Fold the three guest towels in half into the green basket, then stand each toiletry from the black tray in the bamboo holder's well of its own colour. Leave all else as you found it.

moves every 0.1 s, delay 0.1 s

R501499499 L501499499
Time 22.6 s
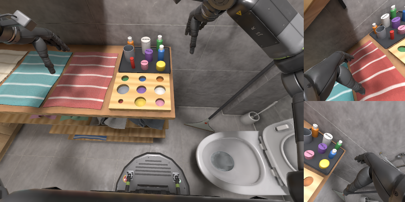C560 R532568361500600500504500600096t515488623i521606624m504606625r487607622l472604602e593552298 L410571340500600500496500400096t515512623i521394624m504394625r487393622l472396602e372573269 E502550

E510499
E534496
E567493
E598489
E620487
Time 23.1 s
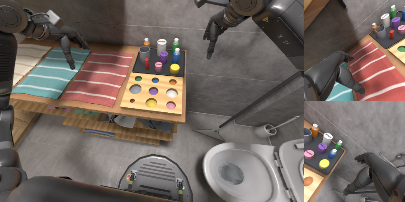C559 R553568353500600500521500598096t515488623i521606624m504606625r487607622l472604602e603552280 L429572353500600500480500402096t515512623i521394624m504394625r487393622l472396602e380573289 E512549

E627486
E617487
E591489
E556493
hold
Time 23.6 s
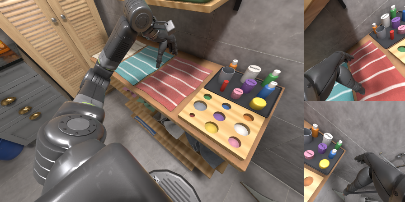C552 R611570298500600500572500569096t515488623i521606624m504606625r487607622l472604602e611554211 L508573368500600500428500431096t515512623i521394624m504394625r487393622l472396602e431575343 E547545

hold
hold
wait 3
E499498
E489482
E470453
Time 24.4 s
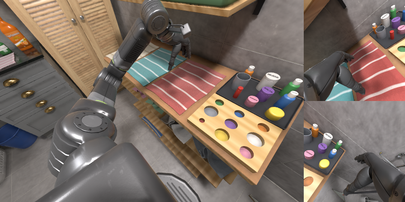C551 R614570291500600500576500565096t515488623i521606624m504606625r487607622l472604602e609554204 L516573367500600500424500435096t515512623i521394624m504394625r487393622l472396602e438575347 E550545

E449420
E433394
E428384
E433392
E449419
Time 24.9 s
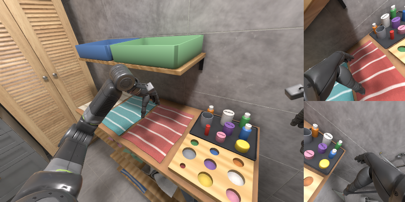C529 R595577314500600500557500582096t515488623i521606624m504606625r487607622l472604602e612561228 L480581363500600500443500418096t515512623i521394624m504394625r487393622l472396602e410582323 E535521

E471453
hold
hold
hold
hold
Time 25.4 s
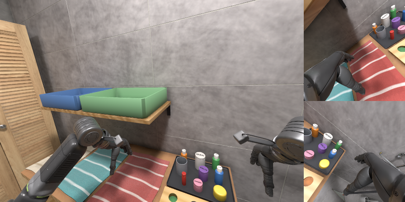C514 R578583328500600500542500591096t515488623i521606624m504606625r487607622l472604602e610567247 L457587356500600500458500409096t515512623i521394624m504394625r487393622l472396602e394588305 E525505

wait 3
R500500499
Re499498498 Le499498498
Re499496497 L500499499e498496495
R501499498e499494495 Le498494494
Re498495495 Le498494493
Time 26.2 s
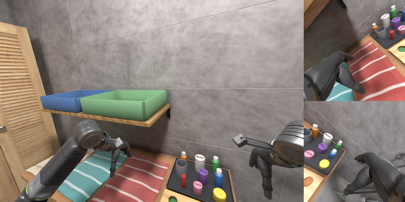C514 R578585329500600500542500591096t515488623i521606624m504606625r487607622l472604602e610568247 L457589357500600500458500409096t515512623i521394624m504394625r487393622l472396602e394590306 E525505

Re498493495 L501500499e497492492
Re497492494 Le497491491
Re497491493 Le497490490
Re497489493 Le497488489
Re496488493 Le497487489
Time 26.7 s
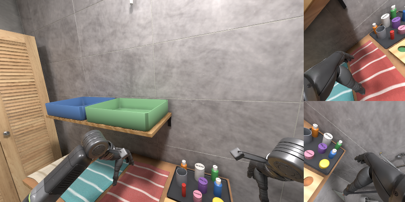C511 R581595334500600500542500591096t515488623i521606624m504606625r487607622l472604602e611574249 L460598363500600500458500409096t515512623i521394624m504394625r487393622l472396602e395594306 E525505

Re496488493 Le497486489
Re496487493 Le497486489
Re496487493 Le497486489
Re496487493 Le498485489
Re496486494 Le498485489
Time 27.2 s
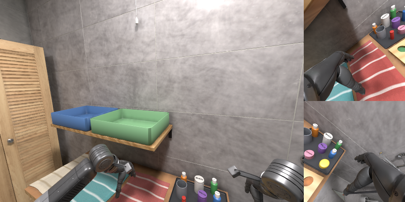C509 R584608340500600500542500591096t515488623i521606624m504606625r487607622l472604602e612580251 L463611369500600500458500409096t515512623i521394624m504394625r487393622l472396602e396600307 E525505

Re496487494 Le498486490
Re496487495 Le498486491
Re496487495 Le499486491
Re496486495 Le499485491
Re496487495 Le499485491
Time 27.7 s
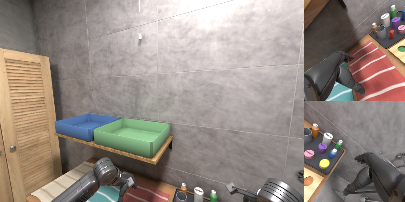C507 R586621344500600500542500591096t515488623i521606624m504606625r487607622l472604602e612585253 L465624373500600500458500409096t515512623i521394624m504394625r487393622l472396602e398605306 E525505

Re496487496 Le499485492
Re496487496 Le500485492
R500499499e496487497 Le500485493
R500498499e497488497 L501498498e500487493
Re497490498 Le501489495
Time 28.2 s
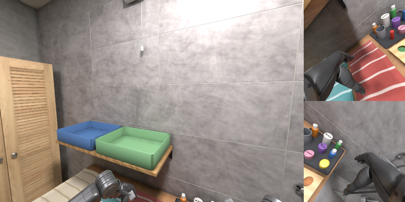C506 R587633347500600500543500591096t515488623i521606624m504606625r487607622l472604602e611590253 L467636376500600500458500409096t515512623i521394624m504394625r487393622l472396602e399609305 E525505

Re498492498 Le501491496
Re498494499 L500498499e500492497
R500498499e499495499 Le500494497
Re499496499 L500498499
R501497499
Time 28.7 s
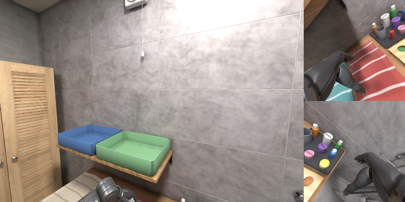C505 R588639348500600500542500591096t515488623i521606624m504606625r487607622l472604602e611593253 L467642377500600500458500409096t515512623i521394624m504394625r487393622l472396602e399611304 E525505

hold
hold
hold
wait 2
E496512
E488538
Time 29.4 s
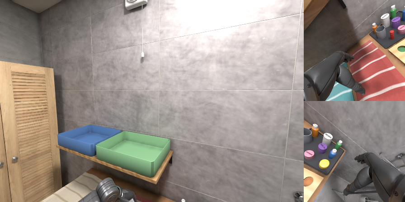C505 R588639348500600500542500591096t515488623i521606624m504606625r487607622l472604602e610593253 L467643377500600500458500409096t515512623i521394624m504394625r487393622l472396602e399611303 E525505

R500499498 E478572
E469601
E464619
E464618
E470600
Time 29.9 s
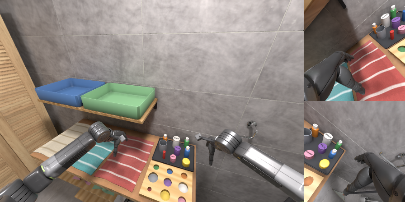C531 R570629362500600500530500596096t515488623i521606624m504606625r487607622l472604602e606583271 L447633374500600500471500404096t515512623i521394624m504394625r487393622l472396602e390601292 E517531

E480567
hold
hold
hold
hold
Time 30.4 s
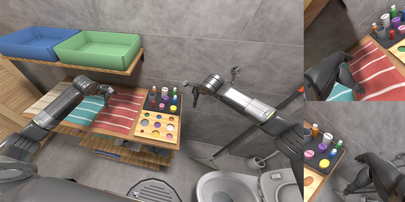C548 R558624371500600500521500598096t515488623i521606624m504606625r487607622l472604602e602577284 L434627372500600500479500402096t515512623i521394624m504394625r487393622l472396602e385595286 E512548

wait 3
E512504
E538512
E572523
E602533
E619539
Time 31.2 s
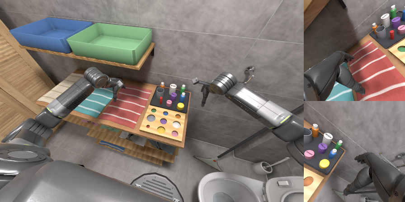C551 R576623363500600500534500594096t515488623i521606624m504606625r487607622l472604602e607576271 L453626380500600500467500406096t515512623i521394624m504394625r487393622l472396602e392594300 E519550

E618539
E600533
E568522
hold
hold
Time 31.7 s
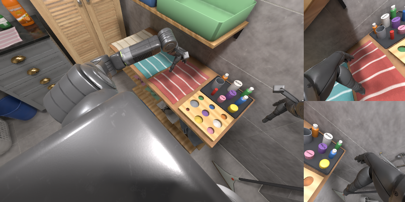C561 R633620302500600500579500561096t515488623i521606624m504606625r487607622l472604602e610573208 L538624383500600500421500439096t515512623i521394624m504394625r487393622l472396602e445592349 E552561

hold
hold
hold
hold
R500501495501499500500t500501500i500499500m500499500r500499500l500499500 L499500501500501500500t500499500i500501500m500501500r500501500l500501500
R499503491501498500500t500506501i500494501m500493500r500493500l500495503 L498501505500502500500t500494501i500506501m500507500r500507500l500505503
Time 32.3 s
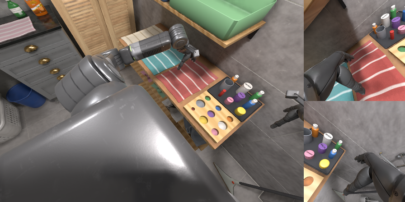C562 R636620296500600500582500557096t515488623i521606624m504606625r487607622l472604602e608573202 L546623381500600500418500443096t515512623i521394624m504394625r487393622l472396602e450591351 E555562

R499505488501497501500t500511501i500489501m500488500r500488500l500492504 L498503507500503499500t500489501i500511501m500512500r500512500l500508504
R498506487501496501500t500515501i500486501m500488500r500488500 L498504508499504499500t500485501i500514501m500512500r500512500
R499507485501496501500t500513500i500488500m500488500r500488500l501493503 L497505510499504499500t500487500i500512500m500512500r500512500l501507503
R498507484501496501500t500512500i500489500m500488500r500488500l501494503 L497504511500504499500t500488500i500511500m500512500r500512500l501506503
R498508483501495501500t500506500i500498500m500497500r500493500l500492503 L497505511500504500500t500494500i500502500m500503500r500507500l500508503
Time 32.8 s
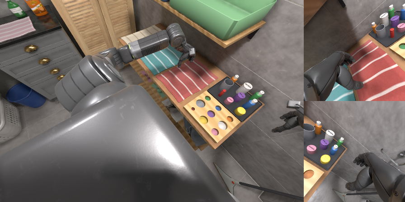C562 R635623290499600501578500562069t515505624i521589626m504590625r488590622l472595607e608574195 L545626386501600498415500448070t515495624i521411626m504410625r488409622l472405607e449590352 E555562

R498509482501495501500t501520499i500490500m500494500r500495500l500492502 L497506512499505500500t501480499i500510500m500506500r500505500l500508502
R499509482501495501500t500502500i500497500m500497500l500499500 L497506512499505499500t500498500i500503500m500503500l500501500
R498509482501495501500t500511499i500493499m500495499l500499499 L497506512499505499500t500489499i500507500m500505500l500501499
R498509482501495501500t499492500i500502500m500499500l499502499 L497506512499505499500t499508500i500498500m500501500l499498499
R498509482501495501500l499501499 L497506512499505499500l499499499
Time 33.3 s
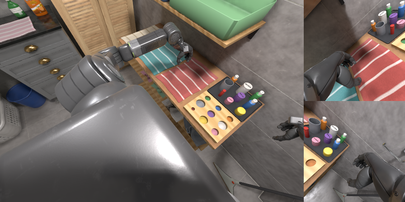C562 R634628281497600503572500569048t515518624i521580625m504583625r488583622l474584611e607575185 L543630393502600496410500456048t515482624i521420626m504417625r488416622l474416611e450590352 E555562

R498508483501496501500l499503499 L497506511499504499500l499497499
R498508484501496501500 L498505511499504499500
R498508485501496500500 L498504510500504499500
R499507486501496500500 L498504509500504500500
R499505488501497501500 L497504508500503500500
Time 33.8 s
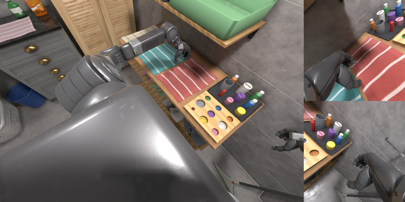C562 R633633273496600504567500574057t514511624i521583626m504583625r488583622l473582611e606576176 L542633399503600495407501463057t515489624i521417626m504417625r488416622l473418611e452590353 E555562

R499504490501497501500 L498503506499503500500
R498502493 L499501503
hold
R499499499
L499498499
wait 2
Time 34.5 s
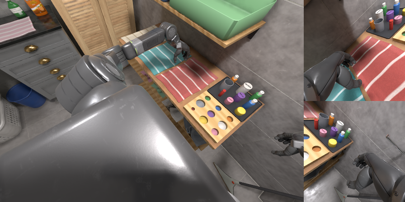C562 R633635270495600505564500577057t514511624i521583626m504583625r488583622l473582611e605575172 L542635401502600493406500466057t515489624i521417626m504417625r488416622l473418611e454590353 E555562

hold
R499498498 L499498498
L499497498
hold
L499498499
R500499499
hold
E492498
E470493
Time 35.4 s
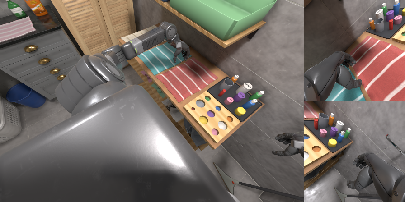C562 R633635270495600505564500577057t514511624i521583626m504583625r488583622l473582611e605575172 L541634401502600493406500466057t515489624i521417626m504417625r488416622l473418611e454589354 E555562

E438485
E405476
E379469
E366466
E367466
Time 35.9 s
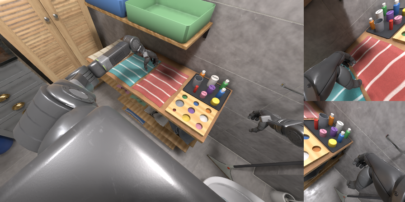C557 R613636314493600503534500594057t514511624i521583626m504583625r488583622l473582611e620576212 L482636405504600495423500436057t515489624i521417626m504417625r488416622l473418611e416591331 E535557

E384470
E413478
E448487
hold
hold
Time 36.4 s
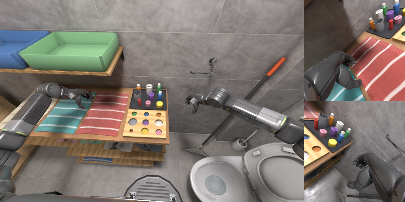C549 R551638363493600499477500597057t514511624i521583626m504583625r488583622l473582611e613579282 L391638368507600498471500404057t515489624i521417626m504417625r488416622l473418611e377593269 E502548

hold
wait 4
L501499499
L502499499 B500501500
hold
L503498499 B500502500
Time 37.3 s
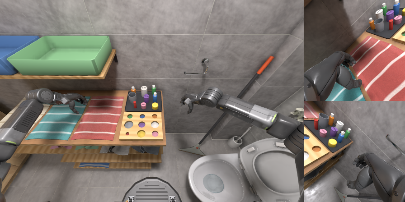C548 R547638365493600498474500597057t514511624i521583626m504583625r488583622l473582611e611579285 L387638365507600498474500403057t515489624i521417626m504417625r488416622l473418611e376593265 E500548

L503498499 B500503500
L504499499 B500504500
L504499499 B500504500
L505499499 B500504500
L506499499 B500505500
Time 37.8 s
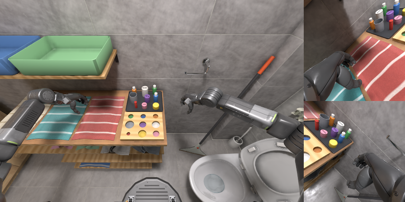C548 R547638365493600498474500597057t514511624i521583626m504583625r488583622l473582611e611579285 L389638365507600498474500403057t515489624i521417626m504417625r488416622l473418611e376593265 E500548

L507499499 B500506500
L507498499 B500506500
L506499498 B500506500
L507499498 B500507500
L509499499 B500508500
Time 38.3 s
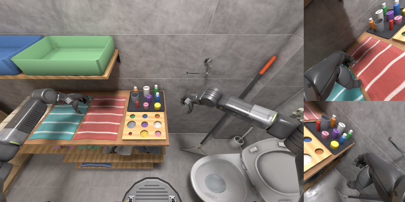C548 R547638365493600498474500597057t514511624i521583626m504583625r488583622l473582611e611579285 L392638365507600498474500403057t515489624i521417626m504417625r488416622l473418611e377594265 E500548

L509498499 B500508500
L509498499 B500509500
L510499499 B500510500
L511499499 B500510500
L511499499 B500510500
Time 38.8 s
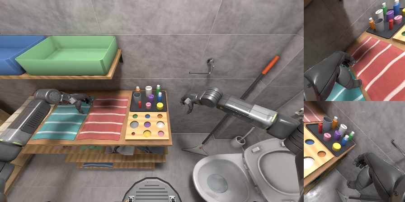C548 R547638365493600498474500597057t514511624i521583626m504583625r488583622l473582611e611579285 L397638365507600498474500403057t515489624i521417626m504417625r488416622l473418611e377595266 E500548

L512498499 B500511500
L512499499 B500511500
L512498499 B500511500
L513499499 B500512500
L513498499 B500513500
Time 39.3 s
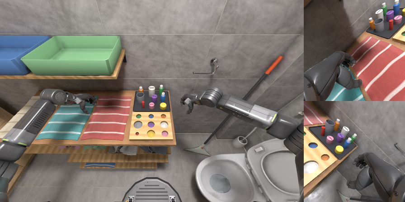C548 R547638365493600498474500597057t514511624i521583626m504583625r488583622l473582611e611579285 L403638365507600498474500403057t515489624i521417626m504417625r488416622l473418611e379596266 E500548

L514499499 B500513500
L513499499 B500513500
L515499499 B500514499
L515498499 B500514499
L516498499 B500514500
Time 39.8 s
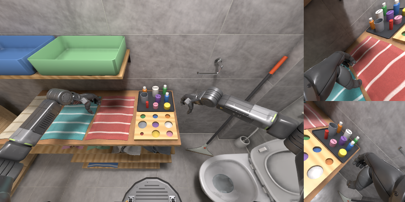C548 R547638365493600498474500597057t514511624i521583626m504583625r488583622l473582611e611579285 L410638365507600498474500403057t515489624i521417626m504417625r488416622l473418611e381598267 E500548

L515499499 B500515500
L516499499 B500515500
L516499499 B500515500
L516499499 B500515500
L518499499 B500516500
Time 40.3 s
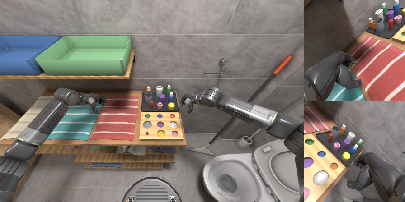C548 R547638365493600498474500597057t514511624i521583626m504583625r488583622l473582611e611579285 L418638365507600498474500403057t515489624i521417626m504417625r488416622l473418611e383600269 E500548

L517499499 B500516500
L517499499 B500517500
L517498499 B500517500
L517499499 B500517500
L517499499 B500517500
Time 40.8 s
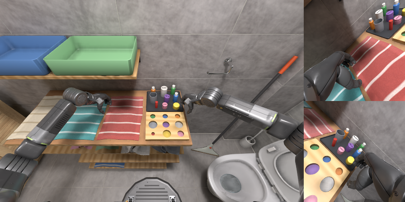C548 R547638365493600498474500597057t514511624i521583626m504583625r488583622l473582611e611579285 L427638364507600498474500403057t515489624i521417626m504417625r488416622l473418611e387602271 E500548

L519499499 B500517500
L518498499 B500517500
L518499499 B500517500
L518499499 B500518500
L518499499 B500518500
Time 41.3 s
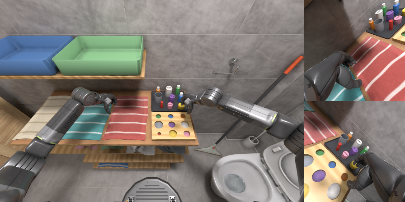C548 R547638365493600498474500597057t514511624i521583626m504583625r488583622l473582611e611579285 L436638364507600498474500403057t515489624i521417626m504417625r488416622l473418611e391605274 E500548

L518499499 B500518499
L518499500 B500517499
L519499499 B500517500
L518499499 B500517500
L518499499 B500518500
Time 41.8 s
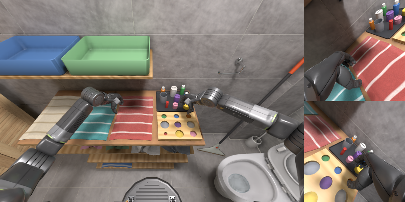C548 R547638365493600498474500597057t514511624i521583626m504583625r488583622l473582611e611579285 L446638365507600498474500403057t515489624i521417626m504417625r488416622l473418611e396607277 E500548

L518499499 B500518500
L518499499 B500517500
L518498499 B500517500
L518498499 B500517500
L518499499 B500518500
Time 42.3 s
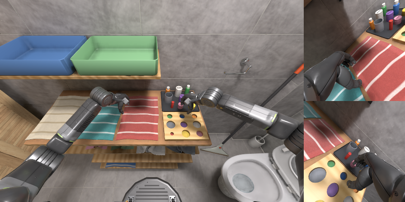C548 R547638365493600498474500597057t514511624i521583626m504583625r488583622l473582611e611579285 L455638365507600498474500403057t515489624i521417626m504417625r488416622l473418611e402609280 E500548

L517499499 B500518500
L516499499 B500517500
L517499499 B500517500
L517499499 B500516500
L517499499 B500516500
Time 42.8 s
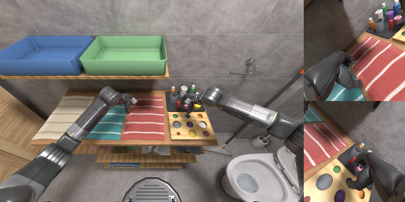C548 R547638365493600498474500597057t514511624i521583626m504583625r488583622l473582611e611579285 L464638364506600498474500403057t515489624i521417626m504417625r488416622l473418611e407610282 E500548

L516499499 B500516500
L516499499 B500516500
L515499499 B500515500
L515499499 B500515500
L515499499 B500515500
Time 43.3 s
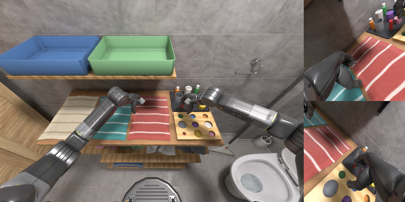C548 R547638365493600498474500597057t514511624i521583626m504583625r488583622l473582611e611579285 L473638364507600498474500403057t515489624i521417626m504417625r488416622l473418611e414611285 E500548

L515499499 B500515499
L514499499 B500514499
L515498499 B500514500
L513498500 B500514500
L513499499 B500513500
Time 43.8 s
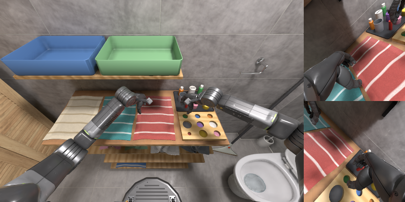C548 R547638365493600498474500597057t514511624i521583626m504583625r488583622l473582611e611579285 L481638364507600498474500403057t515489624i521417626m504417625r488416622l473418611e419612287 E500548

L512500499 B500512500
L512499499 B500512500
L512499499 B500512500
L511499499 B500512500
L510499499 B500511500
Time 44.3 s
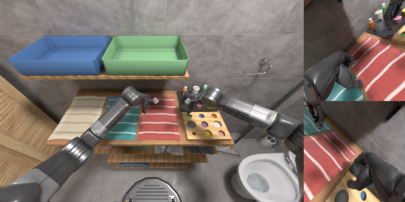C548 R547638365493600498474500597057t514511624i521583626m504583625r488583622l473582611e611579285 L488638365507600498474500403057t515489624i521417626m504417625r488416622l473418611e424612288 E500548

L510498499 B500511500
L510499499e506497503 B500510500
L510499499 B500510500
L509499499 B500509500
L508499499 B500509500
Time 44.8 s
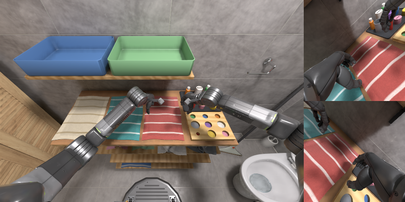C548 R547639365493600499474500597057t514511624i521583626m504583625r488583622l473582611e611579285 L493638365506600498474500403057t515489624i521417626m504417625r488416622l473418611e428612290 E500548

L507499499 B500508500
L507499499 B500508500
L506499499 B500507500
L506499499 B500506500
L506499499 B500506500
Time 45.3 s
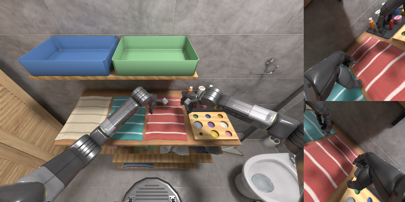C548 R547639365493600498474500597057t514511624i521583626m504583625r488583622l473582611e611579285 L498638365506600498474500403057t515489624i521417626m504417625r488416622l473418611e431611291 E500548

L505498499 B500506500
L504498499 B500505500
L503499499 B500504500
L503499499 B500504500
L502499499 B500503500
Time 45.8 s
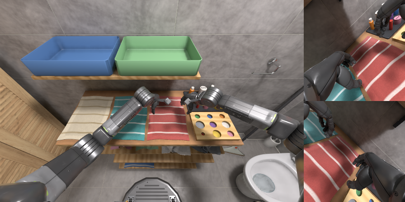C548 R547639365493600498474500597057t514511624i521583626m504583625r488583622l473582611e611579285 L501638364507600498474500403057t515489624i521417626m504417625r488416622l473418611e434611291 E500548

L502499499 B500503500
hold
hold
L500498499 B500501500
hold
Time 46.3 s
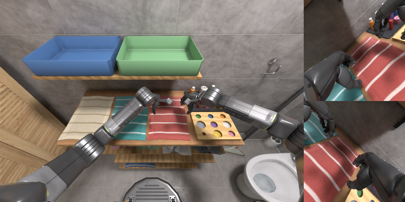C548 R547639365493600498474500597057t514511624i521583626m504583625r488583622l473582611e611579285 L502638364507600498474500403057t515489624i521417626m504417625r488416622l473418611e435611291 E500548

hold
R498502500 L499502500
R499506501 L499507502
R499513503 L499513504
R498517505 L498518505
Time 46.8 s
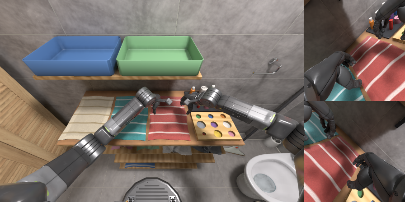C548 R547640365493600498474500597057t514511624i521583626m504583625r488583622l473582611e610580285 L502640365506600498474500403057t515489624i521417626m504417625r488416622l473418611e435611291 E500548

R498522505 L498522506
R498523506 L498525507
R498524505 L498525507
R498522505 L498523505
R498519503500500499500 L498519504
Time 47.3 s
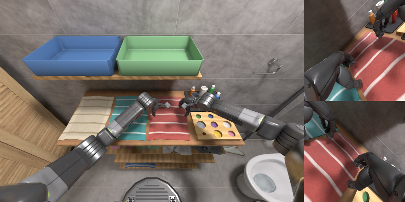C548 R546652368493600498474500597057t514511624i521583626m504583625r488583622l473582611e606584287 L502652369507600498474500403057t515489624i521417626m504417625r488416622l473418611e436612290 E500548

R498514502 L499515503
R499510501 L499511501
R500508500 L499508499
R499507499 L499506499
R499506499 L500505499
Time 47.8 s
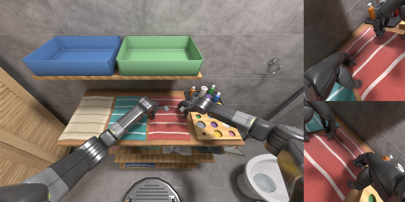C548 R546660370494600498474500597057t514511624i521583626m504583625r488583622l473582611e603588288 L501660370506600498474500403057t515489624i521417626m504417625r488416622l473418611e438613289 E500548

R499504499 L499505499
R500503499 L499504499
R499502499 L499503500
R499501499
L499500499
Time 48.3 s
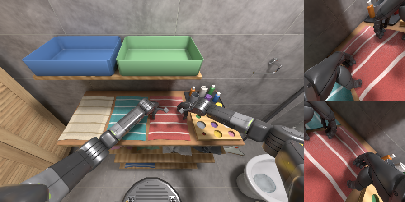C548 R546662370493600498474500597057t515511624i521583626m504583625r488583622l473582611e602589288 L501663370507600498474500403057t515489624i521417626m504417625r488416622l473418611e439614289 E500548

Rt501500500
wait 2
L499500499m500499500
R499501499 L499501499
hold
R499502499 L499501499
Rt501503500i500498499m500498500r500498500l499506498 Lt501498501i500502500m500502501r500502500l499494498
Rt501507500i500497500r500494500l499500498 Lt501493500i500503500m500501500r500506500l499500498
Rt501514499i500494500m500497500l499497498 Lt501487499i500506499m500503500l499503498
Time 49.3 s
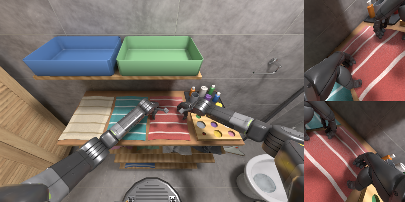C548 R546663370493600499474500596057t515510624i521581625m504583625r488582622l473583611e602589289 L501663371507600499474500403057t515489625i521418626m504418625r488417622l473417611e439614289 E500548

Rt501518499i500493500m500495500 Lt501482497i500508499m500504499
Rt501517498i500492499m500494500r500496500l500496499 Lt501482497i500509499m500507499r500504500l500504499
Ri500493499m500492499r500495500l500495500 L499501499500499500500t500489499m500507500r500505500l500504500
Rt500504499r500495500l500495500 Lt500497500m500507500r500506500l500505500
Rt500498500i500499500m500494500r500498500l500498500 Lt499502501m500506500r500506500l500506500
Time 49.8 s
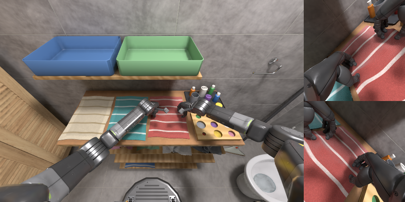C548 R546663370493600499474499596031t516530623i521571625m504580625r488575622l472576609e601589288 L502663371507600499475501403031t516471623i521428625m504421625r488425622l473423609e439614289 E500548

Rt499491502i500504501m500497501r500502500l500502500 Lt499503501l500505500
Rt499488502i500506501m500499501r500504500l500505500 Lt499504501i500500501r500503500
Rt499489501 Lm500504500r500502500l500502500
Rt499491501m500498500 Lr500502500
Rt500493500 Lt500503501m500504500l500502500
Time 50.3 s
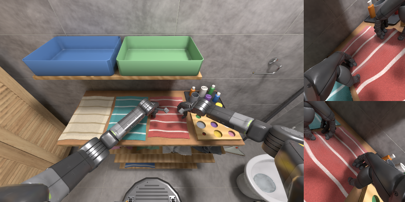C548 R546663370493600499474499596043t515519624i521576625m504578625r488577622l472579609e602589288 L502663371507600499475501403033t515474624i521429625m504423625r488431622l472429609e439614289 E500548

Lr500501500
Rt500499500i500498500m500497500r500498500l500498500 Lm500504500r500501500
Rt500505500m500499500r500495500l500494500 Lt500503500i500499500r500499500l500498500
Rt501514498i500494499m500497499 Lt500505500i500497500m500502500r500495500l500495500
Rt502521496i500491498m500495499 Lt500506500i500496500r500492500l500492500
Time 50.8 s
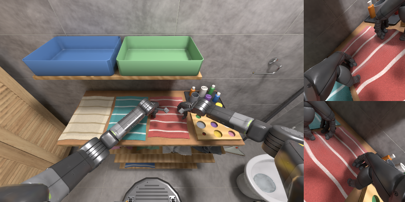C548 R546663370493600499474499596044t515517624i521575625m504578625r488574622l472576609e601589288 L502663371507600499475501403034t515476624i521429625m504424626r488432622l472430609e439614289 E500548

Rt501519496i500491498m500493499r500498500
Rt500508498i500495499r500497500l500497500 Lt500504500
Rt499499501i500499501m500493500r500496500l500496500 Lt500501500i500501500m500504499r500501500l500501500
Rt499484504i500507502m500495501r500502500l500502500 Lt500496500i500502500m500502499r500506500l500506500
Lt500491499i500505499m500503499
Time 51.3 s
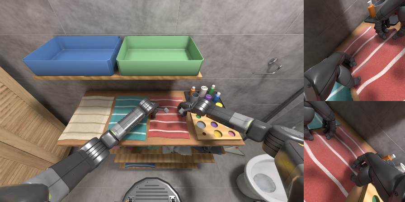C548 R546663370493600499474499596022t516534622i521566624m504576625r488570622l472571609e601589288 L502663371507600499475501403040t515480624i521426625m504424626r488426622l472424609e439614289 E500548

Rm500495500 Lt501485498i500507499m500505499
Rt500497500i500499500m500492499r500499500l500499500 Lt501482496i500509498m500507499
Rt500501500i500499500m500496499r500497500l500497500 Lt502481494i500510498m500509498r500502500l500502500
Rt500506499i500497499r500495500l500495500 Lt501489497m500509499r500503500l500503500
Rt501511498i500496499 Lt500500501i500502500m500507499r500504500l500504500
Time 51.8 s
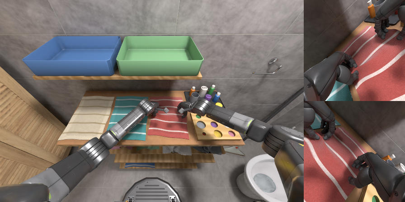C548 R546663370493600499474499596035t515523624i521571625m504575626r488571622l472572609e602589288 L502663371507600499475501403012t517459620i521437623m504427625r488432622l472430609e439614289 E500548

Rt501515497i500493499m500495499 Lt499505502i500499501m500504500
Rt502521494i500490498m500492498 Lt499508503i500497501r500501500l500501500
Rt502523491i499487496m500489497r500498500l500499500 Lt499513504i500496502m500501501r500499500l500498500
Rt502518492i499489496m500488497r500497500l500497500 Lt499511503m500504501r500498500
Rt501513495m500490498r500496500 Lt499506502i500499501m500502501r500501500l500501500
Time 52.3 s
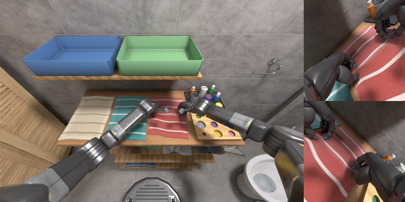C548 R546663370493600499474499596006t517545619i521561623m504569624r488568622l472569609e602589288 L502663371507600499475501403020t516467623i521435625m504430625r488434622l472432609e439614289 E500548

Ri500490497m500495499l501496500 Li500501500m500505500
Rt501509497i500490498m500497500r500495499 Lt500493498i500503499m500502499r500504500l500505500
Rt500505498i500491498r500495499l500497500 Lt501486496i500507498m500504498r500504500
Rt500504499i500492499r500494499l500497500 Lt502481494i500509498m500506498
Rt500504499m500498500l500497500 Lt503478491i499511496m500508497
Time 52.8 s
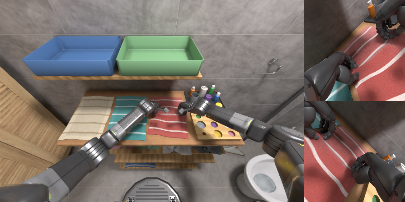C548 R546663370493600499474499596002t517545620i521561624m504563623r487565622l472564609e601589288 L502663371507600499475501403012t516462622i521439624m504431625r488438622l472436609e439614289 E500548

Rt500506498i500492498m500498500r500495500 Lt503479490i499512496m500509497
Rt501511496i500490497m500496500l500498500 Lt503478489i499514495m500508498r500501500l501501500
Rt501514493i500488495m500495499r500495499 Lt503476487i500515494m500508498
Rt502519490i499484494m501494498 Lt504474485i500518493m500509497r500502500l500502500
Rt502523488i499482493m501493498l500499500 Lt504473485m501509497r500503500l500503500
Rt503525485i499480492m501492497 Lt503473484i498519492m501510497
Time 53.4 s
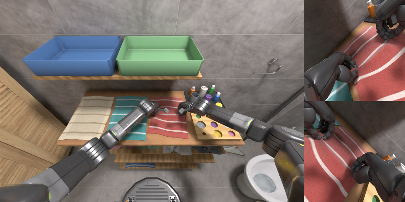C548 R546663370493600499474499596001t517545620i521561625m504561624r487561622l472561609e601589288 L502663371507600499475500403003t517456621i522440624m504436624r488439622l473437609e439614289 E500548

Rt503526484i499479491m500492497r500496500l500499500 Lt503472484i497520492r500502500l500502500
Rt502526484i498478491m500491497l500498500
Rt502522487 Lm500510496r500501500l500501500
Ri496477491r500496499 Lt504472483i500522491m500511496r500502500l500501500
Rt502522487m500491497l500498500 Lt504471483
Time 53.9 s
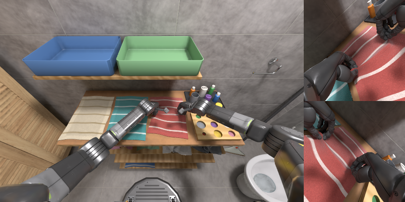C548 R546663370493600499474499596000t518551618i524560625m504559624r487559623l472559609e601589288 L502663371507600499475501403002t516455621i520440625m504437624r488442622l472440609e439614289 E500548

Rt503523486i498477490r501496499 Ll500501500
Rr501496499 Li490519492m501511496l500501500
Rt505525484i504479491m501491496l500499500 Lm501512495r500501500
Lt501470482i491520491l500501500
Rt504522486r500498500l500499500 Li498523490
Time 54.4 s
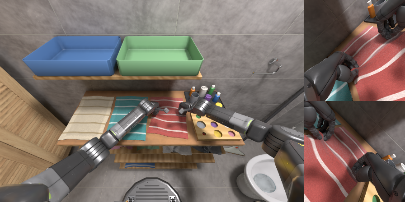C548 R546663370493600499474500596000t516553618i517558625m504554622r488555622l472556609e601589288 L502663371507600499475501403001t517455621i522440625m504438625r488444622l472442609e439614289 E500548

Rt499488506i505499500m500503503r500498500l500498500
Rt499490506i505496500m500500503r500495500l500495500 Lt505471483
Rt499492505r500495500l501495500
Rt499498502i502495500m500497501r500495500l501495500
Rt500502501i501495500m500496501r500496500
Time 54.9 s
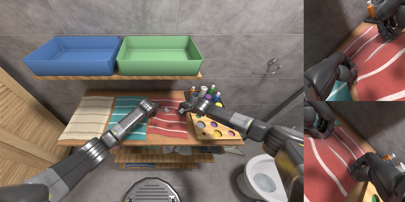C548 R546663370493600499474500597000t515545623i520557625m504553625r488551622l472552609e601589289 L502663371507600499475501403001t514454621i516439625m504439624r488444622l472443609e439614289 E500548

R499501498t500496501i500500499m500504500r500508500l500504500 Lt505473485i504522492m500510497
R499500498t500490500i500501499m500506500r500507499l500508500 Lt505478488i504519493m500508497
R499498498t499492500i499499499m500504500r500505500l499507500 Lt503480489i501518493
R499495498t499486500i500503500m500508501r500506500l499508500 L498500499500500500500t500486494i497514495m501506498r500499500l500499500
R499492499501500500500r500504500l500505500 L497500500t499501500i498505498m500502499r500496500l500496500
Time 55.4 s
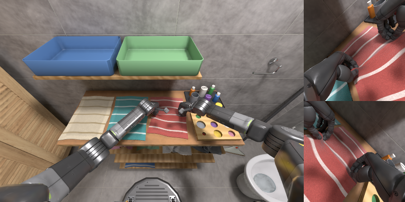C548 R546663370494600498474500597001t515540624i521556625m504555624r487555621l472556609e601589289 L502663371507600499475501403001t517455621i522440626m504439625r488444622l472443609e439614289 E500548

R499489499t500487499i500506500m500507500r500507500l500507500 L497499500t499512503i500499500m500499501r500493500l500493500
R499489499t500495500m500502500l501504500 L498498500t498513503m500500501r500495500l500495500
R500491499i500505500m500503500r500506500l500506500 L498497500t498516502i500495500m500496501r500494500l500494500
R499494499i500505500m500504500r500505500l500506500 L499497501501500500500t499511501i500497500m500497500r500498500l500498500
R499496499t500499500i500505500r500505500l500505500 L499497501t499513500i500494500m500492500r500494500l500494500
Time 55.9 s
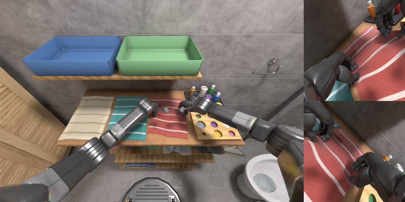C548 R546659369493600499474499597021t515527624i521562625m504563625r487563622l472565609e603588288 L501662371507600499475500403014t515468624i521438625m504439625r488438622l472436609e439614289 E500548

Rm500503500 L500497501t500502500i500498500m500496500r500498500l500498500
R499498499t500496500i500504500m500504500r500504500l500504500 L500496501t500502500i500494500m500494500r500494500l500494500
R499498498 L499495501i500496500m500498500
Rt500495500i500505500m500505500r500505500l500505500 L499495501t500503500i500494500m500495500r500494500l500494500
R499498498t501497500i500503500m500503500r500503500l500503500 L499496501t500502500i500498500m500498500r500498500l501498500
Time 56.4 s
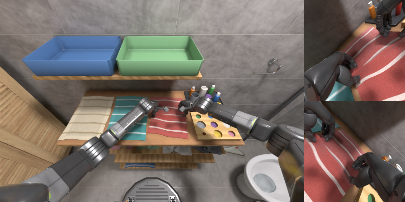C548 R546658369493600499474499597030t514524624i521569625m504569625r487570622l472572609e603587288 L501661372507600499475501403030t515476624i521431625m504431625r488431622l472429609e439613289 E500548

Rt501495500i500505500m500505500r500505500l500505500 L500496501t501505500i500495500m500495500r500495500l501495500
R499499498t500497500i500503500m500503500r500503500l500503500 L499496502t501502500i500498500m500498500r500498500l500498500
R499499498t500495500i500505500m500505500r500505500l500505500 L499496502t500506500i500494500m500494500r500494500l500494500
Rt500497500i500503500m500502500r500503500l500502500 L499496501t500502500i500498500m500498500r500498500l500498500
R499498498t500495500i500505500m500505500r500505500l500505500 L500497500t500506500i500494500m500494500r500494500l500494500
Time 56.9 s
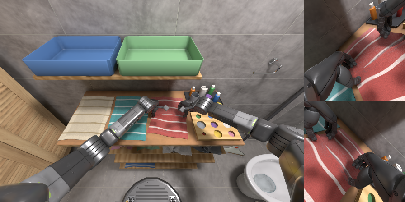C548 R546658369493600499474499597041t515519624i521575625m504575625r487576622l472578609e604587287 L501660373507600499475501403040t515480624i521426625m504425625r488425622l472423609e439612290 E500548

Rt500497500i500502500m500502500r500502500l501502500 L499497500t500502500i500499500m500499500r500498500l500498500
Rt500494500i500506500m500506500r500505500l501505500 L499498500t500507500i500494500m500494500r500494500l500495500
R499499499i500504500r500504500l500504500 L499498500t500505500l500496500
hold
hold
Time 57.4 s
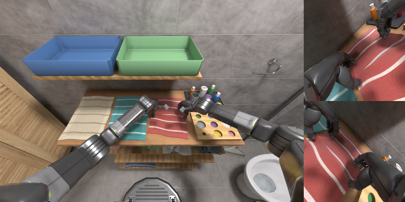C548 R546658369493600499474499597055t515512624i521582625m504582625r487582622l473584609e604587287 L501659373507600499475501403055t515488624i521419625m504418625r488418622l472416609e439612291 E500548

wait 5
R498498499 L498499499
R497498499
hold
hold
hold
R500501500t500497500i500503500m500503500r500503500l500503500 L499500501t500503500i500497500m500497500r500497500l500497500
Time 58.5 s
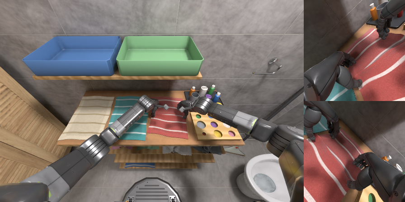C548 R545657368493600499474499597057t515511624i521582625m504583625r487583622l472585609e604587287 L501659373507600499475501403057t515489624i521417625m504417625r488417622l472415609e439612291 E500548

R500503501t500498500i500502500m500502500r500502500l500502500 L500501503t500502500i500498500m500498500l500498500
R499505501t500495500i500505500m500505500r500505500l500504499 L500502504t500505500i500495500m500495500r500495500l501499500
R498506501l501502500 L500503503l501499500
R499506500l500502500 L500503501
R499505499l500501500 L500503500l500498499
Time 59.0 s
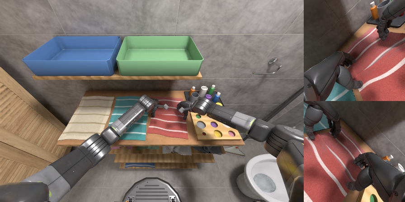C548 R545660369493600499474499597067t515506624i521587625m504588625r487588622l472590609e603588288 L501661375507600499475501403067t515494624i521412625m504412625r487412622l473411609e440611291 E500548

R499504499 L500504499
R499505499 L499505499
R500504500 L499505499l499497499
R500504499 L499504499
R499504499 L499504499
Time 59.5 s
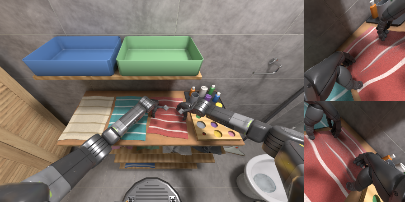C548 R545663370493600499474499597068t515505624i521588625m504588625r487588622l472590609e602589288 L502663375507600500474501403068t515495624i521412625m504412625r487412622l473413610e441611292 E500548

L499505499
R500504499t500501501
Rt500503501i500499501m500500501r500497500l500498500 Lt501497500i500502500m500502500r500502500l499499500
Rt500507500i500496500m500499500r500493500l500493500 Lt501492500i500504500r500506500l499503500
Rt500512500i500494500m500498500 Lt501484500i500508500m500504500
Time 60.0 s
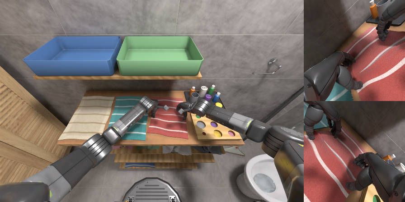C548 R545663370493600499474499597068t515505625i521587626m504587625r487587622l472589609e601590289 L502663376507600500474501403068t515495624i521413625m504412625r488412622l473412610e442611292 E500548

Rt501520499i500491500m500496500l500497500 Lt501478499i500510500m500506500r500505500l500503499
Rt501528497i500488499m500493500 Lt502475498i500510500m501508500l500502499
Rt502527497i500490499m500491500r500498500l500498500 Lt502477497i500509499m501510499r500504500l500503500
Rt501520497i500491499m500489500r500494500l500494500 Lt501486498m501510499r500507500l500506500
Rt500507499m500488500r500491500l500491500 Lt500495499i500505499m500510499r500509500l500508500
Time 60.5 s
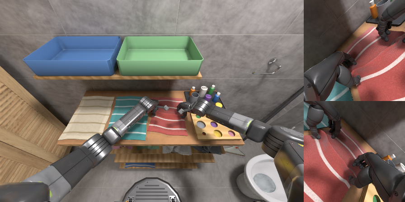C548 R545663370493600500474498596036t516528623i521574625m504585625r487581622l472582609e601590289 L502663376507600500474502403039t516474623i521425625m504417625r488420622l472418609e442611292 E500548

Rt499499500m500489500r500491500l500492500 Lt499501500i500503500m500509500r500508500l500508500
Rt499496501r500493500l500494500 Lt499502500i500501500
Rt499494501i500502500m500493499r500499500l500499500 Lt499504501i500499500m500505500r500501500l501500500
Rt499488502i500506501m500496500r500505500l500505500 Lt499509501i500496500m500502500r500495500l500494500
Rt499485502i500509501m500499500r500508500l501508500 Lt499512501i500494500m500500501r500492500l500492500
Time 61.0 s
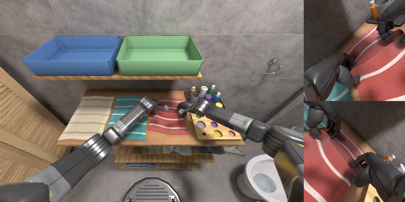C548 R545663370493600501474498596032t516529623i521571625m504581625r487572622l472574609e601590288 L502663376507600501474502403036t516474623i521427625m504420625r488428622l473426609e442611291 E500548

Rt500486502r500507500l501507500 Lt499512501i500494501m500500501l500493500
Rt500487501i500505500m500498500 Lt499512501i500495501m500501500
Rt500487500i500502500l500502500 Lt499510502i500498501m500501500
Rt500487500m500496500 Lt499510501i500499500
Rt499491500i500498500m500494500r500498500l500498500 Lt499505501i500502500m500503500r500501500l500502500
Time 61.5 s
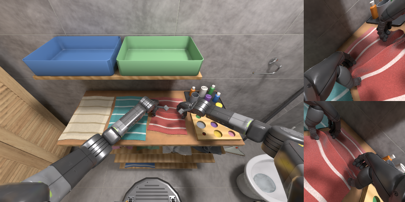C548 R545663370493600500474498596049t515517624i521580625m504582625r487580622l473582609e601590288 L502663376507600501474502403048t515483624i521421626m504420625r488420622l473418609e442611292 E500548

Rt500503500m500498500r500496500l500495500
Rt500512499i500495499m500497499 Li500502500m500503500
Rt501520497i500492499m500495499 Lm500504500
Rt501526495i500490499m500492499 Lt500501500i500503500r500503500l500502500
Rt502529492i499488498m500489498r500498500l500499500 Lt500497500m500502500r500506500l500505500
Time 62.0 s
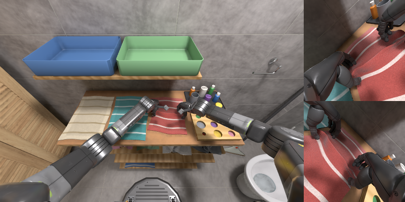C548 R545663370493600500474498596038t516525623i521573625m504583625r487576622l473577609e601590288 L502663376507600500474502403047t515482624i521422626m504420626r488421622l473420609e442611292 E500548

Rt501516496m500489499r500496500l500497500 Lt501488498i500507499m500504499l500505500
Rt500502500i500496499r500494500l500495500 Lt501479496i500511498m500507499
Rt499493503i500501501r500494500l500494500 Lt501481496i500509498r500502499l500502500
Rt499492503i500502501l500497500 Lt501481495i500509498m500510498r500503500l500503500
Rt499488503i500504501m500493500r500500499l500501500 Lt500493499i500504500m500510499r500504500l500505500
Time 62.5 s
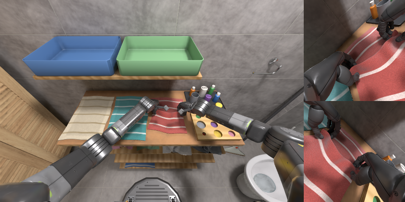C548 R545663370493600500474498596018t517539620i521565624m504579625r487571622l473572609e601590288 L502663376507600500474502403024t516465621i521433624m504421625r488428622l472425609e442611291 E500548

Rt499485503i500507501m500494500r500503499l500504500 Lt500501501i500501501m500509499r500504500
Rt499485502m500495500l500504500 Lt499506502i500498501r500504500l500504500
Rt499487502i501506501m500494500 Lt499507502m500508500r500504500l500503500
Rt499489502i501502501m500493500 Lt499507502l500503500
Rt500500501i500499500m500498499r500497500l500497500 Li500499501l500501500
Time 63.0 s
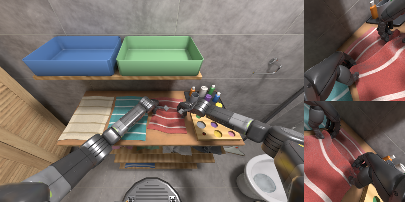C548 R545663370493600501474498596037t515523624i521573625m504579626r487573621l472575609e601590288 L502663376507600501474503403022t516466622i521434624m504424625r488434622l472432609e441611291 E500548

Rt501512498i500494499m500497499 Lt500507502i500497501r500498500l500498500
Rt501521495i499490498m500494498 Lt500509502i500496501m500505500r500495500l500495500
Rt502522494i500490498 Lt500509501i500496500r500494500l500494500
Rt502526490i499487497m500488498r500498500l500499500 Lt499506501i500499500m501508499r500498500l500498500
Rt501515494r500497500l500497500 Lt499505501m501510499
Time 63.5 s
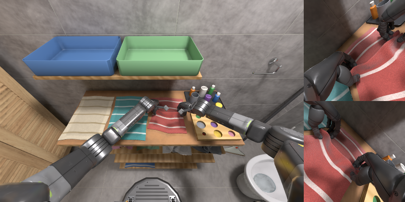C548 R545663370493600500474498596015t517541620i521564624m504578625r487571621l472572609e601590288 L502663376507600501474503403031t516473624i521430625m504424626r488429622l472427609e441611291 E500548

Rt501510496i500492498m500489499r500496500 Lt500497500i500502500m500504499r500504500l500504500
Rt501509497r500496500l500497500 Lt500487497i500507499m500505498
Rt501507498r501496500l500497500 Lt501477493i499512497m500507497r500503500l500503500
Rt500504499i500494499r501496500 Lt502476492i499512497m500509498
Rt500506498i500493498l500498500 Lt502480492i500510497m500510498r500502500l500502500
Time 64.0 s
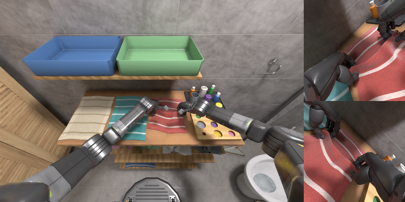C548 R545663370493600500474498596011t517543620i521563624m504575625r487568622l472568609e601590288 L502663376507600501474502403013t516460621i521439624m504426625r488433622l472431609e441611291 E500548

Rm500491498r500496500 Li500509497m500511498r500502500l500503500
Rt501511495i499490497m500490498l500499500 Lt502483492i500512496m500512497r500503500
Rt502519491i499486495m500488497 Lt502481491i499513496m500511498l501503500
Rt502522488i499484494m500487497r500497499 Lt502479489i499515495m501511497r500503500
Rt503524487i499482494m500487497r500496499l500499500 Lt503477487i499517494m501512497l500502500
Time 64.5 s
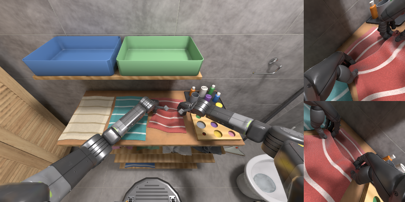C548 R545663370493600500473498596007t517544620i521563624m504569624r487567623l472566609e601590288 L502663376507600501474502403006t517455620i520439624m504430625r488436622l472435609e441611291 E500548

Rt503525486i499481493m500491498r501492497l500498500 Lt503476486i500518493m501513496r500503500l500502500
Ri499480493l500497500 Lt503475486
Rt503526485i500479492m500491497 Li500518493
Rl501498500 Lm500513496l500501500
Rt504527485r500496499 Lt502475485i498519492r500502499l500501500
Rm500491498 Lm500514496
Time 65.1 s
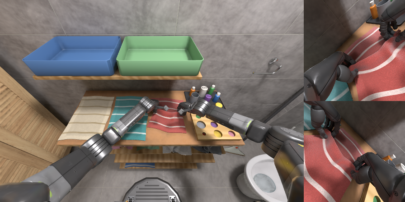C548 R545663370493600500474498596005t517544620i522563625m504565623r488563621l472563609e601590288 L502663376507600501474502403004t518454620i522439624m504431625r488439622l472437609e441611291 E500548

Ri498478492l500499500 Ll500501500
Rt503527484 Lr500501500
Rt503528484m500490497r500496499l500499500 Li500520492
Ri498477491l500499500 Lr500501500
Rl500499500 Lt503474485
Rt503529483m500490497r501496499l500499500
Rl500499500 Lr500501500l500501500
hold
Rr500496499
hold
R500502496m500490497
R500501496r501495499 L497502497
R500499497 L497499496
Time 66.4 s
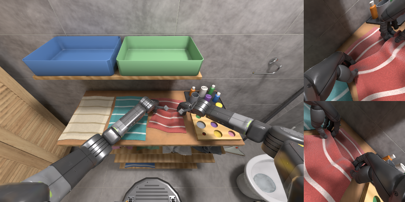C548 R545663370493600500474498596004t519544621i525562626m504564624r487561621l473560609e601590288 L502663376507600501474502403004t517454620i522439624m504432625r488440622l472440609e441611291 E500548

R500495497i495477490r501495498l500499500 L497496496r500501500
R500491497t502530482r500494498 L497493497m501513496
R500487498i495476490m501490496 L498489497i498521492r500501500
R500486500 L498487497t503473484m501512496
R500485500 L498486498r500501500l500501500
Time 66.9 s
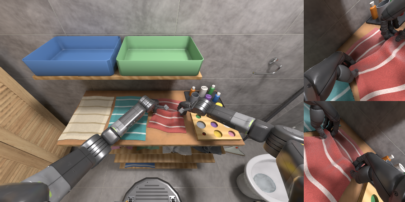C548 R545660369493600499474499596004t517544621i521563626m504563624r487558621l472559609e603588288 L502661375507600499474501403003t518455621i521440624m504435625r488441622l472440609e440612291 E500548

R500485499t505530483m500490496r501497499 L498487498r500501500e495497504
R500485498 L499485497t503472483i499521491m500512496
R499484498 L498485495r500501500l500501500
R500482498t505530482m500489496l500499500 L499483494i500522491
R500480496i504475490 L498483493t505471483r500501500
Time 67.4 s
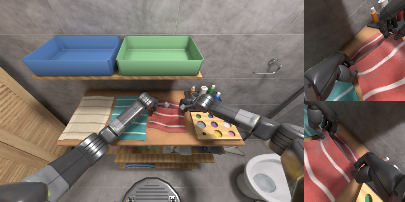C548 R545653369493600499474499596004t515545621i516563625m504564625r488556620l472559609e605585288 L501654373507600500474501403002t515455621i517440625m503436625r488442622l472441609e438611292 E500548

R500480495 L498482493
R500479495i499474490 L498481492r500501500l500501500
R500478495501500500500t503531482i490479491m501488495l500499500 L499480491m502512495
R499478495i488482492 L498480491i503522491
R500478494 L498480491
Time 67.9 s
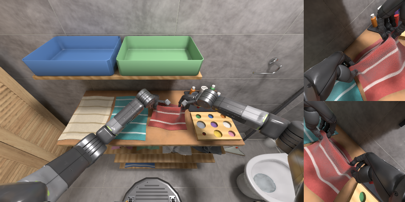C548 R545643367493600500474499596000t516546621i531557625m504564625r488555620l472558609e608581287 L502645370507600500474501403002t515455621i517440625m502436625r488444622l472442609e436611292 E500548

R499478493i492479490 L498479490501500500500
R500477492501500499500t507528483i498476490 L497478489
R500475490r500499500 L496476487501500500500
R499473488502500500500 L496474485502500500500
R497472485503500500500t507529482 L496472483503500500500
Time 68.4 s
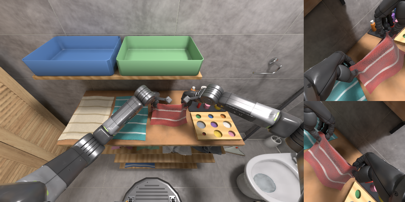C548 R545632364494600501474497596000t513547621i522560626m504565626r488555620l472557609e611577285 L501634365507600501474503403002t516455621i519440625m503436625r488444622l472442609e434611292 E500548

R497471483503500500500m500486494r500498499l500499500 L495471482503499500500r500501500e491496503
R497470482503500500500 L495471481503499500500e485490508
R496471482503500500500 L495472482503500501500e486489509
R496473483503500499500 L495473482503500501500e489491507
R496475483503500499500 L495474483503500500500e488489509
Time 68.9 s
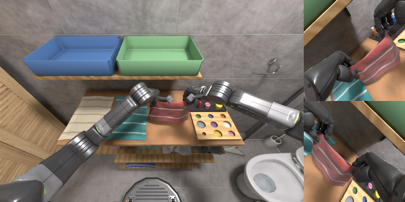C548 R543617356493600507474492596000t513547621i523560626m503565626r488555620l472556609e616572282 L500620356507600507475508404002t516455621i519440625m503436625r488444622l472442609e428608294 E500548

R497477485503500500500 L496477484503500500500e489489509
R497480486503500500500 L496480486502500500500
R498484489 L497484489501500500500
R498489492501500500500 L497489493501500500500
R499493496501500500500 L497493496
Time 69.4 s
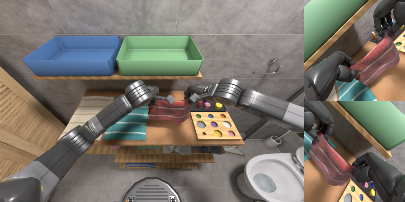C548 R542607349493599511474487596000t513547621i523560626m503565626r488555620l472556609e619568279 L498609349507599512475513404002t516455621i519440625m503436625r488445622l472442609e424604297 E500548

R499496498 L498497498
hold
hold
hold
hold
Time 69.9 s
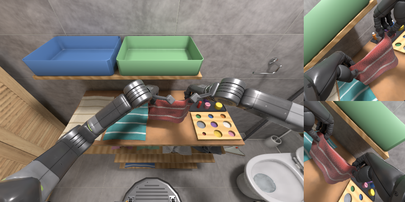C548 R542605348493599512473486595000t513547621i523560626m503565626r488555620l472556609e619568279 L498607348507599512474513404002t516455621i519440625m503436625r488445622l472442609e424604297 E500548

hold
hold
hold
R499494498 L498495498501500500500
R498489497502500500500 L496489497502500500500
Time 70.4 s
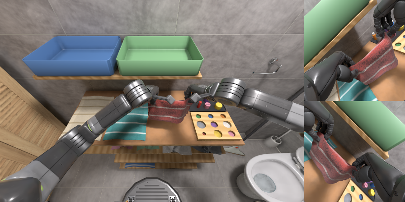C548 R542605348493599512473486595000t513547621i523560626m503565626r488555620l472556609e619568279 L498607348507599512474513404002t516455621i519440625m503436625r488445622l472442609e424604297 E500548

R496481496503500500500 L494481496503500500500
R495474494504500499500 L493474494504500500500
R494467493505500499500 L492467493505500500500
R493463492506500500500 L491463493506500500500
R492459492506501500500 L491460493506500500500
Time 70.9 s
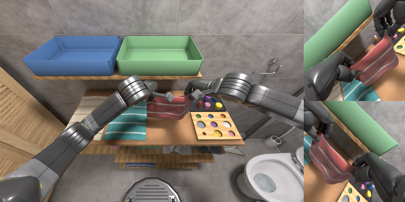C548 R540595346493598517473482595000t513548621i523560626m503565626r488555620l472556609e620565280 L496597346507598518474519405002t516455621i519440625m503436625r488445622l472442609e424601300 E500548

R492458493507501500500 L491458493506500500500
R492458495507500500500 L490458494506499500500e501478515
R492460496506500500500 L490461495506499500500e499476515
R492461497506500500500 L491462497506500500500e493470516
R493463497506500499500m502485494 L491463498506500500500e491467515
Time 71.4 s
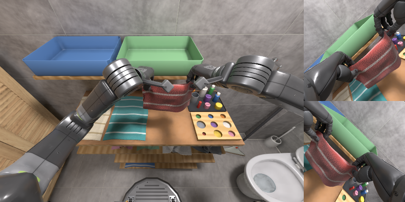C548 R536575344493596528474471592000t513548620i523560626m503566626r488555620l472556609e618559284 L492577344507596528475529408002t516455621i519440625m503436625r488445622l472442609e425592307 E500548

R493462498506500499500 L491462499505500500500e488463514
R493461498506500500500 L491461499505500500500t504471483i501523490e485458513
R492460499506500500500 L490461498506500500500e482454510
R493461498506500500500 L490461498506500500500e481452507
R493460499506500500500i496475489 L490461499506500500500e481453504
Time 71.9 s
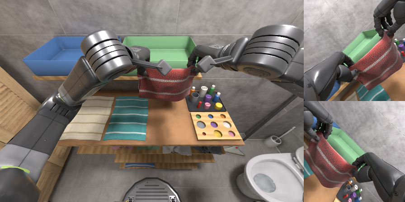C548 R533556344493592538473462589000t513548620i523560626m504566627r488555620l472556609e614552289 L489558344507592538474538411001t515454621i517440625m503437625r488445622l472442609e418572313 E500548

R494462499506501500500 L491462499506499500500e480453501
R494464499506501500500 L492464499506499500500e482456498
R494464499507500500500 L492464499506500500500e483458495
R495466502507500499500 L492466502506500500500
R495466505507500499500 L492466506507500500500
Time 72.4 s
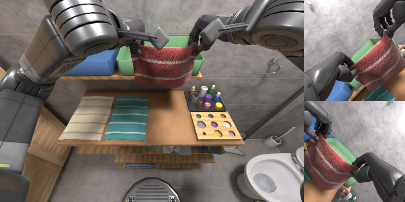C548 R529537344493588547474453584000t514548620i524560626m504566627r488555620l472556609e609543295 L485539344506588547474547416001t515454621i517440625m503437625r488445622l472442609e409549314 E500548

R495467511508500500500 L493467511508500499500e494484496
R495466515508500500500 L493467515508500499500m502512495
R496469519508501500500t506528483 L494469519508500500500
R496472522508500500500 L494472522507500500500
R497479524507500500500 L495478525507499500500
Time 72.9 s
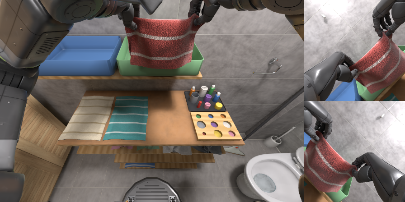C548 R527521351493581558473443577000t514549620i524561626m504566627r488555620l472556609e604536298 L483523351507581558474558423001t515454621i517440625m503437625r488445622l472442609e407540312 E500548

R499485525506500500500 L496485525506499500500
R500491527505500500500 L497491527505500500500
R500495529504500500500 L498495529504500499500
R500497532504501501500 L498498532503500499500
R500498535504501500500 L498498535503500500500
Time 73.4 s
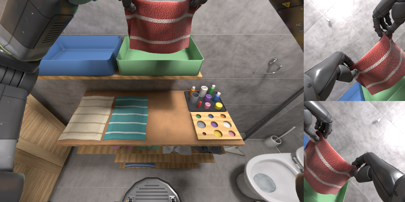C548 R526514365493576565473436572000t514549620i524561626m504566627r488555620l472556609e600536301 L482516365507576565474564428001t515454621i517440625m503437625r488445622l472442609e407541312 E500548

R500499537503500500500 L498498538503500500500
R501498539503500500500 L498499539503499500500e507502503
R501498539503500500500 L498499539503499500500e507502503
R500498538 L498498538e508502503
R500498536502501500500 L498499537502500499500e511500504
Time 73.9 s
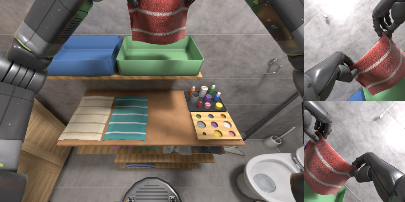C548 R526514384493573568473433569000t514549620i524561626m504566627r488555620l472556609e595538305 L481516384506573568474567431001t515454621i517440625m504437625r488445622l472442609e411542314 E500548

R501500534502501500500 L498499534
R501500531 L498499531
R501502530501500500500 L498502530
R501506530500500500500 L498506530500500500500
R501509530 L498509530
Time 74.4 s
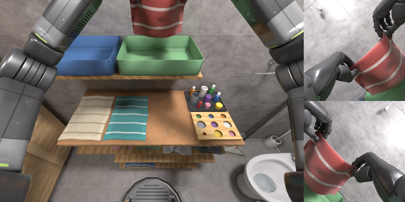C548 R526514402493572569473432569000t514549620i524561626m504566627r488555620l472556609e587537310 L481516402507572569474568431001t515454621i517440625m504437625r488445622l472442609e417542315 E500548

R500512528500501500500 L498512529499499500500
R500514525499501500500 L498514525499499500500
R501514520499500500500 L498514520499500500500
R501514515499500500500 L498514515499500500500
R501515510499500500500 L498515511498500500500
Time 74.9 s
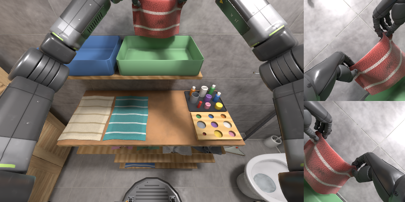C549 R526520416493574567474434570000t514549620i524561626m504566627r488554620l472556609e580538313 L481522415507574567474566430001t515454621i517440625m504437625r488445622l472442609e424542317 E500548

R501516507498500500500 L498516508498499500500
R501518506497501500500 L498519506497499500500
R501520505496501499500 L498520505497500500500
R501520504496500499500 L498520504496500500500e503504502
R501518504497500500500 L498518504496500500500e502503500
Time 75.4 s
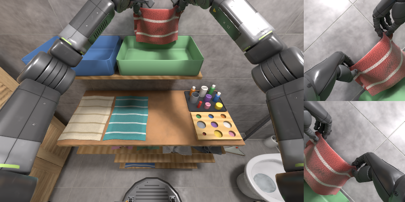C549 R526529420493577563474437573000t514549620i524561626m504566627r488554620l472556609e578541314 L481532420507577564474563427001t515454621i517440625m504437625r488445622l472442609e426545318 E500548

R501513502498500500500 L498514502
R501510501 L498510501498500500500
R501504500499500500500 L498505500
R501501499
hold
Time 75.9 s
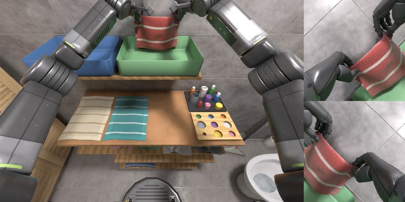C549 R526536422493580560473440576000t514549620i524561626m504566627r488554620l472556609e577543314 L481539421507580560474560424001t515454621i517440625m504437625r488445622l472442609e426547318 E500548

hold
hold
hold
hold
hold
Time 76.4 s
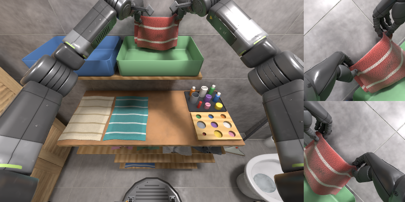C549 R526536421493580560473440576000t514549620i524561626m504566627r488554620l472556609e577543314 L481539421507580560474559424001t515454621i517440625m504437625r488445622l472442609e426547318 E500548

hold
hold
R501501498 L498500498
R501503496 L499502496
R501505494499501500500 L499505494499499500500
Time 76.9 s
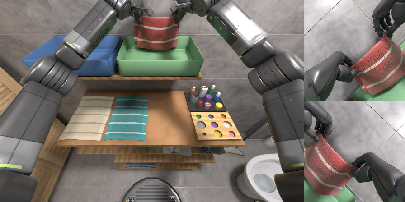C549 R526537421493580560473440576000t514549620i524561626m504566627r488554620l472556609e577543314 L481539421507580560474560424001t515454621i517440625m504437625r488445622l472442609e426547318 E500548

R501507492498501500500 L499507492498499500500
R501508491498500500500 L499507491498500500500
R501509490498500499500 L499508490498500500500
R501508489497500499500r500499500 L499507489497500500500
R501507487497500500500e505507498 L499506488497500500500
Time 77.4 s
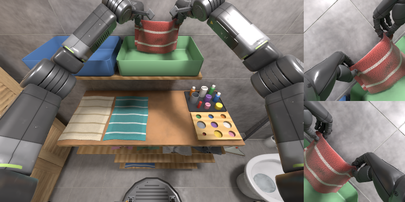C549 R526541418493581558474443578000t514549620i524561626m504566627r488554620l472556609e580545313 L482542418507581558474558422001t515454621i517440625m504437625r488445622l472442609e424550317 E500548

R500506486496500500500 L499505487496500500500
R500506485496500500500r500498500 L498506485496500500500
R500506484496500500500 L498506484495500500500
R501507484495500500500 L498508484495499500500
R501508484495500500500r501498499 L499508485495499500500t505470482
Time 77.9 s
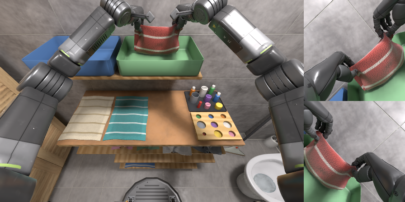C549 R526544411493585552474448581000t514549620i524561626m504566627r488554620l472556609e584547312 L482546411507585552474552419001t515455621i517440625m504437625r488445622l472442609e420552316 E500548

R501510484495500500500 L499510485495500500500
R501512484494500500500 L499511484494500500500
R500512484494500499500 L498512483494500500500e493503498
R500512483494501499500 L498512483494500500500l500501500e493502498
R500513483493501500500 L498513484493500500500
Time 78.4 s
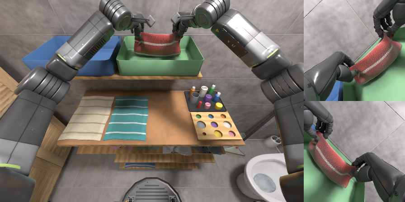C549 R526550403493589544473455585000t514548620i524560626m504566627r488553620l472556609e588549310 L482552403507589544474545414001t515455621i517440625m504437625r488445622l472442609e417554316 E500548

R501514483493500500500r500499500 L499515484493500500500
R501515484493500500500 L499515484493500500500
R501516484493500500500 L499516484493500500500
R500516484493500500500r500498499 L498516484493499500500
R500515485493500500500 L498516485493499500500
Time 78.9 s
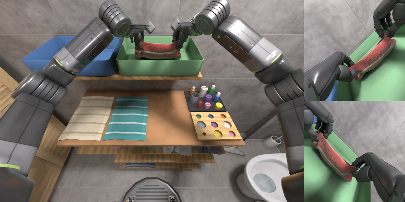C548 R526558395493594534474466590000t514548621i524560626m504566627r488553620l472556609e591551308 L482559394507594534474535410001t515455621i517440625m504438625r488445622l472443609e414557315 E500548

R501514486493500500500 L498514486493500500500
R501514487494500500500r500499500 L499513488494500500500
R501514489495500500500 L499512489495500500500
R501514490496500499500 L499512490496500500500
R500512491496500499500r500498500 L498510491496500500500
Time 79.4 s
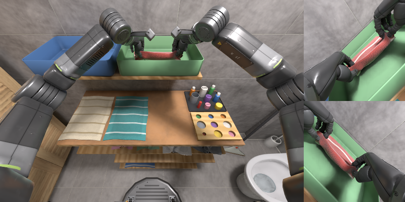C548 R526566388493597524474475593000t514548621i524560626m504565626r488553620l472556609e594553307 L482567388507597524474525407001t515455621i517440625m504438625r488445622l472443609e412560314 E500548

R500509492497500500500 L498508493496500500500
R501506495497500500500 L498505495
R501504497r500498499 L499503497
Rt506529482r500497499
hold
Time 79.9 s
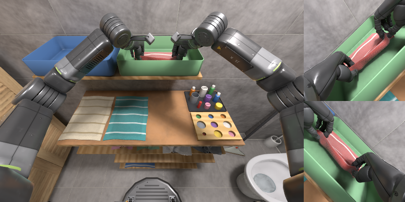C548 R526570385493598519473480594000t514548621i524560626m504565626r488552620l472556609e594555306 L482571385507598520474521406001t515455621i517440625m504438625r488445622l472443609e412562313 E500548

hold
Rr501499500
Rt506526485i495477490 Lt504476487i503520492m501509496
Rt503512494i496485494m500488496r500503500l500501500 L499500499499499500500t503481491i503517494m501508497
R500499498t501493502i495496498m500493498r499508501l500505500 Lt503483492i503515495m500507497l500499500
R500498497499500500500t499486503i494500499m500495499r499509501l500506500 L499499498499500500500t500494497i502509497m500505498r500498500l500497500
R500498497498500500500t501482503i497502499m501498499r500510501l500507500 L499498497498500500500t499509502i502500500m500501500r500493500l500493500
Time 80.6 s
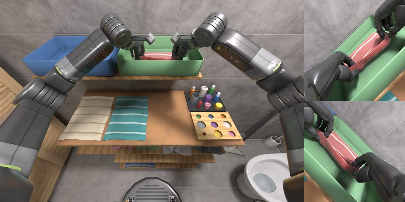C548 R526571385493598519473480594001t514546621i524560626m503564626r488554620l472558609e595555306 L482571385507598519475520405002t517455622i519440625m504437625r488445622l472443609e412562313 E500548

R500497497t501486502i498503499l500505500 L499497497498500500500t498514503i501497500m500499500r500492500l500493500
R499497497498500500500t501489501i498504500m500503500r500505500l500505500 L500496496498500500500t498515503i501496500m500498500r500493500l500493500
R499497497t500496500i500504500m500504500r500504500l500504500 L500496496498500500500t498514501i500494500m500496500r500494500l500494500
R499497496498500500500t500498500i501505500m500506500r500505500l500505500 L500496496t499506500i500496500m500497500
R499497496i501505500m500505500r500504500l500505500 L500497497499500500500t500504500i500495500m500496500r500495500l500495500
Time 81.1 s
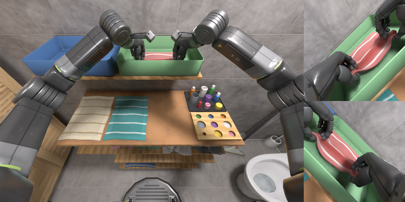C548 R526570384493599516473483595024t515525625i520564625m504564625r488565621l472567609e594554307 L482570383506599515475517405022t515472625i521436626m504435625r488435622l472433609e412561314 E500548

R499496497499500500500t500498500i500505500m500505500r500504500l500505500 L500496497499500500500m500497500
R499495497499500500500t500498500r500503500 L500494497499500500500t501503500i500496500m500496500r500496500l501496500
R500493496499500500500t500496500i500504500m500504500r500504500l500504500 L499492496499500500500t500503500i500496500m500496500r500496500l501496500
R500490496499500500500 L499490496t500504500i500496500m500496500r500496500l500496500
R500489496t500496500i500504500m500504500r500504500l500504500 L500489495499500500500t500504500i500497500m500497500r500496500l500496500
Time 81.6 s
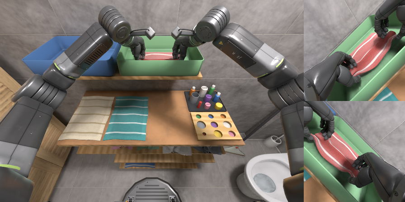C548 R526568382493599513473485595033t515523625i521571625m504571625r488571621l472573609e594553307 L482568382506599514475515404033t515477625i521429625m504429625r488429622l473427609e413560314 E500548

R499488496499500500500t500497500r500503500 L500488495t500504500i500497500m500497500r500497500l500497500
R499487495t500496500i500504500m500504500r500504500l501504500 L500488496t500504500i500496500m500496500r500497500l500496500
R499486495501500500500 L499486496r500497500
R499485495502500500500t500496500i500503500m500504500r500504500l500504500 L500485495502500499500t500504500i500496500m500496500r500496500l500496500e498491500
R500483495503500500500l500502500e500496500 L500483494503500499500
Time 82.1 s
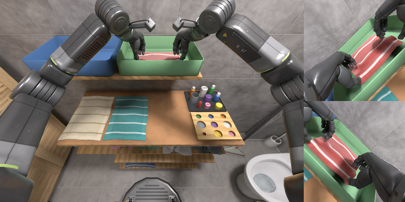C548 R526562381493599513473486595043t515518625i521576625m504576625r487577622l473579609e594549307 L482562381506599513475514404044t515482625i521424626m504424625r488424622l472421610e413556315 E500548

R500481494504500500500t500496500i500503500m500503500r500503500l500503500e500496500 L499482494504500500500t500504500i500497500m500497500r500497500l500497500
R500482493504500500500r500502500e500497500 L499482494504500500500r500498500
R499481492505500500500t500497500i500503500m500502500r500502500l500502500e501495499 L499481492505500500500i500498500m500498500r500497500l500498500
R499480490506500500500 L499480490506500500500r500498500
R500478488507500500500t500498500i500502500m500502500r500502500l500502500 L500478488507500500500t500502500i500498500m500498500r500498500l500498500
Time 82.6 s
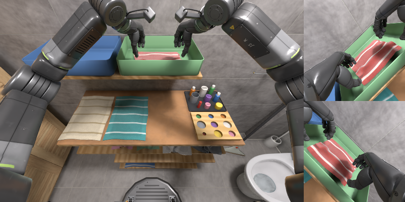C548 R526553378493598519474480594052t515513625i521580625m504580625r487581621l473583609e594547307 L482554378507598519475520405052t515487625i521420626m504420625r487419622l472417610e412552314 E500548

R500477486508500500500 L500477486508500500500
R500480487507500500500t500498500i500502500m500502500r500502500l500502500 L500480487507500500500t500502500i500498500m500498500r500498500l500498500
R500485490505500500500 L499485490505500500500r500499500
R500490494504500500500 L499490494503500500500
R499495497 L499495497502500500500
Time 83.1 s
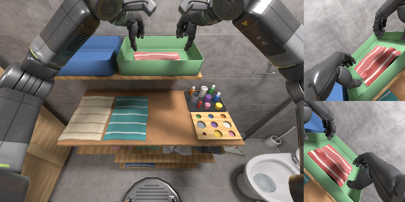C548 R526543373493595531474468591057t515511625i521583625m504583625r487583621l472586609e598544305 L482544373507595531475532409056t514489625i521418626m504418625r487417622l472414610e410549314 E500548

hold
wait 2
R499499498
hold
hold
R500499498
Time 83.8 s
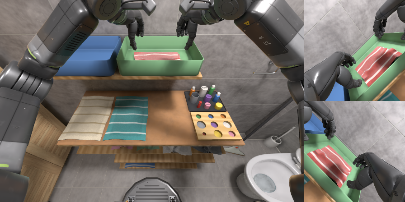C548 R526542373493594533473467590057t515511625i521583625m504583625r487583621l472586609e598544304 L482543373507594533475533409057t514489625i521417626m504417625r487417622l472414610e409549314 E500548

hold
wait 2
R498500491500501500500t500501500i500499500m500499500l500499500 L499500491l500501500
R497501482500502500500r500499500 L497501482500499500500t501499500r500501500l500502500
R495502469500503501500t501505500i500497500l500499500 L494502470500497499500t501495500i500503500m500502500
R494503460500503501500t500502500i500498500m500499500r500498500l500499500 L492503460500496499500t500499500i500502500r500502500
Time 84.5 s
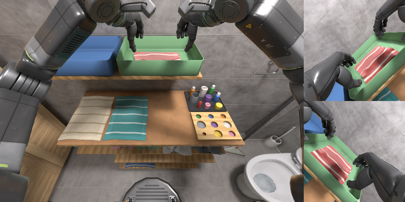C549 R526543368493594533475467591056t515511625i521582625m504582625r487583621l472585609e599544303 L481543368507594533476533409056t515488625i521417626m504417625r487417622l472416610e408549313 E500548

R493504456500503501500t500504500i500498500m500498500 L490504455500496499500t500496500i500503500r500501500
R492506456500504501500t500499500m500499500l500499500 L489506455500497499500t500500499i500501500r500501500l500501500e486502493
R491508463499503501500t500499500m500499500 L488508463499497499500t500501500e486501493
R489509471499502501500t500499500m500499500r500499500l500499500 L488509471499498499500t500501500m500501500r500501500e483498491
R488513481 L487513481e484502490
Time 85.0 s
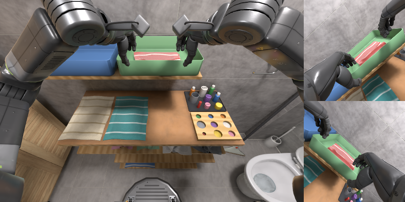C548 R522546348493594533481466592052t515513625i521580625m504581625r487581621l472583609e601543302 L476546348507594534483534408052t515486624i521420626m504419625r487419622l472417610e401551310 E500548

R487517488498500500500r500499500l500499500 L486517488498500500500i500501500r500501500l500501500e483508489
R485527491496500500500t500501500 L484527492496500500500m500501500
R483533493496500500500t500500499r500499500 L483533493495500500500t500499500r500501500
R482539494495500499500t500505499i500498500m500498499 L482539494495500500500
R480543494494500500500t500501500m500499500r500499500l500499500 L481543494494500500500r500501500l500501500
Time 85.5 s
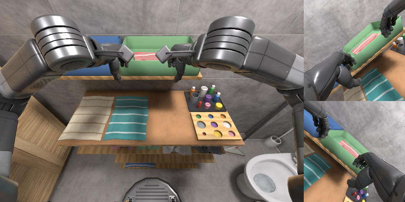C548 R514560342493595529482470594051t515514624i521580625m504580625r487580622l472582609e598547305 L468560342507596529483529406051t515486624i521421626m504420625r488420622l472418610e392557304 E500548

R480545495494500500500t500504500i500498500m500499500 L480546495494500500500m500501500
R480546496494500500500t500500501i500500501r500499500 L481546496494500500500i500501500r500501500
R480546497494500500500t500499500i500500501e485529506 L481546497494500500500t500499500
R481545499495500500500i501500500e484528505 L481544499494500500500
R481544501495500500500i500499499 L480543501495500500500e481511471
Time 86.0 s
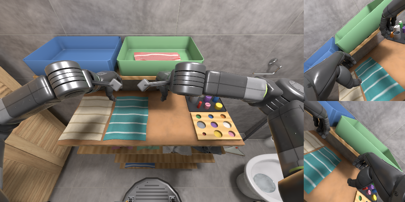C548 R504585341493598518482481597048t515516624i521579626m504579625r487579622l472581609e590560309 L458585341507598518483519403049t515485624i521422626m504421625r488421622l472419610e380570290 E500548

R480543503495500500500 L480543503495500500500e483508473
R479541506496500500500 L479542506496500500500e487506475
R479543509496500500500 L479544509495500500500e489507478
R480543512496500501500 L479542512496500500500
R481543513496500501500 L481542513496500500500
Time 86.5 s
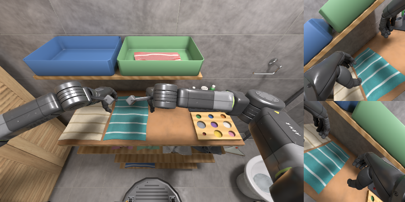C548 R493608344494599509482490598048t515515624i521578625m504579625r487579622l472581609e581571311 L447608344507599509483510402049t515485624i521422626m504421625r488421622l472419610e372574276 E500548

R483542514496500500500 L483542514497500500500
R486540515497500500500 L486540515497500500500
R489539518498500501500 L489539518
R492538520498500501500 L491537521498500501500
R493537524 L492537525498500501500
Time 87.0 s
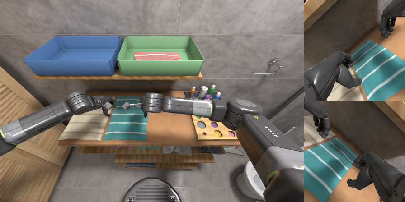C548 R485630352493600503482496598048t515515624i521578625m504579625r487579622l472581609e572581311 L439630352507600503483504402049t515485624i521422626m504421625r488421622l472419610e372579273 E500548

R493536527499500500500 L493535528
R493534528499500500500e479514498 L494535529499499500500e516512515
R495531526 L495532527499499500500
R497529522 L496528523
R498525517500500501500 L498525518500500500500
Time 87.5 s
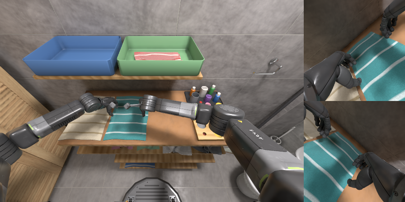C548 R481649366494600500482499598048t515515624i521578625m504579625r487579622l472581609e562587309 L435648367507600500483501401049t515485624i521422626m504421625r488421622l472419610e380586279 E500548

R499522512 L499523512
R500519507 L500519508
R501516504 L500516505
R501512503 L501512503
R501510501 L500509501
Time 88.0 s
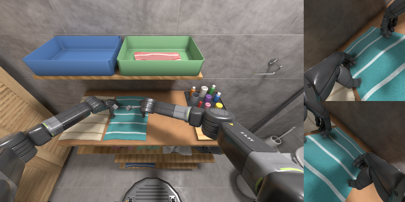C548 R480660371493600500482499598048t515515624i521578625m504579625r487579622l472581609e555591308 L434660372507600499483501401049t515485624i521422626m504421625r488421622l472419610e387591283 E500548

R501508499 L501507500
R501506499 L501506499
R501504499 L501505499
R501504499 L501504498
R501505499 L501505498
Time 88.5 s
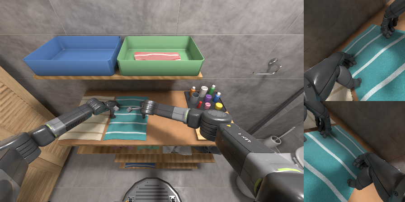C548 R480663372493600500482498598048t515515624i521578625m504579625r487579622l472581609e554592308 L434663373507600500483501401049t515485624i521422626m504422625r488421622l472419610e388593284 E500548

Rt500501500
hold
Ri500501501 Lt500499500
hold
Rt501502501 Li499499500
Rt501504500i500498499r500496500l500495500 Lt500497500i500502500r500505500l500504500
Rt501512499i500494499m500497500r500494500l500493500 Lt501489499i500506499m500502500r500507500l500506500
Rt502519496i500490498m500495499r500494500 Lt501482497i500510498m501505499
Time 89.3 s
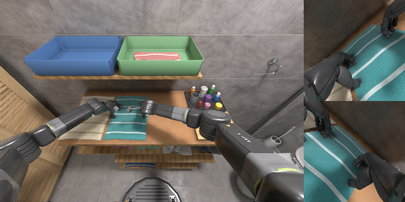C548 R480663372493600500482499598048t515515624i521577625m504578625r487577622l472578609e553592308 L434663374507600500483502401048t515485624i521422626m504422625r488423622l472421610e388593285 E500548

Rt502521496i500490498 Lt502479496i500510498l500503500
Rt502526494i500489498m500491499r500497500l500498500 Lt502476494i500512498m501509499r500503500l500503500
Rt501515496r500496500l500497500 Lt501486497i500507499m500509499r500504500l500504500
Rt500504500i500497500m500492500r500496500l500495500 L501503497t500497500i500503500m500508500r500504500l500505500
Rt499495502i500501501r500495500l500495500 Lt499505503i500500501r500505500l500505500
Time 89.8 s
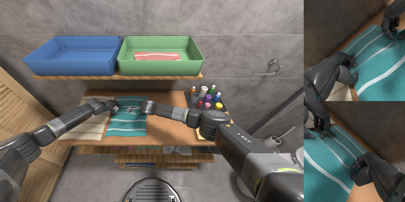C548 R480663372493600501482498598014t517540619i521562623m504575624r488570622l472572609e553592307 L434663374507600501483502401015t517460620i521436623m504425624r488430622l472428610e388593284 E500548

Rt499492503m500494500r500495500l500495500 Lt499508503i500498501l501504500
Rt499493502i500502501m500494500r500497500l500498500 Lt499507502i500498501m500506500
Rt499492502i500503501m500495500r500501500l500501500 Lt499508502i500496501m500505500r500499500l500499500
Rt500495502m500500501r500501500 Lt500503501i500498501m500501500r500499500l500499500
Rt500503500i500498500m500498500 Lt500497500i500501500
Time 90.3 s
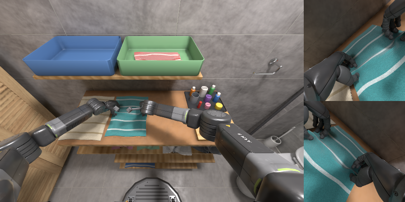C548 R480663372493600501482497598023t515532622i521565624m504575625r487566622l472568609e553592307 L434663374507600501483503401024t515469623i521434625m504426625r488434622l472432610e388593284 E500548

Rt501510498i500494499m500496500 Lt501494499i500503500m500502500
Rt501510497m500495499l501499500
Rt502516495i500491498m500492499r500499500 Lt501490497i500506499m501505499r500501500l500501500
Rt501511496r500498500l500498500 Lt501487496i500508498m501507499
Rt501516493i499489496m501489498r500498500 Lt502480492i499512496m501510498r500502500
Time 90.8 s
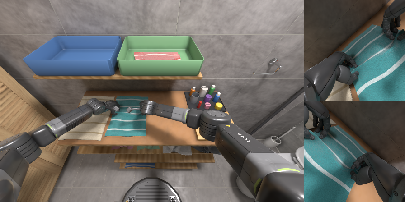C548 R480663372493600501482497598010t517543620i521561624m504575625r487567622l473568609e553592308 L434663374507600501483502401015t516461621i521437625m504425625r488433622l472432610e388593284 E500548

Rr500497500l500498500 Lt502483493i499510496m500510498l500501500
Rt502521489i499485494m501488497 Lt503479489i499515494m500512497r500502500l500502500
Rm500490498l500498500 Lr500502500
Rt503524487i500483493m500490497r500497500l500498500 Lt503477487i500517494m500511498r500502500l500502500
Rt503524486i500482493 Lt503477486i499518493m500509498r500503500l500502500
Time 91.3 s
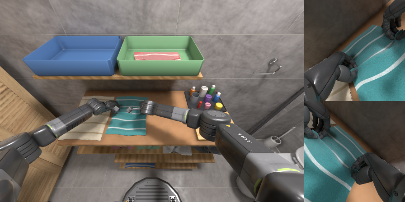C548 R480663372493600501482498598005t517544620i520561624m504569624r487565622l472565609e553592307 L434663374507600501483502402004t516454620i521439624m504432623r488435622l472434610e388593284 E500548

Rt503525486i499481493m500490497r500496499l500498500 Lt503476486i499519493m500508498l500502500
Rm500493499r501493497l500498500 Lt503475485i499520492m500507498r500504499l500503500
Rt503525485i498480492 Li500521492
Rt503526485i499479492m500492498l500498500 Lm501507498r500504499
Li499522492l500501500
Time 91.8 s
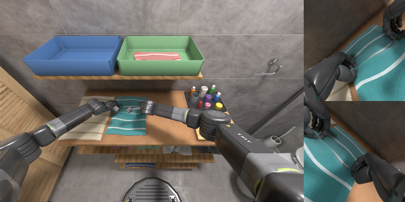C548 R480663372493600501481498598003t516545620i520561624m504565624r488560620l472563609e553592307 L434663374507600501483502401001t517453620i522438624m504436623r488438622l472437610e389593284 E500548

Lt503475485r500502500
Rt505527484i502478491r500499500l500499500 Lt503474485m500507498l500501500
R503503498499501499500 Lt503473484i496522491r500502500
Rm501492497 Lm500508498l500502500
Ri494479492m501492498r500498500 Li498523491r500502500
Rt501528484l500499500 Lt505473484
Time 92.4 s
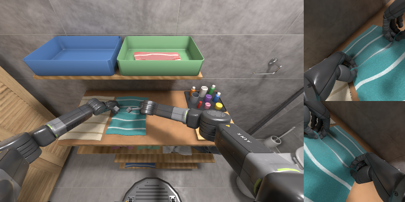C548 R480663372493600501482498598002t520545621i528560625m504564623r488560620l472561609e553592308 L435663374507600501483502401000t515453620i518438625m504437623r487441622l472439610e388593284 E500548

Lm500508497
Rt501529483i493479491m500491497r500498499 Lt502471483r500501500l500501500
Rt502530483i493478491l501499500 Lr500502500
Lm500508497
Ri497477490m500491497
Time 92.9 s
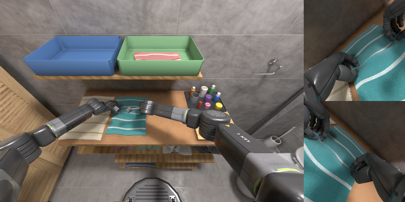C548 R480663372493600501482498598002t517545621i522560625m504564624r488558620l472560609e553592308 L434663374507600501483502401000t521454621i529440625m504438624r488442622l472441610e388593284 E500548

Rt505530482i501476490r500499500l500499500 Lt500471482i490522491
Rm500490497
Rl500499500 Li493523490l500501500
Rr500499500 Li500525490
hold
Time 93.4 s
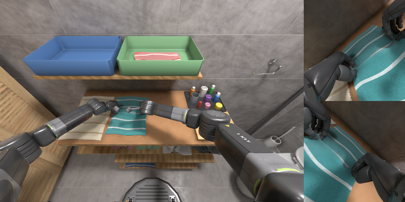C548 R479663372493600501482498598002t513545621i516560625m503563624r488557620l473558609e552592308 L435663374508600501483502402000t515453621i519439626m503439623r487443622l472441610e388593284 E500548

Rt507531482r500499500
Rr500499500 Lt505471482i500525489
R504503499 L498502498m502507497
R504501499r500499500 L499500497r500501500
R503498499i504475490 L501497497
R503494498r500498500l500499500 L502493497m500508497
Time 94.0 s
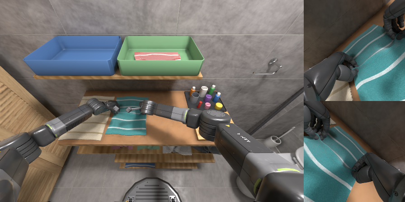C548 R480663372493600500482498598002t513545621i516560625m503563624r488556620l473558609e553592308 L434663373507600500483502401000t519453621i524439626m504439623r488444622l472442610e388593284 E500548

R502490498 L502489497
R501486498t505532481m501490496 L501486498
R500485498r500498500l500499500 L501486498
R500485499i499474489 L501485498t502471482i495525489l501501500
R501485499 L501485498
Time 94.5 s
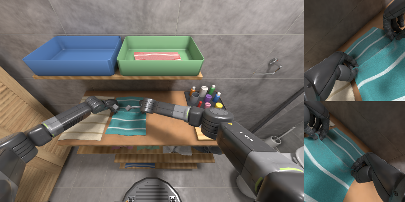C548 R480658371494600500482499598001t516545622i520560626m504562624r488554620l473557609e555590309 L434658372507600500483501401000t519453621i525439626m504440623r488445622l472442610e386591283 E500548

R501484498r500498499 L501483497
R502483496t504533480i498474488 L501482495t503471482i497526489
R501481495 L501480494e493490499
R501479494 L501479494e492489499
R501478493 L502478493r500501500
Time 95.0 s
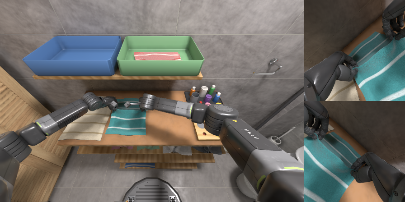C548 R480650370494600500482499598001t516544622i521560626m504562625r488552619l472556609e558587310 L434650371507600500483501401000t517452621i523439626m503440623r488445622l473443610e383588282 E500548

R502478493 L502478491m501507498
R502475493e507494502 L502476491
R502475491 L502475490
R503476490501500500500 L502475490501500500500t503470482m501508497l500501500
R503475489 L503474488
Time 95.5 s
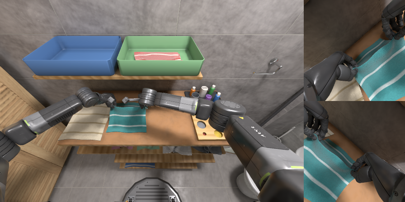C548 R480638367493600500482499598001t516544622i521560626m504562625r488552619l473556609e562583312 L435639367507600500483501401000t517452621i523439626m503441624r488445622l473443610e379583281 E500548

R503475486501500500500 L504474485501500500500
R504474482502500500500 L504473482502500500500i497527488
R505473479l500499500 L505473479503500500500
R507472477503500500500 L506473477503500500500
R507471476504499500500 L507471476503501500500
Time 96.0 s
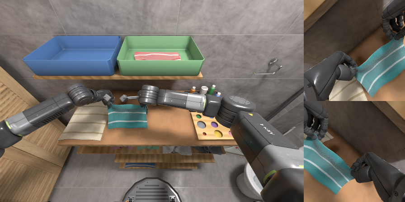C548 R482625359493600503483496598001t516544622i521560626m504562625r488552619l472556609e567578313 L436625359507600504483505402000t516452621i521438627m503440624r488445622l473444610e374578276 E500548

R508470477504500500500 L508470477504501500500
R508469479504500500500 L509469479504500500500
R509467482504500500500e508490501 L509467482504500500500t504471481e494487497
R510466485504500500500 L510466485504500500500
R512465488504500500500 L512465488504500500500
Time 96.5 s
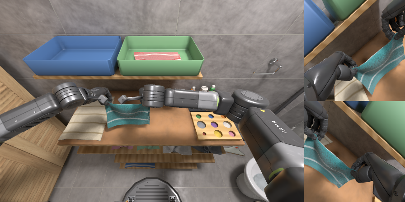C548 R486610349493599511482488598001t516545622i521560626m504562625r488552619l472555609e573573313 L440610349507599511483512402000t516451621i521438627m503440624r488445622l473444610e369573272 E500548

R515463490504500500500 L515462490505500500500
R518460491505500500500 L519459492505500500500
R520458492506500500500 L521458492505500500500
R522456493506500500500 L523456493506500500500
R523456494506500499500e517479497 L523456494507500501500
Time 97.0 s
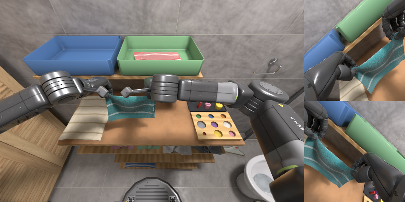C548 R493590344493598520483479596001t516545622i521560626m504562625r488552619l472555609e580563313 L448590344507598520483521404000t516451621i521438627m503440624r488445622l473444610e371569278 E500548

R522456495506500499500e516480495 L523456495506500501500e516486529
R522455496507500500500m500489495 L522455496506500500500
R521455497507500500500 L521455497507500500500
R520456498506500500500 L521456498507500500500
R520455499507500500500 L520454498507500500500
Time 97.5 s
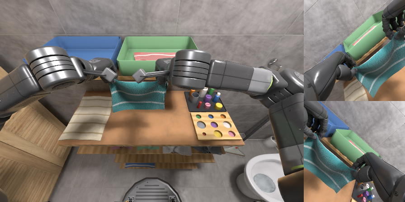C548 R504567343493595532482468593001t516545622i521560626m503562625r488552619l472555609e588552311 L459567343507595531483532407000t516451621i521438627m503440624r488445622l473444610e380563292 E500548

R520454499507500500500 L520454499507500500500
R519455499507500500500 L519455499507500500500
R518455500508500500500 L518456500508500500500
R517459501508500500500e507489493 L517458500508500500500e519473513
R516460502508500500500e508488492 L515460501508500500500
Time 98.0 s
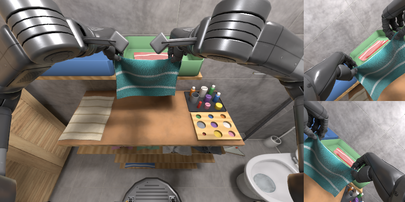C548 R514544343493590543482456588001t516545622i521560626m503562625r488552619l472555609e595541306 L468544343507590543483544412000t516451621i521438627m503440624r488445622l473444610e392550304 E500548

R513463503507500500500 L514463503508500500500
R512462506508500500500 L513462507508500500500
R512464511508500500500 L512464511508500500500
R512464515509500500500i499473488 L511464515509500500500
R510467518509500500500 L510467518509501500500
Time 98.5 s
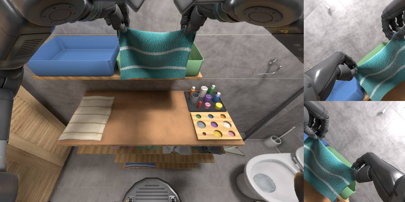C548 R521524347493583555482445581001t516545622i521560627m503562625r488552619l472555609e599534302 L476524347506583555483555418000t516451621i521438627m503440624r488445622l473444610e401538309 E500548

R508472521508500500500 L508472521508500500500
R506479523507500500500 L506479523507500500500
R504485525506500500500 L504485525506500500500
R502491528505500500500 L503491528505500500500
R501495532504500500500 L502495532504500499500
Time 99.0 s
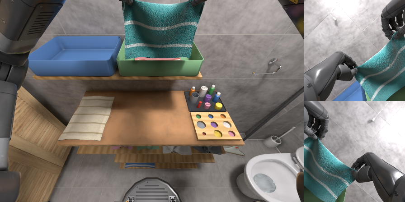C548 R526511359494575565482435574001t516546622i520561627m503562625r488552619l472555609e600533301 L480511360506576565483565426000t516451621i521438627m503440624r488445622l473444610e406534311 E500548

R501497538504500501500 L501497538504500499500e505505503
R501497542504500501500 L500498542504500500500e505505503
R500498545503500500500 L500497545504500500500e508504504
R500498546503500500500 L500498546e511505505
R500498544 L500498544502500499500e513502505
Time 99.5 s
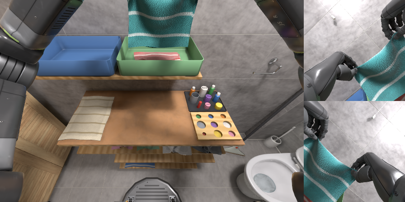C548 R526509380493572569482431570001t516546622i520561627m503563625r488552619l472555609e595535305 L481509381506572570483569430000t516451621i521438627m503440624r488445622l473444610e410536313 E500548

R500499542502500500500 L500499542
R500501539 L499500539
R499504538 L499504538
R499508537499500500500 L500509536500500500500
R499512534 L500512534499500500500
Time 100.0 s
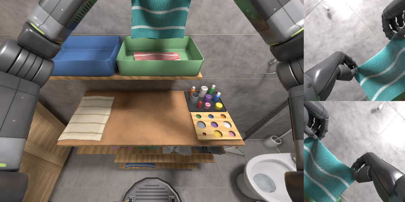C548 R527510403493570571482430569001t516546622i520561627m503563625r488552619l472555609e586536310 L481510403507571570483570431000t516451621i521438627m503440624r488445622l473444610e418536315 E500548

R499514528499500500500 L499514529499500500500
R499516522498500501500 L499515522498500500500
R499517515498500500500 L500517514498500500500
R500519509497500500500 L500519509498500499500
R500521506497500500500 L500522506497500499500
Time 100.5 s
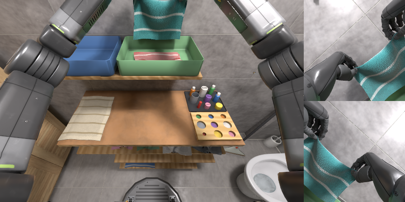C549 R526519417493573568482432571001t516546622i520561627m503563625r488552619l472555609e579537313 L481518417506573568483568428000t516451621i521438627m503440624r488445622l473444610e426538317 E500548

R500522505497500500500 L499522505496500500500e502505501
R499518503497500500500e495511503 L499518503497500500500
R499511501e495509503 L499511502498500500500
R499506500499500500500e496505502 L500506500
Re498498501
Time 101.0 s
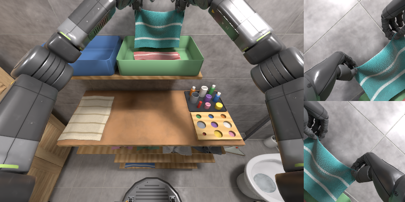C549 R526529420493577564482436575001t516546622i520561627m503563625r488552619l472555609e577541314 L481529420507577564483564425000t516451621i521438627m503440624r488445622l473444610e426541317 E500548

hold
L499499498
L499500498
hold
hold
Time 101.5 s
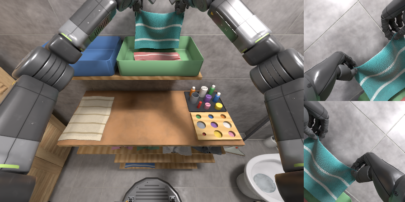C548 R526530420493577563482436575001t516546622i520561627m503563625r488552619l472555609e577542314 L481530420507577563483564425000t516451621i521438627m503440624r488445622l473444610e426542317 E500548

R500498498
hold
hold
hold
hold
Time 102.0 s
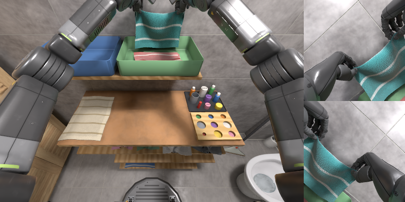C549 R526530420493577563482436575001t516546622i520561627m503563625r488552619l472555609e577541314 L481530420507577563483564425000t516451621i521438627m503440624r488445622l473444610e426542317 E500548

hold
hold
hold
hold
hold
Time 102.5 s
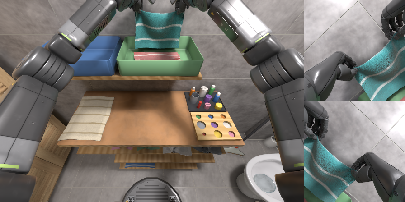C549 R527530420493577563482436575001t516546622i520561627m503563625r488552619l472555609e577541314 L481530420507577563483564425000t516451621i521438627m503440624r488445622l473444610e426542317 E500548

hold
hold
hold
hold
hold
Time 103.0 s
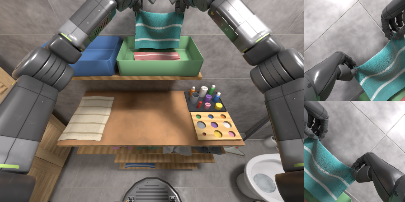C549 R527530420493577563482436575001t516546622i520561627m503563625r488552619l472555609e577541314 L481530420507577563483564425000t516451621i521438627m503440624r488445622l473444610e426542317 E500548

hold
R499500498 L499500498
R499502497499500500500 L499502497499500500500
R500505496 L499505496
R500507496498500500500 L500507496498500500500
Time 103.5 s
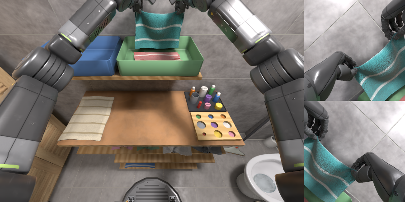C549 R526530420493577563482437575001t516546622i520561627m503563625r488552619l472555609e578542314 L481530420507577563483563424000t516451621i521438627m503440624r488445622l473444610e426542317 E500548

R500508495498500500500 L500508495498500500500
R500508494498500500500 L500507494498500500500
R500508492497500500500 L499507492498500500500
R499507490497500500500 L499507490497500500500
R499506488497500500500 L499507488496500500500
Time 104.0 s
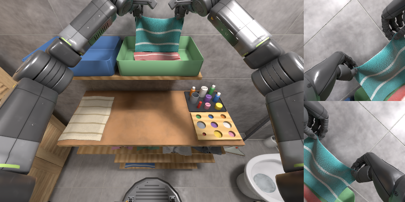C549 R527535418493580560482440578001t516546622i520561627m503562625r488552619l472555609e580544313 L481535418507580560483560422000t516451621i521438627m503440624r488445622l473444610e424544317 E500548

R500506486496500500500 L500507486496500500500
R500508485495500500500 L500508485496500500500
R500509484495500500500 L499508484495500500500
R500510484495500500500 L499510484495500500500
R500511484495500500500 L500511484495500500500
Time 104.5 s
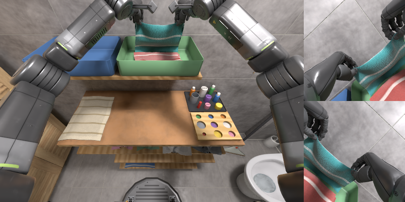C548 R527540411493584554482446582001t516545622i520561627m503562625r488552619l472555609e584545312 L481540411507584554483555418000t516451621i521438627m503440624r488445622l473444610e421547317 E500548

R499513483495500500500 L500513483494500500500
R500513482494500500500 L499513482494500500500
R500514482494500499500 L500514482494500500500
R499514482494500500500 L500515482494500500500
R499516481493500500500 L499515482494500500500e493504498
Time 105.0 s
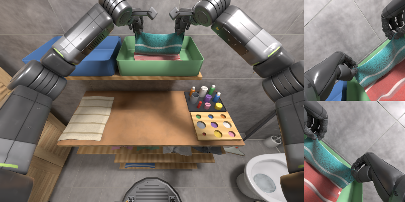C548 R527547403493589546482454587001t516545622i520561627m503562625r488552619l472555609e588547310 L481547403507589546483546413000t516451621i521438627m503440624r488445622l473444610e417550316 E500548

R500516481493500500500 L499516481493500500500e491503497
R500516481493500500500 L500517481493500500500e494505498
R500516482493500500500 L499517481493500500500
R499516482494500500500 L500516482493500500500
R499516483494500499500 L500515483494500500500
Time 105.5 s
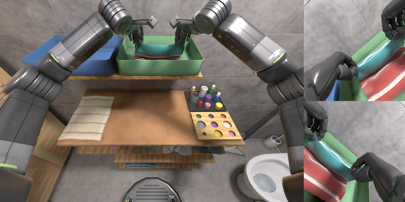C548 R527556393493593535483464592001t516545622i520560627m503562625r488552619l472555609e592550308 L481556393507593535483536408000t516451621i521438627m503440624r488445622l473444610e413553315 E500548

R500514484494499499500 L500514484494500500500
R500512485494500500500 L499513485494500500500
R499512486495500500500 L500511486495500500500
R500511487495500500500 L500511487495500500500
R500508489496500500500t505533480 L500509489496501500500
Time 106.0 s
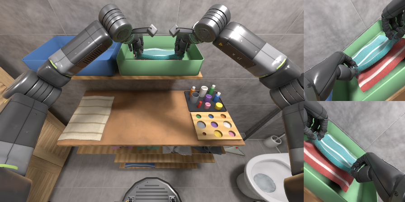C548 R527564385493596526482474595001t516545622i520560627m503562625r488552619l472555609e595552306 L481564385507597525483526405000t516451621i521438627m503440624r488445622l473444610e411556314 E500548

R500505492497500500500 L499505493
L499502495499500500500
hold
hold
hold
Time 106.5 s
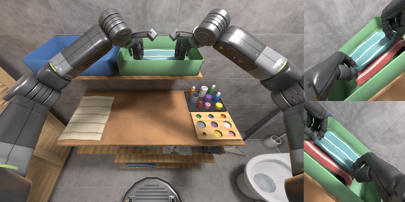C548 R527567382493598521482478596001t516545622i520560627m503562625r488552619l472555609e596553306 L481567382507597521483522404000t516451621i521438627m503440624r488445622l473444610e410558313 E500548

hold
Rt504530483i499475489m501490496r500500501 L500498499t504474484i499526489
Rt502515493i500484494m501493498r500504501l500503500 Lt501489494i500517494m501505499r500498500l500497500
R499498498499500500500t499496501i500495498m501496500r500507502l500506500 L500498499499500500500t499508502i500506498m501501501r500495500l500495500
Rt498489502i498499499m500497500r499507502l500506500 L499498498498500500500t498514503i499502499m501500501r500495500l500494500
R499498499499500500500t498485502i499502499m500501500r499508501l500507500 Lt498519503i498499498m501497500r500493500l500494500
R499498498498500500500t499490501i499501499m501500500r500503500l500502500 L500498498499500500500t498514502i499500499m500499500r500498500l500498500
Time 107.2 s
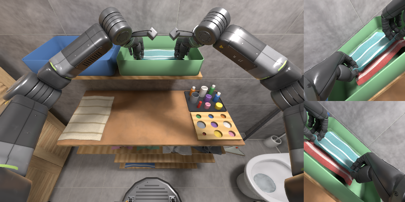C548 R527567382493598520482479596004t516540623i521559626m504560625r488558621l472560609e595553306 L481567382507598520483521404003t516458623i522440626m504440625r488441622l473440610e410557313 E500548

R499498498498500500500t500491500i500506499m500505500r500506500l500506500 L500498498498500500500t499509501i499494499m500494500r500494500l500495500
R500497498498500500500t500499500i500502500m500502500r500502500l500502500 L500497498498500500500t500502500i500496500r500497500l500497500
Rt500496500i500507500m500506500r500506500l500506500 L500497498498500500500t500503500i500493500m500491500r500494500l500493500
R500497498499500500500t500498500i500503500m500503500r500503500l500503500 Lt500501500i500498501m500496500r500497500l500497500
R500496498499500500500t500495500i500506500m500506500r500506500l500506500 L499496498499500500500t500504500i500496500m500496500r500495500l500495500
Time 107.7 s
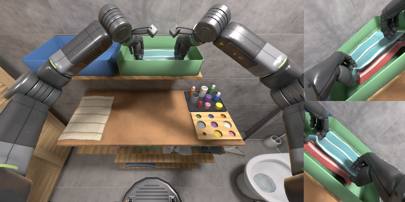C548 R527566381493598517482482597020t515529624i521564625m504564625r487565621l472567609e595552306 L481566381507598517483518403023t515472624i521434625m504434625r487435622l473433610e411556314 E500548

R500494498499500500500t500498500i500502500m500502500r500502500l500502500 L499494498499500500500i500498500m500499500r500497500
R499492497499500500500t500495500i500505500m500505500r500505500l500505500 L499492497t500505500i500496500m500497500r500495500l500495500
R499490497499500500500t500498500i500502500m500502500r500502500l500502500 L500491497499500500500t500503500i500498500m500499500r500498500l500498500
R500489497t500495500i500505500m500505500r500505500l500505500 L500489497t501505500i500496500m500496500r500496500l500496500
R500488497t500498500i500502500m500502500r500502500l500502500 L500488497t501502500i500498500m500498500r500498500l500498500
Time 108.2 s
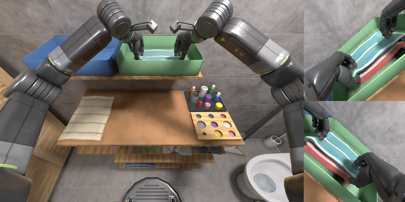C548 R527563381493599515482484597033t515523624i521571625m504571625r487571622l472573610e594550307 L481563381507599515483516403033t514477624i521429625m504429625r487428622l473427610e412555314 E500548

R500487496t500496500i500504500m500504500r500504500l500504500 L499487497t500504500i500496500m500496500r500496500l500496500
R499486496501500500500i500502500m500502500r500502500e498498501 L499486496501500500500t500502500m500498500r500498500
R499486495502500500500t500496500i500503500m500504500r500503500l500504500 L499485495502500500500t500504500i500496500m500497500r500497500l500496500
R499485494502500500500m500502500l500502500 L500485494503500500500t500502500i500498500l500498500
R500483494503500500500t500497500i500503500m500503500r500503500l500503500 L500485494503500500500t500503500i500497500m500497500r500497500l500497500
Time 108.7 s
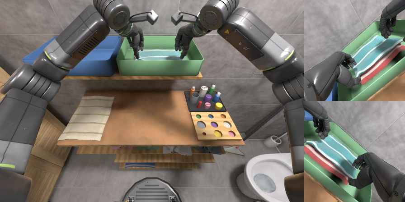C548 R527557379493598516482483597042t515519624i521575625m504575625r487576622l472578610e593548307 L481557379507598516483517403042t515481624i521424625m504425625r487424622l472422610e412551314 E500548

R500483493504500500500 L500483493503500500500
R500482490505500500500 L499481490505500500500
R500480488506500500500 L499480488506500500500e495492498
R499479485507500500500 L499479485507500500500e494490497
R499480484508500500500 L500479484508500500500
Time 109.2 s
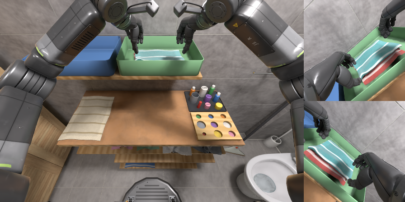C548 R527549376493597524482476595047t514516624i521578625m504578625r487578622l472581610e595545306 L481549376507597523483524404048t515484624i521422625m504422625r487422622l472419610e411548314 E500548

R499483486507500500500 L500484486507500500500
R500487490505500500500 L499489490505500500500
L499493495
hold
R499499499 L500499499
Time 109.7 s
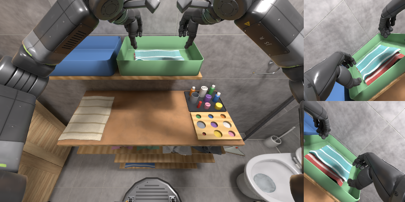C548 R527541371493594533482466592047t514516624i521578625m504578625r487578622l472581610e598543304 L481541371506594533483534408048t515484624i521422625m504422625r487421622l472419610e409545313 E500548

hold
hold
hold
hold
hold
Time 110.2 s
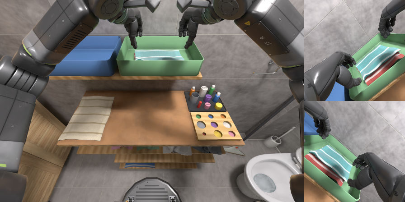C548 R527541371493594533482466592047t514516624i521578625m504578625r487578622l472581610e598543304 L481541371507594533483534407048t515484624i521422625m504422625r487421622l472419610e409545313 E500548

hold
B500504500
L500499498 B500514500
B500528500
B500540500
B500549501
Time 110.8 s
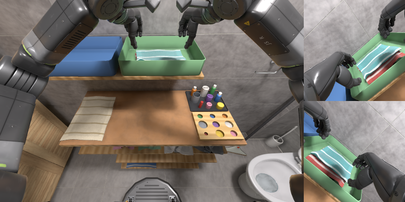C548 R526542371492594533483466592047t514516624i521578625m504578625r487578622l472581610e594543304 L481541371506594533483534407048t515484624i521422625m504422625r487421622l472419610e405545313 E500548

B500553501
B500552501
B500544500
B500533500
B500519500
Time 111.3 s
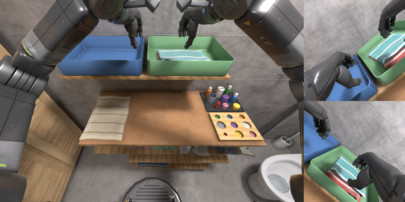C548 R527541371493594533482466592047t514516624i521578625m504578625r487578622l472581610e600543304 L482542371507594533483534407048t515484624i521422625m504422625r487421622l472419610e411545313 E500548

hold
hold
hold
hold
hold
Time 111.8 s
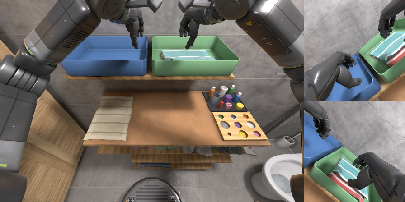C548 R527542371492594533483466592047t514516624i521578625m504578625r487578622l472581610e597543304 L482541371506594533483534407048t515484624i521422625m504422625r487421622l472419610e408545313 E500548

hold
hold
R501499499
hold
hold
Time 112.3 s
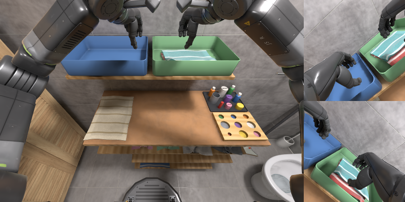C548 R527541371493594533482466592047t514516624i521578625m504578625r487578622l472581610e598543304 L481541371507594533483534407048t515484624i521422625m504422625r487421622l472419610e409545313 E500548

R498500491 L497500491t500501500
R494501483 L493501483
R490502471 L489502472
R487503463t501499500i500501500m500501500r500501500 L486504463m500499500r500499500
R484505458 L483506458
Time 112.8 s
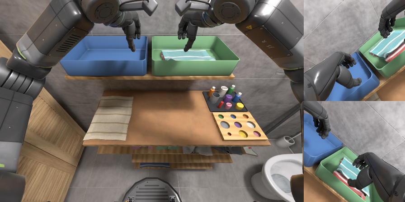C548 R525542365493594533482466592047t514516624i521578625m504578625r487578622l472581610e599543303 L479542365507594533483534408048t515485624i521422625m504422625r487421622l472419610e405546312 E500548

R482507458r500501500l500501500 L481507458t500501500i500499500l500499499
R481509465t500499500 L480508465
R481510473 L480510473l500499500
R481512483 L481513483
R481515489498500500500 L481516489498500500500e478509484
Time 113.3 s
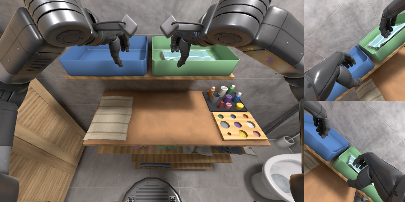C548 R516547347493594534482466592049t515515624i521579625m504579625r487579622l472582610e597542306 L470546347507594534483534408050t515486624i521421625m504421625r487421622l472418609e395550306 E500548

R481521493497500499500 L480521492497500500500
R480526493497500500500 L479526493496500500500
R478531494496500500500 L478530494496500500500
R477533494496500500500 L477533495496500500500
R477536495495500500500 L477536496495500500500
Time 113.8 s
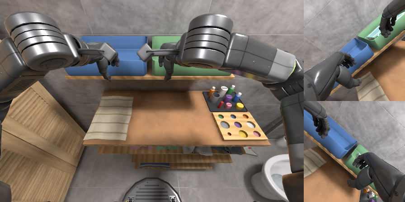C548 R506559342493595529482470594049t515515624i521579625m504579625r487579622l472582610e588545310 L459559342507595529483530406050t515486624i521421625m504421625r487421622l472418609e383558296 E500548

R476538496495500500500e479521509 L477539496495500500500
R476540497495500500500e478523508 L476540496495500500500
R476539498495500500500e479523507 L476538497495500500500
R477539498495500500500 L476537498495500500500
R477536498496500500500 L477535499496500501500
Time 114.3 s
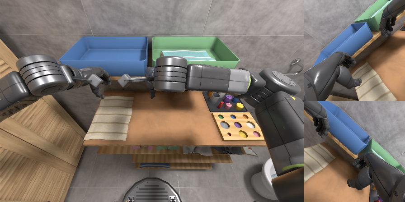C548 R493580341494598520482479596049t515515624i521579625m504579625r487579622l472582610e578556315 L447580341507598520483521404050t515486624i521421625m504421625r487421622l472418609e371565278 E500548

R477533500496500500500 L476534500496500501500
R476534501496500501500 L475534502496500500500
R474534504496500501500 L474533504496500500500
R474533506497500500500 L474533506496500500500
R473533507497500500500e474519499 L473533507497500500500
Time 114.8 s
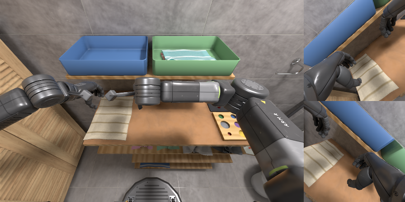C548 R480598342493599512483487598049t515515624i521579625m504579625r487579622l472582610e566565317 L433598341507599513483514402050t515486624i521421625m504421625r487421622l472418609e364566264 E500548

R473533509497500501500 L473533509497500500500
R475533510497500501500 L475533510497500500500
R477533511497500500500 L477534511497500500500
R479533512498500500500 L479533512498500500500
R482533513498500501500 L482533513498500500500
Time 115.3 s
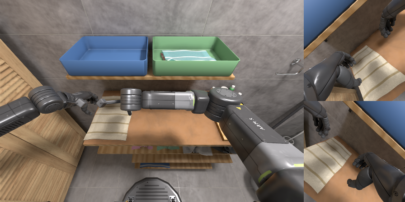C548 R466617347494600506483493598049t515515624i521579625m504579625r487579622l472582610e553574316 L420617347507600506483507402050t515486624i521421625m504421625r487421622l472418609e363566258 E500548

R484534515498500501500 L484533516498499500500
R486535519498500500500e479516493 L486534520498499501500e507513514
R487536524 L487536525498500501500
R488536528499500501500 L487536529
R489535529499500501500 L489535530499500500500
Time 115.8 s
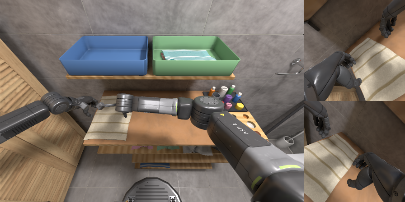C548 R457635356494600502482497598049t515515624i521579625m504579625r487579622l472582610e542581313 L411635356507600502483503402050t515486624i521421625m504421625r487421622l472418609e366572264 E500548

R491534527 L491533529499500500500
R494530523500500500500 L493530524
R496526518 L495526519
R498522512500500501500 L498522513
R500519508 L500519508
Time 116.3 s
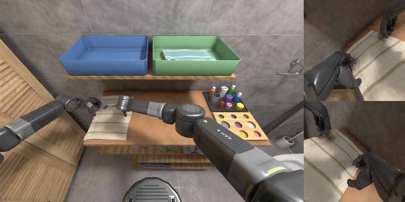C548 R452653369494600500482499598049t515515624i521579625m504579625r487579622l472582610e528585307 L406653370507600500482501402050t515486624i521421625m504421625r487421622l472418609e375583274 E500548

R501516505 L500516504
R500513502 L501513503
R501509500 L501510501
R501507499 L501507500
L501505499
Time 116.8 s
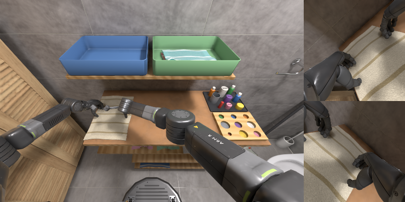C548 R452661372493600499482499598049t515515624i521579625m504579625r487579622l472582610e520587303 L406661373507600500482501402050t515486624i521421625m504421625r487421622l472418609e380587278 E500548

L502504499
hold
L501503499499500500500
Lt501499500
L501502498
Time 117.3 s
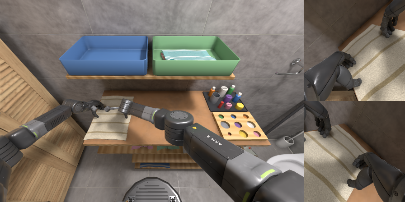C548 R452662372493600500482499598049t515515624i521579625m504579625r487579622l472582610e519587303 L405663374507600500483501402051t514487624i521421625m504422625r487421622l472418609e381588279 E500548

Lm500498501
Lt501498500
Rt500503500i500499500m500499500r500496500l501496500 Lt501496500i500501500m500500501r500504500l500504500
Rt500509499i500496500m500498500r500494500l501494500 Lt501488499i500505500m500502500r500506500l500506500
Rt501515498i500492499m500496499 Lt502480497i500510499m500504499
Rt501515497i500492499m500495499l500497500 Lt502478496i500510499m500506499l500504500
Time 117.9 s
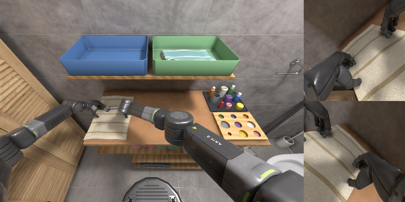C548 R452662372493600500482499598044t515519624i521576625m504579625r487575622l473577610e519587303 L405663374507600500483501402046t515483624i521423625m504422625r487425622l472423609e381588279 E500548

Rt501516497i500491499m500493499r500497500l500496500 Lt502479495i500511498m500509499r500504500l500504500
Rt500507499i500495500r500495500l500495500 Lt500491498i500507499r500505500l500505500
Rt500500501i500498500m500496500r500495500l500495500 Lt499501501i500504500r500506500l500506500
Rt499496502m500496501r500495500l500495500 Lt498519504i500493501m500499501r500496500l500496500
Rt499495502i500501501r500496500 Lt499519504i500490502m500497502r500493500l500493500
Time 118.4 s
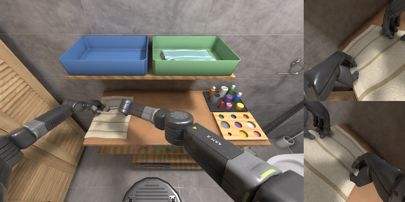C548 R452663372493600500482499598022t516533622i521567624m504573625r487569622l473571610e519587302 L406663374507600501483502402020t516464621i521433624m504427624r487431622l472430610e381588278 E500548

Rm500497500 Lt499513502m500499501r500494500l500496500
Rt500496501i500502501m500498500r500501500l500501500 Lt500508501r500499500
Rt500493500i500503500m500500499r500505500l500505500 Lt500507501
Rt500492501i500504500m500502500r500507500l500507500 Li501499500m501501501r500502500
Rt500493501i500504500 Lt499505501
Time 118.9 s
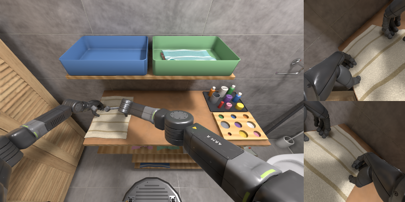C548 R452662372493600500482499598030t515526624i521570625m504572625r487569622l473571610e519587303 L405663374507600500483502402039t515479624i521425626m504426625r487426622l472425610e381588278 E500548

Rt500494501r500503500 Li501500500
Rt500497500i500499500m500499500r500499500l500499499 Lt499500500i500503499m500503500r500502500l500502500
Lt500493499i499506499m500503499r500506500l500506500
Rt500501500i501500500m500500501r500498500l500499500 Lt501484496i499510498m500505498
Rt500506500i500499500m500499500r500496500l500496500 Lt501477494i499512498m500507498
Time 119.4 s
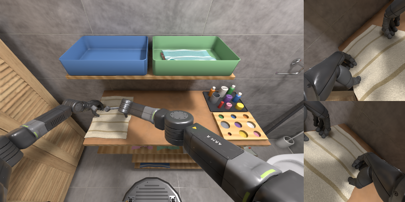C548 R452662372493600500482499598035t515521624i521571625m504572625r487572622l473573609e519587303 L405663374507600500483502401036t516478624i521428625m504427625r487430622l472428610e381588279 E500548

Rt500511498i500496499m500498499r500496500 Lt501482495r500502500
Rt501513497i500495499m500497499l500496500 Lt500493499i500505499m500506499r500503500l501502500
Rt501511497i500495499m500496499r500497500l500497500 Lt500503502i500502500m500505500r500504500l501504500
Rt501509498i500495499m500496499 Lt499506502i500501500
Rt500509498i500495499m500495499r500498500l500498500 Lt499504502r500503500l500503500
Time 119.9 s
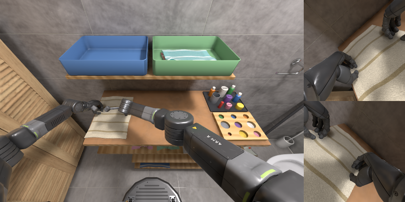C548 R452662372493600500482499598018t516535622i521566624m504570625r487567622l472568609e519587302 L406663374507600501483502402012t516461621i521437624m504431624r487435622l473433610e381588278 E500548

Rt501512496i499493498m500494498r500498500 Lm500505500r500503500l500502500
Rt499490504i500503502m500500501r500499500 Lt500498500i500502500
Rt499488504m500502501r500498500l500498500 Lt501490497i500507499m500508499l500502500
Rt499496502i500501501m500500501r500498500 Lt501489496m500508498r500501500
Rt501512496i500493498m500497500r500497500l500497500 Lt501493498m500508498r500502500l500502500
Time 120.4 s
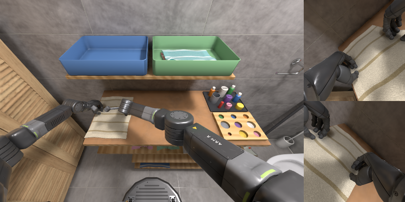C548 R452663372493600500482499598018t516533623i521566625m504567624r487564622l472566609e519587302 L406663374507600501483502402009t516460621i521439624m504434625r487438622l473436610e381588278 E500548

Rt501516494i500491497m500496499 Li500505499m500506499r500503500l500502500
R501499499t502515495i500492498m500495499 Ll500502500
Rt501512495i500493498m500495498r500499500l500499500 Lt500493498i500508498m500505499l500502500
Rt502513494i499492497m500494498r500499500l500499500 Lt501488496i499510497m500507498r500502500l500502500
Rt501511495i499491497m500495499r500498500l500498500 Lt501489496
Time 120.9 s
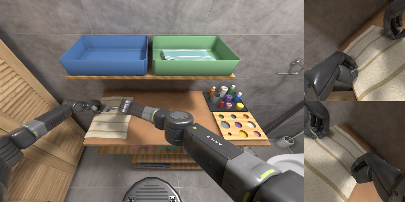C548 R452663372493600500482499598000t516549618i521558623m504561623r487561622l472563609e519587302 L406663374507600501483502402004t517457621i521439625m504438625r487441622l473439610e381588278 E500548

Rt499483506i500502502m500501503r500499500l501500500 Lt500490496r500502500l500502500
Rt500490504i500502501m500504502r500498500l500498500 Lt501489495i500512496m501507498r500502500
Rt499486505i501503501m500502502 Lt501487494i500513496m501508498
Rt499496502i500498501m500497501r500497500l500497500 Lt502482492i500515495m501509497l500501500
Ri500498501m500497501 Lt503474486i499520492m500512496
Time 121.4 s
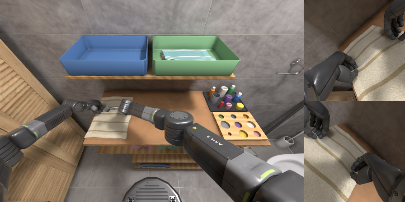C548 R452663372493600500482499598007t515538623i521560625m504560624r487559622l472561609e519587302 L406663374507600501483502402002t517456621i521440625m504439625r487444622l472442610e381588278 E500548

Ri500497500 Lm500512495r500502499l500502500
Rt501510497i500495498m500497499r500496500l500496500 L500503496t502476487
Rt503522491i500489495m500494497r500496500l500496500 Lt503475485i499521491m501512495r500502500l500502500
Rt505533483i499483492m501490495 Lt503473484i499523491m501513495
Rt505530482i499483492m501491495l500498500 Lt504472484
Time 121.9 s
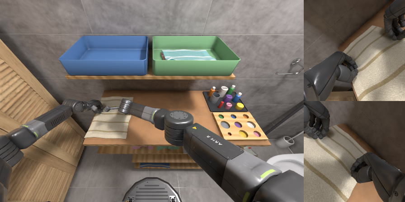C548 R452663372493600500482499598000t515547621i521555624m504555624r487554622l472556609e519587302 L406663374507600501483502402001t517455621i520440625m504440625r487446622l472444610e381588279 E500548

Rm500493497r500499500 Lt504472483r500501500
Rt500492505i499499502m499500503r500495500l500496500 Lt505471483i501524490m501514494r500502500l500501500
Rt499488507i496500502r500495500l500495500
Rt500487508i497500502m500498502r500495500l500495500 Lt504470482l500501500
Rt501492505i498494499m500496501 Ll500501500
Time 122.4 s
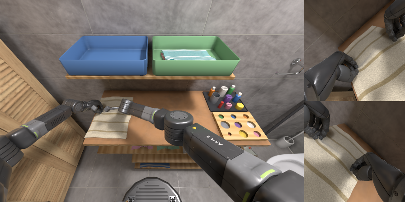C548 R451662372493600500482499598000t514554620i523554626m503551625r487549622l472551609e519587302 L406663374508600501483502402000t519456621i523441626m504441625r487447622l472445610e381588279 E500548

Rm501495500r500498500 Lt502469482m501514494
Rt501496502m501498499
Rt503511494i497484494m501493496
R501499499t505525484i496477489m501489493 L501499499500500500500r500501500l500501500
Rt506528481i496474487m502487493
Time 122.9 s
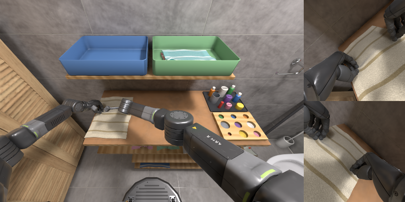C548 R451662372493600500482499598000t514555621i522553626m503550626r487547622l472549609e519587303 L406662374507600501483502402000t519456622i524441626m504441626r487448622l472446610e381588279 E500548

hold
Rm503490494 Li495524489
Rt507525483m503490494
hold
hold
hold
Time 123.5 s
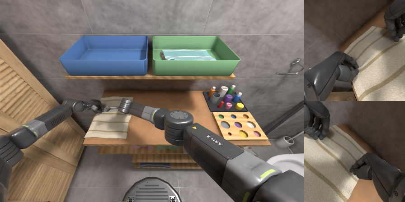C548 R452662372493600500482499598000t514558619i522549625m503548625r487547622l472549609e519587302 L406662374508600501483503402000t519456622i524441626m503441626r487448622l472447610e381588279 E500548

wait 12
R501497498t506521487i497482491m502491495r500501500 L500499497t501471484i496522490m501513494
R501496498501500500500t504507496i498490495m501496497r500503500l500502500 L500497497500500501500t499486494i496513495m501508497r500497500l500496500
R501494498501500499500t501485504i499504500m500508501r500508500l500508500 L500496496500500502500t498504501i499504499m501501499r500493500l500495500
R501493498501500499500t500483505i499503500m499505500r500506500l499506500 L500495495500500502500t499510503i503501500m501499500r500492500l500492500
R501493498502500499500t501478506i500508501m500509501r500508500l500508500 L501493495500500502500t497514502i502497499m500496499r500492500
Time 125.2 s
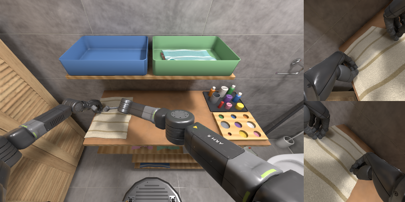C548 R452661372494600501482498598000t514557618i522550625m504550624r487552622l472554609e520587303 L406661374506600501483502402002t517458622i520441626m504441626r487444622l472443610e380588278 E500548

R502493498t501482506i500505501m500505501r500503500l501503500 L501492496t497511502i501498500m500498500r500497500l500496500
R502494498501500499500t500476505i500511502m500511502r500507500l501507500 L501493497501500501500t499509501i501494500m500494500r500494500l501493500
R502496499t499479505i501508503m500507502r500502500l500501500 L500495498501500501500t500502500i500498500m500498500r500497500l501496500
Rt499474506i502513504m499512503r500506500l500506500 L501497498t501504500i500494500m500494500r500494500l500493500
Rt499469506i503518504m499518503r500510500l500509500
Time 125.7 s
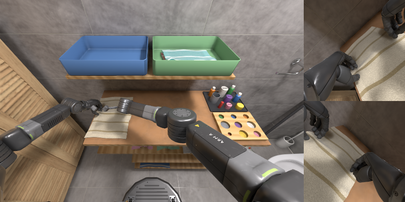C548 R452659372496600502482497598000t514555616i522549623m504551622r487559622l472561609e522586304 L405659372504600502483503402020t515471625i521437625m504436625r487436622l473434610e378586276 E500548

Rt498469506i503518504m499518504 Lt500502500
R501498498t499478504i501514502m500511502l500506500
Ri499505500l500503500
Rt501499501i498502499
Ri498500499
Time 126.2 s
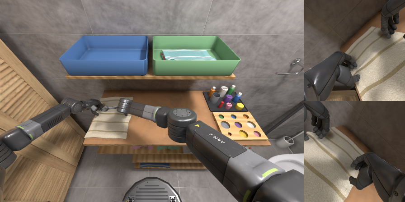C548 R452659372496600502482497598030t513524623i524569627m503569626r487569622l472571609e522586304 L406659372504600502483503402026t515473625i521432625m504432625r487432622l472430610e378586276 E500548

Rt501499501i498502500m501502500r500502500l500502500 Lt500502500i500498500m500498500r500498500l500498500
Rt501498501i499503500m501503500r500503500l500503500 Lt500503500r500497500l500497500
Lm500498500
Rt501499501i499501499
Rt501499501i499501499m500502500r500502500l500502500 Lt500502500i500498500m500498500r500499500l500499500
Rt501497500i499503499m500503499r500503500l500503500 Lt500503500i500497500m500497500r500497500l500497500
hold
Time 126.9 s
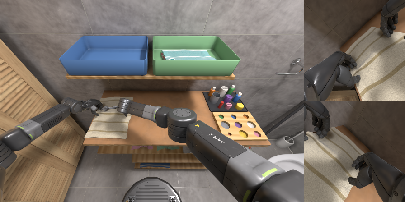C548 R452659372496600502482497598035t514522624i521571626m504572626r487572622l472574609e522586304 L406659372504600502483503402032t515476625i521430625m504430625r487429622l472427610e378586276 E500548

hold
Rt500498500i500502500m500502500r500502500l500502500 Lt500502500i500498500m500499500r500499500
Rt500497500i500503500m500503500r500503500l500503500 Lt500503500i500497500m500497500r500498500l501498500
hold
hold
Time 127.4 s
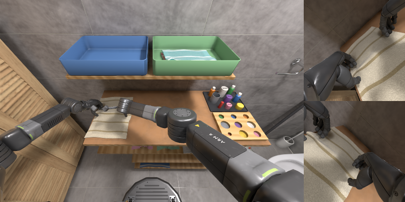C548 R452659372496600502482497598044t515518624i521576625m504576625r487577622l472579609e522586304 L406659372504600502483503402040t515480625i521426626m504426626r487426622l472424610e378586276 E500548

Rt500498500i500502500m500502500r500502500l500502500 Lt500502500i500499500m500499500r500498499l500498500
Rt500497500i500503500m500503500r500503500l500503500 Lt500503500i500497500m500498500r500497499l500497500
Lm500498500
hold
Rt500498500i500502500m500502500r500502500l501502500 Lt501502500m500498500r500498500l500498499
Rt500497500i500503500m500503500r500503500l501503500 Lt501503500i500497500m500497500r500497500l500497499
Rl500503500 Ll500497500
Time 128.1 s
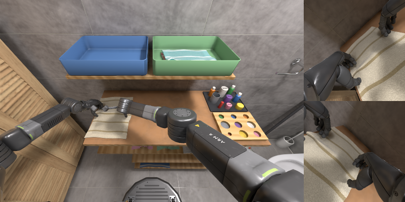C548 R452659372496600502482497598051t515514624i521580625m504580625r487580622l472583609e522586304 L406659372504600502483503402047t515484625i521422626m504422626r487422621l473420609e378586276 E500548

Lt500502500
Rt500498500i500502500m500502500r500502500l500502500 Lt500502500i500498500m500498500r500498500l500498500
Rt501496500i500503500m500503500r500504500 Lt500503500i500498500m500497500r500497500l500498500
Ri500503500l500502500 Ll500498500
hold
Rt500498500i500502500m500502500r500501500l500502500 Lt500502500i500498500m500498500r500498500l500498500
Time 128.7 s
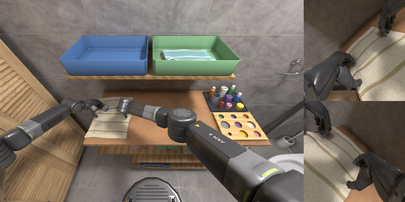C548 R452659372496600502482497598062t515508624i521585625m504585625r487586622l472588609e522586304 L406659372504600502483503402056t515489625i521418626m504417626r487417621l473415609e378586276 E500548

Rt500497500i500503500m500503500r500503500l500503499 Lt500503500i500497500m500497500r501497500l500498500
Ll500498500
hold
hold
R501499499 L501499499
R501501499 L501501499
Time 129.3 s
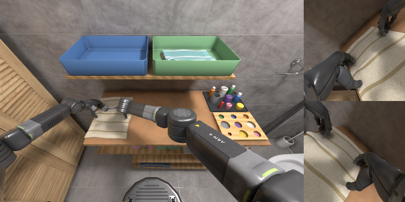C548 R452659372496600502482497598068t515505624i521588625m504588625r487589622l473587610e522586304 L406659372504600502483503402062t515492625i522415626m504414626r488414621l472412609e378586276 E500548

R501503499 L501503499
R501504499 L501505499
R502506499 L501505499
R502506498 L501506498
R501506498 L501506498
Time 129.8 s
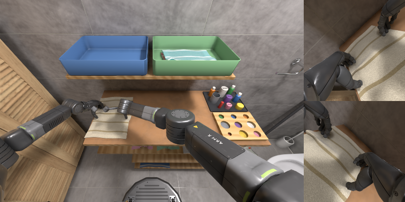C548 R452661372496600502482497598068t515505624i521588625m504588625r487589622l473587610e520587303 L406661372504600502483503402062t515492625i522415626m504414626r488414621l472412609e379587277 E500548

R501504499 L501505499
R501503499 L501505498
L501506498
hold
hold
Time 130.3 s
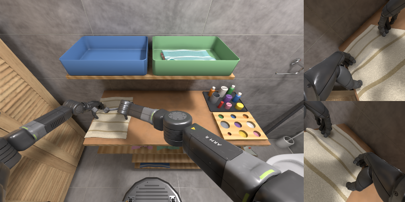C548 R451663372496600502482497598068t515506624i521588625m504588625r487589622l473587610e518587303 L405663373504600502483503402062t515492624i522415626m504415625r488414621l472412609e380588278 E500548

Rt500501501i500499500m500499501r500498500l499503499 Lt500499500r500502500l500502500
Rm500498501 Lt500495500i499502500m500501500r500506500l500506500
Lt500490500i499505500m500503500
Rm500499500r500498500l500501499 Lt501488500i499506500
Rt501506500i500497500m500499499r500495500l500497500 Lm500504500r500502500l500501500
Rt501511499i500495500m500497499l500498499 Lt501490500r500502500l500501500
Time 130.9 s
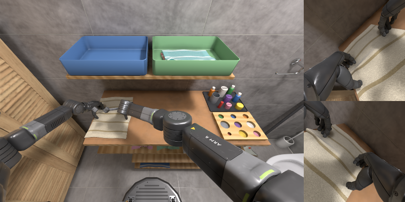C548 R451662372496600502482497598066t515506625i521587625m504588626r487587622l473587610e517587303 L405663373504600502483502402060t515491624i521418626m504415625r488419621l472418609e380588278 E500548

Rt501518499i500492500m500496499l499500499 Lt501489500l500502500
Rt502525497i500489499m500493499r500497500l499500498 Lt501489499i500503499m500504499r499502500
Rt502523497m500493499r500496500l499498499 Lt501487499m500504499
Rt502517498i500494500m500493500r500494500l500494500 Lt501482498i500506499m500506499r500502500l500501500
Rt501508499i500496500m500493500r500492500l500492500 Lt501484499i500504500r500502500l500502500
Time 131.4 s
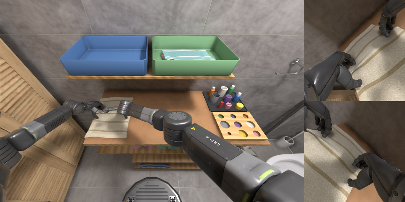C548 R451663372496600502482498598043t515520624i521575625m504582624r487581622l472583609e518587303 L405663373504600502483502402055t515489624i520422625m504417625r487422621l472420609e380588278 E500548

Rt500503500i500498500r500492500l500492500 Lt501487499m500504500r500502500
Rt500501500m500496500r500494500l500494500 Lt500490499i500501500r500503500l500503500
Rr500496500 Lt500491499i501500500
Rt500499501i500503501m500500501r501500500l500501500 Lt500493499i500499500r500500501l500501500
Rt500494501i500507501m500504501r500506500l500507500 Lt500495500i500497500m500501500r500497500l500497500
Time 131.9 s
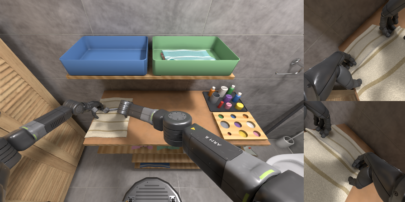C548 R451663372495600502482497598036t515522623i521572625m504575624r487572622l472573609e518587303 L405663373504600501483502402051t515488624i521425625m504421625r487426621l472423609e380588278 E500548

Rt500490501i500509501m500506501r500510500l500510500 Lt500497500r500495500l500495500
Rt500489500i500507500m500507500l500509500 Li500496501m500500501
Rt499488500m500506500
Rt499487500 Lt500495501i501497501m500499501
Rt499487501 Lt500494500
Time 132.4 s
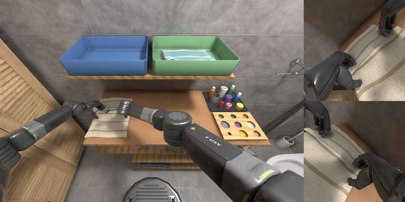C548 R451663373495600502482497598048t516518624i521581626m504582625r487582622l472584609e518587302 L405663373504600502483502402053t515490624i521422626m504422625r487421621l472419609e380588278 E500548

Rt499487501m500502501
Rt499487501 Lt500493500i500498500m500498501
Rt499493500i500498500m500499500r500499500l500499500 Lt500496500i500500499m500499500r500502500l500502500
Rt499498500i500499500m500500499r500498500l500498500 Lt500489499i500505499m500502499r500506500l500506500
Rt500504500i500497500m500499500r500495500l500495500 Lt501482498i500509499m500504499
Rt500509500i500496500m500497500 Lt501475496i499512498m500506499
Ri500495500 Li499509499r500502500l500502500
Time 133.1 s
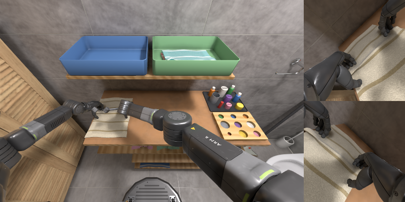C548 R451663372495600502482497598051t515515624i521580626m504583625r487580622l472582609e518587303 L405663373504600502483502402051t515489624i521424625m504422625r487425621l472424609e380588278 E500548

Rt500507499m500496499r500497500l500497500 Lt501481497m500506499r500504500l500503500
Rm500497500r500496500l500497500 Lt501493499i500503500m500506500r500506500l500506500
Rt501504500l500497500 Lt500500501r500506500l500506500
Lt500502501i500500501
Rt501503500i500501500r500499500l501500500 Lt500503501i500498501m500502500r500499500l500499500
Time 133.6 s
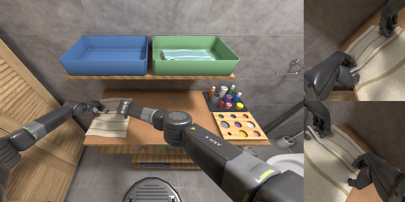C548 R451663372496600502482497598045t515517624i521576626m504579625r487575622l472576609e518587303 L405663373504600503483503402027t516472623i521433624m504428625r487432621l472430609e380588278 E500548

Rt501500500i500502500r500502500l500503500 Lt500507501i500494501m500498500r500494500l500494500
Rt500499500r500504500l500505500 Lt499510502i501492501m500496501r500491500l501491500
Rt500498500i500502500 Lt499511502i501492501r500492500l501492500
Lt499513502i500493501m500495501
Lt499515501i500494500m500494501
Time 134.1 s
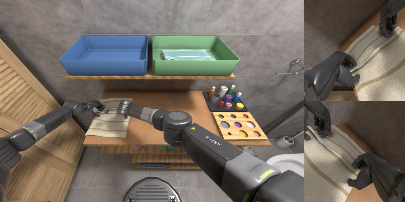C548 R451663372495600502482497598047t515516624i521577626m504578625r487578622l472580609e518587302 L405663373504600503483504402031t515473623i521427625m504428625r487425622l473423609e380588278 E500548

Lt499516501i500495500
Lt500517501i500496500m500495501
Lt500517501i500497500
Rt500500501i500499500r500498500l500498500 Lt500509502i500501500m500499501r500502500l500502500
Rt500505500i500497500m500499500r500494500l500494500 Lt500500501r500505500l500505500
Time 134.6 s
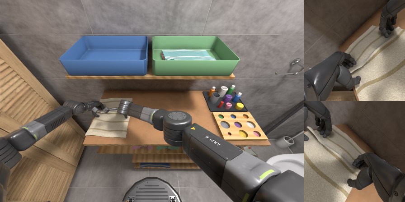C548 R451663372495600502482497598047t515516624i521578626m504578625r487578622l472581609e518587302 L405663373504600503483504402042t515479623i521422625m504424625r487423621l473421609e380588278 E500548

Rt501510499i500495499m500498499 Lt501492500i500505500m500502500
Rt501512498i500494499m500496499 Lt501486497i500508499m500504499
Rt501514498i500494499r500497499l500498500 Lt501483496i500509498m500506498r500502500l500502500
Rt501516497i500494499m500496500l500498500 Li500507499m500507499r500502500l500502500
Rt501513498i500496500m500497500r500497500l500497500 Lt501492499r500503500l500503500
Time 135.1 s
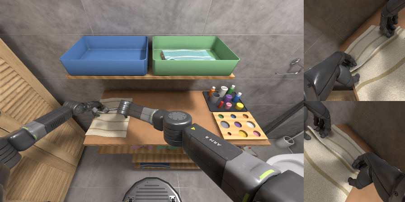C548 R451663372496600502482497598037t515520624i521571624m504575624r487572622l472574609e518587303 L405663373504600503483503402026t516468622i521429624m504425625r487428621l473426609e380588278 E500548

Rt501509499i500499500r500497500l501497500 Lt500501501i500501500r500503500l500503500
Rt501503500m500498500r500496500l501496500 Lt500504502r500503500l500503500
Rt500500501r500496500 Lt499505502i500499501r500503500l500503500
Rt500499501i500501501m500499501l500498500 Lt499506502
Rt500498501i500502501m500500501r500499500l500501500 Lt499507502i500498501r500499500l500500499
Rt500496501i500503501m500501501r500504500l500504500 Lt499510502m500501501r500497500l500497500
Rt500494501i500504501m500502501r500506500l500506500 Lt499512502i500497501r500495500l500495500
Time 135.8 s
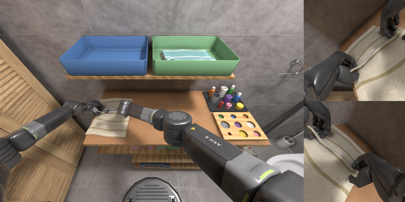C548 R451663372495600502482497598028t515527624i521569625m504571625r487568622l473569609e518587302 L405663373504600503483504402021t516465622i521432625m504428625r487433621l473431609e380588277 E500548

Rt500493500i500504500 Lt499513502i500497501
Rt500492501 Lt499514502i500496500
Rt499491501m500503501l500501500 Lt499514502l500499500
Rt499491501i500502500 Lt499515502i500496500
Rt499494501i500499500m500501500r500498500l500499500 Lt500509502i500500501m500502500r500501500l500501500
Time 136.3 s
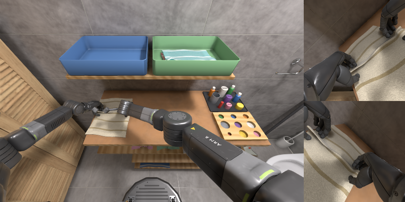C548 R451663372495600502482497598032t516525623i521573625m504571625r487574622l473575609e518587302 L406663373504600503483504402028t515471623i521429625m504428625r487428621l473427609e380588277 E500548

Lt500501501i500501500m500501500r500505500l500505500
Rt500499501i500499500r500495500l500496500 Lt500495499i500504499m500502499
Rt500504500i500497500m500499500l500495500 Lt501492499i500506499r500504500l500504500
Rt500509498i500495499m500497500r500496500 Lt501492498m500504499
Rt501517496i500491498m500494499l500497500 Lt501487497i500507499m500506499
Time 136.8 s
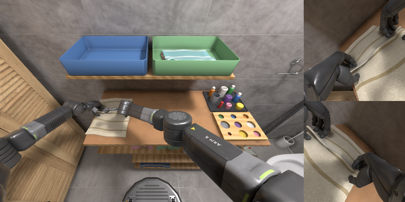C548 R451663372495600502482497598030t515527624i521571625m504572625r487569622l472571609e518587302 L405663373504600503483503402025t515470623i521431625m504428625r487433621l472431609e380588278 E500548

Rt502519495i500490498m500493499r500497500l500498500 Lt502484495i500508498m500507499r500501500l500501500
Rt502518494i500491498m500493498r500497500l500497500 Lt501485495i500509498m500507499r500502500l500502500
Rt500508497i500495499m500494499r500496500l500496500 Lt501493498m500507499r500503500l500503500
Rt499500500i500499500m500496500r500496500l500496500 Lt500500501i500504500m500505500
Rt499498501 Lr500502500l500502500
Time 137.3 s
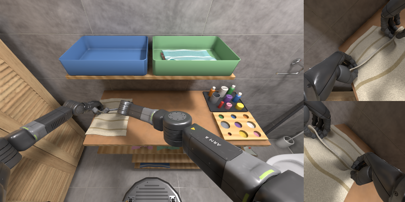C548 R451663372495600503482497598008t517541620i521562623m504567624r487565622l472566609e518587302 L406663373504600503482504402008t516457620i521436624m504432624r487436621l472434609e380588277 E500548

Rt499497502i500500501l500498500 Lr500502500l500502500
Rt499499501m500496500r500498499 Lm500505499r500503500l500503500
Rt500502500i500499500r500498500l500499500 Lt500500501
Rt500505498i500497499m500495499r500497500l500498500 Lt500499500i499505499m500506499
Rt500508498i500495499m500494499 Lt501492497i499509498m501508499
Rt501511496i500494498m500493498 Lt501488495i499511497m501509498r500501500l500501500
Rt502518493i499490497m500491498r500498499 Lt502485493i500512496m501510497
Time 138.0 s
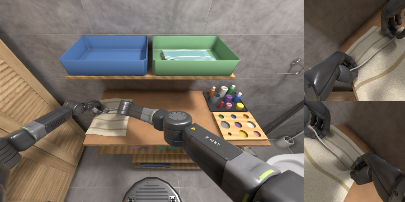C548 R451663372495600503482496598007t516541621i521561624m504565625r487562622l472562609e518587302 L406663373504600504482504402007t516457621i521438625m504434625r487440621l472438609e380588277 E500548

Rt502521490i499487496m500489497r500497499l500499500 Lt502482492i500514495m500510497r500502500l500501500
Rt502523489i499486495 Lt502482491l500501500
Rt503526486i499483494m500488496r500497500l500498500 Lt503478488i499517494m500511497
Rm500488496r500497500l500498500 Lt503475486i499519493m500512496r500501500l500501500
Rt504527485i500481493m500487496l500498500 Lt504475485l500501500
Rt504529483i500480492m501487495r501497500l500498500 Lt504473485i499520492m501513496r500502500l500502500
Rm501486495 Lt504473484i498521491
Rt504530483i499480492r500497499l501498500 Lm500513495
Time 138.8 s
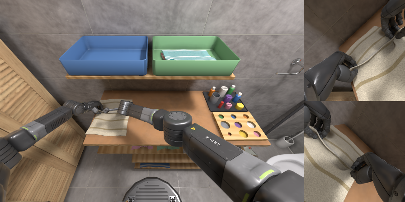C548 R451663372495600503482496598003t516543621i521560625m504562625r487558622l472559609e518587302 L406663373504600504482504402002t517454621i522438625m504437625r487443622l472441609e380588277 E500548

Rr500497499 Lm500514495r500501500l500501500
Rt504531482i500479491
Rm500486494r500497500l500499500 Lt505473484i501522492
hold
Li502522491r500501500
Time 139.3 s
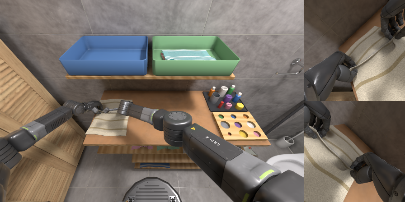C548 R451663372495600503482496598003t518543622i525560625m505561625r487556622l473557609e518587302 L406663373505600504482504402002t515454621i518438625m504437625r487443622l472442609e380588277 E500548

Rm500486494 Lt505472483i502523491l501501500
Lt505472483
Lm500514495r500501500
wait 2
R502500497 L499503495t504471483r500501500
R502498497 L499501495
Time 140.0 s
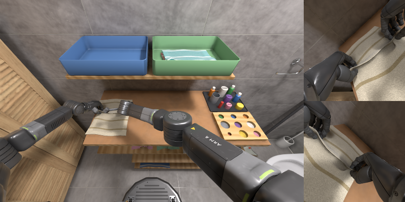C548 R451663372495600503482496598003t518543622i525560625m504561625r487555622l472556609e518587302 L406663373505600504482504402001t516454621i522439625m504438625r487444622l473443609e380588277 E500548

R503495498 L499498495
R503491498t502532481m501485494l500499500 L500494495l500501500
R503487498 L500489496499499500500i498524490m501514494
R502486498500500501500 L500486498r500501500
R502485498i494479491r500499499 L501484498
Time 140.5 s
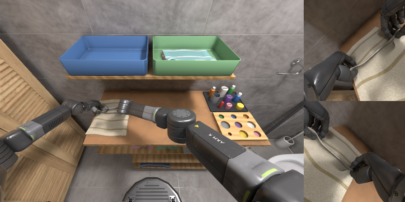C548 R452659371495600503482497598003t519542622i526559625m505561626r487555622l472556609e522586304 L406660372505600502483503402001t516454621i521438626m504439626r487445622l473444609e379587276 E500548

R502485498 L502484498t504470482
R502485497 L502484498
R502484496 L501484497
R503482496 L502482495
R503481495 L502481494
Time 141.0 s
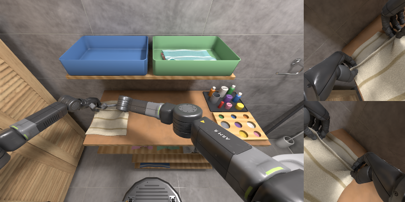C548 R452652370495600503482497598002t516542622i519560625m505560626r487554621l472555609e527584307 L406653371505600502483503401001t516455621i521438626m504439626r487446622l473444609e376584275 E500548

R503480494 L502479493
R504479493 L503478492
R504477492 L503477492
R504477492 L503477491
R504477491 L503476490
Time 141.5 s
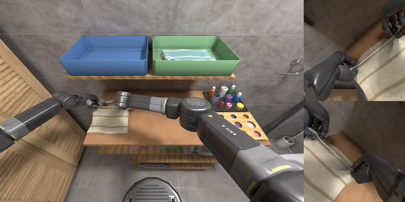C548 R453641367495600503482496598002t516542622i519560625m505560626r487554621l472555609e533580311 L407642368504600502483503401001t516455621i521438626m504439626r487446622l473444609e372580272 E500548

R505477490 L504476489
R506475488501500500500 L505475488501500500500
R508474486 L507474486e490485489
R510473483502500500500 L510472482501500500500
R512472480502500500500 L512471479502500500500
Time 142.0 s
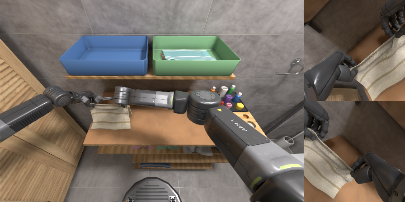C548 R456629362494600504482495598002t516542622i519560625m505560626r487554621l472555609e539574314 L410630362504600503483504402001t516454621i521438626m504439626r487446622l473444609e368574267 E500548

R514471478502500500500 L513470477503500500500
R516470476503500499500 L515469477503500500500
R517470477503500499500 L517469477503500500500
R518469479503500500500 L518468479503500500500
R519468482503500500500 L519468482503500500500
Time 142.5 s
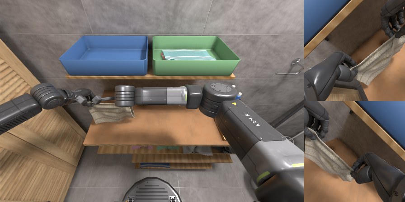C548 R463614351495599510482490598002t516543622i519560625m505560626r487554621l472555609e549568317 L417615351504600509483509402001t516454621i521438626m504439626r487446622l473444609e364567260 E500548

R520469485503500500500 L519468486504500500500
R521468489504500499500 L521467489504500500500
R523467491504500499500i500477490 L523467491504500500500
R526466492504500500500e522484500 L527465492504500500500
R529465493504500500500t503533481m500486493r500499500e523487498 L530465492504501500500
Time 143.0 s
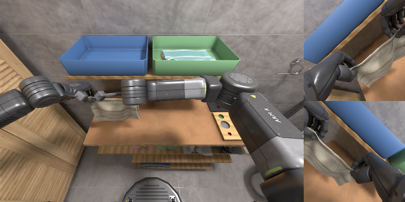C548 R473597345495598517482483597002t519542622i526559625m505561626r487554621l472555609e559560319 L427598345504599516483516403001t516454621i521438626m504439626r487446622l473444609e363564260 E500548

R531465493504500500500i491481492m500484493l500499500e525485497 L532463493505501500500
R533464493505500500500t502535480 L533463494505500500500m501514494
R534465494505500500500i492481492m500484493r500499500 L534465494504500500500
R534463495505500499500i498477490l500499500 L534463495505500500500
R535464497505500499500i501477490 L534463496505500500500e523494540
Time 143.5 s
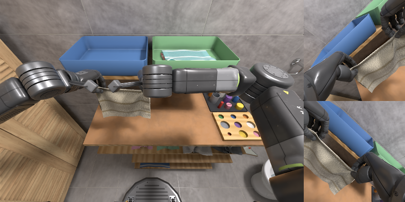C548 R489579342494597525482474595002t515542623i519559625m505560626r487552621l472554609e573552317 L444580343505597524483524405001t517454621i521438626m504439626r487446622l473444609e369566274 E500548

R534464497505500500500t505535480m500485493r500499500 L533464497505500500500e524490539
R534464498505500500500m500484493l500499500 L534464497505500500500e527487539
R533464498505501500500 L533464498506500500500
R534464499505501500500 L533464499506500500500
R534464499505500500500t506535479i502476489 L533464500505500500500
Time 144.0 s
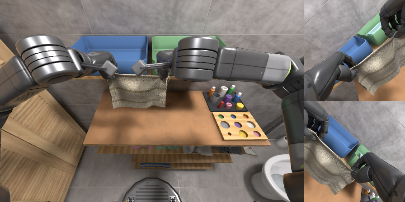C548 R506561342494594534483465592002t514542623i518559625m504560627r487551621l472553609e589542310 L461562342505594534483534408001t517454621i521438626m504439626r487446622l473444609e382561294 E500548

R535464500505500500500 L533463500505500500500
R534464500506500499500m501484492 L533464500506500500500e531468523
R534464500506500499500 L533464500506500500500
R533465500506500500500 L532465500506500500500e524456511
R532465501506500500500 L531466501506500500500e524456507
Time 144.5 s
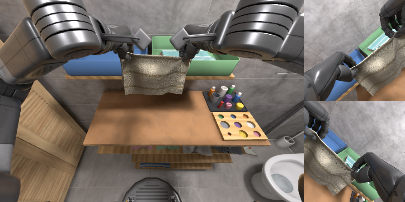C548 R523542342495590543482456588002t515543623i518559626m504560627r487551621l472553609e603536299 L478543343505590542482543411000t517454621i521438626m504439626r487446622l473444609e399547309 E500548

R531466501507500500500 L530467501507499500500
R531466504507500500500 L530466504507500499500
R530466507508501500500 L529465507508500499500
R530463512509501500500 L529464512509500500500l500501500
R530463516509500500500 L529465516509500500500
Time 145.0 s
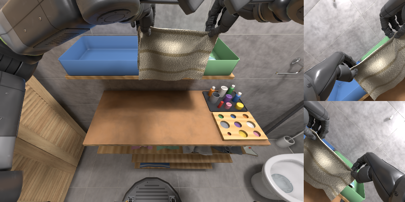C548 R539525345495584554482446582002t515543622i518559626m505560627r487551621l472553609e614535288 L494525346505584554483554417000t517454621i521438626m504439626r487446622l473444609e414529313 E500548

R529466520509500500500 L527467521509500500500
R526470523509500500500 L525470524509500499500e522486500
R522477525508500500500 L522477526508500499500r500501500e519490500
R519484526507500500500 L518484527507500499500e516495501
R516491529506500500500 L514492530506500500500
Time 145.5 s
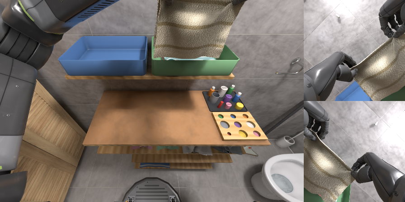C548 R553510357494575566482434573002t515543622i518560626m505560627r487551621l472553609e618536282 L508511358504576565483565426000t517454621i521438626m504439626r487446622l473445609e427521313 E500548

R513496532505501500500 L512497533505500500500
R511499536504501500500 L510500538504500500500
R510498539503500500500r500499500 L509499541504501499500i498525489
R509498543503500500500 L507499545
R508498544503500500500 L506500547503500499500e516505502
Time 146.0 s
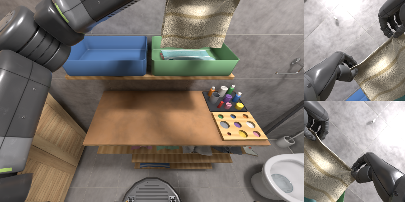C548 R560508376494571570482430569002t515543622i518560626m505560628r487551621l472553609e616539285 L515509376505571570482570431000t520454621i527439626m504438627r487446622l473445609e435522315 E500548

R505499544503500500500 L505500546t499470482i490522491e518503501
R504499543t506534480 L504500545502500500500e520503500
R502502543 L502504545r500501500e522504500
R501507543 L500510546i494523490m501510496l500501500e522500498
R501513541500500500500 L499516543500500500500t504472483i495524490m501511496e522497496
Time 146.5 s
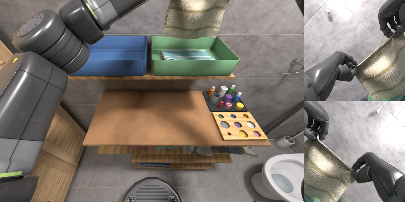C548 R563509400494569572482428567001t515544622i518560626m505560628r487551621l472553609e608539295 L519510400504570572482571432000t517451620i525439626m503443624r487447622l473445609e445523315 E500548

R500518536499500500500 L498519538499500499500e523497496
R500522528498501500500 L498524530498500499500e521503498
R500525520497501500500 L497526522497500499500t504471482i494525489r500501500e518509500
R499524513497500500500 L497526515497500500500m502511495l500501500
R498519508498500500500 L497521510497500500500
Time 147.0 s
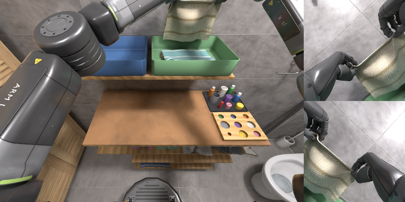C549 R564521416494572569483431571002t515544622i518560626m505560628r487551621l472553609e599540302 L519522416504573569483568429000t517452621i526440626m503443625r487448622l473446609e455523313 E500548

R499510503 L497512504
R499503500 L498503500i493524489
R499498498500500500500
hold
R499498498 Li498526489
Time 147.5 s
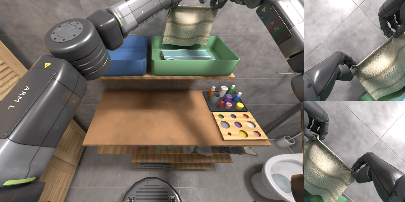C549 R564525418494573568482432572002t515543622i518560626m505560628r487551621l472553609e598542303 L519526418504574567483567428000t516451621i521439626m503443625r487448622l473447609e458526313 E500548

hold
hold
hold
hold
hold
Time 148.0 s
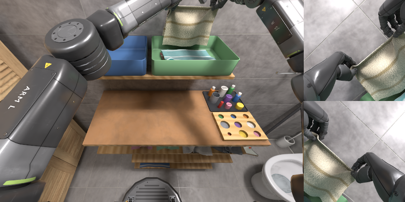C549 R564525418494573568482432572002t515543622i518560626m505560628r487551621l472553609e598542303 L519527418504574567483567428000t516451621i520438626m503443625r487448622l473447609e458526313 E500548

hold
hold
hold
hold
hold
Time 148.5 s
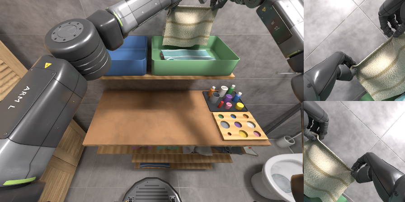C549 R564525418494573568483432572002t515543622i518560626m505560628r487551621l472553609e598542303 L519526418504574567483567428000t516451621i520438626m503443625r487448622l473447609e458526313 E500548

hold
hold
R499500498 L498501497
R499503498499500500500 L497503497499500500500
R498507497497500500500 L497507497497500500500
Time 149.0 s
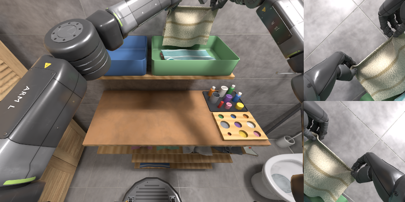C549 R564525418494573568483433572002t515543622i518560626m505560628r487551621l472553609e598542303 L519527418504574567483567428000t516451621i520438626m503443625r487448622l473447609e457527313 E500548

R498509497496500499500 L498509496496500500500
R499510496496500499500 L498510495496500500500
R499509495496500500500 L498509495496500499500
R499509493496501500500 L498508493496500499500
R499508492496501500500 L498508491496500500500
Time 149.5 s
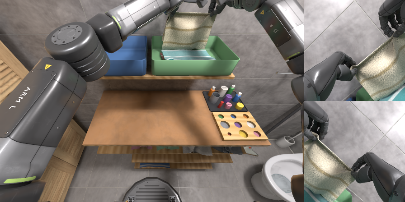C549 R564531416494578562482438576002t515543622i518560626m505560627r487551621l472553609e599543303 L519532417505579562483562423000t516451621i520438626m503443625r487448622l473447609e456528314 E500548

R499507489496500500500 L498507489496500500500
R499506487495500500500 L498507487495500500500
R499507486495500500500 L498507485494500500500
R499508485495500500500 L498508485494500500500
R499510485494500500500 L497510485495500500500
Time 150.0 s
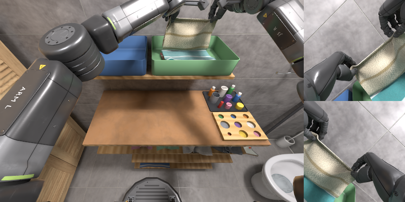C549 R564536411494583556483444581002t515543623i518559626m505560627r487551621l472553609e601544301 L519537411504584555483555418000t516451621i520438626m503443625r487448622l473447609e452529315 E500548

R499511485494500499500 L498511484494500500500
R499512484494500499500 L498512484494500500500e493500501
R499512483493500500500 L498512483494500500500
R499513482493500500500 L498513482493500500500
R499514482493500500500 L498514482492500499500
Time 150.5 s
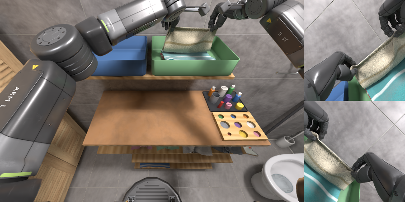C548 R564543403495588546483453587002t515543623i518559626m505560627r487550621l472553609e605545298 L519544403504589546483546413000t516451621i520438626m503443625r487448622l473447609e447529316 E500548

R499515482492500500500 L498515482492500500500
R499516482492500500500 L498516482492500500500
R499517482492500500500 L498516482492500500500
R500517481491500500500 L498516482492500500500
R499516482491500500500 L499515482492500500500
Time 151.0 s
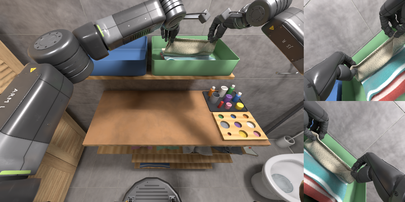C548 R564552394494594534483465592002t515543623i518559626m505560627r487550621l472553609e609547294 L519553394505594533483533407000t516451621i520438626m503443625r487448622l473447609e444532317 E500548

R499515483492500500500 L499515483492500500500
R499514485492500499500 L498514484492500500500e499502501
R499512485492499499500 L498512485492500500500
R499511486493500500500 L498511486493500500500
R500511487493500500500 L498510487493500500500
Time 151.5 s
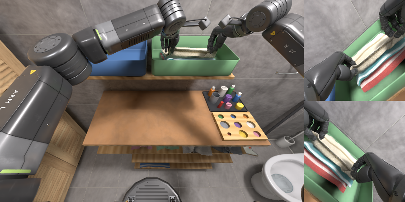C548 R564560385495598520482479596002t515542623i518559625m505559627r487550621l472553609e611548292 L519561385504598519483520404000t516451621i520438626m503443625r487448622l473447609e442534318 E500548

R499508489495500500500 L498508489495500500500
R499505492496500500500 L499505492497500500500
L499502495498500500500
L498500498
Rt506536479 L498499499
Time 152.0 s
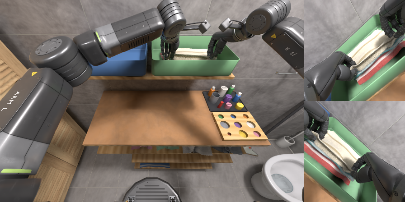C548 R564564382494599514482486597002t515542623i518559625m505559627r487550621l472553609e612549291 L519565382504599513483513402000t516451621i520438626m503443625r487448622l473447609e441536318 E500548

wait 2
R500498498t505533482i501478491m500485493r500501500 Lt504475485i500525490l500499500
Rt503518492i502486495m500491496r500504500l500503500 L499499498t502489495i500517494m501506498r500497500l500496500
R499498497501500499500t500500499i501496499m500497498r500507500l500506500 L499498497501500499500t500507502i501507498m501500500r500494500l500494500
R498498496502500499500t498494501i497500500m500499499r500507500 L499498496502500499500t500514504i502504499m502498501r500493500l500494500
R498498496502500500500t498491501i498502499m500501498r500507500l500506500 L498498496503500500500t498517503i500502498m502495500r500493500l500494500
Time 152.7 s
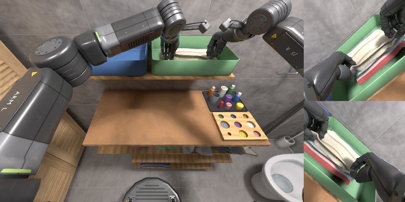C548 R564563381495599514482485597003t517541624i522558626m504559627r487554621l472556609e613548291 L519565381505599513483514402000t517452621i521437627m503443625r487446622l473443609e441536318 E500548

R499497496503500500500m500500499r500503500 L499498496t497514502i500504498m501497500r500497500l500497500
R499496496503500500500t499492500i500505500m500504499r500505500l500506500 L499497496502500500500t498513501i499499499m501493500r500496500l500495500
R499496495503500500500t500498500i501503501m500503500r500503500 L499496495503500500500
R498497495t500497500i501504500m500505500r500505500l500505500 L499496495503500500500t500503500i499496499m500492500r500495500l500495500
R498497495502500500500i500503500 L499496495502500500500t501499499i500496499m500493500l500496500
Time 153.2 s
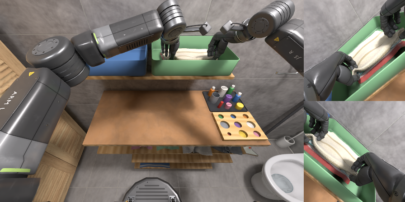C548 R564563380495598519483481597018t515530624i521562625m504562625r487562621l472564609e614549288 L519564380505598517483518403021t514474625i521438625m505437625r487438622l472436609e439536318 E500548

R499495495502500500500t500497500i500504500m500503500r500504500l500504500 L499496495502500500500i500495499m500494500r500496500l500496500
R499494495502500500500t500498500 L499494495502500500500t500501500i500495501r500496500l500496500
R498492495t500497500i500503500m500503500r500503500l500504500 L499492495i500497501m499500500
R498491495502500500500l500502500 L499490494502500500500t500503500i500497501m499500500r500496500l500497500
R499489494t500497500i500503500m500504500r500503500l500503500 L498489494
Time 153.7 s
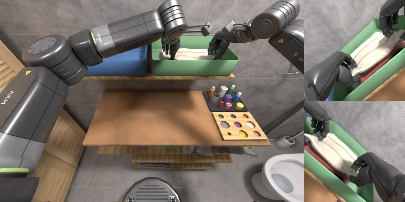C548 R564561378495598521483478596024t515527624i521567625m504566625r487567621l472569609e616549287 L519562378504598521483521404029t515474624i521431625m505430625r487432622l472430609e438535318 E500548

R499489494502500500500i500502500m500502500 L498489494502500500500t500503500i500498500m500498500r500497500l500497500
R499488494t500496500i500504500m500504500r501504500l501504500 L499488494t500503500i500498500r500498500l500497500
R499487494501500500500t500497500i500502500m500502500r501502500l501502500 L499488494501500499500t500503500i500497500m500497500r500497500l500497500
R499485493501500500500t500495500i500504500m500504500r500504500l500504500 L499487494501500500500t500504500i500497500m500497500r500497500l500497500e498491497
R499485493502500500500t501498500i500502500m500502500r500502500l500502500 L498485493502500500500
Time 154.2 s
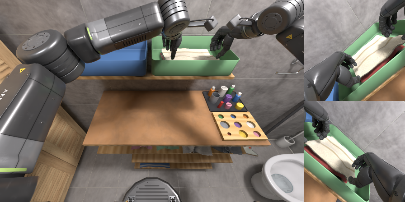C548 R564555376495597524483475595034t514523624i521571625m504571625r488572621l473574609e617547286 L519556376505597523483524404035t515478624i521428625m504428625r487428622l472426609e437532317 E500548

R499484492t501496500i500504500m500504500r500504500l500504500 L499484492502500500500t500504500i500497500m500497500r500497500l500496500
R499484491502499500500t500498500i500502500m500502500r500502500l500502500 L499484491502500500500l500497500
R498482488503499500500t500496500i500504500m500504500r500504500l500504500 L499482488503500500500t500503500i500497500m500497500r500497500l500497500
R499481485505500500500t500498500i500502500m500502500r500502500l500502500 L499480485504500500500l500498500
R499478481506500500500t500496500i500503500m500503500r500503500l500503500 L499479482505500500500t500503500i500497500m500497500r500497500l500497500
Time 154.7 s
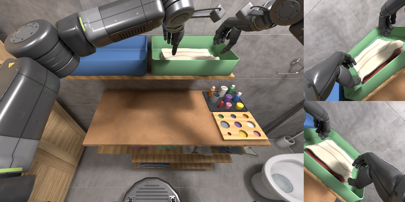C548 R564547372494596528482472594042t515518624i521576625m504576625r488576621l472578609e618545284 L519549372504596527483528405044t515483624i521424625m504424625r487424622l472421609e437527316 E500548

R499479480506500500500t500498500 L499479480506500500500
R498483484505500500500t500497500i500503500m500503500r500503500l500503500 L499483483505500500500t501503500i500497500m500497500r500497500l500498500
R499488489t500498500 L498487488504500500500
R499493494501500500500t500498500 L498494494
hold
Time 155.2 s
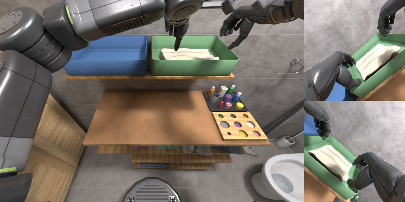C548 R564539365494593536482463591050t515514624i521580625m504580625r488580621l472582610e621544280 L519540365504593536483536408051t515486624i521420625m504420625r487420622l472418609e435522315 E500548

hold
hold
hold
Rt500499500i500502500 L499498498
Rt500494501i500508501m500504501r500494499l500499500
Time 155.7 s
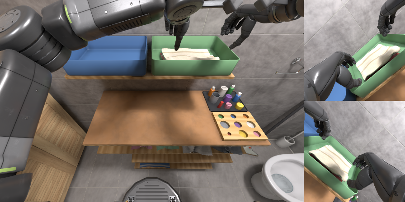C548 R564538364494593536482463591052t515513624i521580625m504580625r488580621l472582609e621543279 L519539364504593536483536408052t515486624i521420625m504419625r487419622l472418609e435522314 E500548

Rt500485501i501513501m501513501r501474488l503483498
Rt500479499i502520499m502521500r502463468l506464484
Rt500481498i502518498m502521499r502469452l506459462
Rr501485462l503474457
Rr501497481l501493468
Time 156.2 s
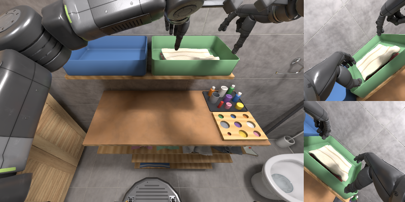C548 R564538364494593536482463591096t515490624i523604625m506603626r490541580l478540583e621543279 L519539364504593536483536408052t515486624i521420625m504419625r487419622l472418609e435522314 E500548

Rl501501489
Rr500500498l501500497
Rr500500498l501500498 B500498500
Rr500500498l500500498 B499493502
Rr500500498 B499485504
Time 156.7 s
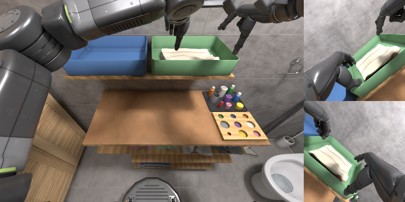C548 R564538364494593536482463591096t515488623i523606624m506606625r490540569l479538561e621543279 L519539364505593536483536408052t515486624i521420625m504419625r487419622l472418609e435522315 E500548

Rr500500498l500500499 B498476507
B498469509
Rl500501499 B497463510
B497457511
Rr500501499 B497452513
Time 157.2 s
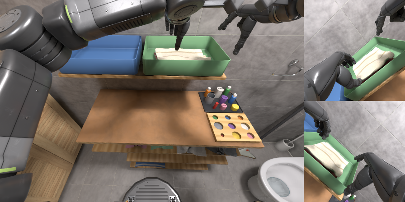C548 R565538364494593536482463591096t515488623i523606624m506606625r490540567l479539560e619544279 L519539364505593536483536408052t515486624i521420625m504419625r487419622l472418609e434522315 E500548

B497448515
B496446515
B496445515
B496443515
B496444515
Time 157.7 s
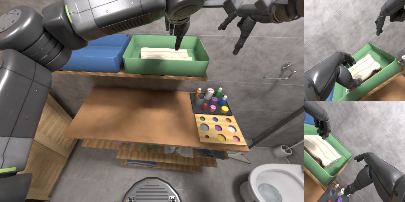C548 R565538364494593536482463591096t515488623i523606624m506606625r490540566l479539560e618544279 L519539364504593536483536408052t515486624i521420625m504419625r487419622l472418609e433522315 E500548

B496447515
B497449514
B497453513
B497459511
B497465510
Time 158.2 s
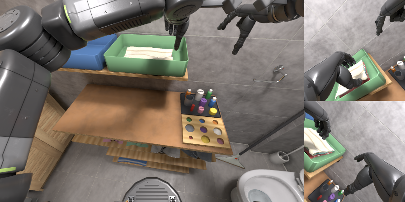C548 R564538364494593536482463591096t515488623i523606624m506606625r490540566l479539560e618543279 L518539364504593536483536408052t515486624i521420625m504419625r487419622l472418609e432522315 E500548

B498472508
R496498498501500499500 B499478506
B499486504
hold
hold
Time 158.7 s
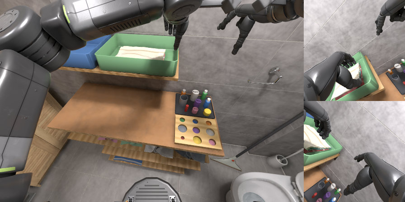C548 R563538364494593537482463591096t515488623i523606624m506606625r490540566l479539560e619543279 L518539364504593536483536408052t515486624i521420625m504419625r487419622l472418609e433522315 E500548

hold
hold
hold
hold
hold
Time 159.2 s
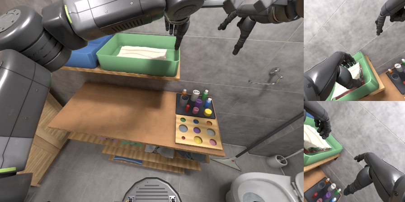C548 R565538364495593537482463591096t515488623i523606624m506606625r490540566l479539560e621544279 L519539364504593536483536408052t515486624i521420625m504419625r487419622l472418609e435522315 E500548

hold
hold
R499502498t500502501i500497501m500497500 L494500494500501500500
R502508497500501500500t500505501 L492501489499502500500
R506516495499502500500i500496501m500495500 L487503482498504500500
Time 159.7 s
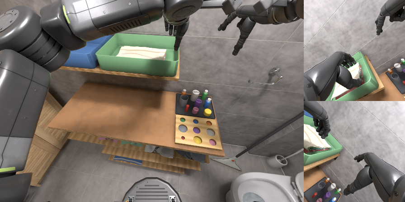C548 R565539364495593537482463591096t515489623i523604625m506604625r490540566l479539560e621544279 L518539363505593536482536408052t515486624i521420625m504419625r487419622l472418609e434522314 E500548

R508521494498503500500t500506501i500495500m500495500 L482505475498506501500
R510527494498503500500t500505501i500495500m500495500 L476507471498508501500
R511531494498504500500i500496500m500495500 L472508469497509501500
R512534493498504500500i501495500m500495500 L470509470496509501500
R512534493499504500500t500503500i501495500m500495500 L471510473496508501500e465508492
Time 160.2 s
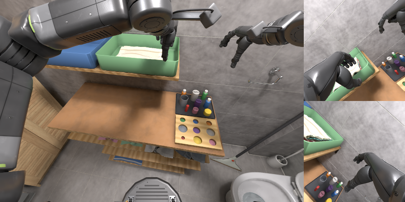C548 R570553361496594534488465593086t515496625i523597625m506597625r490540566l479539560e625548272 L507543350508595531470532410052t515487624i521420625m504419625r487419622l472418609e421525314 E500548

R512534493499503501500t500507500i500496500m500495500 L473511479496508501500e467509491
R511532494498503500500t500499500i500499500m500498500 L474511485496508501500e470512491
R510531495498502500500t501513501i499491501m500491500r500500498l500500498 L474513491496507501500e472515491
R509532495498502500500t500499499i500495500m500496500r500499500l501500500 L473517497496506502500e472516490
R509533495499502500500t500504498m500497500 L471520500496507502500e469518487
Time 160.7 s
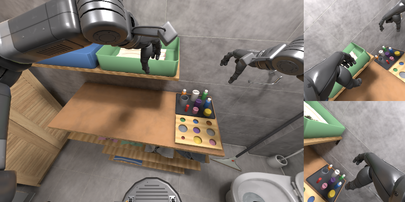C548 R577571359498595532493468594069t515505627i523588626m506588625r490540565l479539559e629552263 L494550342510597524458526413052t515487624i521420625m504419625r487419622l472418609e404531309 E500548

R509535494499502500500t500500498i500499499m500499500r500500501l500500501 L469524501496507502500e467520484
R510536494498502500500t500503500i500496500m500495500r500501500 L468527501496506501500
R511538494498502500500t501515500i499488500m500488499r500500497l500500497 L466530501495506502500
R510538495499502500500t500503500i500499500m500499500r499500500l501500500 L465531502495507502500
R510538495499502500500t500506500i500497500m500498500r500500499l501500500 L465532503495507502500
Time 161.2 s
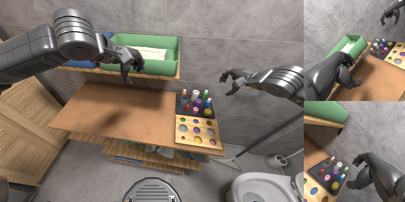C548 R583590356498596529496471596052t516512625i523580626m506580625r490540565l479539558e631554255 L478564342509598515447517417052t515487624i521420625m504419625r487419622l472418609e387542301 E500548

R509535495499502500500t499497500i501504500m500504501r500500502l500500502 L467531503496506502500
R509534495498502499500t499500499i501500500m500499500 L468530503496505502500
R509532495 L470529503496505502500
R507528496499501500500t500502500i500498500m500498500 L473527502497505501500
R506523497499502500500t500504500m500498500r500500499 L477524502497504501500
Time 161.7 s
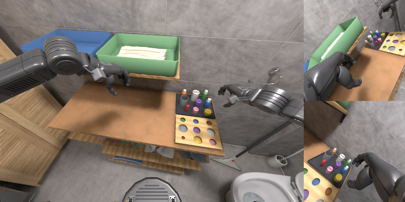C548 R588609354500596527499473596054t515512624i524582626m506581625r490540566l479539560e631556252 L462580344506600507438510423052t515487624i521420625m504419625r487419622l472418609e375552289 E500548

R504519498t501509500i499496500m500496500r500501498l500500498 L481519502498503501500
R503514498t500502500i500499500m500499500r500501500l501500500 L487513502498502501500
R503509498t500508499i500495499m500495499r500500499l500500499 L491508501
R501503499t500497500i500499500m501500500r500500501l500500501 L496503500
Rt500497500 L498501499
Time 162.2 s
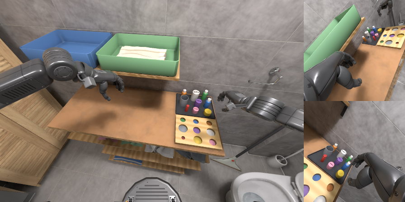C548 R590617353500597526500474597042t515520624i524577625m506577625r490540565l479539559e631558252 L454588345505600503434506425052t515487624i521420625m504419625r487419622l472418609e371555283 E500548

Ri500502500m500502500r500500501
Ri500501500
hold
hold
hold
R499499500 L500499500
hold
hold
R500499500 L499499500
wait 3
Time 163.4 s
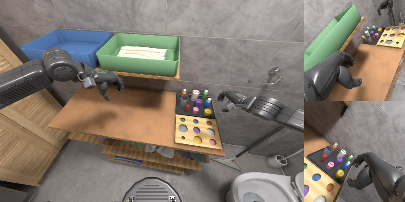C548 R590617353500597526500474597047t515516624i524578625m506578625r490540566l478539560e631558253 L454589345505600503434506425052t515487624i521420625m504419625r487419622l472418609e371555282 E500548

R498499499499501501500
R496500498499501504500
R494500498498502507500
R493501497497503509500
R490501497497504512500
R487501497496505515500
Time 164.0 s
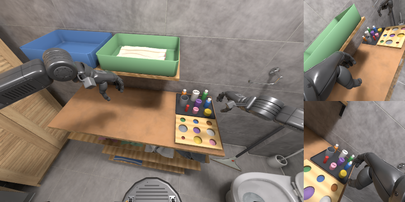C548 R588618353492597523505477597047t515516624i524578625m506578625r490540566l478539560e631558253 L454589345505600503434506425052t515487624i521420625m504419625r487419622l472418609e371555282 E500548

R486500497495506518500
R484499496494508520500
R483497496493509522500
R480495497492510525500
R480493498491511528500e500498502
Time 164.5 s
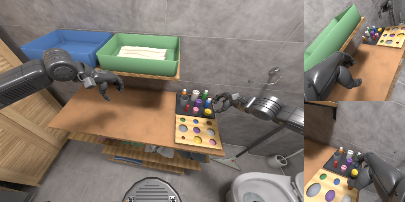C548 R579618351464592517523491597047t515516624i524578625m506578625r490540566l478539560e631558253 L454589345505600503434506425052t515487624i521420625m504419625r487419622l472418609e371555282 E500548

R480491499491513530500e500497502
R481487501490514531500
R481485502489515533500
R482482504488516535500
R486479506487518536500
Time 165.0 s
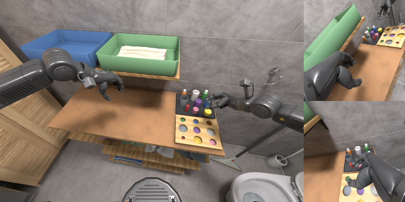C548 R567611351424563517541526588047t515516624i524578625m506578625r490540566l478539560e631558254 L454589345505600503434506425052t515487624i521420625m504419625r487419622l472418609e371555282 E500548

R489476509486519538500
R492475511485520540500
R497475513484521540500e500499501
R503476515483521541500e500497502
R507476517483522542500
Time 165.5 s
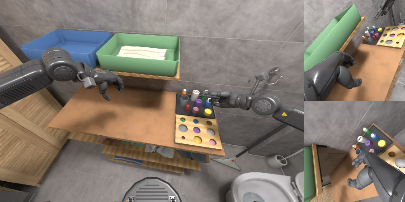C548 R562598357408508539532573560047t515516624i524578625m506578625r490540566l478539560e631559254 L454589345505600503434506425052t515487624i521420625m504419625r487419622l472418609e371555282 E500548

R512479519482523543500
R517481519480524543500
R521485519480524544500
R523489517480523544500
R526495516480524544500
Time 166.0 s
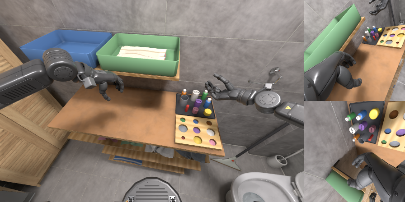C548 R571586369444468577482595527048t515516624i524578625m506578625r490540566l478539560e631559255 L454589345505600503434506425052t515487624i521420625m504419625r487419622l472418609e371555282 E500548

R528499514480524543500
R527504512480524543500
R527509509480524543500
R526513506480523542500e499503502
R523517503480522541500e500504499
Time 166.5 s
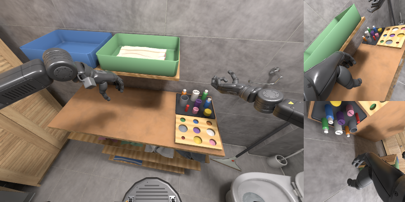C548 R588588377508482598424563518048t515516624i524578625m506578625r490540566l478539560e630558257 L454589345505600503434506425052t515487624i521420625m504419625r487419622l472418609e371555282 E500548

R521520500479523542500e499503502
R517520497480523541500e500499501
R513521494481522538500e500499501
R509521492482521536500e500501500
R506520491483520533500
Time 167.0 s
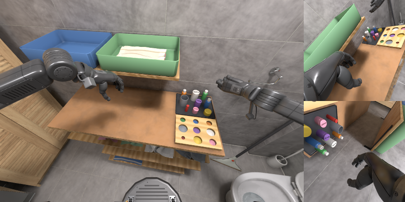C548 R599600376540535585409509540048t515516624i524578625m506578625r490540566l478539560e630559257 L454589345505600503434506425052t515487624i521420625m504419625r487419622l472418609e371555282 E500548

R502519490483519532500
R499517490484518530500
R497515489485517528500
R495513489486515526500
R493511489486514524500
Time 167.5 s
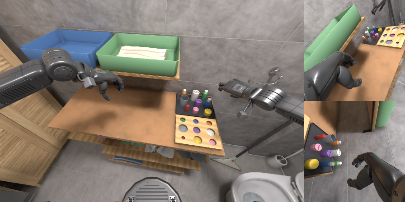C548 R600612370532577555432479570048t515516624i524578625m506578625r490540566l478539560e630559258 L454589345505600503434506425052t515487624i521420625m504419625r487419622l472418609e371555282 E500548

R493509490487513521500
R492507491489512519500
R493506492490510516500
R493504492491508514500
R493503494493507512500
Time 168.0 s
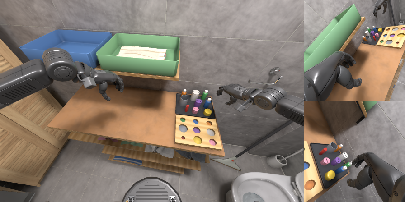C548 R596618364508595530459475588048t515516624i524578625m506578625r490540566l478539560e630560258 L454589345505600503434506425052t515487624i521420625m504419625r487419622l472418609e371555282 E500548

R494502495494506510500
R495501496495504507500
R497499497497503505500
R498499498
hold
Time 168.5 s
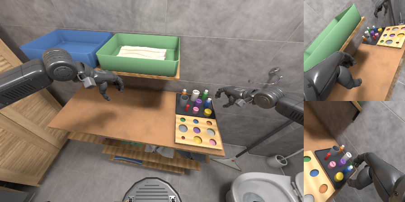C548 R593620362495598520471479593048t515516624i524578625m506578625r490540566l478539560e630560258 L454589345505600503434506425052t515487624i521420625m504419625r487419622l472418609e371555282 E500548

hold
hold
L500500499
R500498499 L500502499
Re501502500 L499504499e501507500
Re501504499 L499506499e501513501
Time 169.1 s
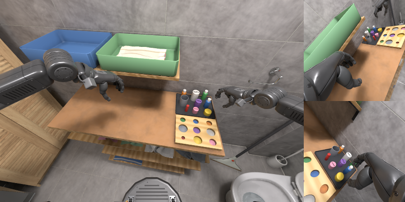C548 R593620362494598520472479594048t515516624i524578625m506578625r490540566l478539560e630560258 L454589345505600503434506425052t515487624i521420625m504419625r487419622l472418609e371555282 E500548

Re501507499 L499508499e501516501
R499497500500500500500e501508499 L499509499e501516501
Re501509499 L499512500e501518501
R499498499e501511498 L500514500e501520502
Re501512498 L500516499e501522502
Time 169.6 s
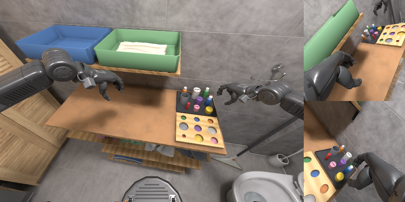C549 R593614361494598520472479594048t515516624i524578625m506578625r490540566l478539560e630557257 L454589344505600503434506425052t515487624i521420625m504419625r487419622l472418609e371557282 E500548

Re501514498 L499517499e501524502
Re501514499 L499518499e500524502
Re502516499 L499519500e500525503
Re501517499 L499520500e500527503
Re501518499 L499521500e500528503
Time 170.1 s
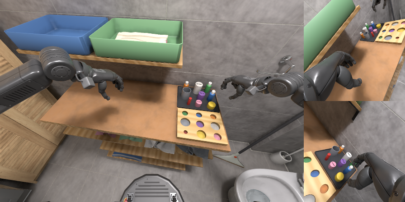C550 R593603359494598520472479594048t515516624i524578625m506578625r490540566l478539560e631554254 L454588342505600503434506425052t515487624i521420625m504419625r487419622l472418609e371559281 E500548

R500497500e501518500 L499522499e500528503
Re501520500 L499524499e500529504
Re501520501 L499523500e500530504
Re501520501 L499523500e500529505
Re501520502 L500523500e500529505
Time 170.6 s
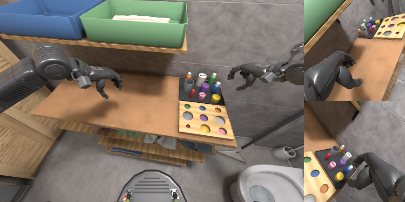C552 R593590354494598520472479594048t515516624i524578625m506578625r490540566l478539560e632551250 L454588338505600504434506425052t515487624i521420625m504419625r487419622l472418609e371561278 E500548

Re501521503 L500523499e500529505
Re501522503 L500523499499501500500e500529505
Re501520504 L499522500e500527505
Re501519504 L499520500500500500500e499526505
Re501521505 L499520499e499527505
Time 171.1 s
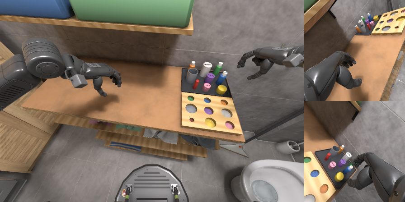C555 R593576348494598520472479594048t515516624i524578625m506578625r490540566l478539560e632548245 L454587332505600503434505425052t515487624i521420625m504419625r487419622l472418609e371563274 E500548

Re500521506 L499518499e499526506
R499500499e500519506 L500517499e500524506
Re500516506 L500514499e500521505
Re500514506 L500513499e500519504
Re500513506 L499512499e500518504
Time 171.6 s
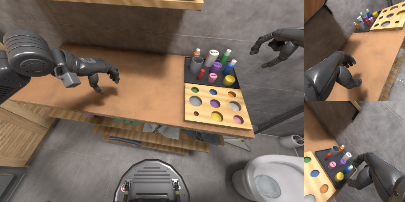C558 R593565342494598520472479594048t515516624i524578625m506578625r490540566l478539560e632546241 L454584325505600503434506425052t515487624i521420625m504419625r487419622l472418609e371564271 E500548

Re500512505 L499511499e500516504
R499500500e500510505 L499509499e500514503
Re500507504 L500505499e500510503
L500503498e501508502
Le501506501
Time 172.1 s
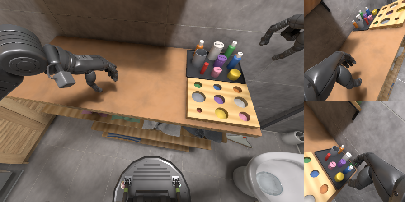C560 R593558338494598520472479594048t515516624i524578625m506578625r490540566l478539560e632545240 L454582321505600503434506425052t515487624i521420625m504419625r487419622l472418609e371565269 E500548

hold
L499500500501500500500
L499500500
hold
hold
E493496
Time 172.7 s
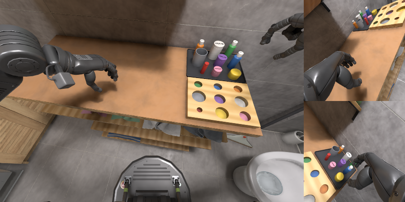C560 R593558338494598520472479594048t515516624i524578625m506578625r490540566l478539560e632546240 L454582321505600504434506425052t515487624i521420625m504419625r487419622l472418609e371566269 E500548

E470485
E438469
E410455
E398449
E406453
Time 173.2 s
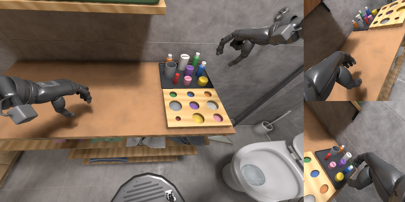C552 R562560357489598518449479583048t515516624i524578625m506578625r490540566l478539560e626548273 L433584305504600505456506410052t515487624i521420625m504419625r487419622l472418609e366568233 E485540

E434467
hold
hold
hold
hold
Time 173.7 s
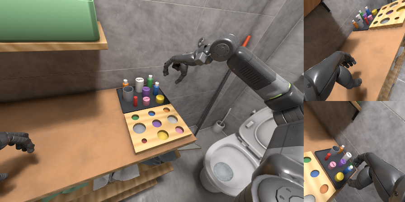C542 R525564369485598514427479566048t515516624i524578625m506578625r490540566l478539560e609551305 L415588282502600506483506402052t515487624i521420625m504419625r487419622l472418609e371572194 E468532

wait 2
R499500501499499499500
R496502505
R493505511498497497500
R491508515497496496500
R488510519497496495500
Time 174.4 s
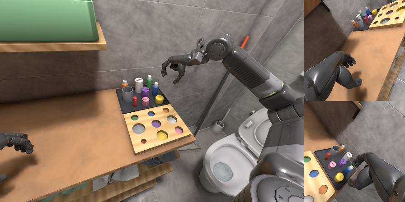C542 R523565372486598512425482564048t515516624i524578625m506578625r490540566l478539560e606552309 L415588282502600506483506402052t515487624i521420625m504419625r487419622l472418609e371572194 E468532

R487512522497496495500
R486513523496495494500
R486514523496495494500
R487515522497495495500
R489516520497496496500i500499500m500499500
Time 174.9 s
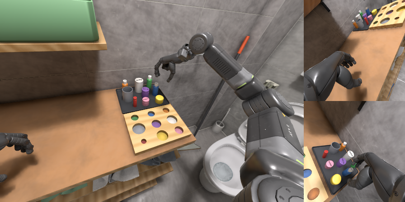C542 R517572383495600504419494558048t515516624i524578625m506578625r490540566l478539560e593555320 L415588282502600506483506402052t515487624i521420625m504419625r487419622l472418609e371572194 E468532

R491515516498497497500
R493515511499498498500
R496515507
R498515504
R499515503
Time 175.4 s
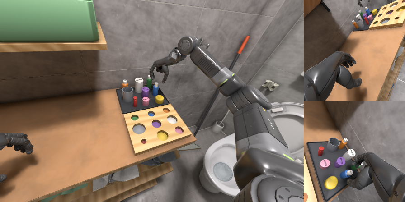C542 R513581391500600500416500554047t515516624i524578625m506577625r490540566l478539560e584557326 L415588282502600506483506402052t515487624i521420625m504419625r487419622l472418609e371572194 E468532

R499515502
R499514502
R499513501
R499512500
R500511499
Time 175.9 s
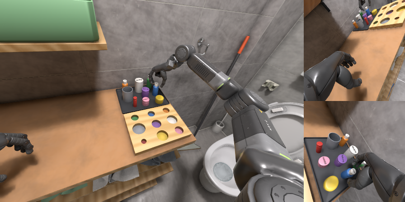C542 R512589392500600500416500554047t515516624i524578625m506577625r490540566l478539560e584560325 L415588282502600506483506402052t515487624i521420625m504419625r487419622l472418609e371572194 E468532

R500510498
R500508499
R500506499
R501504499
hold
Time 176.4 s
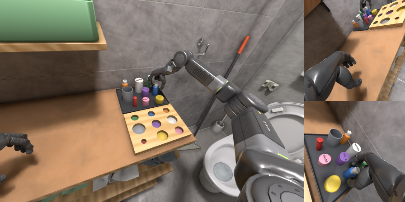C542 R512595392500600500416500554047t515516624i524578625m506577625r490540566l478539560e584562325 L415588282502600506483506402052t515487624i521420625m504419625r487419622l472418609e371572194 E468532

R500499499
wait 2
Rt500501500
Rt500505500i500497500m500498500r500500499l500500499
Rt500502500i500498500r499500500l501500500
Rt500503500m500499500r499500500
Rt500508499i500496500m500496500r500500499l500500499
Rt500501500i500499500m500500501r501500500l500499500
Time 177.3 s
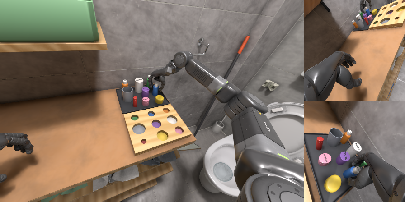C542 R512595392500600500416500554042t515519624i524575625m506576625r489540566l479539560e584562325 L415588282502600506483506402052t515487624i521420625m504419625r487419622l472418609e371572194 E468532

Rt500505500i500496500m500497500r500500499l500500499
Rt500499500i500498500m500497500r500500501l500500501
Rt500504499i500497499m500497499r499500500l501500500
Rt500499500i500499500m500499500r500500501l500500501
hold
Rt500503500i500498500m500498500r500500499l500500499
Rt500500501i500498500m500498500r501500500l501500500
Rt500501500i500499500m500499500r501500500
Rt500506499i500497500m500497500r500500499l500500499
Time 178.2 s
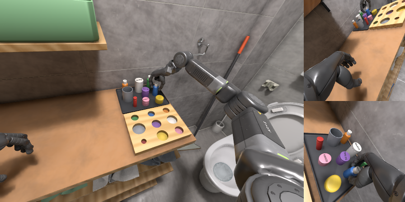C542 R512595392500600500416500554030t515525624i524570625m506570625r490540565l479539559e584562325 L415588282502600506483506402052t515487624i521420625m504419625r487419622l472418609e371572194 E468532

Rt501512497i499494499m500494499r499500497l500500497
Rt501509498m500496499l501500497
Rt501509499i499494499m500495499r500500497l501501497
Rr500500497
Rt500510498l500500498
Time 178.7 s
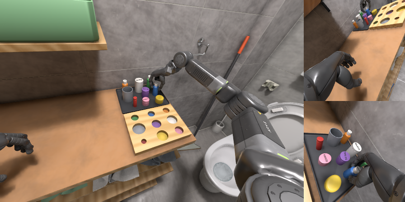C542 R512595392500600500416500554027t515526624i523568625m506568625r490540563l479539556e584562325 L415588282502600506483506402052t515487624i521420625m504419625r487419622l472418609e371572194 E468532

Rm500495498r500500497l500500498
Rt501511497l500500498
Ri500494498r500501497l500501498
Rl500501498
Rt501511497r500501498
Rt501512497i499494499r500501499l500501499
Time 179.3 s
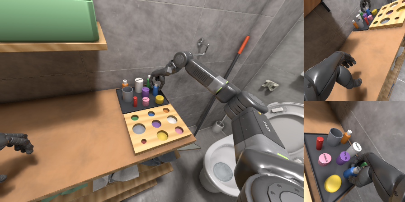C542 R512595392500600500416500554026t515527624i524567625m506568625r490541558l478541552e584562325 L415588282502600506483506402052t515487624i521420625m504419625r487419622l472418609e371572194 E468532

Rr500501499l500501499
Rm500494498
Rr499501499
Rt501513497i499493498
Rr500502499
hold
R500496499
R500493499
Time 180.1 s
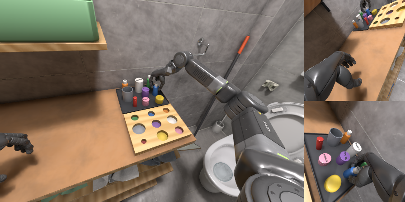C542 R512595392500600500416500554026t515527624i524567625m506568625r490543556l478542551e584562325 L415588282502600506483506402052t515487624i521420625m504419625r487419622l472418609e371572194 E468532

R500489499
R500486498
R500484498
R500483498
R500484498
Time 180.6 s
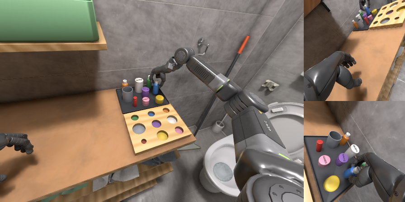C542 R512590392500600500416500554026t515527624i524567625m506568625r490544556l478542551e584561325 L415588282502600506483506402052t515487624i521420625m504419625r487419622l472418609e371572194 E468532

R499487497
R498489491e503494499
R498490482
R497491470t502514496
R496492462
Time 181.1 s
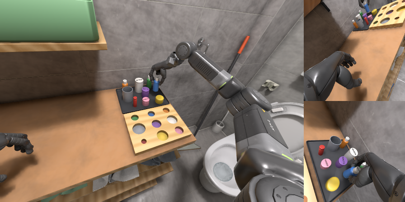C542 R512584389500600500416500554026t515527624i524567625m506568625r490544556l478542551e586558325 L415588282502600506483506402052t515487624i521420625m504419625r487419622l472418609e371572194 E468532

R495494458
R495496457
R494499457
R494501458
R495504458
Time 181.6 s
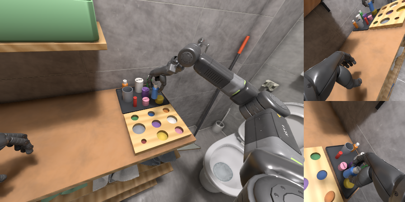C542 R509582368500600501416499554026t515527624i524567625m506568625r490544556l478542551e595557319 L415588282502600506483506402052t515487624i521420625m504419625r487419622l472418609e371572194 E468532

R495506459
R496506467
R497506476
R499505487
R499505494
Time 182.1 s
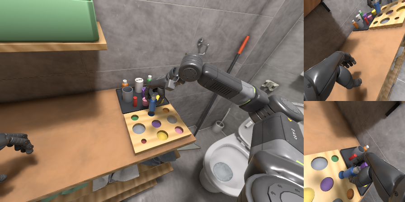C542 R507586350500600500416500554026t515527624i524567625m506568625r490544556l478542551e600557315 L415588282502600506483506402052t515487624i521420625m504419625r487419622l472418609e371572194 E468532

R500504497
R500504498
R500503498
R500502498
R500501499
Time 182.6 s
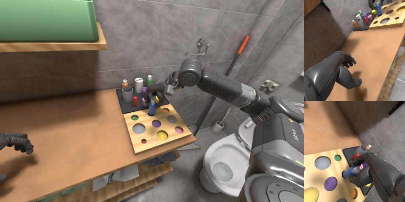C542 R506588349500600500416500554026t515527624i524567625m506568625r490544556l478542551e600557314 L415588282502600506483506402052t515487624i521420625m504419625r487419622l472418609e371572194 E468532

R500501499
hold
hold
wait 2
R500499500
R500500500
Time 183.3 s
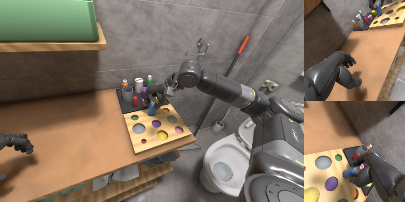C542 R506589348500600500416500554026t515527624i524567625m506568625r490544556l478542551e601557314 L415588282502600506483506402052t515487624i521420625m504419625r487419622l472418609e371572194 E468532

R500501500
R500502499
R500502499
R501504499
R501505499
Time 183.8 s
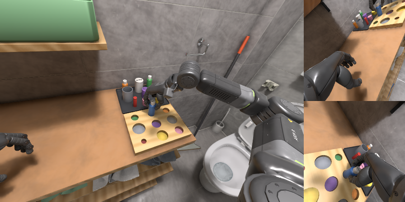C542 R506591349500600500416500554026t515527624i524567625m506568625r490544556l478542551e601558314 L415588282502600506483506402052t515487624i521420625m504419625r487419622l472418609e371572194 E468532

R500505499
R500505499
R500504499
R500502499
R500500499
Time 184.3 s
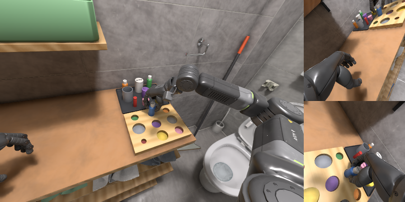C542 R506594349500600500416500554026t515527624i524567625m506568625r490544556l478542551e601558313 L415588282502600506483506402052t515487624i521420625m504419625r487419622l472418609e371572194 E468532

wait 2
Rt501506499i499496499m500497499
Rt499500500i500499500m500499500
Rt500499500i500501500m500501500
Rt500499500i500502500m500502500
Rt500499500i500503500m500503500
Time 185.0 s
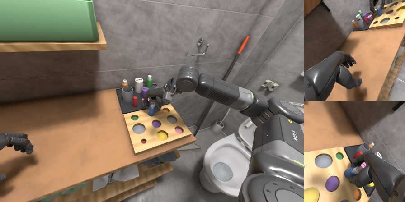C542 R506594349500600500416500554028t515525624i524568625m506568625r490544556l478542551e601558314 L415588282502600506483506402052t515487624i521420625m504419625r487419622l472418609e371572194 E468532

Rt500498500i500503500m500503500
Rt500495500i500504500m500504500r500498504l501498502
Rl501497503
Rr500498507l500498505
Ri500501500r500500504l500499504
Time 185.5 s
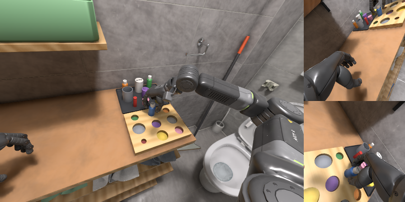C542 R506594349500600500416500554038t515520624i524573625m506574625r490542559l479539553e601558314 L415588282502600506483506402052t515487624i521420625m504419625r487419622l472418609e371572194 E468532

Rr500500504
Rl501500502
R500496499r500500502
R500491499l500500502
R500485499r500499501l500500502
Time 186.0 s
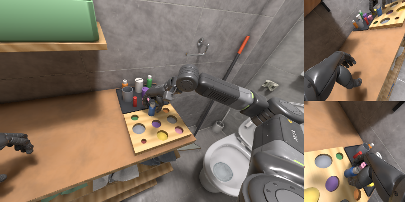C542 R506593349500600500416500554039t515520624i524574625m506574625r490541564l479539558e601558314 L415588282502600506483506402052t515487624i521420625m504419625r487419622l472418609e371572194 E468532

R500479499r500499501
R500476499e496493504
R500479499r500500501
R500486499
R500493499
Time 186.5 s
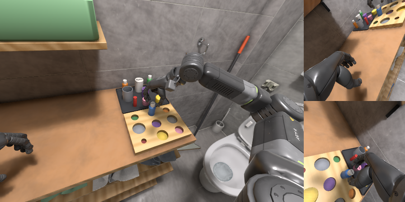C542 R506583349500600500416500554039t515520624i524574625m506574625r490541566l479539559e600556315 L415587282502600506483506402052t515487624i521420625m504419625r487419622l472418609e371572194 E468532

hold
hold
hold
R503497504500499500500t500498500i500502500m500502500
R505496510500498500500t500497500i500503500m500503500
R508495518500497500500t500497500i500503500m500503500
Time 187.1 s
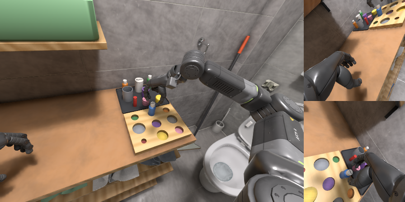C542 R507582350500600500416500554041t515519624i524575625m506575625r490541566l479539559e600556315 L415587282502600506483506402052t515487624i521420625m504419625r487419622l472418609e371572194 E468532

R510496524500496500500m500502500
R511497527500495500500t500497500i500502500m500502500
R512499528501495500500i500502500m500502500
R512505527501495500500t500496500i500503500m500503500
R511512526500495500500t500498500
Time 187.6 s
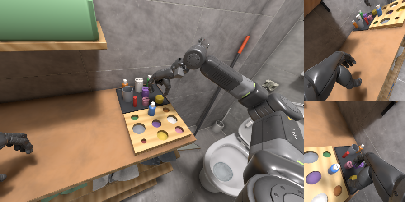C542 R512581363500600500412500547049t515515624i524579625m507579625r490541566l479539559e599556316 L415587282502600506483506402052t515487624i521420625m504419625r487419622l472418609e371572194 E468532

R511521527500495500500t500497500i500503500m500503500
R511527526501496500500
R509527520501497499500t500497500i500503500m500503500
R506523514500497500500
R503516507t500498500
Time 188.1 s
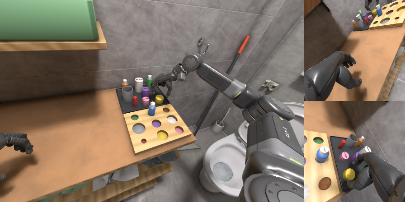C542 R518594376500600500408500540056t515511624i524583625m507583625r490541566l479539559e597559317 L415587282502600506483506402052t515487624i521420625m504419625r487419622l472418609e371571194 E468532

R501511501
R500507499
R500507499
R500506499
R500506499
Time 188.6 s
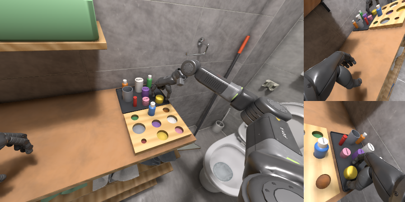C542 R518600377500600500408500539059t515510624i524583625m507584625r490541566l479539559e596561317 L415587282502600506483506402052t515487624i521420625m504419625r487419622l472418609e371571194 E468532

R500505499
R500503499
R500501499
R500501499
hold
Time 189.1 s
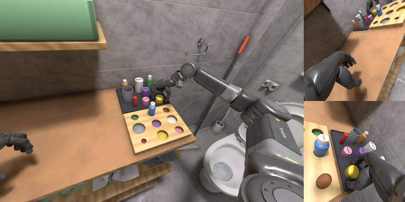C542 R518602377500600500408500539059t515510624i524583625m507584625r490541566l479539559e597562317 L415587282502600506483506402052t515487624i521420625m504419625r487419622l472418609e371571194 E468532

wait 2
Rt500502500i500499500m500499500
Rt501507500i499497500m500497500r500500499l500500499
Rt500503500i500498500m500498500r499500500l501500500
Rt500503500i500498500m500498500
Rt500507500i500495500m500496500r500500498l500501499
Rt500502500i500496500r500500501l500500501
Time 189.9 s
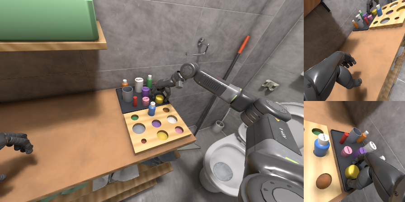C542 R518603377500600500408500539052t515514624i524581625m507581625r490541566l479539559e597562317 L415587282502600506483506402052t515487624i521420625m504419625r487419622l472418609e371571194 E468532

Rt500504500r501500500l500501500
Rt500498500r500500501l500500501
Rt500502500i500496500m500496500
Rt500503500i500498500m500498500
Rt500502500i500498500m500498500
Rt500503500i500499500
Rt500508499i499496500m500496499r500500498l501500498
Rt501513497i499493499m500493498r500500497
Rt501513497l501500497
Rt501514497i499492498m500492498r500500497
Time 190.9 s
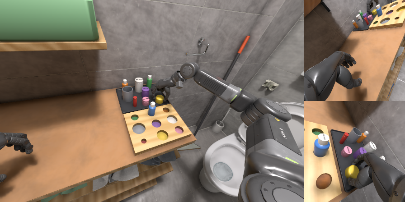C542 R518603377500600500408500539040t515520624i523574626m507575625r490540564l479539558e597562317 L415587282502600506483506402052t515487624i521420625m504419625r487419622l472418609e371571194 E468532

Rr500500497l501500498
Rl500500498
Rr500500497l500500498
hold
Rr500501497l500501498
hold
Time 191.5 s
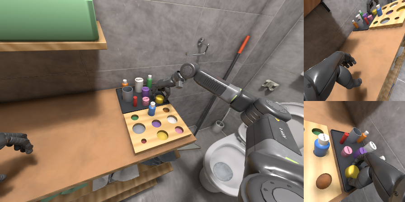C542 R518603377500600500408500539039t515520624i523574625m507575625r490540559l479539554e597562317 L415587282502600506483506402052t515487624i521420625m504419625r487419622l472418609e371571194 E468532

hold
R500495499r500501498l500501498
R500491499
R500486498e500494501
R500483498i500493499r499501499l500501499
R500482499
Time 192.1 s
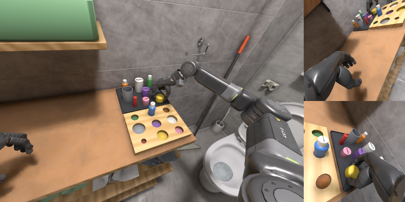C542 R518600377500600500408500539039t515520624i523574625m507575625r490542556l478541551e597561317 L415587282502600506483506402052t515487624i521420625m504419625r487419622l472418609e371571194 E468532

R500484499
R501487495
R502489490
R504490482
R506491476
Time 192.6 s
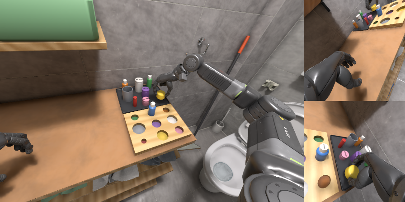C542 R519593375500600500408500539039t515520624i524574625m507575625r490542556l478542551e597559316 L415587282502600506483506402052t515487624i521420625m504419625r487419622l472418609e371571194 E468532

R507491470
R508492466
R508493463
R508494463
R506495465
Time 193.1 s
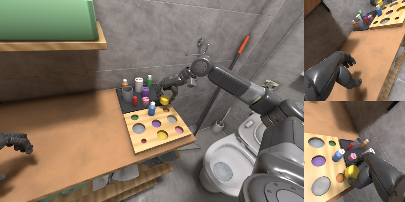C542 R522589360500600500408500539039t515520624i524574625m507575625r490542556l478542551e607555308 L415587282502600506483506402052t515487624i521420625m504419625r487419622l472418609e371571194 E468532

R505497467
R502499468
R500500468
R496500466
R494501464
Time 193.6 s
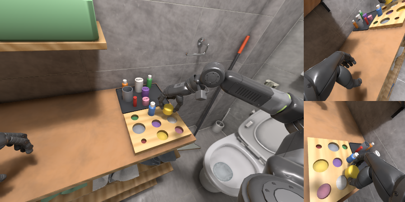C542 R524589343500600500408500539039t515520624i524574625m507575625r490542556l478542551e614550298 L415587282502600506483506402052t515487624i521420625m504419625r487419622l472418609e371572194 E468532

R492503463
R491504464
R491504468
R492504473
R494505480
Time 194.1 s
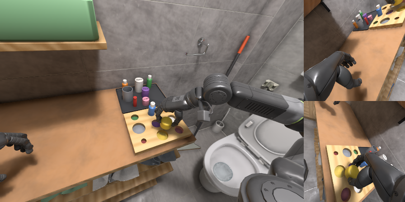C542 R520591325500600500408500539039t515520624i524574625m507575625r490542556l478542551e617548294 L415587282502600506483506402052t515487624i521420625m504419625r487419622l472418609e371572194 E468532

R496505486
R498505493
R499505497
R500506499
R500506499
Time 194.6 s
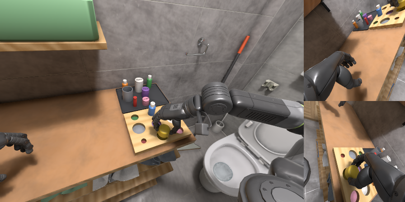C542 R518594319500600500408500539039t515520624i524574625m507575625r490542556l478542551e617548294 L415587282502600506483506402052t515487624i521420625m504419625r487419622l472418609e371572194 E468532

R500505500
R500503500
hold
hold
hold
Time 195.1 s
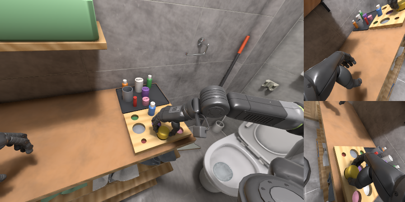C542 R518597319500600500408500539039t515520624i524574625m507575625r490542556l478542551e617548294 L415587282502600506483506402052t515487624i521420625m504419625r487419622l472418609e371572194 E468532

hold
R500500500
R500501500
R500502500
R500502499
R500503499
R500504499
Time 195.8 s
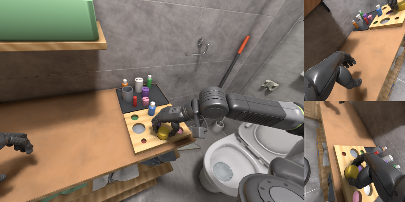C542 R518598320500600500408500539039t515520624i524574625m507575625r490542556l478542551e617548294 L415587282502600506483506402052t515487624i521420625m504419625r487419622l472418609e371572194 E468532

R500504499
R500504499
R501504499
R501503499
R500502499
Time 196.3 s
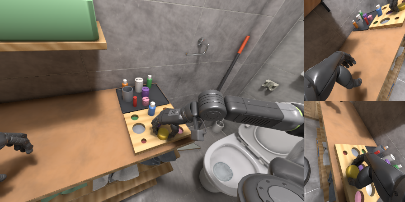C542 R518601319500600500408500539039t515520624i524574625m507575625r490542556l478542551e617548294 L415587282502600506483506402052t515487624i521420625m504419625r487419622l472418609e371572194 E468532

hold
Rt502514498i499492499r500501500
hold
hold
R500500500t501507499i499496499m500496499
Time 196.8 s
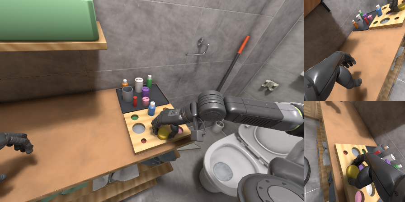C542 R518601320500600500408500539039t515520624i524573625m507575625r490543556l478542551e617548294 L415587282502600506483506402052t515487624i521420625m504419625r487419622l472418609e371572194 E468532

R500499500t500500499i500500499m500500501r500499500
Rt500499500i500501500m500501500
Rt500499500i500502500m500502500
R500496499t500499500i500503500m500503499
R500492499t500498500i500503500m500503500
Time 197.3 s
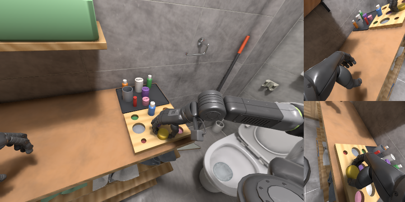C542 R518601320500600500408500539043t515518624i524575625m507576625r490542556l478542551e617548294 L415587282502600506483506402052t515487624i521420625m504419625r487419622l472418609e371572194 E468532

R500488499t500494500i500505500m500505500r500499504l500498503
R500487499t500495500l500499503
R500491499r500499507l501498506
Rr500499505l501499503
Rr500500504
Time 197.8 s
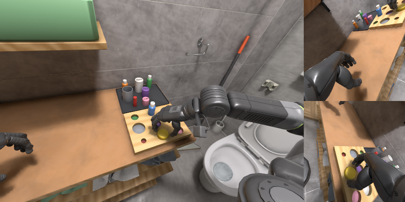C542 R518596319500600500408500539053t515513624i524581625m507581625r490541562l478540555e617547294 L415587282502600506483506402052t515487624i521420625m504419625r487419622l472418609e371572194 E468532

Rr500500502l500500502
Rr500500502
hold
R500498500r500500502l500500502
R498493503r500500501
R494487507501499499500m500499500l501500501
R489483513502498499500l501499501
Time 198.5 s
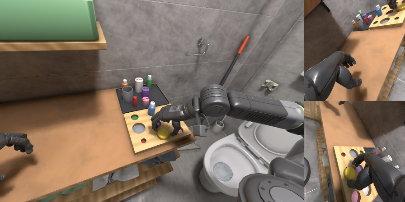C542 R518595320500600500408500539054t515512624i524581625m507581625r490540566l478540559e617548294 L415587282502600506483506402052t515487624i521420625m504419625r487419622l472418609e371572194 E468532

R485481520502497500500t500501500m499500500
R481481526502496500500m500499500
R478481530503496499500i499499500m499500500e474511533
R476481533503495499500m500499500e470508533
R474481535503495499500m500500501e466509533
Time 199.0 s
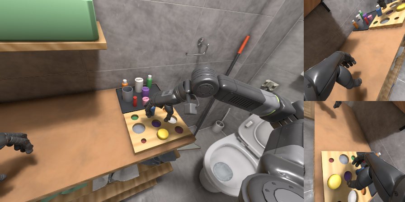C542 R510586331501600503406500534052t515513624i524581625m506580625r490540566l479539560e607554308 L415587282502600506483506402052t515487624i521420625m504419625r487419622l472418609e371572194 E468532

R474485535503495499500t500501500m500499500e465509530
R474486535504495500500m501500500
R476489534504495500500t500505500i500498500m500498499r500500499l500500499
R477493532504495500500t500501500i500499500m500499500r500499500
R477497531503496499500t500504500i500498500m500498500r500500499
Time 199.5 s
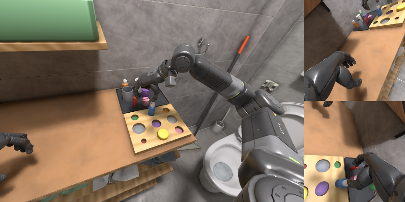C542 R496579350501600508403499524050t515515624i523580625m507580625r490540566l479539560e590558322 L415587282502600506483506402052t515487624i521420625m504419625r487419622l472418609e371572194 E468532

R477499531503496499500t500499500i501500500m500501500r500500501
R476500532504496500500m500500501
R475501534504495500500t500499500i500499500l500500501
R474502536504495500500m500499500
R475503535504495499500t500501500i499500500e463496511
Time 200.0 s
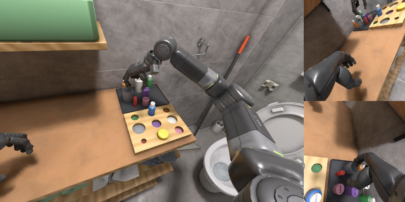C542 R484579368502599514401499516048t515516624i524578625m506579626r490540566l479539559e572559330 L415587282502600506483506402052t515487624i521420625m504419625r487419622l472418609e371572194 E468532

R476503534504495499500i500500501r500500499e464495509
R477503532504495500500i501500500e465496507
R480504528503496500500i500499500m500499500
R484504522503497500500m499500500
R489504516502498500500m500499500
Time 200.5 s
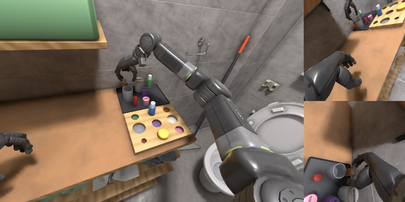C542 R472581385502598519400500507046t515516624i524578625m506578625r490540566l479539560e554557334 L415587282502600506483506402052t515487624i521420625m504419625r487419622l472418609e372571194 E468532

R493505510
R497507505501499500500 L501499499
R499510501
R501514500
R501516499
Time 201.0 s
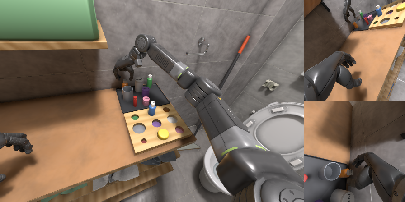C542 R468585391502598520400501505046t515516624i523577625m506577625r490540566l479539560e548558335 L415587282502600506483506402052t515487624i521420625m504419625r487419622l472418609e372571194 E468532

R501517499
R500516499
R501512499
R501508499
hold
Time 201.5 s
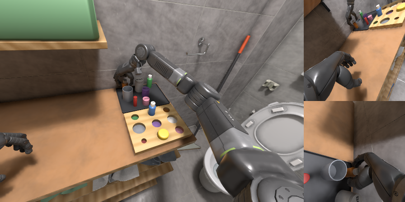C542 R468594391502598521400501505046t515516624i523577625m506577625r490540566l479539560e549562334 L415587282503600506483506402052t515487624i521420625m504419625r487419622l472418609e372571194 E468532

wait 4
R501499499
hold
hold
hold
Rt500505500i500498500m500498500l500500499
Rt500502500
Rt500502500
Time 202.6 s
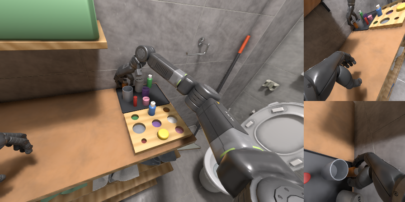C542 R468595391501598521400501505043t515518624i523576625m506576625r490540566l478539560e549563334 L415587282503600506483506402052t515487624i521420625m504419625r487419622l472418609e372571194 E468532

Rt500507499i500496499m500496499r500500499l501501499
Rt500501500i500499500m500499500r500500501l501500500
Rt500506500i500497500m500497500r500500499
Rt500497501i500500501m500500501r500500501l500500501
Rt500501500i500496500m500497500
Rt500503500i500498500r500501500
Rt500501500i500498500m500498500r499500500
Rt500504500i500498500m500498500r500500499
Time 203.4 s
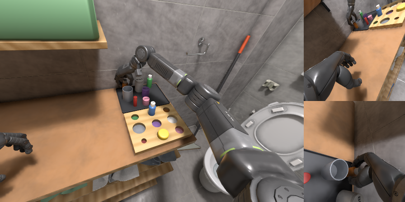C542 R468595391502598521400501505032t515524624i523571625m506571625r490540566l479539560e549563334 L415587282503600506483506402052t515487624i521420625m504419625r487419622l472418609e372571194 E468532

Rt500501500r500499500
Rt500502500
Rt500507498i500497499m500497499r500500499l500500499
Rt501513497i500494499m500494498r500500497l500500497
Rt501514497i500493499m500494498l501500497
Rm500493498r500500497
Ri499492498r500500497l501501498
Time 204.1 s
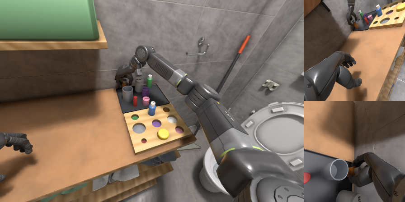C542 R468595391501598521400501505026t516528624i524569625m507569625r490540563l479539557e549563334 L415587282502600506483506402052t515487624i521420625m504419625r487419622l472418609e372571194 E468532

Rm499493498l501500498
Rr500500497l500500498
Rt501513496i499494498r500500497l500500498
hold
Rr500501498l500501498
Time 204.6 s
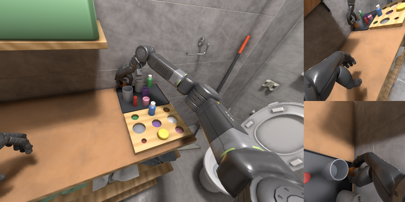C542 R468595391502598521400501505026t516527624i524568625m506568625r490540559l479540554e549563334 L415587282503600506483506402052t515487624i521420625m504419625r487419622l472418609e372571194 E468532

hold
hold
R501496499r500501499l500501499
R501493499
R501488499
R500485499r499501499l500501499
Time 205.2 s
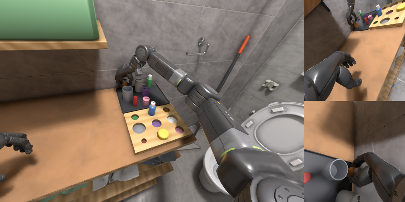C542 R468594391502598521400501505026t516527624i524568625m506568625r490541557l478541552e549563334 L415587282502600506483506402052t515487624i521420625m504419625r487419622l472418609e372571194 E468532

R500481499
R500479499
R501477499i499493499r500502499
R501477499
R501479499e497487500
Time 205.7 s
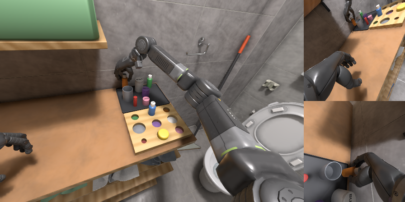C542 R468585391501598521400501505026t516527624i524568625m506568625r490542556l478542551e548558334 L415587282502600506483506402052t515487624i521420625m504419625r487419622l472418609e372571194 E468532

R500480499
R501483499
R501487499
R504490498500501500500
R507492495
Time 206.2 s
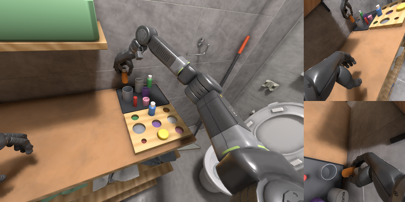C542 R468576391501598521400501505026t516527624i524568625m506568625r490543555l478542551e547554335 L415587282503600506483506402052t515487624i521420625m504419625r487419622l472418609e372571194 E468532

R512493492500502501500
R517493489500502501500
R522494486500503500500
R526495484500503500500
R528496482500503500500
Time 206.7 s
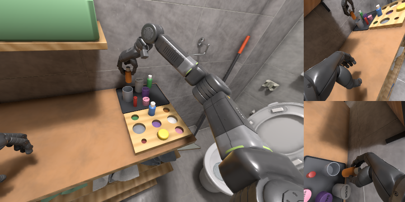C542 R475573387502598521400500508026t516527624i524568625m506568625r490543555l478542551e555554334 L415587282503600506483506402052t515487624i521420625m504419625r487419622l472418609e372571194 E468532

R530495481500504500500
R530495481499504500500e533499492
R530496481499504500500
R528497482500504500500
R527498483500503500500
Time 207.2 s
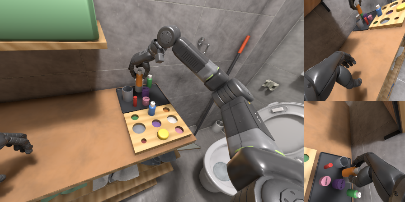C542 R490571377503598521401500515026t516527624i524568625m506568625r490543555l478542551e573555330 L415587282503600506483506402052t515487624i521420625m504419625r487419622l472418609e371571194 E468532

R526500484499503499500
R527502483499503499500
R528505482500503500500
R529507482500504500500
R530510481500504500500
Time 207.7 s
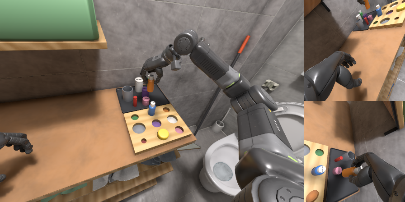C542 R504572369504598521402500521026t516527624i524568625m506568625r490543555l478542551e589556323 L415587282503600506483506402052t515487624i521420625m504419625r487419622l472418609e371571194 E468532

R529512481500504500500
R528513482500504500500
R526513483499503500500
R523513485499503500500
R519513487
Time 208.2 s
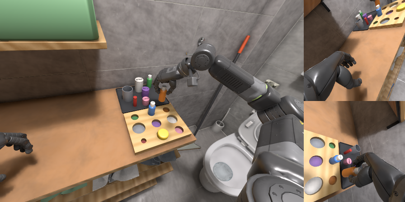C542 R519579360506598520404500528026t516527624i524568625m506568625r490543555l478542551e605554310 L415587282502600506483506402052t515487624i521420625m504419625r487419622l472418609e371571194 E468532

R514511491500502500500
R509509494
R504508496
R501507498t500512497i498492498m501494498
R500506499
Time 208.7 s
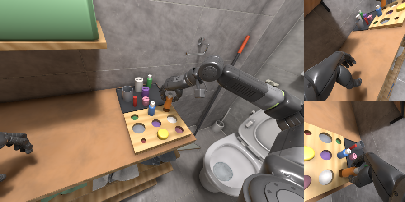C542 R526585356506598520405500531026t516527624i524568625m506568625r490543555l478542551e612552302 L415587282502600506483506402052t515487624i521420625m504419625r487419622l472418609e371571194 E468532

R500505499
R500504499
R500502499
hold
R500499499
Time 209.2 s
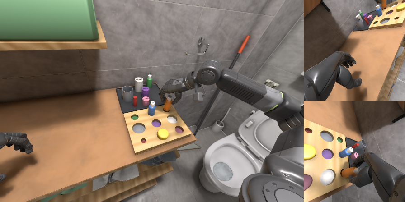C542 R526589356506598520405500531026t515527624i523568625m507568625r490543555l478542551e612552302 L415587282502600506483506402052t515487624i521420625m504419625r487419622l472418609e371571194 E468532

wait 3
R500499498
hold
R499500498
R499501498
R499502498
R500503499
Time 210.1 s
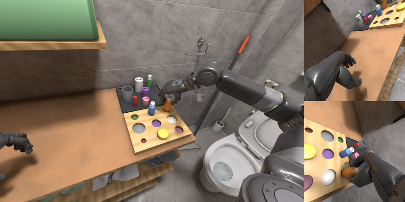C542 R525590356506598520405500530026t515527624i523568625m507568625r490543555l478542551e612552302 L415587282502600506483506402052t515487624i521420625m504419625r487419622l472418609e371571194 E468532

R500504499
R500505499
R500506499
R500505499
R500503499
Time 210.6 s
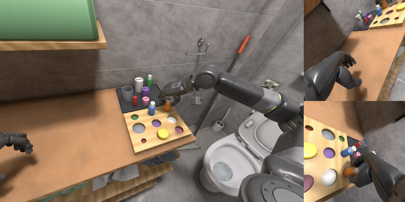C542 R525593356506598520405500531026t515527624i523568625m507568625r490543555l478542551e612552302 L415587282502600506483506402052t515487624i521420625m504419625r487419622l472418609e371571194 E468532

R500501499
R500500499
hold
hold
Rt501507499i500496499m500497499
Rt501500500i500500501m500499500
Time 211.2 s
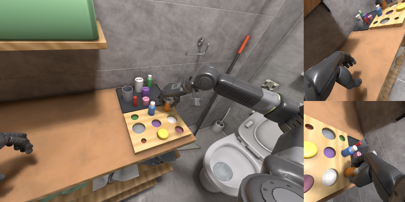C542 R525594356506598520405500531026t515527624i523568625m507568625r490543555l478542551e612552301 L415587282502600506483506402052t515487624i521420625m504419625r487419622l472418609e371571194 E468532

Rt500499500i500501500m500501500
Rt500499500i500502500m500502500
Rt500499500i500502500m500503500
Rt500498500i500503500m500503500
R500499498t500495500i500504500m500504500r500498504l501498502
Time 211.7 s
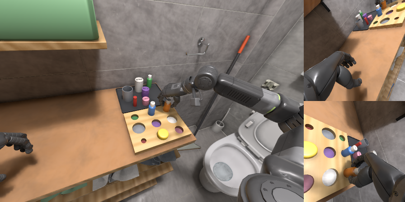C542 R525594356506598520405500531030t515525624i523570626m507571625r490543555l478542551e612552301 L415587282502600506483506402052t515487624i521420625m504419625r487419622l472418609e371571194 E468532

Rl500499502
Rr500498507l500499504
Rt500498500i500501500r500500504l500499503
Rr500500503l501498504
Rr500500502l501498503
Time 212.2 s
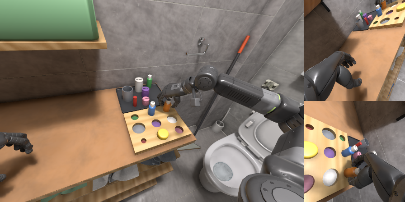C542 R525594356506598520405500530039t515520624i523574626m507574625r490541562l478541555e612552301 L415587282502600506483506402052t515487624i521420625m504419625r487419622l472418609e371571194 E468532

R500496499r500500502l501499504
R500491499r500500502l500500502
R500484499r500500502
R500478499l500500501
R500476499r500499501
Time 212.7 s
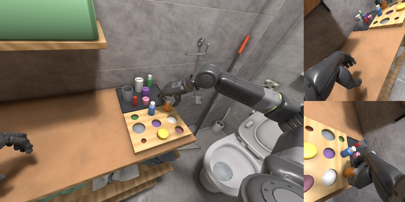C542 R525591356506598520405500531040t515519624i523574626m507574625r490541565l479539559e612552302 L415587282502600506483506402052t515487624i521420625m504419625r487419622l472418609e371571194 E468532

R500478499
R500483499
hold
hold
hold
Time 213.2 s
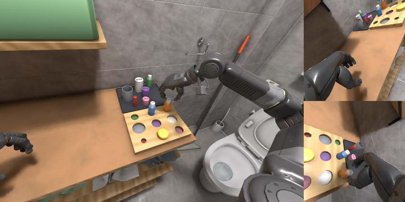C542 R525582356506598520405500530040t515519624i523574626m507574625r490540566l479539560e611552303 L415587282502600506483506402052t515487624i521420625m504419625r487419622l472418609e371571194 E468532

R494495502t500498500i500502500m500502500
R488491504499501500500t500497500i500503500
R478490508497501501500i500503500m500503500e481505522
R471491511497501501500t500498500
R465492514497502501500t500497500i500503500m500503500
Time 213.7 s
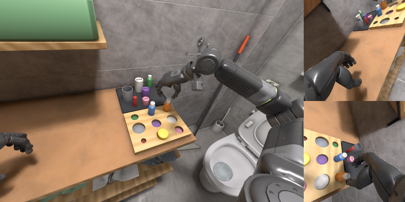C542 R520580358506598517405500531044t515517624i523577626m507576625r490540566l479539560e606554309 L415587282502600506483506402052t515487624i521420625m504419625r487419622l472418609e371572194 E468532

R461494515496502501500
R461494515496502502500t500497500i500503500m500503500
R463496514496502502500
R464499514497502502500t500497500i500503500m500503500
R464503514497502501500
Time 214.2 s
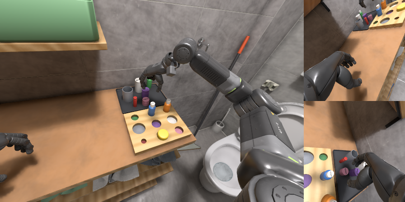C542 R501578366504599510406500535052t515514624i524580626m507580625r490540566l479539560e588558323 L415588282502600506483506402052t515487624i521420625m504419625r487419622l472418609e371572194 E468532

R462507515496502501500t501496500i500503500m500503500e464502516
R461509516496502502500t501498500
R464512515497502502500t500497500i500503500m500503500
R468513513497501502500t500498500
R476513509498501501500t500496500i500503500m499503500
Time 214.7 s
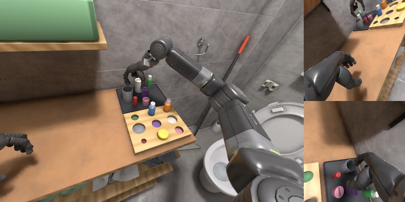C542 R482582374502600502407501538059t515510624i524584626m507584625r490540566l479539560e569559331 L415588282502600506483506402052t515487624i521420625m504419625r487419622l472418609e371571194 E468532

R484512506499501501500
R493512502t500498500i500502500m500502500
R498513500
R500513499
R501512499
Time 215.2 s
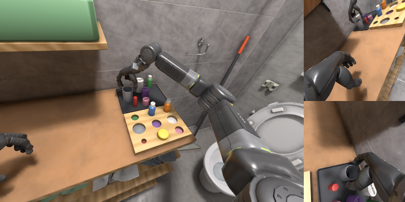C542 R474589377500600500408501539066t515506624i524587626m506587625r490540566l479539560e562563333 L415587282502600506483506402052t515487624i521420625m504419625r487419622l472418609e371571194 E468532

R501510499
R501506499
R501502500
hold
R500499499
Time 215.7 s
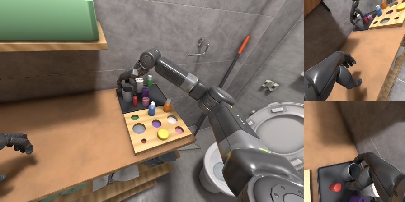C542 R474594377500600500408500539066t515506624i524587626m507587625r490540566l479539560e563565332 L415588282502600506483506402052t515487624i521420625m504419625r487419622l472418609e371571194 E468532

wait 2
Rt500503500i500497500m500497500
Rt500505500i500499500m500498500l500500499
Rt500502500l501500500
Rt500502500i500500499m500499500
Rt500506500i500497500m500496500r500500499l500501499
Rt500503500i500496500m500495500r500500501l500501500
Rt500502500i500498500m500499500r499500500
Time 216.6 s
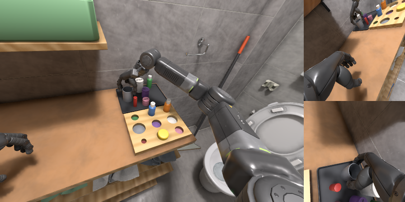C542 R474594377500600500408500539059t515511624i524585625m507584625r490540566l479539559e562565332 L415588282502600506483506402052t515487624i521420625m504419625r487419622l472418609e371572194 E468532

Rt500507500i500495500m500496500r500500499l500500499
Rt500503500m500495500r500500499l500499500
Rt500499500i500499500m500499500r501500500
Rt500504500i500499500m500498500
Rt501511499i500496500m500497499r500501498l500501498
Rt501515498i499494500m500494499r500500497l501501497
hold
Rt500514498i499491499m500491499r500500497l501501498
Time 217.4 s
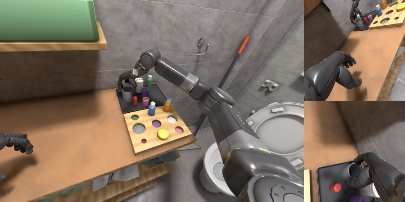C542 R474594377500600500408500539048t515517625i524580626m506580625r490541564l479540557e562565332 L415588282502600506483506402052t515487624i521420625m504419625r487419622l472418609e371571194 E468532

Rl500500498
Rm500491498r499500497l500500498
Rr499500497l500500498
hold
Rt501515497i500493499r500501497l500501498
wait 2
R501495499r500501499l500501499
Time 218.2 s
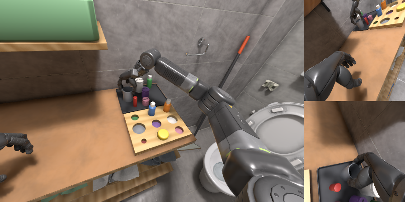C542 R474594377500600500408500539047t515516624i524578625m507579625r490541558l478541552e562565332 L415588282502600506483506402052t515487624i521420625m504419625r487419622l472418609e371571194 E468532

R501491499
R500485499
R500483499i499493499r500501499l500500499
R500482499
R500485499
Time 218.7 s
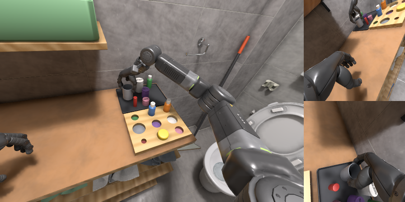C542 R474589377500600500408500539047t515516624i524578625m507579625r490542557l478542551e562563333 L415588282502600506483506402052t515487624i521420625m504419625r487419622l472418609e371571194 E468532

R499489495
R498493490
R497495482e505496500
R496495475
R496495468
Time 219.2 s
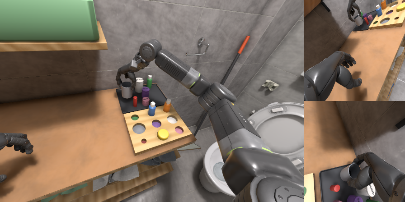C542 R473585373500600500408500539047t515516624i524578625m507579625r490543556l478542551e562561333 L415587282502600506483506402052t515487624i521420625m504419625r487419622l472418609e371571194 E468532

R496495464
R497496462
R499496462
R502497466
R505498468
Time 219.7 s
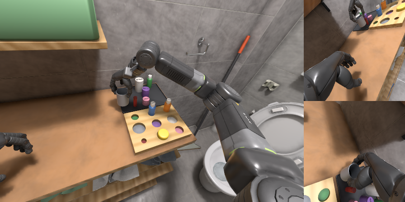C542 R471583355500600500408500539047t515516624i524578625m507579625r490543556l478542551e566560332 L415587282502600506483506402052t515487624i521420625m504419625r487419622l472418609e371571194 E468532

R510499470
R516499472
R522500473
R525500474
R527500475e528495489
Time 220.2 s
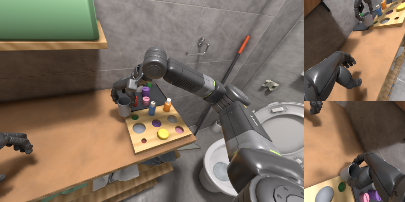C542 R477583340500600500408500539047t515516624i524578625m507579625r490543556l478542551e574561330 L415587282503600506483506402052t515487624i521420625m504419625r487419622l472418609e371571194 E468532

R528500476
R526500478
R522501481
R517501486
R512501491t502515498
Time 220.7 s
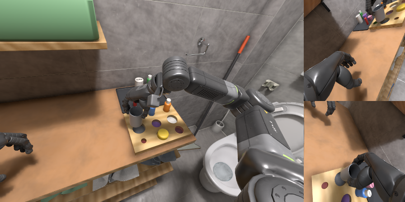C542 R490583328500600500408500539047t515516624i524578625m507579625r490543556l478542551e588559323 L415587282503600506483506402052t515487624i521420625m504419625r487419622l472418609e371571194 E468532

R506503496
R502504498
R500506499
R500506499
R500505500
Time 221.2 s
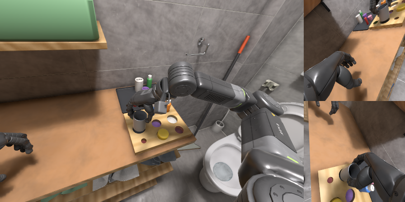C542 R493586326500600500408500539047t516516624i524578625m507579625r490543556l478542551e591559321 L415587282503600506483506402052t515487624i521420625m504419625r487419622l472418609e371571194 E468532

R501503500
hold
hold
R500499499
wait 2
R500499499
R499500500
R499501500
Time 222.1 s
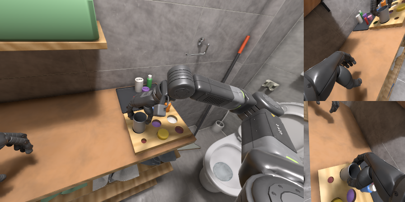C542 R493588326500600500408500539047t516516624i524578625m507579625r490543556l478542551e592559321 L415587282502600506483506402052t515487624i521420625m504419625r487419622l472418609e371571194 E468532

R499502500
R500502499
R500503499
R500504499
R500506499
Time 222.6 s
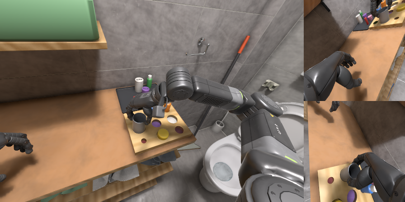C542 R493589326500600500408500539047t516516624i524578625m507579625r490543556l478542551e592560321 L415587282502600506483506402052t515487624i521420625m504419625r487419622l472418609e371571194 E468532

R501506499
R501506499
R500504499
R500502499t500516497
hold
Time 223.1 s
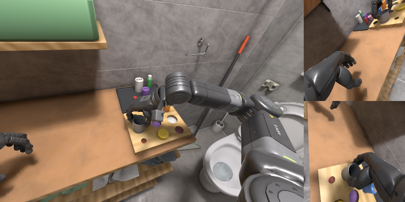C542 R493593326500600500408500539047t516516624i524578625m507579625r490543556l478542551e592561320 L415587282502600506483506402052t515487624i521420625m504419625r487419622l472418609e371571194 E468532

hold
Rt500508499i499497499m500496499
Rt501500500i500499500m500499500
Rt500499500i500501500m500501500
Rt500499500i500502500m500502500
Rt500498500i500502500m500502500
Rt500497500i500503500m500503500
Rt500494500i500504500m500505500r500500503l501499503
Rt499496500m500503500r500499504l500499503
Rr500497504l501498506
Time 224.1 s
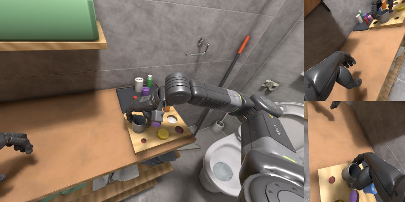C542 R493593326500600500408500539057t516511624i524582625m507583625r490542556l478541551e592561320 L415587282502600506483506402052t515487624i521420625m504419625r487419622l472418609e371571194 E468532

Rr500498505
Rr500500504l500500503
Rr500500504l500500502
R500496499l500500502
R500491499r500500502
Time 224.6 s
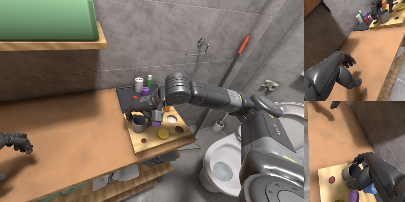C542 R493593326500600500408500539061t515509624i524584625m507585625r490540564l478540557e592561320 L415587282502600506483506402052t515487624i521420625m504419625r487419622l472418609e371571194 E468532

R500485499
R501482500r500500501l501500501
R501485500
R500491499
hold
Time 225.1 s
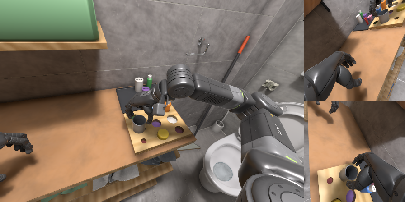C542 R493587326500600500408500539061t515509624i524584625m507585625r490540566l479539559e591560321 L415587282502600506483506402052t515487624i521420625m504419625r487419622l472418609e371571194 E468532

hold
hold
R499495506500498500500t500503500i500498500m500499500
R498491514500495500500t500507500i500496500m500497500r500500499l500500499
R495489525500492500500t500505500m500495500r499500500l500499500
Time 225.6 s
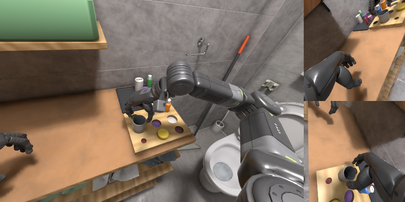C542 R493585328500600500407500537059t515510624i524583625m507584625r490540566l479539560e590559322 L415587282502600506483506402052t515487624i521420625m504419625r487419622l472418609e371571194 E468532

R493489532500489500500t500504500m500498500
R493491536500488500500t500501500i500498500m500498500r500500501e486499508
R493495536500488501500t500504500i500495500m500495500e485499508
R493499536501488501500t500504500
R493504536501488500500t500504500i500495500m500495500
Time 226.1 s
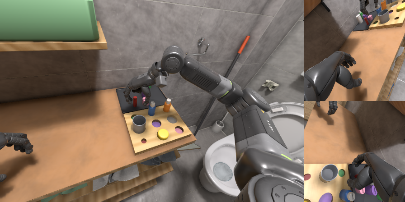C542 R489582345500600499402500518047t515516624i524578625m507578625r490540566l479539560e585559325 L415587282502600506483506402052t515487624i521420625m504419625r487419622l472418609e371571194 E468532

R493509536501488500500t500504500i500496500m500495500
R494512534500488500500t500501500i500499500m500499500
R495514528501490500500t500506499i499497500m500497499r500500498l500501499
R496513519501493500500t500503500i500496500m500496500r500500499l500501500
R498513509i500499500m500498500
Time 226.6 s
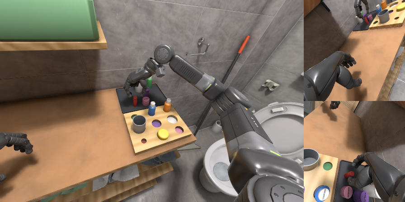C542 R486587362500600500400500498036t515522624i523573625m507573625r490540565l479539559e574562329 L415587282502600506483506402052t515487624i521420625m504419625r487419622l472418609e371571194 E468532

R500513502t500507499i500497499m500496499r500501499l500500499
R501513499t500499500i500501500m499500500r500500501l500499500
R501512499t500504499i500497500m500498500r499500500
R501510499t500498501i500500501m500501501r500500501
R500507499t500502500m500499500l501500500
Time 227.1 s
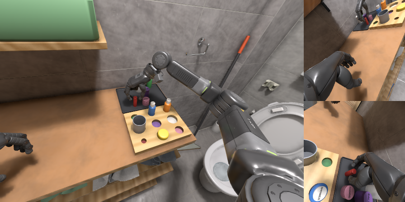C542 R485595364500600500400500497029t515525624i524570625m506569625r490540565l478539559e573566329 L415587282502600506483506402052t515487624i521420625m504419625r487419622l472418609e371571194 E468532

Rt500498500m500501500
Rt500499500
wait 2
Rt500502501i500496500m500498501
Rt500502500i500498500m500499500
Rt500507499i500496499m500497499r500500499l500501499
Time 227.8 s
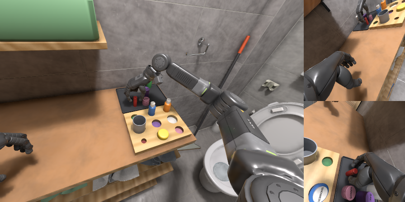C542 R485596364500600500400500497030t515524624i524569626m506570625r490540566l479539559e573566329 L415587282502600506483506402052t515487624i521420625m504419625r487419622l472418609e371571194 E468532

Rt500501500i500499500m500499500r500500501l500500501
Rt500504499i500497499m500498499r500500499l500500499
Rt500500501i500499500m500499500r500500501l500500501
Rt500502500i500497500m500496500
Rm500497501
Rt499500500i500501500m500499501
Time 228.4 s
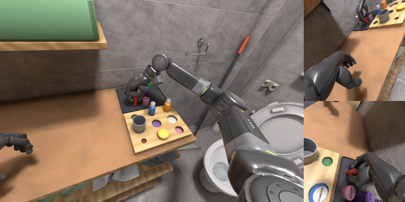C542 R485596364500600500400500497021t515529624i524564625m506566625r490540566l479539560e573566329 L415587282502600506483506402052t515487624i521420625m504419625r487419622l472418609e371571194 E468532

Rt500505499i500499500m500500499r500500499l500500499
Rt500501500i500498500m500498500r499500500l501500500
Rt500504500i500496500m500495500l501500500
Ri500496500m500496500l500500501
Rt500501500i500499500m500500499
Rt500505499i500499500m500499499r500500498l500500499
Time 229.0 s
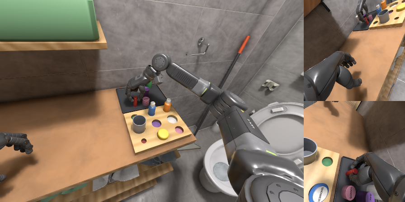C542 R485596364500600500400500497014t515532624i524561625m506562625r490540566l479539560e573566329 L415587282502600506483506402052t515487624i521420625m504419625r487419622l472418609e371571194 E468532

Rt501509497i499497498m500497498r501500497l501500497
Rt501506498i499498499m500497499
Rt500506498i499496499m500495499r500500497l501500497
Rr500500497
Ri500496499m500496499r500500497l501500498
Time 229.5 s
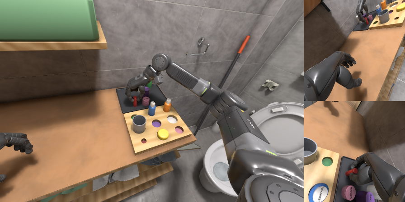C542 R485596364500600500400500497013t515534624i523561625m506562625r490540563l479539557e573566329 L415587282502600506483506402052t515487624i521420625m504419625r487419622l472418609e371571194 E468532

Rr500500497l500500498
hold
Rr500500497l500500498
hold
hold
R501496500r499501499l500501499
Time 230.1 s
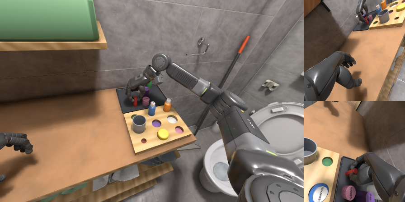C542 R485596364500600500400500497012t515534624i524560625m506562625r491540558l479539553e573566329 L415587282502600506483506402052t515487624i521420625m504419625r487419622l472418609e371571194 E468532

R501493500
R500488499
R500485499r500502499l500501499
R500482499
R500482498
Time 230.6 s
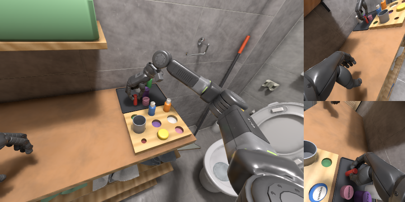C542 R485592364500600500400500497012t515534624i524560625m506562625r490541557l478541552e573565329 L415587282502600506483506402052t515487624i521420625m504419625r487419622l472418609e371571194 E468532

R501482495500499500500e500491501
R503481491500497500500
R505479485500496501500
R506479479500495501500
R508478473500493501500
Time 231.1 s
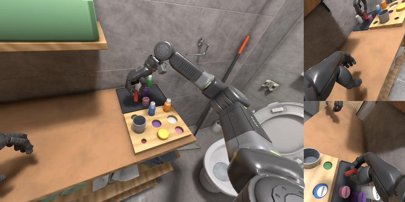C542 R486583361500600500400500493012t515534624i524560625m506562625r490542557l478541551e573561330 L415587282502600506483506402052t515487624i521420625m504419625r487419622l472418609e371571194 E468532

R508479469500492500500
R509481467500492500500
R509483467500492501500t500507498m500496498l500501500
R509487468500492501500
R509491469500492501500t500506499r500501499
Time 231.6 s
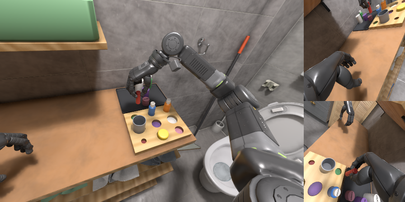C542 R490573345499600501402499480012t515534624i524560625m506562625r490542557l478541551e579559328 L415587282503600506483506402052t515487624i521420625m504419625r487419622l472418609e371571194 E468532

R508496470500492500500e511497495
R508499470500492500500t500507498
R509501469500492501500i500498500m499497499
R509502467499492501500
R509503467499492501500
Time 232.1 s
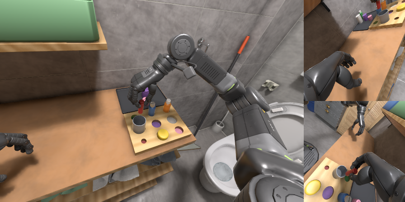C542 R495572330497600501406498466012t515534624i524560625m506562625r490543556l478542551e585558325 L415588282503600506483506402052t515487624i521420625m504419625r487419622l472418609e371572194 E468532

R509504469500492500500
R508504472500493500500
R507504475500494501500
R505505482500495501500
R504506488500497500500
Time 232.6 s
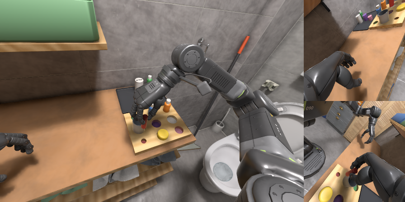C542 R499574315496600501411497454012t515534624i524560625m506562625r490543556l478542551e590559322 L415588282503600506483506402052t515487624i521420625m504419625r487419622l472418609e371572194 E468532

R502507493
R501508497
R500510499
R500512500
R500513500
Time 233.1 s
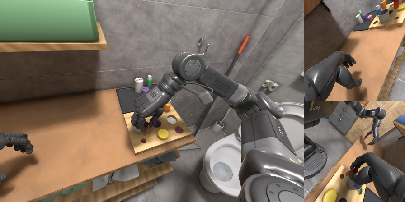C542 R500579311496600501413497452012t515534624i524560625m506562625r490543556l478542551e592560321 L415588282502600506483506402052t515487624i521420625m504419625r487419622l472418609e371572194 E468532

R501514499
R501514499t499505499i499497499
R500514499
R500512499
R500510499
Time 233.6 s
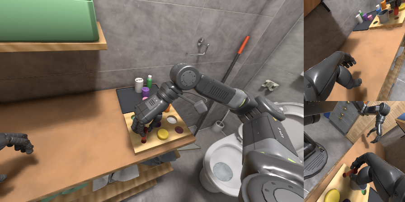C542 R499586312496600501413497452012t515534624i524560625m506562625r490543556l478542551e594562319 L415588282502600506483506402052t515487624i521420625m504419625r487419622l472418609e371572194 E468532

R501507499
R501505499
Re501497500
hold
hold
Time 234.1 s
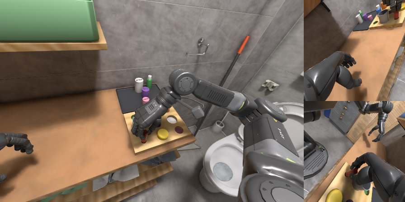C542 R500590311496600501413497452012t515534624i524559625m506562625r490543556l478542551e595563318 L415587282502600506483506402052t515487624i521420625m504419625r487419622l472418609e371572194 E468532

hold
hold
R500500500
hold
R501501499
R501502499
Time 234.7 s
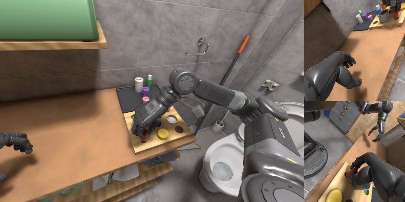C542 R500590312496600501413497452012t515534624i524559625m506562625r490543556l478542551e595562318 L415587282502600506483506402052t515487624i521420625m504419625r487419622l472418609e371571194 E468532

R501503499
R500503500
R500504499
R500506499
R500506499
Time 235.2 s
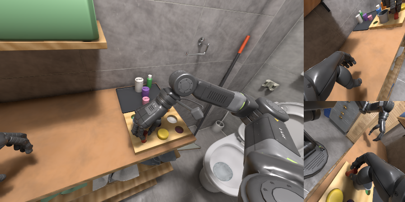C542 R500592311496600501413497452012t515534624i524559625m506562625r490543556l478542551e596562317 L415587282502600506483506402052t515487624i521420625m504419625r487419622l472418609e371571194 E468532

R501505499
R501504499
hold
R500501500
R500500500
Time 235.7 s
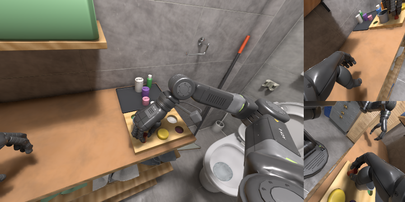C542 R500595311496600501413497452012t515534624i524559625m506562625r490543556l478542551e596563317 L415587282502600506483506402052t515487624i521420625m504419625r487419622l472418609e371571194 E468532

hold
Rt501508498i499497499m501496499
Rt501509497
Rt500504498i500498499m500498499
Rt500499500i501500500m499500500
Rt500498500i500501500m499501500
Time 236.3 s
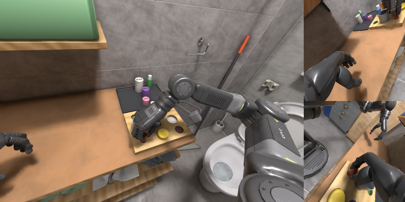C542 R500595312496600501413497452012t515534624i524560625m506563625r490543556l478542551e596563317 L415587282502600506483506402052t515487624i521420625m504419625r487419622l472418609e371571194 E468532

Rt500498500i500502500m500502500
Rt500498500i500503500m500502500
Rt500497500i500503500m500503500
Rt500494500i500506500m500504500r500498503l501498502
Rm500502500r500497504l500499503
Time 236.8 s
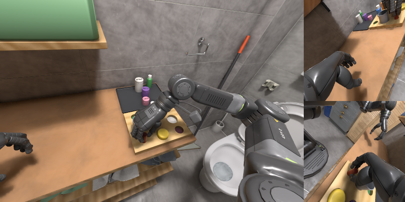C542 R500595312496600501413497452019t514530624i524563625m506566625r490543556l478542551e596563317 L415587282502600506483506402052t515487624i521420625m504419625r487419622l472418609e371571194 E468532

Rr500498506l501498505
Rm501500500l500499503
hold
Rr500500502l500500502
R500497499r500500502
R500494499r500500502
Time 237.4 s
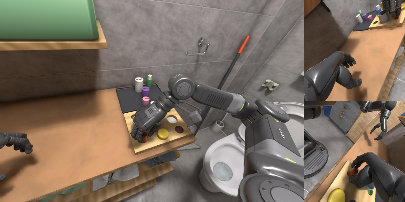C542 R500595312496600501413497452026t514526624i524567625m507567625r490540563l478540556e596563317 L415587282502600506483506402052t515487624i521420625m504419625r487419622l472418609e371571194 E468532

R500489499r500500502l501500502
R501484499r500500502
R501481499
R500479499l500499501
R500479499
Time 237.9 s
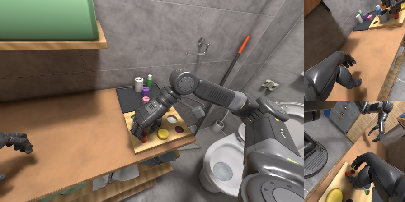C542 R500589312496600501413497452026t514526624i524567625m507567625r490540566l479540559e595562318 L415587282502600506483506402052t515487624i521420625m504419625r487419622l472418609e371571194 E468532

R500482499
R500487499
hold
hold
hold
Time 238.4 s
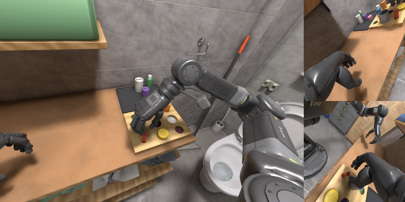C542 R500582311496600501413497452026t514526624i524567625m507567625r490540566l479539560e594561319 L415587282502600506483506402052t515487624i521420625m504419625r487419622l472418609e371571194 E468532

hold
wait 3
R500496506t501498500i500502500m500502500
R500492514t501497500i500503500m500503500
R500491524
R499491532500500499500t500497500i500503500m500503500
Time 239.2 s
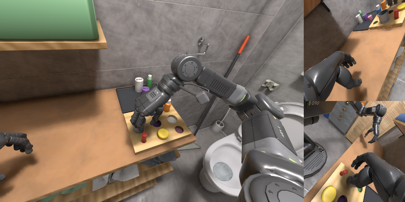C542 R500580316496600501413497452031t515524624i524570625m507570625r490540566l479539560e593561320 L415587282502600506483506402052t515487624i521420625m504419625r487419622l472418609e371571194 E468532

R499492539500501499500
R499493543500501499500t500497500i500503500m500503500e485498509
R500495543e485497509
R500497541500501499500t500497500i500503500m500503500
R500502540
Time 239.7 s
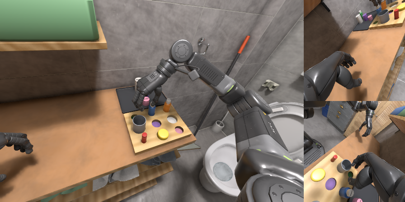C542 R499577337497600500412497453038t515520624i524573625m507573625r490540566l479539560e586560324 L415587282502600506483506402052t515487624i521420625m504419625r487419622l472418609e371571194 E468532

R500508541501501499500t500497500i500502500m500503500
R499516543
R499522543501501498500t500497500i500503500m500502500
R500525541t500498501
R500526536t500497501i500503500m500502500
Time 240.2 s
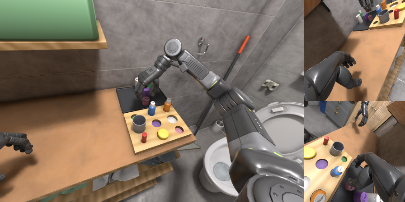C542 R499585359500600499411499454045t515517624i524577625m507577625r490540566l479539560e577562328 L415587282502600506483506402052t515487624i521420625m504419625r487419622l472418609e371571194 E468532

R500524527
R500521518
R500517509
R500514502e500502499
R500512499
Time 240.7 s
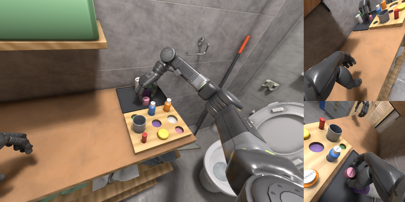C542 R499597370500600500411500454049t515514625i524579625m507579625r490540566l479539560e570566330 L415587282502600506483506402052t515487624i521420625m504419625r487419622l472418609e371571194 E468532

R500509499
R500508499
R500505499
hold
hold
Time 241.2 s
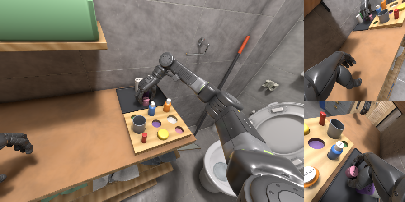C542 R499602370500600500411500454049t515514625i524579625m507579625r490540566l479539560e570567330 L415587282502600506483506402052t515487624i521420625m504419625r487419622l472418609e371571194 E468532

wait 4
R501498499
hold
hold
hold
Rt500503500m500499500
Rt501507499i499497500m499497499r500500499l500501499
Rt500503500i500498500m500498500r500499500
Rt500504499i500498500m500498500r500499500
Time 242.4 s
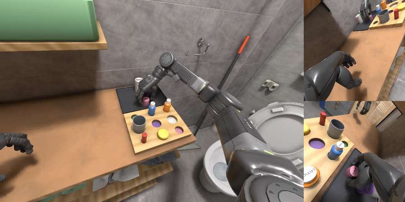C542 R499602370500600500411500454046t515517625i524578625m507578625r490540566l478539560e571567330 L415587282502600506483506402052t515487624i521420625m504419625r487419622l472418609e371571194 E468532

Rt500507499i500497500m500496500r500500498l501500498
Rt500502500i500496500m500496500r500501500l501500501
Rt500502500i500498500m500498500l500500501
Rt500506499i500496500m500496499r500500499l500500499
Rt500502500i500496500m500496500r500500501l500499500
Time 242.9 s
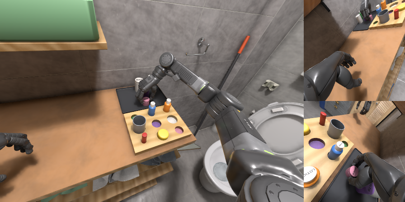C542 R499602370500600500411500454036t515523624i524574625m506573625r490540566l479540559e571567330 L415587282502600506483506402052t515487624i521420625m504419625r487419622l472418609e371571194 E468532

Rt500498500
Rt500501500i499500500m500499500r500500501l500500501
Rt501509499i499499500m500498499r500500498l500501499
R500499499t501515497i499496499m500496498r500500497l501500497
Ri500495499r500500497l501500497
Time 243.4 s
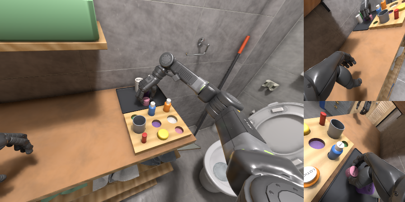C542 R499602370500600500411500454032t515525624i523572625m506571625r490540565l479539559e571567330 L415587282502600506483506402052t515487624i521420625m504419625r487419622l472418609e371571194 E468532

Rt500513497i500492498m500493498r500500497
Rr500500497l501500498
Rr500500497l500500498
Rr500500497l500500498
hold
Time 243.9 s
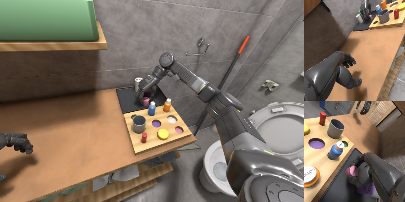C542 R499602370500600500411500454030t515525624i524571625m507571625r491540560l479539555e571567330 L415587282502600506483506402052t515487624i521420625m504419625r487419622l472418609e371571194 E468532

Rt501513497i499494499r500501497l500501498
hold
hold
R500496499i499493499r499501499l500501499
R500492499
R500488499
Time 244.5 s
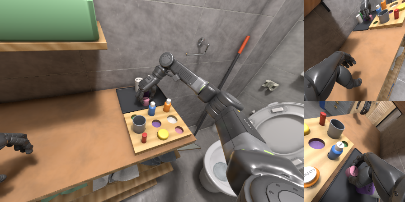C542 R499601370500600500411500454030t515526624i524571625m507571625r490541557l479540552e570567330 L415587282502600506483506402052t515487624i521420625m504419625r487419622l472418609e371571194 E468532

R500485499t502513497r500501499l500501499
R500483499
R501481498
R503480496500502499500
R506479493500504499500
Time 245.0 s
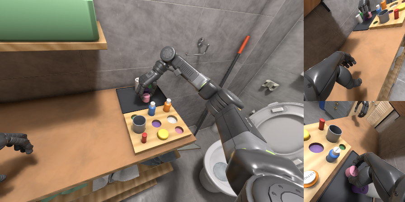C542 R499594370500600500411500454030t516525624i524571625m507571625r490542556l478542551e570565330 L415587282502600506483506402052t515487624i521420625m504419625r487419622l472418609e371571194 E468532

R511477488500506500500
R516475482500507501500
R520475478500509500500
R523475475499511500500
R524476473499513500500e537488482
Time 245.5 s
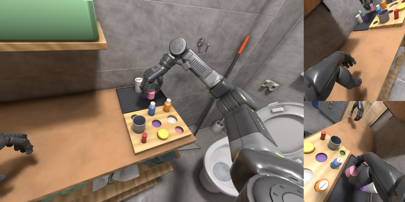C542 R505583363500600501407500464030t516525624i524571625m507571625r490542556l478542551e580561327 L415587282502600506483506402052t515487624i521420625m504419625r487419622l472418609e371571194 E468532

R524479472500513500500
R523484474500512500500
R523490475499511500500
R522495476499511500500
R522498475500511500500
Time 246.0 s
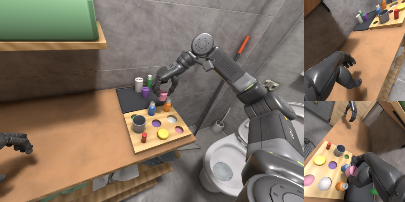C542 R517574350500600500401500486030t516525624i524571625m507571625r490542556l478542551e598556316 L415587282502600506483506402052t515487624i521420625m504419625r487419622l472418609e371571194 E468532

R523500474500511500500
R524502473500512500500
R524503473500512500500
R523503474500512500500
R520504476499511500500
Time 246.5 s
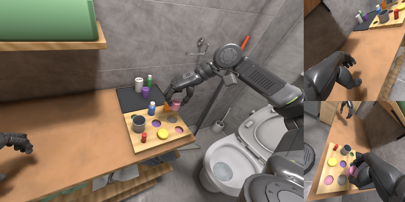C542 R529574337500600500400500507030t516525624i524571625m507571625r490542556l478542551e615549297 L415587282502600506483506402052t515487624i521420625m504419625r487419622l472418609e371571194 E468532

R517505480499509500500
R513505485500506500500
R508505490500504500500
R504506495
R501508498
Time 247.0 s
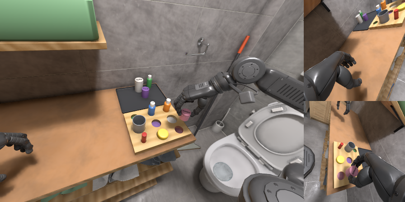C542 R538577328500600500402500522030t516525624i524571625m507571625r490542556l478542551e623542280 L415587282502600506483506402052t515487624i521420625m504419625r487419622l472418609e371572194 E468532

R500510500
R500512500
R500514499
R500514499
R500515499
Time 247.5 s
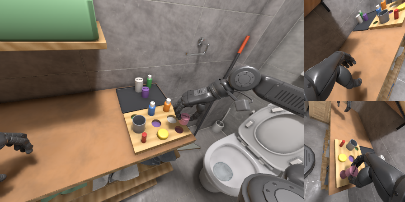C542 R538583328500600500402500522030t516525624i524571625m507571625r490542556l478542551e623541278 L415587282502600506483506402052t515487624i521420625m504419625r487419622l472418609e371572194 E468532

R500515499
R500514500e501503500
R500513500
R499512499
R499510499t500513497r500501500
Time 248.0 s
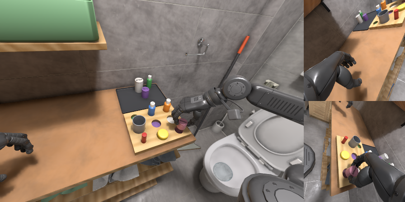C542 R538592328500600500402500522030t516525624i524571625m507571625r490542556l478542551e623542278 L415587282502600506483506402052t515487624i521420625m504419625r487419622l472418609e371572194 E468532

R500506499
R500504500
hold
hold
R500499499
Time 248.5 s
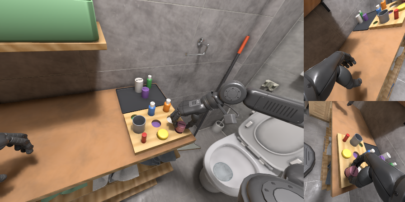C542 R538596328500600500402500522030t515525624i524571625m507571625r490543556l478542551e623541279 L415588282502600506483506402052t515487624i521420625m504419625r487419622l472418609e371572194 E468532

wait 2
R499499499
R499500499
R498501499
R498502499
R499503499
R500504499
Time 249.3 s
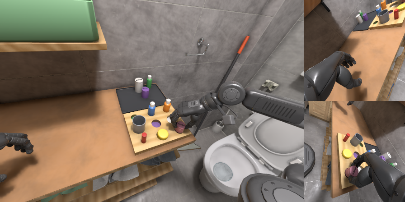C542 R537597328500600500402500522030t515525624i524571625m507571625r490543556l478542551e623541279 L415588282502600506483506402052t515487624i521420625m504419625r487419622l472418609e371572194 E468532

R500504500
R499505500
R499505500
R500505499
R500503499
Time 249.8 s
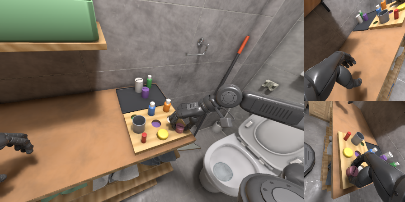C542 R537600328500600500402500522030t515525624i524571625m507571625r490543556l478542551e623541280 L415588282502600506483506402052t515487624i521420625m504419625r487419622l472418609e371572194 E468532

R500502499
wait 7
Rt501507498i499497499m500497499
Rt500499500i500499500m500499500
Ri500501500m500501500
Rt500499500i500502500m500502500
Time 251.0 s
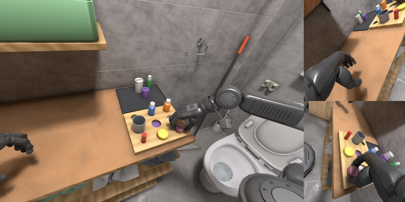C542 R537601328500600500402500522032t515524624i524571625m507571625r490543556l478542551e623541280 L415588282502600506483506402052t515487624i521420625m504419625r487419622l472418609e371572194 E468532

Rt500499500i500503500m500503500
Rt500498500i500503500m500503500
Rt500495500i500503500m500504500r500498503l500499503
Rt500495500m500502500r500497504
Rr500498506l501498506
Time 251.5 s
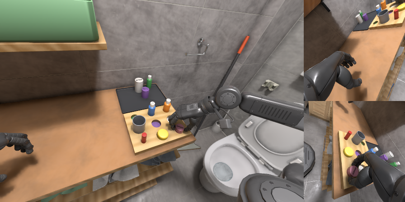C542 R537601328500600500402500522040t515520624i524575625m507576625r490542558l478541552e623541280 L415588282502600506483506402052t515487624i521420625m504419625r487419622l472418609e371572194 E468532

Ri500501500l500499503
Rr500500503l500500503
Rr500500502l500500502
R499497500r500500502
R499493500r500500502
R500488499r500500502l501500501
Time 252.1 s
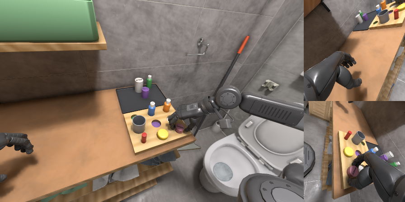C542 R537601328500600500402500522043t515518624i524576625m507576625r490540564l478540558e623541280 L415588282502600506483506402052t515487624i521420625m504419625r487419622l472418609e371572194 E468532

R500485499
R500486499
Rl500499501
hold
hold
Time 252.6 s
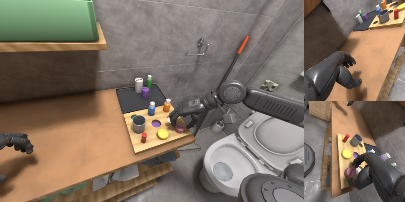C542 R537595328500600500402500522043t515518624i524576625m507576625r490540566l479540559e623541279 L415588282502600506483506402052t515487624i521420625m504419625r487419622l472418609e371572194 E468532

R497493503t500499500i500501500m500501500
R494486508501500500500t500498500m500502500
R489482514502500501500i500501500
R485481519502500501500t500498500i500502500
R482481525503501501500
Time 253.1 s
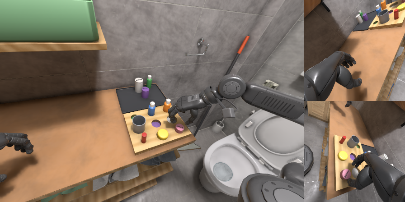C542 R535591331500600501402499522046t515516624i524577625m507578625r490540566l479539560e622543283 L415588282502600506483506402052t515487624i521420625m504419625r487419622l472418609e371572194 E468532

R479481530503501501500t500498500m500501500
R476482533503500501500
R474483535504500501500i500501500m500502500
R474485535504500501500
R474486535504500502500t500498500i500502500
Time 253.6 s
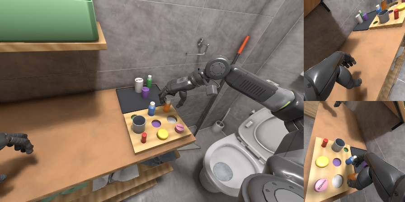C542 R524582347498600506403497522050t515514624i524579625m507579625r490540566l479539560e612551301 L415588282502600506483506402052t515487624i521420625m504419625r487419622l472418609e371572194 E468532

R475490533504500502500
R477493532504501501500i500502500m499501500
R478497531504501501500e473506523
R477499531504500501500t500499500m500502500e475504520
R476500532504500501500i500501500
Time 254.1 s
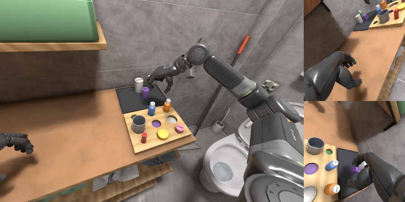C542 R511578366496599511403493523053t515513624i524581625m506581625r490540566l479539560e597558317 L415588282502600506483506402052t515487624i521420625m504419625r487419622l472418609e371572194 E468532

R475501534504500501500t500498500i500501500m500502500
R474502535504500502500i500501500
R474502535505500502500t500498500i500502500
R476503534505501501500m500501500
R478503531504501501500m500502500
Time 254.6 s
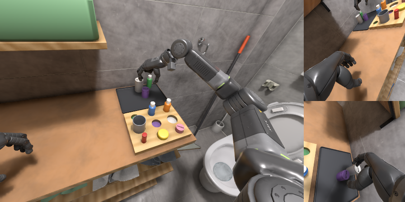C542 R498579384493598518403489522057t515511624i524583625m506583625r490540566l479539560e581560327 L415587282502600506483506402052t515487624i521420625m504419625r487419622l472418609e371571194 E468532

R480504527503500501500t500499500m500501500
R483504523503500501500t500498500i500501500m500501500
R489504516
R493504510502501501500
R497506504
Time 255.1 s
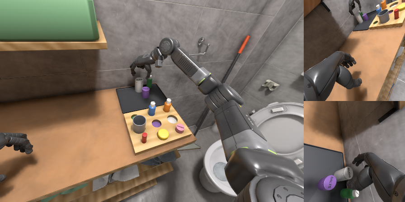C542 R488581398492597522403487522060t515509624i524584625m506584625r490540566l479539560e567561332 L415587282502600506483506402052t515487624i521420625m504419625r487419622l472418609e371571194 E468532

R499509500
R500512499
R501514499e503504499
R501515499e503504499
R500513499
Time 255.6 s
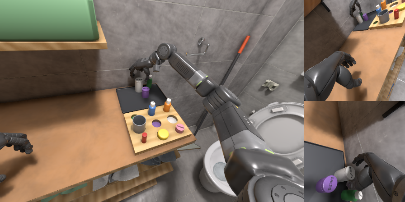C542 R487587399492597523404487522061t515508624i524584625m506584625r490540566l479539560e567563331 L415587282502600506483506402052t515487624i521420625m504419625r487419622l472418609e371571194 E468532

R500510499
R500506499
R501502499
hold
hold
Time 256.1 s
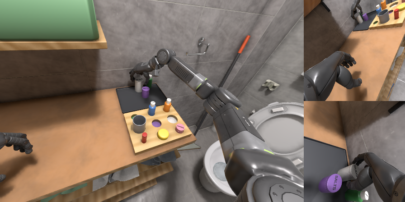C542 R487592399492597523404486523061t515508624i524584625m506584625r490540566l479539560e568565331 L415587282502600506483506402052t515487624i521420625m504419625r487419622l472418609e371571194 E468532

R500499499
hold
Rt501503500i500499500m500499500
Rt501508500i500497500m500497500r500500499l500500499
Rt500502500i500499500m500499500r500500501l501500500
Rt500507500i500496500m500496500r500500499l500500499
Rt500501500i500498500m500498500r500500501l500500501
Rt500502500m500499500
Rt500507500i500496500m500497500r500500499l500500499
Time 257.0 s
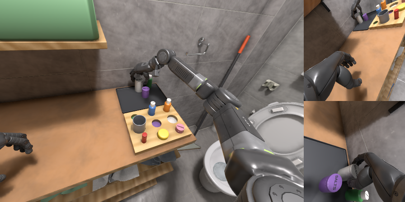C542 R487592399492597523404486523050t515515624i524581625m506581625r490540566l479539559e568565331 L415587282502600506483506402052t515487624i521420625m504419625r487419622l472418609e371571194 E468532

Rt500501500i500499500m500499500r499500500l501500500
Rt500506500i500496500m500496500r500500499l500500499
Rt500497500i500499500m500499500r500500501l500500501
Rt500499500i499500500m500496500
Rt500505500i500498500m500498500
Rt501511498i500495499m500496499r500500497l501500498
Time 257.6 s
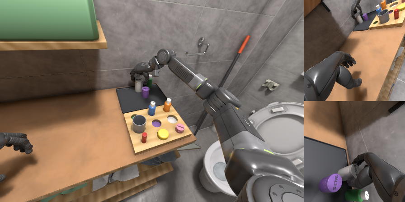C542 R487592399492597523404486523047t515516624i523578625m506577625r490540566l478539560e568565331 L415587282502600506483506402052t515487624i521420625m504419625r487419622l472418609e371571194 E468532

Rt501515497i500493499m500495498
Rm500494498l501501497
Rt501514498i499492499m500493499r500500497l501500497
Rl501500497
Rm500493499r500500497l500500498
Rr500500497l500500498
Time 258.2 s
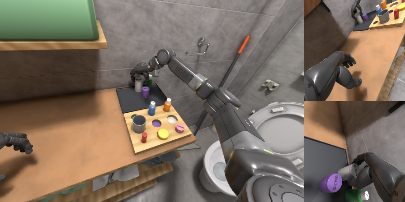C542 R487592399492597523404486523043t515519624i524577625m506577625r490540562l479539556e568565331 L415587282502600506483506402052t515487624i521420625m504419625r487419622l472418609e371571194 E468532

hold
Rr500501497l500501498
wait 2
R500496499r499501499l500501499
R500493499
R500488499
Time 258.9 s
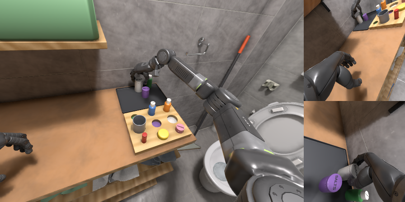C542 R487592399492597523404486523043t515519624i524577625m506577625r490541557l479540552e568565331 L415587282502600506483506402052t515487624i521420625m504419625r487419622l472418609e371571194 E468532

R500485499r500501499l500501499
R500482499
R500481499
R500480499
R501482498
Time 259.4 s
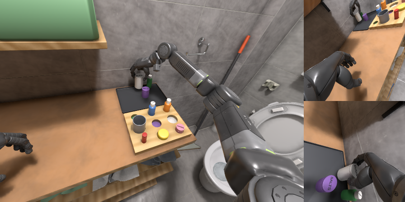C542 R487585399492597523404486523043t515519624i524577625m506577625r490542556l478542551e567562332 L415587282502600506483506402052t515487624i521420625m504419625r487419622l472418609e371571194 E468532

R503483496
R505483493
R509483487
R513481482
R518481478
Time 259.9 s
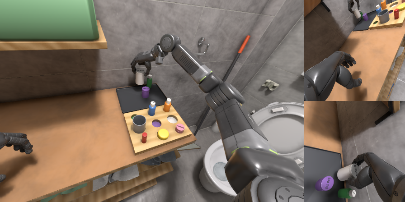C542 R489576396492597523404486522043t515519624i524577625m506577625r490542556l478542551e569559331 L415587282503600506483506402052t515487624i521420625m504419625r487419622l472418609e371571194 E468532

R520481474e526493491
R522483472e528493489
R523484470e529494487
R524486469
R523488470500499500500
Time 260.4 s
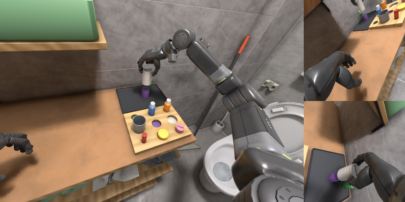C542 R499568384492597524404486523043t515519624i524577625m506577625r490542556l478542551e583557326 L415587282502600506483506402052t515487624i521420625m504419625r487419622l472418609e371571194 E468532

R522491471
R521494472
R521497473
R521498473
R521500472
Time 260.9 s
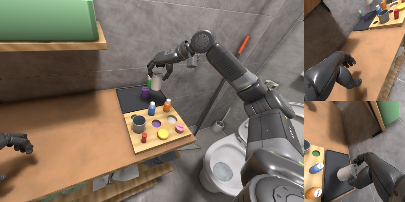C542 R511564369491597524403486522043t515519624i524577625m506577625r490542556l478542551e597555317 L415588282502600506483506402052t515487624i521420625m504419625r487419622l472418609e371572194 E468532

R522501470
R523501469
R524502470
R522502471
R520503473
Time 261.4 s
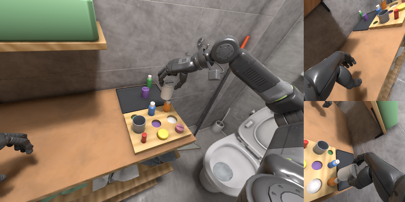C542 R522565354491597524403486522043t515519624i524577625m506577625r490542556l478542551e611551302 L415587282502600506483506402052t515487624i521420625m504419625r487419622l472418609e371572194 E468532

R518503476
R516504480e516494471
R511504486e510497480
R507505490
R503506495
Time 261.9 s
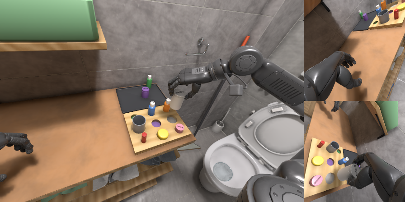C542 R531568343491597524403486522043t515519624i524577625m506577625r490542556l478542551e620546287 L415587282502600506483506402052t515487624i521420625m504419625r487419622l472418609e371572194 E468532

R501507498
R500509499
R500512499
R500514499
R499514499
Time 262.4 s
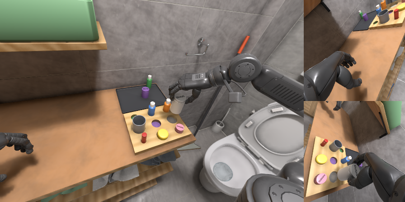C542 R532573342491597524403486522043t515519624i524577625m506577625r490542556l478542551e622545284 L415587282502600506483506402052t515487624i521420625m504419625r487419622l472418609e371572194 E468532

R499515499
R500515500t500514497r500501500
R500514500
R500514499
R500512499
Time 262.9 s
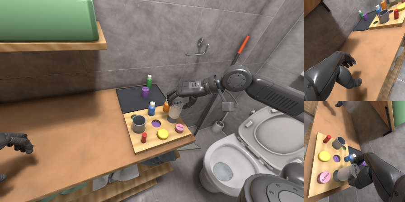C542 R532581342491597523403486522043t515519624i524577625m506577625r490543556l478542551e622544283 L415587282502600506483506402052t515487624i521420625m504419625r487419622l472418609e371572194 E468532

R500510499
R500506499
R500504499
hold
hold
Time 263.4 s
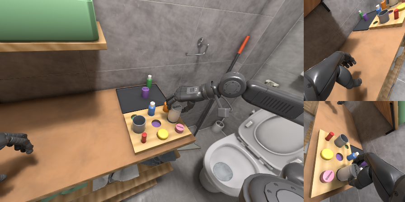C542 R532586342491597523403486522043t515519624i524577625m506577625r490543556l478542551e622544282 L415587282502600506483506402052t515487624i521420625m504419625r487419622l472418609e371572194 E468532

hold
R499499499
R499500499
R499501498
R500502498
R500502499
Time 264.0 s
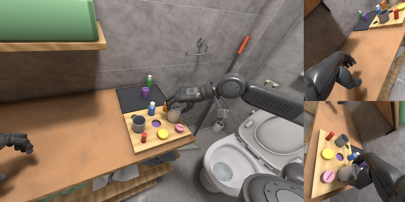C542 R532587342491597524403486522043t515519624i524577625m506577625r490543556l478542551e622544282 L415587282502600506483506402052t515487624i521420625m504419625r487419622l472418609e371572194 E468532

R500503499
R500505499
R500506499
R500506499
R500505499
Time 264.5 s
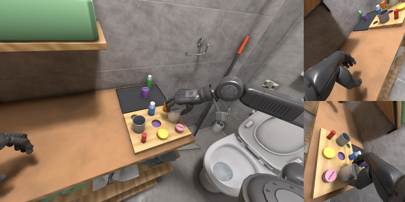C542 R532590342491597523403486522043t515519624i524577625m506577625r490543556l478542551e622543282 L415587282502600506483506402052t515487624i521420625m504419625r487419622l472418609e371572194 E468532

R499503500
R499502500
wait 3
Rt501507499i499496500m500496499
Rt499500500i500499500m500499500
Rt500499500i500501500m500501500
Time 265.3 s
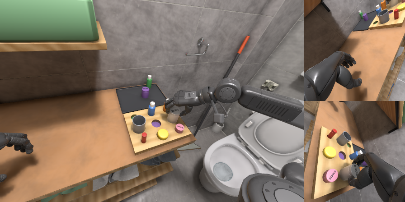C542 R532592342491597524403486522044t515518624i524577625m506577625r490543556l478542551e622543282 L415587282502600506483506402052t515487624i521420625m504419625r487419622l472418609e371572194 E468532

Rt500499500i500502500m500502500
Rt500499500i500503500m500503500
Rt500498500i500503500m500503500
R500499499t500494500i500504500m500504500r500499502l501498502
Ri500502500m500502500r500498506l500499503
R500499499t501496500r500499505l501498506
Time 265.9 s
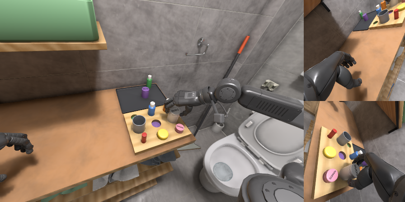C542 R532592342491597524403486522051t514515624i524581625m506581625r490543557l478541551e622543282 L415587282502600506483506402052t515487624i521420625m504419625r487419622l472418609e371572194 E468532

Rr500499503l500500504
Rr500500502l500500502
Rr500500502l500500502
R500497499r500500502
R500493499r500500502
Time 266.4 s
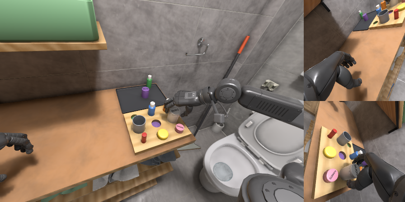C542 R532592342491597523403486522056t515511624i524582625m506582625r490541563l478540557e622543282 L415587282502600506483506402052t515487624i521420625m504419625r487419622l472418609e371572194 E468532

R500488499r500500502l500500501
R500483500
R499480500r500500502
R499481499r500499501l501499501
R500486499
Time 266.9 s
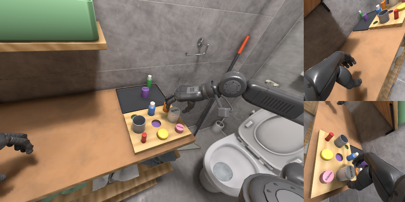C542 R532585342491597524403486522056t515511624i524582625m506582625r490541566l478540559e622543282 L415587282502600506483506402052t515487624i521420625m504419625r487419622l472418609e371572194 E468532

R500493499
hold
hold
R496496504500501500500
R491492510499502500500
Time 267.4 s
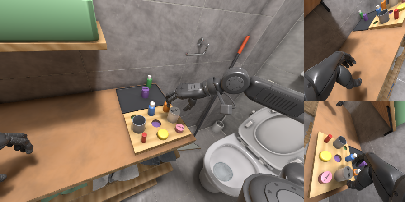C542 R532582342491597523403486522056t515511624i524582625m506582625r490540566l479539559e622543282 L415587282502600506483506402052t515487624i521420625m504419625r487419622l472418609e371572194 E468532

R485491518497503500500
R480491526496503499500
R475492531495504498500
R473493533495505498500t500501500
R473495533495505499500
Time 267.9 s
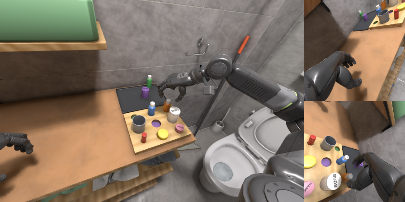C542 R522578354494598517405490528056t515511624i524582625m506582625r490540566l479539559e614550299 L415587282502600506483506402052t515487624i521420625m504419625r487419622l472418609e371572194 E468532

R475496532495504499500
R475500531496504499500e465509533
R475504531496504498500i500499500
R475510532496505498500
R474515533495505499500
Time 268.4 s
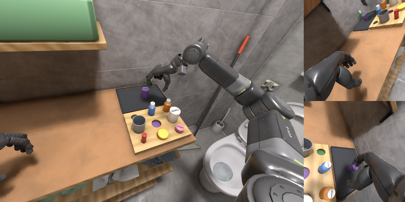C542 R509579371498600508407495536055t515512624i524582625m506582625r490540566l479539559e596557318 L415587282502600506483506402052t515487624i521420625m504419625r487419622l472418609e371572194 E468532

R475518532495505499500
R478519528496504499500t500501500
R483518521498503499500m500499500
R489517514499502499500
R495515506
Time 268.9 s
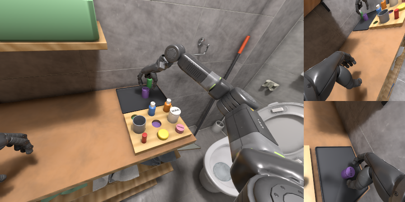C542 R498589385500600500410500543054t515512624i524582625m506582625r490540566l479539559e578561328 L415588282502600506483506402052t515487624i521420625m504419625r487419622l472418609e371571194 E468532

R499513501
R500511499
R501510499
R501508499
R500504499
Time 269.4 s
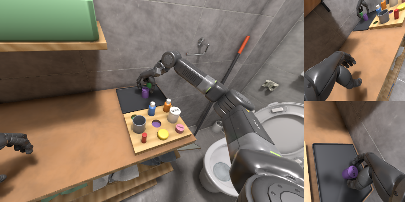C542 R498596386501600500410501544054t515512624i524582625m506581625r490540566l479539559e577564328 L415587282502600506483506402052t515487624i521420625m504419625r487419622l472418609e371571194 E468532

R500501499e501498500
hold
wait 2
Rt500503500i500497500m500497500
Ri500498500m500499500
Rt500508500i500496500m500496500r500500498l500500499
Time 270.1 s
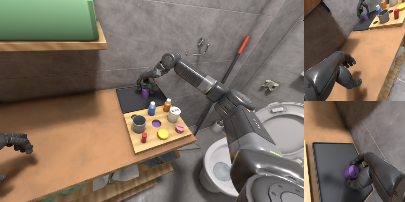C542 R498597386500600500410500543051t515514624i524580625m506580625r490540566l479539559e577564328 L415587282502600506483506402052t515487624i521420625m504419625r487419622l472418609e371571194 E468532

Rt500501500i500499500m500499500r499500500l500501500
Rt500505500i500497500m500496500r500500499l500500499
Rt500501500m500498500r500500501l500500501
Rt500502500m500499500
Rt500507499i500496499m500496499r500500499l500500499
Rt500503500i500495500m500496500r500500501l501500500
Rt500499500i500499500m500499500
Rt500503500i500499500m500499500r500501500
Rt500510498i499497499m500497499r500500497l500500498
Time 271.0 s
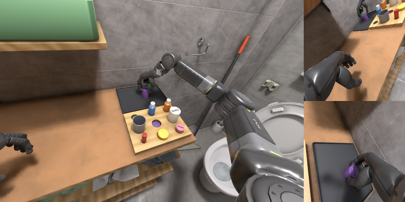C542 R498597386500600500410500544039t515520624i524574625m506574625r490540566l479539559e577564328 L415587282502600506483506402052t515487624i521420625m504419625r487419622l472418609e371571194 E468532

Rt501514497i499494499m500495498
Rr500500497l501500497
Ri499492499m500493498r500500497l501500497
Rr500500497
Rr500500497l500500498
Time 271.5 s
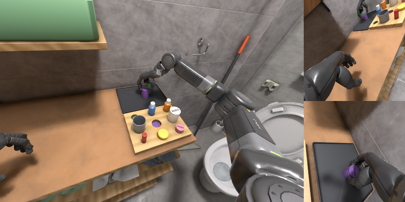C542 R498597386500600500410500544035t515523624i523574625m506574625r490540562l479539556e577564328 L415587282502600506483506402052t515487624i521420625m504419625r487419622l472418609e371571194 E468532

Rt500512498m500494499r500500497l500500498
hold
Rr500501497l500501498
hold
hold
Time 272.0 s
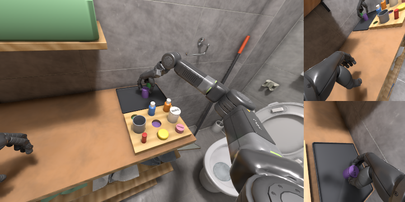C542 R498597386500600500410500544036t515522624i523573625m506573625r491540558l479540553e577564328 L415587282502600506483506402052t515487624i521420625m504419625r487419622l472418609e371571194 E468532

R500496499
R500493499t501513497i500494499r499501499l500501499
R500488499
R500484499
R500481499r500502499l500501499
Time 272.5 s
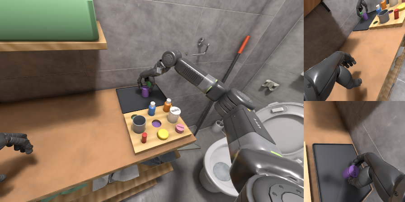C542 R498594386500600500410500544035t515523624i524573625m506573625r490541556l478541551e577563328 L415587282502600506483506402052t515487624i521420625m504419625r487419622l472418609e371571194 E468532

R500481498
R501480495
R502479491
R504476485
R506475478
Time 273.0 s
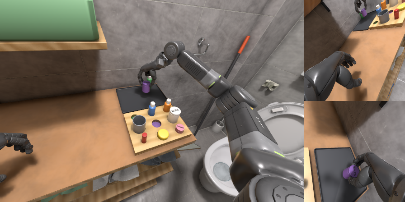C542 R498584384500600500410500544035t515523624i524573625m506573625r490543556l478542550e577560328 L415587282502600506483506402052t515487624i521420625m504419625r487419622l472418609e371571194 E468532

R508474473
R509474469
R509476468
R509479467e516491492
R509485468e517492491
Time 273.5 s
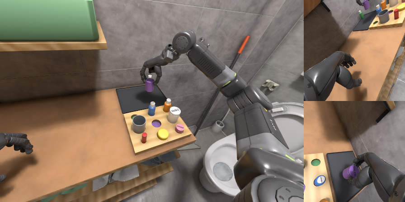C542 R502572369500600500410500544035t515523624i524573625m506573625r490543556l478542550e584556325 L415587282502600506483506402052t515487624i521420625m504419625r487419622l472418609e371571194 E468532

R509489469
R508495470
R508498470
R509501468
R510501467
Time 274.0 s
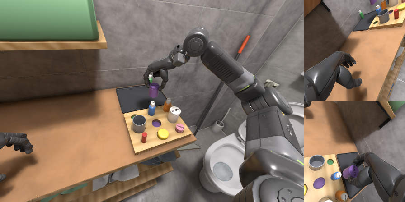C542 R507569354500600500410500544035t515523624i524573625m506573625r490543556l478542550e593554320 L415587282502600506483506402052t515487624i521420625m504419625r487419622l472418609e371571194 E468532

R509502467
R509504468
R508504471
R507504475
R505504482
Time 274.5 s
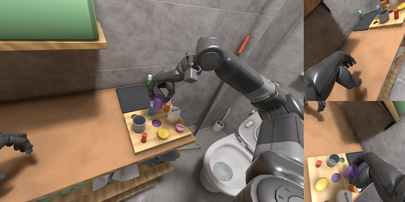C542 R511571338500600500410500544035t515523624i524573625m506573625r490543556l478542550e603553312 L415587282502600506483506402052t515487624i521420625m504419625r487419622l472418609e371571194 E468532

R503506488
R502507494t502513497
R501507497
R500509499
R500511499
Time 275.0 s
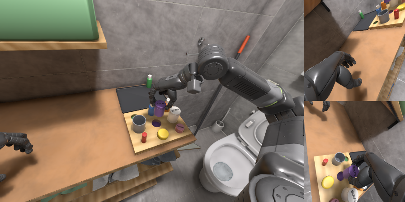C542 R512575334500600500410500544035t516523624i524573625m506573625r490543556l478542550e606552309 L415587282502600506483506402052t515487624i521420625m504419625r487419622l472418609e371571194 E468532

R500514499
R500514499
R500515499
R500515499
R501515499
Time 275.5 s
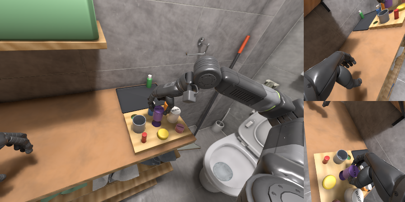C542 R512583334501600500410501544035t516523624i524573625m506573625r490543556l478542550e608553307 L415587282502600506483506402052t515487624i521420625m504419625r487419622l472418609e371571194 E468532

R501513498
R500511498
R500509499
R500506499
R500504499
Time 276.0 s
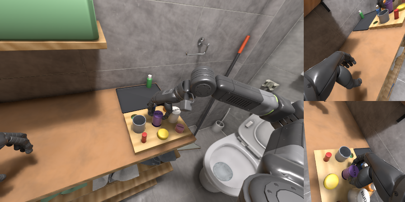C542 R512590334500600500410500544035t516523624i524573625m506573625r490543556l478542550e609553305 L415587282502600506483506402052t515487624i521420625m504419625r487419622l472418609e371571194 E468532

hold
hold
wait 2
R500499500
R500500500
R501502499
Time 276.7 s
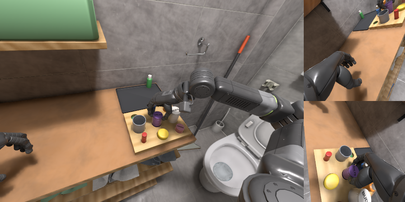C542 R512591334500600500410500544035t516523624i524573625m506573625r490543556l478542550e609554305 L415587282502600506483506402052t515487624i521420625m504419625r487419622l472418609e371571194 E468532

R501503499
R500503499
R500504499
R500505499
R500505499
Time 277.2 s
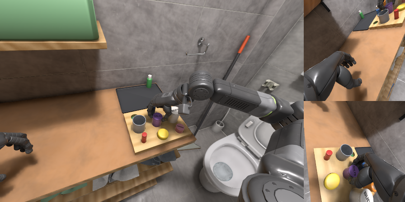C542 R512593334501600500410501544035t516523624i524573625m506573625r490543556l478542550e609554305 L415587282502600506483506402052t515487624i521420625m504419625r487419622l472418609e371571194 E468532

R500505499
R501504499
R501502499t500512498i499493499
hold
hold
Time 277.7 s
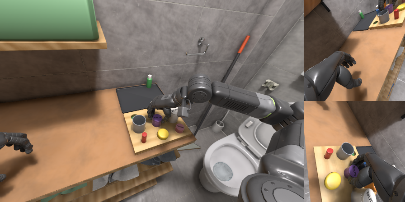C542 R512596334500600500410500544035t516523624i524573625m506573625r490543556l478542550e610554305 L415587282502600506483506402052t515487624i521420625m504419625r487419622l472418609e371571194 E468532

Rt500506499i499497500m500497500
Rt501500500i500501500m500501500
Rt500499500
R500500499t500499500i500502500m500502500
Rt500498500i500502500m500502500
Rt500497500i500503500m500503500
Rt500496500i500503500m500503500
Rt500496500r500499502l500499501
Rr500498506l501498505
Rr500499505l500498504
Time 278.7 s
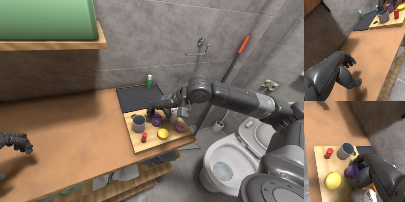C542 R512596334500600500410500544046t515517624i524578625m506578625r490543556l478542551e610554305 L415587282502600506483506402052t515487624i521420625m504419625r487419622l472418609e371571194 E468532

Rr500499503l501498506
Rr500498504
R500496499l501500504
R500493499r500499503l500500502
R500487499r500500502
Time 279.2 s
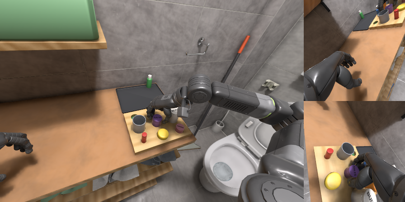C542 R512596334500600500410500544047t515516624i524578625m506578625r490540563l479539558e610554305 L415587282502600506483506402052t515487624i521420625m504419625r487419622l472418609e371571194 E468532

R500482499l500500501
R500478499r500501501
R500477499r500501501
R500479499
R500483499
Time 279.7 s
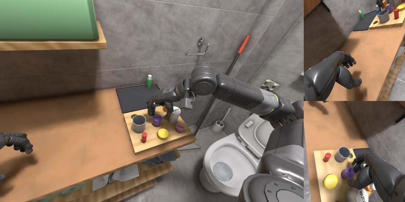C542 R512587334500600500410500544047t515516624i524578625m506578625r490540566l478539560e609553306 L415587282502600506483506402052t515487624i521420625m504419625r487419622l472418609e371571194 E468532

R501488499
R501494499
hold
hold
R499498504501500500500
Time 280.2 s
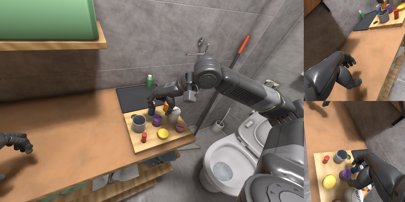C542 R512582334500600500410500544047t515516624i524578625m506578625r490540566l479539560e608553307 L415587282502600506483506402052t515487624i521420625m504419625r487419622l472418609e371571194 E468532

R498496511502499501500
R497496520504498501500e496499505
R496496528505497501500
R495496536507496501500
R495497541508496502500i500499500m500499500
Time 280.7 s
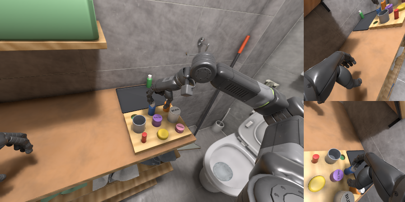C542 R511581344499600506409497540047t516516624i524578625m506578625r490540566l479539560e606553309 L415587282502600506483506402052t515487624i521420625m504419625r487419622l472418609e371571194 E468532

R495498544509495502500
R495498544509495502500
R495498543508496502500
R495498541508496502500t499501500
R495499540508496501500
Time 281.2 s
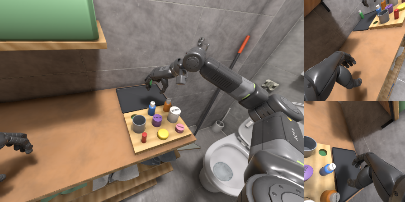C542 R508580368495598519406489532047t515516624i524578625m506577625r490540566l479539560e599556315 L415587282502600506483506402052t515487624i521420625m504419625r487419622l472418609e371571194 E468532

R495500540508496501500
R495500542509496502500
R495500544509496502500t500501500i500499500
R495501544509496502500t501500500e478504513
R494502542509496502500e477503513
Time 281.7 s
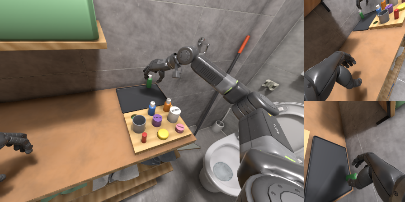C542 R505581391490594532404482522045t515517624i524577625m506577625r490540566l479539560e590560322 L415587282502600506483506402052t515487624i521420625m504419625r487419622l472418609e371571194 E468532

R495502538508496502500
R496503533507496501500t500501500
R497502524505498501500m500499500
R498503514504499500500
R499504506
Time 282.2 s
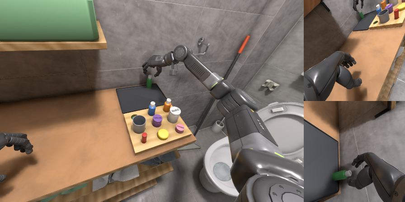C542 R503583409486590542404478514044t515517624i524577625m506577625r490540566l479539560e579562327 L415587282502600506483506402052t515487624i521420625m504419625r487419622l472418609e371571194 E468532

R500506501
R500510499
R500513499
R500514499
R500515499
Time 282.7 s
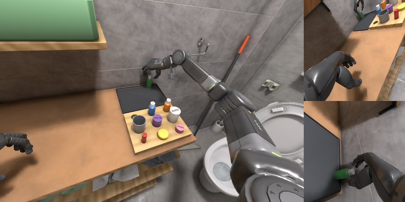C542 R503588410486589543403478514044t515518624i524577625m506576625r490540566l479539560e578565327 L415587282502600506483506402052t515487624i521420625m504419625r487419622l472418609e371571194 E468532

R500514498
R501512498
R501509499
R500505499
R500502499
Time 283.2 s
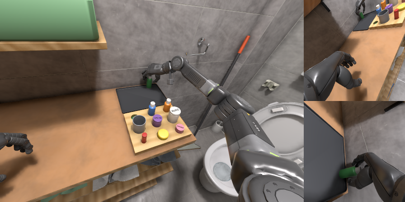C542 R503595410486589543403478514044t515518624i524577625m506576625r490540566l479539560e578568327 L415587282502600506483506402052t515487624i521420625m504419625r487419622l472418609e371571194 E468532

R500500499
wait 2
Rt500502500i500497500m500497500
Rt500503500i500498500m500499500
Rt500508499i499496499m500496499r500500498l500500498
Rt500501500i500499500m500499500r499500500l501500500
Rt500505500i500497500m500497500r500500499l500500499
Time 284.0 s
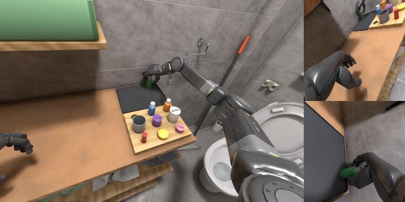C542 R503596410486589543403478514038t515521624i524574625m506574625r490540566l478539559e578568327 L415587282502600506483506402052t515487624i521420625m504419625r487419622l472418609e371571194 E468532

Rt499500501i500499501m500499501r500500501l500500501
Rt500501500
Rt500506498i500496499m500496499r500500499l501500499
Rt500503500i500495500m500495500r500500501l501500500
Rt500503500i500498500m500498500r500500501
Rt500508499i500497500m500497499r500500499l500500499
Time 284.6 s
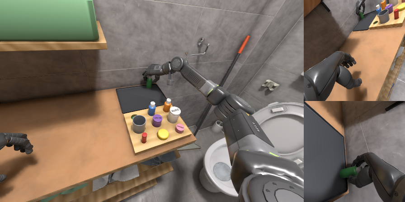C542 R503596410486589543403478514030t515525624i524569625m506570625r490540566l479539559e578568327 L415587282502600506483506402052t515487624i521420625m504419625r487419622l472418609e371571194 E468532

Rt501514497i499495499m500495498r500500497l500500497
Rt501514496i499494498
Rt501514496i499492498m500492498r500500497l501500497
Rr500500497
Rl501501498
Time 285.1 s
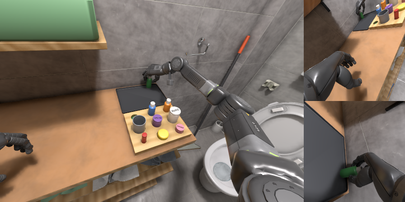C542 R503596410486589543403478514027t515527624i524569625m506569625r490540562l479539555e578568327 L415587282502600506483506402052t515487624i521420625m504419625r487419622l472418609e371571194 E468532

Rr500500497l500500498
hold
Rr500501497l500500498
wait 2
R500495499r499501498l500501499
R500490499
R500484499
R500482499r500502499l500501499
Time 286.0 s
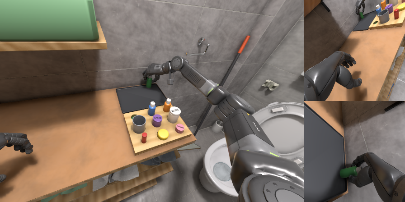C542 R503594410486589543403478514027t515527624i524569625m506569625r490541557l479541552e578567327 L415587282502600506483506402052t515487624i521420625m504419625r487419622l472418609e371571194 E468532

R500483499
R500485498
R499489495500499500500
R498492491e505495499
R497495485500498500500
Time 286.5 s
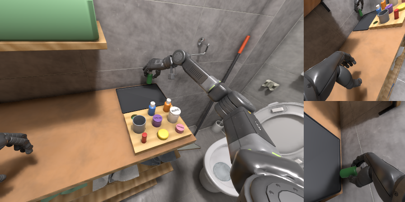C542 R503587409486589543403478513027t515527624i524568625m506569625r490543556l478542551e578565327 L415587282502600506483506402052t515487624i521420625m504419625r487419622l472418609e371571194 E468532

R496495479500497500500
R495495473500495500500
R494495469500495500500
R493496465500495500500
R493496464500494500500
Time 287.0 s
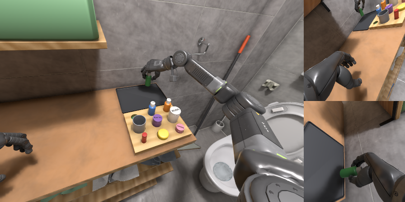C542 R500585398483589542403478507027t515527624i524568625m506569625r490543556l478542551e584564324 L415587282502600506483506402052t515487624i521420625m504419625r487419622l472418609e371571194 E468532

R493497463500494500500
R493497464500494500500
R492498464499494500500
R493498466499495500500
R493499468500495500500
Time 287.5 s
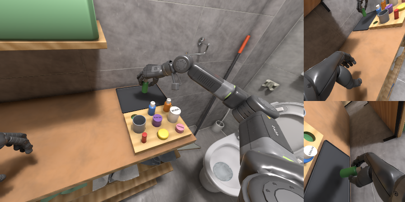C542 R496584380479589540402478497027t515527624i524568625m506569625r490543556l478542551e592563320 L415587282502600506483506402052t515487624i521420625m504419625r487419622l472418609e371571194 E468532

R494499468500495500500
R493499466500494500500e507496495
R493499464500494500500e507494495
R493499463500494500500
R493501463500494499500
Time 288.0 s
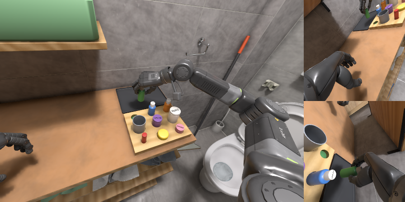C542 R492585363475589539403478488027t515527624i524568625m506569625r490543556l478542551e596562317 L415587282502600506483506402052t515487624i521420625m504419625r487419622l472418609e371571194 E468532

R493501465500495499500
R493500467499495500500
R494500472499495500500t502514497
R496500476500496500500
R497500482500497500500
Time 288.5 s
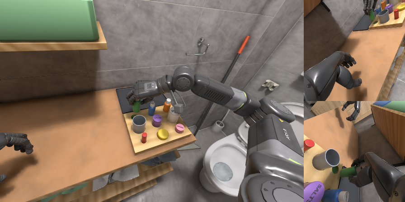C542 R489585346473589536405479479027t515527624i524568625m506569625r490543556l478542551e598561316 L415587282502600506483506402052t515487624i521420625m504419625r487419622l472418609e371572194 E468532

R498501488
R499502494
R500504498
R500505499
R500506499
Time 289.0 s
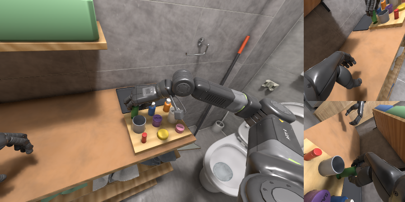C542 R488587340472589535405479476027t516527624i524568625m506569625r490543556l478542551e598561316 L415587282502600506483506402052t515487624i521420625m504419625r487419622l472418609e371572194 E468532

R500505499
R501504500
hold
hold
hold
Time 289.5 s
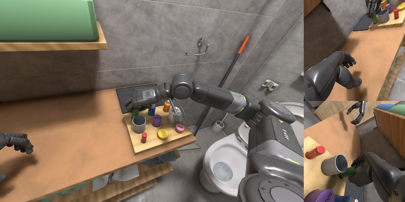C542 R488590340472589535405479476027t516527624i524568625m506568625r490543556l478542551e599562315 L415587282502600506483506402052t515487624i521420625m504419625r487419622l472418609e371572194 E468532

R500499499501500499500
hold
R500500500501500499500
R500501500501500498500t500515496m500494498
R500501500
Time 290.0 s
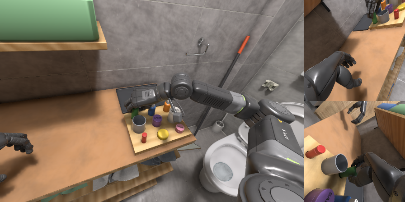C542 R488590341473589536405481476027t516527624i524568625m506569625r490543556l478542551e598562316 L415587282502600506483506402052t515487624i521420625m504419625r487419622l472418609e371572194 E468532

R500502499
R500503499
R501503499
R501502499
R500501499
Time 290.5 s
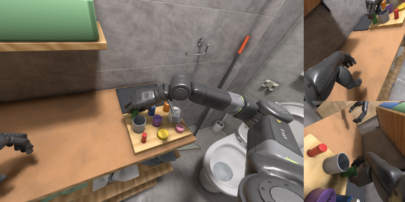C542 R488592341474589536405482476027t515527624i524568625m506569625r490543556l478542551e598563316 L415587282502600506483506402052t515487624i521420625m504419625r487419622l472418609e371572194 E468532

R500500499
hold
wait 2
R500500499
R500502499
R500503499
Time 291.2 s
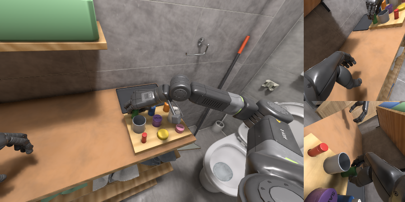C542 R488593341474589536405482476027t515527624i524568625m506569625r490543556l478542551e598563316 L415587282502600506483506402052t515487624i521420625m504419625r487419622l472418609e371572194 E468532

R500504499
R500503499
R501502499
R501501499
hold
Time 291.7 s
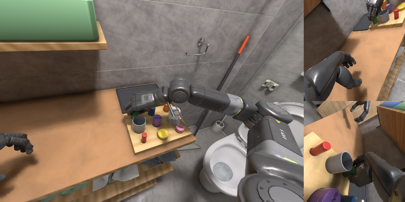C542 R488595341474589537405482476027t515527624i524568625m506569625r490543556l478542551e598563315 L415587282502600506483506402052t515487624i521420625m504419625r487419622l472418609e371572194 E468532

hold
Rt501508498i500497499m500497499
Rt501500500i500499500m500499500
Rt500499500i500501500m500501500
Rt500498500i500502500m500501500
Rt500498500i500502500m500502500
Rt500497500i500503500m500503500
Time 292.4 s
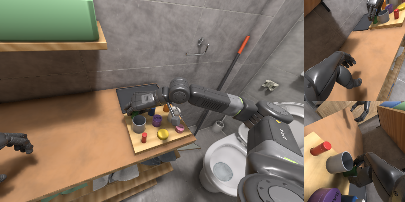C542 R488595341474589536405482476031t515525624i524570625m506571625r490543556l478542551e598564315 L415588282502600506483506402052t515487624i521420625m504419625r487419622l472418609e371572194 E468532

Rt500494500i500505500m500506500r500498504l500499503
Ri500503500m500504500r500499504
Rm500501500r500498507l501498506
hold
Rr500500503l500500503
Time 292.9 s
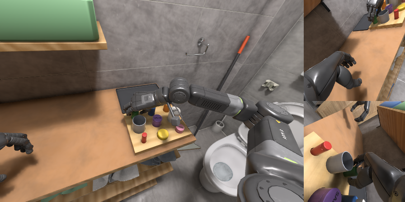C542 R488595341474589536405482476041t515519624i524575625m506575626r490541561l478540556e598564315 L415587282502600506483506402052t515487624i521420625m504419625r487419622l472418609e371572194 E468532

Rr500500502l500500502
R500497499r500500502l500500502
R500494499
R500489499r500500502
R500484499r500499501
R500479499
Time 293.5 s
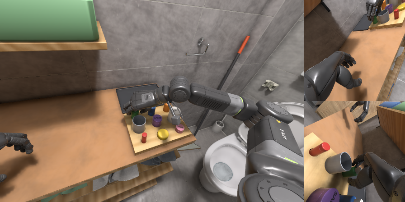C542 R488593341474589536405482476041t515519624i524575625m506575625r490541565l478539559e598563316 L415587282502600506483506402052t515487624i521420625m504419625r487419622l472418609e371572194 E468532

R500476499
R500475500
R500476499
R501477500500501500500t500497500i500504500m500503500
R504477501498503500500
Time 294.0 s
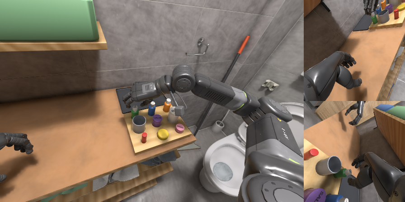C542 R488582341474589536405482476041t515519624i524575625m506575625r490540566l478539559e596561317 L415587282502600506483506402052t515487624i521420625m504419625r487419622l472418609e371572194 E468532

R509477504495507500500t500495500i500505500m500505500
R514476507492511499500t500495500i500504500m500505500
R519477509490514499500i500504500e505488497
R522477510489516499500t500495500i500505500m500505500
R523480512489516499500
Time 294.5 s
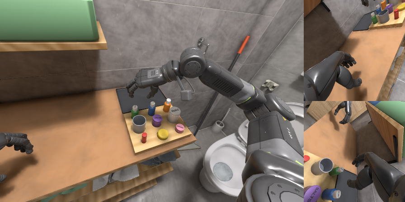C542 R493570343480593530402481492053t515513624i524581625m506581626r490540566l478539559e597557317 L415587282502600506483506402052t515487624i521420625m504419625r487419622l472418609e371572194 E468532

R524482512490515499500t500494500i500506500m500506500
R526485513491515500500t500496500i500503500m500503500
R529488514493515500500t500493500i500506500m500507500
R533490516494515500500t501496500i500503500m500503500
R536490518494515501500t501492500i500507500m500508500
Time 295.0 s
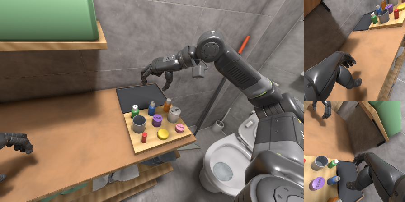C542 R507562350487597518404483523067t514506625i524588625m506588626r490540566l478539559e602553313 L415587282502600506483506402052t515487624i521420625m504419625r487419622l472418609e371571194 E468532

R539491519494515501500t500496500i500504500m500504500
R540492521494514501500t500492500i500508500m500508500
R538493519495513501500t500496500i500504500m500504500
R534493518496512501500t500493499i500505500m500508499
R528494514497510500500t500496500i500504500m500504500
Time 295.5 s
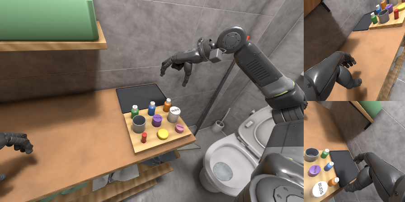C542 R527559360488599510414485548087t515496625i524598625m506598626r490540566l478539559e609551305 L415587282502600506483506402052t515487624i521420625m504419625r487419622l472418609e371572194 E468532

R519496509498507500500t500493499i500507499m500507500
R511497505499504500500m500505500
hold
hold
hold
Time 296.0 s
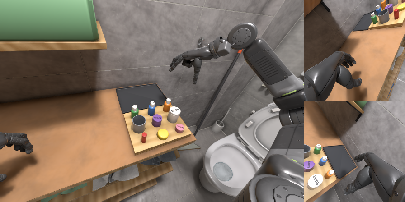C542 R536557365489599508420486558096t515488623i524605624m506606625r490540566l478539559e611550303 L415587282502600506483506402052t515487624i521420625m504419625r487419622l472418609e371572194 E468532

hold
hold
R500498498
hold
hold
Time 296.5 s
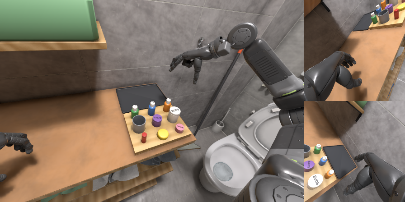C542 R536557365489599508420486558096t515488623i524605624m506606625r490540566l478539559e611550303 L415587282502600506483506402052t515487624i521420625m504419625r487419622l472418609e371572194 E468532

hold
hold
hold
hold
hold
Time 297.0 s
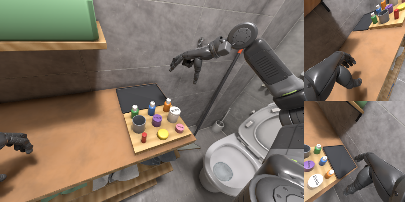C542 R536557365489599508420486558096t515488623i524605624m506606625r490540566l478539559e611550303 L415587282502600506483506402052t515487624i521420625m504419625r487419622l472418609e371572194 E468532

done
